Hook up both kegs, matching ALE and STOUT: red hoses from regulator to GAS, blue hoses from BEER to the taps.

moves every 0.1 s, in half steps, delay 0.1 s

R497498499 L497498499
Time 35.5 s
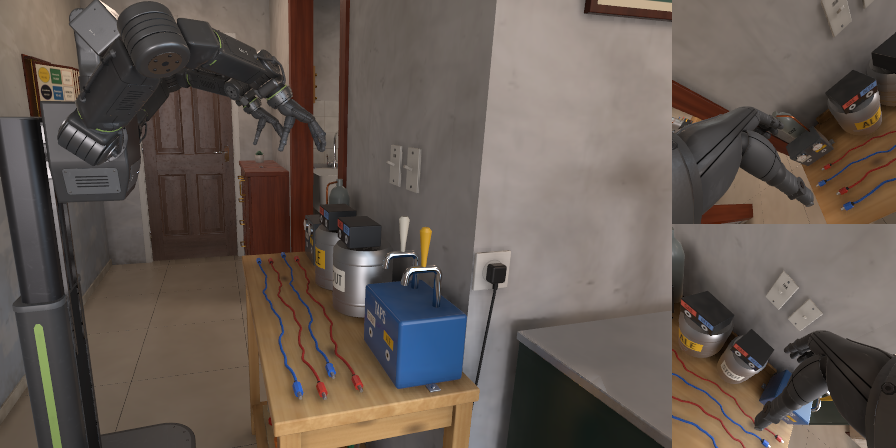C513 R479515522500600500595500531081t513490603i518589604m503590605r489590602l476588586e423467446 L445518620500600500405500469081t513510603i518411604m503410605r489410602l476412586e352463642

hold
Li501500500r500509501l500502501
Lm501500500r500536496l502520506
Li502500500m502500500r502554473l505545497
Lr502543457l506551473
Lr502520462l503532461
Ll501510471
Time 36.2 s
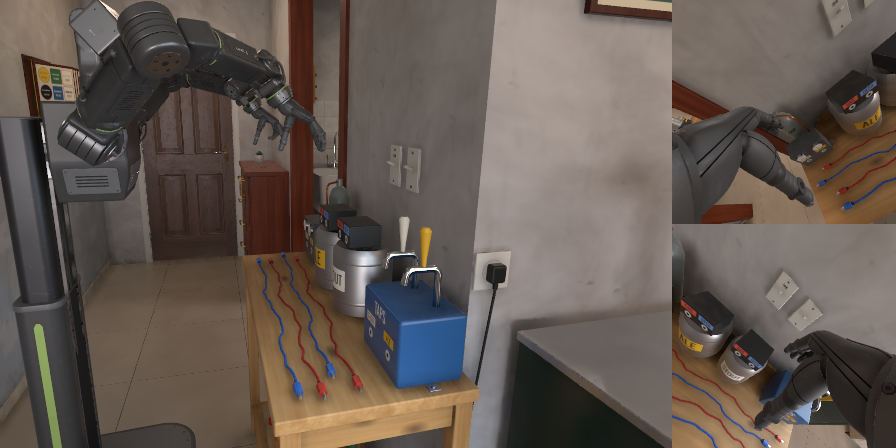C513 R479515522500600500595500531081t513490603i518589604m503590605r489590602l476588586e423467446 L445518620500600500405500469081t513510603i520411604m505410605r491464577l481458582e352463642

Ll500500486
Lr500499496
Rt506503501i500503499m500501500
Rt531522501i501508497m500508499r500503499
Rt549548489i503521488m500521494r499511496l498504498
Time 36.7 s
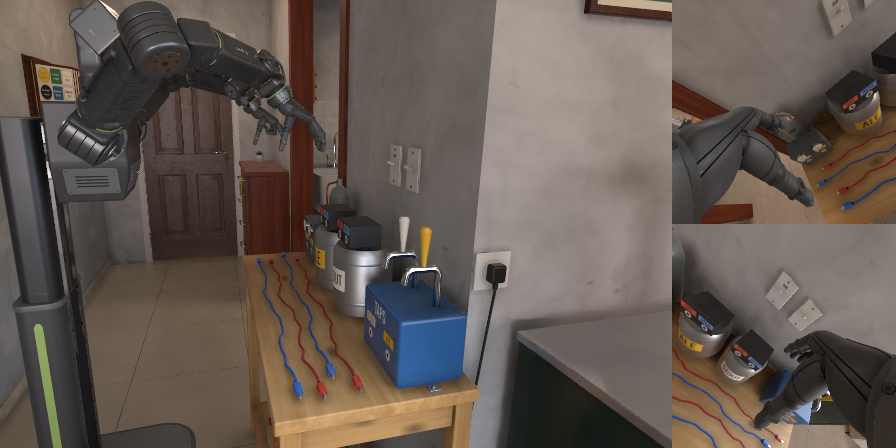C513 R479515522500600500595500531081t514490604i518590604m503590605r489590602l476588586e423467446 L445518620500600500405500469081t513511603i520411604m505411605r491466556l482468551e352463642

Rt542569472i504526481m500528489r497523487l495508494
Rt509574461i504522481m500525486r496526483l492513488
Rt488553469i502512488m500518487l492512488
Ri501504496m501508493l495506494
Rt489509496i500495504m501501499r500503497l498502497
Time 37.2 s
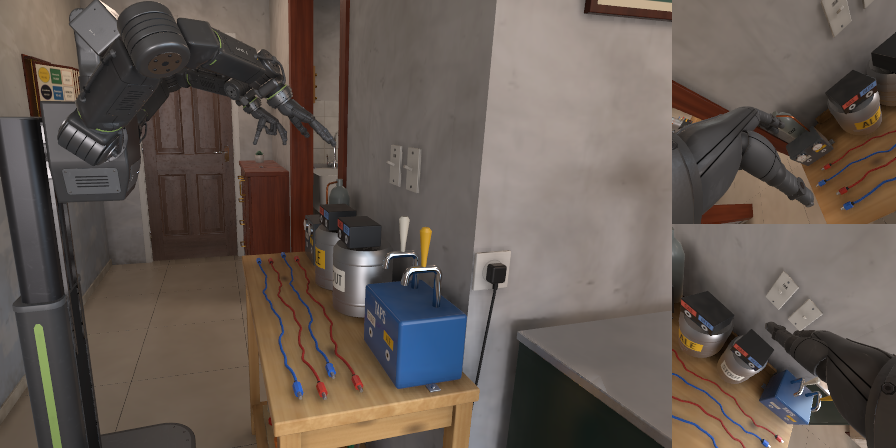C513 R479515522500600500595500531031t560576568i522617586m503624591r486618586l470598578e423467446 L445518620500600500405500469081t513511603i520411604m505411605r491466556l482468551e352463642

Rt497497505i498459516m500474515r500491507l499499501
Rt496486513i496426498m500428510r503450518l502479511
Rt489477518i496429462m501413474r505417495l509445504
Rt482476515i497461454m501438453r506427459l513435476
Rt484484509r502462449l510458459
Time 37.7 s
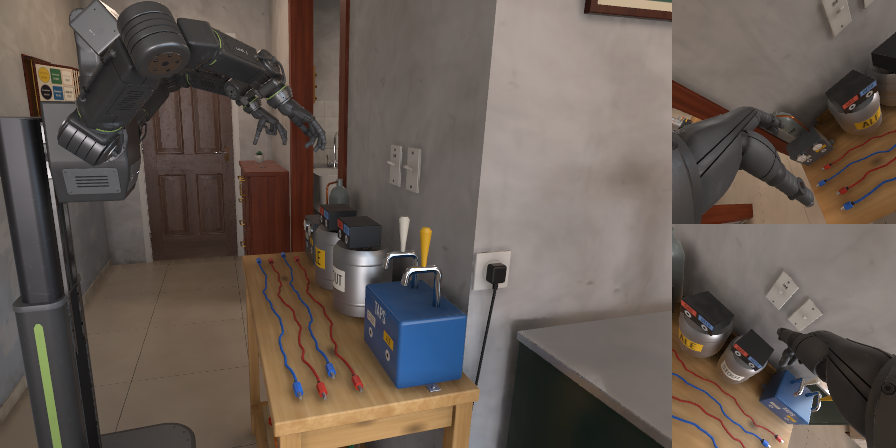C513 R479515522500600500595500531000t546572577i518543585m504555598r490569601l472574589e423467446 L445518620500600500405500469081t513511603i520411604m505411605r491466556l482468551e352463642

Rt489492503l506486467
Rt495496502i500500496m500500494l503501486
Rt499498500i500501497m500501495r500501497l501501495
R497506499t500498501l500501498 L497506499
R497520499t500499500l500500499e503520501 L497520499e504518500
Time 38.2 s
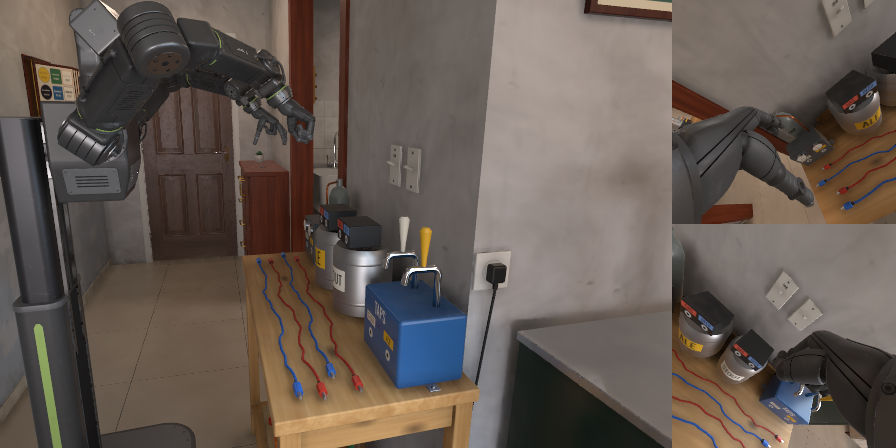C513 R479515522500600500595500531000t529556586i517535554m505533556r492531550l482531547e423467446 L445518620500600500405500469081t513511603i520411604m505411605r491466556l482468551e352463642

R497536499t500499500e503536501 L497536499e504536500
R497550499e501550502 L497550499e504550500
R497550499e501552502 L498550501e502554499
R497542499e501548502 L497542499e501548497
hold
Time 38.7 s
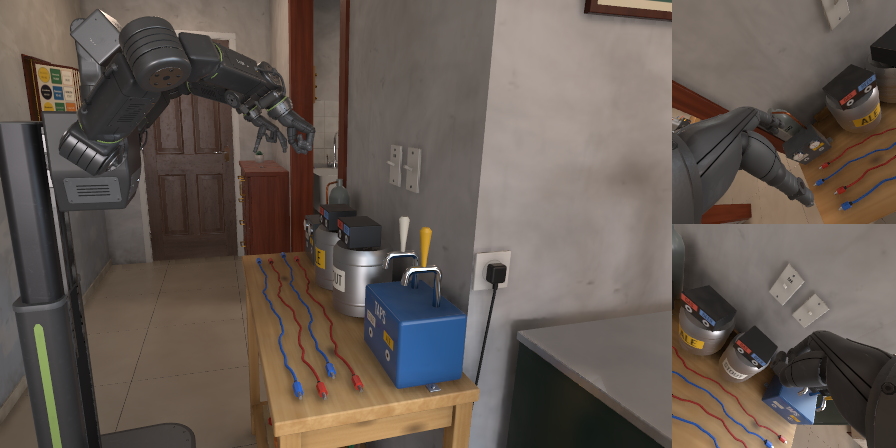C513 R479523522500600500595500531000t529555586i517536554m505534554r492532549l482531546e423473446 L445525620500600500405500469081t513511603i520411604m505411605r491466556l482468551e353469642

hold
L497500499
hold
hold
hold
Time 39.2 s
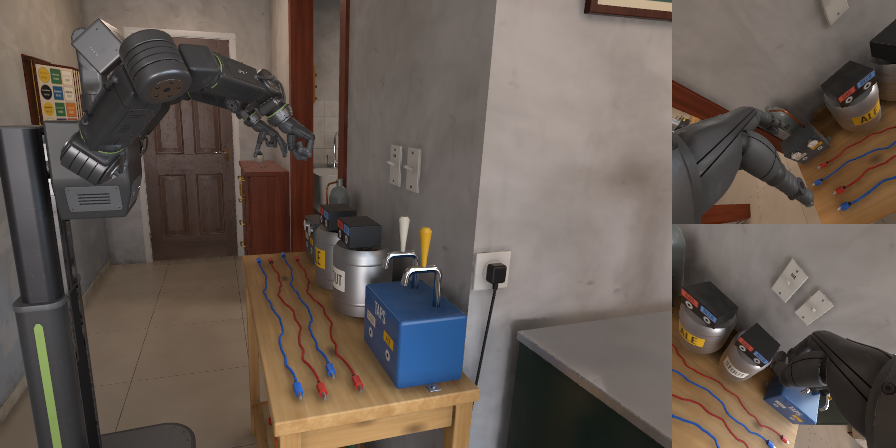C513 R479526521500600500595500531000t529554586i517536553m505534554r492532549l482531546e423477446 L445528620500600500405500469081t513511603i520411604m505411605r491466556l482468551e352473642

L495498504
L489494520501500497500
L475488549503498497500e463510515
L456482583504498494500e432518524
L436482611503500492500e405532533
L418492625502504488500e384556539
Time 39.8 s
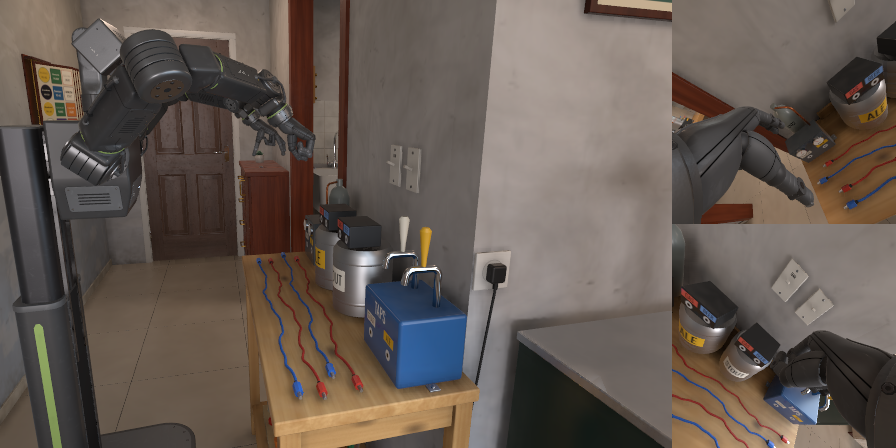C513 R479526521500600500595500531000t529554586i517536553m505534554r492532549l482531546e423477446 L442527627502600502405502468081t513511603i520411604m505411605r491466556l482468551e347475644

L410510622498510486500e378584544
L413534603496518484500e384612544
L431556568492530482500e407638541
L458572524491542478500e435658536
L491578478492552475500e469666530
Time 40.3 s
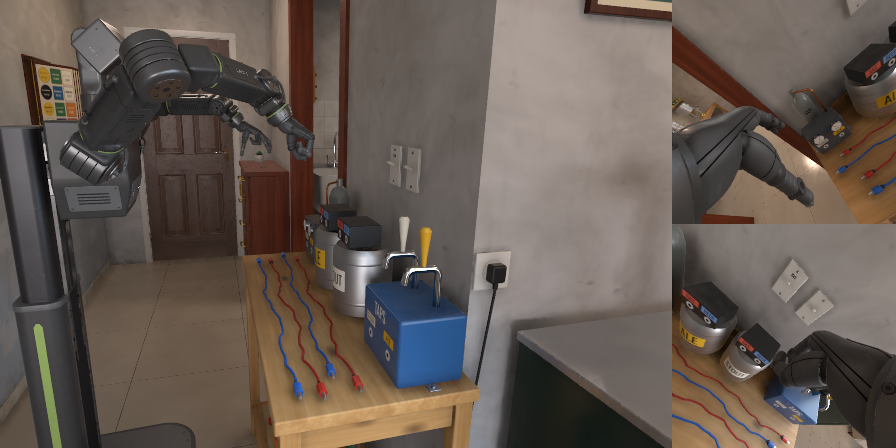C513 R479525522500600500595500531000t529554586i517536553m505534554r492532549l482531546e423477446 L425529650512599499404512476081t513511603i520411604m505411605r491466556l482468551e323493653

L524572434494562470500e510662524
L547558398500566468500e541646515
L558540379503566466500e564626508
L556522375507560469500e577600503
L550506386506550474500e574574500
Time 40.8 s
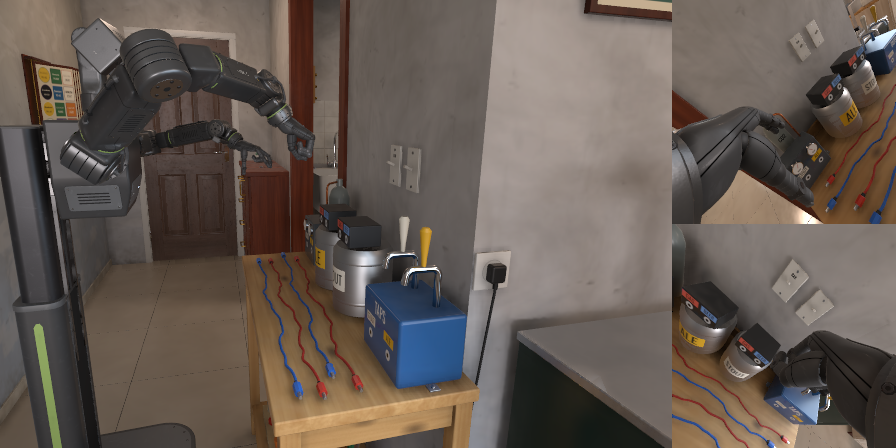C513 R479526522500600500595500531000t529554586i517536553m505534554r492532549l482531546e423477446 L430543639529595487406531516081t513511603i520411604m505411605r491466556l482468551e323525658

L535498412504538479500e559550497
L520496444503524486500e538528497
hold
hold
hold
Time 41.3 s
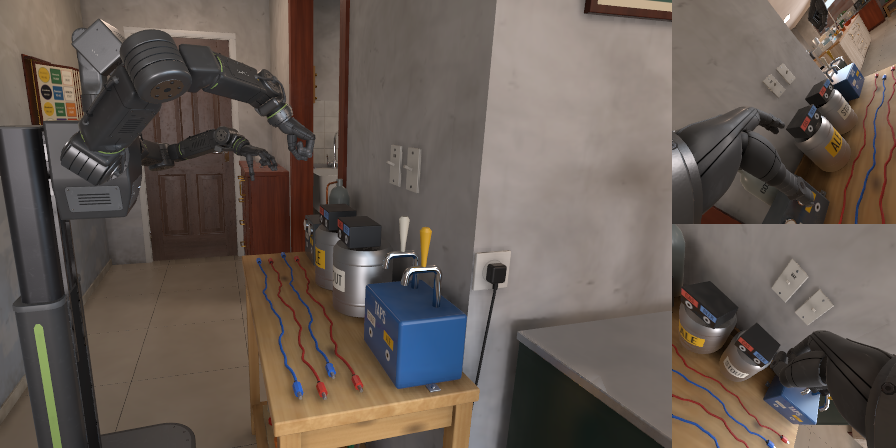C513 R479526522500600500595500531000t529554586i517536553m505534554r492532549l482531546e423477446 L438544622538591481419542540081t513511603i520411604m505411605r491466556l482468551e334535658

hold
hold
hold
L497498497
hold
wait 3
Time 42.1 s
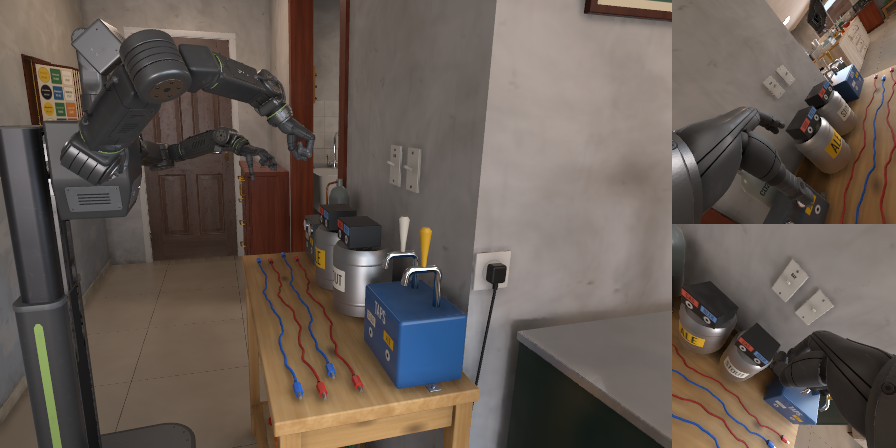C513 R479526522500600500595500531000t529554586i517536553m505534554r492532549l482531546e423477446 L437544622538591481419543541081t513511603i520411604m505411605r491466556l482468551e334535658

R500498494 L497498499
R502496484499500498500
R506492467498502496500e485494485
R510490446498504494500e474492474
R513486423498504494500e461490462
R514484403500504494500e451494451 L497498497
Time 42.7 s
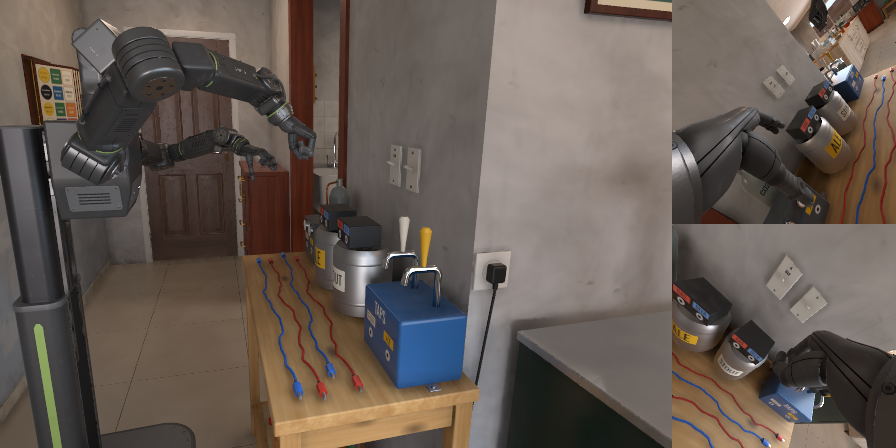C513 R481525516502600499595498530000t529554586i517536553m505534554r492532549l482531546e421477443 L437544622538591481419543541081t513511603i520411604m505411605r491466556l482468551e333535658

R512484387501506493500e441500440
R508488373501506493500e434508434
R503494367504504494500e427518429
R498502364506502493500e424530427
R491512369510500494500e424542427
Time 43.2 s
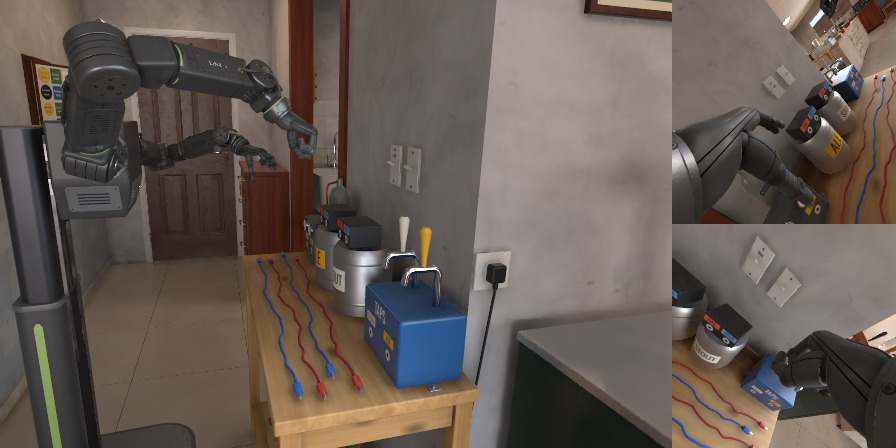C513 R483522492507600501596493527000t529554586i517536553m505534554r492532549l482531546e409478430 L437544621538590481419543541081t513511603i520411604m505411605r491466556l482468551e333535658

R488522382513498495500e430558430
R485534400515492494500e438570435
R482548425517486495500e450582443
R482558456519480494500e465590452
R485562489520474492500e482598462
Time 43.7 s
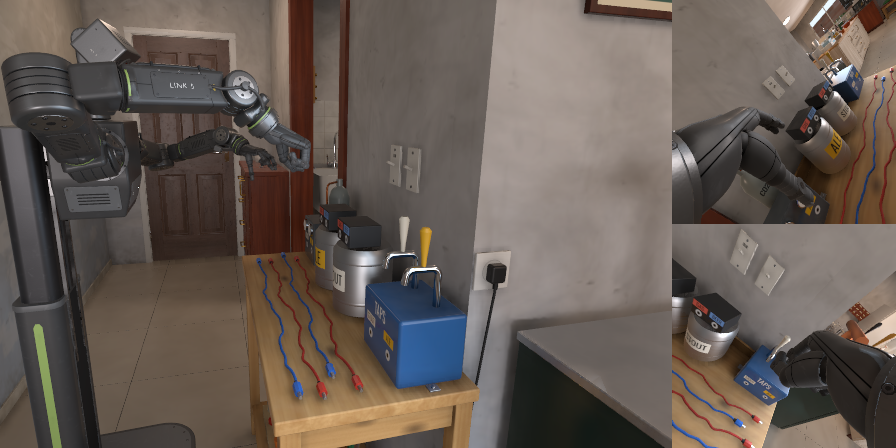C513 R481528471511599513594486531000t529554586i517536553m505534554r492532549l482531546e394491415 L437544621538590481419543541081t513511603i520411604m505411605r491466556l482468551e334535658

R488562522520468490500e500596474
R489558552519462488500e518594486
R491552577516458487500e535590496
R490542595513454484500e547578504
R490530606509454481500e554564515
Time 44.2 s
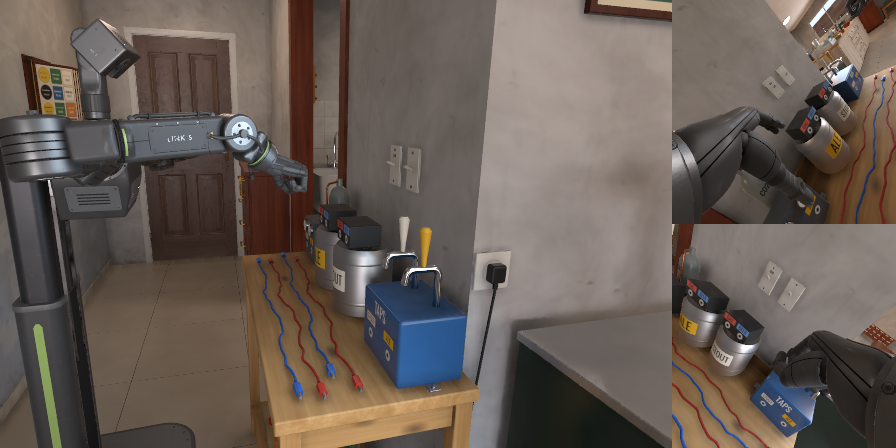C513 R479541478513595529582473550000t529554586i517536553m505534554r492532549l482531546e394510410 L437544621538591481419542541081t513511603i520411604m505411605r491466556l482468551e334535658

R487520609507454480500e556552520
R484512606504456479500e556536525 Le501500502
R480506599502460480500e553524523
R480502588499464481500e549510525 Le501498502
R481500575497468482500e544502523
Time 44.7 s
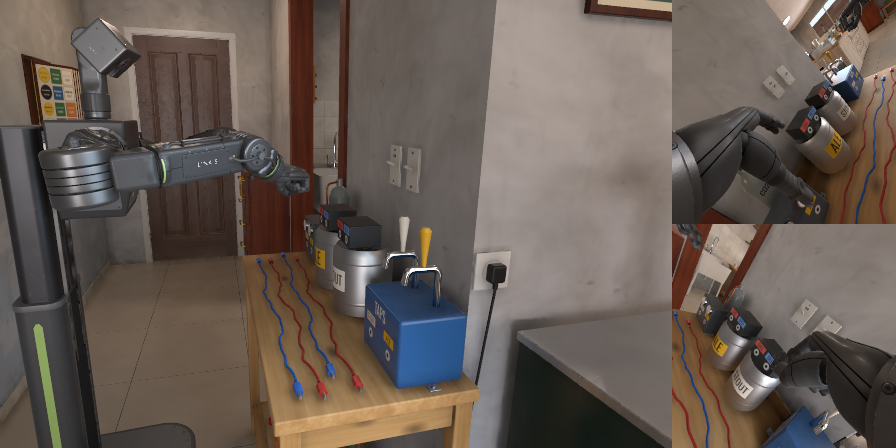C513 R477544500516592537558461572000t529554586i517536553m505534554r492532549l482531546e404520413 L437544621538591481419542541081t513511603i520411604m505411605r491466556l482468551e334534658

R484498561496474484500e537498521 Le506506500
R487496547497480488500e528496516
R490498532499486492500e520498511
R492498518500492494500e514498507
Re506498504
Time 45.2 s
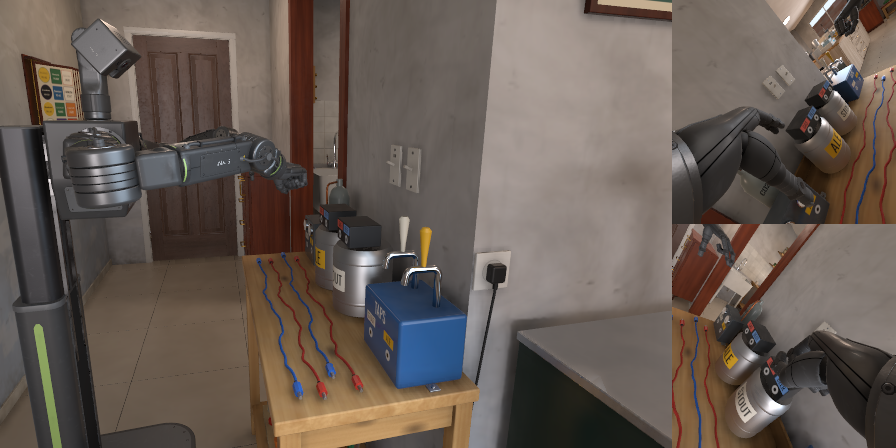C513 R475544512518591538542458581000t529554586i517536553m505534554r492532549l482531546e412520417 L437544622538591481419542541081t513511603i520411604m505411605r491466556l482468551e333535658

hold
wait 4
R496498500
R495496498
hold
hold
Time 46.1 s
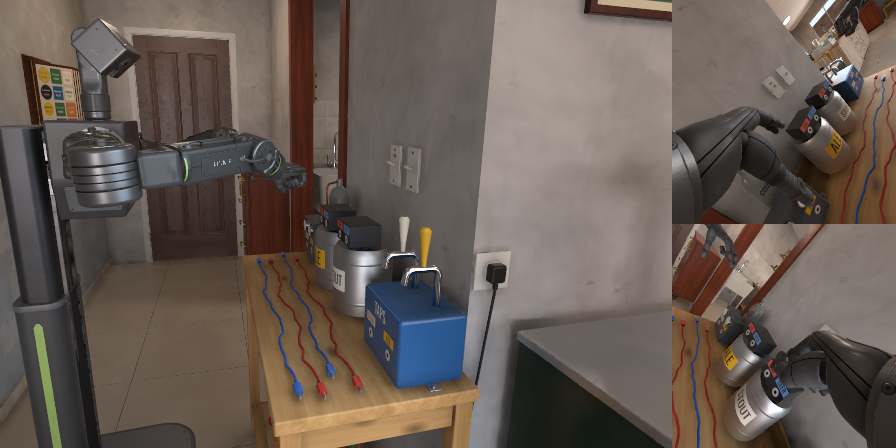C513 R474544512519591538541458581000t529554586i517536553m505534554r492532549l482531546e412520418 L437544621538591481419542541081t513511603i520411604m505411605r491466556l482468551e333534658

hold
hold
B501495500
B502487499
B504476498
B506466498
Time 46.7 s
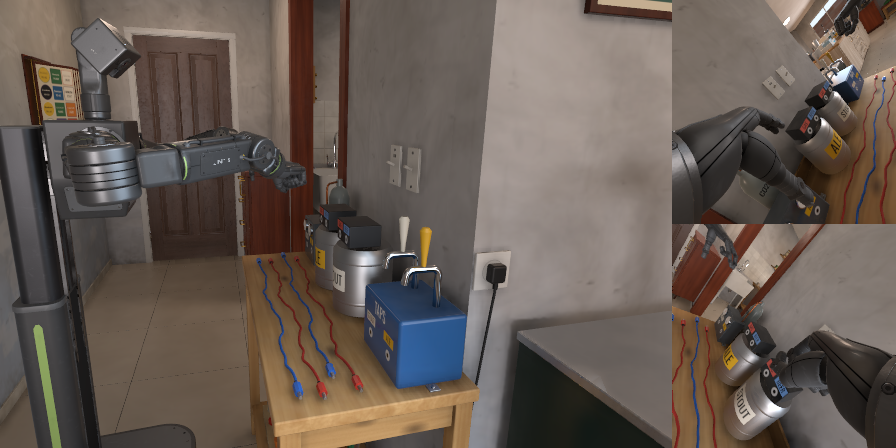C513 R475543511519591537541458581000t529554586i517536553m505534554r492532549l482531546e413520415 L438544620538590480419543540081t513511603i520411604m505411605r491466556l482468551e335534656

B507457497
B508450496
B510444496
B511439496
B511436496
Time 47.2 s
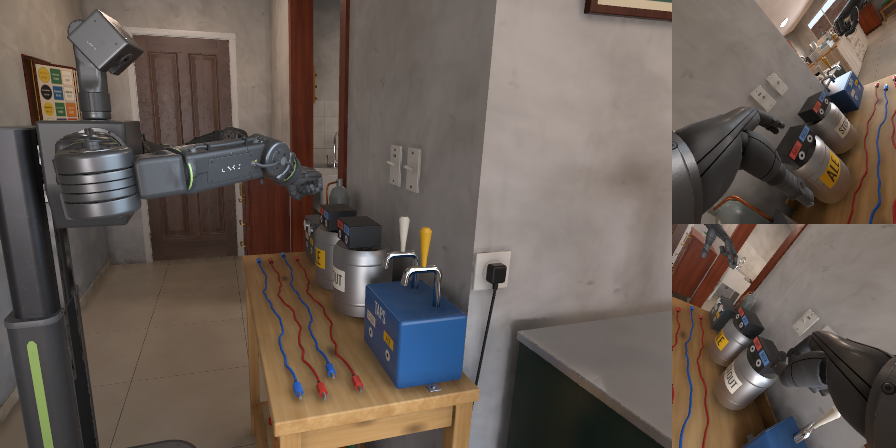C513 R486544486520591538542458580000t529554586i517536553m505534554r492532549l482531546e423520393 L451544596538590480420543542081t513511603i520411604m505411605r491466556l482468551e348535634

B510435496
B510437496
B510439496
B510443496
B509449496
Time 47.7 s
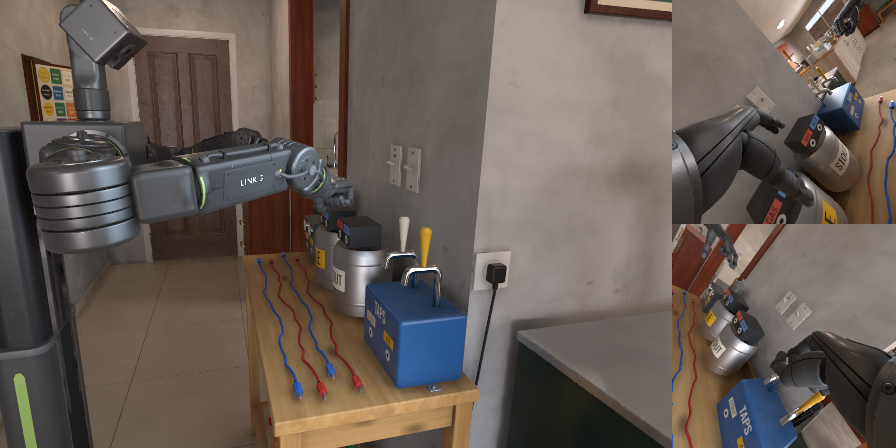C513 R502544452520590537543457580000t529554586i517536553m505534554r492532549l482531546e437520360 L468544563537591480420542543081t513511603i520411604m505411605r491466556l482468551e365534603

B507456497
B506465498
B505474498
B503484498
hold
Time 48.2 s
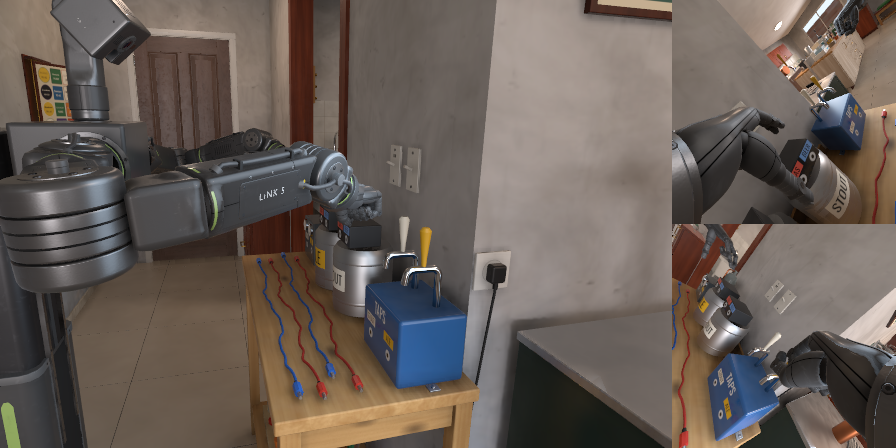C513 R512544430521590537544457579000t529554586i517536553m505534554r492532549l482531546e446520339 L480544541537591480421542544081t513511603i520411604m505411605r491466556l482468551e377534582

hold
L496502502i500501500 B500500500
R498500494 L503510475499494503500t500494501i500509501m500506500
R503504481498500501500 L514522440499490507500t500489501i500514501m500512500
R504506472498498501500 L524538401496482512500t500489501i500514501m500512500
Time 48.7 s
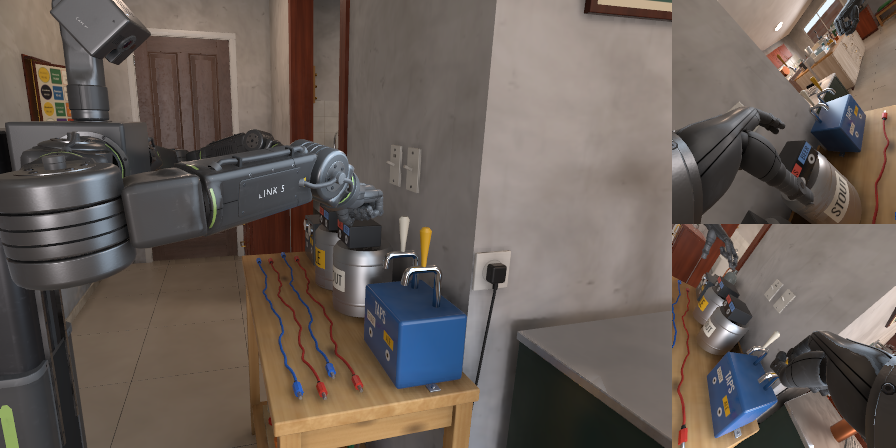C513 R512544430521591537544458579000t529554586i517536553m505534554r492532549l482531546e446520338 L480545540537591479420542543081t513509604i520414605m505412605r491466556l482468551e378535581

R505508470496498502500 L529550377495476515500t500488500i500512500m500512500
R505508465494496502500 L533556361494472518500t500488500i500511500m500512500
R505510461494496502500 L535558354494470518500t500488500i500511500m500512500
R507512454493496503500 L535558349494468518500t500488500i500505500m500512500
R506514448493496505500 L537558348494468518500t500491500i500505500m500505500e634562410
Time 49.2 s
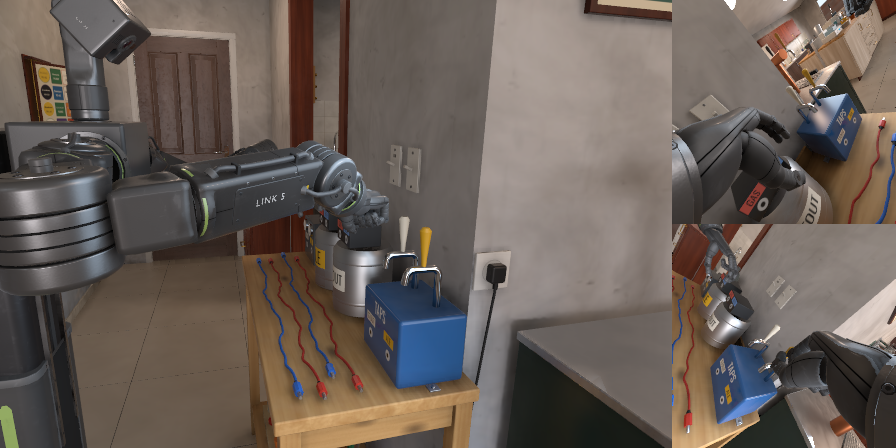C513 R513545423519592535543460581000t529554586i517536553m505534554r492532549l482531546e444520336 L486555516529594482410534529044t513490605i520435606m505432605r491466556l482468551e398549574

R507514445493496505500 L536560347492468518500t500497500m500505500e633524412
R509514442493496503500 L535560349494470516500i500501500m500501500e632490415
R509514444493496503500 L536562351494470518500t500492499i500505499m500506499r500500499l501499499e630470411
R507514445491496504500 L535564354494470518500t500498500i500501500m500501500r500500499e626456402
R508514447491496504500 L538576363494470518500t500493499i500504499m500504499e616448393
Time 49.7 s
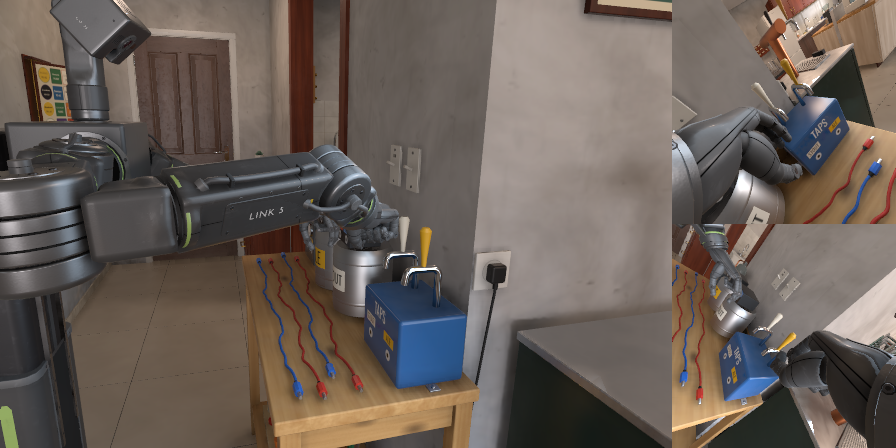C513 R516549412515594531541466584000t529554586i517536553m505534554r492532549l482531546e441520335 L494568484520596482403522506029t513482605i520440605m505440605r491466556l482468550e425554556

R507514449491496504500 L541590375494470518500t500502500i500499500m500498500r500500501e601448389
R507514454493496503500 L546610397494470518500e580456391
R505512459494496502500 L549626421494470518500e556484395
R503508466494496502500 L551638451494474516500i500499500e528520406
R501506471 L548640474495476513500e508546419
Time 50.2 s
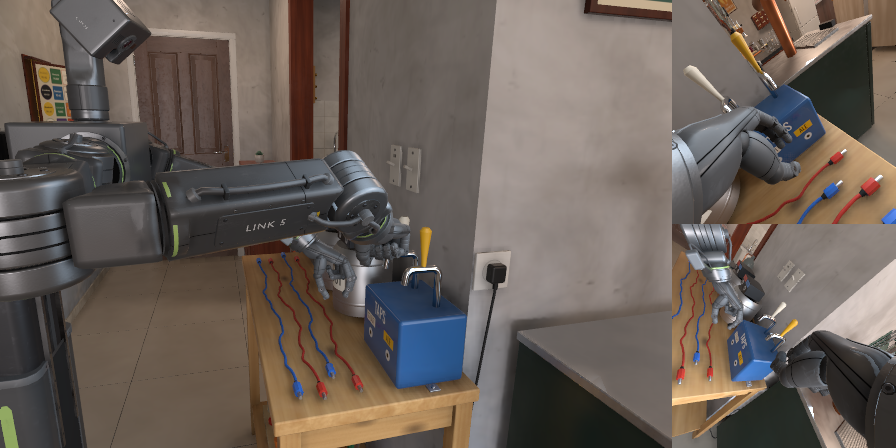C513 R518552401512596526540471587000t529554586i517536553m505534554r492532549l482531546e439520334 L503588458511598482402509485027t513480604i520441605m505440605r492466556l482467550e445546533

R500504480496498502500 L539622490496482510500e497550434
R500502485 L529594497496486506500e493540451
L516558502
R498500496498500501500 L506530504
L502510504498498501500
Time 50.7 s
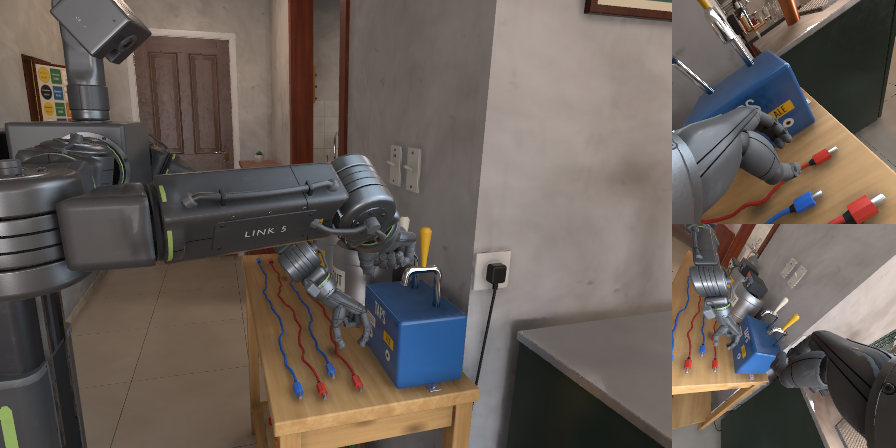C513 R518554396511596524539474588000t529554586i517536553m505534554r492532549l482531546e439520334 L511611454507598481404501473028t513481604i520441605m505440605r492466556l482467550e446553520

hold
hold
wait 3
R497496503 L497498503
hold
L497498503
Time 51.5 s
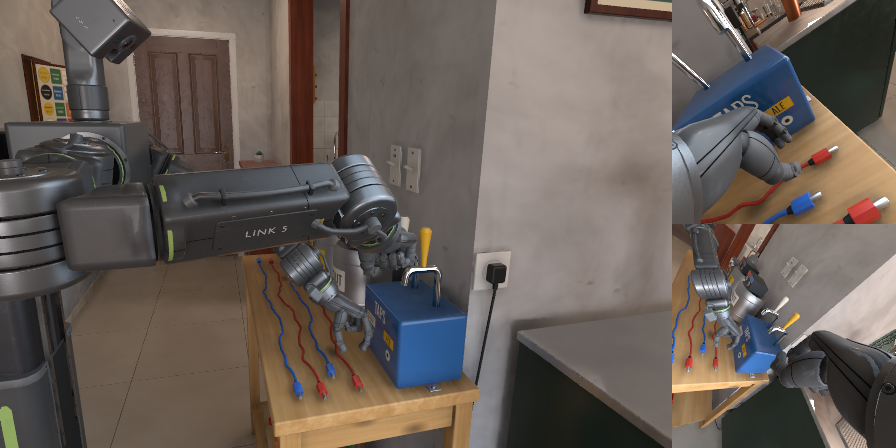C513 R519554396510597524539474588000t529554586i517536553m505534554r492532549l482531546e439520334 L512612454506598480404500472028t513481604i520441605m505440605r492466556l482467550e446554520

R497498503
hold
hold
R496498502 L500516494500502500500
L503536486500504500500
L505556476500506500500
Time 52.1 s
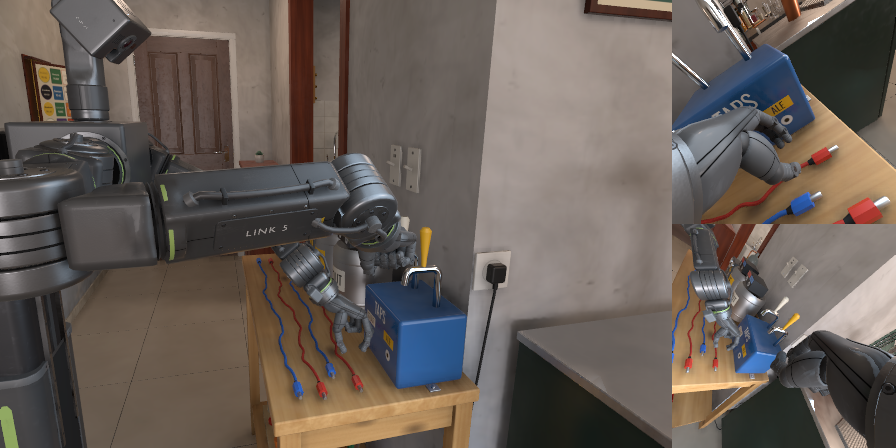C513 R519554396510597524539474588000t529554586i517536553m505534554r492532549l482531546e439520334 L512614454506598480404500472028t513481604i520441605m505440605r492466556l482467550e446554519

L507566471498506501500e484540446
L504562474498506501500e483538449
L501550482
L499530492
L498514496
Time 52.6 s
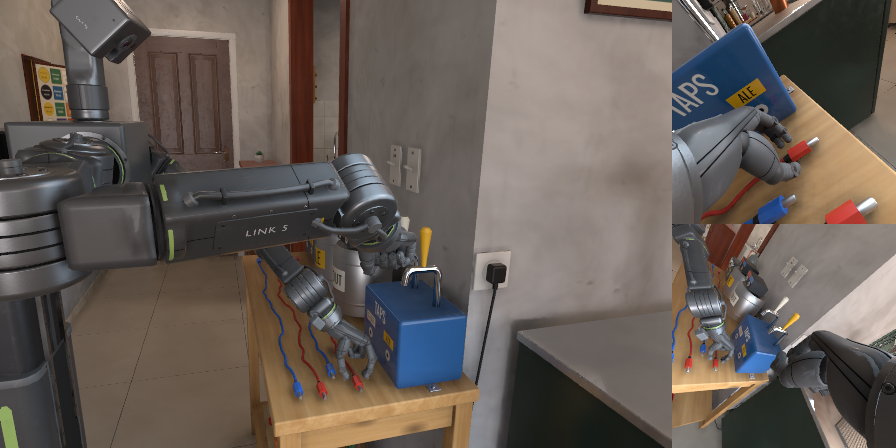C513 R519554396510597524539474588000t529554586i517536553m505534554r492532549l482531546e439520334 L513626449504598479403499476028t513481604i520441605m505440605r492466556l482467550e443561511

hold
hold
hold
Lt501494500i498506500m498500500
Lt502480498i498512498
Lt503476495i498515496m499507501
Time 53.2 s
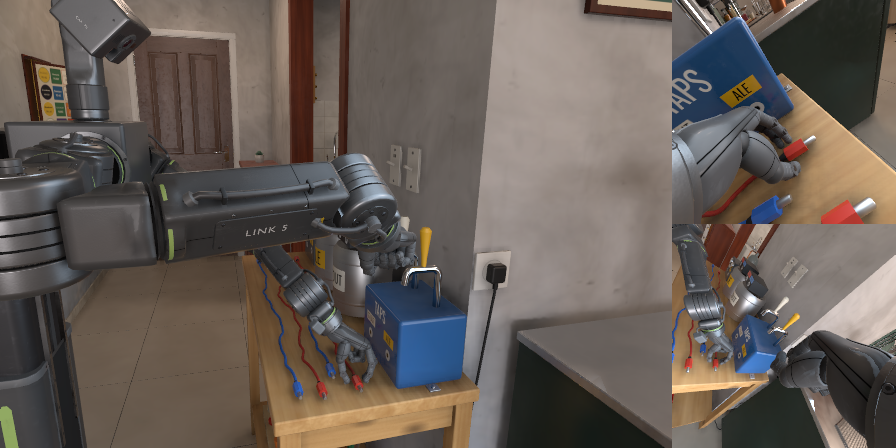C513 R519554396510597524539474588000t529554586i517536553m505534554r492532549l482531546e439520334 L513627448505598479403500476023t513478604i519444605m504440605r492466556l482467550e443562509

Lt504475492i499515495m500512497
Lt505469486m500514494
Lt505469483m500510494
Lt505469483i499516494
hold
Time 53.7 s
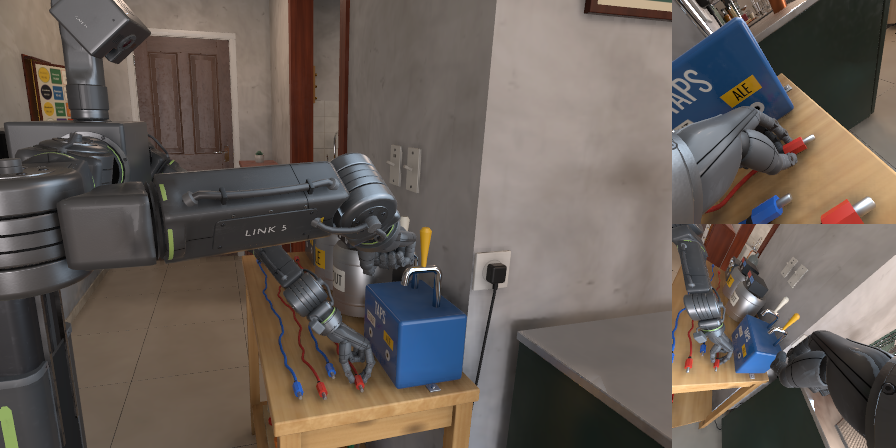C513 R518554396510597524539474588000t529554586i517536553m505534554r492532549l482531546e439520334 L513627448505598479403500476010t514468604i519444605m503447604r492466556l482467550e443562509

Lt504471484i498518493
Lt504472485
hold
hold
L489480509499496503500
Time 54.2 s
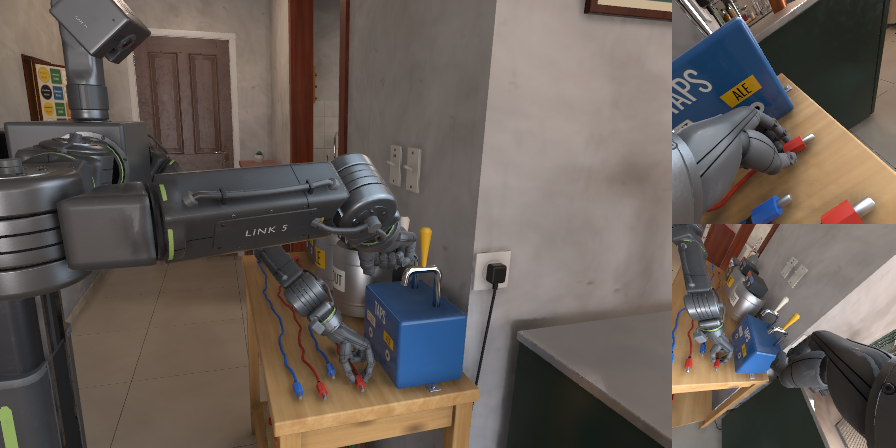C513 R519554396510597524539474588000t529554586i517536553m505534554r492532549l482531546e439520334 L513627448505598479403500476010t514467604i519443605m503446604r492466556l482467550e443562509

L478460516495492504500
L465430525492486506500
R496498506 L453408533486480508500
R493496531 L445392540485478511500e499474581
R490496560502500499500 L441384546483476511500e507450586
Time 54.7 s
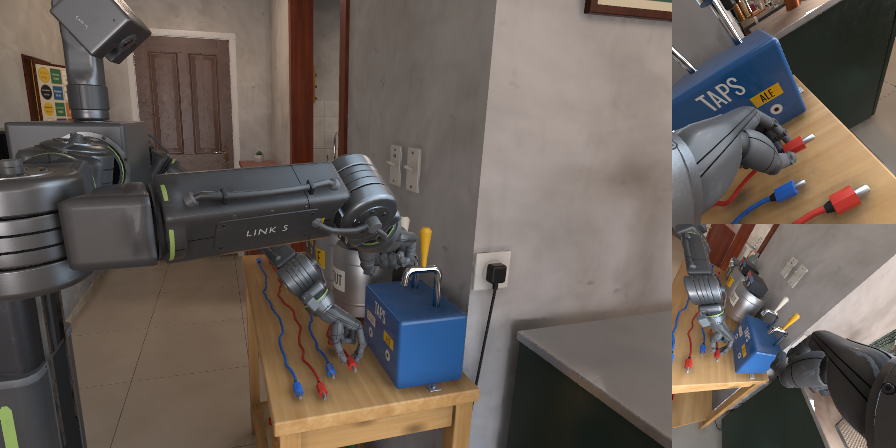C513 R519554396510597524539474588000t529554586i517536553m505534554r492532549l482531546e439520334 L508616452503597474405495468010t514467604i519443605m503446603r492466556l482467550e442561517

R489494600504500498500 L439386556481472512500e512424592
R487494631506498498500 L436392565478470516500e511406595
R486492653507498497500 L433404580477466518500e500398600
R483492663507498495500 L432412591475462519500e485392606
R482490666508498494500 L432426602472460520500e467394609
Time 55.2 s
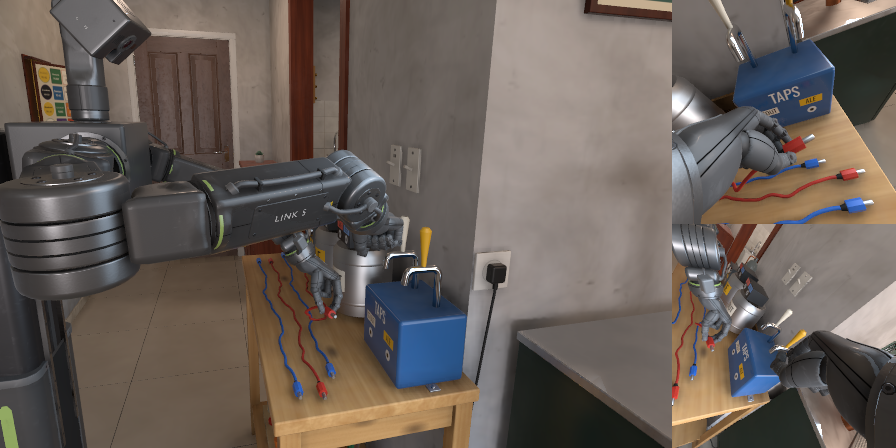C513 R517553419511596526538471588000t529554586i517536553m505534554r492532549l482531546e447521338 L495594464502592461415480451010t514467604i519443605m503446603r492466556l482467550e443546537

R482490666508498494500 L434438612470458521500e449392612
R482490666509498496500 L435452620469456524500e430406609
R482492666507498497500 L437460624469454524500e409430609
R482492666507500497500 L437464626469454524500e391456604
R482492666507500497500 L437466626468452522500e379474594
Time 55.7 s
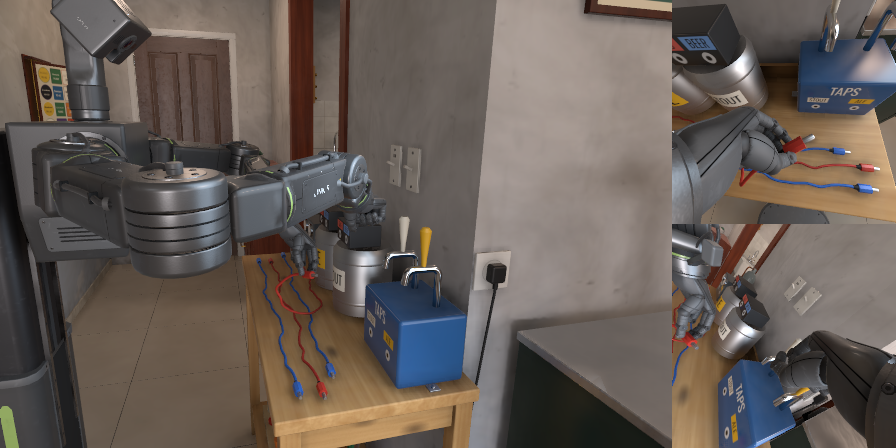C513 R514551453513594531536466587000t529554586i517536553m505534554r492532549l482531546e464522352 L482582487504582443438457434010t514467604i519443605m503446603r492466556l482467550e432527560

R482492666509500496500 L437466626468454522500
R484492665508498494500 L437466626468454522500
R484494665508498494500 L440468627468454522500
R484498665507500495500e549514644 L446470626468452522500
R483504663507500497500e537516647 L462474628468452522500
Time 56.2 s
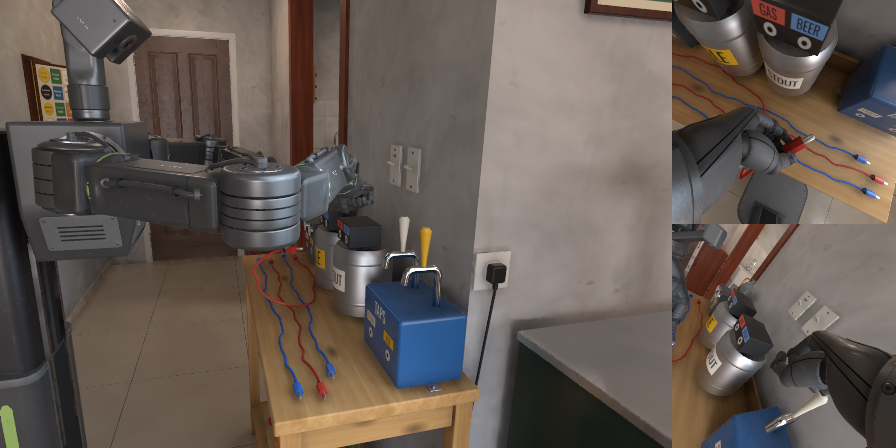C513 R511550488515592536534461585000t529554586i517536553m505534554r492532549l482531546e479522376 L470576512514568428469434431010t514467604i519443605m503446603r492466556l482467550e405523578

R485510662507500497500e525518648 L485480630467452520500
R486518660509500496500e512524649 L519490624469456519500
R485528658509500496500 L549500614471460519500
R486536655507500495500 L573510597476466516500
R487540646507500495500 L583516580481472512500
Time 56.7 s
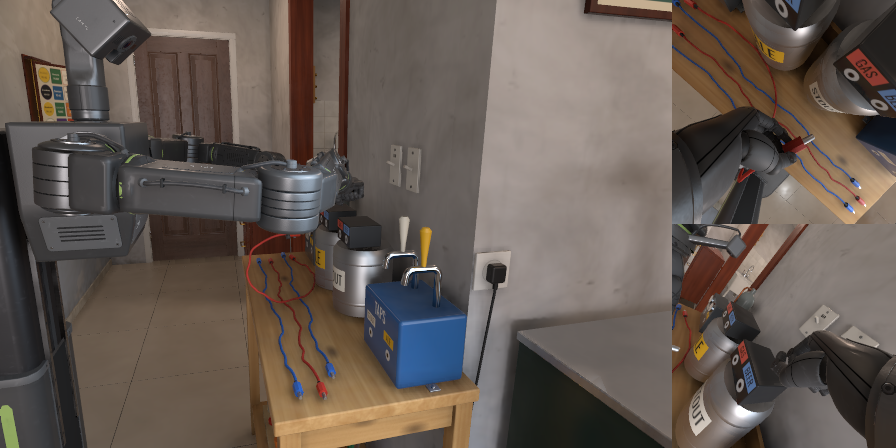C513 R508553522516590541533456584000t529554586i517536553m505534554r492532549l482531546e484526406 L473573538530554421500418443010t514467604i519443605m503446603r492466556l482467550e387522582

R489536619 L573514561486478508500
R489528589 L554510542492484506500e550500490
R493516551503500497500 L531504522e534500493
L514500507
L504500500500498500500
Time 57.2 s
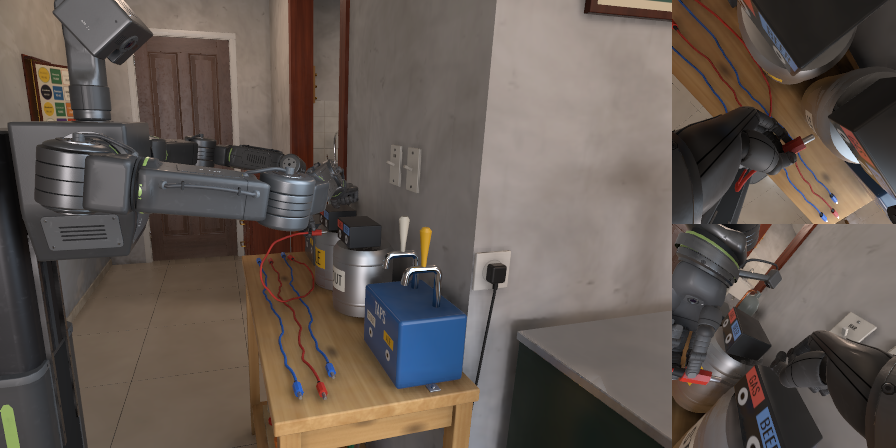C513 R506559543517589543532454583000t529554586i517536553m505534554r492532549l482531546e479531430 L485575549536549421512413451010t514467604i519443605m503446603r492466556l482467550e396523580

hold
hold
L499498498
hold
hold
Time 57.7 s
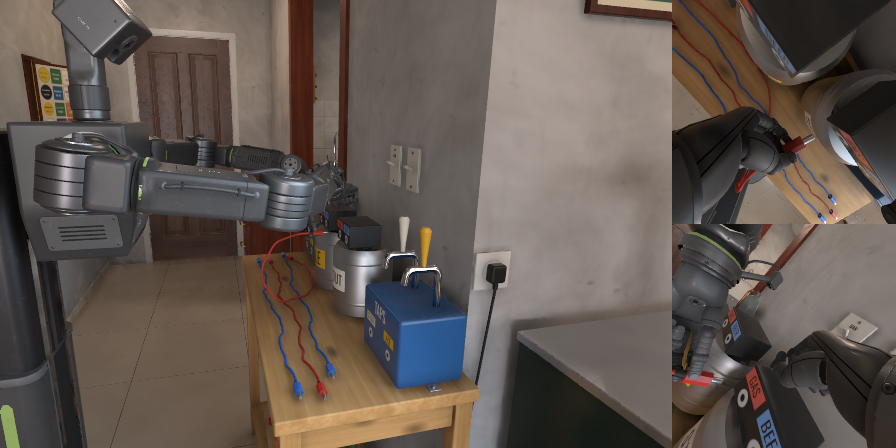C513 R506559544517588544532453582000t529554586i517536553m505534554r492532549l482531546e479531431 L486576550537549421512413452010t514467604i519443605m503446603r492466556l482467550e397523580

R499498492 L499496492
hold
hold
hold
R498498496
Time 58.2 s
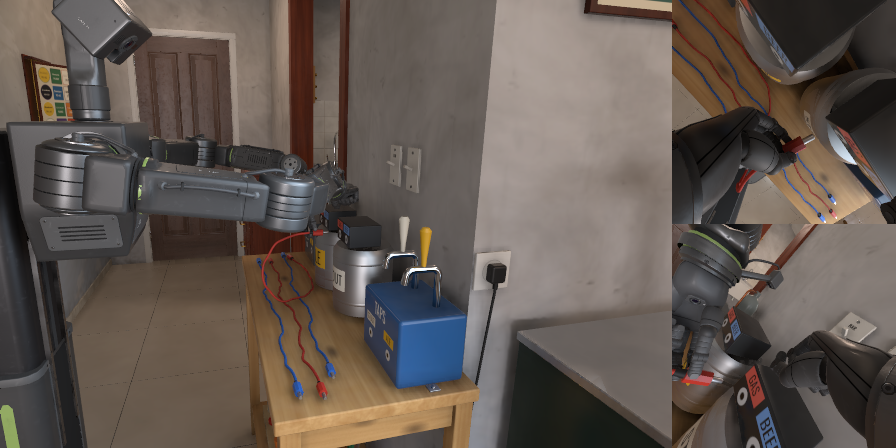C513 R507559543517588544532453582000t529554586i517536553m505534554r492532549l482531546e479531430 L486575549537549421512413452010t514467604i519443605m503446603r492466556l482467550e397523580

hold
hold
hold
B500502501
B501510508
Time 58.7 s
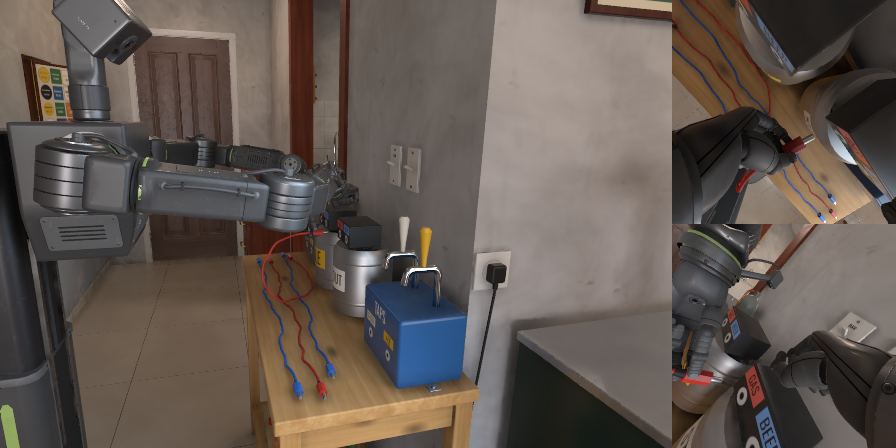C513 R507559543517588544532453582000t529554586i517536553m505534554r492532549l482531546e479531430 L486575549537549421512413452010t514467604i519443605m503446603r492466556l482467550e397523580

B501524518
B501536528
B501543532
B502543532
B501535527
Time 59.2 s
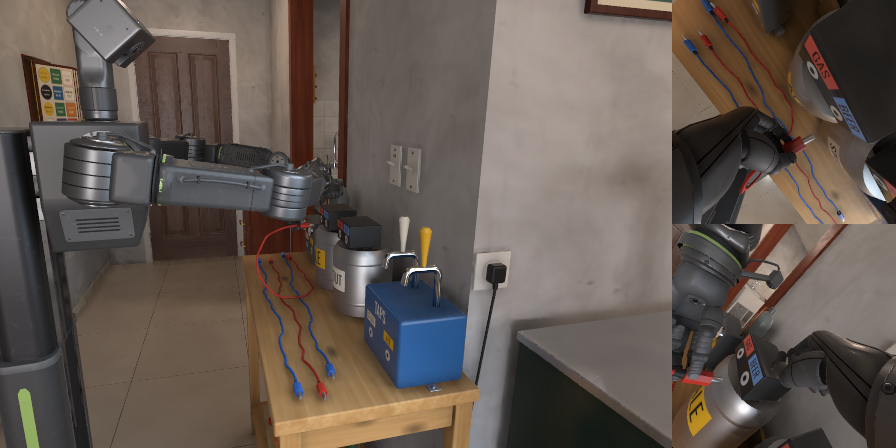C513 R494560570514588545524453585000t529554586i517536553m505534554r492532549l482531546e476531452 L472575575544549425516413453010t514467604i519443605m503446603r492466556l482467550e383523595

B501522518
hold
R503496481
hold
hold
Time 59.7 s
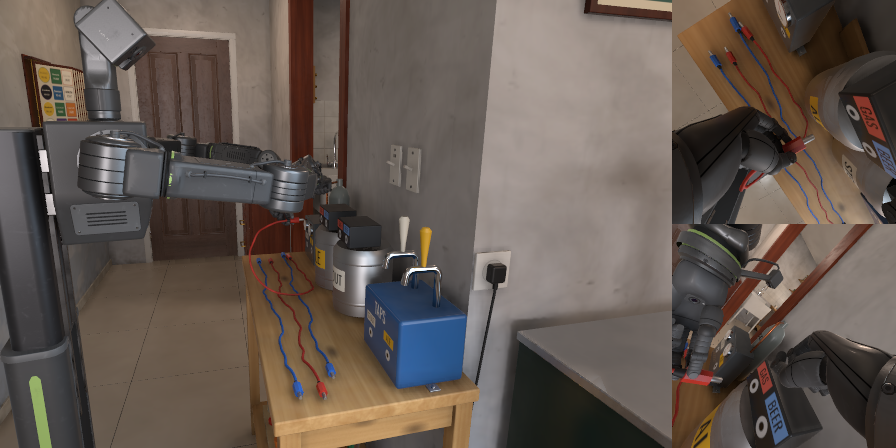C513 R487559581512588546521453586000t529554586i517536553m505534554r492532549l482531546e474531466 L466575585547550427518414453010t514467604i519443605m503446603r492466556l482467550e374523605

hold
hold
hold
hold
hold
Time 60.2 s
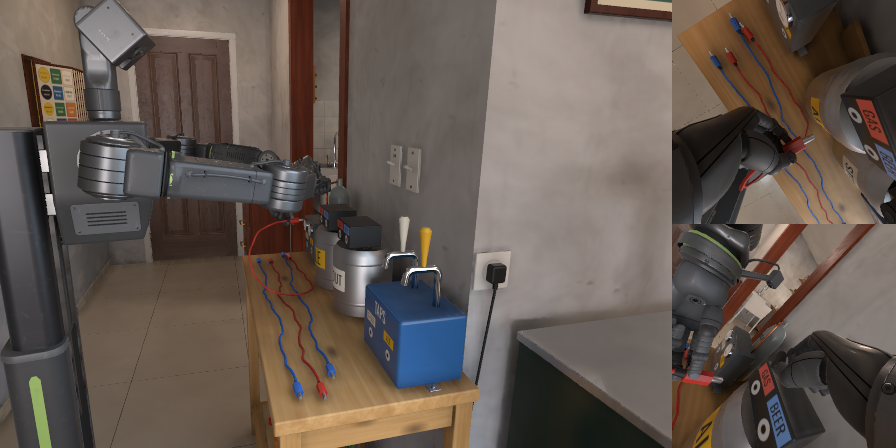C513 R487560583512588545521453586000t529554586i517536553m505534554r492532549l482531546e474531467 L465575586547549427518413454010t514467604i519443605m503446603r492466556l482467550e373523605

hold
hold
R519504505 L510498504
R546512511 L527498508
R574522517 L544498512
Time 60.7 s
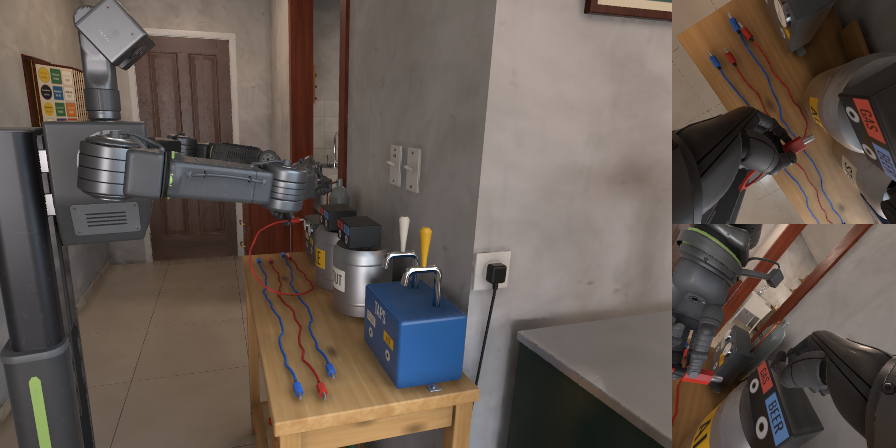C513 R488560583512588545521453586000t529554586i517536553m505534554r492532549l482531546e474531467 L466575586547549427518413454010t514467604i519443605m503446603r492466556l482467550e374523605

R585530521 L552498515
R567534515503502501500 L549498514
R540538507 L539496510
R515534500 L526496504
R502528495 L518496501
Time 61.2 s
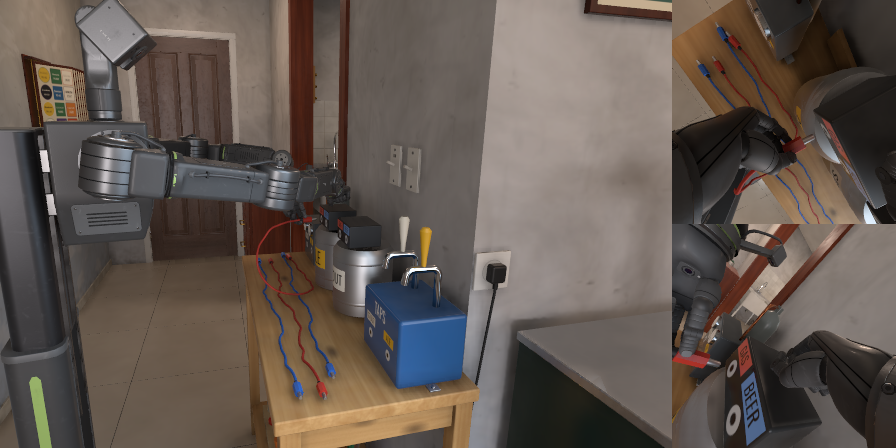C513 R502567587511588546521453586000t529554586i517536553m505534554r492532549l482531546e468532476 L476575590547549426519413454010t514467604i519443605m503446603r492466556l482467550e383524603

R495524493 L513498501
R494526496t499498502 L514500503502500499500
R495524498 L515502505
R496522500497500499500t499496504i500499500 L517500504
Rt499494506 L516500506
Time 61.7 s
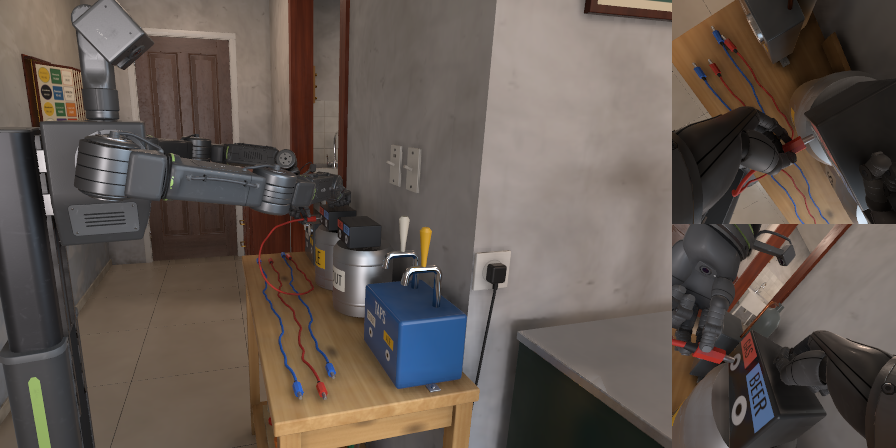C513 R502569586511588547522452585000t529560581i517536553m505534554r492532549l482531546e467535477 L479575590547550427518414453010t514467604i519443605m503446603r492466556l482467550e387525602

L515500505
Rt499493507 L512500504
Rt499492507 L512500502
Rt499491508
Rt499490508
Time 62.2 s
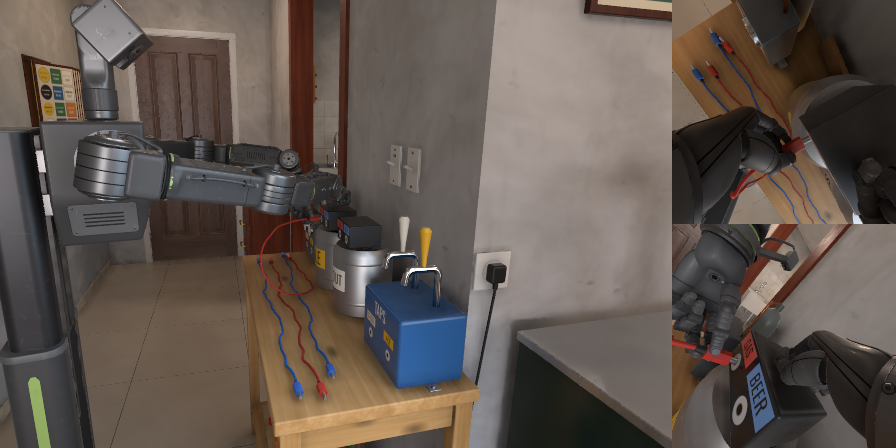C513 R502569586511588546522453585000t529560581i517536553m505534554r492532549l482531546e467535477 L481575591547550427518414453010t513467604i518443605m503446603r492466556l482467550e390525601

Rt499489509i499500500
Rt499488509
Rt499487509
Rt500486510
Rt500485510 L504498500499498498500
Rt500484511 L502500499501496497500
hold
Rt500483512 L506500500501496497500
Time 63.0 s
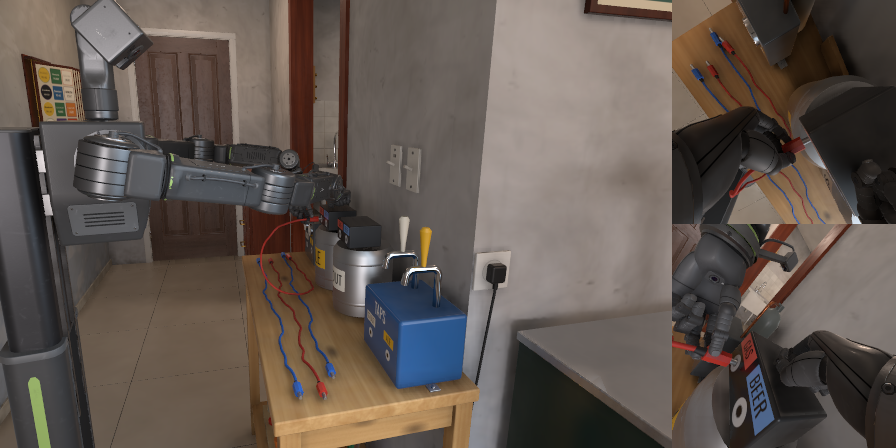C513 R502569587511588546522453585000t528559582i517537553m505534554r492532549l482531546e467535477 L481575591547550427518414453010t513467604i518443605m503446603r492466556l482467550e390525601

Rt500482512 L513498499
Rt500481513 L518496501
Rt500480513 L522496502
Rt500480513 L520496502
Rt500479513 L522494502
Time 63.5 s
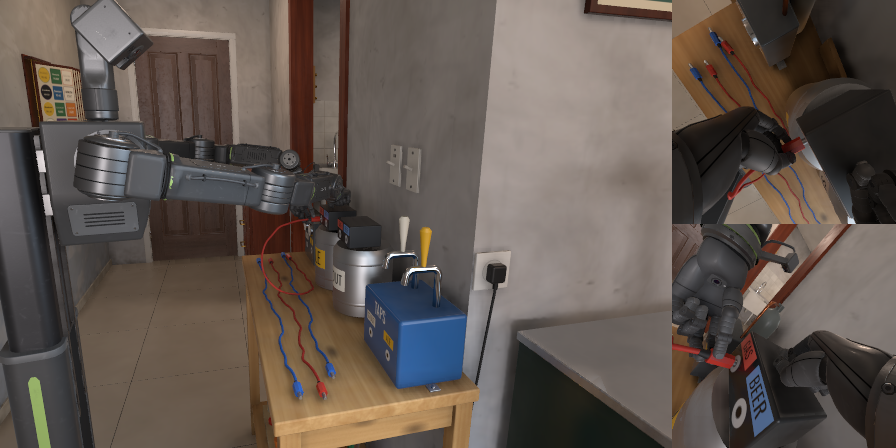C513 R501569587510588546522453585000t528558582i517537553m505534554r492532549l482531546e467534477 L482575591549550428519414453010t512467604i518443605m503446603r492466556l482467550e391525601

L526494500
L526494500
Rt502479512 L526494500
L526494500m502509496
L522496502
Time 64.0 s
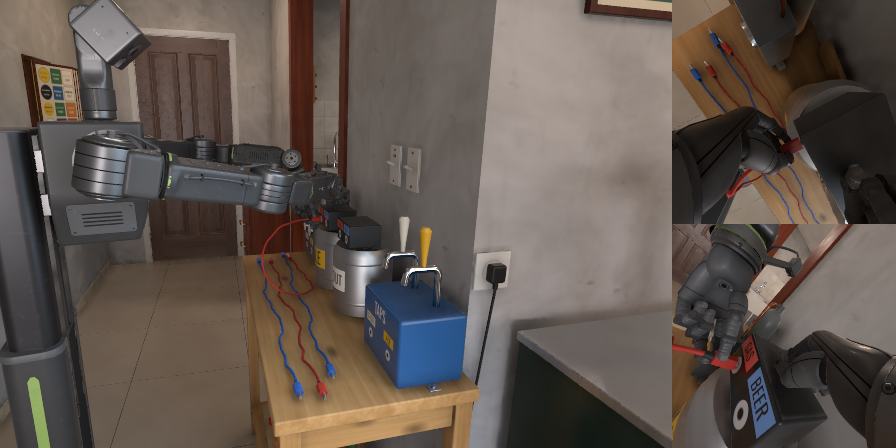C513 R501568587511588546522453585000t527557583i516536553m505534554r492532549l482531546e467535478 L484575591549550428519414453010t511466603i518442605m502445603r492466556l482467550e393525600

Rt502479512 L518496501
hold
Rt503480511 L513498501
Ri500499500 L506498500
L504498498
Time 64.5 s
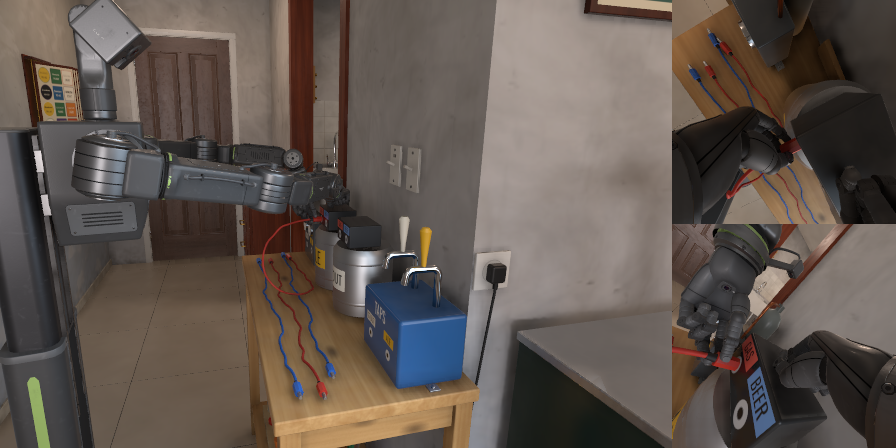C513 R501568587511588546522453585000t528557583i516536553m505534554r492532549l482531546e467535478 L484575591549550428520414453010t511465603i518441605m502444603r492466556l482467550e394525600

L501498497
L501498497
Rt501481512
hold
Lm501509496
Rt500482512 Li499518494
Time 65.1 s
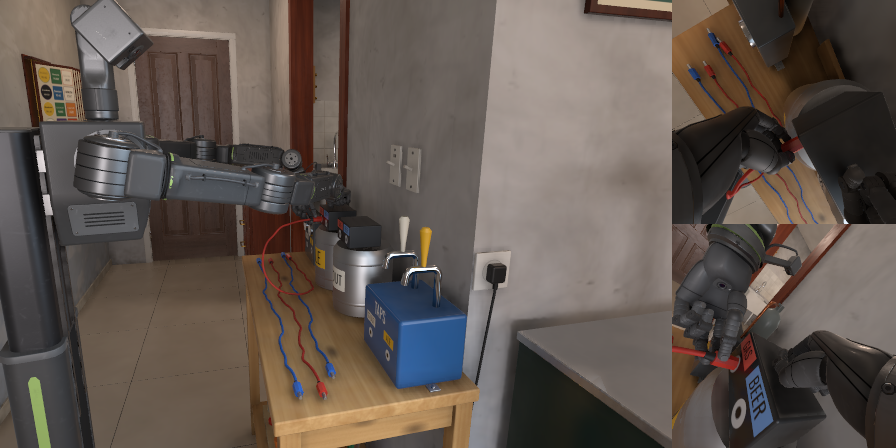C513 R501568587510588546522453585000t529557582i516535553m505534554r492532549l482531546e467534477 L484575591549550428519414453010t512465603i519441605m503444603r492466556l482467550e392525600

hold
R499520498t499482511 Lt504480490i499514496m501506497
R498498496 L499498498t501493497i499505499m500502499
R499472487 L496498500t500501500i499500500m499500500
R499452451i501500501 L488492507t500502500i500499500m500499500
R497442408497502499500t499489507e570454391 L478482514502502499500t500501500i500498500m500498500e482486508
R491448369t500504499e575460356 L461462510509510496500t500501500i500497500m500497500
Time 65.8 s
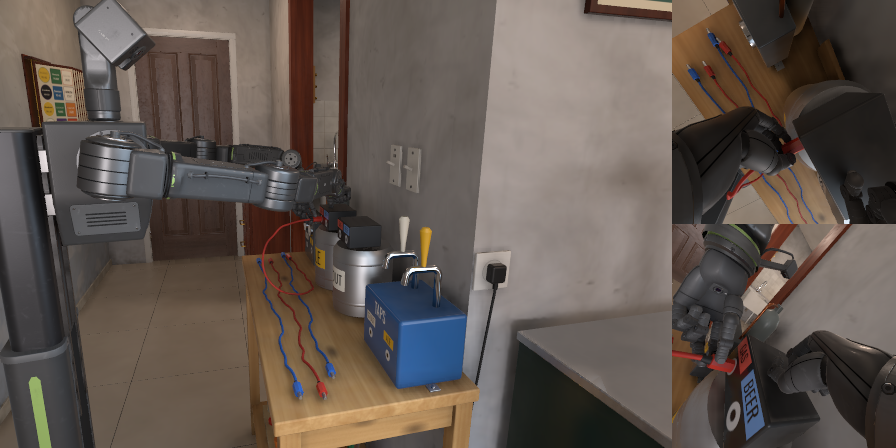C513 R502565585511589545522454586000t529543591i517535553m505534554r492532549l482531546e470532474 L483575592549549428519414453014t512468604i518440606m503443604r492466556l482467550e391525601

R488464345494504502500t500512494e563474344 L445444497517522493500t500506500i500496500m500495501
R486480335494504502500t501513494e547488336 L437434474525536487500t500511501i501498500m501496501
R487484334494504502500t500509495 L441432451531544485500t500511501i501501500m502498501
R489488333494504502500 L456442425534550484500i501503500m502501501
R491488333493504503500t500502499 L473454403534552484500i500503500m501502501
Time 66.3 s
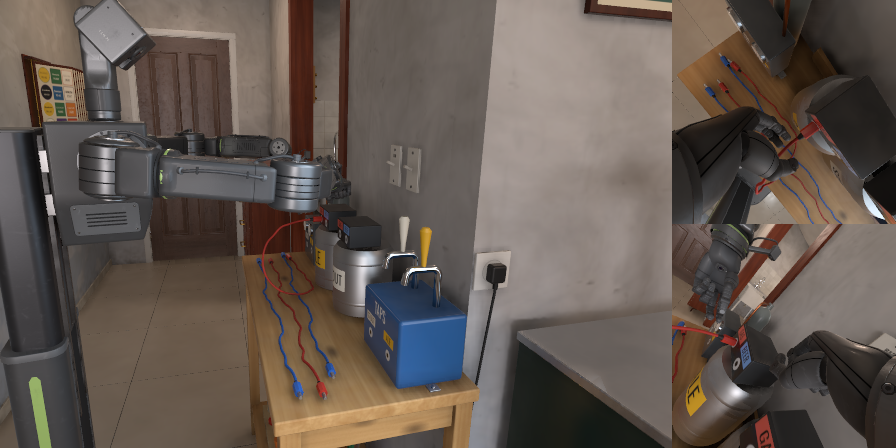C513 R501558556512590543524456586000t529553587i517535554m505534554r492532549l482531546e482527442 L473565590540556427505419441027t512477604i519437606m504438604r492466556l482467550e380520604

R491488333 L492470382536552483500i500502500
R492486334493502503500 L508482367535552481500
R490486335493504503500e465474354 L516490357535552481500m500501500e559486486
R490488335493504503500e453468355 L520494351534552482500e574484480
R492488334493504505500 L522496350534552484500t500501500e586480473
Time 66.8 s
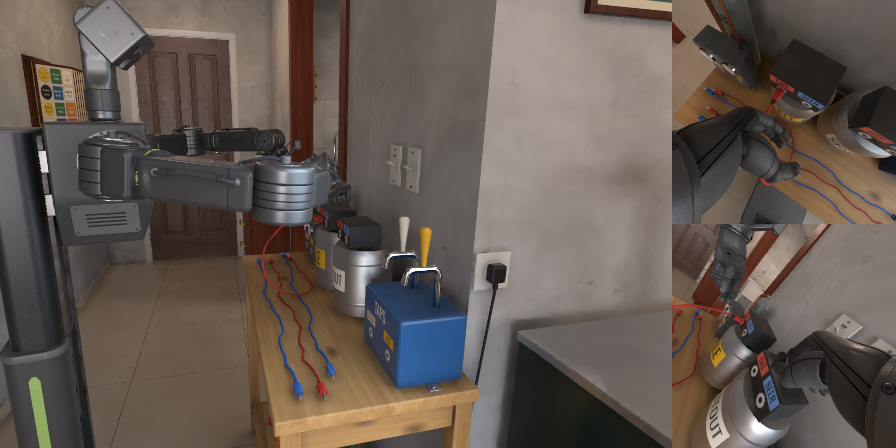C513 R500556523512591539527459587000t529554586i517535554m505534554r492532549l482531546e480525410 L471559567522570433471439427028t512480605i520440606m505440605r492466556l482467550e382517603

R496490335493504505500 L522498350536552483500e597470462
R502492337493504503500 L522496350535552481500e603460451
R508494336493504503500 L522496350535552481500e605460441
R513496339491506504500 L520496351534552482500e609452424
R516496340491506504500 L521498353535552481500e606448415
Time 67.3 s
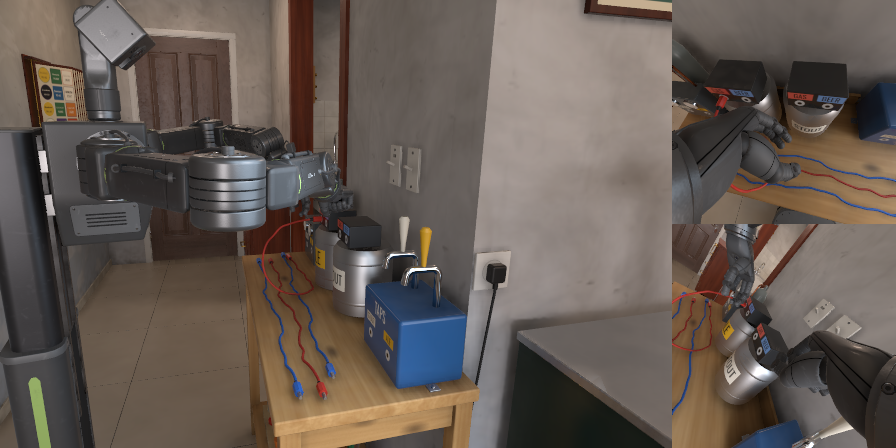C513 R501554489512593534531464588000t529554586i517535554m505534554r492532549l482531546e465520382 L476559536509584447437463431028t512481605i520440606m505440605r492466556l482467550e402510595

R518496341491506504500 L521498353535552481500e603450403
R518498341491506504500 L519498353535550481500e597446388
R519498343491506504500 L518498356534548482500e586446380
R518498350491506504500 L516498366532546483500e574456381
R513498375493504503500 L511498391527538487500e554472402
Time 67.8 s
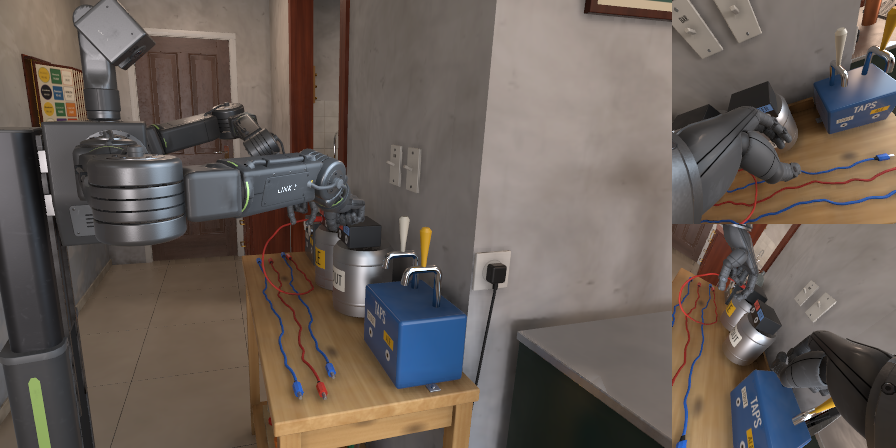C513 R506554456511595528536470588000t529554586i517535554m505534554r492532549l482531546e446519366 L481559506504595468412488453028t512481605i520440606m505440605r492466556l482467550e423499575

R508498406494504502500 L508498421520530490500e537484426
R503498445 L505498455
L500498480
hold
hold
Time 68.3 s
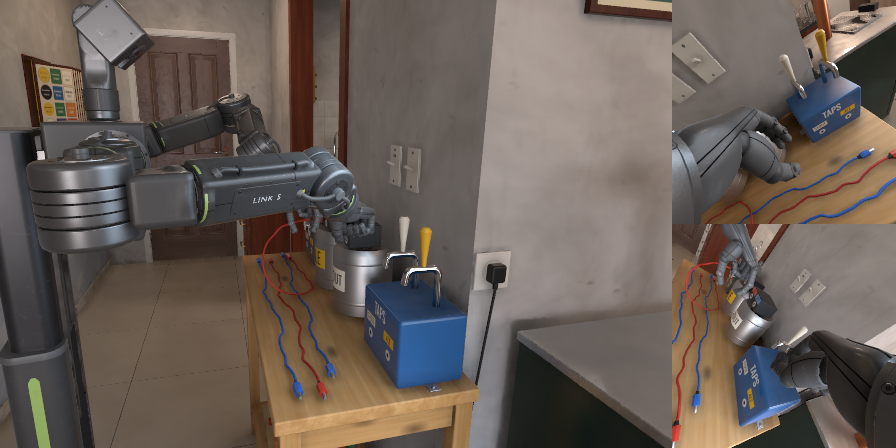C513 R508554437510596525539473588000t529554586i517535554m505534554r492532549l482531546e437519361 L483559490506598480405499470028t512481605i520440606m505440605r492466556l482467550e431495560

hold
hold
hold
R495498504 L495500504
hold
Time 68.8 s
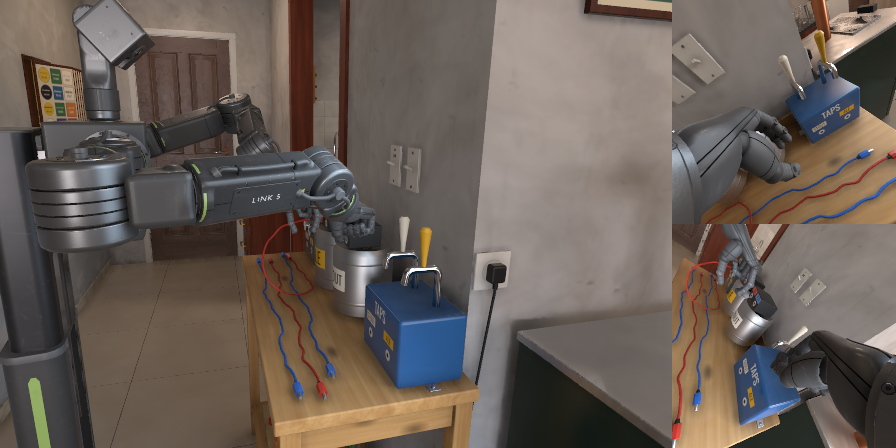C513 R508554437510596524539474588000t529554586i517535554m505534554r492532549l482531546e437519361 L483559490506598480404500471028t512481605i520440606m505440605r492466556l482467550e431495560

hold
hold
hold
B500499500
B499493500
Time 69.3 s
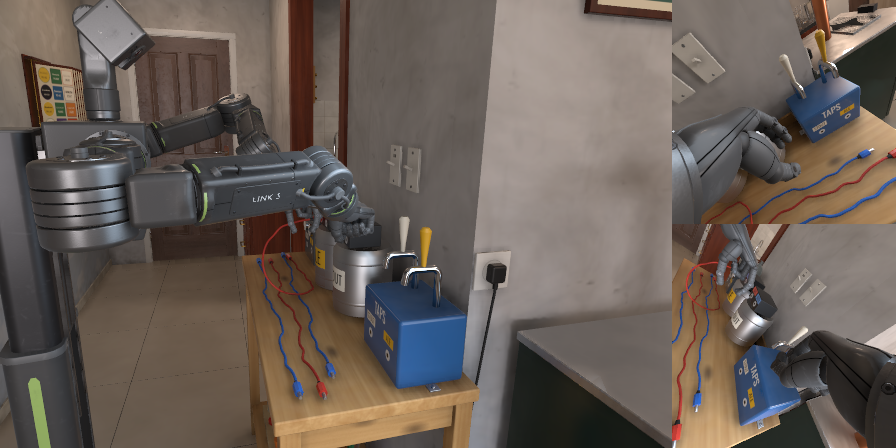C513 R508554437510596524539474588000t529554586i517535554m505534554r492532549l482531546e437519361 L483559490506598480404499471028t512481605i520440606m505440605r492466556l482467550e431495560

B497483499
L498500496 B496470499
R501500491500500500500 B494460498
L502500488502500499500 B493452498
B493449498
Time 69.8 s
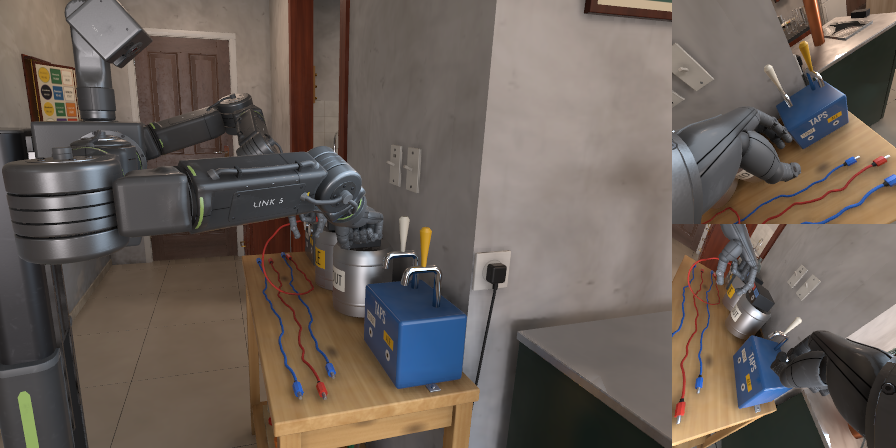C513 R511554423510597524539474588000t529554586i517535554m505534554r492532549l482531546e439519349 L487559476506598480404499471028t512481605i520440606m505440605r492466556l482467550e434495549

B493449498
B493453498
B494460498
B495469498
R494498507 B497480499
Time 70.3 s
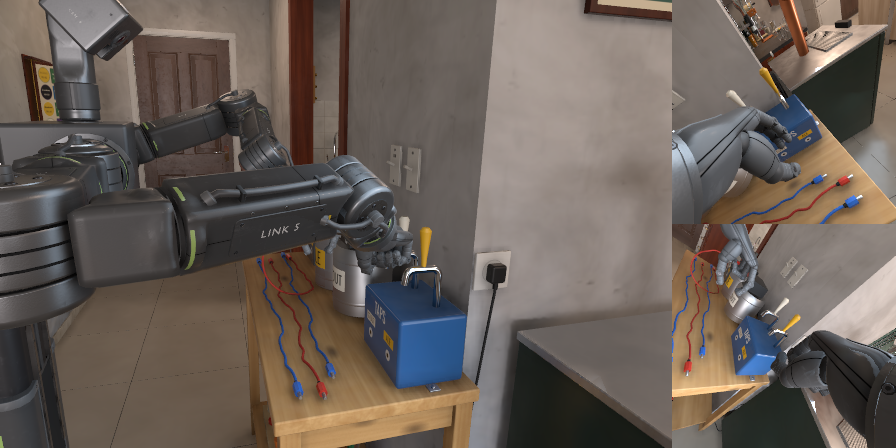C513 R518554396511597524540474588000t529554586i517535554m505534554r492532549l482531546e446519324 L494559450506598480404500472028t512481605i520440606m505440605r492466556l482467550e441495523

hold
hold
hold
hold
hold
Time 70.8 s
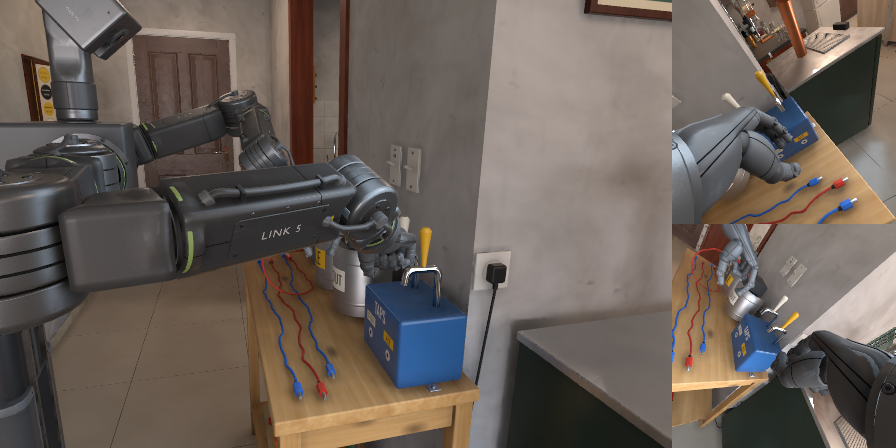C513 R518554395511597523540474588000t529554586i517535554m505534554r492532549l482531546e447519319 L494559448506598480404500472028t512481605i520440606m505440605r492466556l482467550e443495518

hold
hold
hold
R496496506
hold
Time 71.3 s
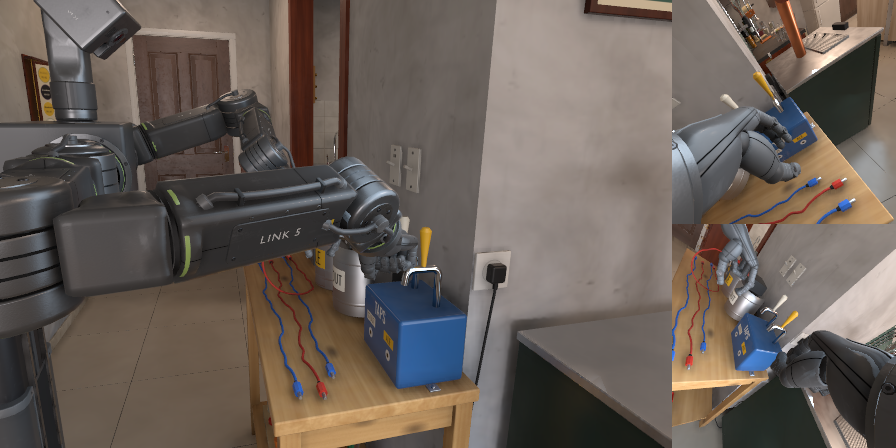C513 R519554394511597524540474588000t529554586i517535554m505534554r492532549l482531546e446519318 L495559447506598480404500472028t512481605i520440606m505440605r492466556l482467550e443495518

hold
hold
L497526499
L496560502
L498602501
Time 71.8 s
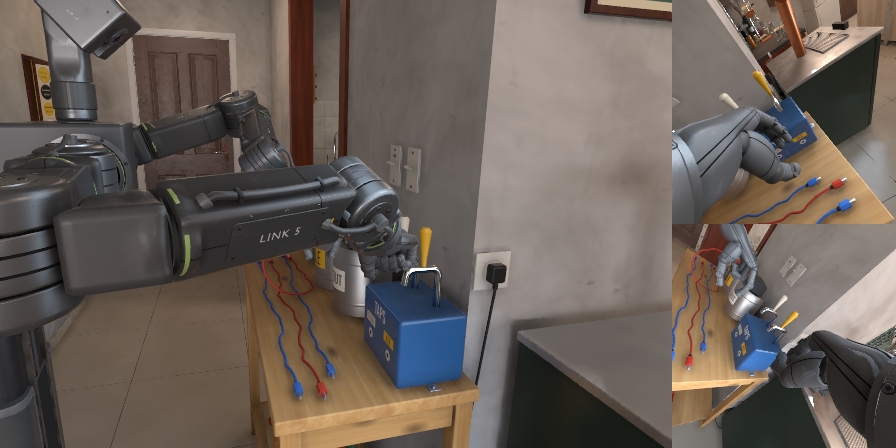C513 R519554394511597524540474588000t529554586i517535554m505534554r492532549l482531546e446519318 L494561447506598480404500472028t512481605i520440606m505440605r492466556l482467550e443496518

L498632501e526580485
L498652501e526594480
L496660500e522598476
Re503500501 L496660500e513626484
L496652500e501644491
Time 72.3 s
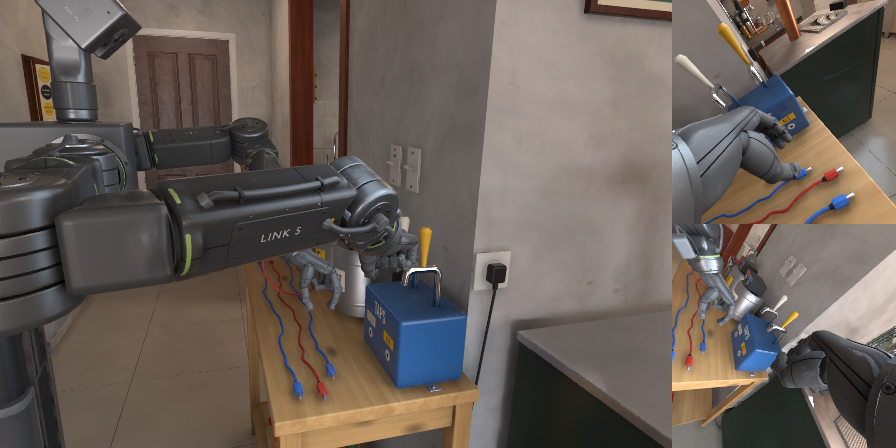C513 R519554394511597524540474588000t529554586i517535554m505534554r492532549l482531546e447519318 L495589447505598480404500472028t512481605i520440606m505440605r492466556l482467550e448512515

L496628502e489634500
L494600502e488600496
L494560502e490558498
L496528502e495528498
hold
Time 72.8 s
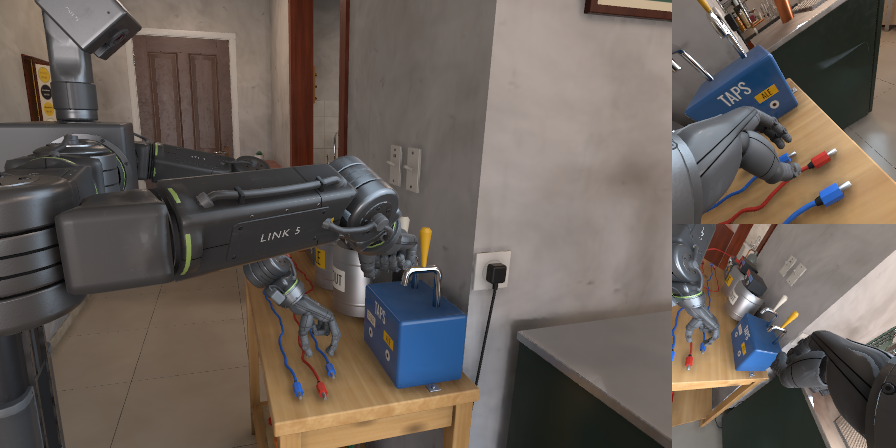C513 R519554394511597524540474588000t529554586i517535554m505534554r492532549l482531546e446519318 L494612447505598480404500472028t512481605i520440606m505440605r492466556l482467550e447535513

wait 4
R497498503
hold
hold
hold
L498516494
L499536487500502500500e494540485
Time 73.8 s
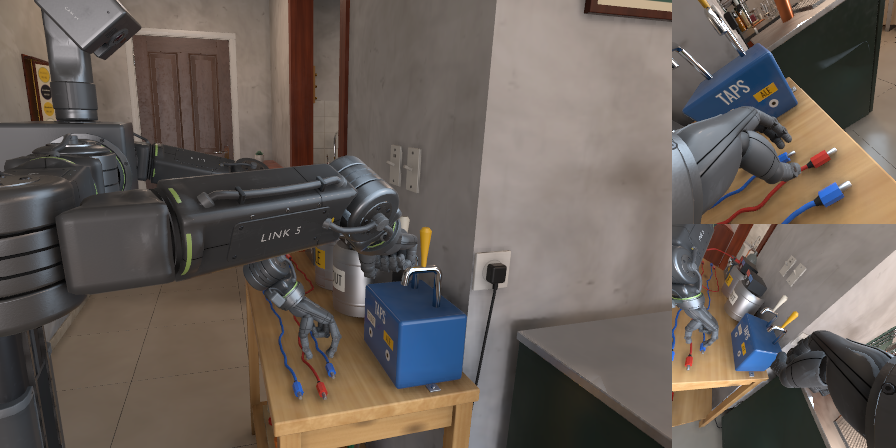C513 R519554394511597524540474588000t529554586i517535554m505534554r492532549l482531546e447519319 L495612447506598480404500472028t512481605i520440606m505440605r492466556l482467550e447536513

L500558480e488564477
L501568476499502498500e488568470
R496498502 L500562478
L498550484
L499530492
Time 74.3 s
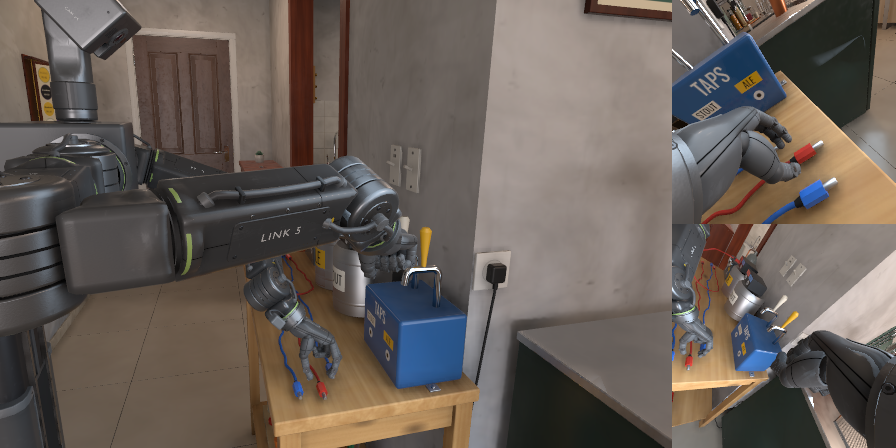C513 R519554394511597524540474588000t529554586i517535554m505534554r492532549l482531546e447519319 L495623443506598480404500473028t512481605i520440606m505440605r492466556l482467550e445546509

hold
L498504501
hold
hold
Lt502487500i498507501m498500500
Lt504474494i498515496m498501500
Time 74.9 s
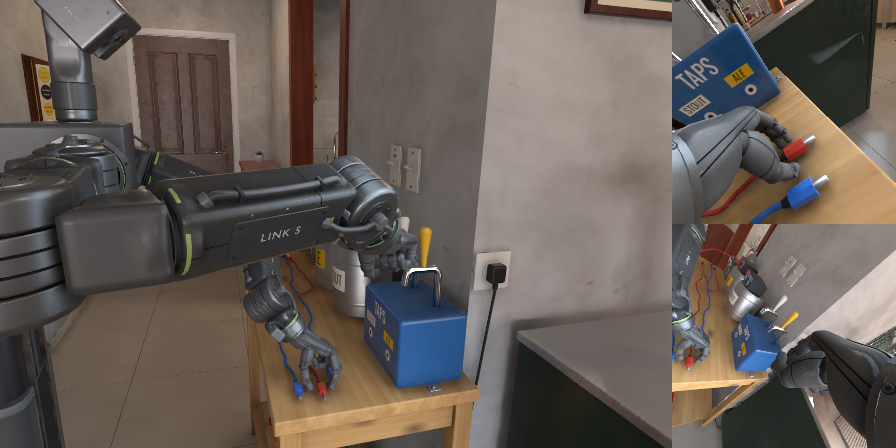C513 R518554394511597524540474588000t529554586i517535554m505534554r492532549l482531546e447519319 L495627442506598480404500473028t512481605i520440606m505440605r492466556l482467550e445549507

Lt504474493i499515495m498508501
Lt505473489i499515495m500514494
Lt506469484i499515495m500514494
Lt506469482i499515495m501514493
Lt504470482m501514493
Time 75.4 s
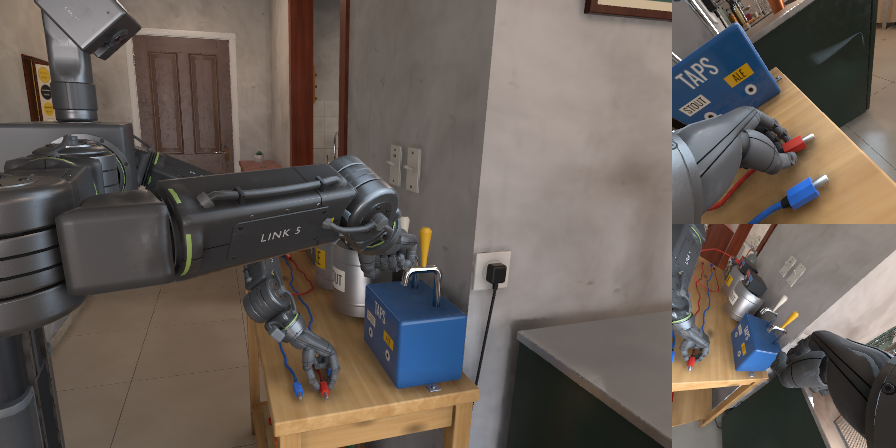C513 R518554394511597524540474588000t529554586i517535554m505534554r492532549l482531546e447519319 L495627442506598480404500473010t514467604i519443606m503447604r492466556l482467550e445549507

Lt503471483
Li498519494
hold
hold
L492480508496498502500
L487460516494492502500
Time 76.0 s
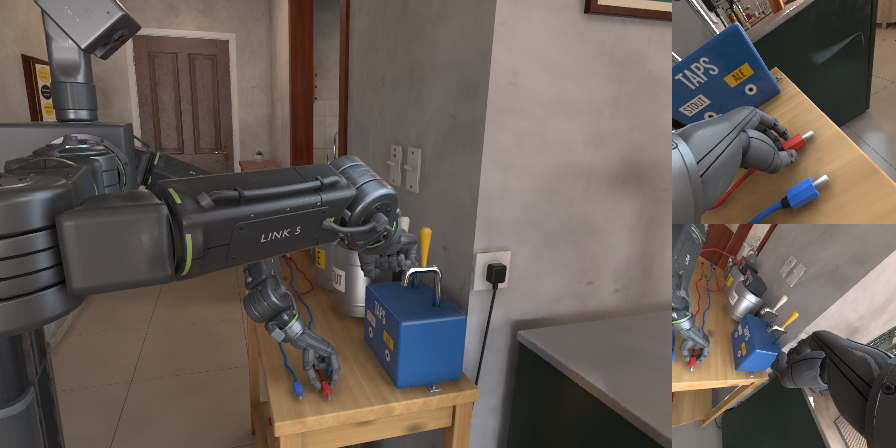C513 R518554394511597524540474588000t529554586i517535554m505534554r492532549l482531546e447519319 L495627442506598480404500473009t516465603i520441606m503447604r492466556l482467550e445549507

L482432529489486505500e498462548
R496498506 L475412539486482508500e495450561
R494496528 L472396546484480509500e489444572
R491496558502498499500 L468390552482476510500e482442577
R488494596504496498500 L466390559480474510500e473444581
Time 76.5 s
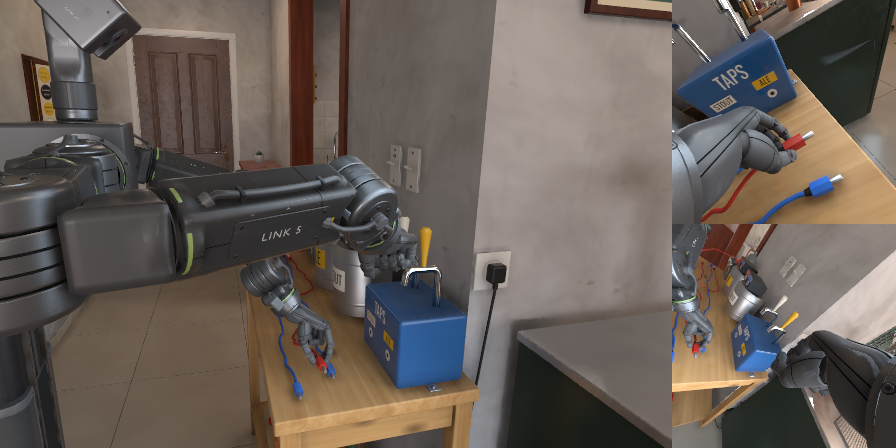C513 R518554395511597524540474588000t529554586i517535554m505534554r492532549l482531546e447519319 L492614447505596473407495464009t516465603i520441606m503447604r492466556l482467550e444542517

R484492628506494498500 L464394569477470512500e462448585
R481490648507494497500 L461402579475468513500e454436588
R479490658507494497500 L460412590471464514500e441432594
R480490660509494496500 L457424600469460515500e428440593
R480490660509494496500 L456436609468458516500e408456597
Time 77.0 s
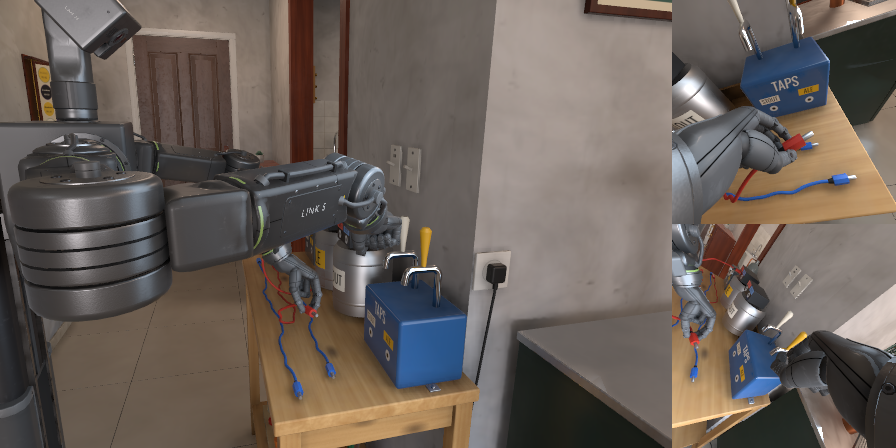C513 R516553420511596527537471588000t529554586i517535554m505534554r492532549l482531546e461519327 L485592461505591459417481447009t516465603i520441606m503447604r492466556l482467550e436530535

R480490660509494496500 L456448613466456516500
R479490663507494497500 L458456617466456516500
R479492663507494497500 L458464619466456516500
R481492662509494496500 L457468620466456516500
R481490662509496496500e570504631 L457468620466456516500
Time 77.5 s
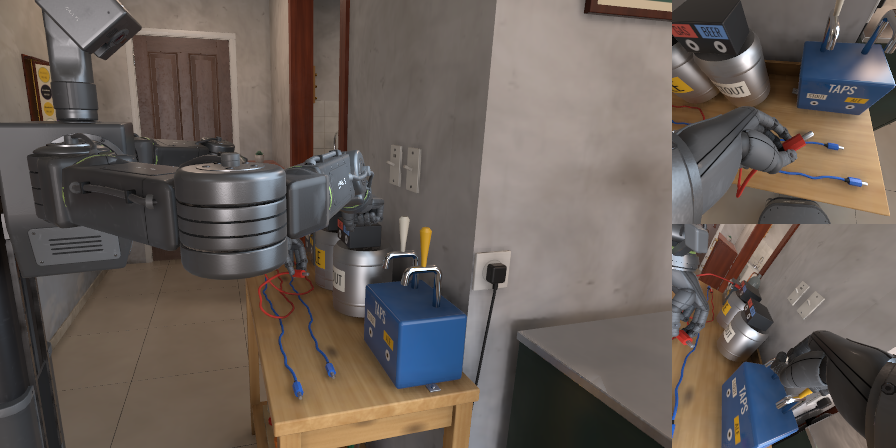C513 R513551453511594532532466588000t529554586i517535554m505534554r492532549l482531546e481519346 L477581484512580441440458432009t516465603i520441606m503447604r492466556l482467550e414524554

R480490660509496496500e559502638 L458468617466456516500
R480492660509496496500 L460470616466456516500
R482496659508494494500 L464472617466454516500
R483502658509494496500 L477476616466454516500
R483510658507496497500 L492480616468456516500
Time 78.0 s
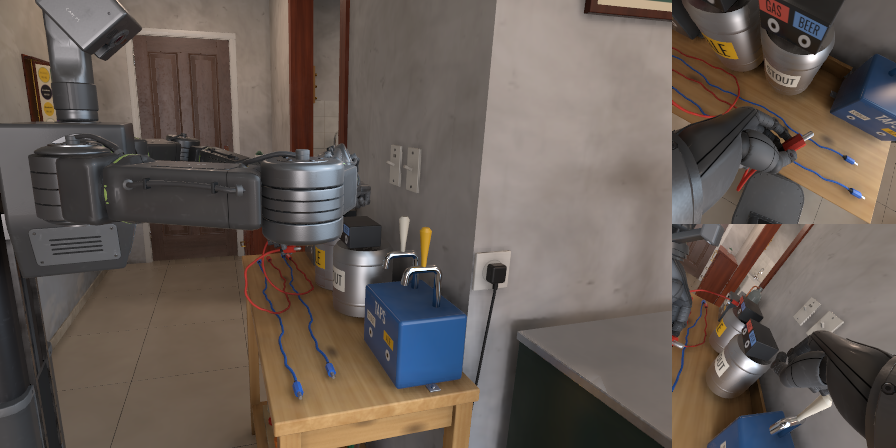C513 R509550487511592538528460588000t529554586i517535554m505534554r492532549l482531546e493520374 L469575508524565428469435431009t516465603i520441606m503447604r492466556l482467550e387522563

R485518656507496497500 L517490614468458516500
R486526655507496497500e486522653 L539500609469460515500
R487532651509496496500e473524650 L558510597473464513500
R487538642507496495500e462522643 L567514583478470509500
R489534615507498495500e460520618 L561512559483478507500
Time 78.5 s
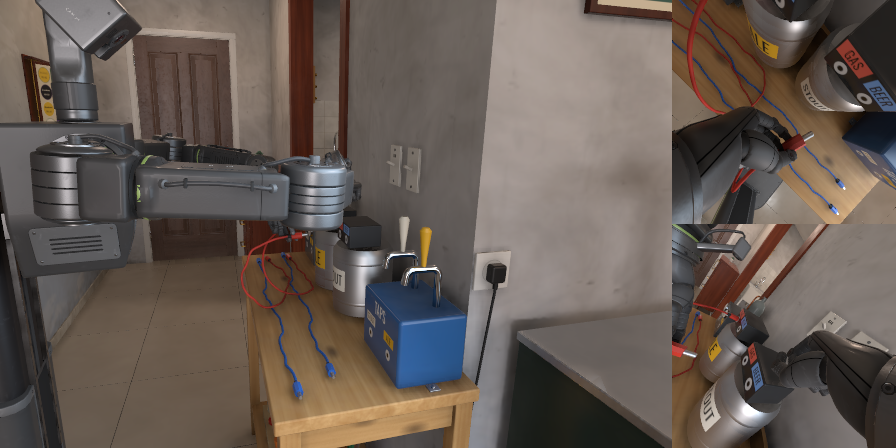C513 R506554520510590543524456587000t529554586i517535554m505534554r492532549l482531546e492524406 L473573532540551424496418443009t516465603i520441606m503447604r492466556l482467550e380522564

R491526584 L547510541489484505500
R494514548 L528504521
hold
R500500504502500499500
L498498496502498499500
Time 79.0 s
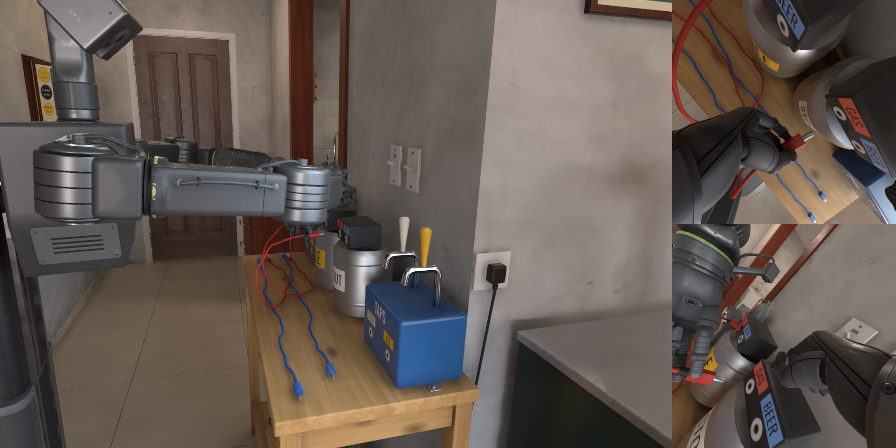C513 R504559538511589545522454586000t529554586i517535554m505534554r492532549l482531546e486527423 L483575541547546425505413450009t516465603i520441606m503447604r492466556l482467550e388524563

hold
hold
hold
hold
R498498494
R499498492 L500498496
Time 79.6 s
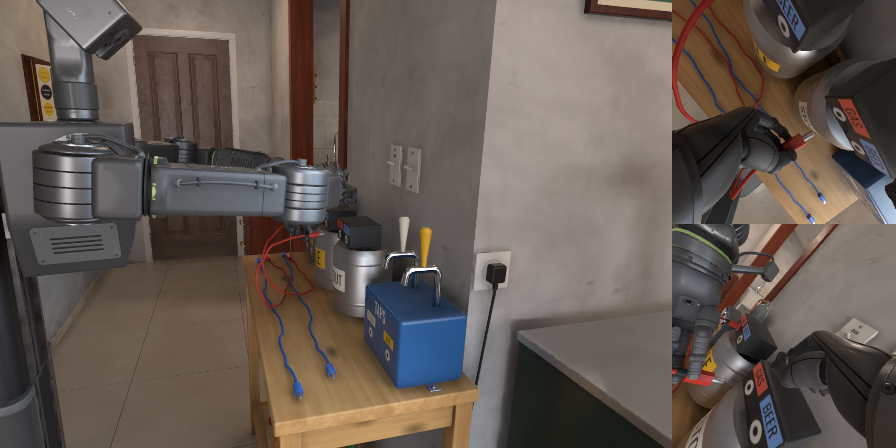C513 R504559538511588545522453586000t529554586i517535554m505534554r492532549l482531546e486527423 L483575541548546425506414450009t516465603i520441606m503447604r492466556l482467550e387524563

R498498490 L500498494
hold
hold
hold
hold
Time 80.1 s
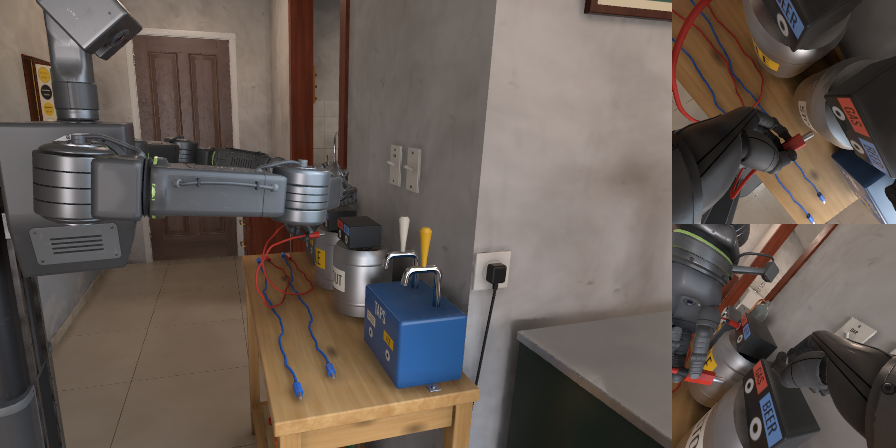C513 R504559537511588545522453586000t529554586i517535554m505534554r492532549l482531546e486527422 L483575541548546425506414450009t516465603i520441606m503447604r492466556l482467550e388524563

R519506503 L511498500499498503500
R540514507 L520498502500494504500
R562526513 L532498504500492504500
R570534517 L539498505500490504500
R555540512 L537498506500492504500
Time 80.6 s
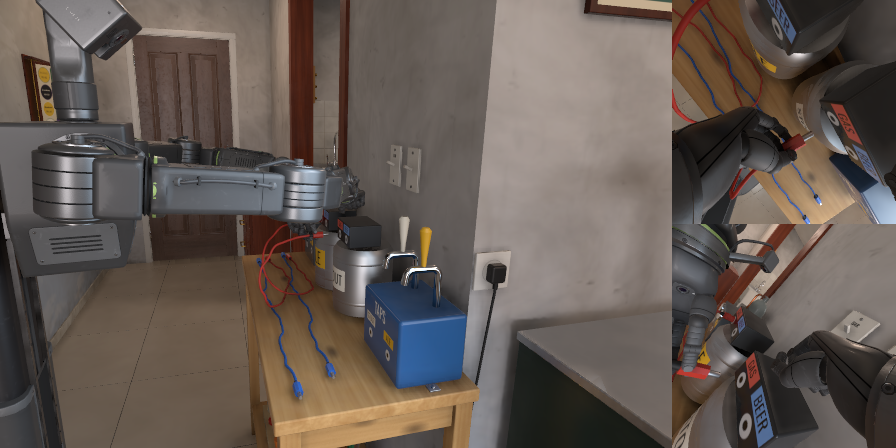C513 R511562539511589545522454586000t529554586i517535554m505534554r492532549l482531546e485527425 L487575541549547426509414450009t516465603i520441606m503447604r492466556l482467550e391524562

R532540504 L530498505
R510536498 L520496502
R500528496 L513496501
R495524493 L513496499
R494526496 L514500503
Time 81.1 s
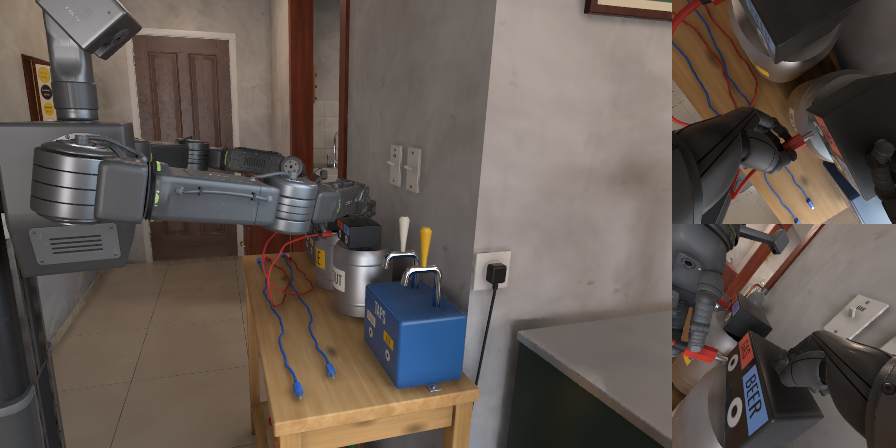C513 R517568540511588546522453585000t529558583i517536554m505534554r492532549l482531546e480533432 L492575542550548428512414451009t516465603i520441606m503447604r492466556l482467550e397524561

R495524498 L515502505
R496522500t500496504i500499500 L515502505
L517500504
Rt499492507 L517500504e519492494
Rt499490508 L515498505e517494495
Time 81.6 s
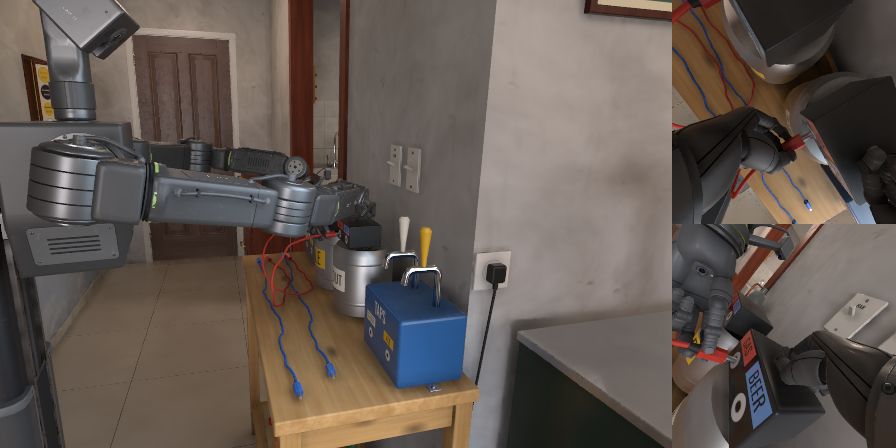C513 R517569540511588546522453585000t529561581i518536554m505534554r492532549l482531546e480534432 L494575543550548428512414451009t515465603i520441606m503446604r492466556l482467550e400525560

L517498504
Rt500490507i499499500
Rt501489508i499500500
Rt501488508
Rt501487509
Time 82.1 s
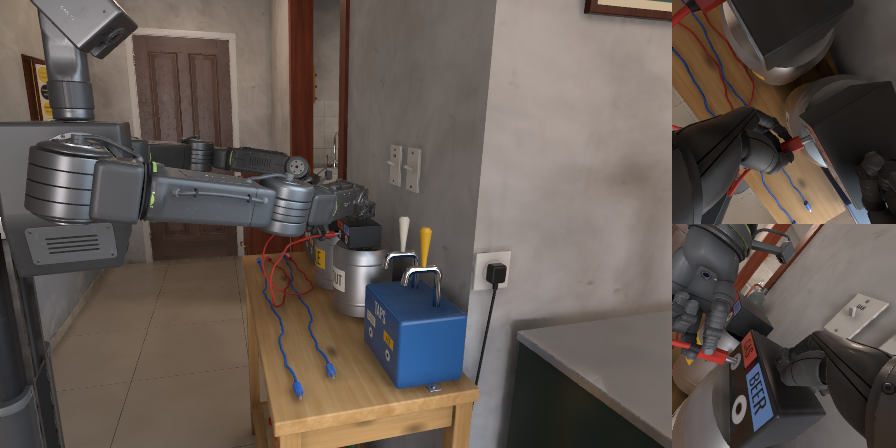C513 R517569540511588546522453585000t528560581i517537553m505534554r492532549l482531546e480534432 L495575544550548428513414451009t511464603i520441606m502445604r492466556l482467550e402524559

Rt501486509
Rt501485510
Rt501484511 L510496498
Rt501483511 L505496496m502514494
Rt501482512 L500498496
L496498495500500500500
R497512499t501481513 L490498496
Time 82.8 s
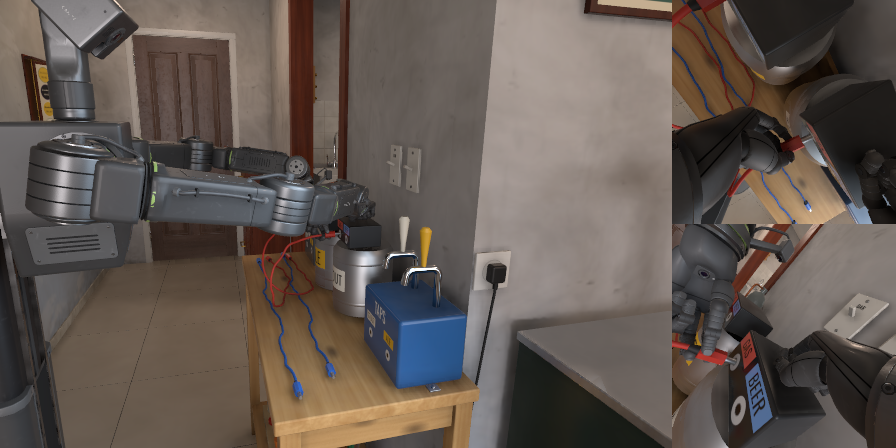C513 R517569540511588546523453585000t529559581i517537553m505534554r492532549l482531546e480534432 L495575544550548428512414451009t513464603i520441606m502445605r492466556l482467550e401524560

R497490497t501480513 L485498495
R484468494 L475500493
R462450487t500481511e529446466 L466498490
R440446480t499485507e534440456 L462496486
R425454477t500504498 L462496486
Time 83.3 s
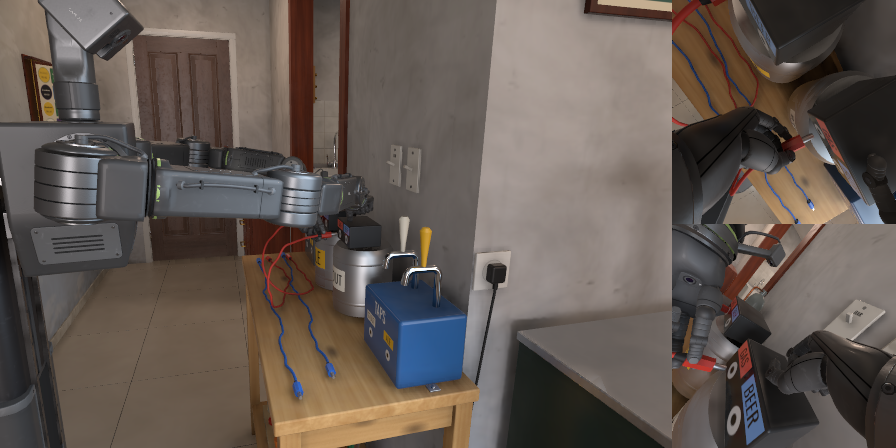C513 R514564540511589545522453586000t530541594i517536553m505534554r492532549l482531546e482530429 L491575543550548428513414451009t514465603i521441606m503445605r492466556l482467550e397524561

R432470478t500513493 L469498487
R455484486t500516492i501499500
L492500497
Rt500505497
hold
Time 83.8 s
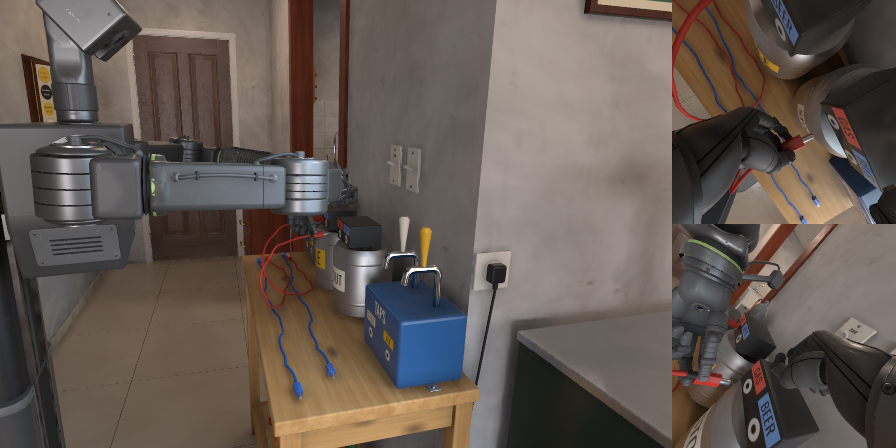C513 R505559537512588545522453586000t529554587i517536553m505534554r492532549l482531546e486524423 L486575542550548428512414451009t514465603i521441606m503445605r492466556l482467550e392524562

hold
hold
hold
R518508501 L504498498499498503500
R537516506 L510498498498494505500
R559526512502500499500 L519498499498490505500
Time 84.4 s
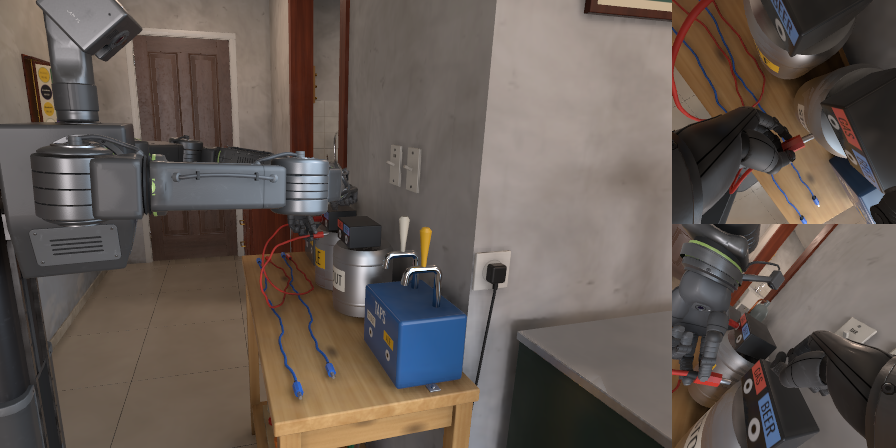C513 R505559537511588545522453586000t529554586i518536553m505534554r492532549l482531546e486524423 L486575542550548428513414451009t514465603i521441606m503445605r492466556l482467550e392524562

R566534514501500497500 L524496501498488505500
R551540509 L522496502500490504500
R529542503 L520496502
R510538498 L515498500
R500530496 L513498499500498500500
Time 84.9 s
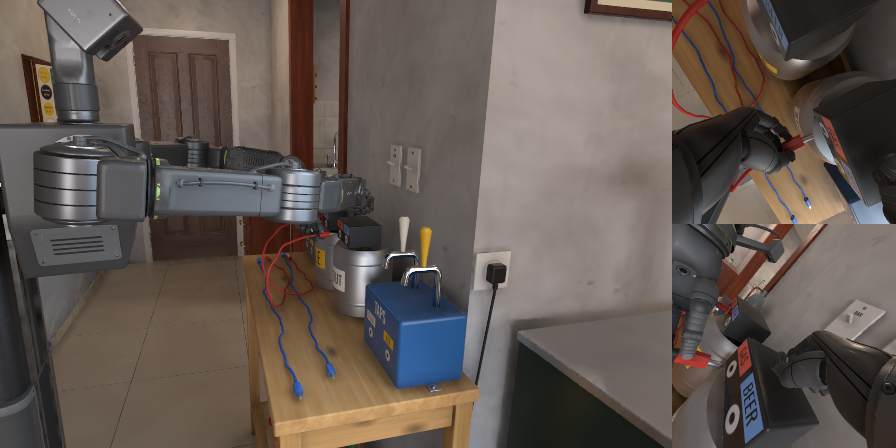C513 R517566540512588545521453586000t529554586i518536553m505534554r492532549l482531546e482530430 L491575542552549430519414454009t514465603i521441606m503445605r492466556l482467550e397524561

R495524493500500500500 L511498500
R494526496t499498502 L512500504e517496495
R496524500 L515502505
Rt499496504 L517500504
Rt499494505 L518500506
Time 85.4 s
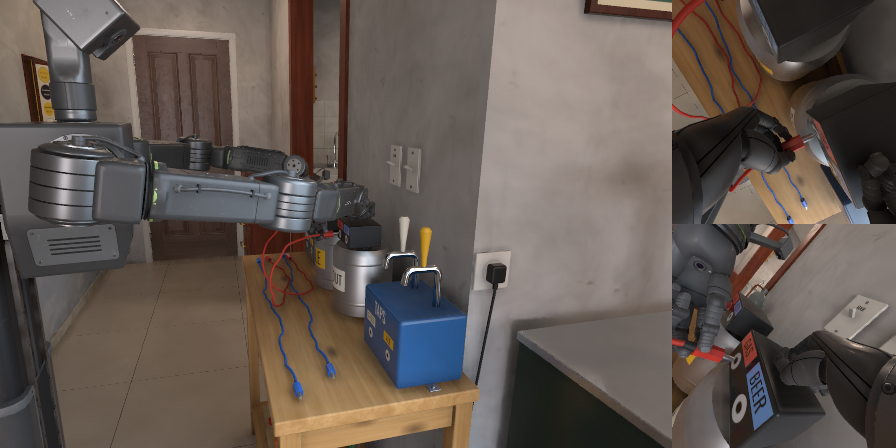C513 R517569540511588546521452585000t529560581i518536553m505534554r492532549l482531546e481533431 L494575543553549431519414454009t514465603i521441606m503445605r492466556l482467550e400523560

Rt499494506 L516500506
Rt499493507 L515500505
Rt499492507 L514500503
Rt499491508 L514500503
R498522501t500490508i499500500
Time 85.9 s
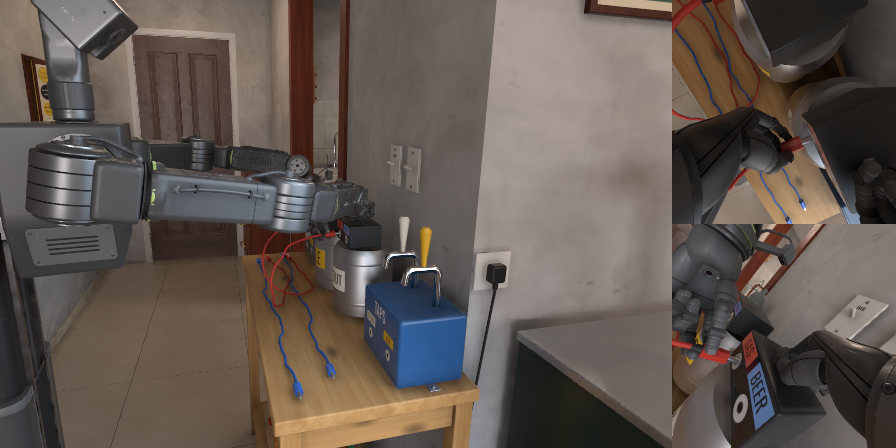C513 R516569540511588546522452585000t528560581i518536553m505534554r492532549l482531546e480533432 L495575543553549431520414454009t511464603i520441606m502444605r492466556l482467550e402523559

Rt500489508
R498522501t500488509
Rt500487509
Rt500486510 Lt509474485m502516493
Rt500485510 L510496498
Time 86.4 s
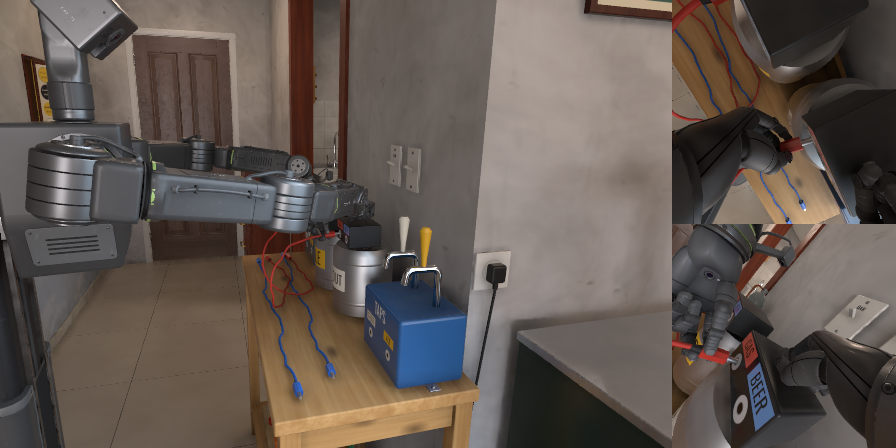C513 R516569540511588546522452585000t528560581i517537553m505534554r492532549l482531546e480533432 L495575544552549431520414454009t510463602i520441606m502444605r492466556l482467550e403524559

Rt500484511 L505496496
L498496496
Rt500483512 L496498495500500500500
R497512499t500482512 L490500496
R497490497499500498500t500481513 L485500495
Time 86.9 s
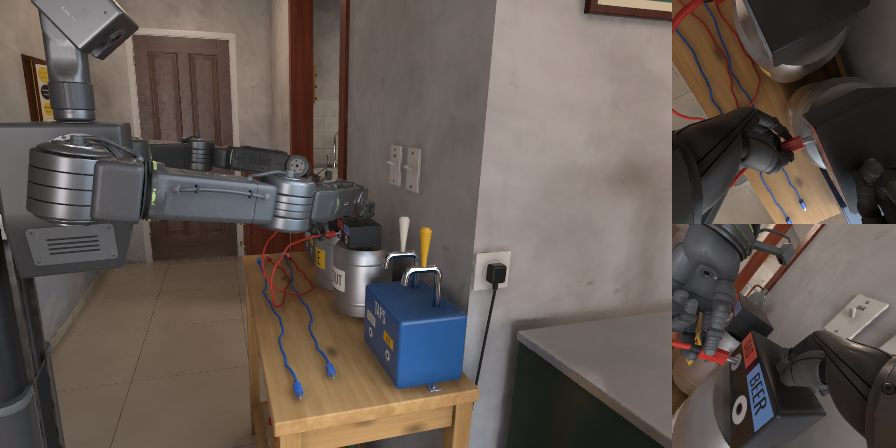C513 R517569540511588546522453585000t529559581i517537553m505534554r492532549l482531546e480533432 L495575543553549431520414454009t513464603i521441606m504444605r492466556l482467550e402523559

R484468494t499480513 L478500494
R462450486 L468498490
R440446480t499486507 L462496486
R425454477t500503498i500499500 L461496484
R433470480t501513493i501499500 L469496489
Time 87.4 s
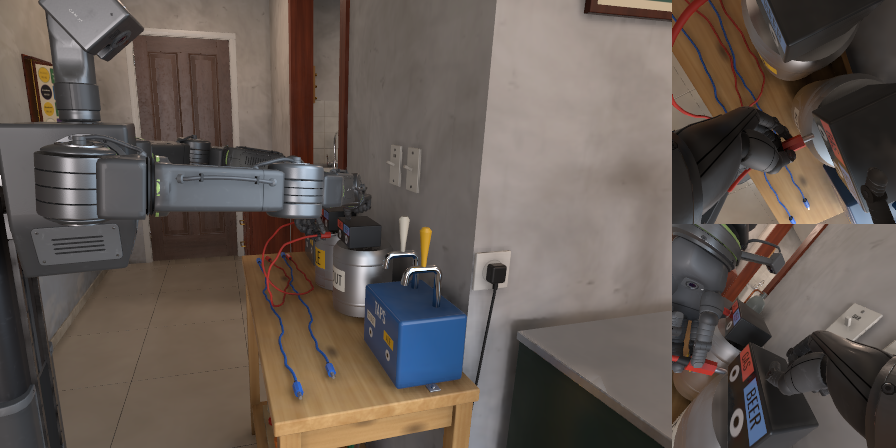C513 R513563539512588546522453585000t528540594i517537553m505534554r492532549l482531546e484525427 L491575543553549431521414454009t515464603i521441606m504445605r492466556l482467550e396523561

R458484487t501514492 L482498494
R480494493t501510494 L492500497
hold
hold
hold
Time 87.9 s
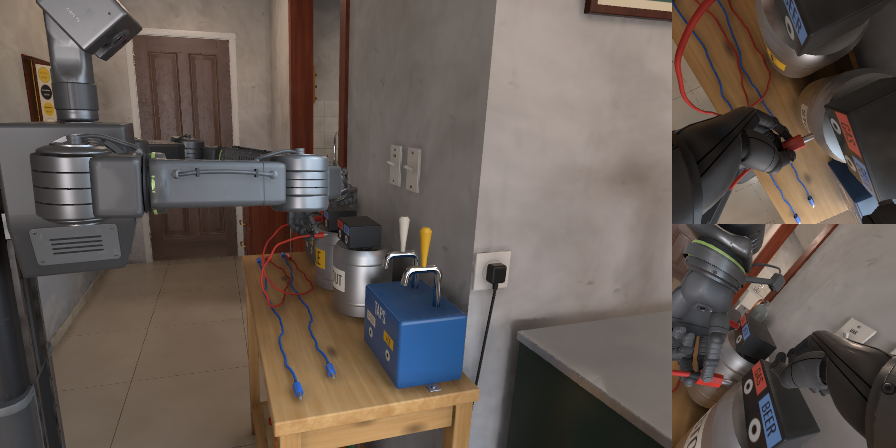C513 R505559537512588546522453585000t529554586i518536553m505534554r492532549l482531546e486523423 L487575541553549431521414454009t515464603i521441606m504445605r492466556l482467550e393523562

R517506499 L504496498
R539514505 L513496499501498497500
R561526511e478520542 L520498500502496495500
R569534515e467548546 L522500502502496495500
R553540508e470562543 L520498500
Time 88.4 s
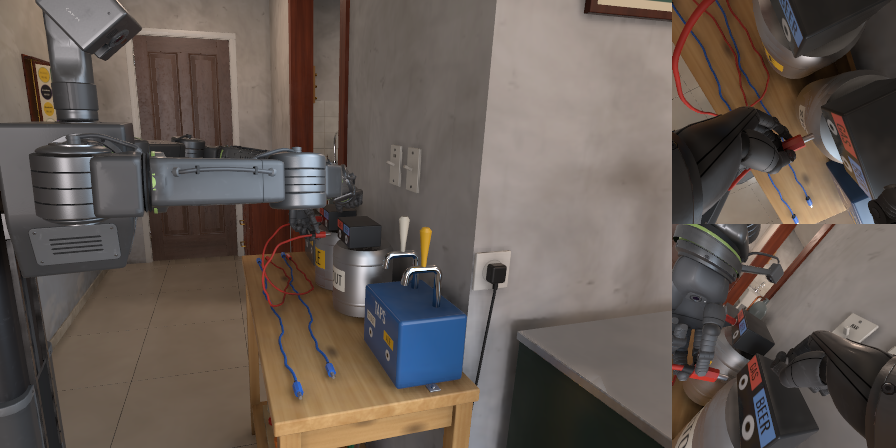C513 R510561539511588546521453586000t529554586i518536553m505534554r492532549l482531546e485523426 L488575542554549431520414454009t515464603i521441606m504445605r492466556l482467550e394523562

R531542502e474554530 L515498500501498497500
R512538497 L513498499
R498530496 L511498500
R495524493 L511498500
R494526496t499498502 L514500503
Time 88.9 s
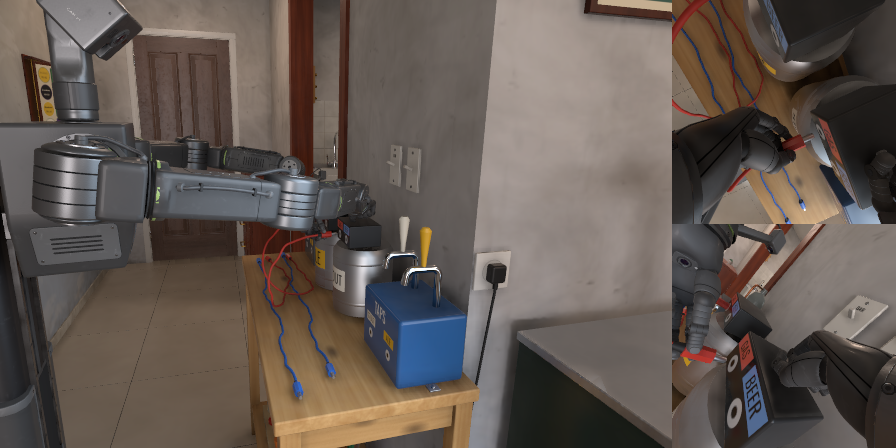C513 R517568540511588546521453585000t529557584i518536553m505534554r492532549l482531546e481532431 L492575542556548432519413454009t515464603i521441606m504445605r492466556l482467550e397523561

R495524498 L515500505
Rt499496504 L517500504
L517500504
Rt499494505 L517500504
Rt499492507 L515500505
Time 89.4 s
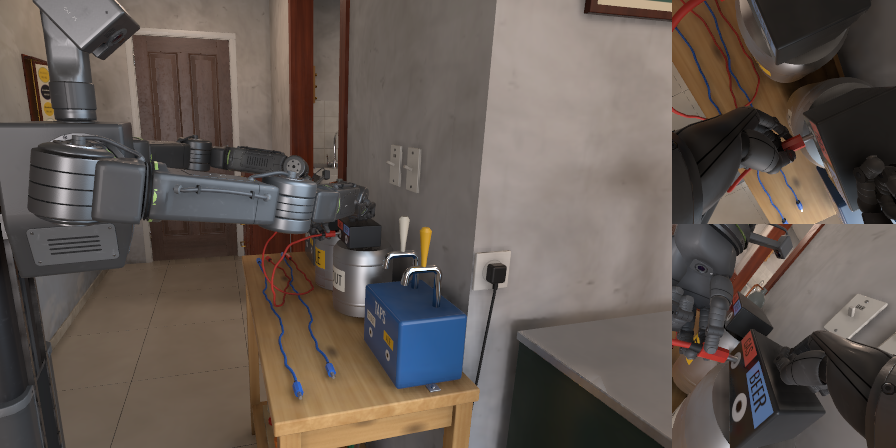C513 R517569540511588547522452585000t529561580i518537553m505534554r492532549l482531546e481533431 L495575543555549432519414453009t514464603i521441606m504445605r492466556l482467550e400524560

Rt499491507 L515500505
Ri499500500 L514498503
Rt500490507
Rt500489508
L513496499
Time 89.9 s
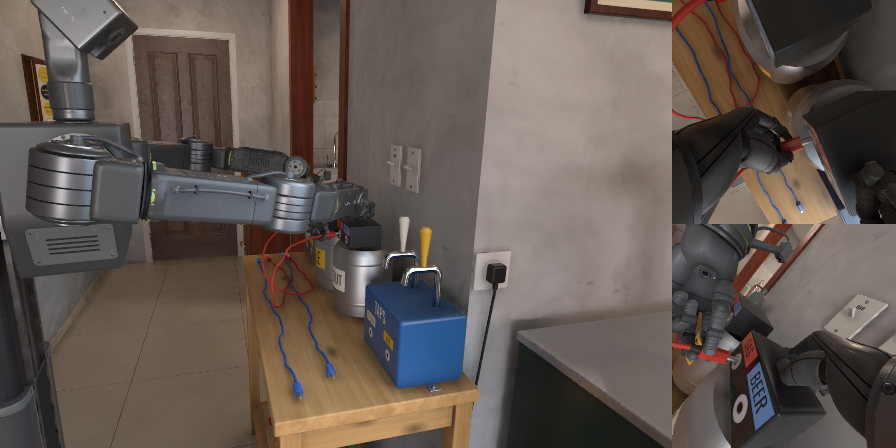C513 R517569540511588546522452585000t528560581i517537552m505534554r492532549l482531546e480533431 L495575544555549432520414454009t511464602i521441606m503444605r492466556l482467550e401524560

Rt500488509
Rt500487510
Rt501486510
Rt501485511
Rt501484511 L510496498
Rt501483512 L506496498
Rt501482512 L499496498
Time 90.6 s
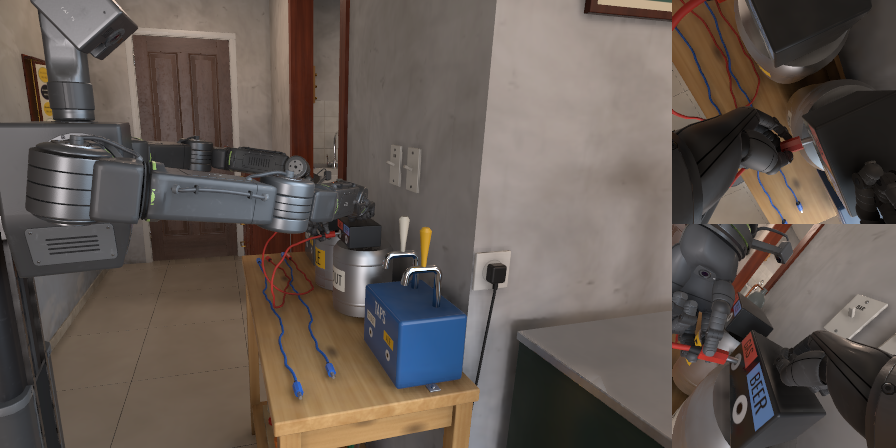C513 R517569540511588546522452585000t528559581i517537552m505534554r492532549l482531546e480533431 L495575544555549432520414454009t511464602i521441606m503444605r492466556l482467550e401524560

Rt501481513 L494498496500500500500
R497510499 L490498496
R497490497t500480513 L487500495
R484466494t500480513 L478500494e479492507
R462450486t499481512 L468498490
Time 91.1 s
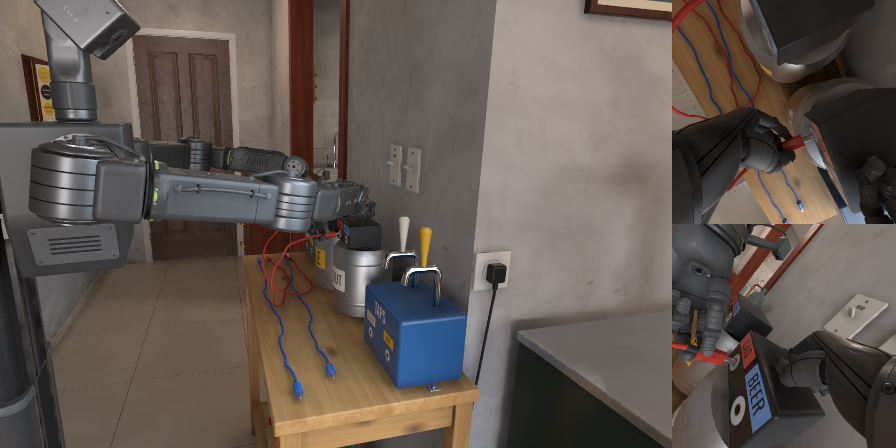C513 R517568540511588546522453585000t529557584i517537553m505534554r492532549l482531546e481532431 L494575543555549433520414454009t514464603i521441606m504445605r492466556l482467550e399524560

R440446480t499485508i500499500 L462496486
R425454477t500502499 L459496485501502502500
R432470478t500512493i501499501 L468498490
R455486486t500514492 L482498492
R480494493t500509494
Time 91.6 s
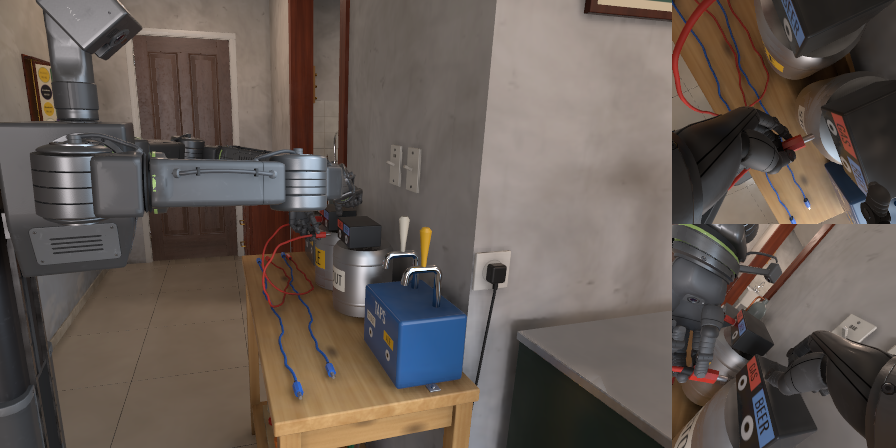C513 R507559538512588546521453585000t529543593i517536553m505534554r492532549l482531546e486523424 L487575541555549432520414453009t515464603i521441606m504445605r492466556l482467550e393523562

Rt500506496
hold
hold
hold
Rt500501499
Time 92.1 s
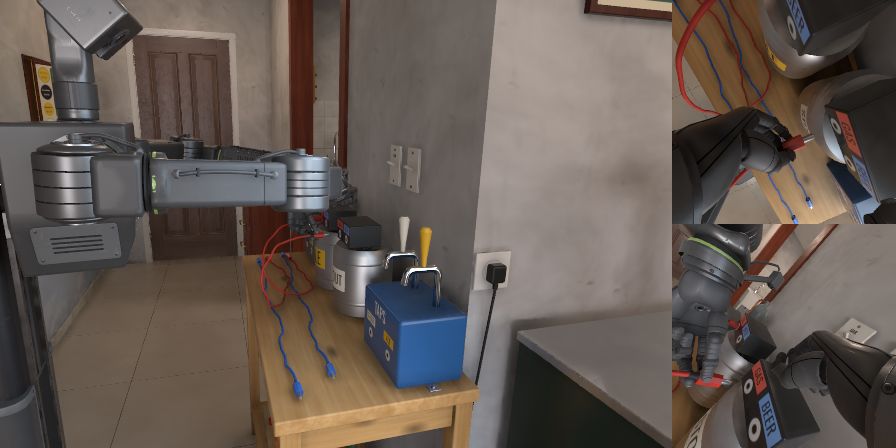C513 R505559537511588546521453585000t529554586i518536554m505534554r492532549l482531546e487523423 L487575541554549432520414454009t515464603i521441606m504445605r492466556l482467550e392523562

R508504499 L502500499499498498500
R528510504498500501500 L509500501
R550520510 L516498502500496496500
R565528516 L520498502
R562538513 L520498502501496497500
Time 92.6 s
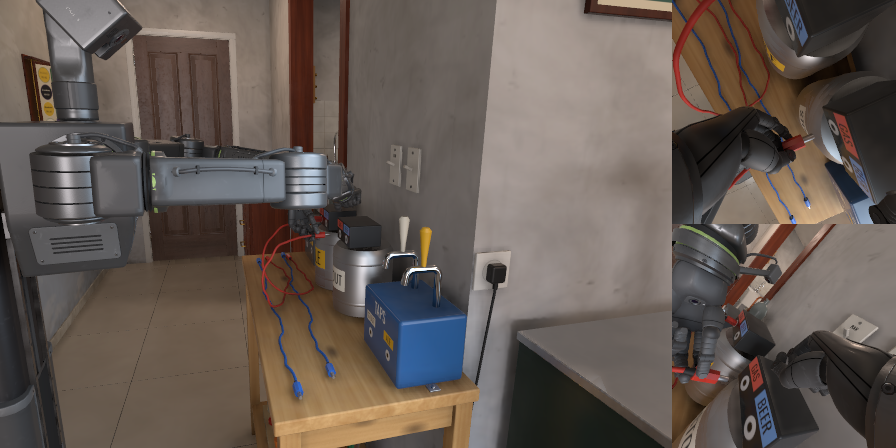C513 R508561538511589545521454586000t529554586i518536554m505534554r492532549l482531546e485522425 L488575542556549433520413454009t515464603i521441606m504445605r492466556l482467550e393523562

R542542507 L518498501
R519542499 L515498500501498497500
R505534496 L513498499
R498526494 L511498500
R494526496 L512498502
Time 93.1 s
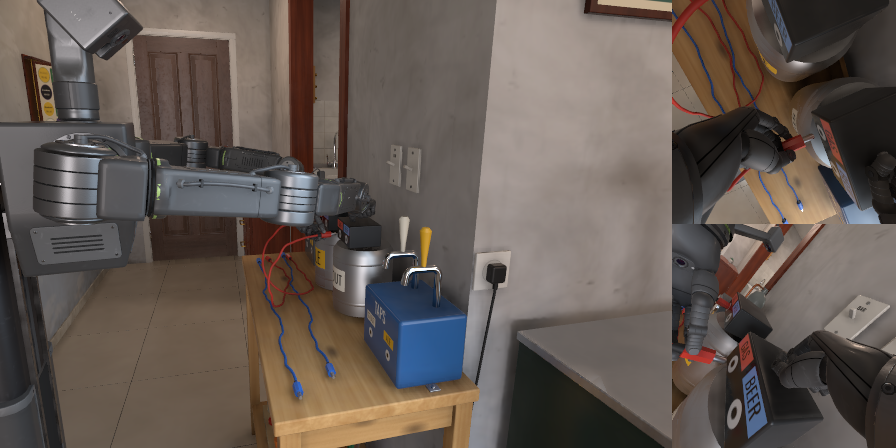C513 R517568540511589545522453586000t529556584i518536554m505534554r492532549l482531546e481530431 L492575542558548434519413454009t515464603i521441606m504445605r492466556l482467550e396523561

R495526498 L515500505
L517502504
L518502506
L518500506
Rt500494506 L515500505
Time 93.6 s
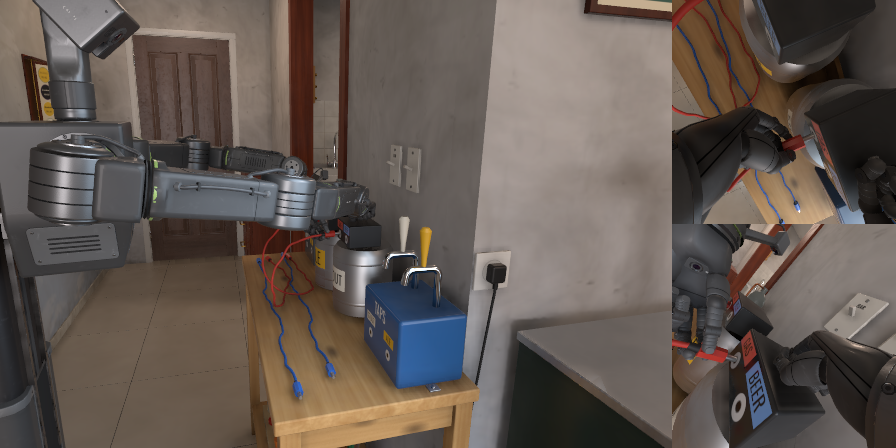C513 R517569540511588546522453585000t529560580i518537553m505534554r492532549l482531546e480532432 L495575543558548434519413454009t514464603i521441606m504445605r492466556l482467550e399524560

Rt500493507 L517498504
Rt500492507
Rt500492507
Rt500490508i499499500
Ri499500500
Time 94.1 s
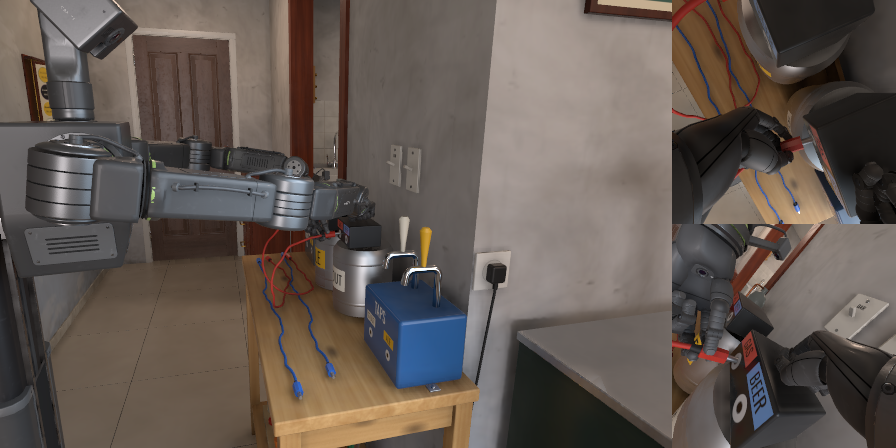C513 R517569540511588546522453585000t528560581i518537553m505534554r492532549l482531546e480532432 L495575544557548434520413454009t511464602i521441606m503444605r492466556l482467550e400524560

Rt501489509
Rt501488509
Rt501487509
Rt501486510 L508498499
Rt501485510 L503498497
Rt501484511 L498498496
R497518499t501483511 L494498496500500500500
R497500497i500499500 L488498496
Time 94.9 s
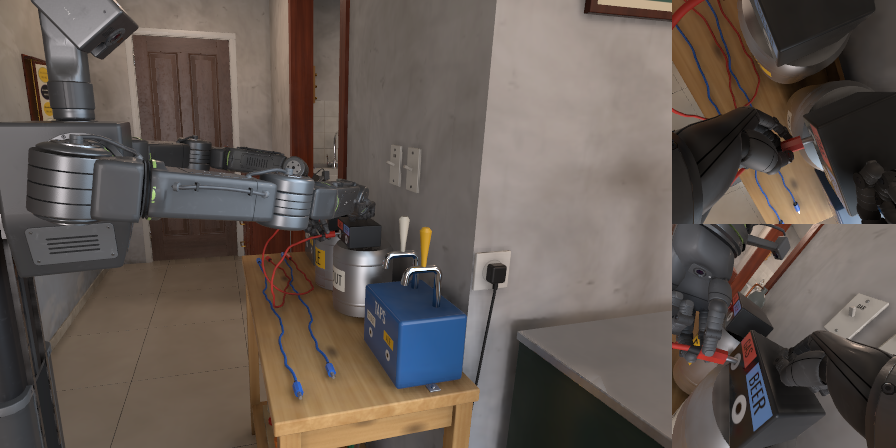C513 R517569540510588546522453585000t529559582i517537553m505534554r492532549l482531546e480532432 L495575543558548434520413454009t512464603i521441606m503444605r492466556l482467550e400524560

R492478497t501482512 L482500494
R472458490t500482512e523468471 L473500492
R449446482t500485510i500499500e529458460 L462496487e467492509
R430448477t500494504e529460455 L459494485
R426460479t500509495i500499500e521472461 L462496486
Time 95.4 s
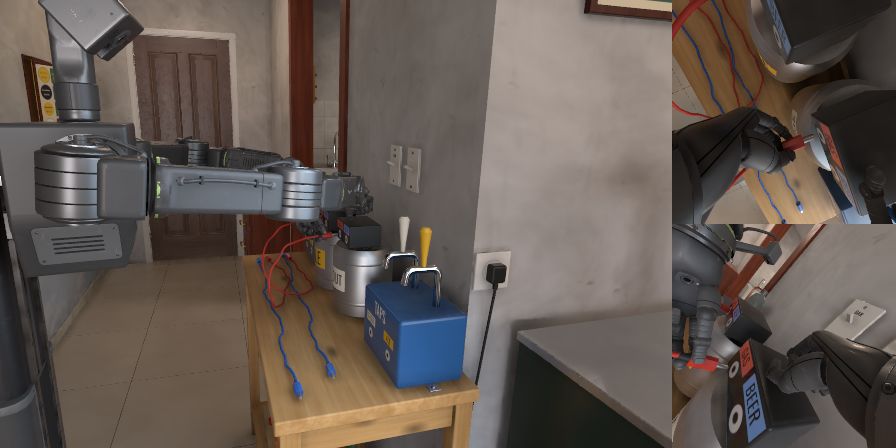C513 R514564540511589545522454586000t529542593i517536553m505534554r492532549l482531546e483527428 L491576543558548434520413454009t514464603i521441606m504446605r492466556l482467550e395524561

R444478484t500513492
Rt500512492 L488500496
hold
hold
hold
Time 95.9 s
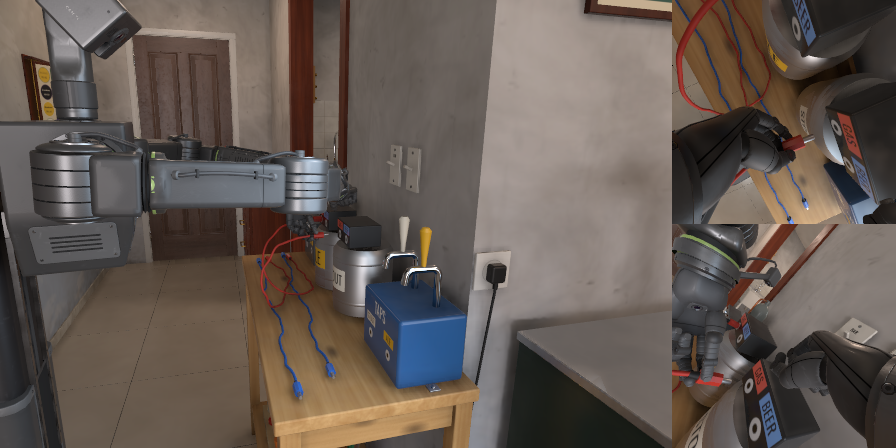C513 R504559537511589545522454586000t529554586i517535553m505534554r492532549l482531546e486524423 L486575541558548434520413454009t514464603i521441606m504446605r492466556l482467550e391522562

hold
hold
R518506501 L506498498500498500500
R540514507 L513498499
R561524511502500499500 L522496500500496500500
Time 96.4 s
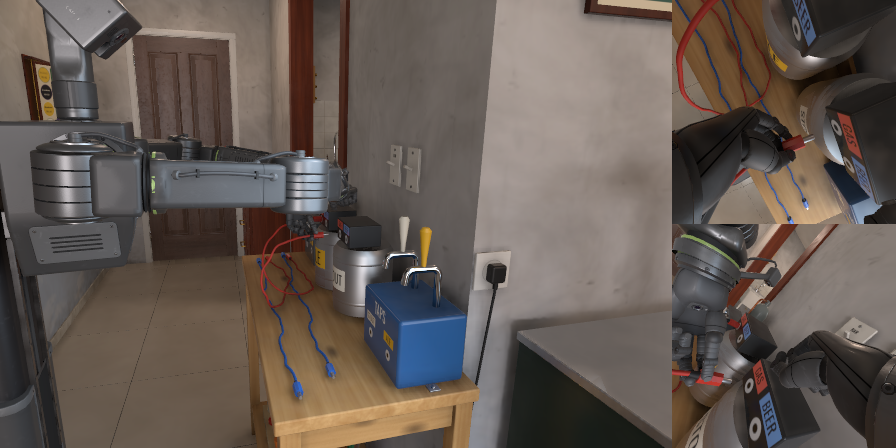C513 R505559537511589545522454586000t529554586i517535553m505534554r492532549l482531546e486524423 L487575541558548434520413454009t514464603i521441606m504446605r492466556l482467550e391522562

R569532515 L524496501
R554538510 L522496502
R529540503 L516498502
R510536498 L513498501
R500530494 L511498500
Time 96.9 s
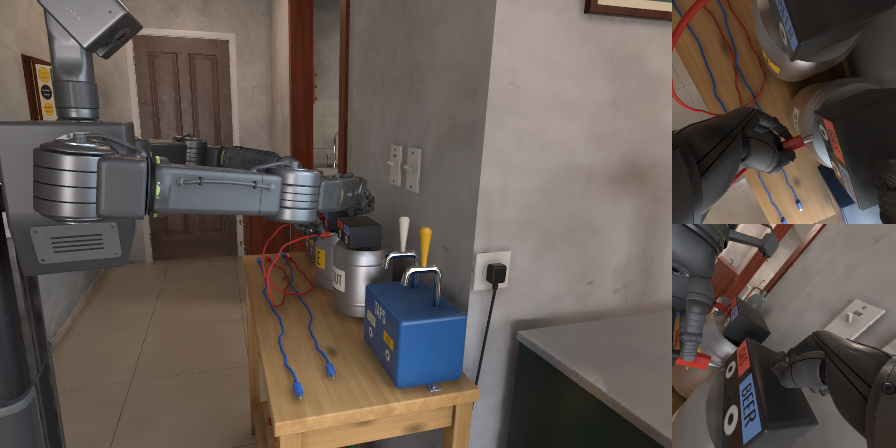C513 R517566541511588545521453586000t529554586i517535553m505534554r492532549l482531546e481530431 L491575542559548435521413455009t514464603i521441606m504446605r492466556l482467550e395523561

R495524493 L508498499
R494526496t499498502 L508500499
hold
Rt499496504
R496520500t499494506
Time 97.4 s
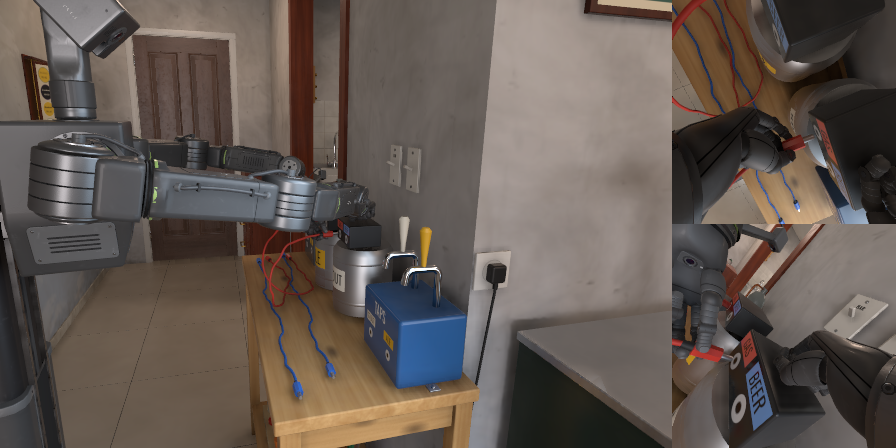C513 R517569540511588546522452585000t529560581i517536553m505534554r492532549l482531546e480532431 L493575542559548435521413455009t514464603i521441606m504446605r492466556l482467550e397523561

L501500502
Rt499493507 L501500502
Rt499492507
Rt499491508 L501500502
L503502503
Rt498490509 L504502505
Rt498489509
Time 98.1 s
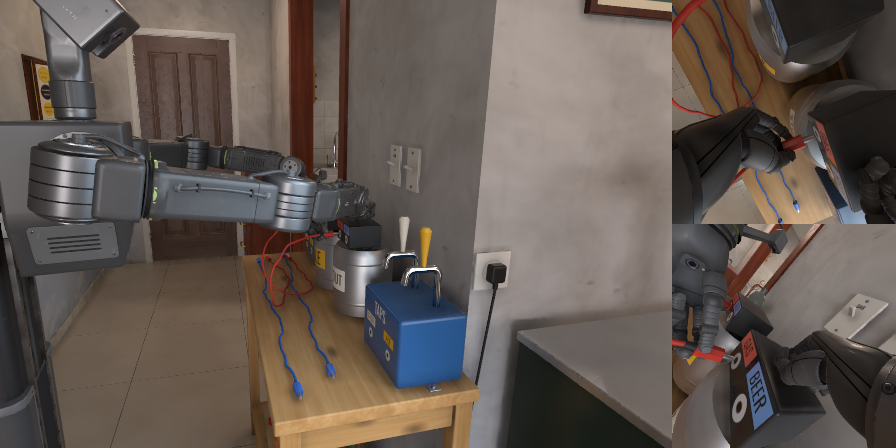C513 R517569540511588546522453585000t529560581i517536553m505534554r492532549l482531546e480532431 L493575543559548435521413455009t514464603i521441606m504446605r492466556l482467550e398523561

Rt498488509
Rt499487510
Rt499486510
Rt499485511i500500501
Rt498484511
Rt498483511
Rt498482512
Rt499481512 L503502501
Rt499481513
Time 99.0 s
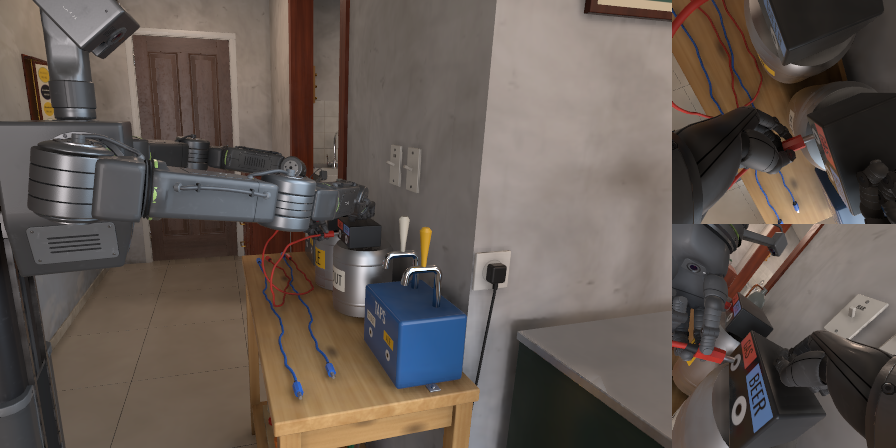C513 R517569540511588546522453585000t528559582i517536553m505534554r492532549l482531546e480532432 L494575543559548435521413455009t514464603i521441606m504446605r492466556l482467550e398523561

Rt499480513 L503502501
hold
Rt499479513
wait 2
Rt499479513 L501498497
L500498496
L502498495
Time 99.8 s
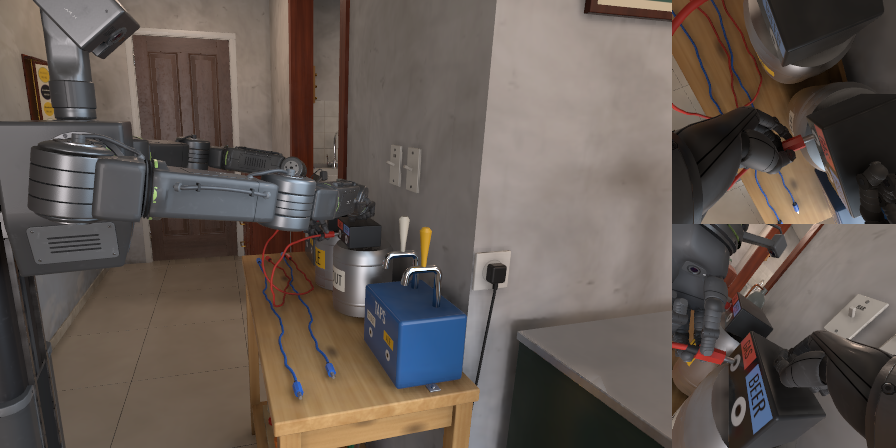C513 R517569540510588546522453585000t528558582i517536553m505534554r492532549l482531546e480532432 L494575543559548435521413455009t514464603i521441606m504446605r492466556l482467550e398523561

L503498497
L506498500
Rt499478513 L509500501
L512500502
L513500501
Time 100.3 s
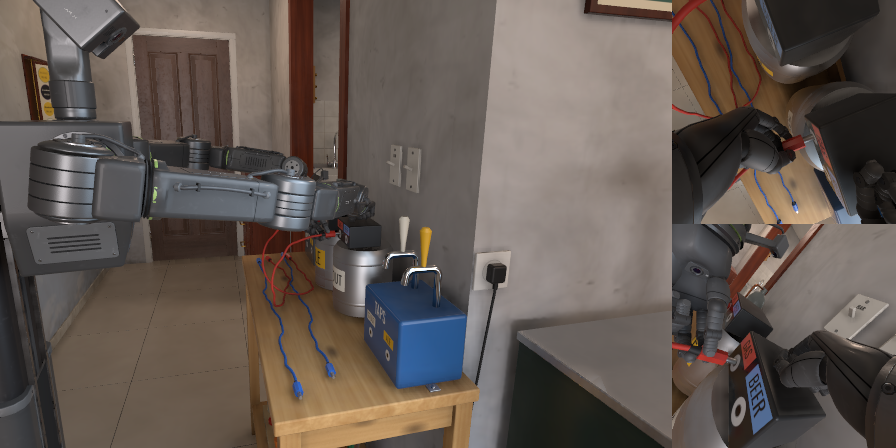C513 R517569540510588546522453585000t528558582i517536553m505534554r492532549l482531546e480532432 L495575543559548435521413455009t514464603i521441606m504446605r492466556l482467550e399523560

L513500501
Rt499479512i500499500 L512500504
hold
L512498502
hold
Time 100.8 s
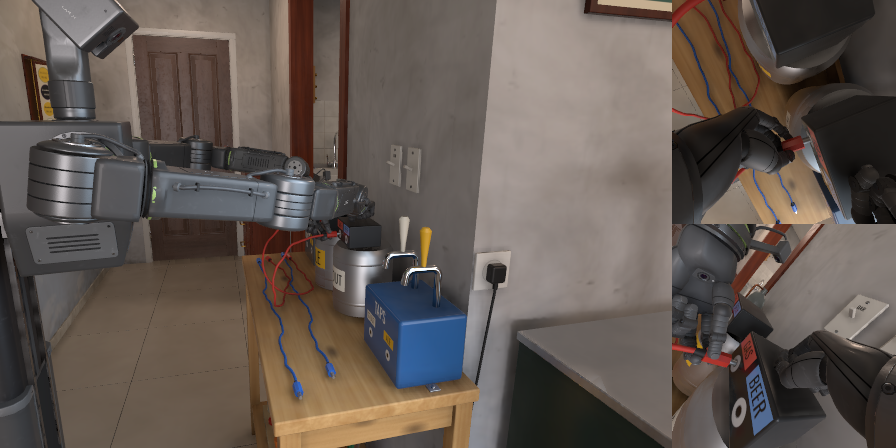C513 R516568540511588546522453585000t528557582i517536553m505534554r492532549l482531546e480532432 L496575544559548435521413455008t513464603i521441606m504445605r492466556l482467550e401524560

hold
Rt500480512
hold
Rt500480512
hold
Rt501481512
L506498500
L513498499502498499500
L518496501502496499500
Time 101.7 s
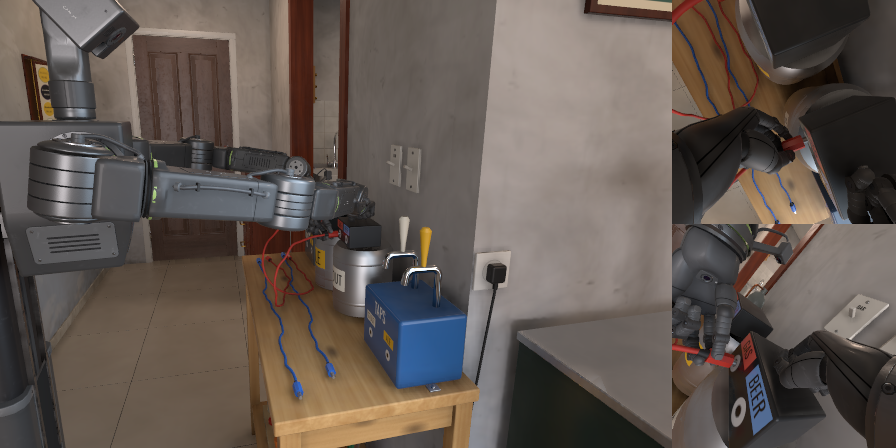C513 R517568540511588546522453585000t528557581i517535553m505534554r492532549l482531546e480532432 L497575544559548435521413455008t514464603i521441606m504445605r492466556l482467550e401524560

L522496502
Rt501482512 L525494503
L527494502
L529494503
L529494503
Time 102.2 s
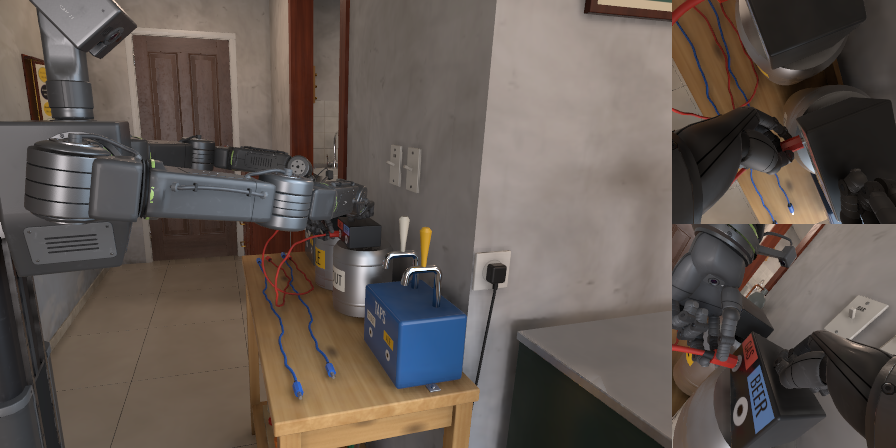C513 R516568540511588546522453585000t528557582i517535553m505534554r492532549l482531546e480532432 L498575544559549436523414455008t512464603i520440606m503445605r492466556l482467550e404524559

L524496501
Rt501483511 L524496501
Rt502483511 L522498502i498518495m501510496
L522498502
L517500499
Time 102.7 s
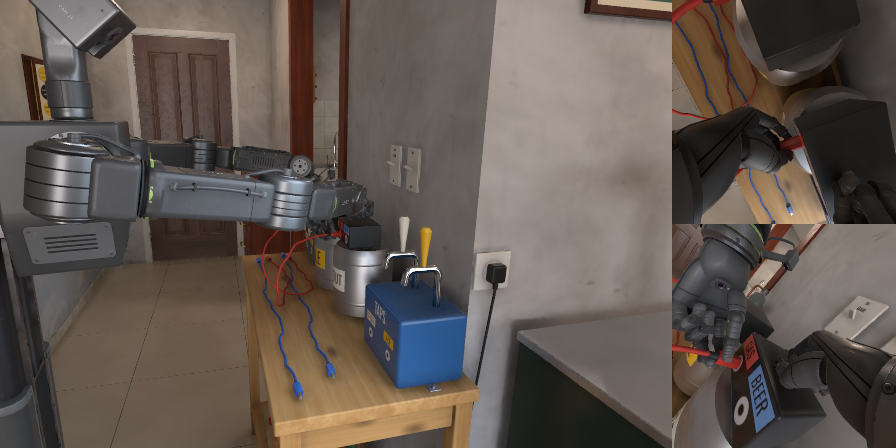C513 R516568540511588546522453585000t528557582i517535553m505534554r492532549l482531546e480532432 L499575545559549436523414455008t512462602i520439606m502444605r492466556l482467550e405524558

Rt502484511 L509502496
L504502494
Rt501484511 L501502493
L501502493
Lm501509497
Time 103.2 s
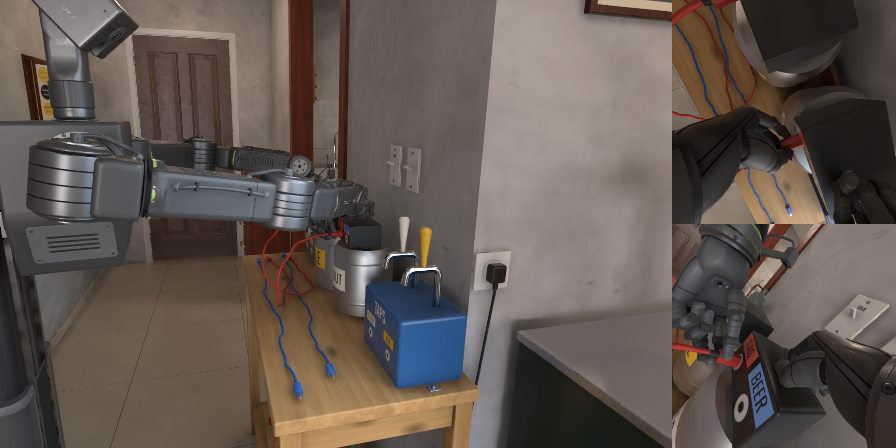C513 R516569540511588546522453585000t529558581i517535553m505534554r492532549l482531546e480532432 L499574545560549437522414455008t513461602i521438606m502444605r492466556l482467550e404524559

Rt500483512
Rt499483512 Lt504477486
L500500494m501507497
Lt503477486i497521494
R497516493 Lt500494497i498509499m501500500
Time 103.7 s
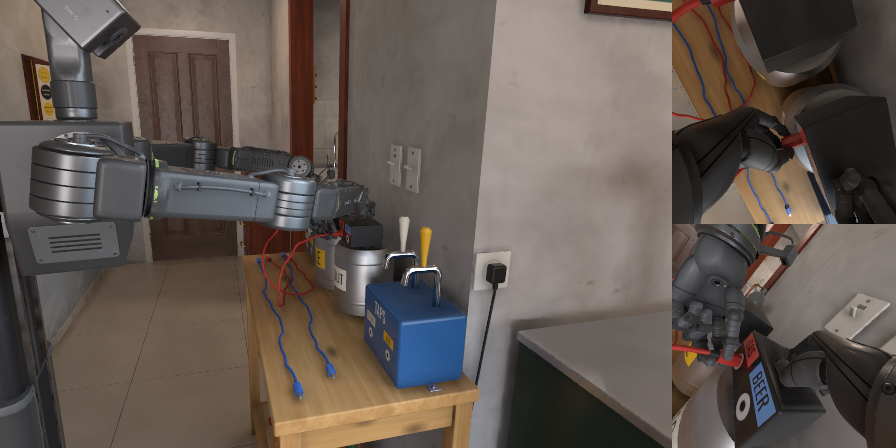C513 R517569541510588546523453585000t529558581i517535553m505534554r492532549l482531546e480532432 L500574545560548436522414454007t515460601i521437606m503445605r492466556l482467550e403524559

R497496493t499482512 L498500496t497526503i498505499m502495500
R495470487t498482512 L496498500t496530502i498506498m502494500
R485442459498498496500 L489490509t497528502i498506498m502494500
R475426424497498499500t498489507 L474478515502502499500t500507500i499506498m501499500
R460428389494498500500t501502500e561430375 L444460506511512495500t501496500m500501500
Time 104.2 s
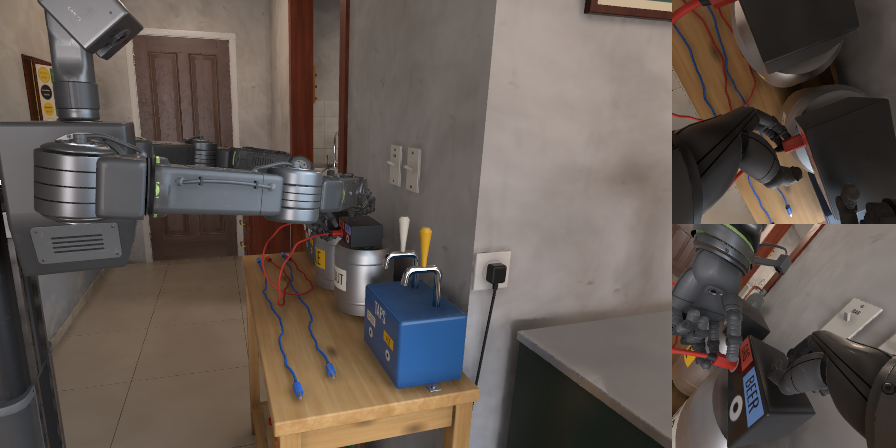C513 R516564538511589545522454586000t528543591i517535553m505534554r492532549l482531546e483529429 L499574546560549436522414455037t512488604i520438605m506439605r492466556l482467550e402524559

R449440365493498503500t502509496 L418446486520528492500t501493500i499506499e427472522
R446452354491498504500t502510495 L405440464530542488500t500495500
R447458351491498504500t501507496 L403444445536552487500i500498501
R455468350490498502500t500506497 L421458425540556486500i501496501
R462478347488498503500 L445472408540558486500
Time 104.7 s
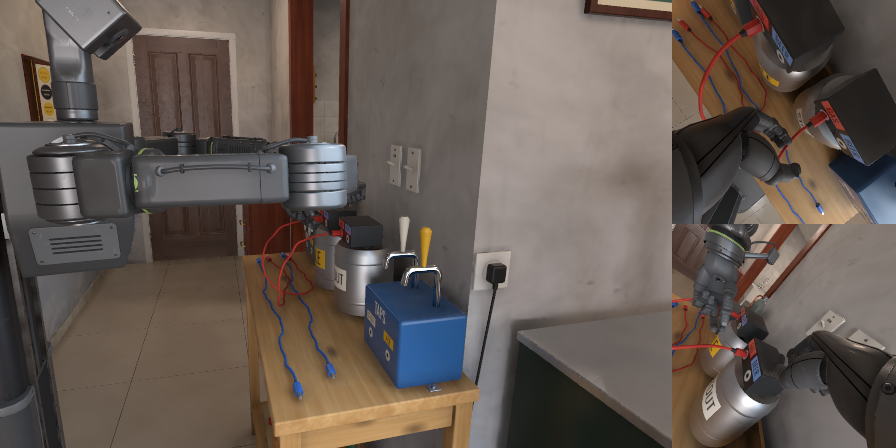C513 R507552511510591541521458588000t529552587i517535553m505534554r492532549l482531546e493517401 L482564541548556433503422437027t512481604i519443605m505440605r492466556l482467550e388519563

R474494344e491476359 L479494387540558486500
R487508343491498504500e481486361 L507512371540558486500
R501526346491498504500e472494364 L531528360538558487500
R513540349491498504500e463502370 L543536354538556487500
R521550353493498503500 L551540351537554485500e630502459
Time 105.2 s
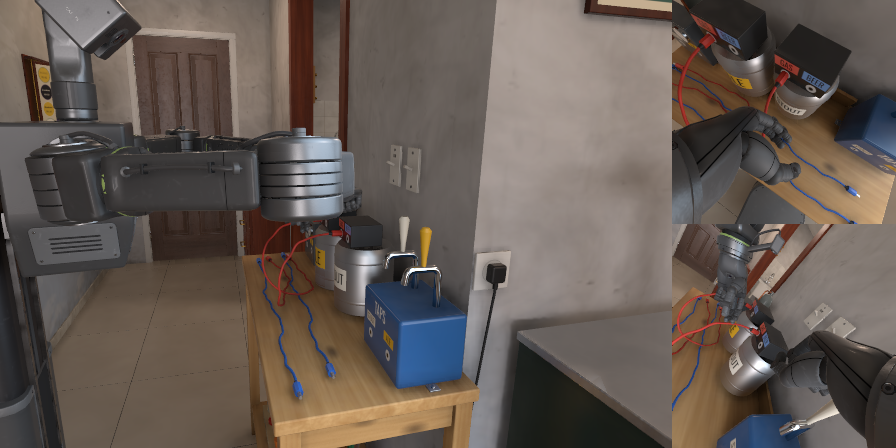C513 R505553480509593535521464591000t529554586i517535553m505534554r492532549l482531546e492514371 L480565517527572436467444424028t512481604i520441605m505440605r492466556l482467550e391517562

R525554356493498503500 L550542349537554485500e633504449
R527556357 L551542351537554485500e635508435
R529558356494498502500 L549546352537554485500e635512423
R529558356494500502500 L548558359537554485500
R530558358494500502500 L544574367537556485500
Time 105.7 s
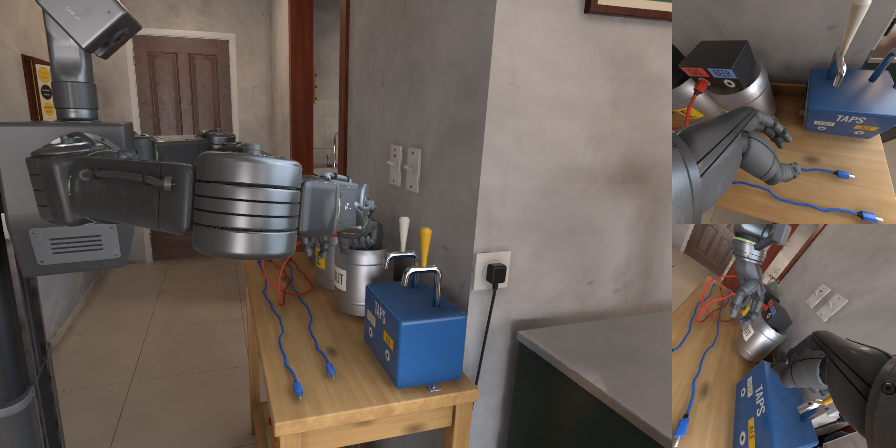C513 R511565450507595531521468592000t529554586i517535553m505534554r492532549l482531546e481517347 L491575487512586450434469432028t512481604i520440605m505440605r492466556l482467550e418518552

R529558360494498500500 L538596387537556485500e595542406
R529556362494498500500 L529616408536554483500e576552412
R527554366494498500500 L518632434534550484500e557560422
R525552373494498500500 L509636455531546485500e540566434
R521542394 L504618474526538489500
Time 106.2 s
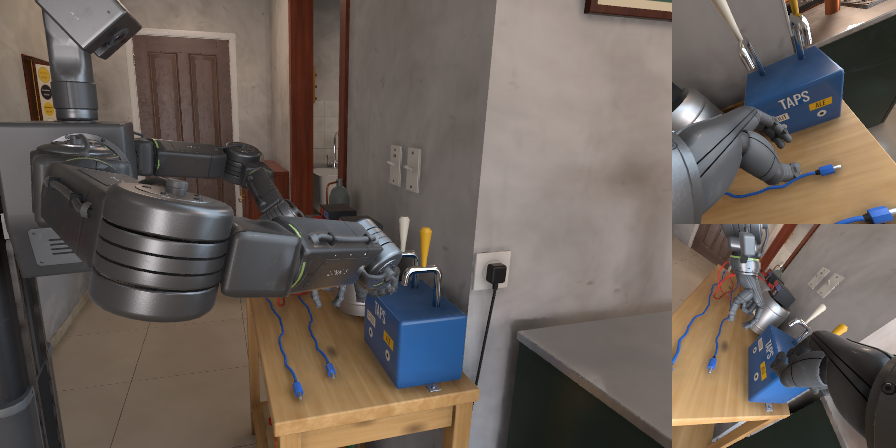C513 R518577421506596528521471594000t529554586i517535553m505534554r492532549l482531546e468523332 L498597467505595470410492458028t512481604i520440605m505440605r492466556l482467550e437527533

R517532421496500500500 L500592485518528492500
R509518453 L500556494511516495500
hold
hold
hold
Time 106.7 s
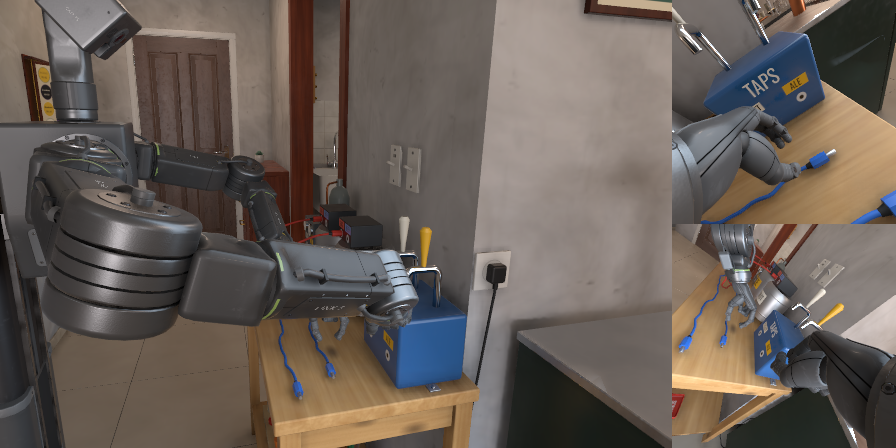C513 R521582408505596526520473594000t529554586i517535553m505534554r492532549l482531546e462524328 L499612464505598480404500472028t512481604i520440605m505440605r492466556l482467550e441536526

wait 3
R497498503 L497500503
R497498508 L495500504
hold
hold
L496498502
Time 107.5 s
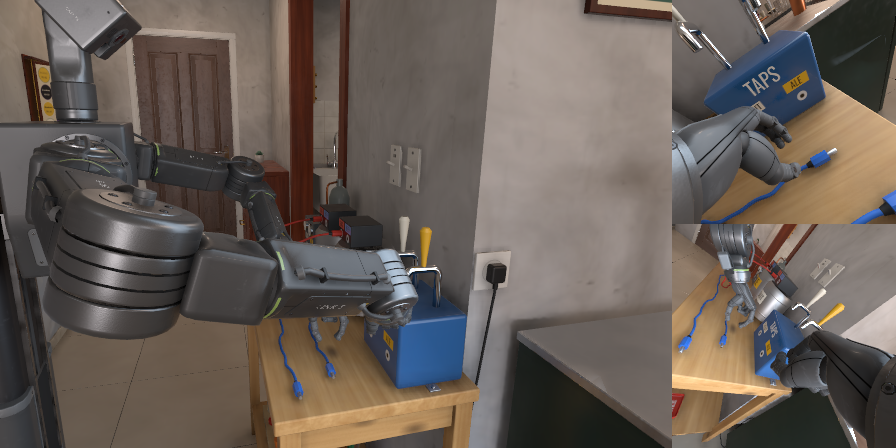C513 R521582408505596526520474594000t529554586i517535553m505534554r492532549l482531546e463524328 L498612464506598480404500472028t512481604i520440605m505440605r492466556l482467550e440536526

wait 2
L500516494499502498500
L499536487
L500558478499504498500e507538469
L501566476500506500500e506544463
L502560478e500550468
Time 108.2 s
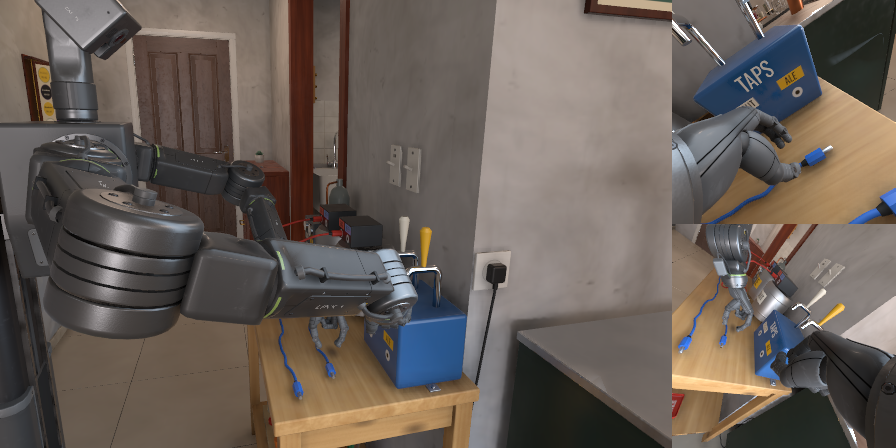C513 R521582408506596526520474594000t529554586i517535553m505534554r492532549l482531546e463524328 L499617463506598480404500473028t512481604i520440605m505440605r492466556l482467550e441540524

L499550483e491554478
L499530492e490540487
hold
hold
hold
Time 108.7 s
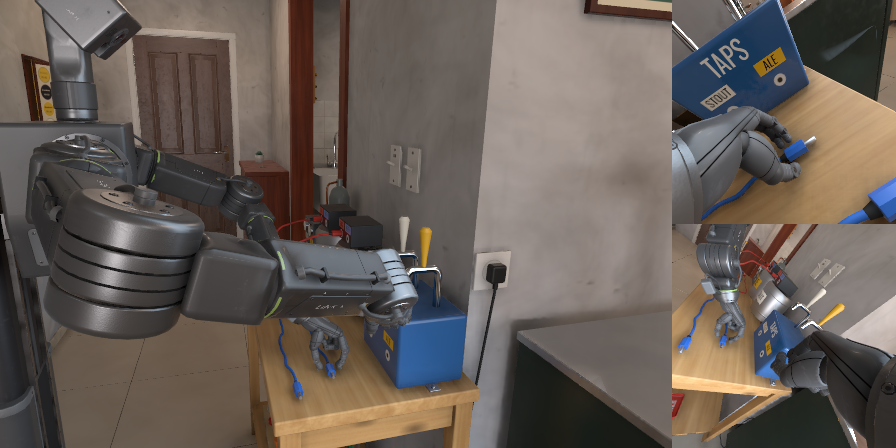C513 R521582408506596526520474594000t529554586i517535553m505534554r492532549l482531546e463524328 L499627459505598480403500475028t512481604i520440605m505440605r492466556l482467550e440548520

hold
Lt501495500i498506500m498507500
Lt502481499i498512498m498512497
Lt503476495i498515495m499514494
Lt504475493i499515495m500514493
Lt505469485i499514494m501513492
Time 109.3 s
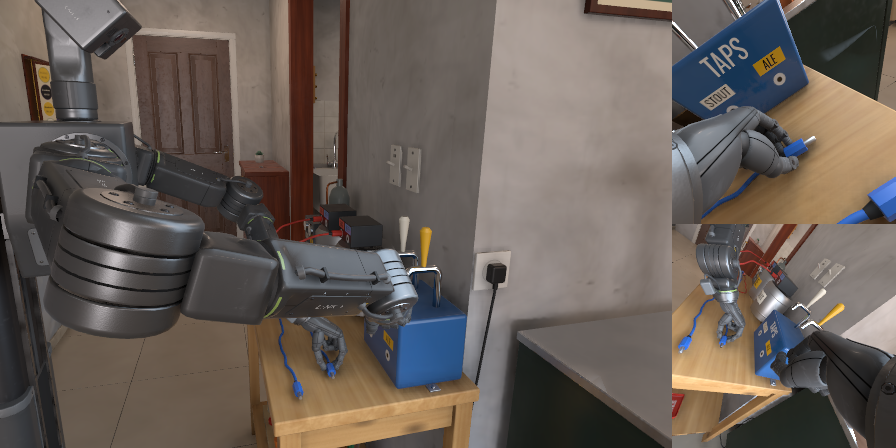C513 R521582408505596526520474594000t529554586i517535553m505534554r492532549l482531546e463524328 L499627459505598480403500475011t513472605i518447605m503450603r492466556l482467550e440548520

Lt505468485i499514494m501513492
Lt504469485
Lt502469485i499515494
Lt500469484m497511493
hold
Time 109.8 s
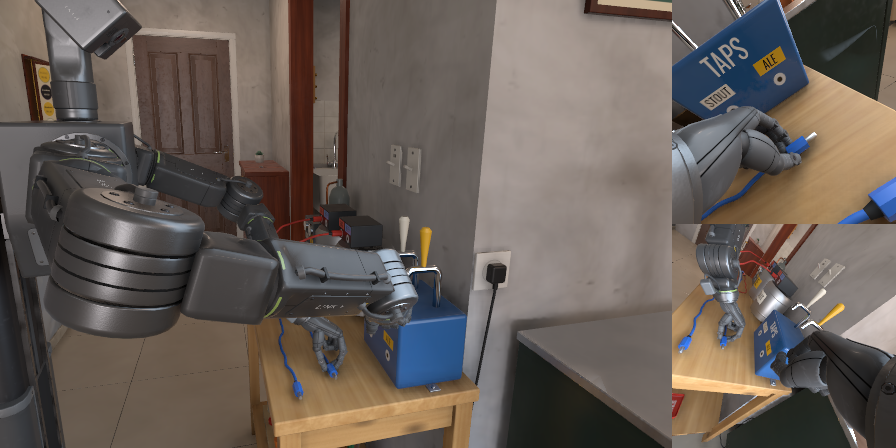C513 R521582408505596526520474594000t529554586i517535553m505534554r492532549l482531546e463524328 L499627459505598480403500475009t518472605i519448604m507452602r492466556l482467550e440548520

hold
hold
L498472501498498501500
L496448502494492502500
L495432504485476506500i498516494
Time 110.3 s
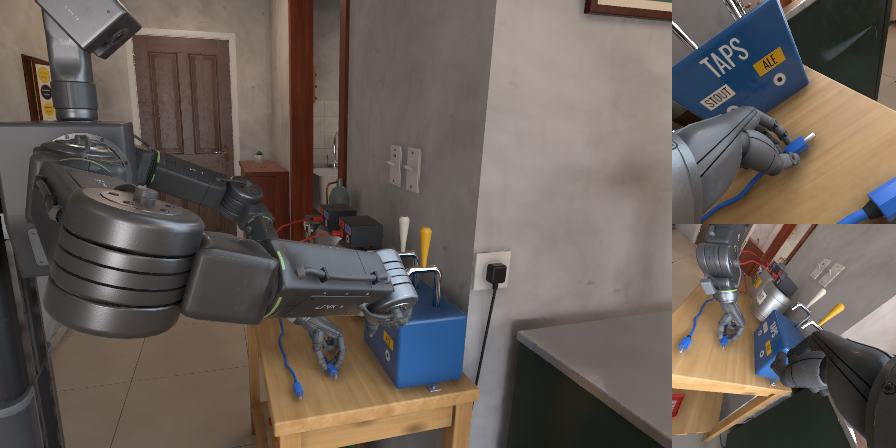C513 R521582408505596526520474594000t529554586i517535553m505534554r492532549l482531546e463524328 L499626459505598480403500475008t516471605i519447604m502452601r492466556l482467550e440548520

L492436508476460510500e497480523
L491448510469448515500
L492464512466442516500
L490476513466440518500
L490484513466440516500
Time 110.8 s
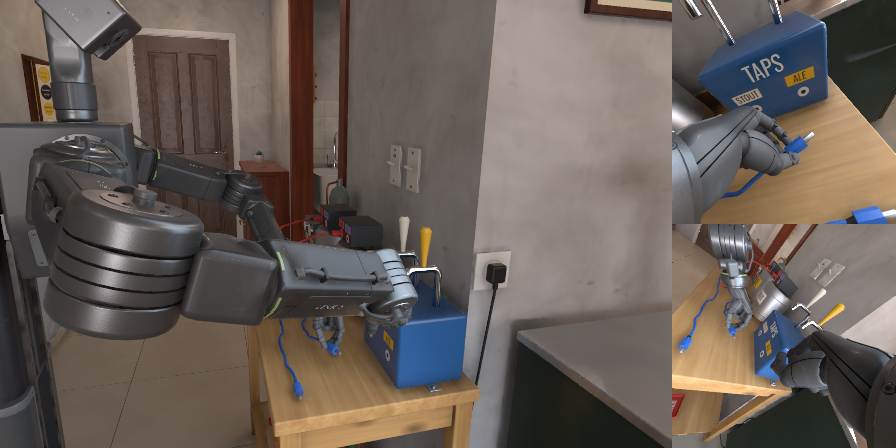C513 R521582408505596526520474594000t529554586i517535553m505534554r492532549l482531546e463524328 L498614460506594465414487451008t516470605i518446605m502452601r492466556l482467550e438545525

L494490516464440517500e483518511
L495496519464442517500
L498500522464442517500
L499504524466442516500
L501506528466440516500
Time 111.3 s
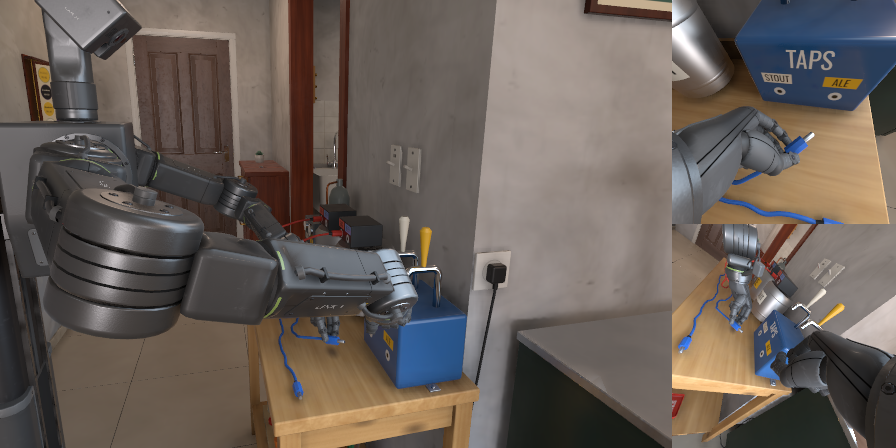C513 R521582408506596526520474594000t529554586i517535553m505534554r492532549l482531546e463524328 L498612463513583446444462427008t516470605i518446605m502452601r492466556l482467550e434549528

L501510530466440516500e479524511
L503514533465440519500e477522512
L506516536464440517500e478522509
L506518536466442516500
L508518536468444516500
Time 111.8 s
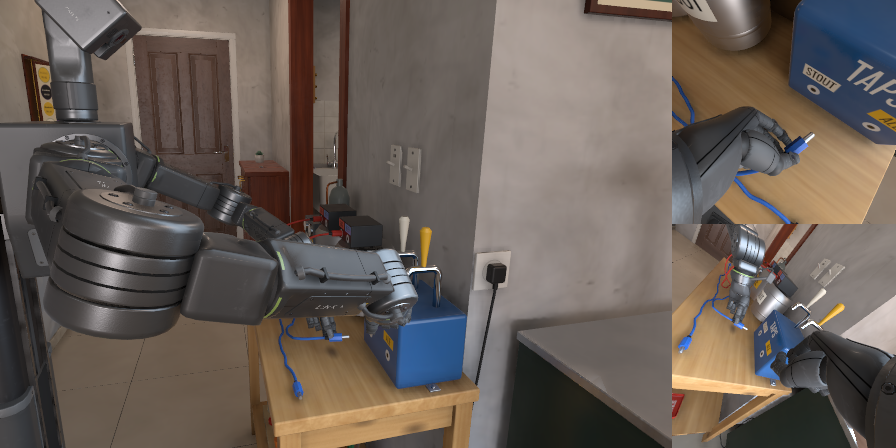C513 R521582408506596526520474594000t529554586i517535553m505534554r492532549l482531546e463524328 L499614469529571436484437424008t516470604i518446605m502452601r492466556l482467550e430554530

L506516530473454513500
L503512523480466510500
L502506514487480505500
L499502507494490502500
hold
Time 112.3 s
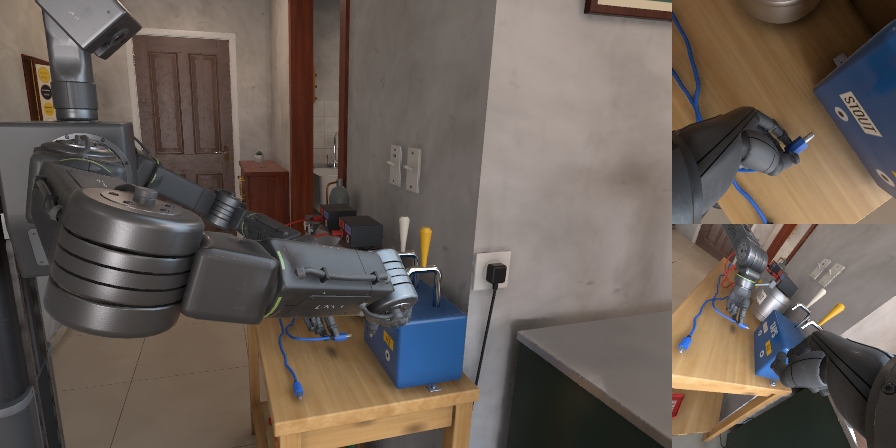C513 R521582408505596526520474594000t529554586i517535553m505534554r492532549l482531546e463524328 L501617474544562435512424436008t516470604i518446605m502452601r492466556l482467550e426558531

hold
L498498501
hold
L511498506500504496500
L536496513502510490500
L551496518502512488500
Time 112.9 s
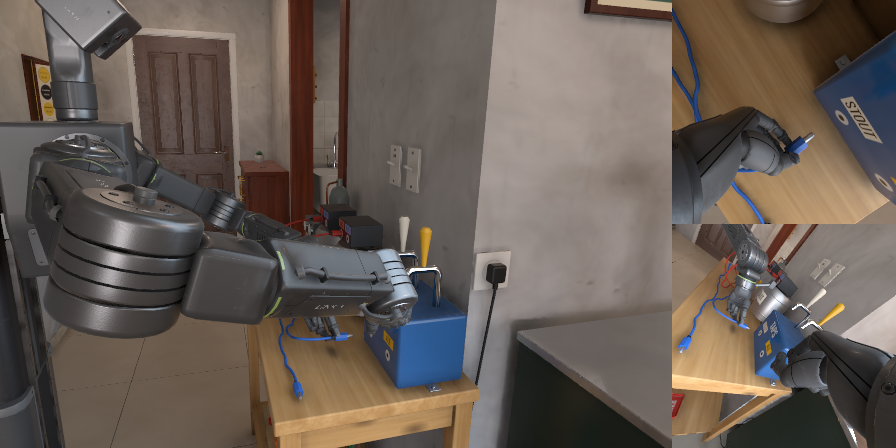C513 R521582408506596526520474594000t529554586i517535553m505534554r492532549l482531546e463524328 L502617475544562435512424436008t516470604i518446605m502452601r492466556l482467550e426559531

L553496519502510488500
L544496517
L531498511e518490486
L523498508
L518498508
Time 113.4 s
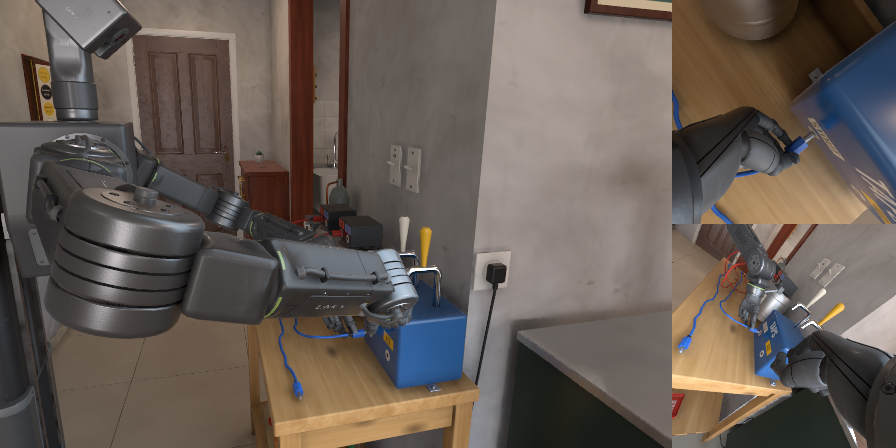C513 R521582408506596526520474594000t529554586i517535553m505534554r492532549l482531546e463524328 L512617478544560433504424435008t516470604i518446605m502452601r492466556l482467550e429557528

L513498505
hold
hold
L506498504
hold
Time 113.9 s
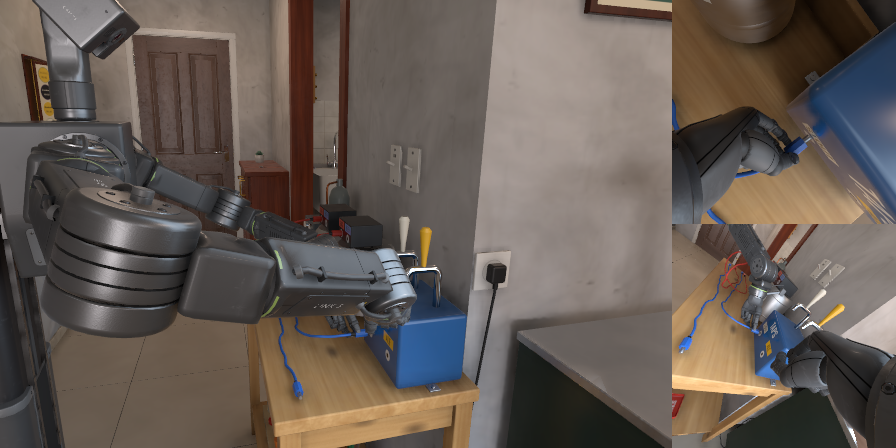C513 R520582408506596526520474594000t529554586i517535553m505534554r492532549l482531546e463524328 L514617478544560433504424435008t516470604i517446605m502452601r492466556l482467550e431556527

hold
hold
hold
hold
L504498500
L509496501501498497500
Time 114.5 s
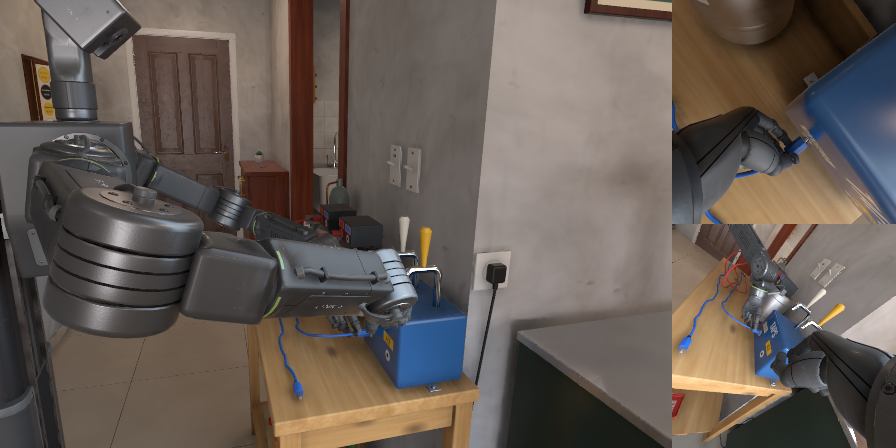C513 R521582408506596526520474594000t529554586i517535553m505534554r492532549l482531546e463524328 L515617479544560433504424435008t516470604i517446605m502452601r492466556l482467550e431556527

L515496500
L519494503
L520494502
L523494503
L522496502i500515495
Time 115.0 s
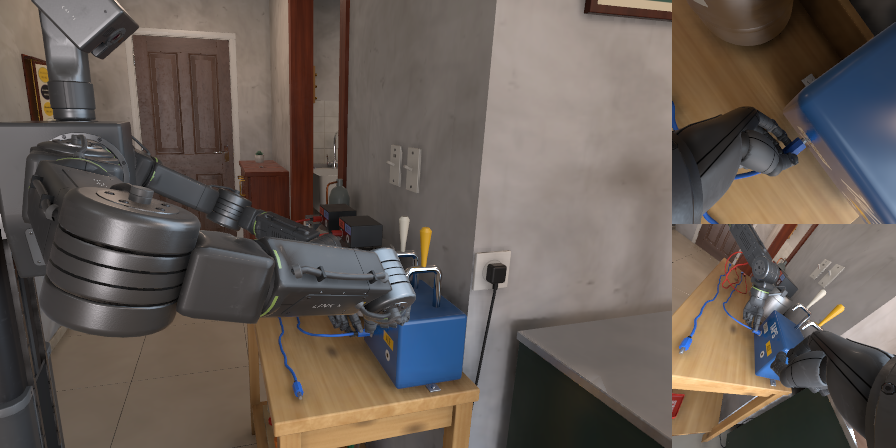C513 R520582408506596526520474594000t529554586i517535553m505534554r492532549l482531546e463524328 L516616479545560434504425434009t514470604i517446605m501452601r492466556l482467550e432556525

L522494502
L520496500m502509496
L516496502m502509495
hold
L514498503
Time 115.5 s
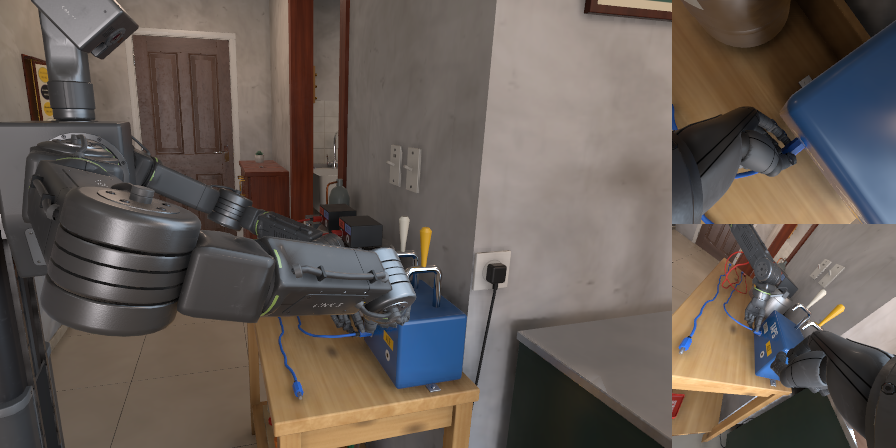C513 R520582408506596526520474594000t529554586i517535553m505534554r492532549l482531546e463524328 L517616479545560434504425434009t512469604i516444605m500451601r492466556l482467550e433556524

L507498501
L500498500
L493500499
L488500498
hold
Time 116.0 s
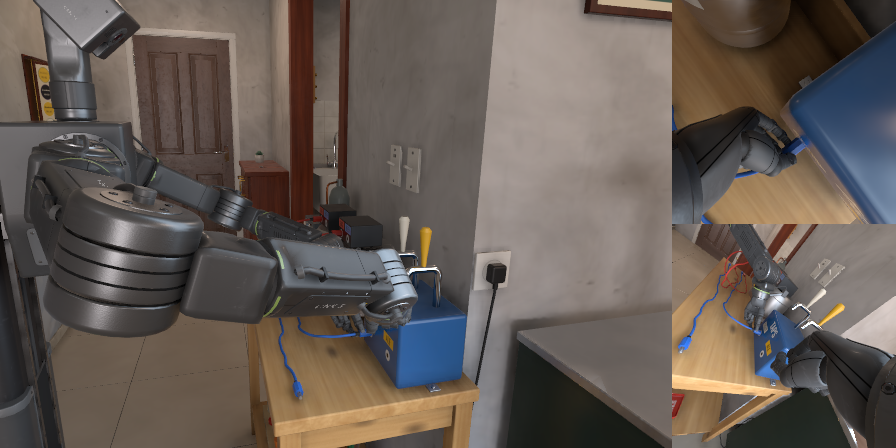C513 R521582408505596526520474594000t529554586i517535553m505534554r492532549l482531546e463524328 L517616479545560434504425434009t513469604i517444605m500451601r492466556l482467550e432556525

hold
Lt503472485i500516495m502508496
hold
Lt502472485m502507497
Li499516495
L490496502t498510500i502498500m506490505
L483492507t497517500i502496500m508486506
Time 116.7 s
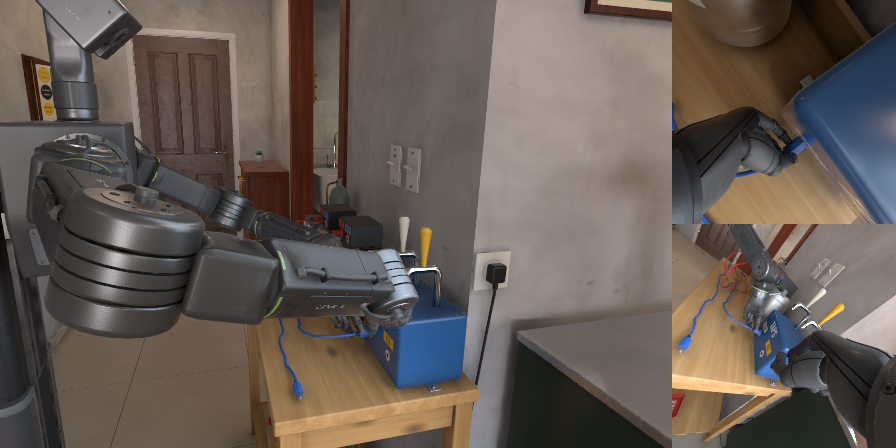C513 R521582408505596526520474594000t529554586i517535553m505534554r492532549l482531546e463524328 L516616479545560434504425434009t515469604i518444605m500451601r492466556l482467550e432556526

L468482511502504499500t497518500i503495500m508485505
L451466512509514496500t499510501i501497500m502495501
L441458499517528493500t500500501i500499500m498501499e478476546
L438454476526542489500i499501500m497504499e490470534
L443456457533552486500e504468520
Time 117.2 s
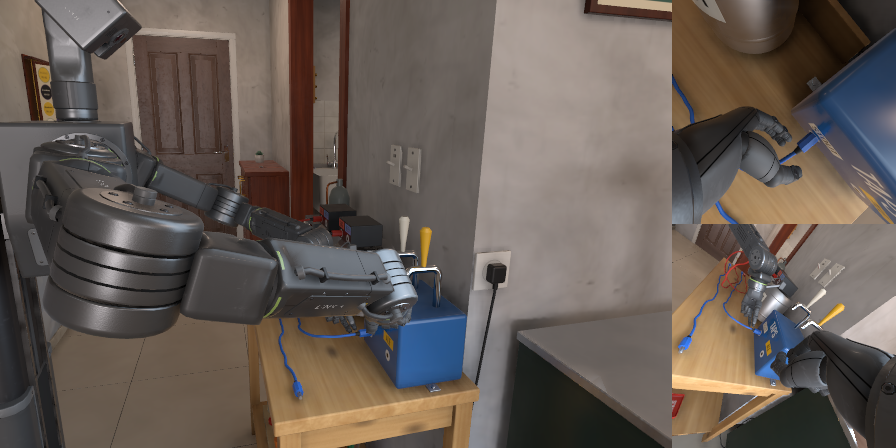C513 R521582408506596526520474594000t529554586i517535553m505534554r492532549l482531546e463524328 L510612480542562434498427431033t512485605i520439605m507438606r492466556l482467550e428555532

L447456444537558485500t500498500i500501500e514468507
L449460441540560486500e519470499
L449468441540560486500e523470493
L452478442539560484500
L455486443539560484500
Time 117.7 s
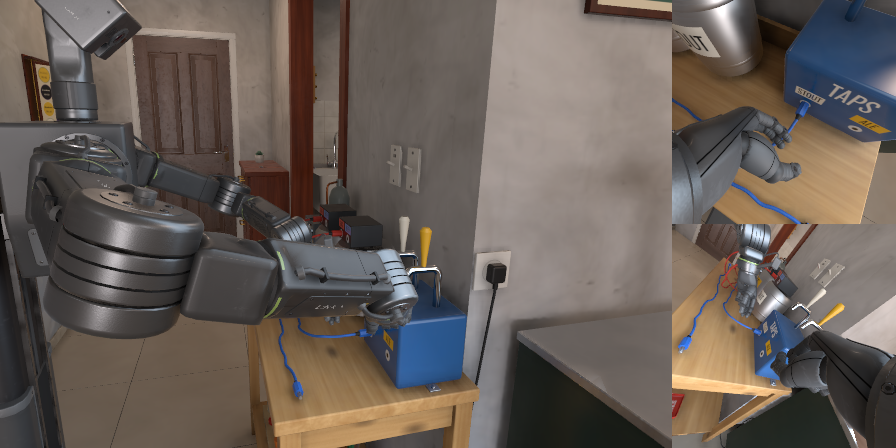C513 R521582408505596526520474594000t529554586i517535553m505534554r492532549l482531546e463524328 L498604470523575439462449423028t512481605i520440605m505440606r492466556l482467550e430548534

L459496443539560484500
L461506443540558486500e539468469
L464516444537558485500e543462463
L466524445537558485500e543468456
L467530447538558487500e537482452
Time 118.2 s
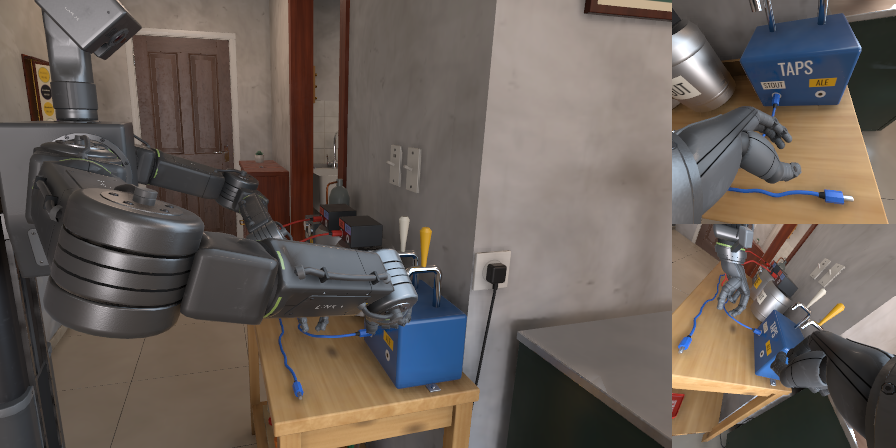C513 R521582408505596526520474594000t529554586i517535553m505534554r492532549l482531546e463524328 L490604458510589455427476436028t512481605i520440605m505440606r492466556l482467550e436543529

L468532448538558487500e533492449
L470530454533552486500e528496452
L476524462528542489500e519504462
L483516475518528492500e507514475
hold
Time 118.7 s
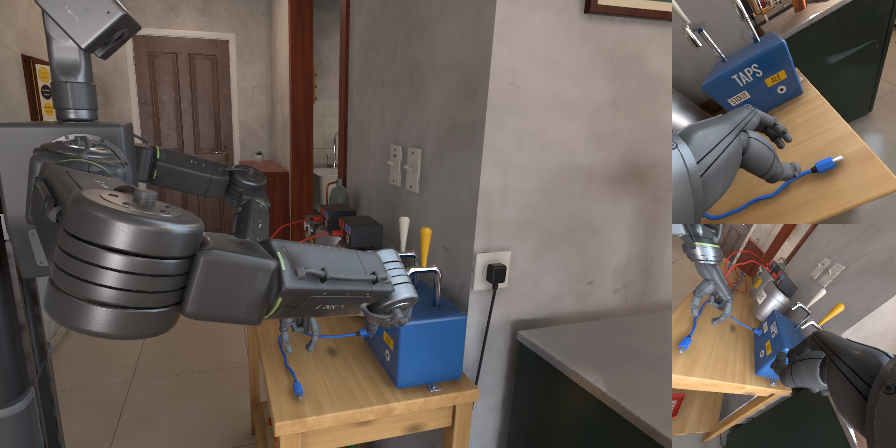C513 R521582408505596526520474594000t529554586i517535553m505534554r492532549l482531546e463524328 L484611448505597476406497466028t512481605i520440605m505440606r492466556l482467550e443541520

hold
hold
hold
L497516493
L498536486500502500500
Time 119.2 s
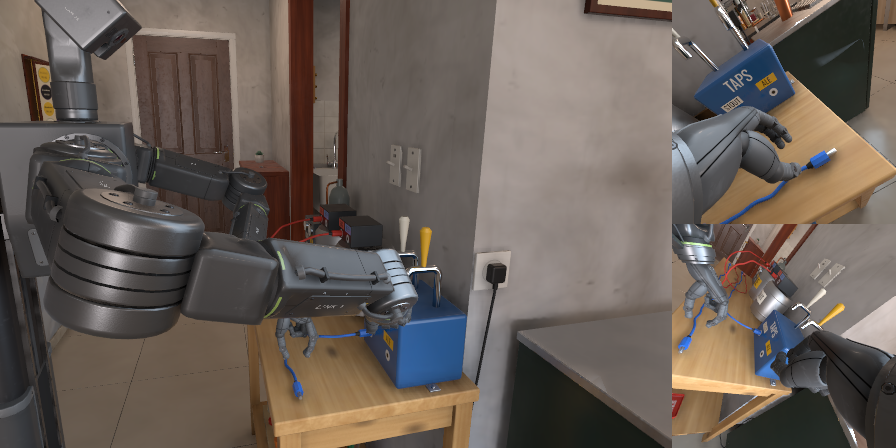C513 R521582408505596526520474594000t529554586i517535553m505534554r492532549l482531546e463524328 L483612446506598480404500472028t512481605i520440605m505440606r492466556l482467550e443542518

L498556479
L500566478499504498500e497540467
L499562481e498536468
L498550486
L499530492
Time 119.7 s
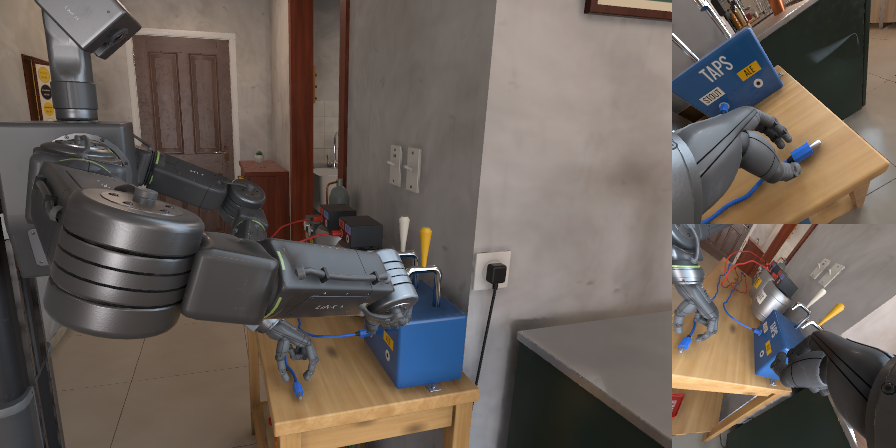C513 R521582408506596526520474594000t529554586i517535553m505534554r492532549l482531546e463524328 L483624442505598480404500473028t512481605i520440605m505440606r492466556l482467550e443549513

L498514496
L498504501500500500500
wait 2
L498498501
Lt501487500i498507501m498508501
Lt504473494i498515496m498514494
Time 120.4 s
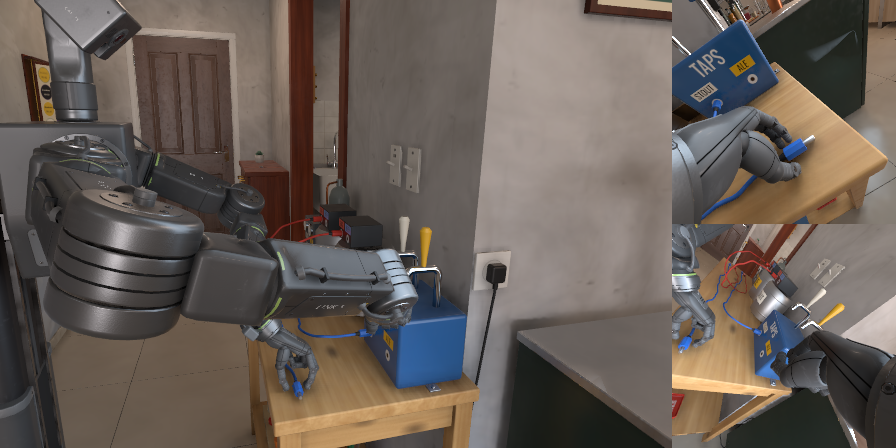C513 R521582408506596526520474594000t529554586i517535553m505534554r492532549l482531546e463524328 L483627442505598480404500474028t512481605i520440605m505441606r492466556l482467550e442552511

Lt504473493i498515496m499514494
Lt505472488i499515495m500514493
Lt505468483i499515494m501513492
Lm501513492
Li498515494
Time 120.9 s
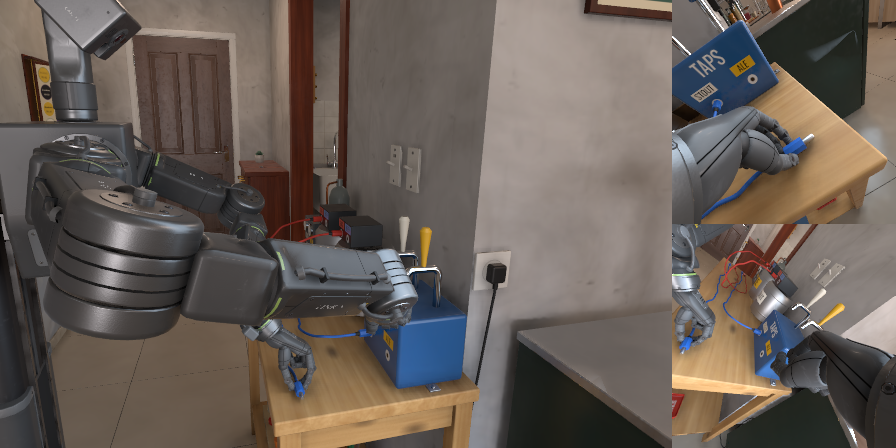C513 R521582408506596526520474594000t529554586i517535553m505534554r492532549l482531546e463524328 L483627441505598480404500474010t515470605i519445605m502450603r492466556l482467550e442552511

Lt502470484i498516494
Li498517494m502512493
hold
hold
L499472503498496501500
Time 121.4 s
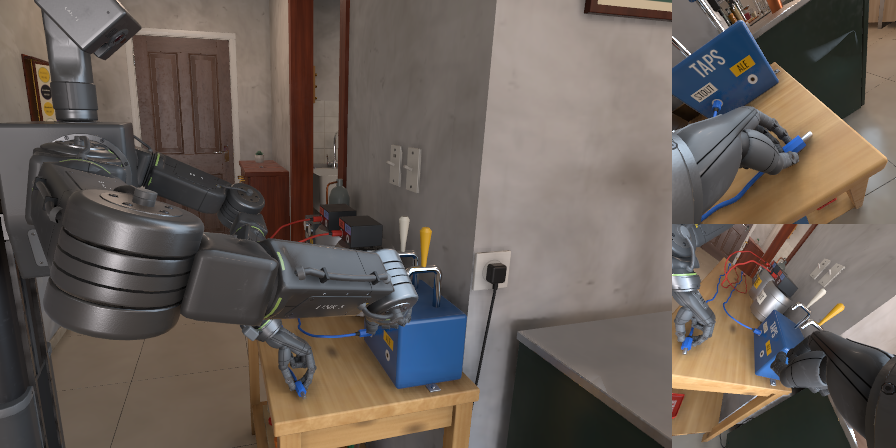C513 R521582408505596526520474594000t529554586i517535553m505534554r492532549l482531546e463524328 L483627441505598480404500474009t516469604i519444605m502451602r492466556l482467550e442552511

L501448502494490502500
L507432501483476507500e504476516
L513436501475462513500e500486515
L518448501468450516500e496498512
L520464502464444517500e490512508
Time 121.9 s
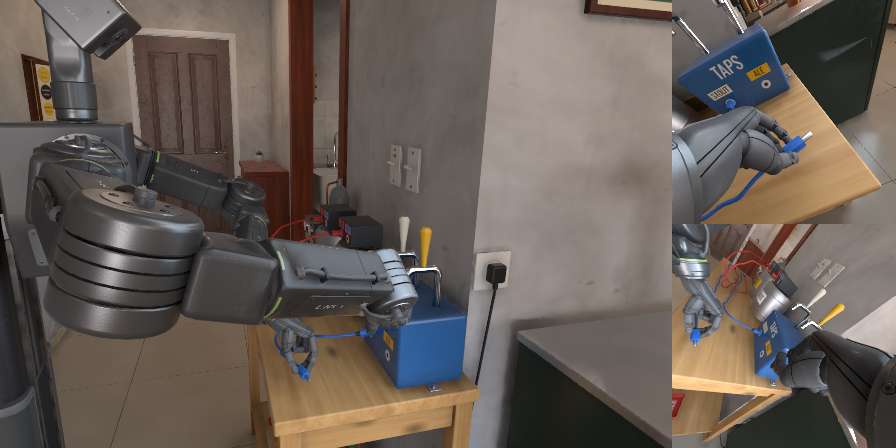C513 R521582408506596526520474594000t529554586i517535553m505534554r492532549l482531546e463524328 L485617441505596471409492460009t516469604i518444605m502451602r492466556l482467550e443548514

L520476502462442518500e489520505
L521484504462442518500e486524504
L524490505462442518500e486528502
L525494507462442518500e485528500
L529498512462442518500e485528500
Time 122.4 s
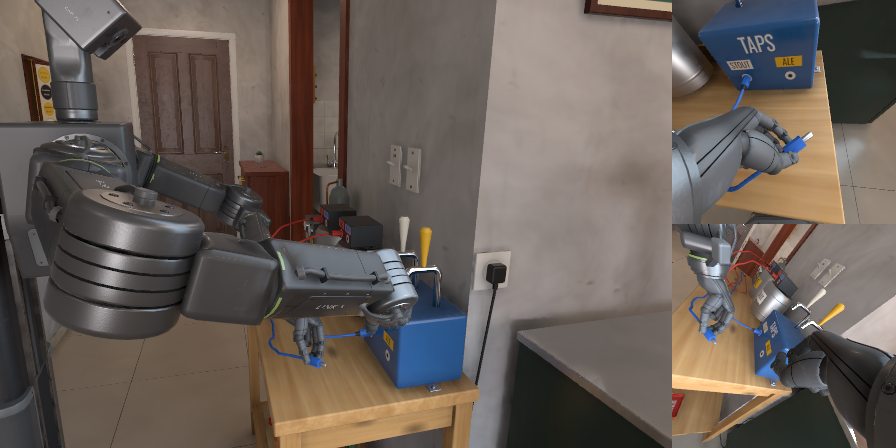C513 R521582408505596526520474594000t529554586i517535553m505534554r492532549l482531546e463524328 L490612441509585449434467432009t516469604i518444605m502451602r492466556l482467550e440552515

L530502514462442518500e484528498
L533506517462442518500e483530496
L536508520462440518500e485528495
L540514523462440518500
L540516524462442518500
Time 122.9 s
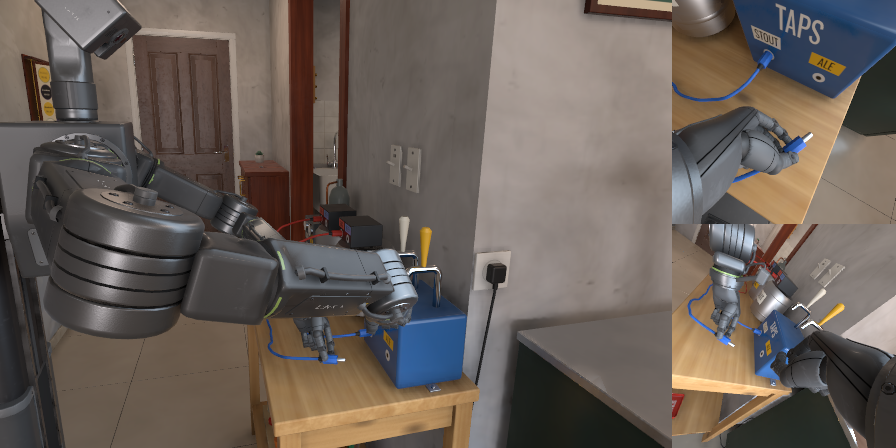C513 R521582408505596526520474594000t529554586i517535553m505534554r492532549l482531546e463524328 L498613444524571434472440425009t516469604i518444605m502451602r492466556l482467550e437558515

L543518525464442517500
L541518526466446516500
L535516522470454512500
L525512518478466509500
L514506512487478505500
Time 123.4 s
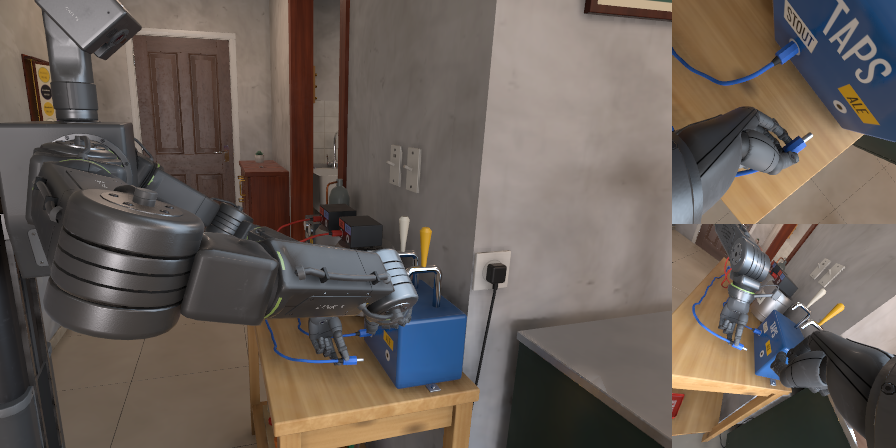C513 R521582408506596526520474594000t529554586i517535553m505534554r492532549l482531546e463524328 L507616448542558431507422438009t516469604i518444605m502451602r492466556l482467550e434563513

hold
hold
hold
hold
L523498508502504490500e508490494
L545498514504508483500e515486489
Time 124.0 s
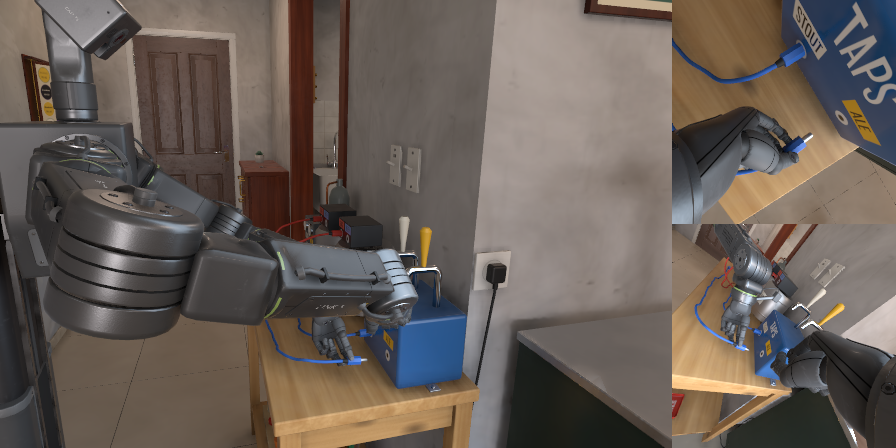C513 R521582408506596526520474594000t529554586i517535553m505534554r492532549l482531546e463524328 L509617449546556431512419442009t516469604i518444605m502451602r492466556l482467550e434565512

L555498518505508481500e518484486
L550498516
L538498513
L526498511
L518496508
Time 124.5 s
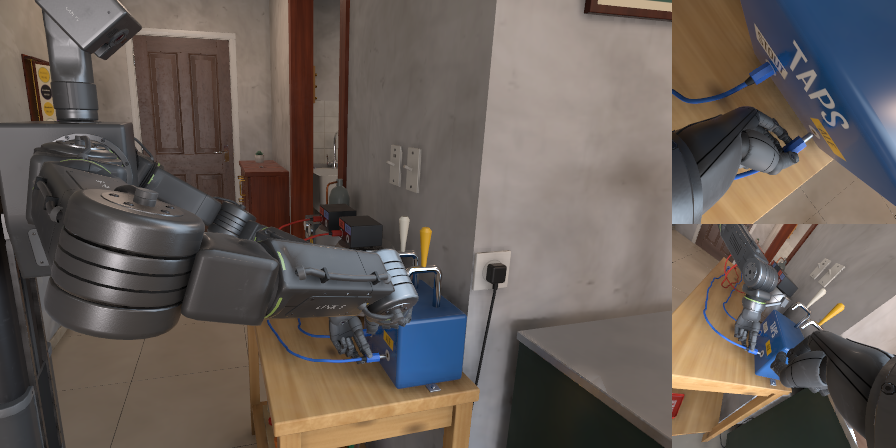C513 R521582408505596526520474594000t529554586i517535553m505534554r492532549l482531546e463524328 L519617452548554431503420440009t516469604i518444605m502451602r492466556l482467550e436562509

L516498506
L510498504
hold
hold
hold
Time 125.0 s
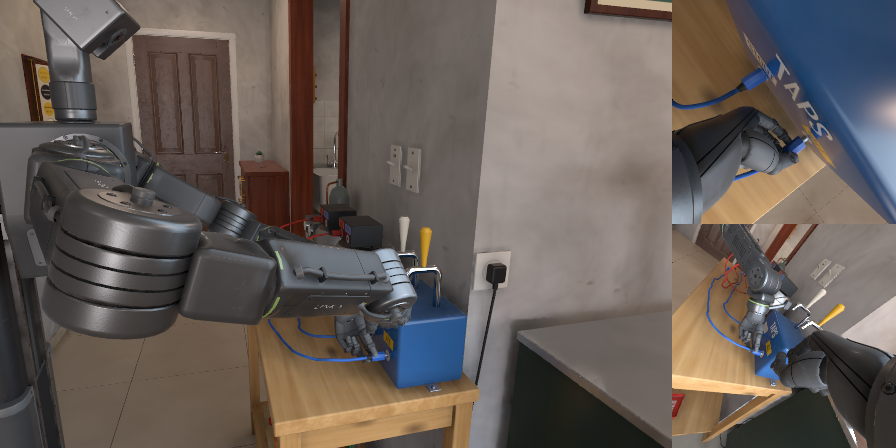C513 R520582408506596526520474594000t529554586i517535553m505534554r492532549l482531546e463524328 L522617453548554431502420440009t515469604i518444605m502451602r492466556l482467550e438561507

hold
hold
L505498502
L512498502500502500500
L516496502
L519494503
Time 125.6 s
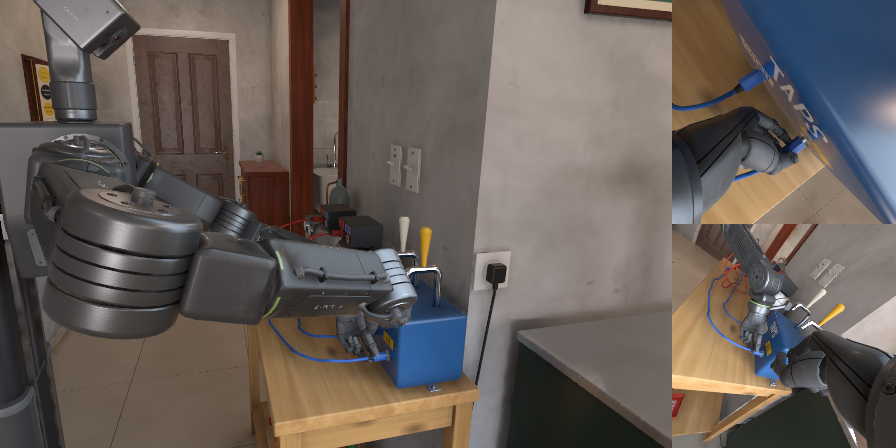C513 R520582408506596526520474594000t529554586i517535553m505534554r492532549l482531546e463524328 L522617453548554430502420440009t515469604i518444605m502451602r492466556l482467550e438561507

L521494504
L523494503
L522494502i500515495m502509495
L518494501
L519494503
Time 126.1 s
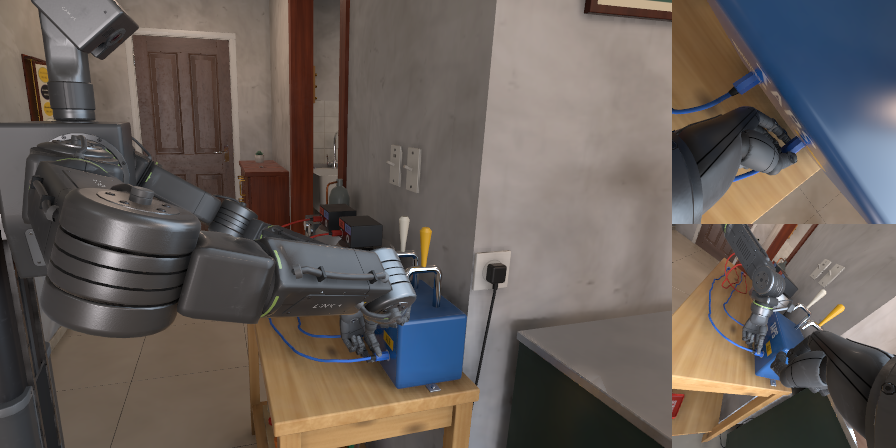C513 R520582408506596526520474594000t529554586i517535553m505534554r492532549l482531546e463524328 L524616453547554430503420440009t514468604i518443605m500449602r492466556l482467550e440560504

L519496503e510486494
L517498504
hold
L510500504
L503500503
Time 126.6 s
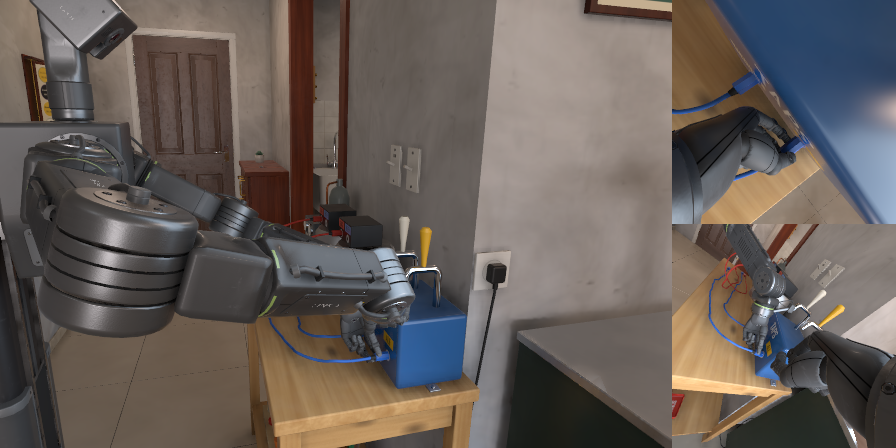C513 R520582408506596526520474594000t529554586i517535553m505534554r492532549l482531546e463524328 L524616453547554430503420440009t513467604i518442605m500448602r492466556l482467550e440559504

L496500502
L492500501
L493500499
Lm502510496
Li499516495m502509496
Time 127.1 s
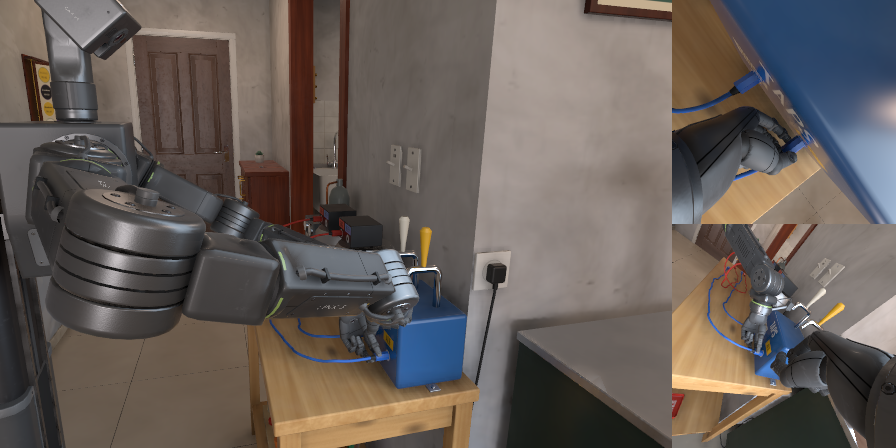C513 R521582408505596526520474594000t529554586i517535553m505534554r492532549l482531546e463524328 L524616453547554430502420440009t515467604i519442605m501449602r492466556l482467550e439559506

Lm502508496
Lt502472485m502508497
hold
Rt500499501i500498504
Rt499489509i500495522m500499510
Rt495467519i501511544m500509534r500500502
Rt486446517i503543548m500535548r500501504l501500501
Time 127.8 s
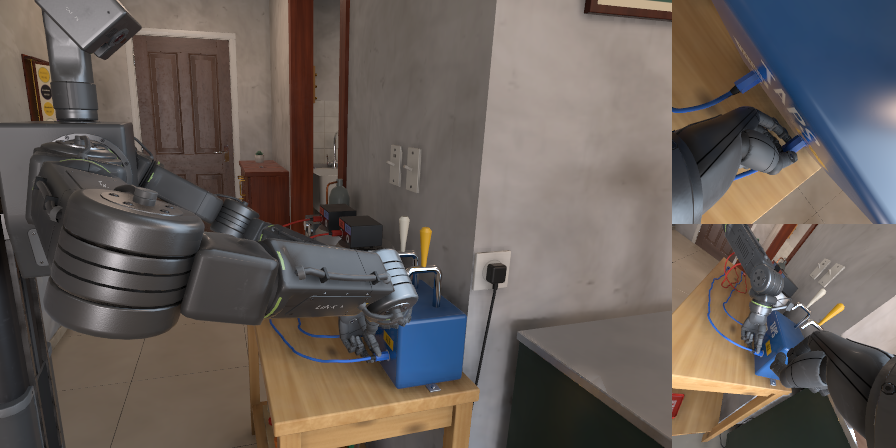C513 R521582408506596526520474594000t529552589i517532560m505533556r492532549l482531546e463524328 L524616453548554430502420440009t515467604i519442605m501448603r492466556l482467550e439560507

Rt485449507i504553531m501554538l501501503
Rt488465498i502542506m501543517
Ri500521496m500527502r500500502
hold
Rr500500501l500500501
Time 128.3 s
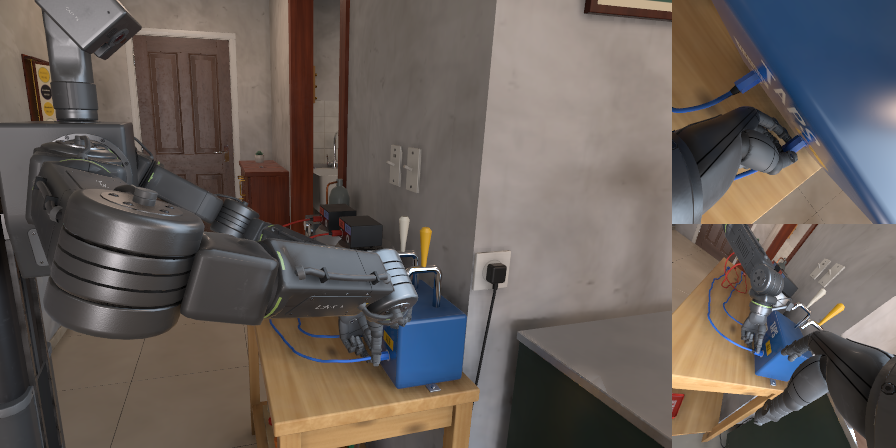C513 R521582408505596526520474594080t514492604i520584606m505584605r492533554l482532549e463524328 L524616453548554430502420440009t515467604i519442606m501448603r492466556l482467550e439560507

Rr500501501
hold
Rr500501501l500501500
Rt500506501i501500500m500497500 Lt500482492i501504500m502504500
R494496511498502501500t500512501i500495500m500492500 L494500500t497517501i501499500m504492503
R487494525499504503500t500516501i500490500m500487500 L492498501t496520500i501499499m504490503
R479490543500508504500t500513500m500487500 L479490511t496521500m503489502
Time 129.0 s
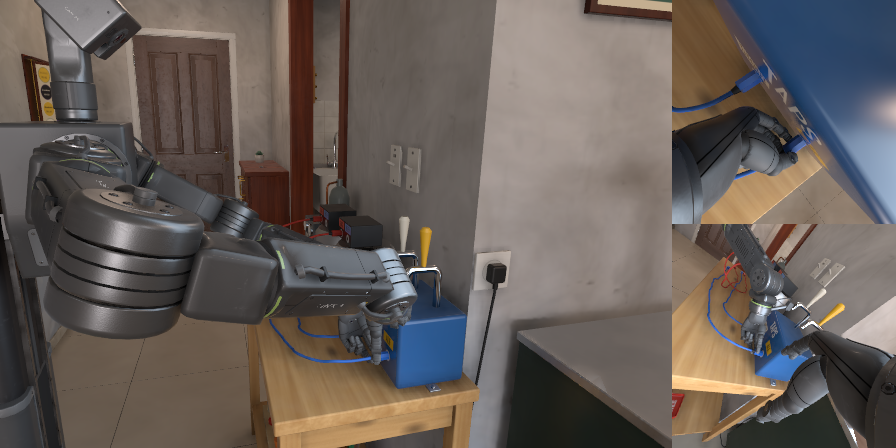C513 R520582409505597525521474594072t513498604i520581607m505584605r492534556l482533550e463524328 L523617453548554430502420440017t514472604i520441606m504445605r492466556l482467550e439560507

R471486562500512504500t500512500m500487500 L460478523t499507500m502496500
R463480578498516505500t500514500i500494499m500488500 L431454531502504499500t500498500i499500500m500501499
R459478589499518507500t500508500i500490499m500488500 L405432531504508498500t501495500e459486599
R455476595499518507500t500505500i500489500m500493500 L402412534514522492500e463468600
R455478595499520507500t500503500i500490500m500495500 L416400537524538484500e471450592
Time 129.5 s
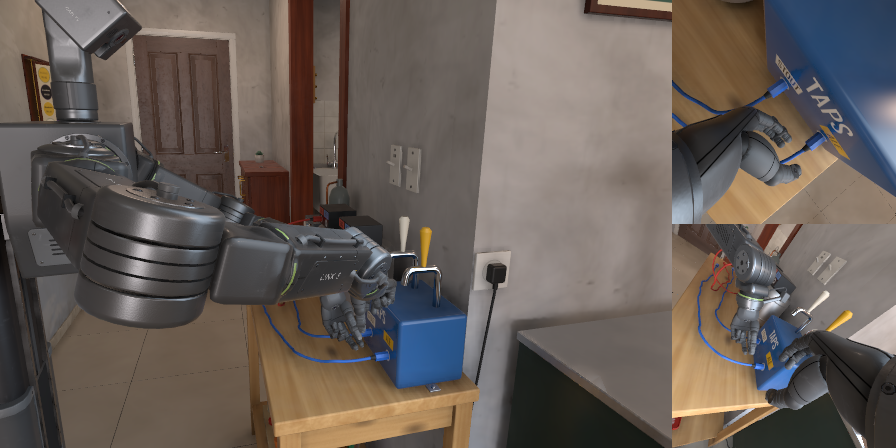C513 R514579423504597524531477592037t513516604i519568605m505564605r492534556l482533550e466523331 L512609458547554430500421439030t512482604i520440605m506439605r492466556l482467550e434560518

R456478596499520507500i500495500m500497500 L436398539535550479500m500501500e481438579
R457478596499520509500t500501500i500499500m500499500 L452400541538556476500e487432568
R457476596499520509500t501512498i500494499m500494499r500500499l501500499e553498560 L461404542539560475500e487428562
R457478596499520507500t500501500i500499500m500499500r500500499l501500500e554500568 L463406541541560474500e486416560
R456478596499520507500i500499500r500500501 L461408547541560474500e481402560
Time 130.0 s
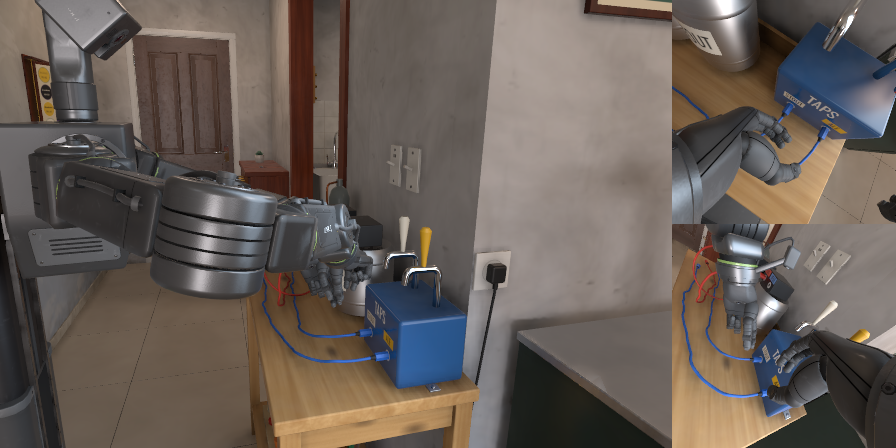C513 R506575442501598522544480587023t513523604i520559605m505558605r492534555l482533549e476522340 L500589466531565431465441428029t512482604i520440605m506440605r492466556l482467550e429548535

R456478596499522507500r500500501 L458410550541560474500e473402559
R455478595499522507500 L455414560542560476500
R457478596499520507500 L451418570542560476500
R457478596499520507500 L443424587541560474500
R455478595499520509500 L435432605539558475500
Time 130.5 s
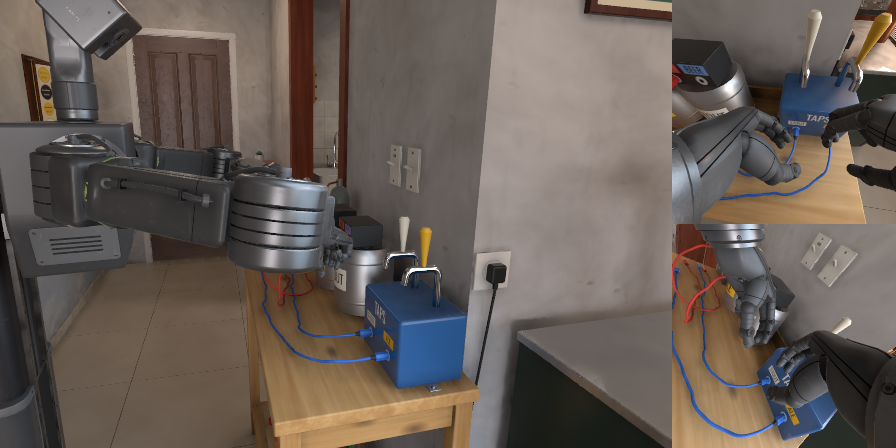C513 R497571462499598520558484580028t513519605i520559605m505559605r492534556l482533550e487523357 L491572478517580443427472438029t513482604i520440605m506440605r492466556l482467550e422530548

R455478595499520507500e533498612 L429446621536554477500
R455478595499520507500e527494617 L425458633535550479500
R455478595499520507500e519494620 L422470641533546480500
R457480594499520507500e511494621 L422474645531544481500
R457478594499520507500e504486620 L422476645529544481500
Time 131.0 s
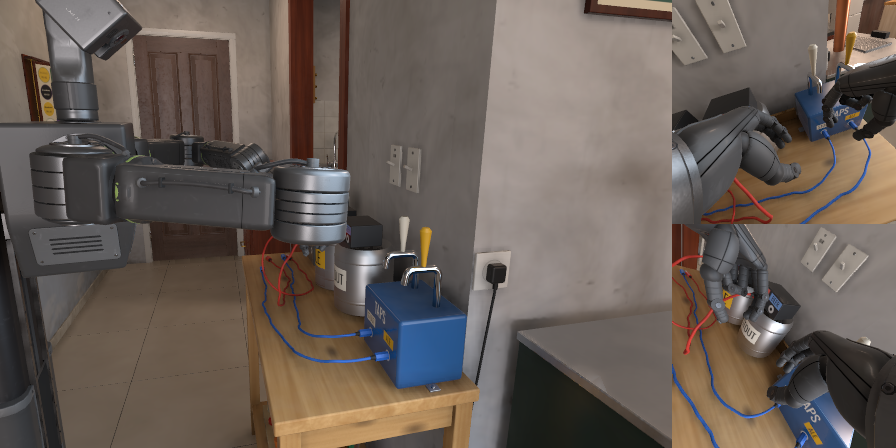C513 R488567482496598519570489571028t513519605i520559605m505559605r492534556l482533550e493523380 L476562505513591460406498465029t513482604i520440605m506440605r492466556l482467550e393521562

R456478592499518507500e497468623 L422478645529542481500
R456478592499518507500e487446620 L424480646529542481500e396496494
R458478591499520507500e477442618 L423480644529542481500e372502478
R460478590499520507500e468438615 L422478645531542481500
R459478589499520507500e461448609 L420478646530542479500
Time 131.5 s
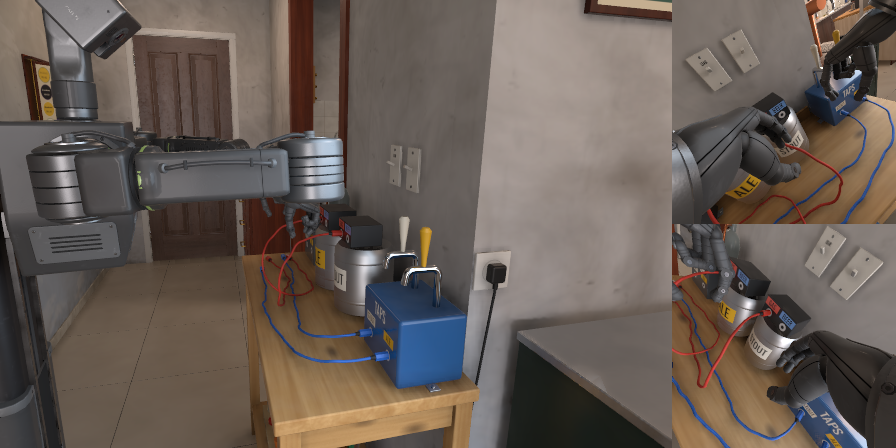C513 R479563502492598518579495561028t513519605i520559605m505559605r492534556l482533550e492516406 L460558536515596475401514496029t513482604i520440605m506440605r492466556l482467550e360519562

R460480581499518507500e457456600 L423476643531542481500
R465480573499516507500e456466587 L426478639529542481500
R474486556500512504500 L436480617525536483500
R481488543500510504500 L451484590521530487500
R488492524501506502500 L468490554514520492500
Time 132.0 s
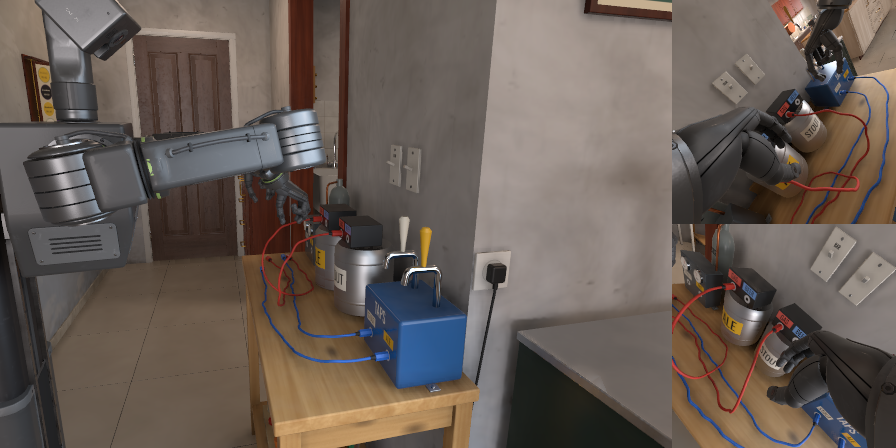C513 R472559518490598517586500551028t513519605i520559605m505559605r492534556l482533550e484507425 L445555565522597488407525527029t513482604i520440605m506440605r492466556l482467550e345520557

hold
hold
hold
hold
hold
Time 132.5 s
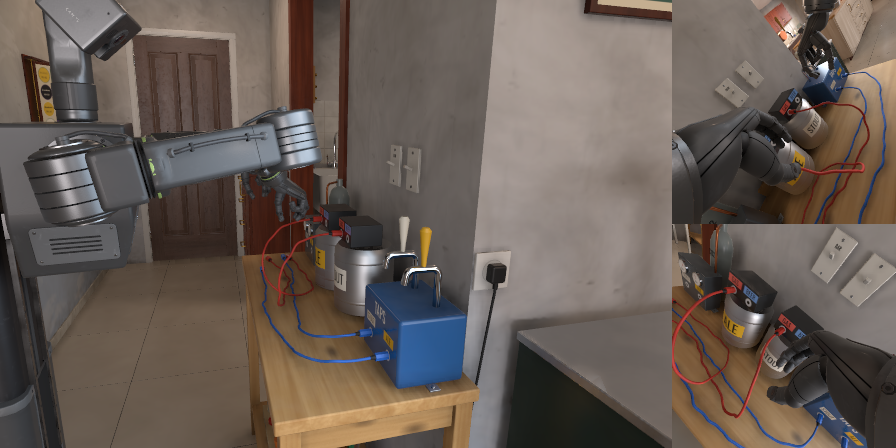C513 R471559520489598518587500550028t513519605i520559605m505559605r492534556l482533550e482507429 L443554571524597491409526534029t513482604i520440605m506440605r492466556l482467550e344520556

hold
L498498496
R500498494 L500498494
R501498493
L500498494
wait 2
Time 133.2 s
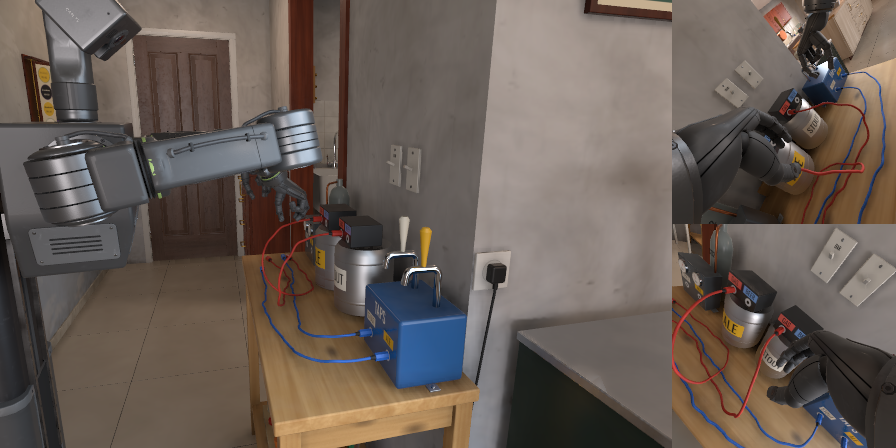C513 R471559520489598518587500550028t513519605i520559605m505559605r492534556l482533550e482507429 L443554570524597491409525534029t513482604i520440605m506440605r492466556l482467550e344520556

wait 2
B500504499
B500509498
B500515496
B500520495
B500525494
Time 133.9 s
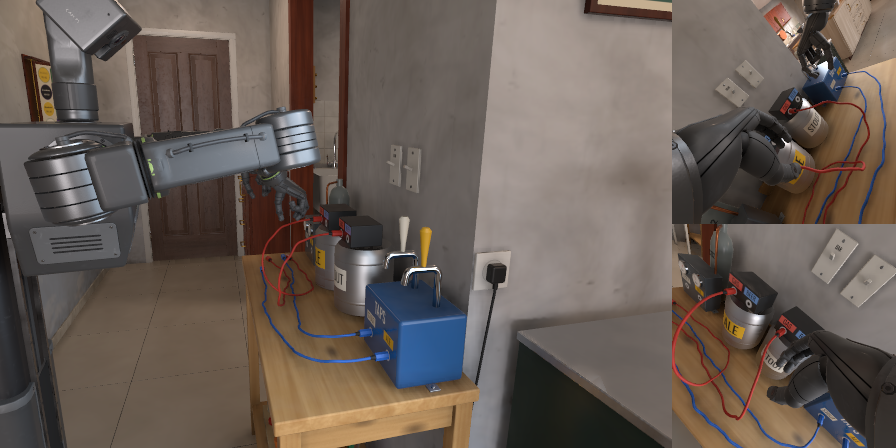C513 R471559522489598518587500549028t513519605i520559605m505559605r492534556l482533550e481507431 L443554573524597491410525535029t513482604i520440605m506440605r492466556l482467550e343520560

B500530493
B500535492
B500540490
B500544489
B500548489
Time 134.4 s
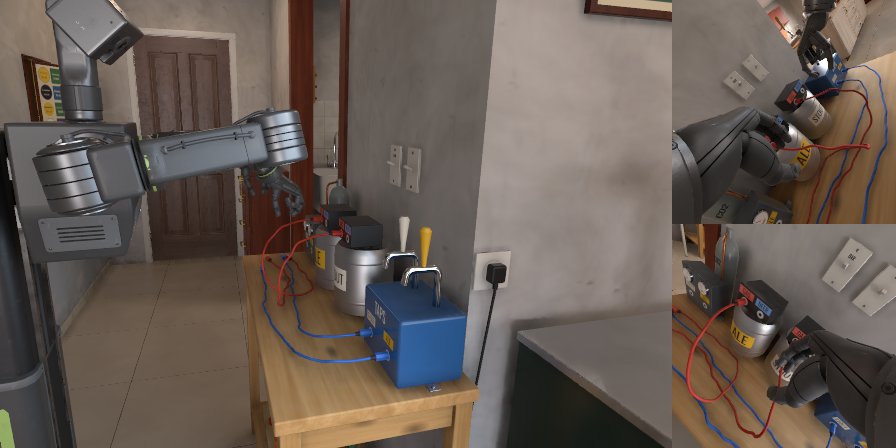C513 R467559536490598518588500547028t513519605i520559605m505559605r492534556l482533550e474507444 L440554587523597490411525537029t513482604i520440605m506440605r492466556l482467550e340520577

B501551488
B501554487
B500556486
B500558486
B501559486
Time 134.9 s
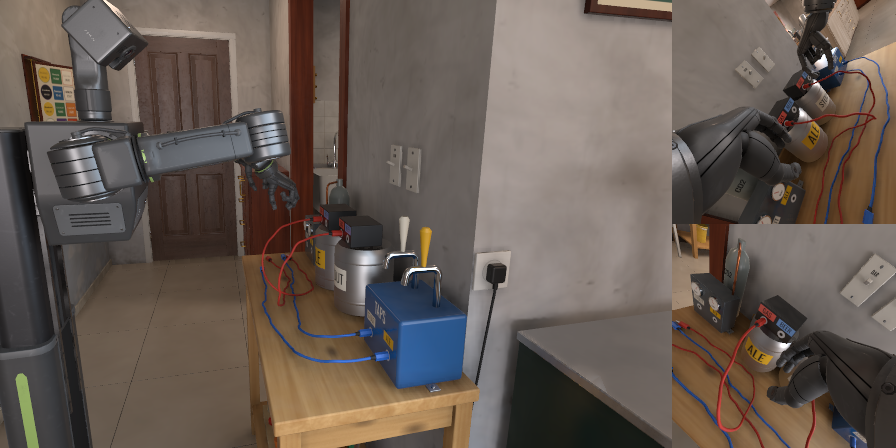C513 R461559558491598519591500542028t513519605i520559605m505559605r492534556l482533550e464507466 L437554611523597489413525541029t513482604i520440605m506440605r492466556l482467550e337520605

B501560486
B500561485
B500561485
B501560486
B501559486
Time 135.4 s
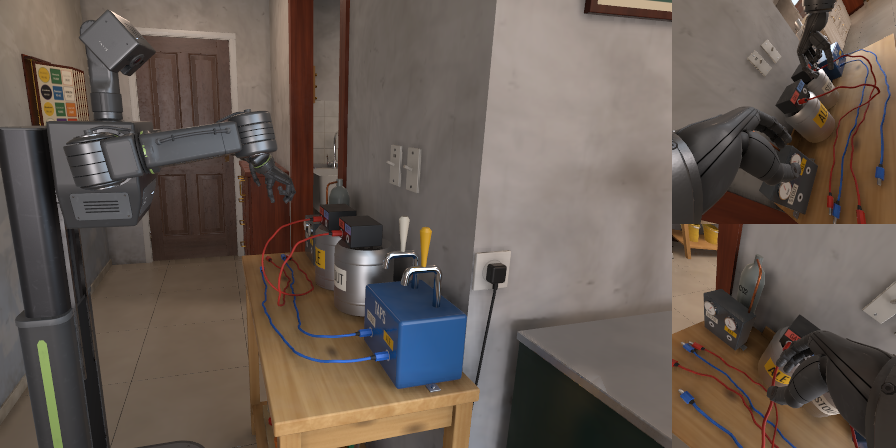C513 R456559584492598519593500537028t513519605i520559605m505559605r492534556l482533550e454507492 L435554638522597488415525546029t513482604i520440605m506440605r492466556l482467550e335520638

B500557486
B500555486
B501553487
B501550488
B500546489
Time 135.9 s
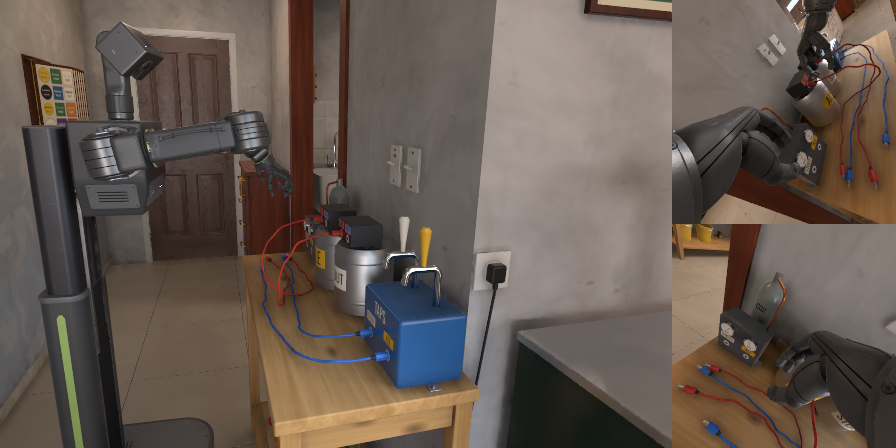C513 R453559609493598520595500532028t513519605i520559605m505559605r492534556l482533550e446507517 L434554664522597487418525551029t513482604i520440605m506440605r492466556l482467550e334520669

B500542490
B500538491
B500533492
B500528493
B500523495
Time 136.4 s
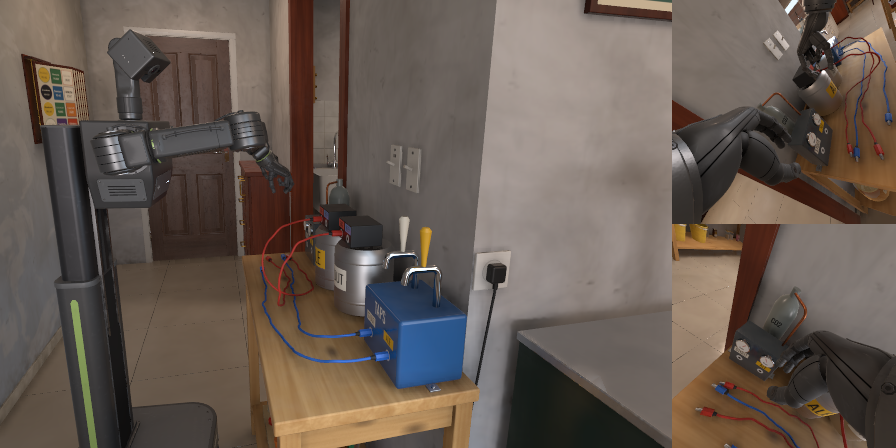C513 R451559627494598520596500529028t513519605i520559605m505559605r492534556l482533550e441507535 L435554682521597486419525554029t513482604i520440605m506440605r492466556l482467550e335520691

B500518496
B500512497
B500506498
hold
R498498494
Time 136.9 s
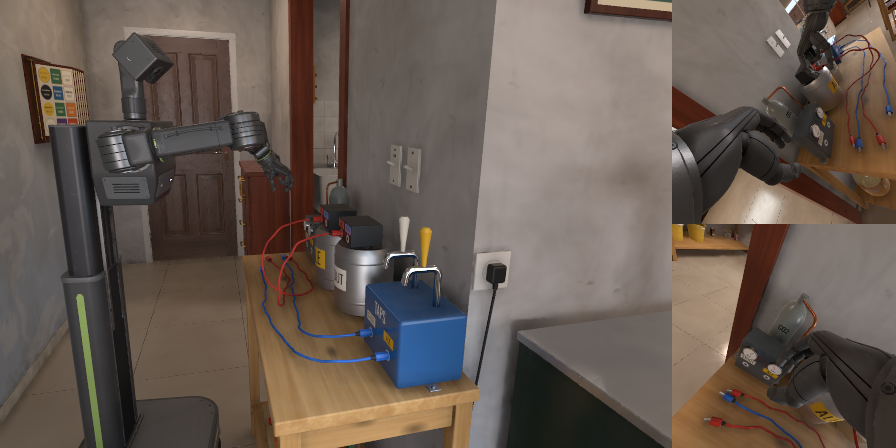C513 R451559634494598520596500527028t513519605i520559605m505559605r492534556l482533550e439507542 L435554690521597486420526555029t513482604i520440605m506440605r492466556l482467550e335520700

hold
hold
hold
R499526503
R503558503e505558507
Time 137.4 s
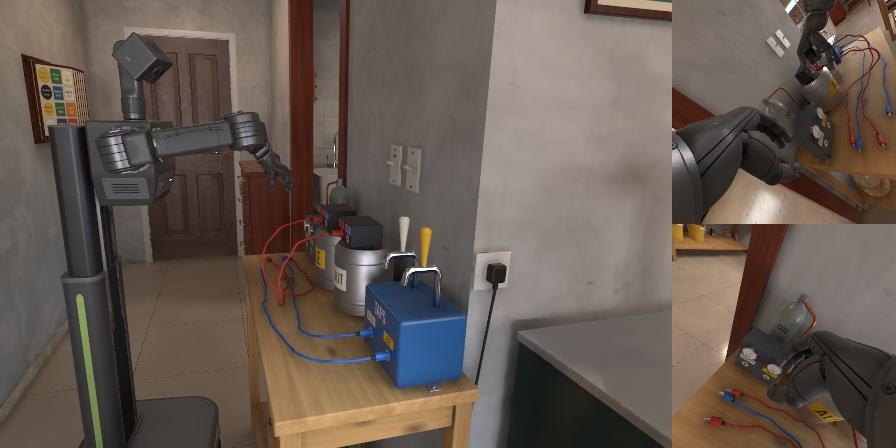C513 R451559633494598520596500527028t513519605i520559605m505559605r492534556l482533550e439507542 L435554689521597486420525555029t513482604i520440605m506440605r492466556l482467550e335520700

R507600506e505602513
R508632508e498638516
R506654510e486652514
R505662511e470666512
R503662507e458660509
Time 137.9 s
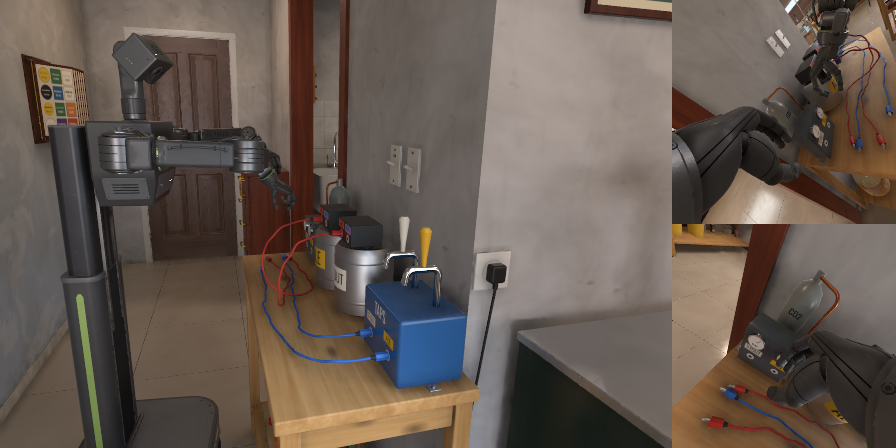C513 R452579635494598520596501527028t513519605i520559605m505560605r492534556l482533550e439526544 L435554689521597486420525555029t513482604i520440605m506440605r492466556l482467550e335520700

R503656503e450644510
R502632499e449614508
R499600498e456586508
R499560498501500497500
R498530496
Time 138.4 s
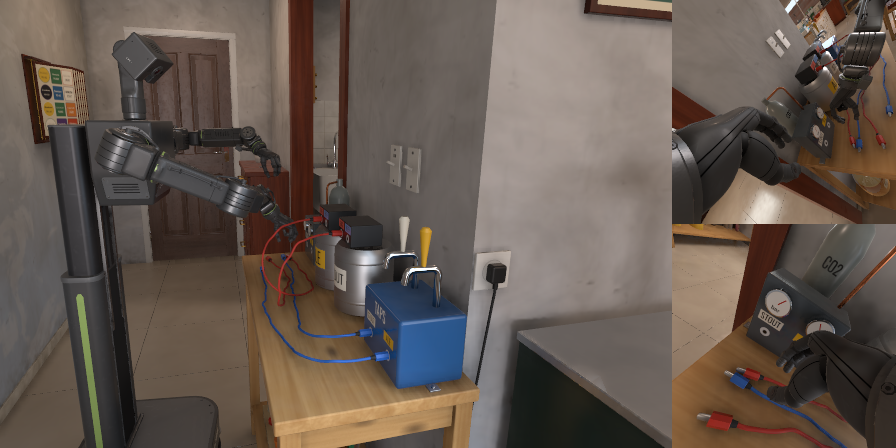C513 R454608637494598520596501527028t513519605i520559605m505560605r492534556l482533550e431554546 L435554689521597486420525555029t513482604i520440605m506440605r492466556l482467550e335520700

hold
hold
hold
hold
Rt512512500i498514500m498492501
Rt515525493i498514501m499486494
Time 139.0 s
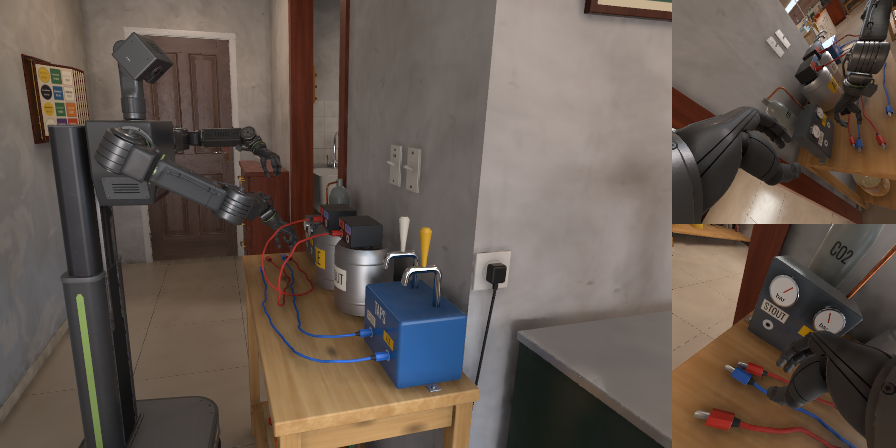C513 R454612637494598520596500527028t513519605i520559605m505560605r492534556l482533550e429557546 L435554689521597486420525555029t513482604i520440605m506440605r492466556l482467550e335520700

Rt513533484i498515500m499486494
Rt506532479i499509500m500486493
Rt502525480i500508500m501488492
Ri500506500m501488491
Ri500506499m501491491
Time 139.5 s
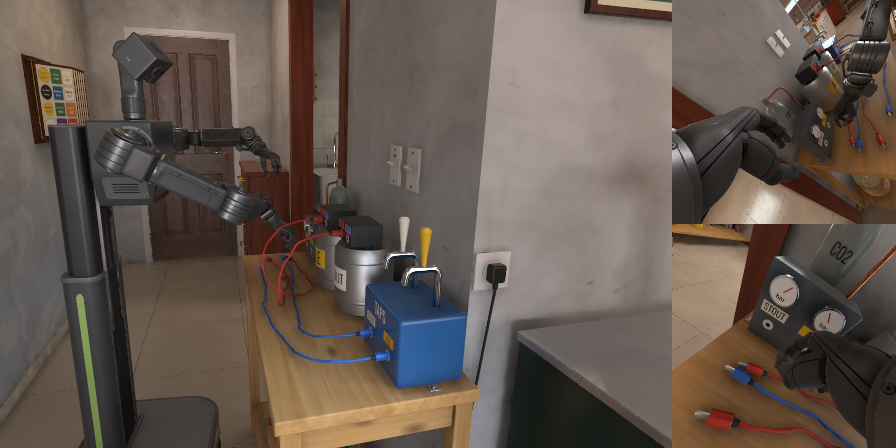C513 R454612637494598520596500527000t528559585i517579606m503539597r492534556l482533550e429557546 L435554689521597486420525555029t513482604i520440605m506440605r492466556l482467550e335520700

Ri500506499m501494493
Ri500506499m500497494
Ri500505499m500499495
Ri500504499m500500496
Rm500500498
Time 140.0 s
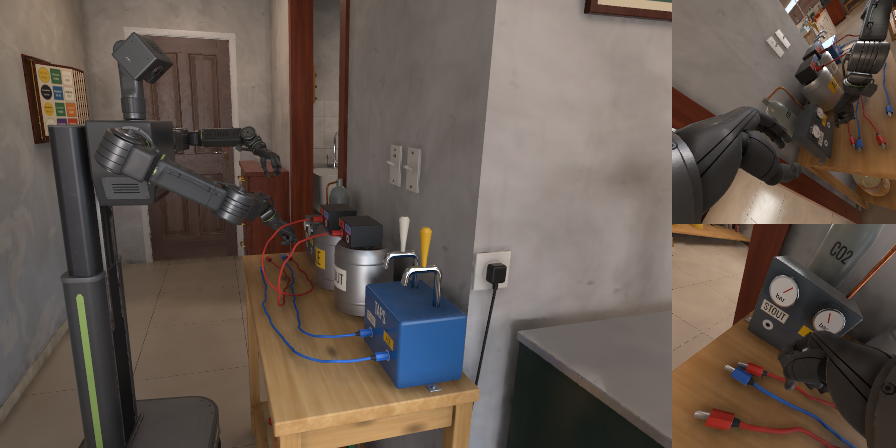C513 R454612637494598520596500527000t529566579i518589604m505530585r492534556l483533550e429557546 L435554689521597486420525555029t513482604i520440605m506440605r492466556l482467550e335520700

hold
hold
R478512494498500510500
R459526489495500519500
R449540487494500522500
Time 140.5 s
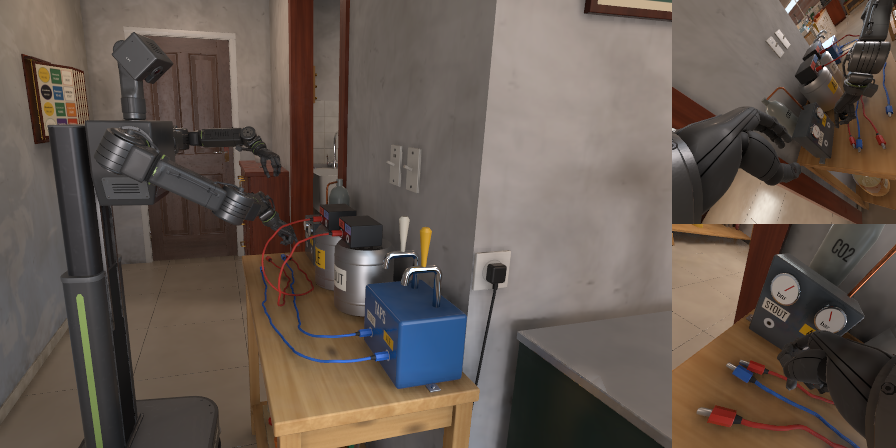C513 R452613636492598519596503527000t529567579i518591603m505530583r492534556l483533550e429557546 L435554689521597486420525555029t513482604i520440605m506440605r492466556l482467550e335520700

R455544486495500519500
R470544491496500512500
R484540494
R492534497
R493528494
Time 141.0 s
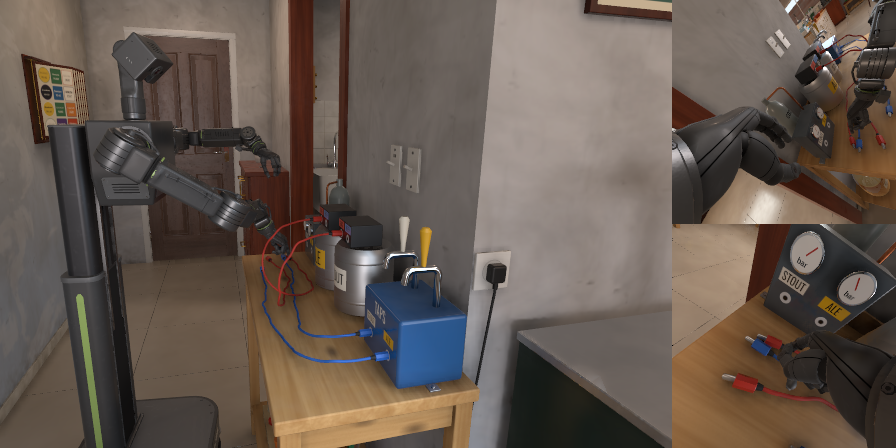C513 R445622635482597516595514527000t529567579i518591603m505530583r492534556l483533550e426562546 L435554689521597486420525555029t513482604i520440605m506440605r492466556l482467550e335520700

R477518492
R462508487
R454490484e490522482
R462472487e494516485
R494448502503500492500e504496498
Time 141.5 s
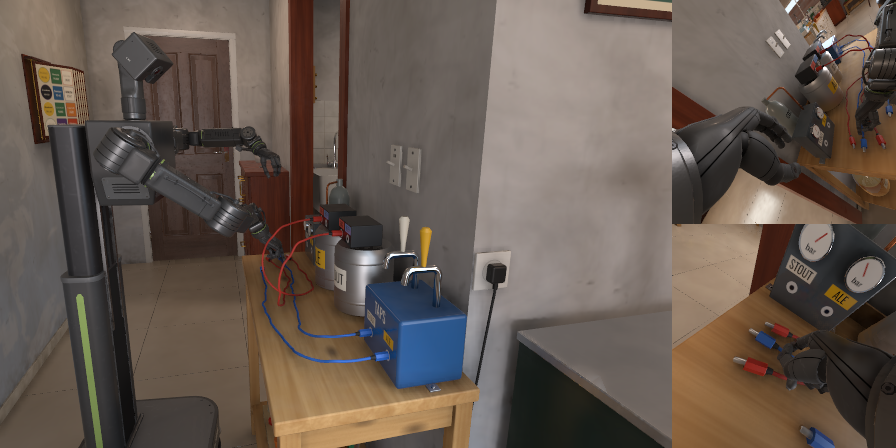C513 R439625633482597516595514527000t529567579i518591603m505530583r492534556l483533550e424565544 L435554689521597486420525555029t513482604i520440605m506440605r492466556l482467550e335520700

R527432519505498485500
R546434528505498481500
R549446529504498479500
R534468520505498485500
hold
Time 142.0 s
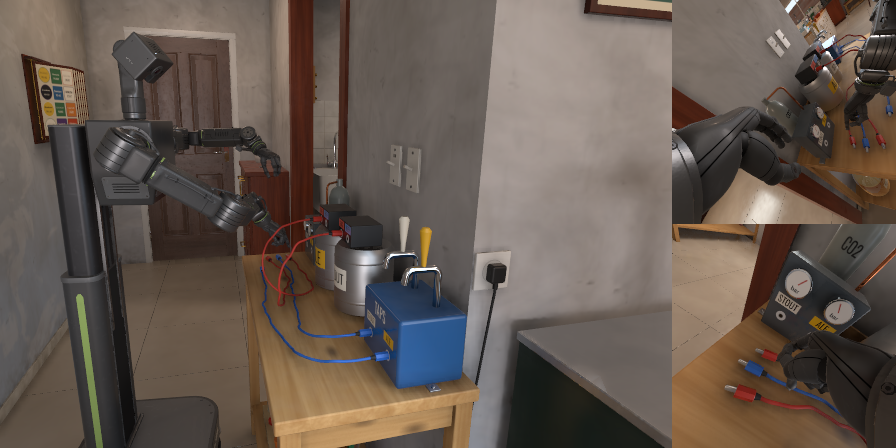C513 R446613637492598519596503528000t529567579i518591603m505530583r492534556l483533550e426562545 L435554689521597486420525555029t513482604i520440605m506440605r492466556l482467550e336520700

hold
R499496498
hold
hold
Rt492492510i500495501m499507509
Rt489478520i501487504m499510510
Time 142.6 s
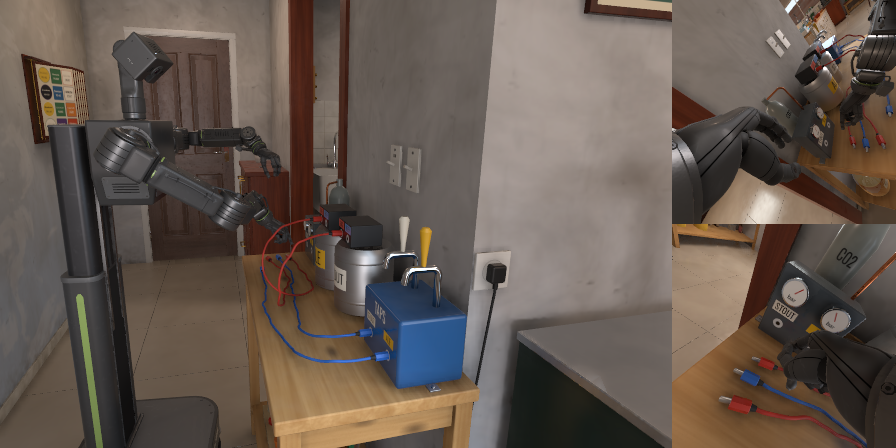C513 R447612638494598520596500529000t528566579i518591603m505530583r492534556l483533550e426561546 L435554689521597486420525555029t513482604i520440605m506440605r492466556l482467550e335520700

Rt489476519i501484504m500510510
Rt493476513i500484502m500512508
Rt495478508i500490501m500512508
Rt496480505i500492500m500513507
Rt497482503i500493499m500512506
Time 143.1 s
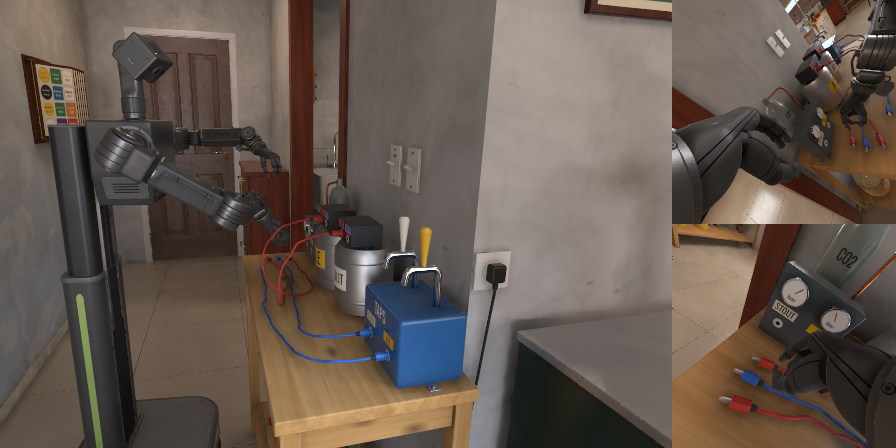C513 R447612638494598520596500529014t515533603i518571607m504548599r492534556l482533550e426561546 L435554689521597486420525555029t513482604i520440605m506440605r492466556l482467550e335520700

Rm499510505
Rt499494500i500495499
Ri500495499
hold
hold
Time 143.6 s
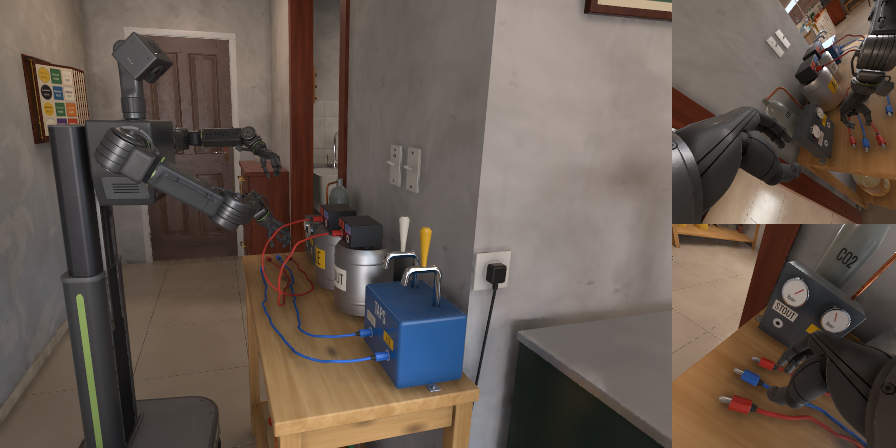C513 R447612638494598520596500529029t513519604i518561606m503560605r492534556l482533550e426561546 L435554689521597486420525555029t513482604i520440605m506440605r492466556l482467550e335520700

R500516504500496500500
R501536513499492498500
R500556522501486497500
R499566524502484499500
R498560520502488499500
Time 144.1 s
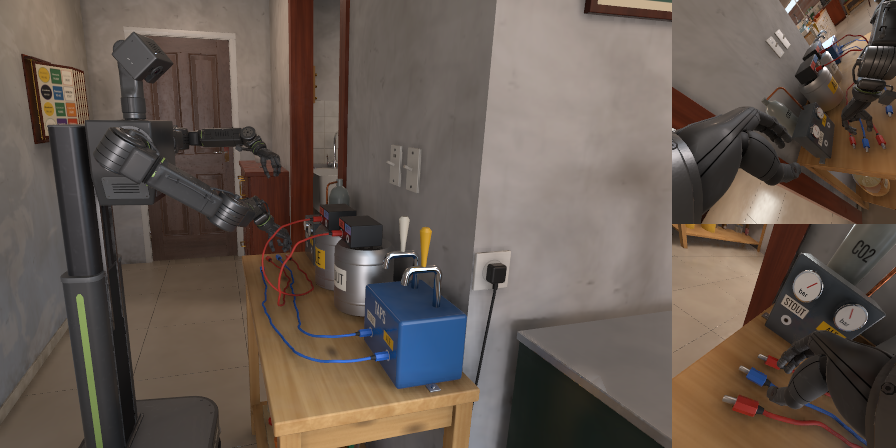C513 R447618641493598519594500533028t513519604i518560606m503560605r492534556l482533550e424562548 L435554689521597486420525555029t513482604i520440605m506440605r492466556l482467550e335520700

R497548514
R497528508
Re496498512
Rm501501500
R499500498
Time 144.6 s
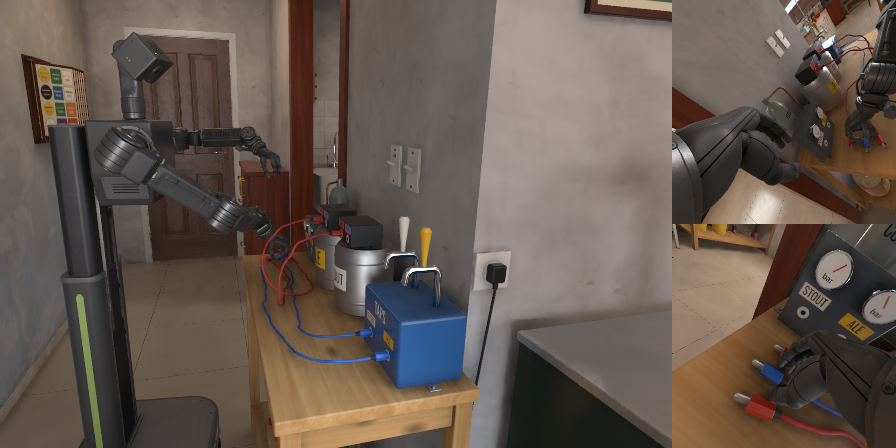C513 R447626643493598520593500537028t513519604i518560606m503559605r492534556l482533550e420564552 L435554689521597486420525555029t513482604i520440605m506440605r492466556l482467550e335520700

hold
hold
Rm499500500
Rt500511500i500493500m499492501
Rt502524495i500485496m500486494
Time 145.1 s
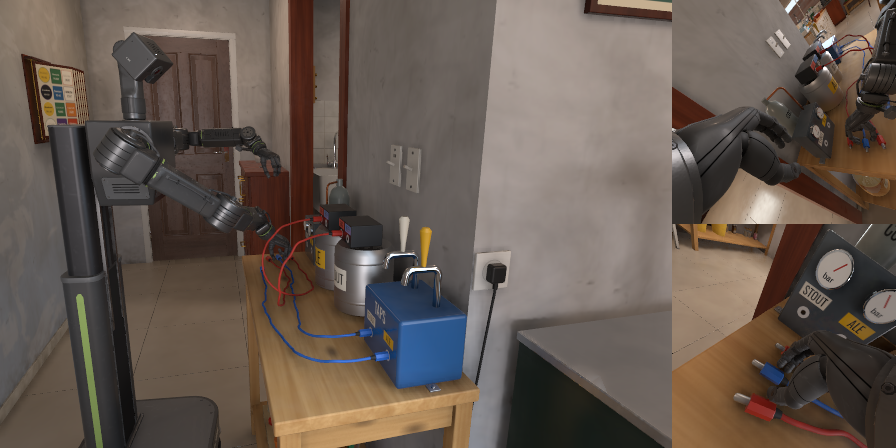C513 R447626643493598520593500537028t513519604i518559606m503560605r492534556l482533550e421564552 L435554689521597486420525555029t513482604i520440605m506440605r492466556l482467550e335520700

Rt502525494i500485495m500486494
Rt504526491i499485495m501486493
Rt504529487i499486494m501487492
Rt504530485
Rt503530485i499485494
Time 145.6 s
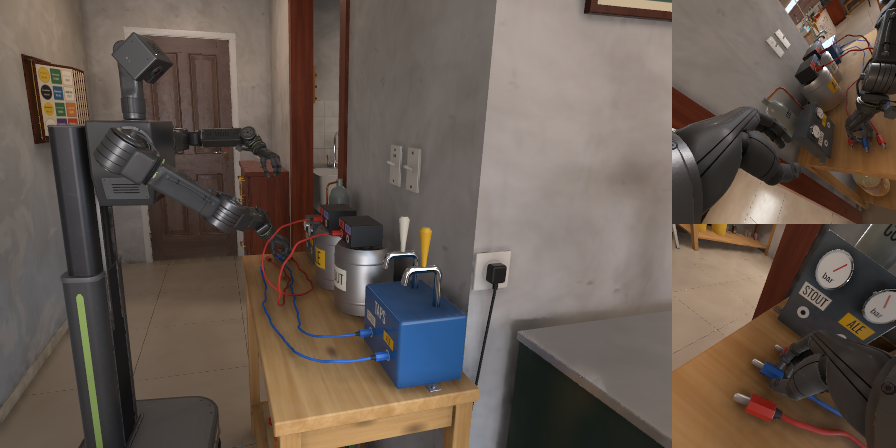C513 R447626643493598520593500537010t514529605i519553605m504550602r492534556l482533550e421564552 L435554689521597486420525555029t513482604i520440605m506440605r492466556l482467550e335520700

Rt502530485
hold
hold
Lt504498501i501496501m500499500
Lt523488499i502483500m500488503r500501503l500500501
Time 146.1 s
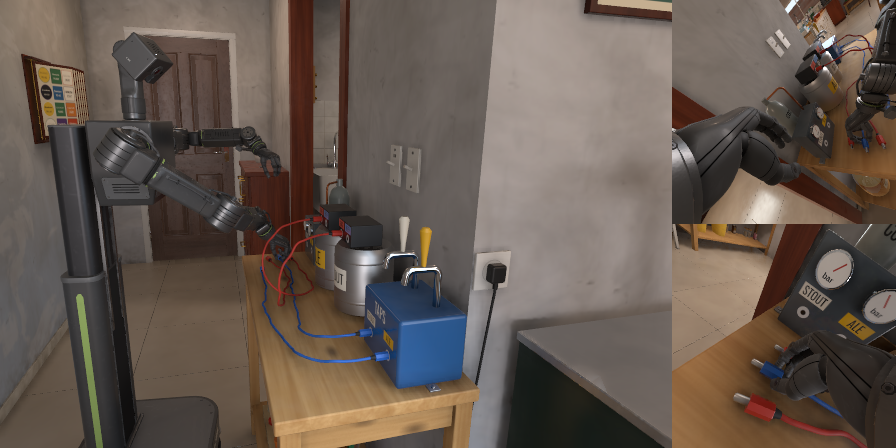C513 R447626643493598520593500537010t514530605i520553604m505550602r492534556l482533550e421564552 L435554689521597486420525555029t513481604i520440605m506440605r492466556l482467550e336520700

Lt540471488i502462493m500467502r499492529l500501511
Lt539455474i502450481m499451494r495457545l494484533
Lt518448464i501461480m498450482r494419525l484449532
Lt496457468i500481486m498464480r495425500l484432509
Lt488475481i500493493m499482486l487448490
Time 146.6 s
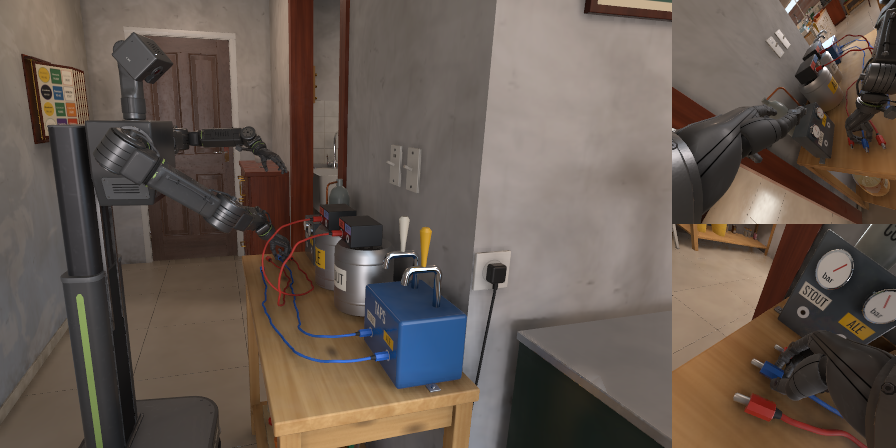C513 R447626643493598520593500537010t514530605i520553604m505550602r492534556l482533550e421564552 L435554689521597486420525555032t561430575i522386588m504384597r486408600l472436588e335520700

Lt493493495i500503503m500495495l495478488
Lt500504505i498534515m500519512r501505504l498496497
Lt498514514i496571503m500567514r503545514l502515510
Lt488522518i495573467m500589481r505579492l511552509
Lt480524516i497544454m501567451r505572458l517567481
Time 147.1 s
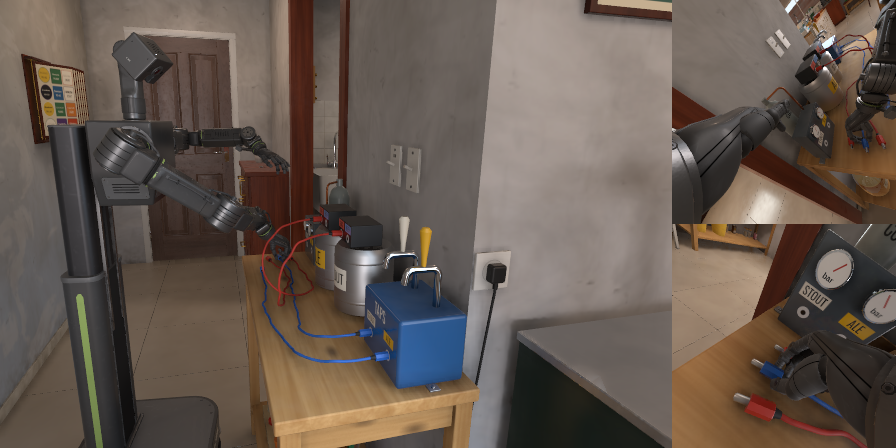C513 R447626643493598520593500537010t514530605i520553604m505550602r492534556l482533550e421564552 L435554689521597486420525555000t549423574i520439597m504419606r488413601l466410582e335520700

Lr502539452l513548460
Lt489510504r501508471l508516465
Lt496503501i500500496m500499494l502500484
Lt498502501r500499495l500499495
R496484495501502502500 Lt499501500m500500499l500500497
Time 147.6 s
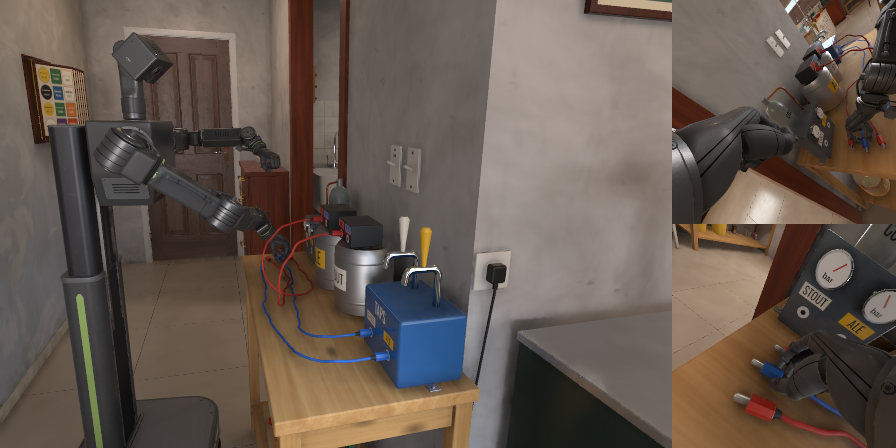C513 R447626643493598520593500537010t514530605i520553604m505550602r492534556l482533550e421564552 L435554689521597486420525555000t529444586i517465554m505466554r492470553l481468548e335520700

R492460492502504504500 Lt501501499r500499497
R490424487503510507500 Lt501501499
R485388480506516510500 Lt499500500
R482362477508520514500e548450469 L504496483t499500500
R480346474509524516500e564414476 L515496457499500498500
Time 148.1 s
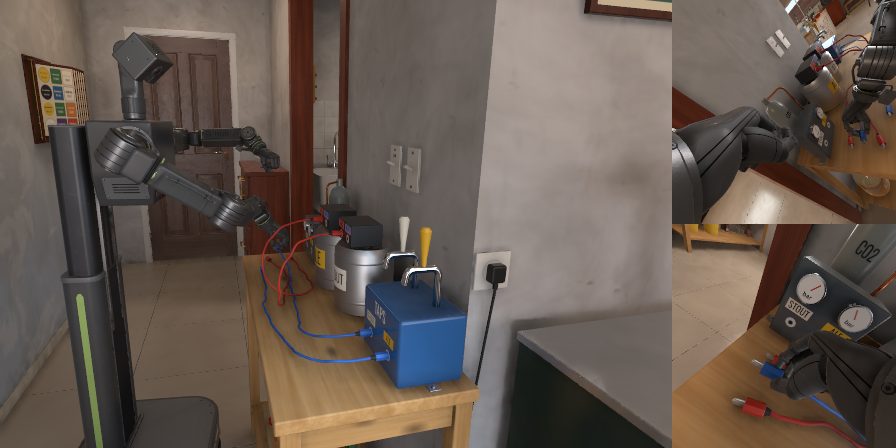C513 R445614642490597523595503531010t513530605i520553604m505550602r492534556l482533550e424562549 L435554689521597486420525555000t530445585i517465553m505466554r492468549l481468545e335520700

R481342469510524518500e572378481 L531494424
R481342465508526518500e570354480 L549494389498500496500
R487350447508528520500e562346466 L559492365498498494500
R492362423510534524500e552340444 L564492352495498493500
R502384395511538528500e542346413 L564492346495498493500
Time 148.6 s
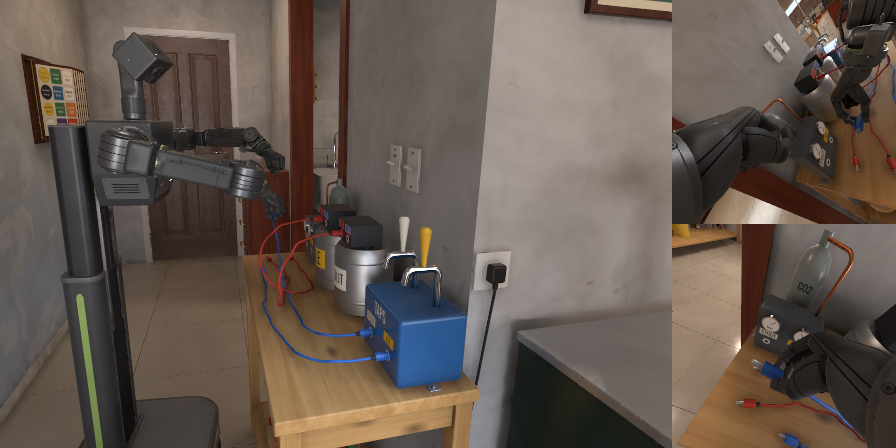C513 R442582635483593532598513514010t513530605i520553604m505550602r492534556l482533550e437539543 L444553671523596485420527554000t529445585i517465553m505466554r492468549l481468545e342519701

R511410370515542531500e528358385 L565492343495500493500
R521440353516544532500e511370365 L567490342495500493500
R525462342516546532500e497406352 L567490344495500493500
R528478337514546533500e485450338 L567490344495500493500
R529486336514544533500e472490334 L566492345496498491500
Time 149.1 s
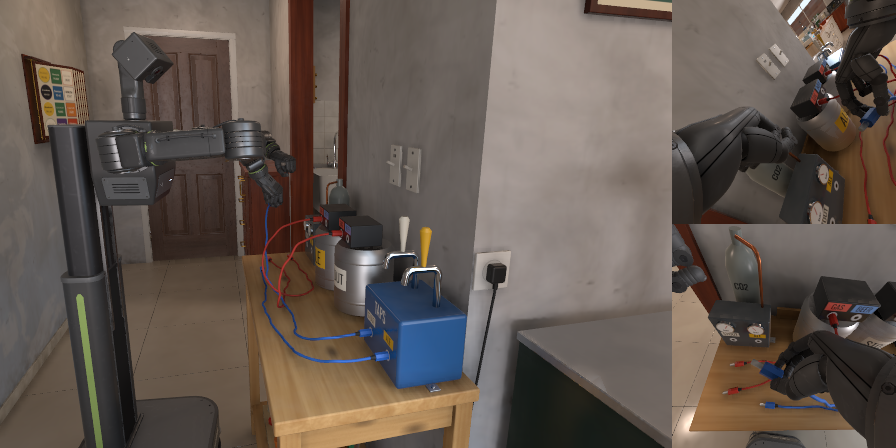C513 R446567608477584548593533487010t513530605i520553604m505550602r492534556l482533550e443512519 L458552640526595482421532553000t529445585i517465553m505466554r492468549l481468545e363518700

R529488336515544531500e457506329 L566492345496498491500
R529490336515544531500e442514334 L567492344
R529490336515544531500e426516338 L567492344495498493500
R529490336515544531500e413516352 L567492344495498493500
R529490336515544531500e401516359 L568492346494498492500
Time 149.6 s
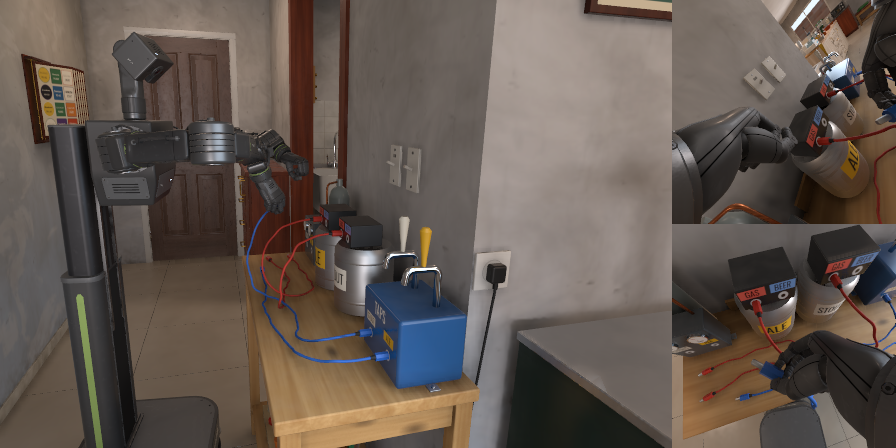C513 R452564576477573565576555465010t513530605i520553604m505550602r492534556l482533550e434512484 L473550608530593480422536551000t529445585i517465553m505466554r492468549l481468545e392518689

R528490337515544531500 L566494347496498491500
R533492339515544531500 L566496347496498491500
R541498342517546532500 L567504349497498493500
R560510358517546532500 L570514350495498493500
R585528380517546532500 L571524352495498493500e569530352
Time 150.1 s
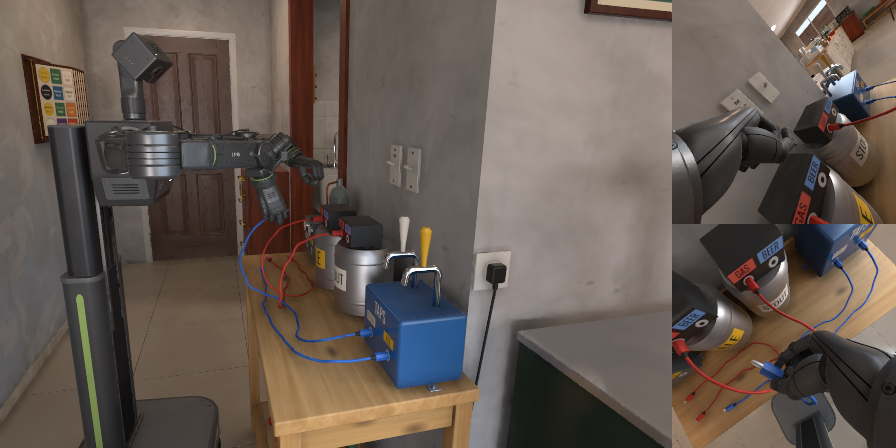C513 R460563543485560579548574453010t513530605i520553604m505550602r492534556l482533550e413516459 L488550576535591478424541550000t529445585i517465553m505466554r492468549l481468545e415521666

R606544411514542529500 L569532354495498493500e556528347
R618556440513540525500 L568540361497498493500e543528342
R611556465508534520500 L560538378497498493500e526528355
R592548481507526517500 L546532403e512526378
R562532492504518509500 L528522437498498494500e507514413
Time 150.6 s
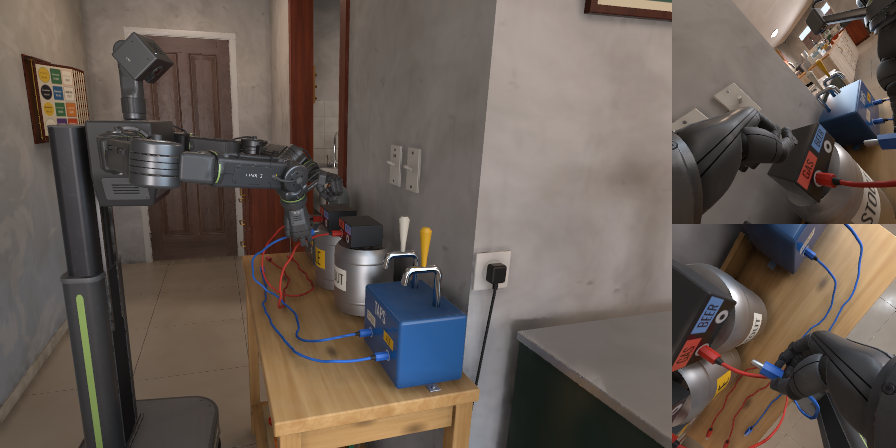C513 R483572527497550587519586452010t513530605i520553604m505550602r492534556l482533550e414519459 L502557547538589476425545548000t529445585i517465553m505466554r492468549l481468545e426527636

R532516500 L512510467e500510452
hold
hold
hold
hold
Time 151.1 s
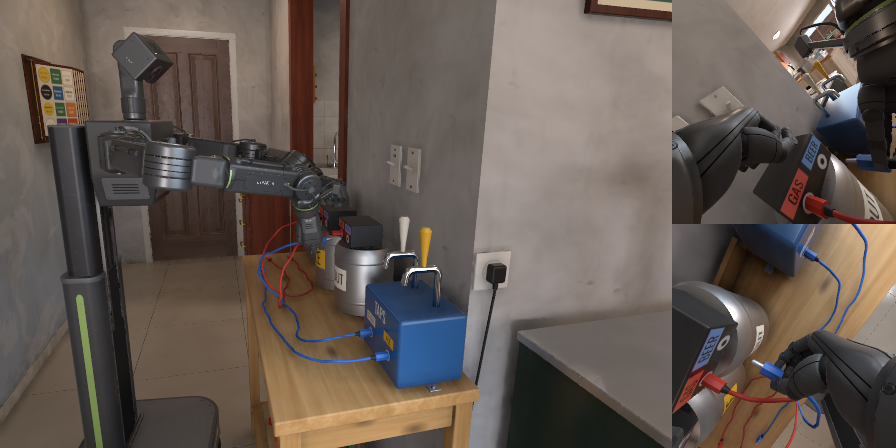C513 R489575527501548588513587452010t513530605i520553604m505550602r492534556l482533550e419521463 L505559541540588475425547547000t529445585i517465553m505466554r492468549l481468545e427529625

hold
R496498502
R495498504 L498498505
L497498508
R495498504
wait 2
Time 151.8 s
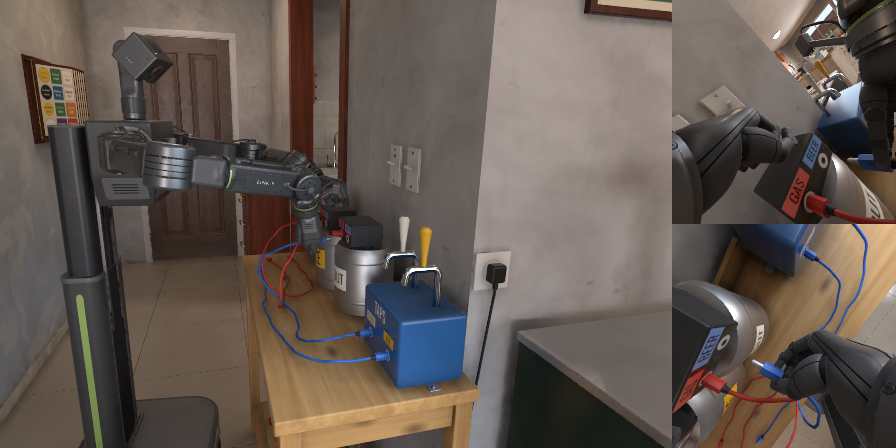C513 R489575527501548588513587452010t513530605i520553604m505550602r492534556l482533550e419521463 L505559542540588475425547547000t529445585i517465553m505466554r492468549l481468545e427529626

hold
R506496504501500502500 L516506508
R518496508 L538514513
R531498511500498504500 L560528519
R539500510 L568538522
R534500510 L553540517
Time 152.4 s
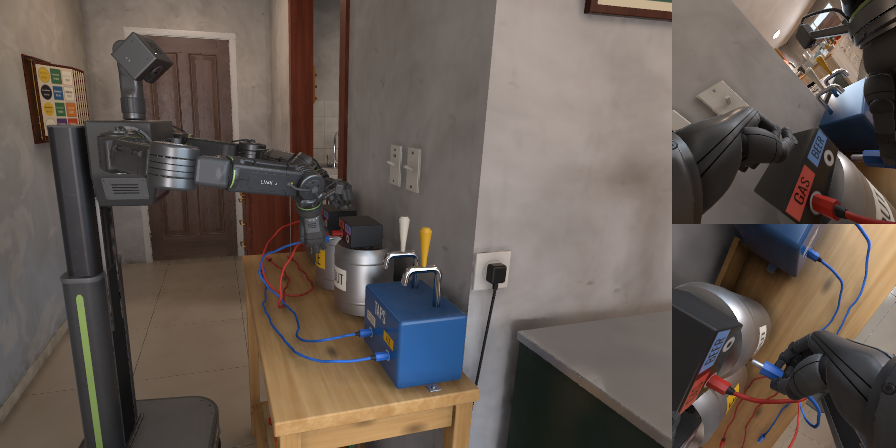C513 R491575528500548588512587452010t513530605i520553604m505550602r492534556l482533550e421521466 L510562543539589475425546548000t529445585i517465553m505466554r492468549l481468545e427529623

R527498508498500501500 L529538512
R518496506 L509532507
R511496506 L497526503
R509498505 L493522503
R509500505 L494526502t499502503
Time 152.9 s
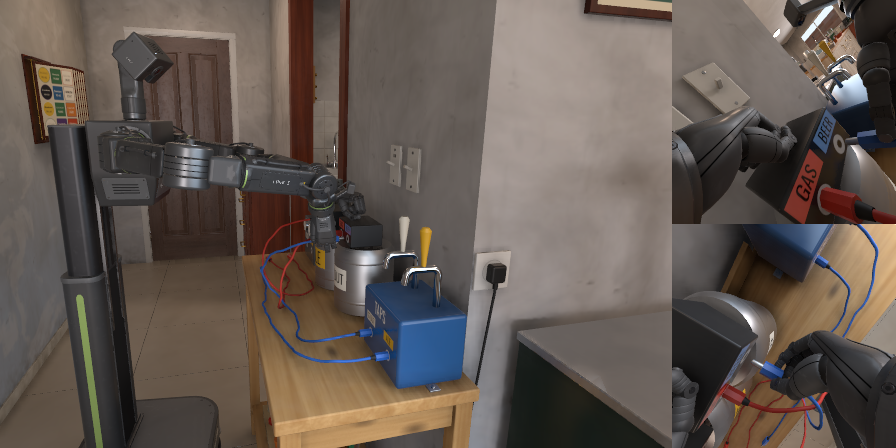C513 R497575529499549587512587452010t513530605i520553604m505550602r492534556l482533550e425522471 L518569545540588475425547547000t529443583i517465553m505466554r492468549l481468545e426532616

Lt499504504
Lt499504504
hold
Lt499507506
Lt499510508
Lt499511509i500500501
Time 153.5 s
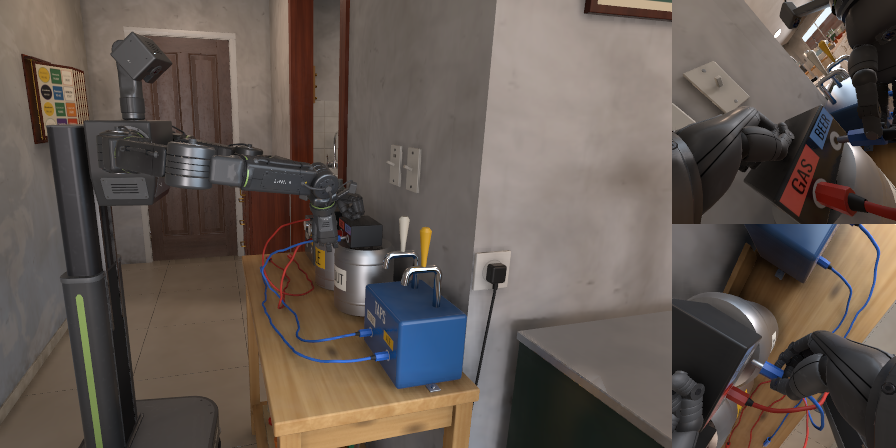C513 R498575529499549587512587451010t513530605i520553604m505550602r492534556l482533550e427522472 L517570545539588474425547547000t529439580i517464553m505466554r492468549l481468545e426533615

Lt499510508
Lt499511509
R504500498 Lt499512509i499500500
Lt499513510
Lt499514510
Lt499515511
R501500502
Lt498516512
Lt498517512
R501500502501500502500 Lt498518513
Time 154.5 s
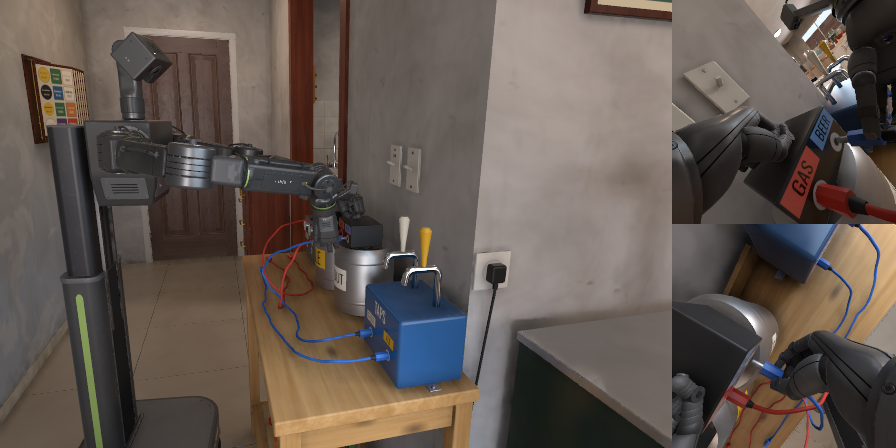C513 R499575529499549587512587451010t513530605i520553604m505550602r492534556l482533550e427522472 L517569545539588474425547547000t529440581i517463553m505466554r492468549l481468545e426532615

R501500502501502502500 L498522501t498519513
R503500503499502503500 Lt498520513
R505500502 Lt498521514
R508500503 Lt499522514
R510500502
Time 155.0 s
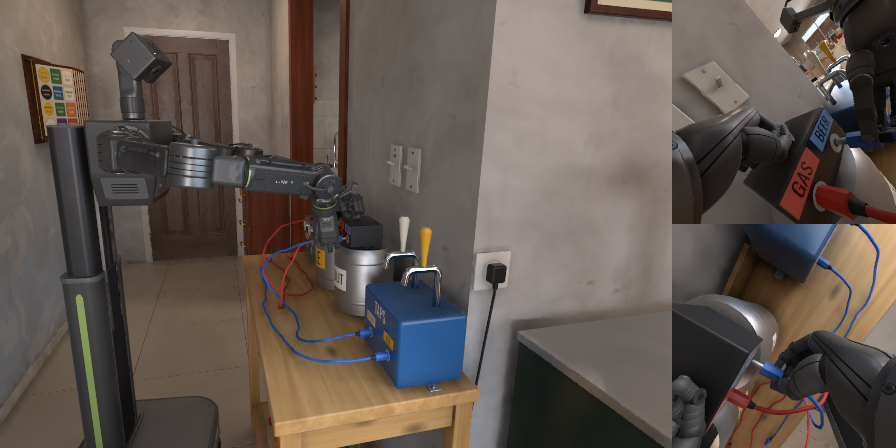C513 R499575529499549587510587451010t513530605i520553604m505550602r492534556l482533550e427522473 L517569545539588474425547547000t528441582i517463553m505466554r492468549l481468545e426532615

R510500504 Lt499523514
R513500505
R513500505 Lt499524514
R511498506
R510498504 Lt499524514
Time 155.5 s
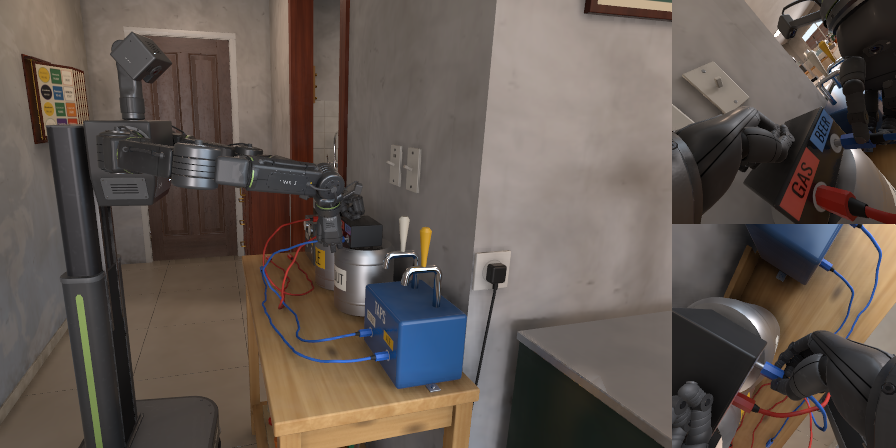C513 R501576530499549587510587451010t513530605i520553604m505550602r492534556l482533550e429523475 L517569545539588474425547547000t528442582i517463553m505466554r492468549l481468545e426532615

Lt500524514
Lt500525514
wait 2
Lt500525513
hold
R507498506502502499500
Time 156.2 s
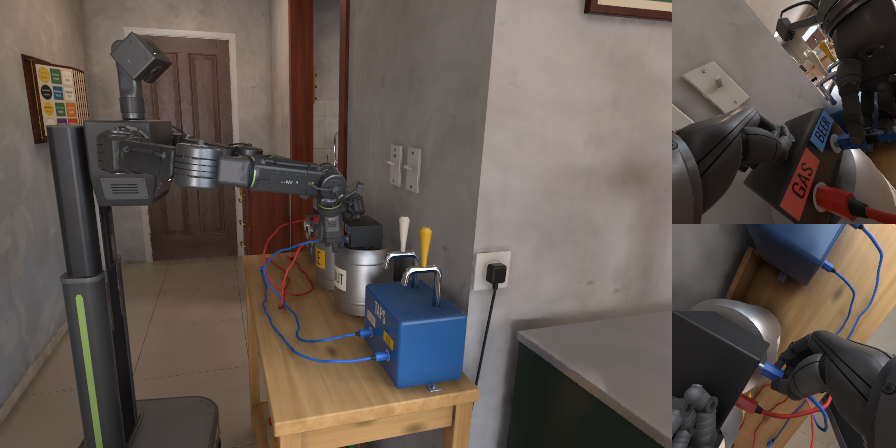C513 R502575530499549587510587451010t512530605i520553604m505550602r492534556l482533550e430523476 L517569545539588474425547547000t528442582i516464552m505466554r492468549l481468545e426532615

R513496510501504497500
R517496510
R520494511 Lt501524513
R522494512t505529485
R526494515m500490495 Lt501523513
R528494515
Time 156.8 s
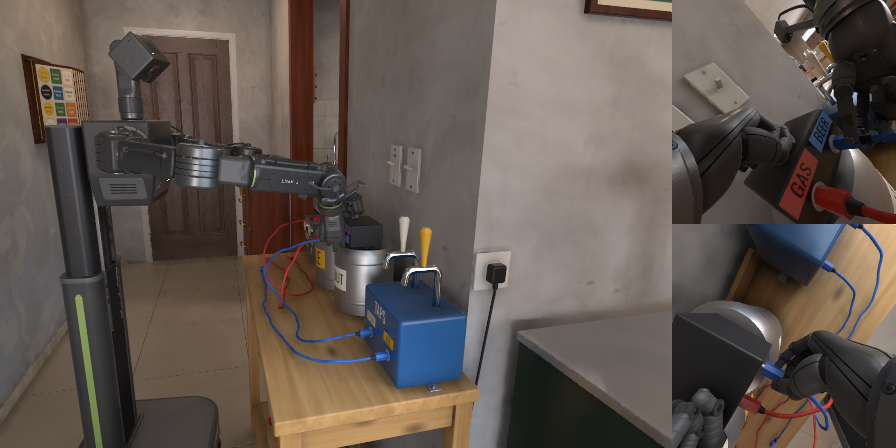C513 R503575530500549587509587451009t512530604i520554605m504550601r492534556l482533550e431523478 L516569545539588475425547547000t528443582i516464552m505466554r492468549l481468545e426532615

Rt506528486 Lt502522512
R522496510m501489495 Lt502521512
hold
R520498511
R518498512 Lt501520512
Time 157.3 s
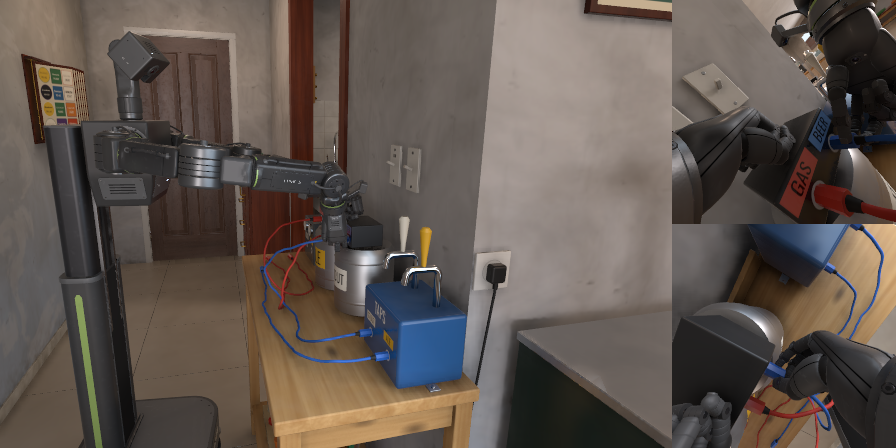C513 R504575530500549587509587451009t512532604i520556605m504553602r492534556l482533550e432523479 L516569544539588475425547547000t528443581i516464552m505466554r492468549l481468545e426532615

R512500512
R505500511 Lt501519512
R500500511 Li500500501
Lt500518512
R501498513 Li500500501
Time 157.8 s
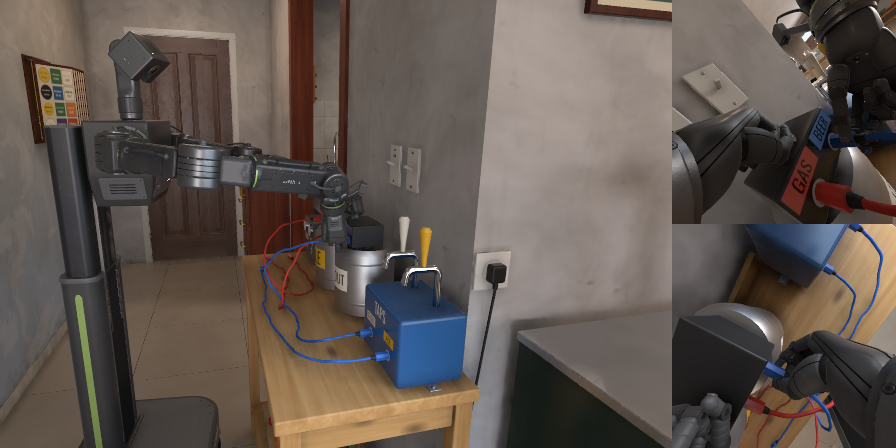C513 R504575530501549587509587451010t513532604i521556605m505553601r492534556l482533550e431523478 L516569544539588474425547547000t530443581i516464553m505466554r492468549l481468545e426532615

Lt498518512
Lt498517512
Ri498484495 Lt497517512
hold
Lt496517512
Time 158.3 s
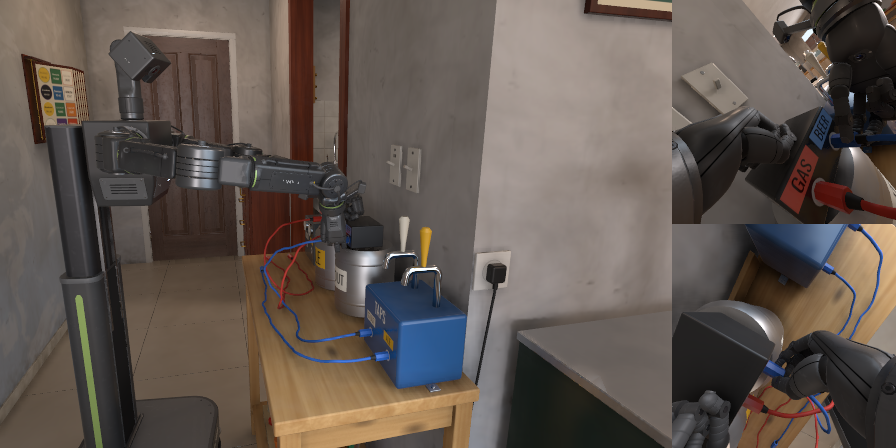C513 R504575530501549587509587451010t513532604i521556605m505553602r492534556l482533550e431523477 L516569544539588474425547547000t530443580i516464553m505466554r492468549l481468545e426532615

Lt496517512
Lt495516512
hold
Lt495516512
Lt495516512
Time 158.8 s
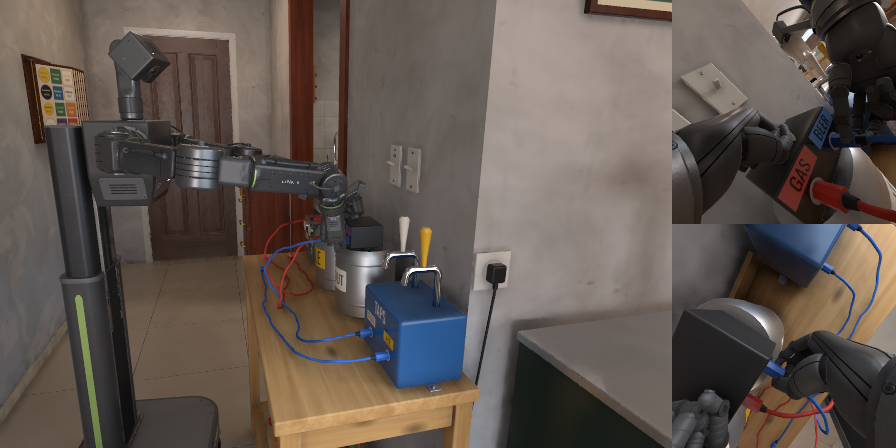C513 R504575530501549587509587451010t514533604i522556605m505553602r492534556l482533550e430523477 L516569544539588474425547547000t529442580i516464553m505466554r492468549l481468545e426532615

Lt494516512
hold
hold
hold
hold
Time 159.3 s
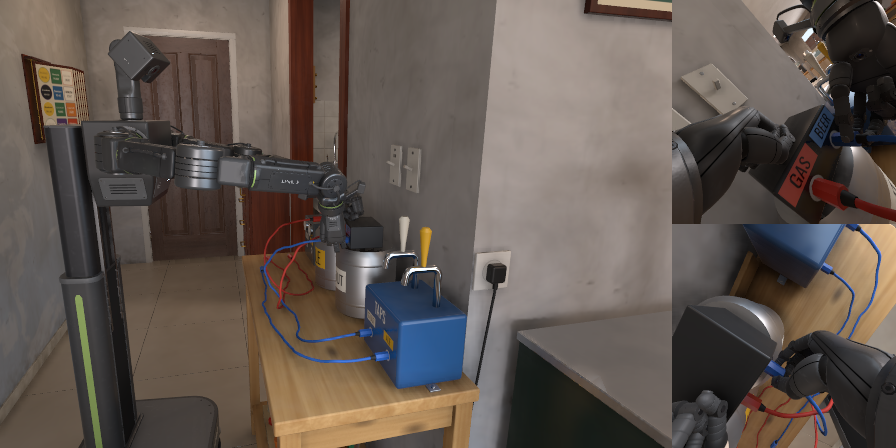C513 R503575529502549587509587451010t514533604i522557605m505553602r492534556l482533550e430523477 L516569544539588474425547547000t528442581i517464553m505466554r492468549l481468545e426532615

Lt495515511
R506500515t500501499i498499500m500504504 L504518509
R502500510t498482501i498502500m500508504 L504504509
R500496500500498500500t498479501i498502500m501509504 L501484513
R496486480t499482500i498500499m501506501 L488458524502500499500e508472540
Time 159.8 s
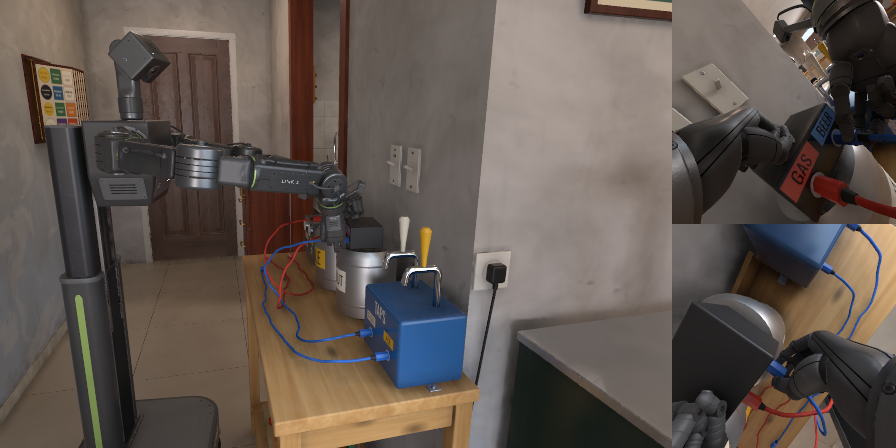C513 R504575530501549587509587451016t513530603i521560606m505557605r492534556l482533550e430523477 L516569544539588475425547547000t528443582i516464553m505466554r492468549l481468545e426532615

R485470463498494496500t500496500m500501500 L467442535t497512508
R461448458493482488500t500503500m500498499e468472455 L440444549503502501500t500503503
R439432467488468477500i500499500 L418456564503502503500t504494497i501500500
R425430486483456470500t500503500i501499500m500498499 L409470577504502505500t505491496i501501500
R422438506479448465500 L407480584502502506500t504493496
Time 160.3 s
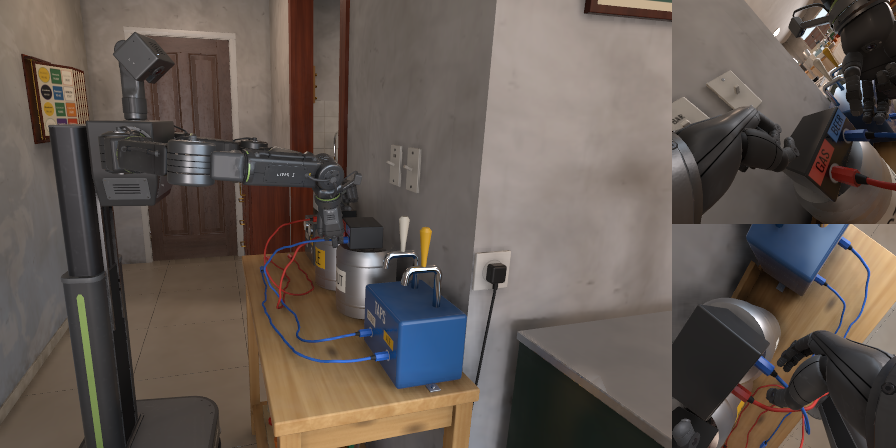C513 R500568524497552585518584449031t512517604i519560605m505561606r492534556l482533550e425519470 L510560552539589476425545548000t525455591i517464553m505466554r492468549l481468545e427527631

R426454524478444464500 L410484585503500507500t501494496
R430468535478444464500 L412486584503500507500
R434478545478444464500 L409484583505502507500t500497498
R436484550478444464500 L409484583505502507500e453480602
R436490555478444462500 L410484585505502507500
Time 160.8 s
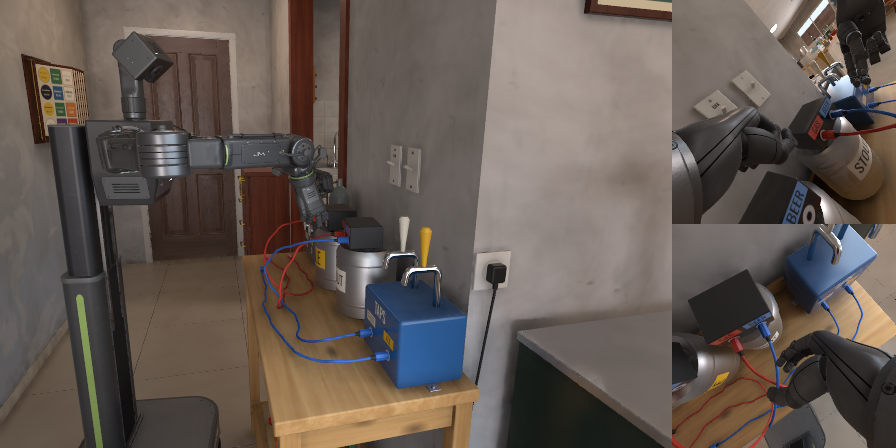C513 R484560527482567572557567452029t512519604i520559605m505560605r492534556l482533550e416515462 L492557568535591478423542549000t529446586i517465553m505466554r492468549l481468545e421526655

R437494557478444462500e494492496 L412486586503502507500
R438496558478444464500e497492497 L415488592504502509500
R438496558478444464500e501488502 L420490594506502508500
R436496559478444464500 L423492597506502510500
R436496559478444464500 L428496599506502510500
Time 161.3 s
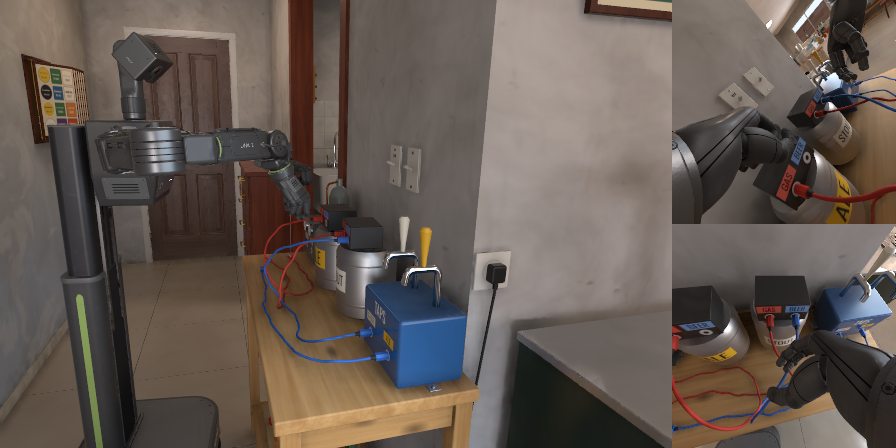C513 R472559538478583551588540473029t512519604i520559605m505560605r492534556l482533550e415514460 L475554586531593480422537551000t529446586i517465553m505466554r492468549l481468545e409523674

R436496559478444464500 L432496602506502510500e414478575
R438498558478444464500 L436498602506502510500e409480568
R437498557480446463500 L440498596506502510500e412478558
R442498552482450466500 L448498584506502508500
R452498541485458474500 L459500567505502507500
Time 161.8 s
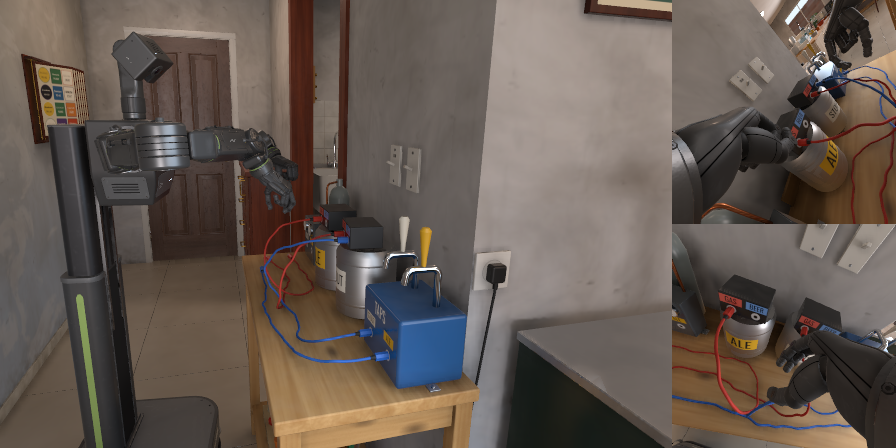C513 R459559549486595529599512507029t512519604i520559605m505560605r492534556l482533550e417512462 L462553607525595484421530553000t529446586i517465553m505466554r492468549l481468545e391519690

R465498530490470480500 L472498546502500506500
R478500516494482490500 L483500527502500504500
R490500506
hold
hold
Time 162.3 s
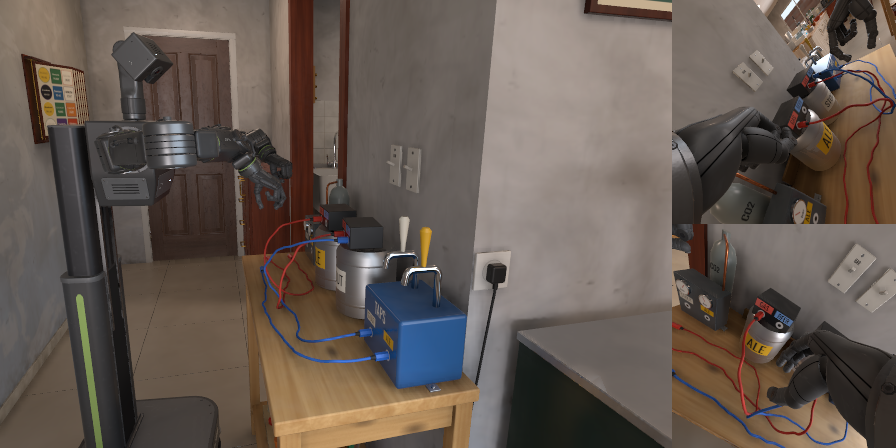C513 R453558555494598519596500527029t512519604i520559605m505560605r492534556l482533550e419511465 L456554617522596485420526554000t529446586i517465553m505466554r492468549l481468545e381518695

L497498499
hold
hold
R496500500 L497498497
hold
hold
R497498499
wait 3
B499505500
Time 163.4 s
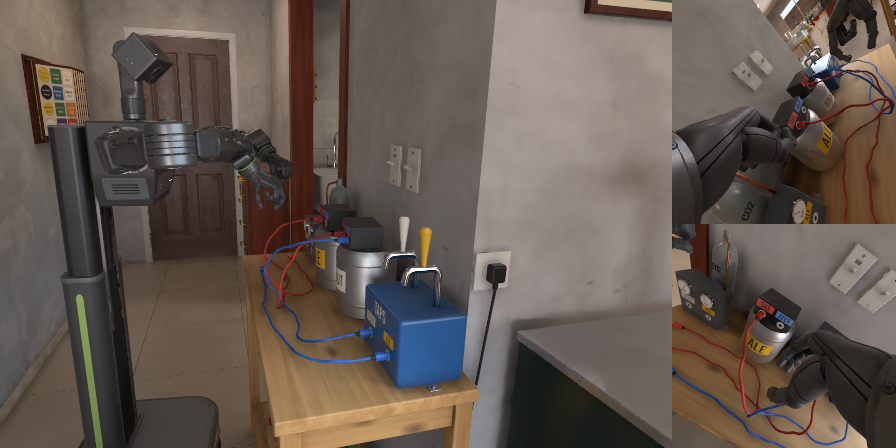C513 R452558555494598519596501527029t512519604i520559605m505560605r492534556l482533550e420511465 L456553616521597485420526554000t529446586i517465553m505466554r492468549l481468545e382517695

B498516500
B497530500
B495542500
B493551500
B493556500
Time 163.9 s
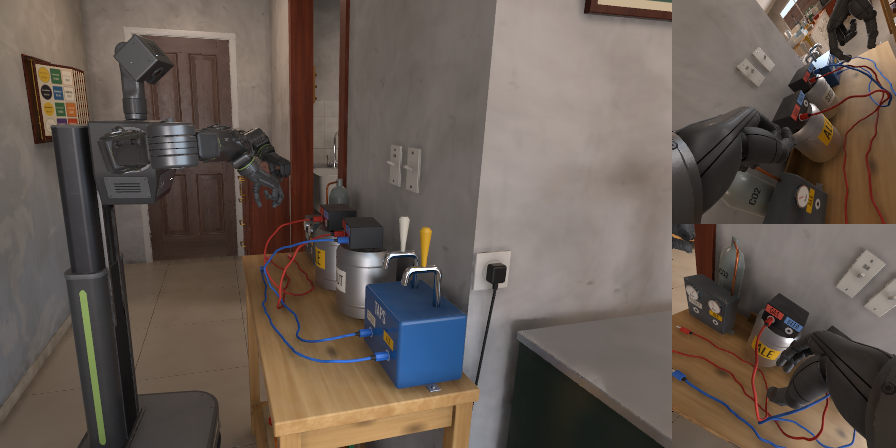C513 R450559565494598520596501527029t512519604i520559605m505560605r492534556l482533550e417511477 L453553626521597486420526554000t529446586i517465553m505466554r492468549l481468545e378518706

B493556500
B494553499
B494546499
B495536500
B497523501
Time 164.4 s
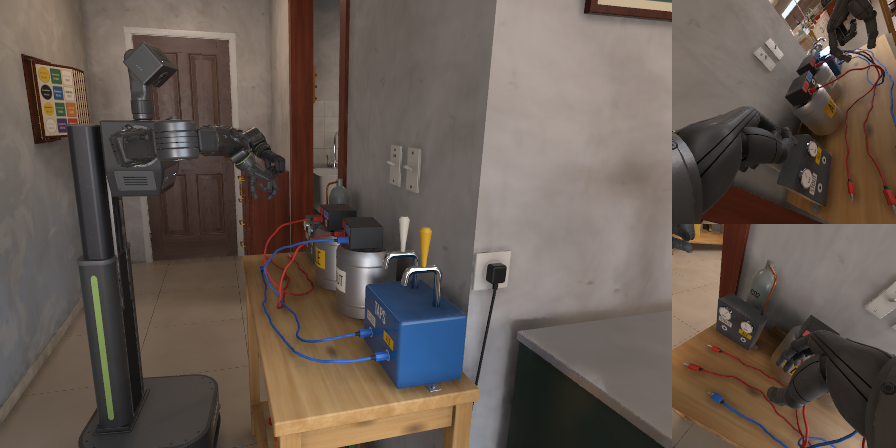C513 R441558595494598519596501527029t512519604i520559605m505560605r492534556l482533550e408511504 L445553656522597485420526554000t529446586i517465553m505466554r492468549l481468545e371517734

B499510500
hold
hold
hold
hold
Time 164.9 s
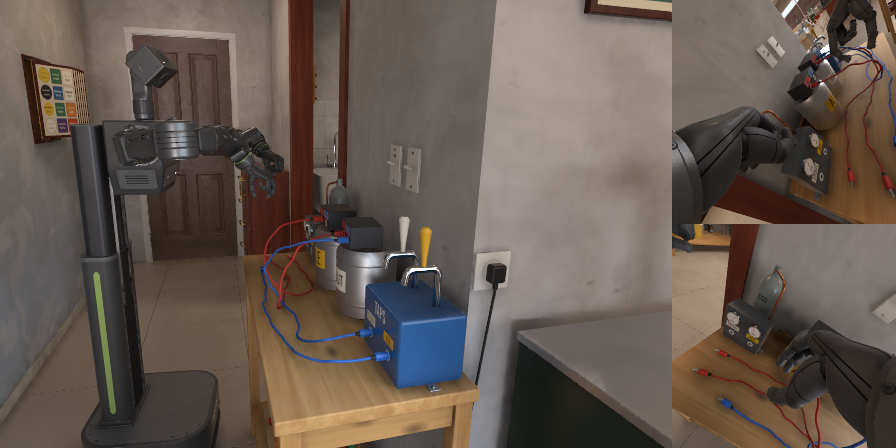C513 R440559599494598520596501527029t512519604i520559605m505560605r492534556l482533550e406512510 L443553661521597486420526554000t529446586i517465553m505466554r492468549l481468545e369517740

L496500506
hold
hold
hold
hold
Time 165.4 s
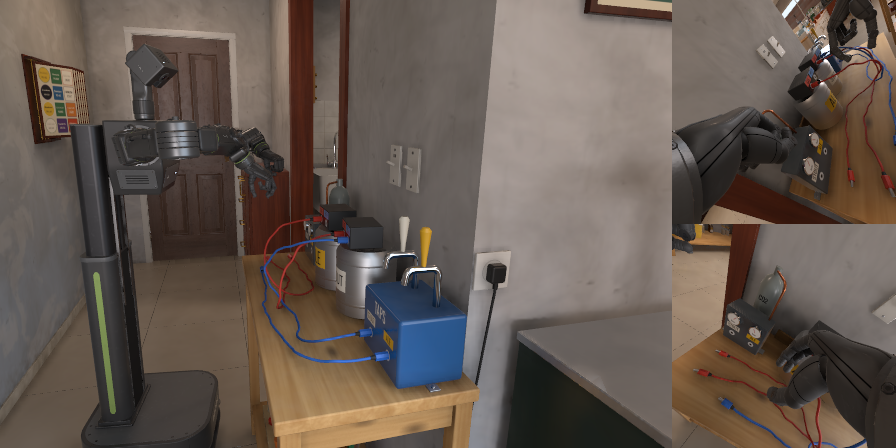C513 R440558601494598519596501527029t512519604i520559605m505560605r492534556l482533550e407511510 L443554662521597485420526554000t529446586i517465553m505466554r492468549l481468545e369518740

hold
hold
R497528499
R497560499
R498602496
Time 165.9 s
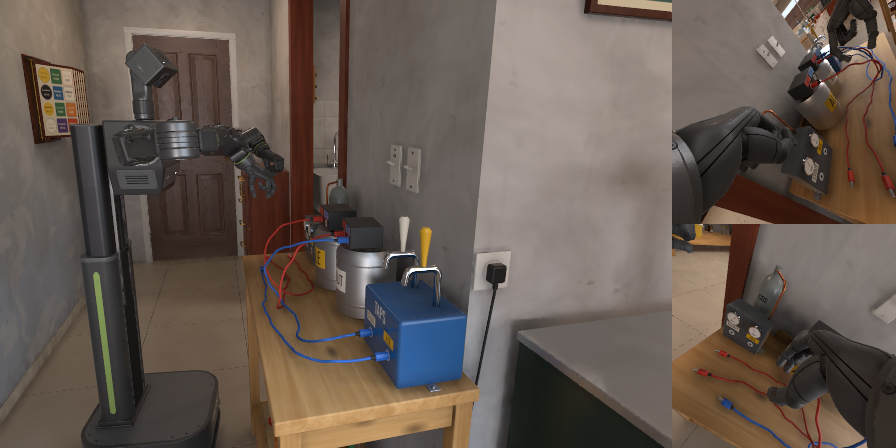C513 R440559600494598519596501527029t512519604i520559605m505560605r492534556l482533550e407512510 L443554661521597485420526554000t529446586i517465553m505466554r492468549l481468545e369518740

R498632496
R497652497e510574509
R495662498e511578517
R495662498501500497500e511576521
R495656498
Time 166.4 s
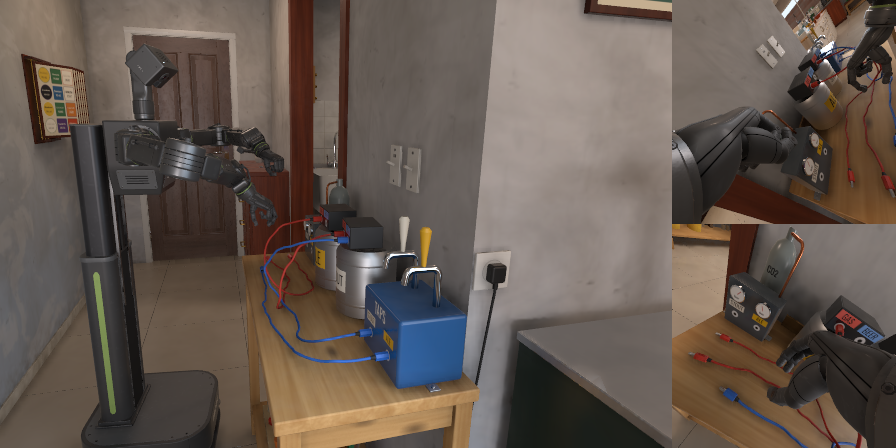C513 R440586600493598520596501527028t512519604i520559605m505560605r492534556l482533550e409525512 L443554661521597485420526554000t529446586i517465553m505466554r492468549l481468545e369517740

R495630498
R495600498
R495560498
hold
hold
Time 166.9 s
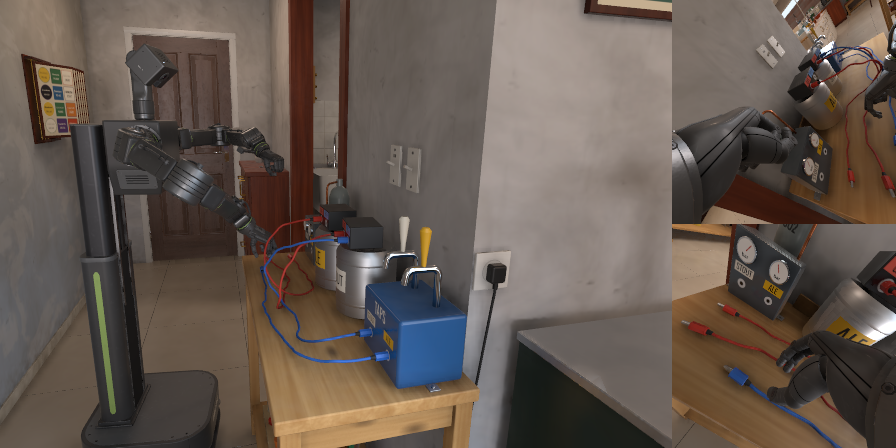C513 R440611600494598520596500527028t512519604i520559605m505560605r492534556l482533550e409538515 L443554661521597485420526554000t529446586i517465553m505466554r492468549l481468545e369517740

hold
hold
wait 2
R495510519500506500500
R491524536500510500500
R489548546500512500500e527544554
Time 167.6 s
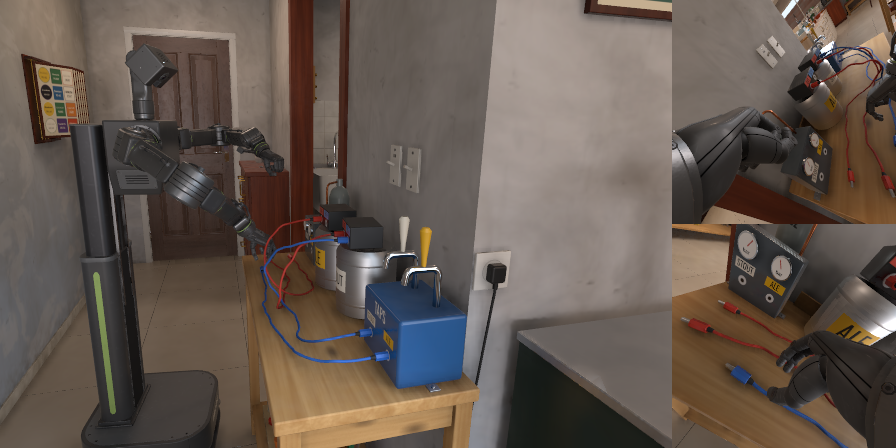C513 R439613601495598520597500526028t512519604i520559605m505560605r492534556l482533550e410539516 L443553661521597485420526554000t529446586i517465553m505466554r492468549l481468545e369517740

R488566544500510500500
R490568534
R492558523
R494536511
hold
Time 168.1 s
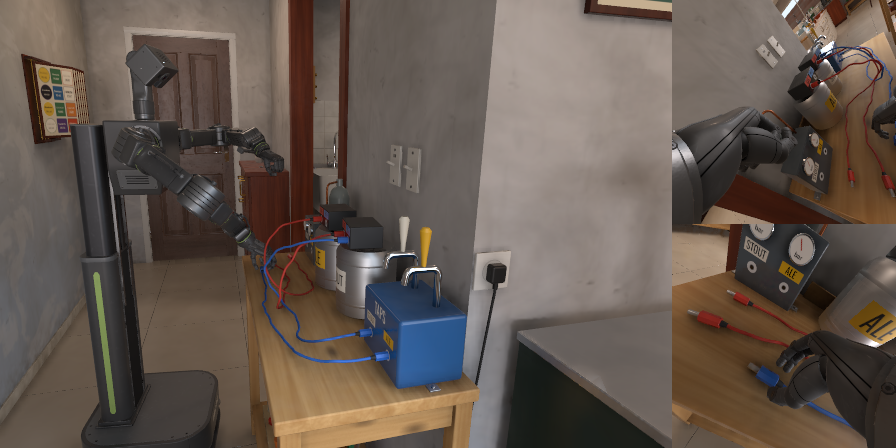C513 R438625609496598520598500520028t512519604i520559605m505560605r492534556l482533550e413549526 L443554661521597485420526554000t529446586i517465553m505466554r492468549l481468545e369518740

hold
hold
hold
Rt501512500i498493500m498492501
Rt503525495i498485495m498486494
Rt504525494i498485495m499486494
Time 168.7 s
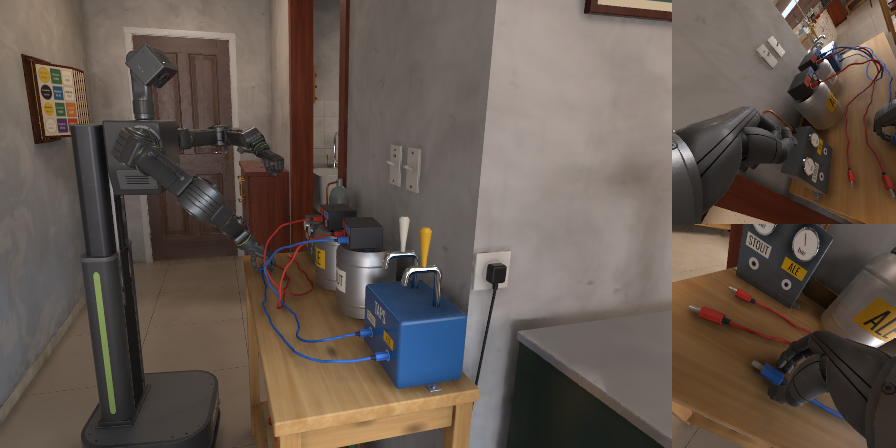C513 R437626609496598520598500520019t513524604i519556605m504556606r492534556l482533550e413550527 L443554661521597485420526554000t529446586i517465553m505466554r492468549l481468545e369518740

Rt505527490i499486494m500486492
Rt505530486i499486494m501487492
Rm501487492
hold
Rm500489493
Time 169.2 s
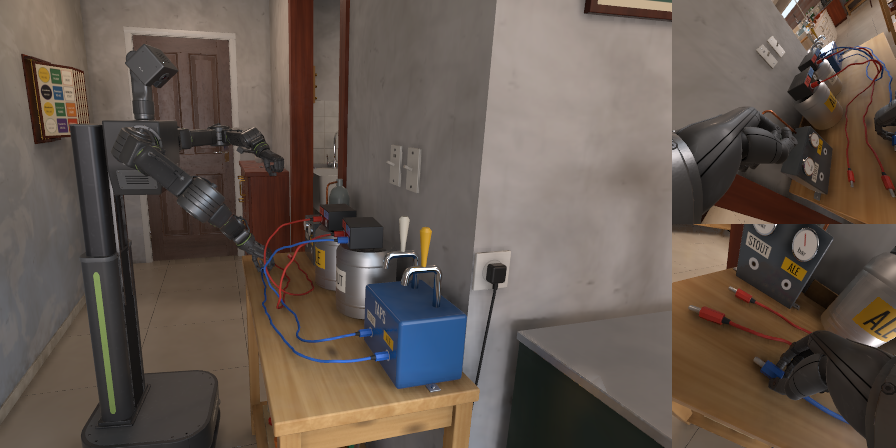C513 R437626609496598520598500520009t515529605i518553603m503548601r492534556l482533550e413550527 L443554661521597485420526554000t529446586i517465553m505466554r492468549l481468545e369518740

Rt502529486
hold
hold
R500474496501504502500
R501442493504508505500e504468483
R502402490506512508500e506444472
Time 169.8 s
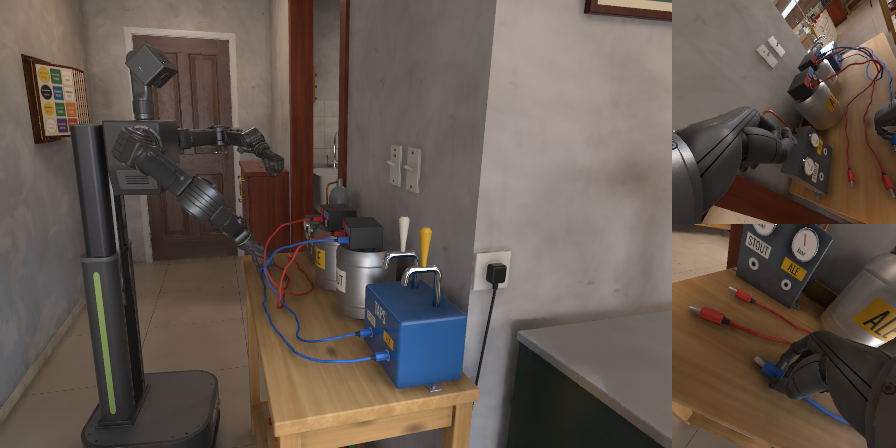C513 R437626609495598521598500520009t516529605i518553603m502547600r492534556l482533550e413550526 L443554661521597485420526554000t529446586i517465553m505466554r492468549l481468545e369518740

R503374486509516511500e503430464 L498498496
R502354484510518513500e499422461 L506496484499502498500
R503346481511520515500e494420459 L519496466498502496500
R504342479511522517500e489416459 L535494444496504495500
R506344474515526520500e481420460 L550492423495506493500
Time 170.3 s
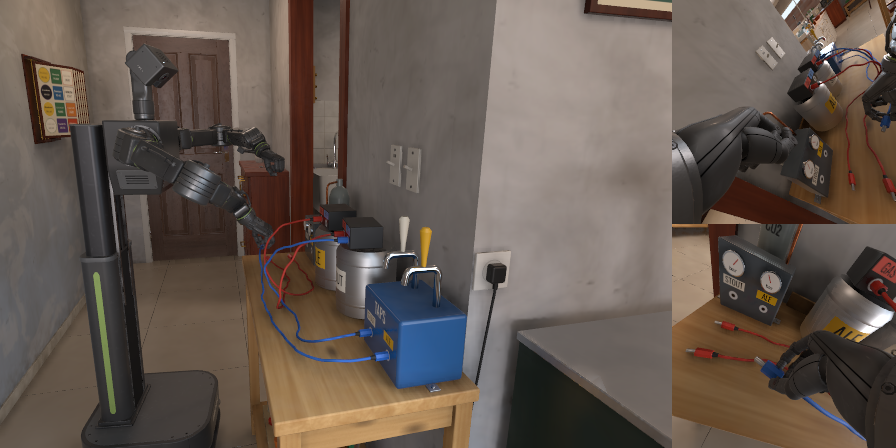C513 R438601606491596527599507509009t516529605i518553603m502547600r492534556l482533550e413537519 L444553659522596485421527555000t529446586i517465553m505466554r492468549l481468545e371518739

R510356461520536526500e470426454 L559490408492508492500
R512372452522544532500 L563488400492508490500
R516398444526550537500 L566488397491508489500
R517422441527552539500 L566488397493508488500
R520446438529552538500 L567490394494508490500
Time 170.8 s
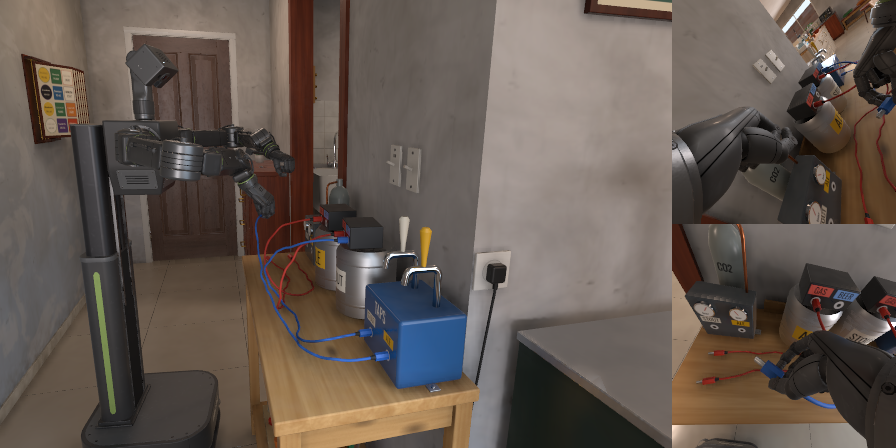C513 R441573599483589543596526485009t515529605i518553603m502547600r492534556l482533550e407522510 L457552641526594479425533557000t529446586i517465553m505466554r492468549l481468545e388518728

R520464438529552538500 L567494394494508490500
R521476437529554538500 L564500393492508490500e568512409
R524486438527554539500 L562504394492508490500
R531494439527554539500 L560510393494506492500
R540502440527554539500 L558516394494506492500
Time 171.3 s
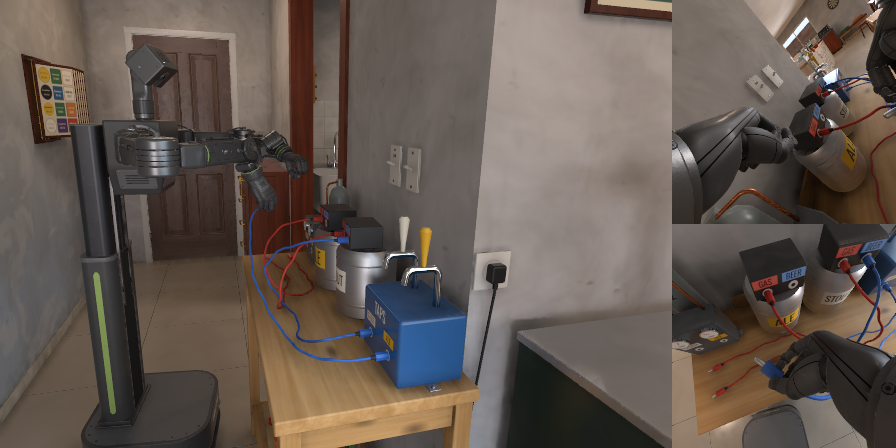C513 R446565586481572567573555461009t515529605i518553603m502547600r492534556l482533550e396520501 L471551619530592473431540560000t529446586i517465553m505466554r492468549l481468545e403521710

R555512440527554539500 L558522394494504492500
R571526442526552537500 L554528395495504493500
R590544452523548534500 L549532399495504493500e529522388
R602556460520540526500 L544530408e522516391
R593554472515530520500 L535524427e513512410
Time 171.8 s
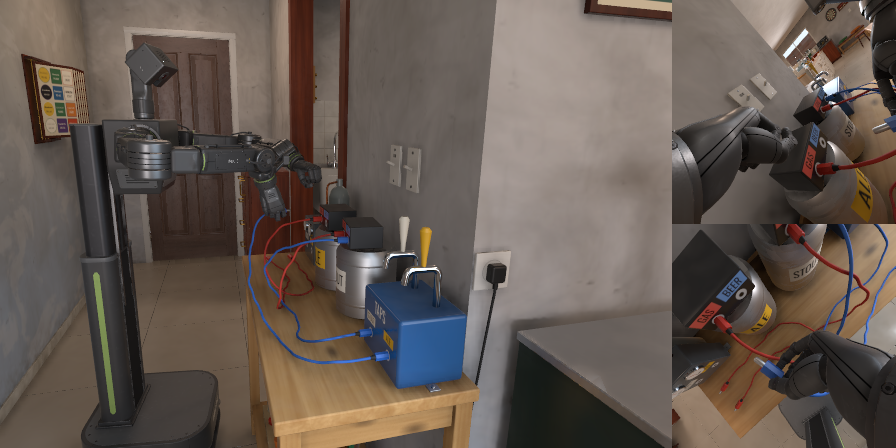C513 R459568575492553584538580453009t515529605i518553603m502547600r492534556l482533550e394522500 L483556597532589469435545561000t529446586i517465553m505466554r492468549l481468545e413525687

R573544483510522513500 L524518449498500496500e507508432
R543526493 L512510471
hold
L499498498499500498500
hold
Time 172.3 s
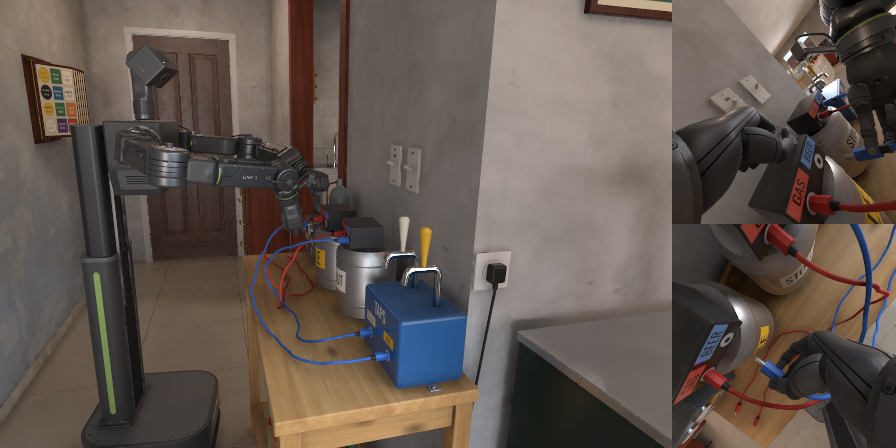C513 R473576571500546589522587455009t515529605i518553603m502547600r492534556l482533550e401526505 L489559586534589468436547561000t529446586i517465553m505466554r492468549l481468545e414526675

hold
hold
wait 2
R497496503 L493500505
hold
hold
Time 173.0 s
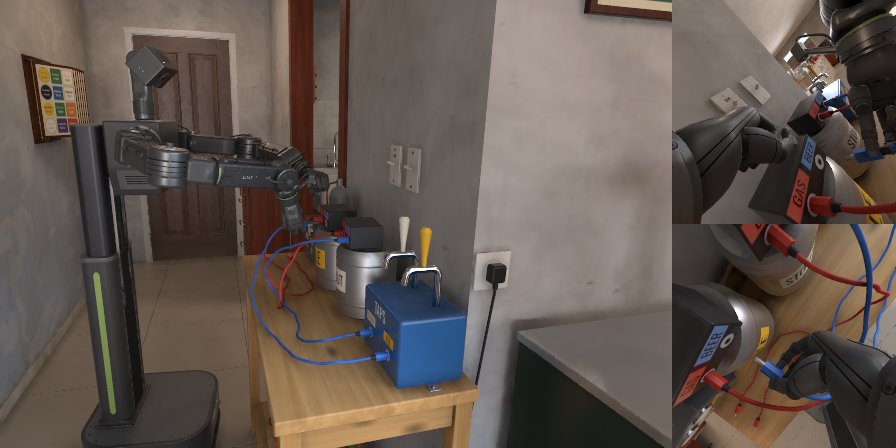C513 R473576571500547588522586454009t515529605i518553603m502547600r492534556l482533550e401526505 L489559586534588468436547561000t529446586i517465553m505466554r492468549l481468545e414526674

R497498503
hold
hold
R506498504501500497500 L516506508
R516498506502500495500e513494510 L536514513
R528498510502500490500e520498516 L558526519
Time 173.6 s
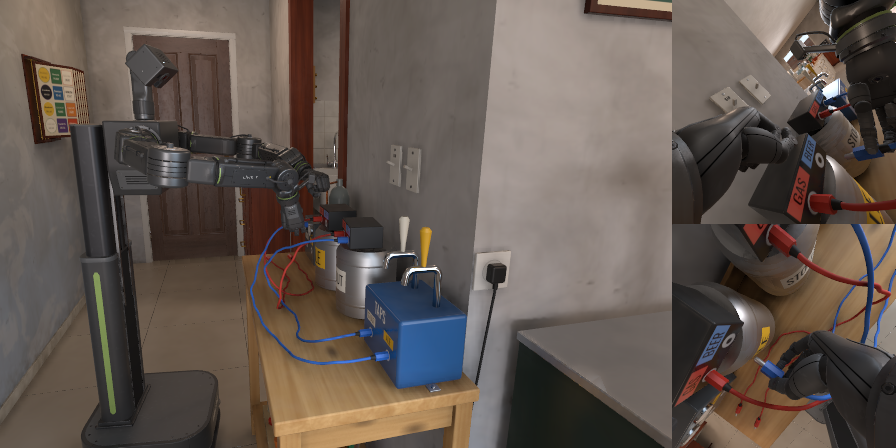C513 R474576571501546589523586455009t515529605i518553603m502547600r492534556l482533550e402526505 L491560587534588468436547561000t529446586i517465553m505466554r492468549l481468545e414527674

R535498511502500490500 L567532520
R532498510502500490500 L553538517499500498500
R525496509 L529538512
R516496508 L508534508
R511496506 L498528505
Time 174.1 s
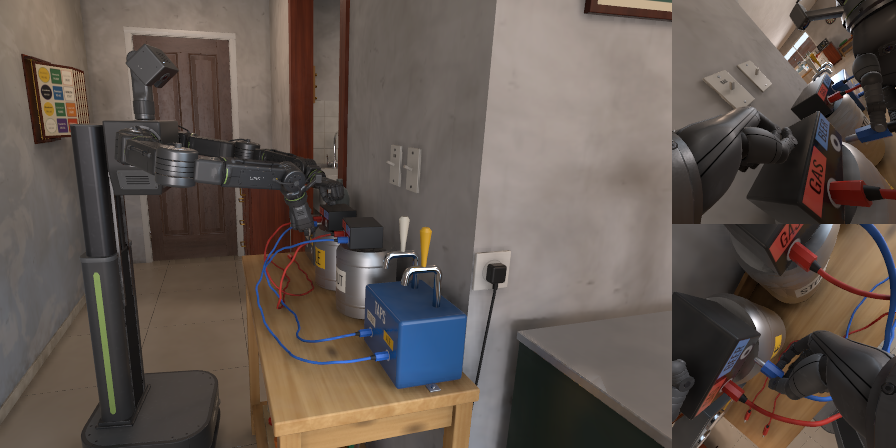C513 R481576573503545589528586457009t515529605i518553603m502547600r492534556l482533550e405526508 L502568589534588467437547562000t529446586i517465553m505466554r492468549l481468545e414531665

R509498505 L493524503
R508500503 L494526500500500500500t500502502
hold
hold
R503500501 Lt499505505
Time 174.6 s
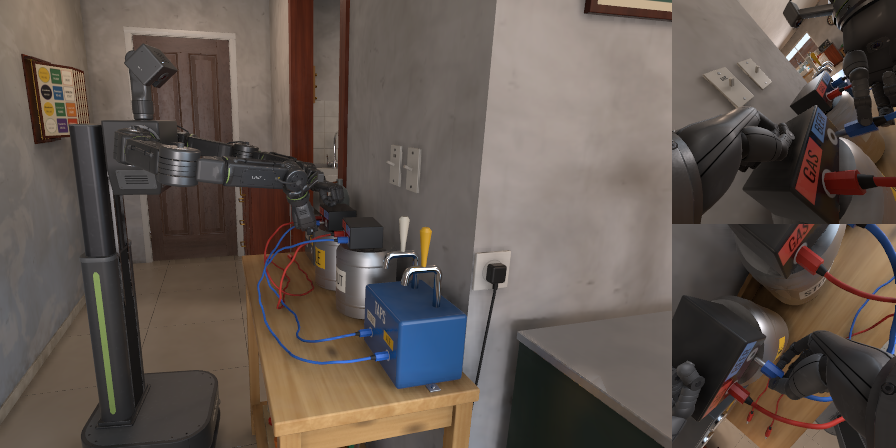C513 R482575574503545589528586456009t515529605i518553603m502547600r492534556l482533550e407526510 L501569590534588466437548561000t529440581i518464553m505466554r492468549l481468545e413533664

hold
Lt499506506
Lt499507506
Lt499508507
Lt499509507
R502502499 Lt499510508i499500500
R504502498 Lt499511509
Lt499512509
Lt499513510
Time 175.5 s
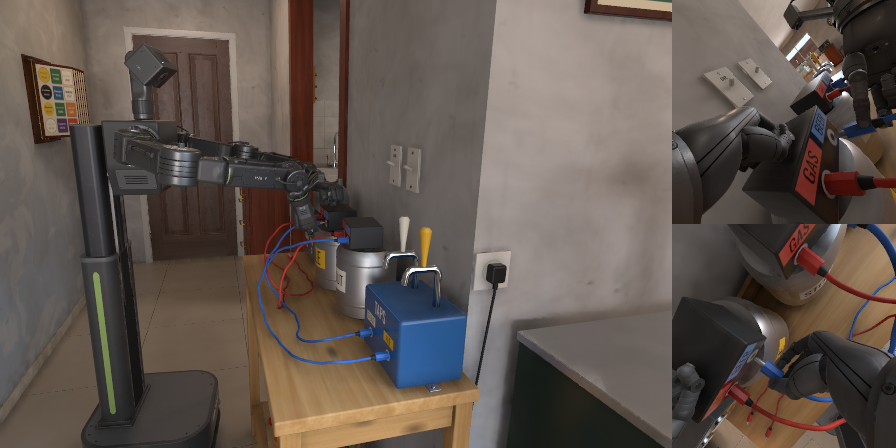C513 R483576574503545589528586456009t515529605i518553603m502547600r492534556l482533550e407527510 L501569590534588466437548561000t529440581i517463553m505466554r492468549l481468545e413533663

R500500500 Lt499513510
Lt499514510
Lt499515511
Lt499516511
R503500501499498503500 Lt499517512
Lt499518512
R505500502
R508500503500498500500 Lt499519512
R510500504
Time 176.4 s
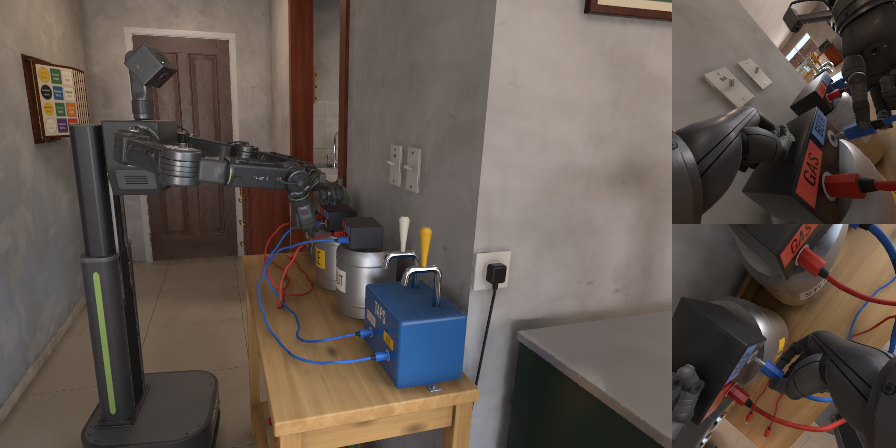C513 R483576573502545589528586456009t515529605i518553603m502547600r492534556l482533550e408527511 L501569590534588466436548561000t528442582i517463553m505466554r492468549l481468545e414533663

R512500504
R513500505 Lt499519512
R513500505
R510500504 Li500501500
R510500504
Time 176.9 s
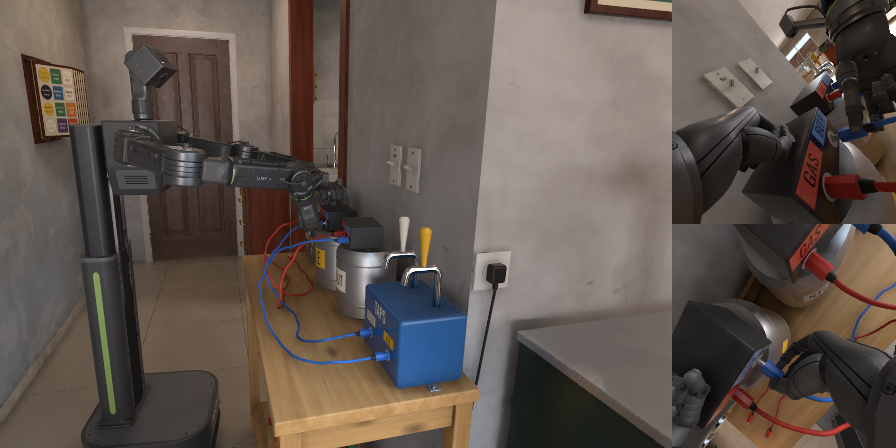C513 R485576574501545589528586457009t515529605i518553603m502547600r492534556l482533550e409527513 L501569590534588466436548561000t528442582i517464553m505466554r492468549l481468545e414533663

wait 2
Lt500519512
hold
Lt500519512
Lt501519512
R507498506500502500500
R512498508499504498500
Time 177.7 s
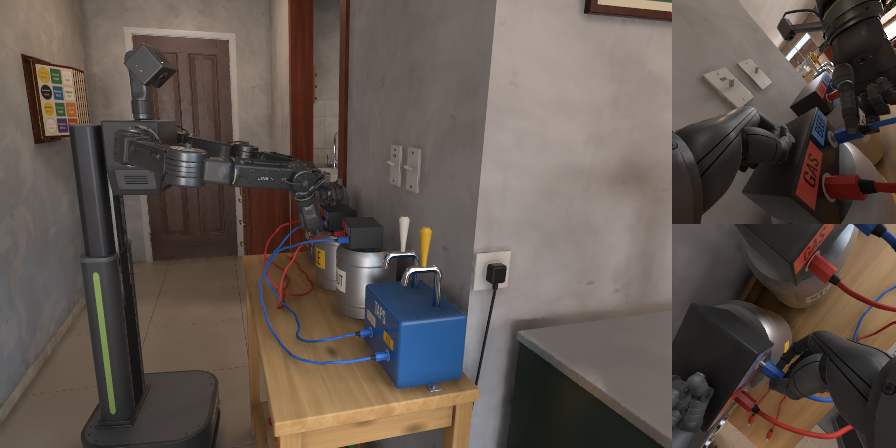C513 R486576574501545589528586457009t515529605i518553603m502547600r492534556l482533550e410527514 L501569590534588466436548561000t528443582i517464553m505466554r492468549l481468545e414533663

R515496509
R517496510
R520496511 Lt501519511
R521494513 Lt502519511
R521494513
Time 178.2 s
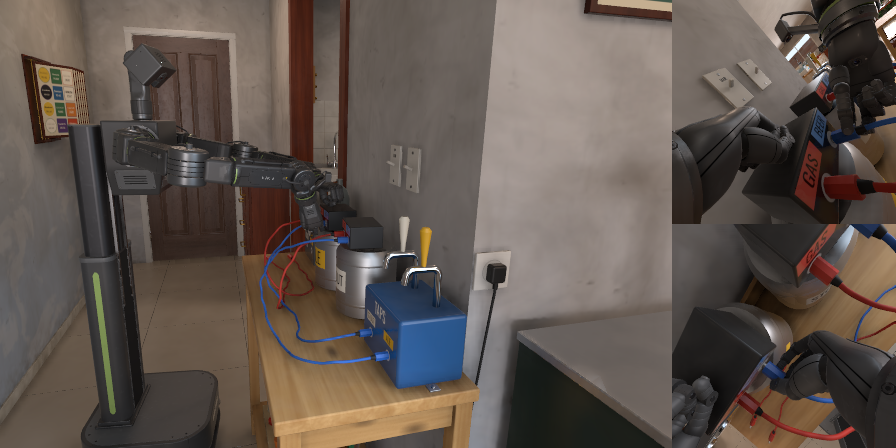C513 R487576575503545589528585456009t513529605i518553603m502548600r492534556l482533550e411527515 L501569589534588466436548561000t528443582i517464553m505466554r492468549l481468545e413533663

R519496514
hold
R517496510m502491495 Lt502518511
R517498510
Lt503518511
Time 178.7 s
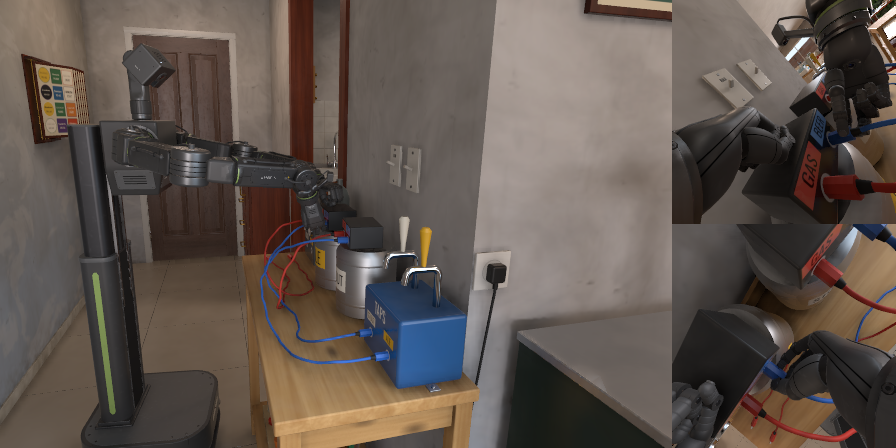C513 R488575575503546589527585456009t512529605i518554603m501548600r492534556l482533550e413527516 L501569589534588467436548561000t528443582i517464553m505466554r492468549l481468545e413533663

R509500507
R502500506
R500500504 Lt503517511
R497500503502500499500
hold
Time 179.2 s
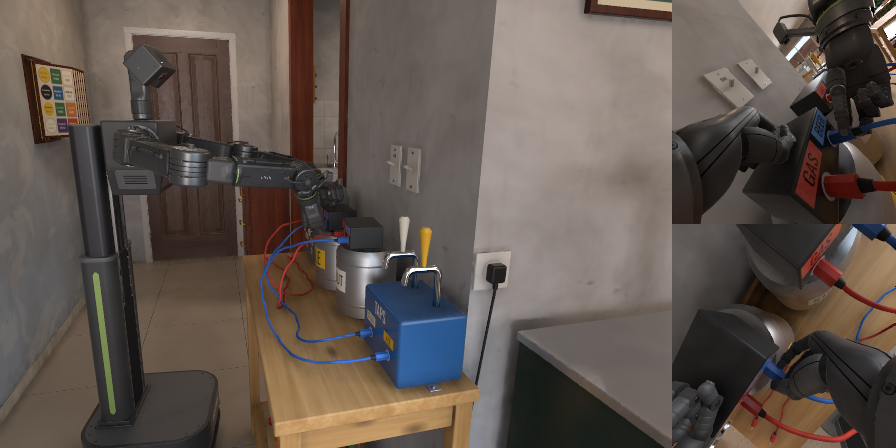C513 R488576575503545589528585456009t513529605i518554603m501548600r492534556l482533550e412527516 L501569590534588466436548561000t529443582i517464553m505466554r492468549l481468545e413533663

Lt501517511
Lt500517511
Rt503528486
Lt499516511
hold
Rt499491499i502505502m504510505 L498510501t499516511
R496500502t499486499i502507502m506516506 L496486502t499516511
R494496490t499485499i502508502m506517506 L483458516504500498500t499515511
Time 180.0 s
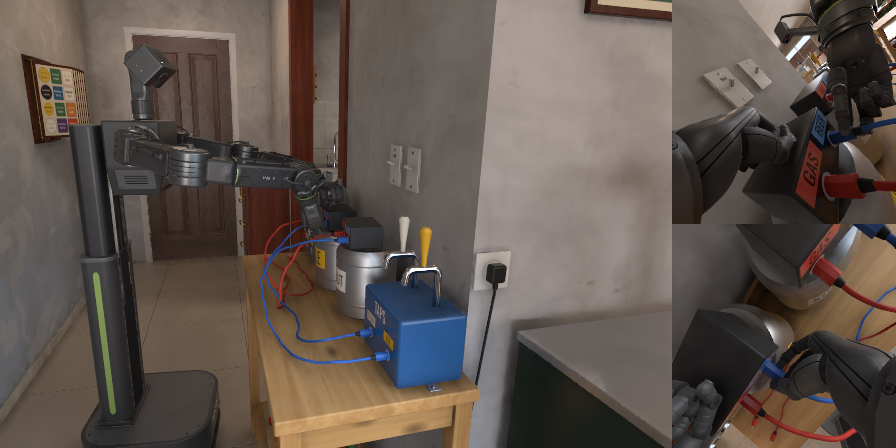C513 R488576575503545589528586456011t514529604i519555604m501549601r492534556l482533550e411527515 L501569590533588466436547561000t529443582i517464553m505466554r492468549l481468545e414533663

R491486473t499491500i501504501m504508502 L454434541504502500500t499513509i501500501e510430591
R470466465495490493500t500499500i500499500m500499499 L423424569505502502500t499506504
R437444468489476483500t500503501m498496499 L394432589507502506500t500494498
R406432483482462473500e442466444 L382446601506502508500t501491495
R390432502477452466500m499498500 L379454604506502508500t501491495
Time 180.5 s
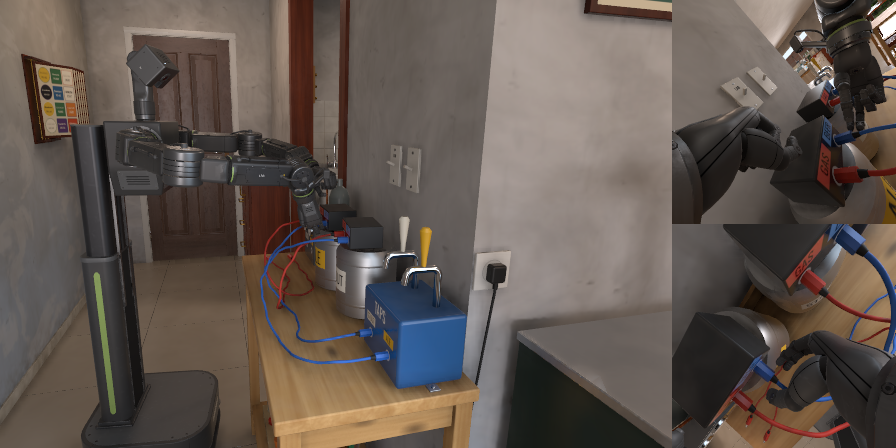C513 R485572570500547588532584456032t513517604i520560605m506562606r492534556l482533550e407526510 L493558598532589469436545563000t528456592i518464554m505466554r492468549l481468545e414521682

R392446532474446463500 L383464609508502508500t500493496
R406468565472442464500 L387474614508502508500
R425494601472442464500 L396490621508502508500e424474625
R445518629474444463500 L407508630506504508500
R457536648474446463500 L420526635506504508500t500499499
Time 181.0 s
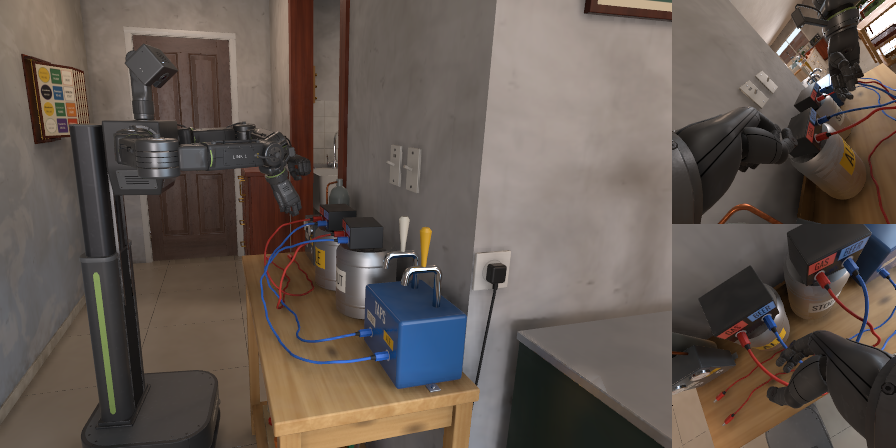C513 R464563577484564575567563461028t513519605i520560605m505560605r492534556l482533550e398521502 L470551621528592473435539565000t529446586i518464554m505466554r492468549l481468545e402515711

R465544655474446463500e583512576 L431542637506502508500
R466546659475446465500e592508596 L440554637505502507500
R466546659477448464500 L445562638505502507500
R469556656476448462500 L448564636505502507500
R475568649476446462500 L450566635505500507500e402518560
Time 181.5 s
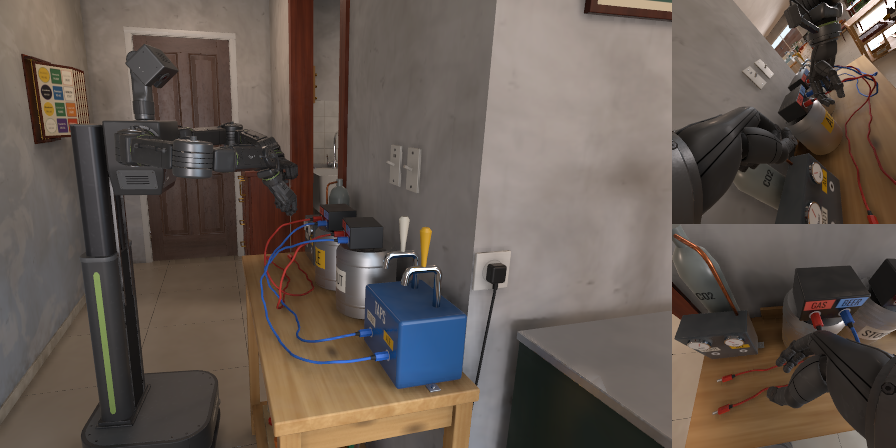C513 R457572608478582553591537483028t513519605i520560605m505560605r492534556l482533550e414523518 L456560649524594476435534568000t529446586i518464554m505466554r492468549l481468545e383516732

R485588636476448462500 L450566635505500507500
R498610616477448464500 L450566635506502504500
R510628591477452466500 L451566633506502504500
R521640565481458469500e515568593 L454562629506502504500
R525630544483466475500e505562576 L461554614
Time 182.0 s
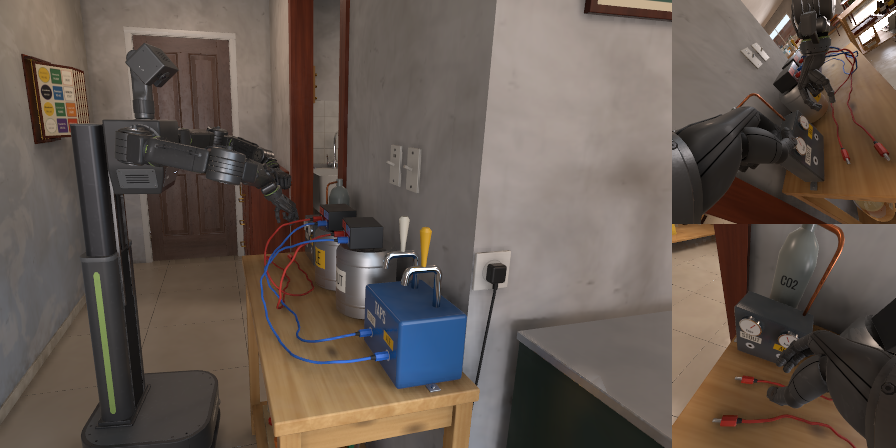C513 R455591634484594530598512515028t513519605i520560605m505560605r492534556l482533550e426531543 L446574677520596479434529569000t529446586i518464554m505466554r492468549l481468545e362521742

R524608527487472479500e500552556 L468542589503502503500
R519574514492482486500e498534538 L477528559
L486514530
L494506511
hold
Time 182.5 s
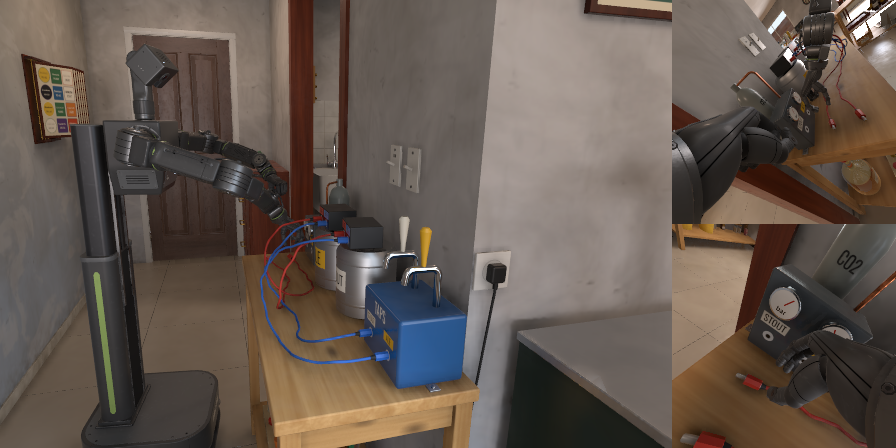C513 R459612641492598520594501533028t513519605i520560605m505560605r492534556l482533550e427540555 L440582695518596480434527570000t529446586i518464554m505466554r492468549l481468545e351525745

hold
hold
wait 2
R497500497 L500498496
R496498495 L500498494
L500498494
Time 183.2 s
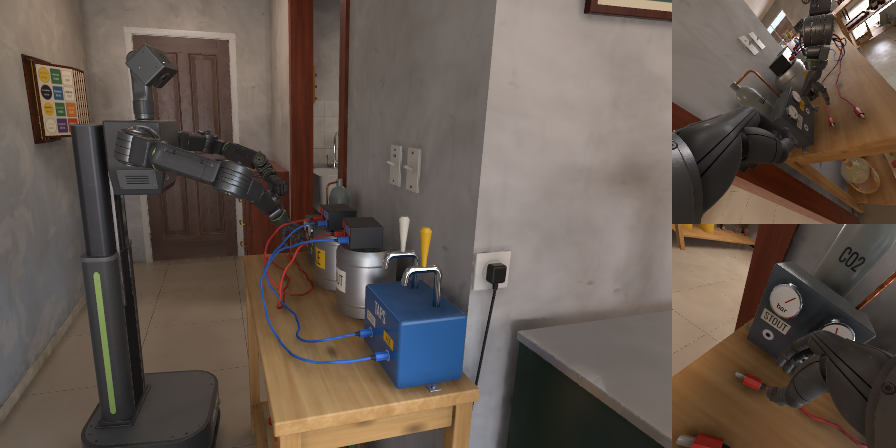C513 R459612641493598520595500533028t513519605i520560605m505560605r492534556l482533550e427541555 L440582696518596481434527570000t529446586i518464554m505466554r492468549l481468545e351525745

R498498496
hold
L498498496
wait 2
R498512501500496500500
R499530507499490498500
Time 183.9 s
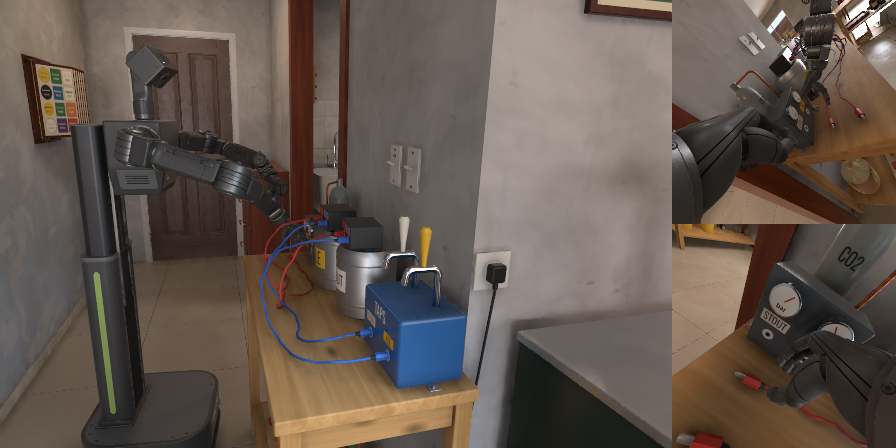C513 R459612640493598520595500533028t513519605i520560605m505560605r492534556l482533550e427541554 L440582695518596481434527570000t529446586i518464554m505466554r492468549l481468545e352525745

R499550513501484497500
R500564515502482499500
R497564514502484499500
R496552512
R497534508
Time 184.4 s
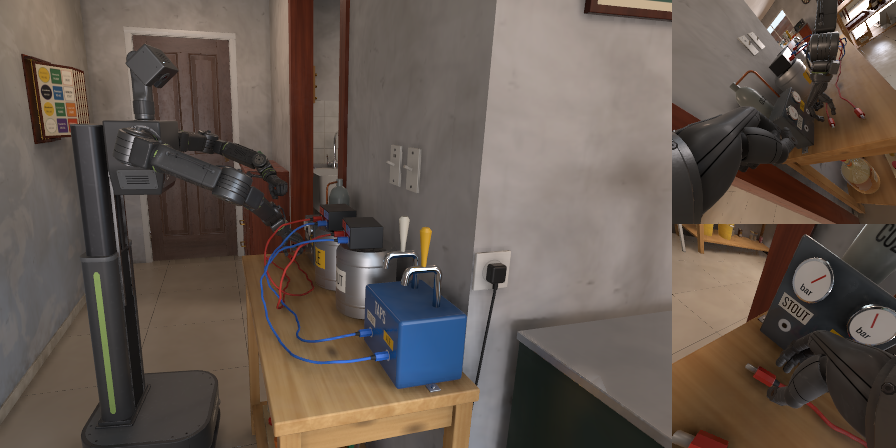C513 R459623643491598519591500542028t513519605i520560605m505560605r492534556l482533550e426546558 L440582695518596481434527570000t529446586i518464554m505466554r492468549l481468545e352525745

hold
R497506499
R497500499500500500500
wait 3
Rt501509500i497492500m498500500
Rt503523496i498486496
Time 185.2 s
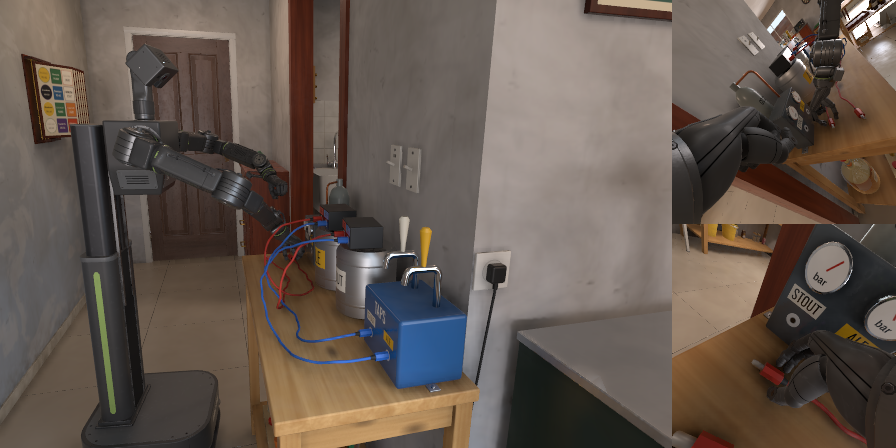C513 R459627644491598519590500543028t513519605i520560605m505560605r492534556l482533550e425549560 L440582695518596481434527570000t529446586i518464554m505466554r492468549l481468545e352525745

Rt504526494i498485495m499491500
R498500496t504527490i499485494m500486494
Rt505531485i499486495m500486494
Rt505530484m500486493
Rm501487493
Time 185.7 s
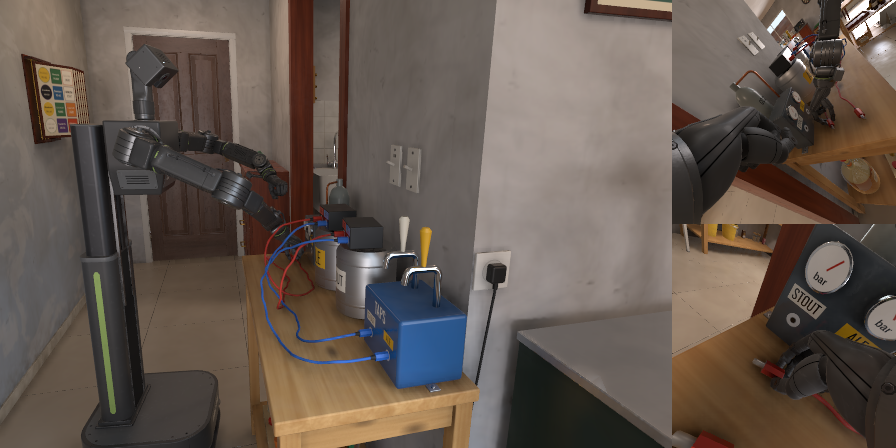C513 R459627644491598519590500543010t514531604i519555605m503553604r492534556l482533550e425549560 L440582695518596481434527570000t529446586i518464554m505466554r492468549l481468545e352525745

Ri498484494
hold
Rt502529485m500487493
hold
hold
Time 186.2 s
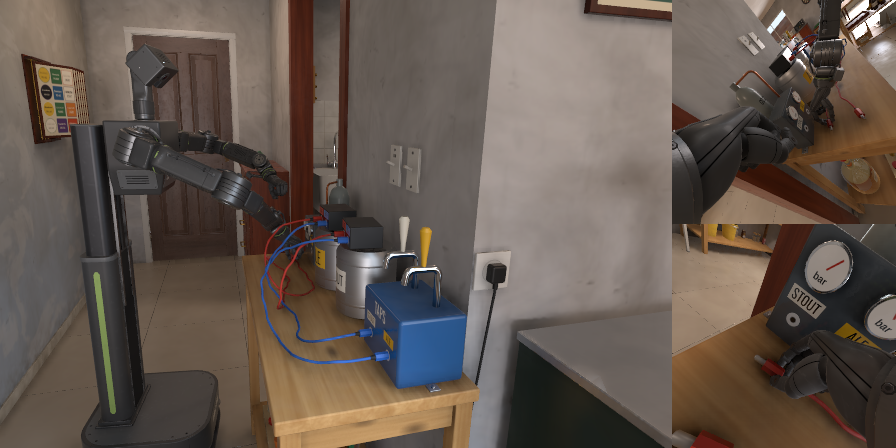C513 R459627644491598519590500543009t516532604i518557605m504552603r492534556l482533550e425549560 L440582695518596481434527570000t529446586i518464554m505466554r492468549l481468545e352525745

R497470497501504502500e507480497
R496444495502510506500e512466486
R490430491508528514500e510466478
R484436487514544524500e505480476
R479450485517556532500e499496477
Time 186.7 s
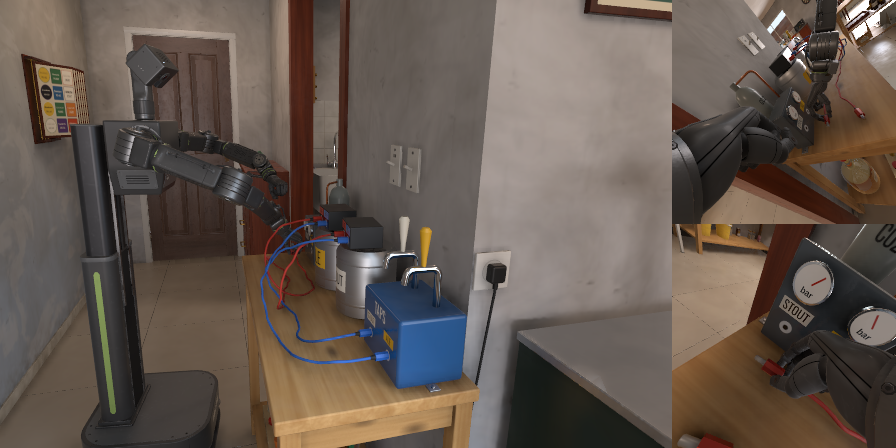C513 R459620644489597521593502538009t516532604i518557605m503552603r492534556l482533550e426545558 L440582695518596481434527570000t529446586i518464554m505466554r492468549l481468545e352525745

R478464483518562534500e495506478
R478478483519562535500e492514482
R480486482519562535500e490518482
R483492481519564535500e489520483
R487496479519564535500e489522485
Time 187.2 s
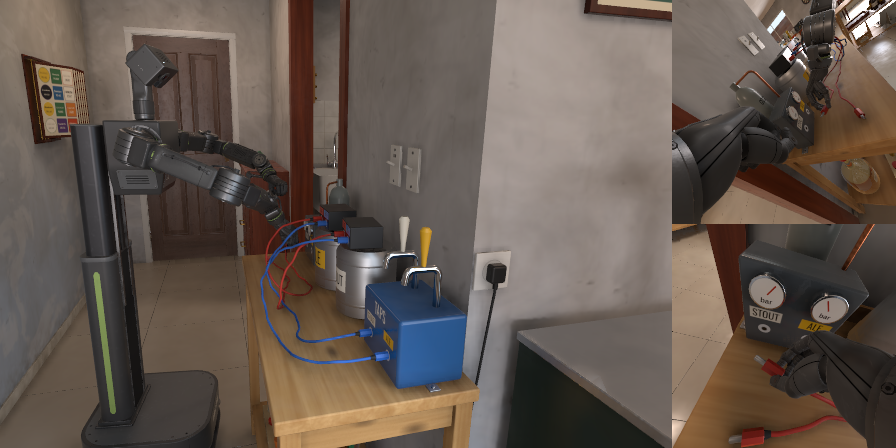C513 R454612642480589540597523498009t516532604i518557605m503552603r492534556l482533550e425546553 L440582695518596481434527570000t529446586i518464554m505466554r492468549l481468545e352525745

R493498479518564534500
R497502477518564534500
R501504476518562534500
R503508475519562535500
R506510474519564535500e486520486
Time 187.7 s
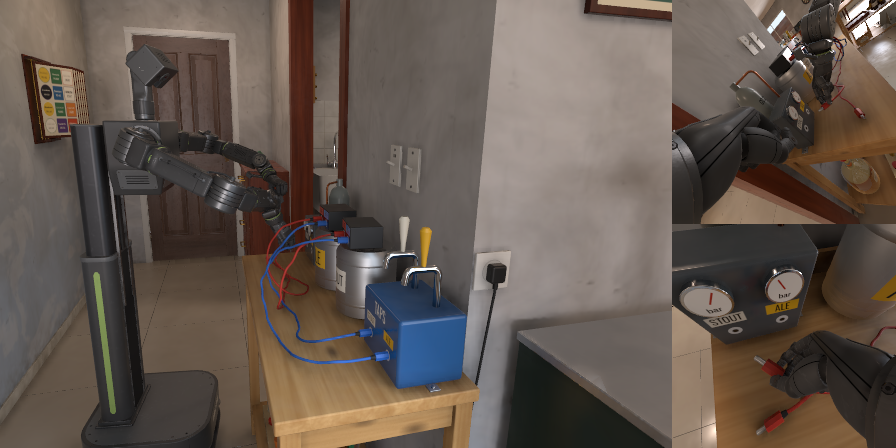C513 R453612638483578561579548461009t516532604i518557605m503552603r492534556l482533550e422551549 L440582695518596481434527570000t529446586i518464554m505466554r492468549l481468545e352525745

R510512472519564535500e486518488
R511514474516562534500e487518490
R512516476516560532500e487520490
R510514478513550527500
R508510482511538521500
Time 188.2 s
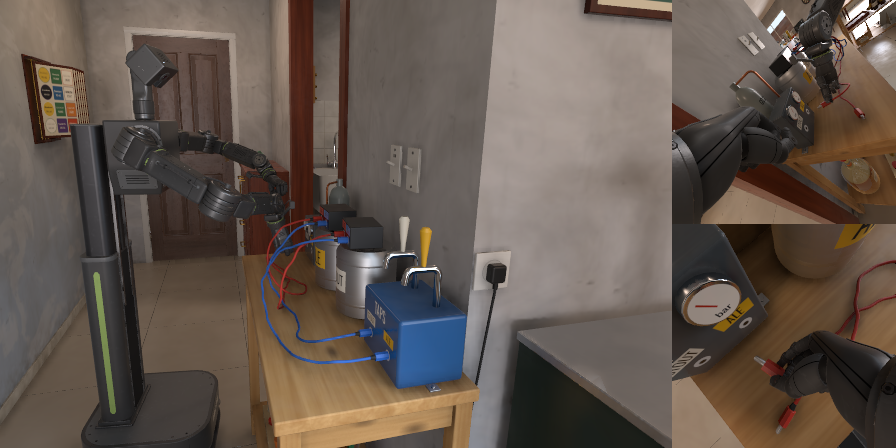C513 R456614634495566575541570442009t516532604i518557605m503552603r492534556l482533550e419555546 L440582695518596481434527570000t529446586i518464554m505466554r492468549l481468545e352525745

R505506487507522512500
hold
hold
R497498499500502500500
R497498499
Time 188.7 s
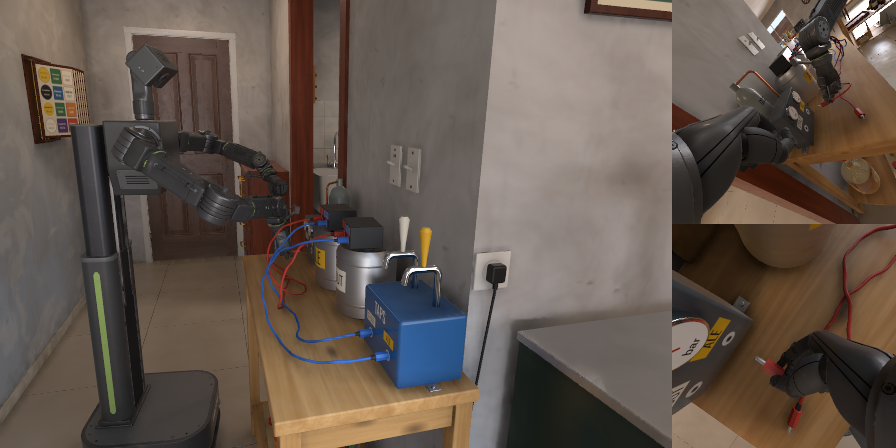C513 R458616632502562579524576440009t516532604i518557605m503552603r492534556l482533550e418557545 L440582695518596481434527570000t529446586i518464554m505466554r492468549l481468545e352525745

hold
hold
R523498503503500497500
R548498511504502494500
R557498513
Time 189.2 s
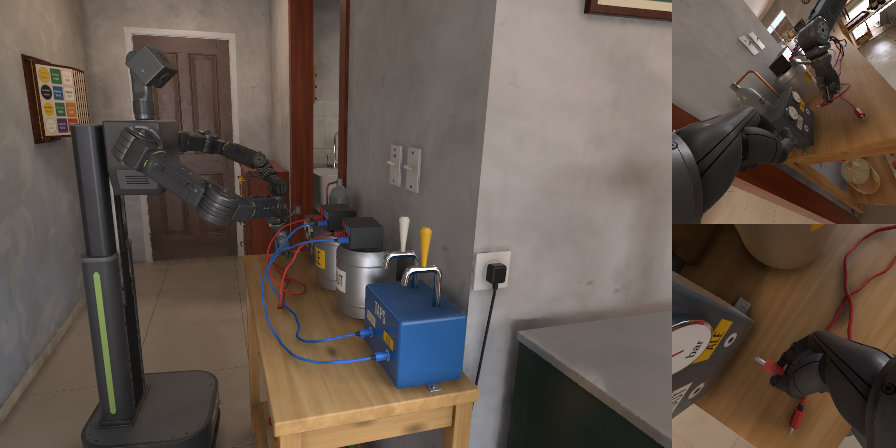C513 R459616632503561579524576440009t516532604i518557605m503552603r492534556l482533550e418557546 L440582695518596481434527570000t529446586i518464554m505466554r492468549l481468545e352525745

R551498513
R538498508
R526498506
R520498502
R517498504
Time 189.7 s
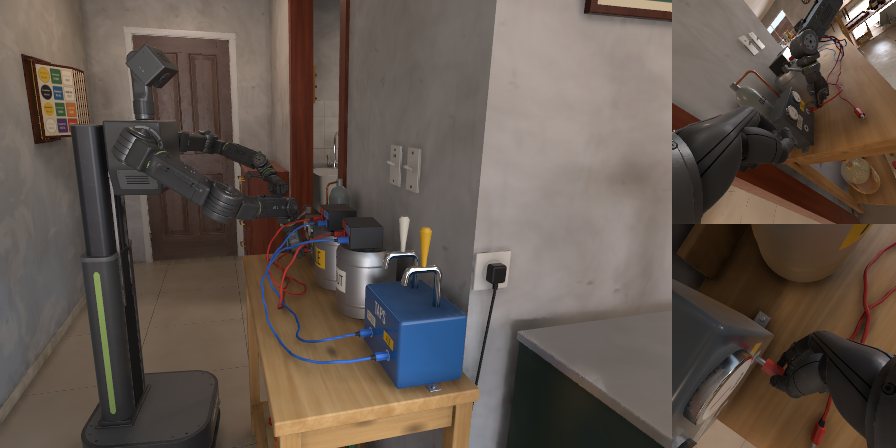C513 R469616635505560580525576441009t516532604i518557605m503552603r492534556l482533550e420557552 L440582695518596481434527570000t529446586i518464554m505466554r492468549l481468545e352525745

hold
hold
hold
hold
R502498499
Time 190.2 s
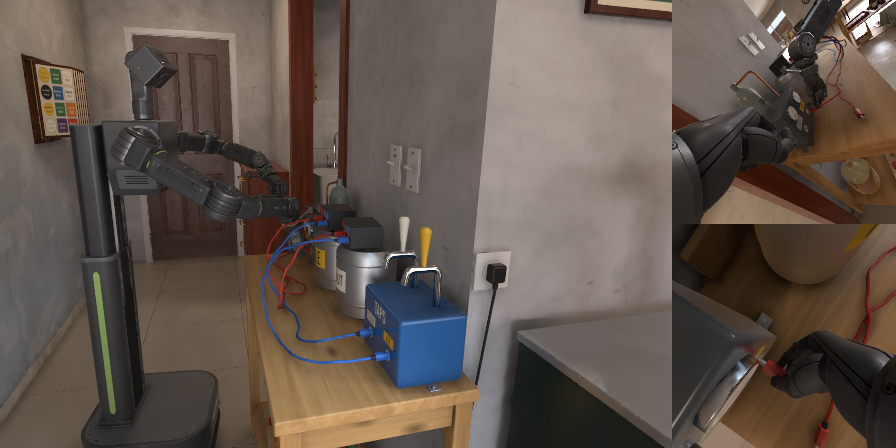C513 R470616635505561579525576440009t515532604i518557605m503552603r492534556l482533550e420557553 L440582695518596481434527570000t529446586i518464554m505466554r492468549l481468545e352525745

R502498499501502497500
R504498500
R508498503
R513496505
R518496506
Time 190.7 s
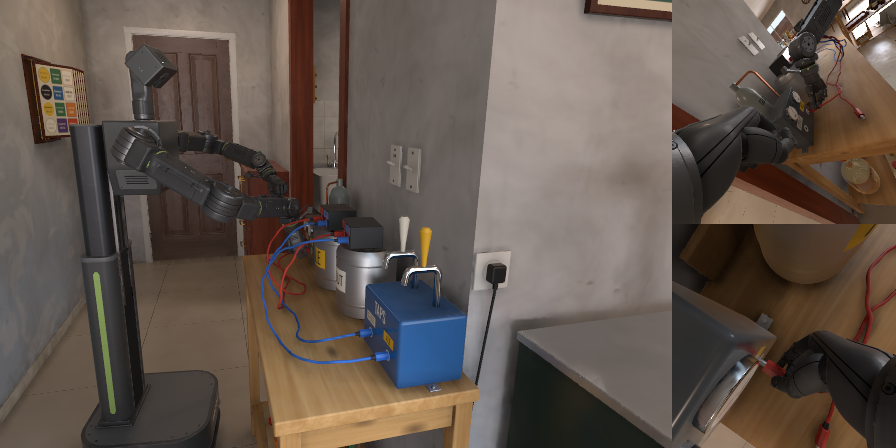C513 R470616635506560580525576440009t515532604i518557605m503552603r492534556l482533550e420557553 L440582695518596481434527570000t529446586i518464554m505466554r492468549l481468545e352525745

R516496508
R518494508e508488518
R521492509e508488520
R524492510m501490495
R524492512
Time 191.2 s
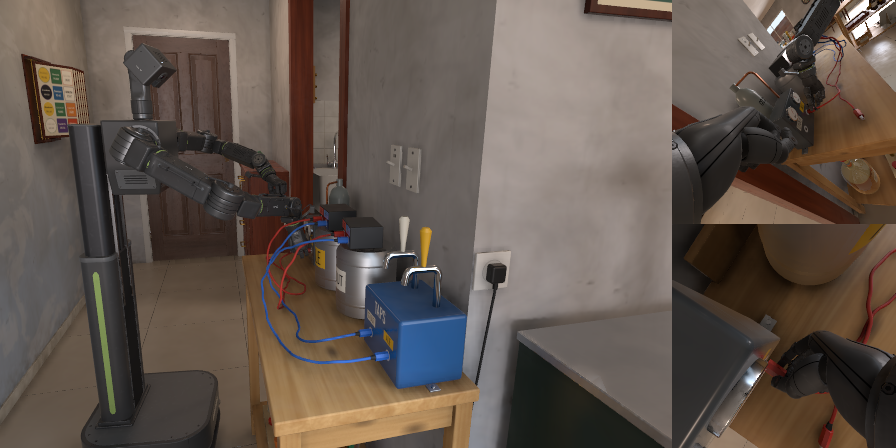C513 R472616636505561579524576440009t514533604i517557605m502552603r492534556l482533550e421556556 L440582695518596481434527570000t529446586i518464554m505466554r492468549l481468545e352525745

R524492512
R521496509
R516496506501500497500
R516498506
R515498505
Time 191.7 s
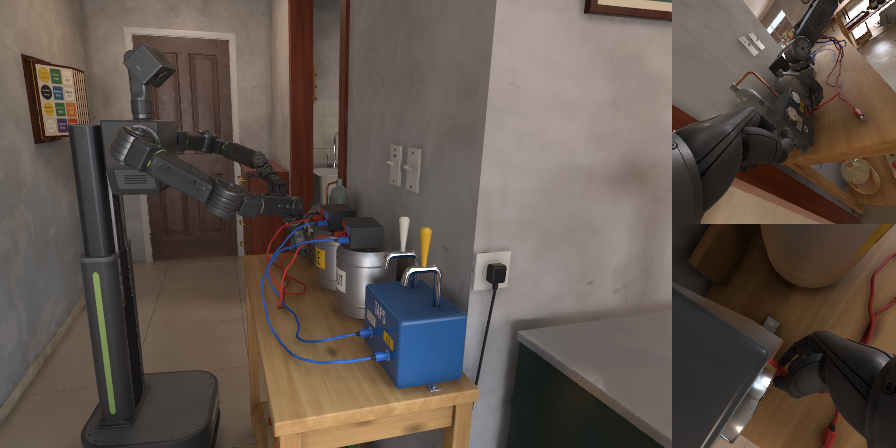C513 R473615636505561579524576440010t512534604i517559605m501554603r492534556l482533550e421555557 L440582695518596481434527570000t529446586i518464554m505466554r492468549l481468545e352525745

R510498502
R503500501
R497500499
R492500497
hold
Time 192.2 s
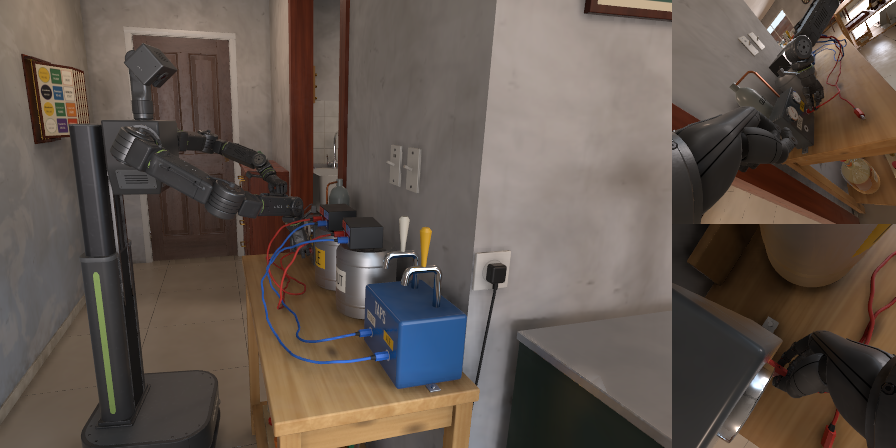C513 R473616636505561579524576440010t513534604i518558605m502554603r492534556l482533550e421555556 L440582695518596481434527570000t529446586i518464554m505466554r492468549l481468545e352525745

hold
hold
hold
R492496492t499493499i501500500m503505502
R487490484500498500500t498480500i502501500m504508502
R474476470498492496500t497478500m504509502
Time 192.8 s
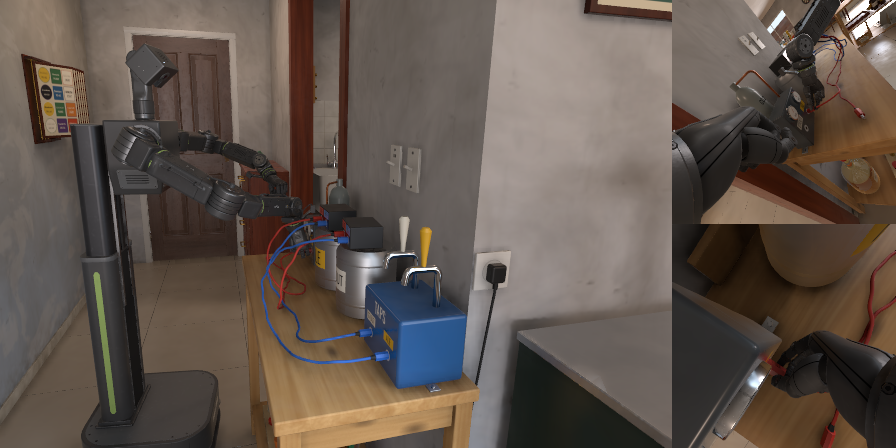C513 R472616636506560580525576440011t514533604i519559605m503554604r492534556l482533550e421556555 L440582695518596481434527570000t529446586i518464554m505466554r492468549l481468545e352525745

R461462458494482490500t498486501m502505501
R451456466488466481500t500499500m499500500
R447456481480452474500t501504500
R446458496476442469500t501504500e509466475
R445462503475438467500e512464482
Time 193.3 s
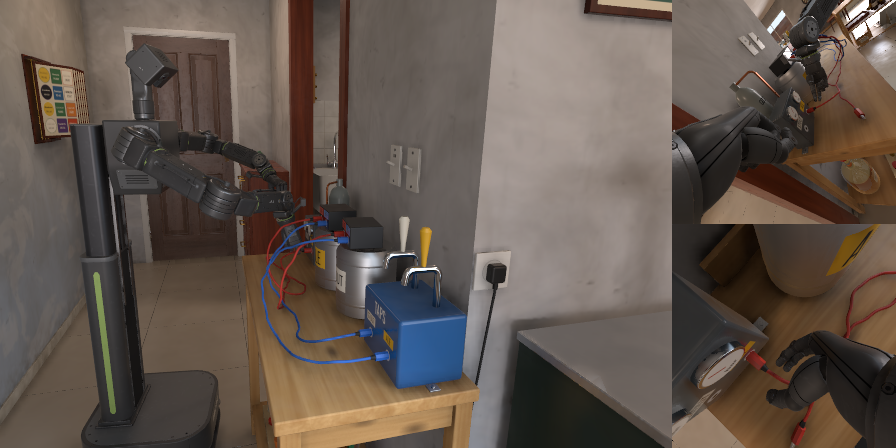C513 R465609630499565576541570441031t512517604i520559605m505561605r492534556l482533550e420553545 L440582695518596481434527570000t529446586i518464554m505466554r492468549l481468545e352525745

R447468507475436467500
R448476506475436467500
R451486507475436467500
R454494508475436467500
R454504510475436465500
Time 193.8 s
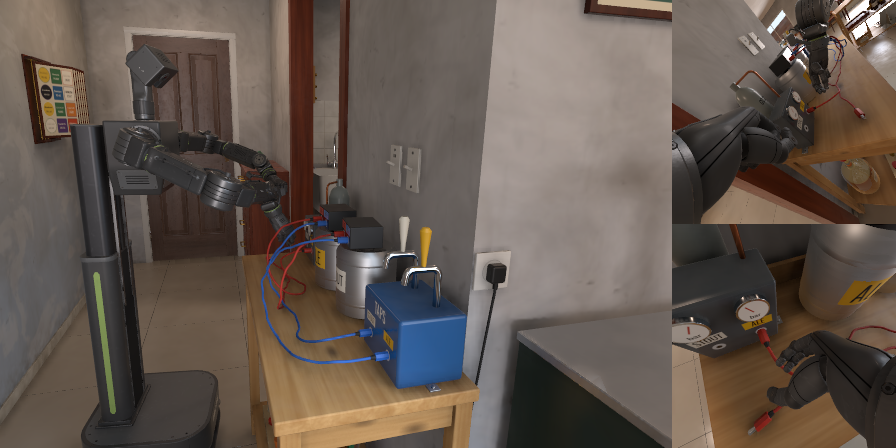C513 R454604631486579559579545458029t513518604i520559605m505560605r492534556l482533550e422547542 L440582695518596481434527570000t529446586i518464554m505466554r492468549l481468545e352525745

R457510511475436465500e508486510
R457518511475436465500e508488514
R460522512477438466500e509488516
R460528512477438466500
R463530511478440468500
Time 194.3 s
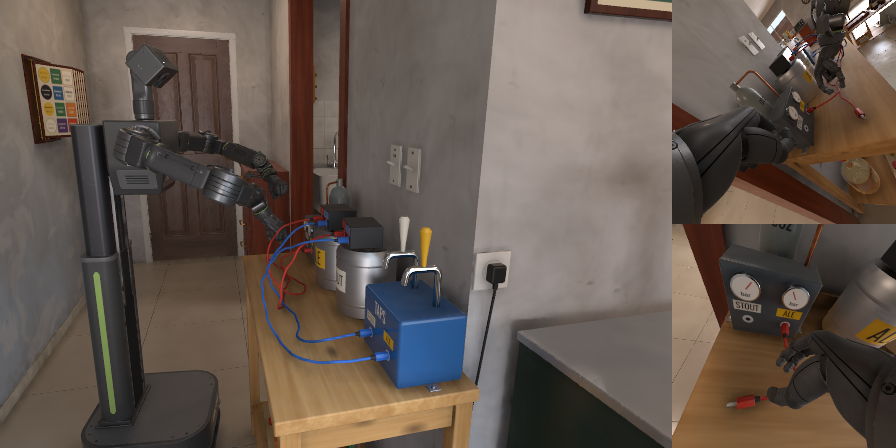C513 R445607633486592536598518494029t513519604i520559605m505560605r492534556l482533550e424544544 L440582695518596481434527570000t529446586i518464554m505466554r492468549l481468545e352525745

R469526509480450474500
R476520506485462480500
R486512502491478489500
hold
R496502500499496498500
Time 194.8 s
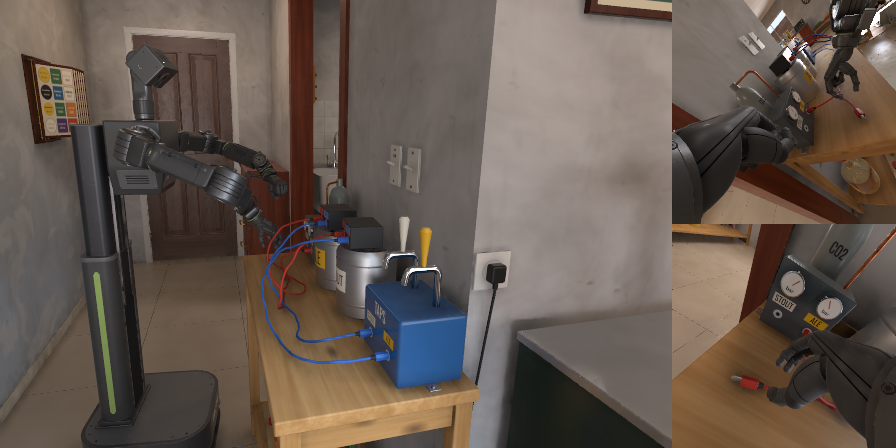C513 R440612634493598521597501525029t513519604i520559605m505560605r492534556l482533550e424544547 L440582695518596481434527570000t529446586i518464554m505466554r492468549l481468545e352525745

hold
hold
hold
R499514503500490500500
R499532509500480500500
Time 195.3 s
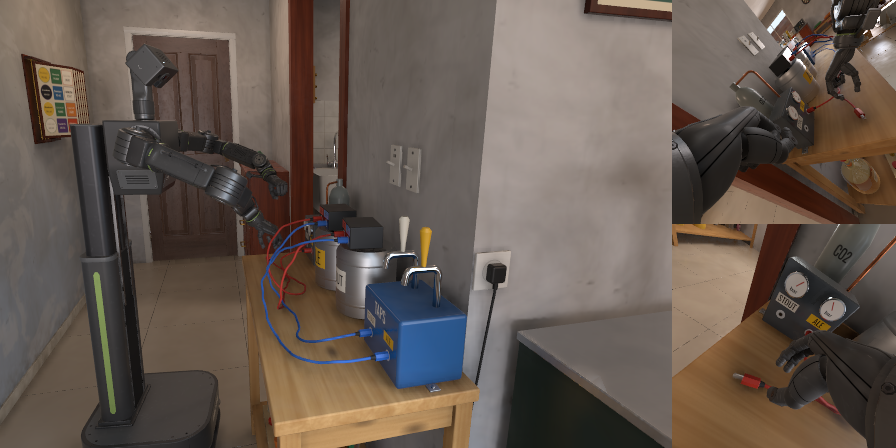C513 R439612635494598520596501527029t513519604i520559605m505560605r492534556l482533550e424544547 L440582695518596481434527570000t529446586i518464554m505466554r492468549l481468545e352525745

R502552514501470497500e499512513
R501562517501464497500
R498560516502470499500
R495552513502480499500
R494532507
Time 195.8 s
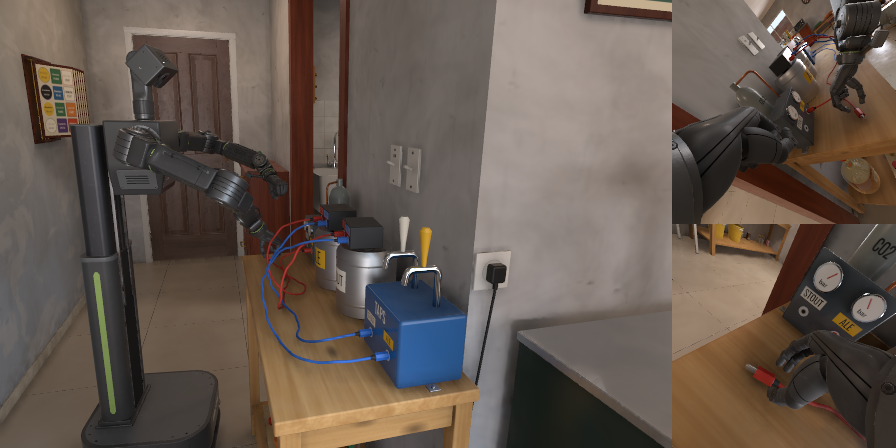C513 R439623638490598518589500546029t513519604i520559605m505560605r492534556l482533550e424547550 L440582695518596481434527570000t529446586i518464554m505466554r492468549l481468545e352525745

R496516502
R497504499500500500500
hold
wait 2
Rt501512501i498493501m498492501
Rt503524495i498485495m499486494
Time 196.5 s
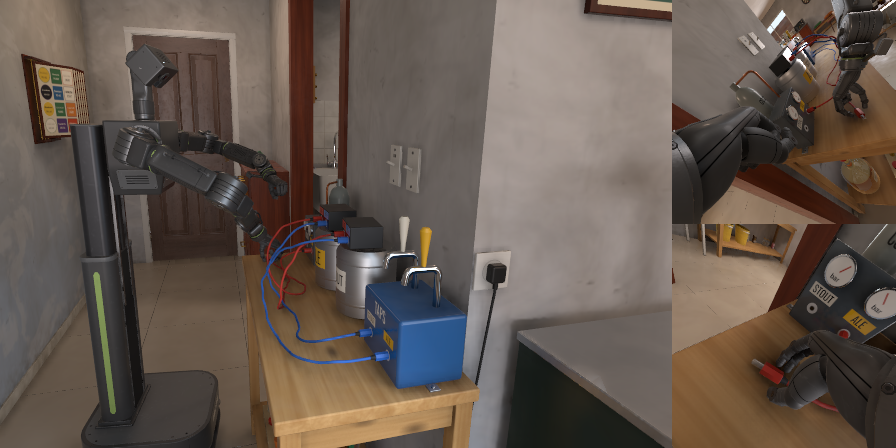C513 R439626639490598518588500548029t513519604i520559605m505560605r492534556l482533550e423550551 L440582695518596481434527570000t529446586i518464554m505466554r492468549l481468545e352525745

Rt504526494i498485495m499486494
Rt505528489i498485495m500486493
Rt505531485i498486494m501487492
hold
hold
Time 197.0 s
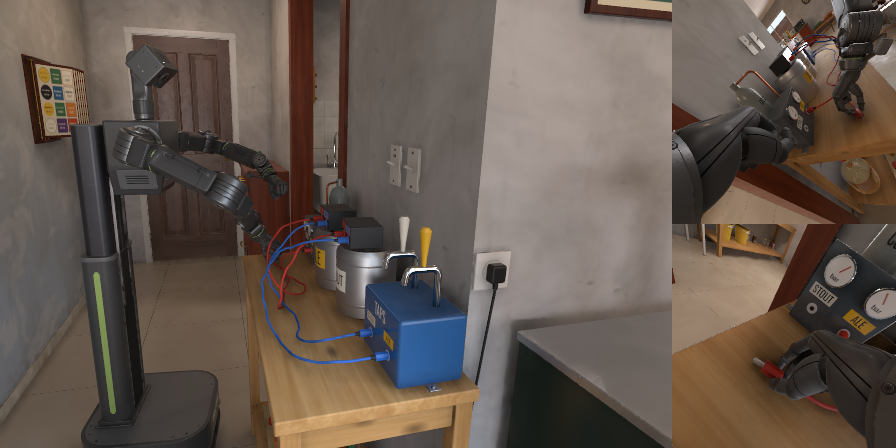C513 R439626639490598518588500548010t515530605i518554605m503549602r492534556l482533550e423550551 L440582695518596481434527570000t529446586i518464554m505466554r492468549l481468545e352525745

Rt501530485
Rt499530485i499484494
hold
hold
R498472501501504502500
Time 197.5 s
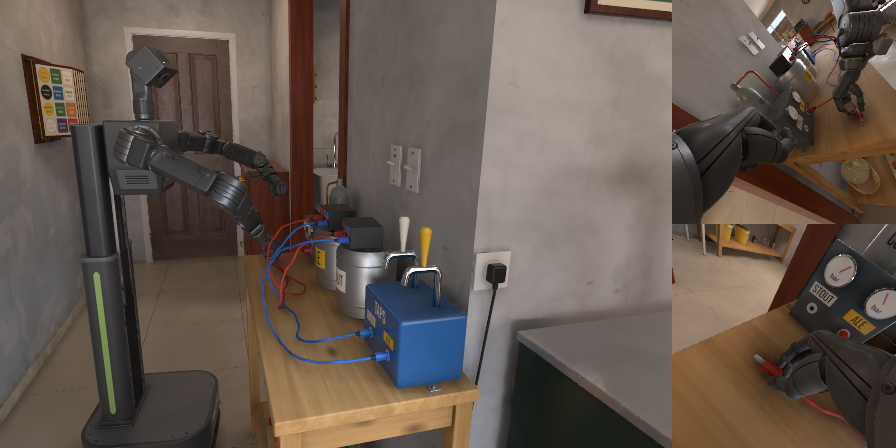C513 R439626639490598518588500548009t518530605i519554604m506549602r492534556l482533550e423550551 L440582695518596481434527570000t529446586i518464554m505466554r492468549l481468545e352525745

R499444503505512507500e511470495
R501432508509528516500
R501436513513546525500
R502452514517558530500
R501466517518562534500
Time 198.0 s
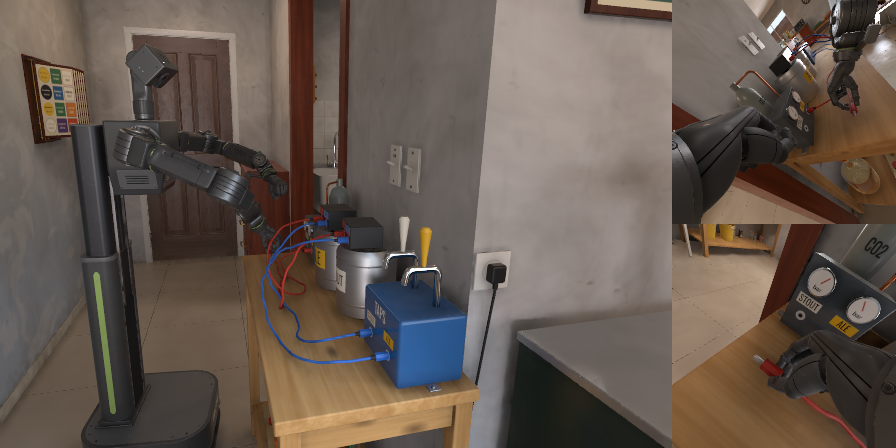C513 R439617640486596524593505536009t518530605i519554604m506549602r492534556l482533550e425546550 L440582695518596481434527570000t529446586i518464554m505466554r492468549l481468545e352525745

R501478517519564535500e495520513
R503486518519564535500e494522518
R507492517518564534500e492524518
R511496515518564534500e490528517
R514500514518564534500e490528517
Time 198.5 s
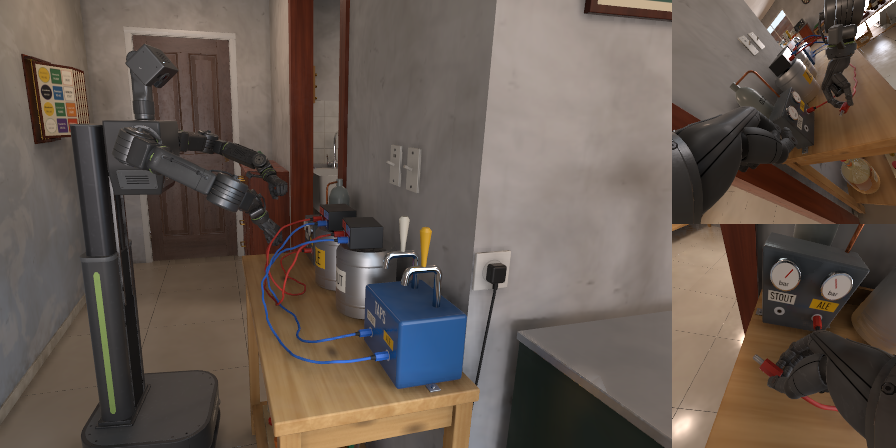C513 R440612645478587545596527494009t518530605i519554604m506549602r492534556l482533550e423550553 L440582695518596481434527570000t529446586i518464554m505466554r492468549l481468545e352525745

R515504511520566533500
R518506512520566533500
R522510510518566534500
R525512509519564535500
R525514509519564535500e487526521
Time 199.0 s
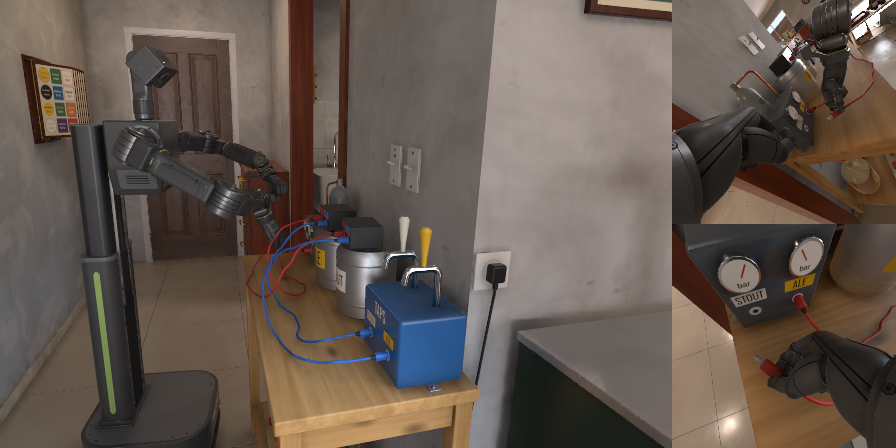C513 R444613649484574565575552458009t518530605i519554604m506549602r492534556l482533550e421557556 L440582695518596481434527570000t529446586i518464554m505466554r492468549l481468545e352525745

R526516506518564534500e489522520
R528516506517562532500
R524514505515552526500
R519512503512540519500
R512508502507524512500
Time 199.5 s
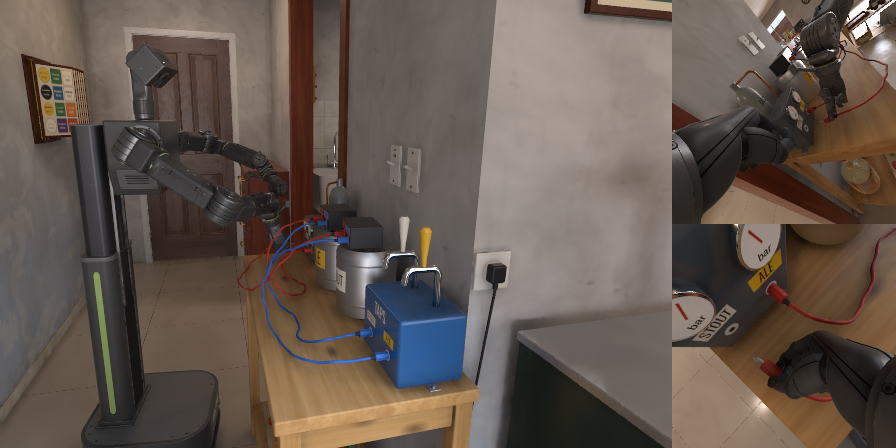C513 R450616651500563578536572441009t518530605i519554604m506549602r492534556l482533550e418562560 L440582695518596481434527570000t529446586i518464554m505466554r492468549l481468545e352525745

R504502500
hold
hold
R523496503503498497500
R545494509504498494500
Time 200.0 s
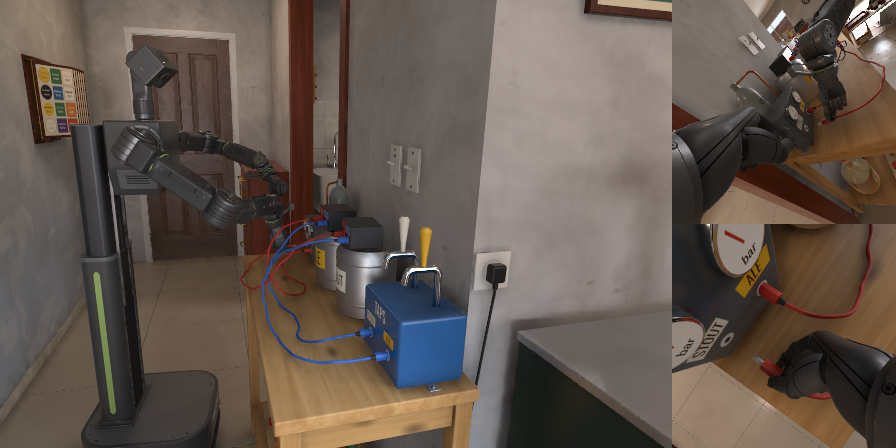C513 R452617652504561579526576440009t518530605i519554604m506549602r492534556l482533550e417563561 L440582695518596481434527570000t529446586i518464554m505466554r492468549l481468545e352525745

R556494514
R548496512500498496500
R536498509
R526496504
R519498503502500499500
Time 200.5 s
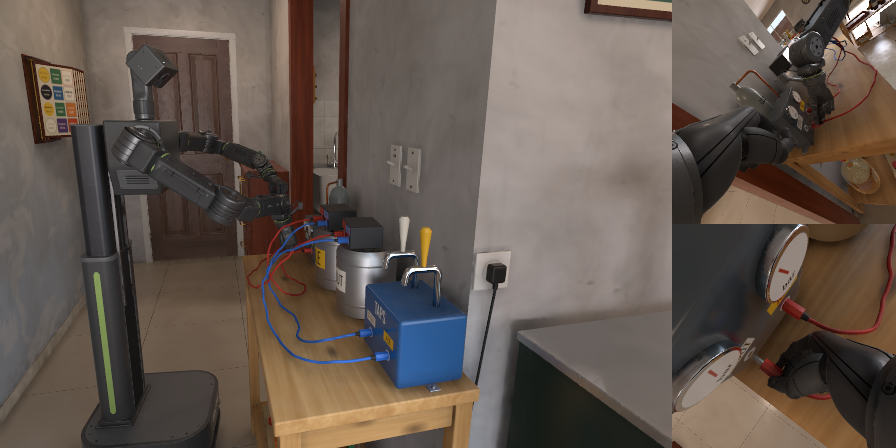C513 R461616654505560580529576442009t518530605i519554604m506549602r492534556l482533550e418562566 L440582695518596481434527570000t529446586i518464554m505466554r492468549l481468545e352525745

R516498502
R512498502
Rm499491495
hold
hold
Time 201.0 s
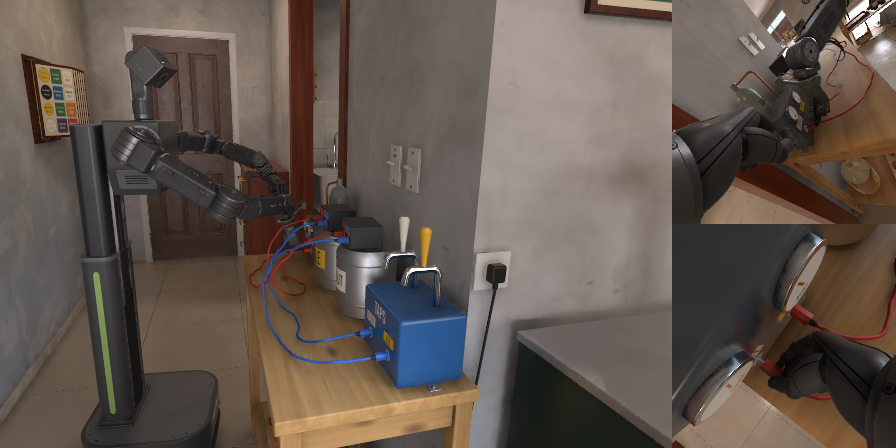C513 R464616655504559580529576442009t517530605i519554604m506549601r492534556l482533550e419561568 L440582695518596481434527570000t529446586i518464554m505466554r492468549l481468545e352525745

hold
hold
Rm499493496
R503496501
R508496503500500500500
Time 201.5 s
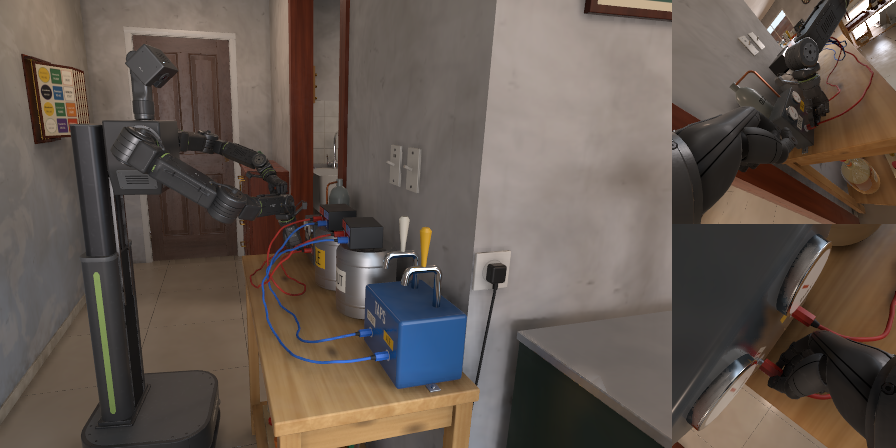C513 R464616655505559580529576442009t517530605i519555604m506549602r492534556l482533550e419561569 L440582695518596481434527570000t529446586i518464554m505466554r492468549l481468545e352525745

R513494505
R516494506500500500500
R518494508500500500500e507486521
R521494509e508484520
R524494510e506486519
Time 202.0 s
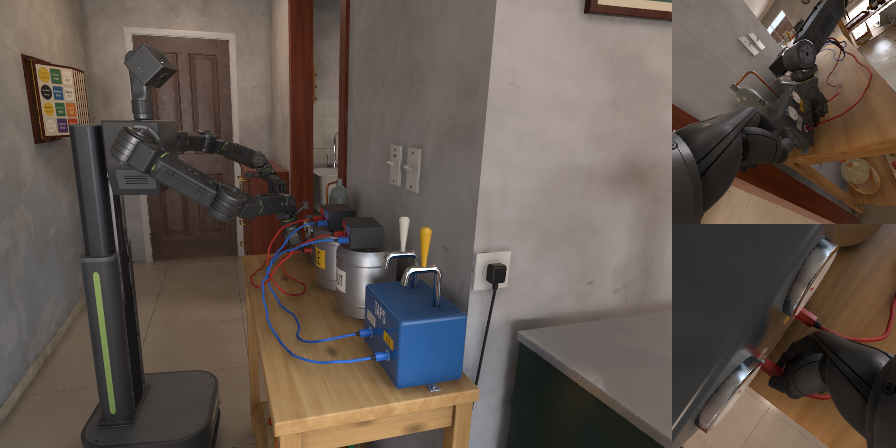C513 R465616655504560580528576442009t516530605i519555604m506550601r492534556l482533550e419560571 L440582695518596481434527570000t529446586i518464554m505466554r492468549l481468545e352525745

R524492510
R518494508
Rm500494497
R518494508m500495498
R518496506
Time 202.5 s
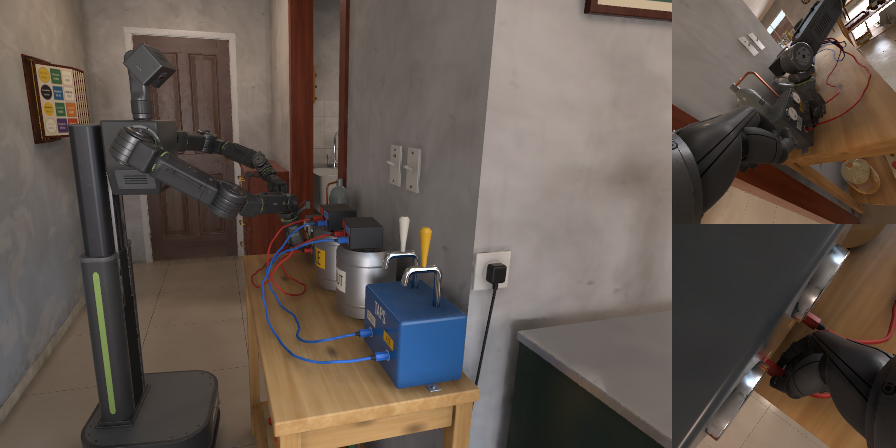C513 R466616656503560580528576441009t515532604i519556604m505551601r492534556l482533550e419559572 L440582695518596481434527570000t529446586i518464554m505466554r492468549l481468545e352525745

R513498505
R507498501
R500498500
R495498498
R492498497
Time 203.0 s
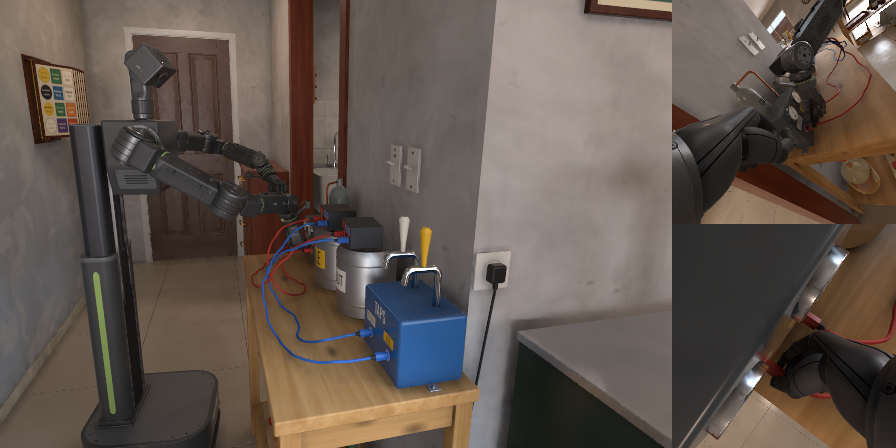C513 R466616656504560580528576441009t515532604i518556605m505551601r492534556l482533550e419559572 L440582695518596481434527570000t529446586i518464554m505466554r492468549l481468545e352525745

hold
hold
hold
Rm500495498
hold
Rt498511495i501499501m500505504
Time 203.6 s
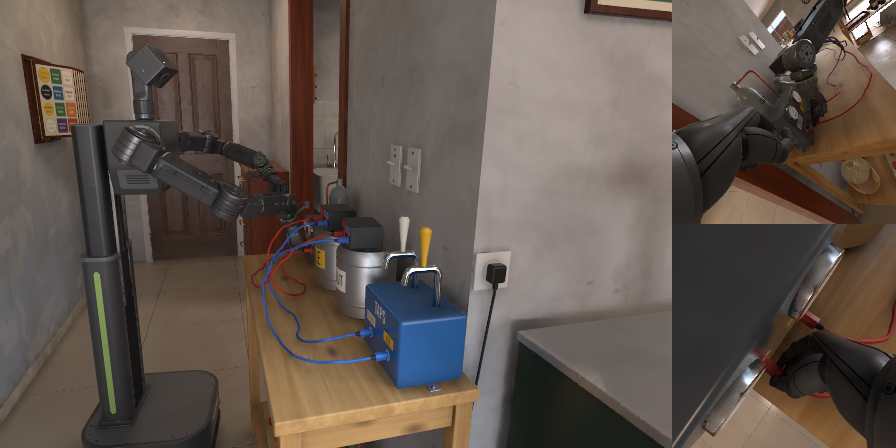C513 R466616656504560580528576442010t516532604i519556605m505551602r492534556l482533550e419559570 L440582695518596481434527570000t529446586i518464554m505466554r492468549l481468545e352525745

R493496494t495482500i501505501m500512504 L497494497
R490494487t495473499i501511500m499519503 L494492496
R481484471t495468498i501513499m499516501 L491490495
R471468451t499487500i500508500m500507500 L490488496
R449444439501496497500t501500500i500502500m500500499 L489486494
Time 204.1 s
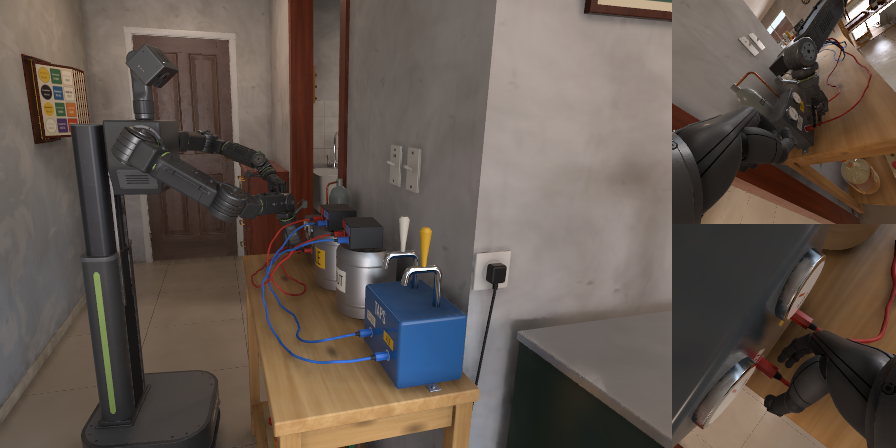C513 R464614653504560580529576442052t511505603i521569605m505570606r492534556l482533550e419560567 L440582695518596481434527570000t529446586i518464554m505466554r492468549l481468545e351524745

R430424436499490492500t502506501e501480404 L487484495
R430412451498476479500e504470416 L486480493
R439408469495462467500e508464436 L484480494
R453414485495452461500e511462452 L485478495
R462422492495448457500e509462459 L483480496
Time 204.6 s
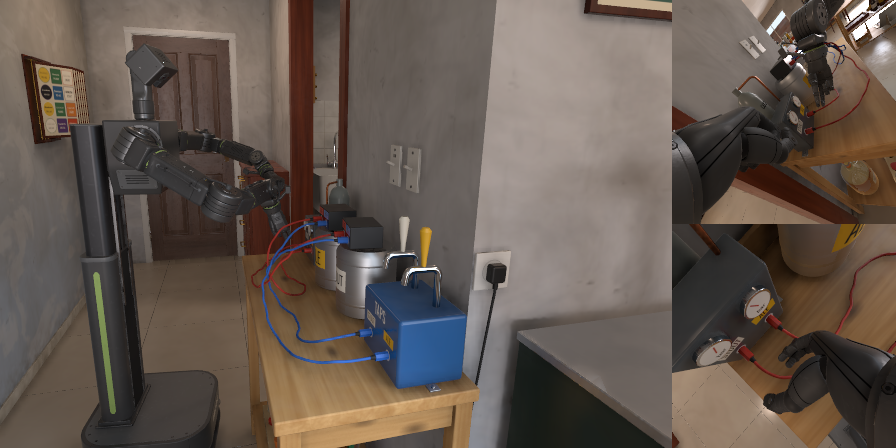C513 R452599643501561580546570446047t513510604i520569605m505569605r492534556l482533550e420556550 L437578694518596481434527570000t529446586i518464554m505466554r492468549l481468545e349523745

R466432492494448455500e505466461 L484480494
R469440487494446455500e503466460 L486480493
R469448483496446454500e499468455 L486482493
R467454479496446454500 L487484495
R467460477495448457500 L490486496
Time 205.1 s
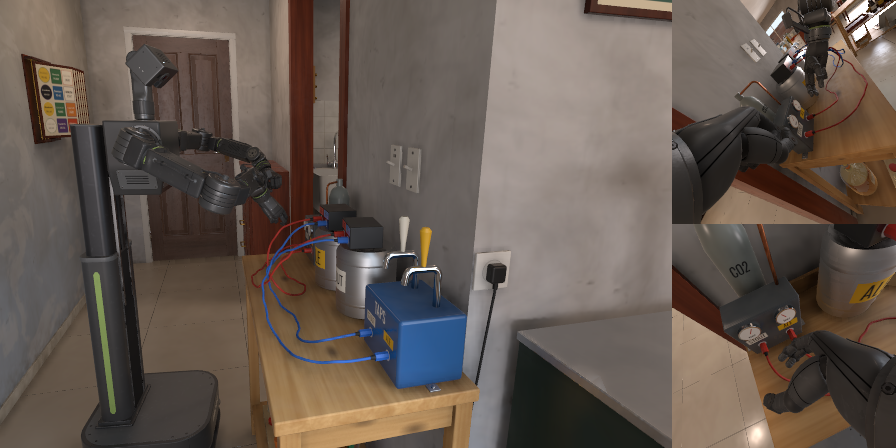C513 R445586641492565576582547468047t513510604i520569605m505569605r492534556l482533550e421549541 L435574693518596481434527570000t529446586i518464554m505466554r492468549l481468545e346523746

R468466476496452458500 L491488495
R474474478496460465500 L492490497
R480482482497470473500 L494492496
R486490488498482484500 L495494498
R493494494
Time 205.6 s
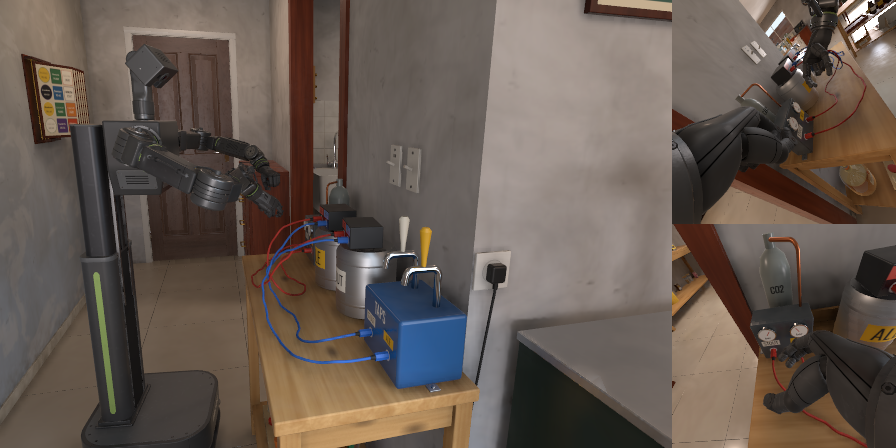C513 R440580637488570570597522494047t513510604i520569605m505569605r492534556l482533550e419544532 L433573693518596481434527570000t529446586i518464554m505466554r492468549l481468545e344522746

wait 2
L499498498
hold
Lt500501501i499502503m500500501
Lt499512511i499505521m500501511
Lt495532519i500490544m499491534r500500501l501500501
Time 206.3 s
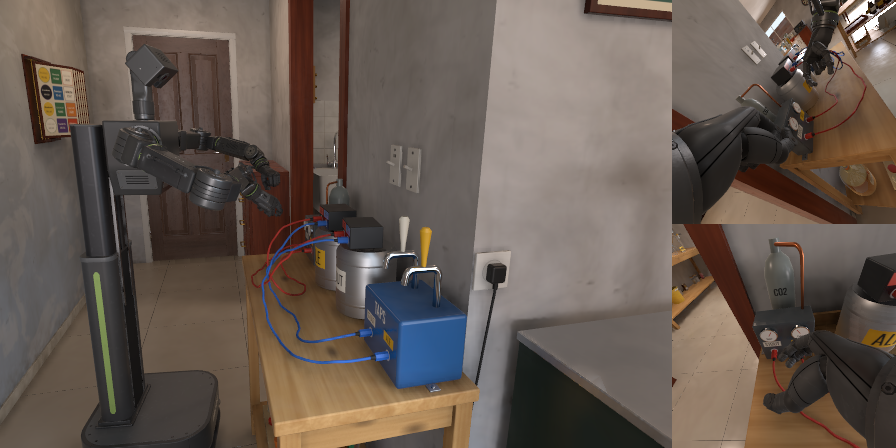C513 R440580637488571570598521496047t513510604i520569605m505569605r492534556l482533550e418544531 L433572693518596481434527570000t529447587i517466556m505467554r492468549l481468545e344522746

Lt489552517i503457548m500465547r500499504l501499503
Lt486551507i504441529m500446538l501500502
Lt488535499i502458506m501458517l500499503
Lt493517496i501481496m501473502
Li500494498m501489499r500500501l500499502
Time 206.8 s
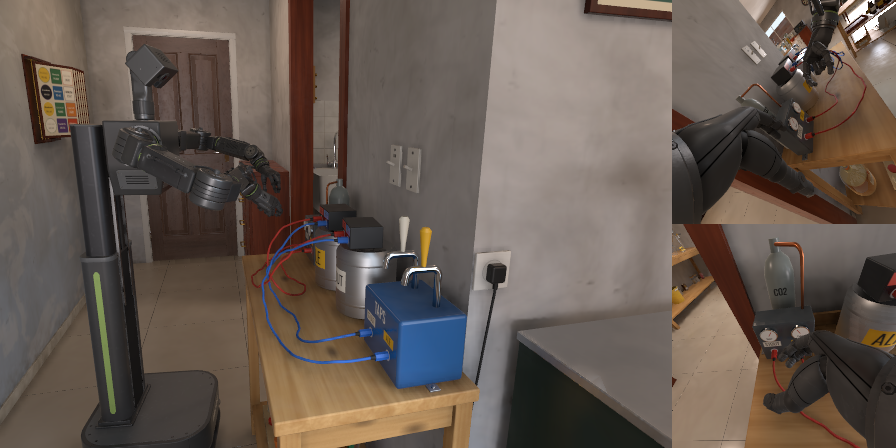C513 R440580637488571570598521496047t513510604i520569605m505569605r492534556l482533550e418544531 L433572693518596481434527570077t515507605i520415606m505418606r492468553l482468549e344522746

hold
Lr500499501
hold
Lr500499501
hold
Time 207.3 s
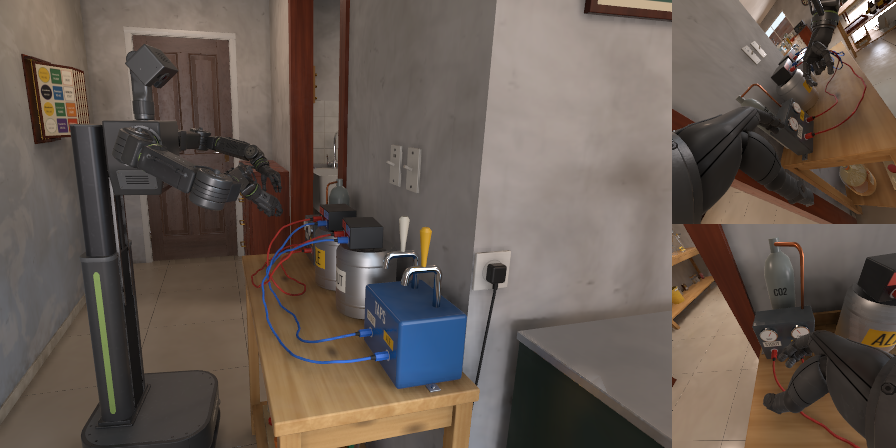C513 R440580637488571570598521496047t513510604i520569605m505569605r492534556l482533550e418544531 L433572693518596481434527570081t513510603i520411604m506410605r492467554l482467550e344522746

Lr500500501
Lr500500501
hold
hold
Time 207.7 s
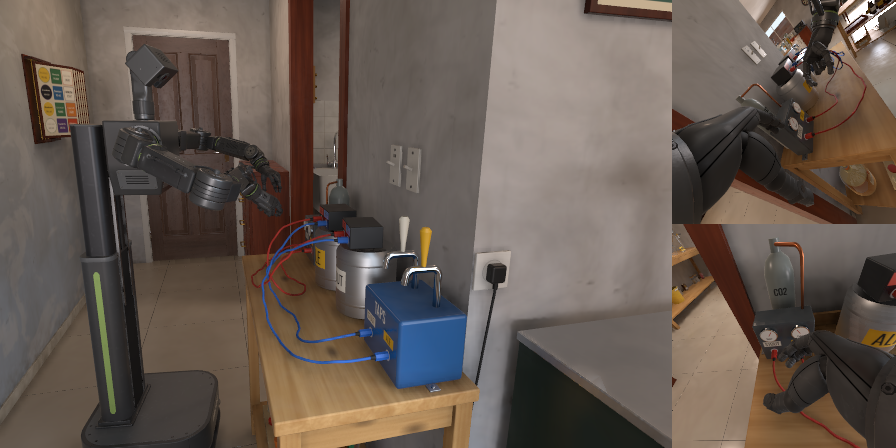C513 R440580637488571570598521496047t513510604i520569605m505569605r492534556l482533550e418544531 L433572693518596481434527570081t513510603i520411604m506410605r492467555l482467550e344522746

hold
hold
hold
hold
hold
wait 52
done
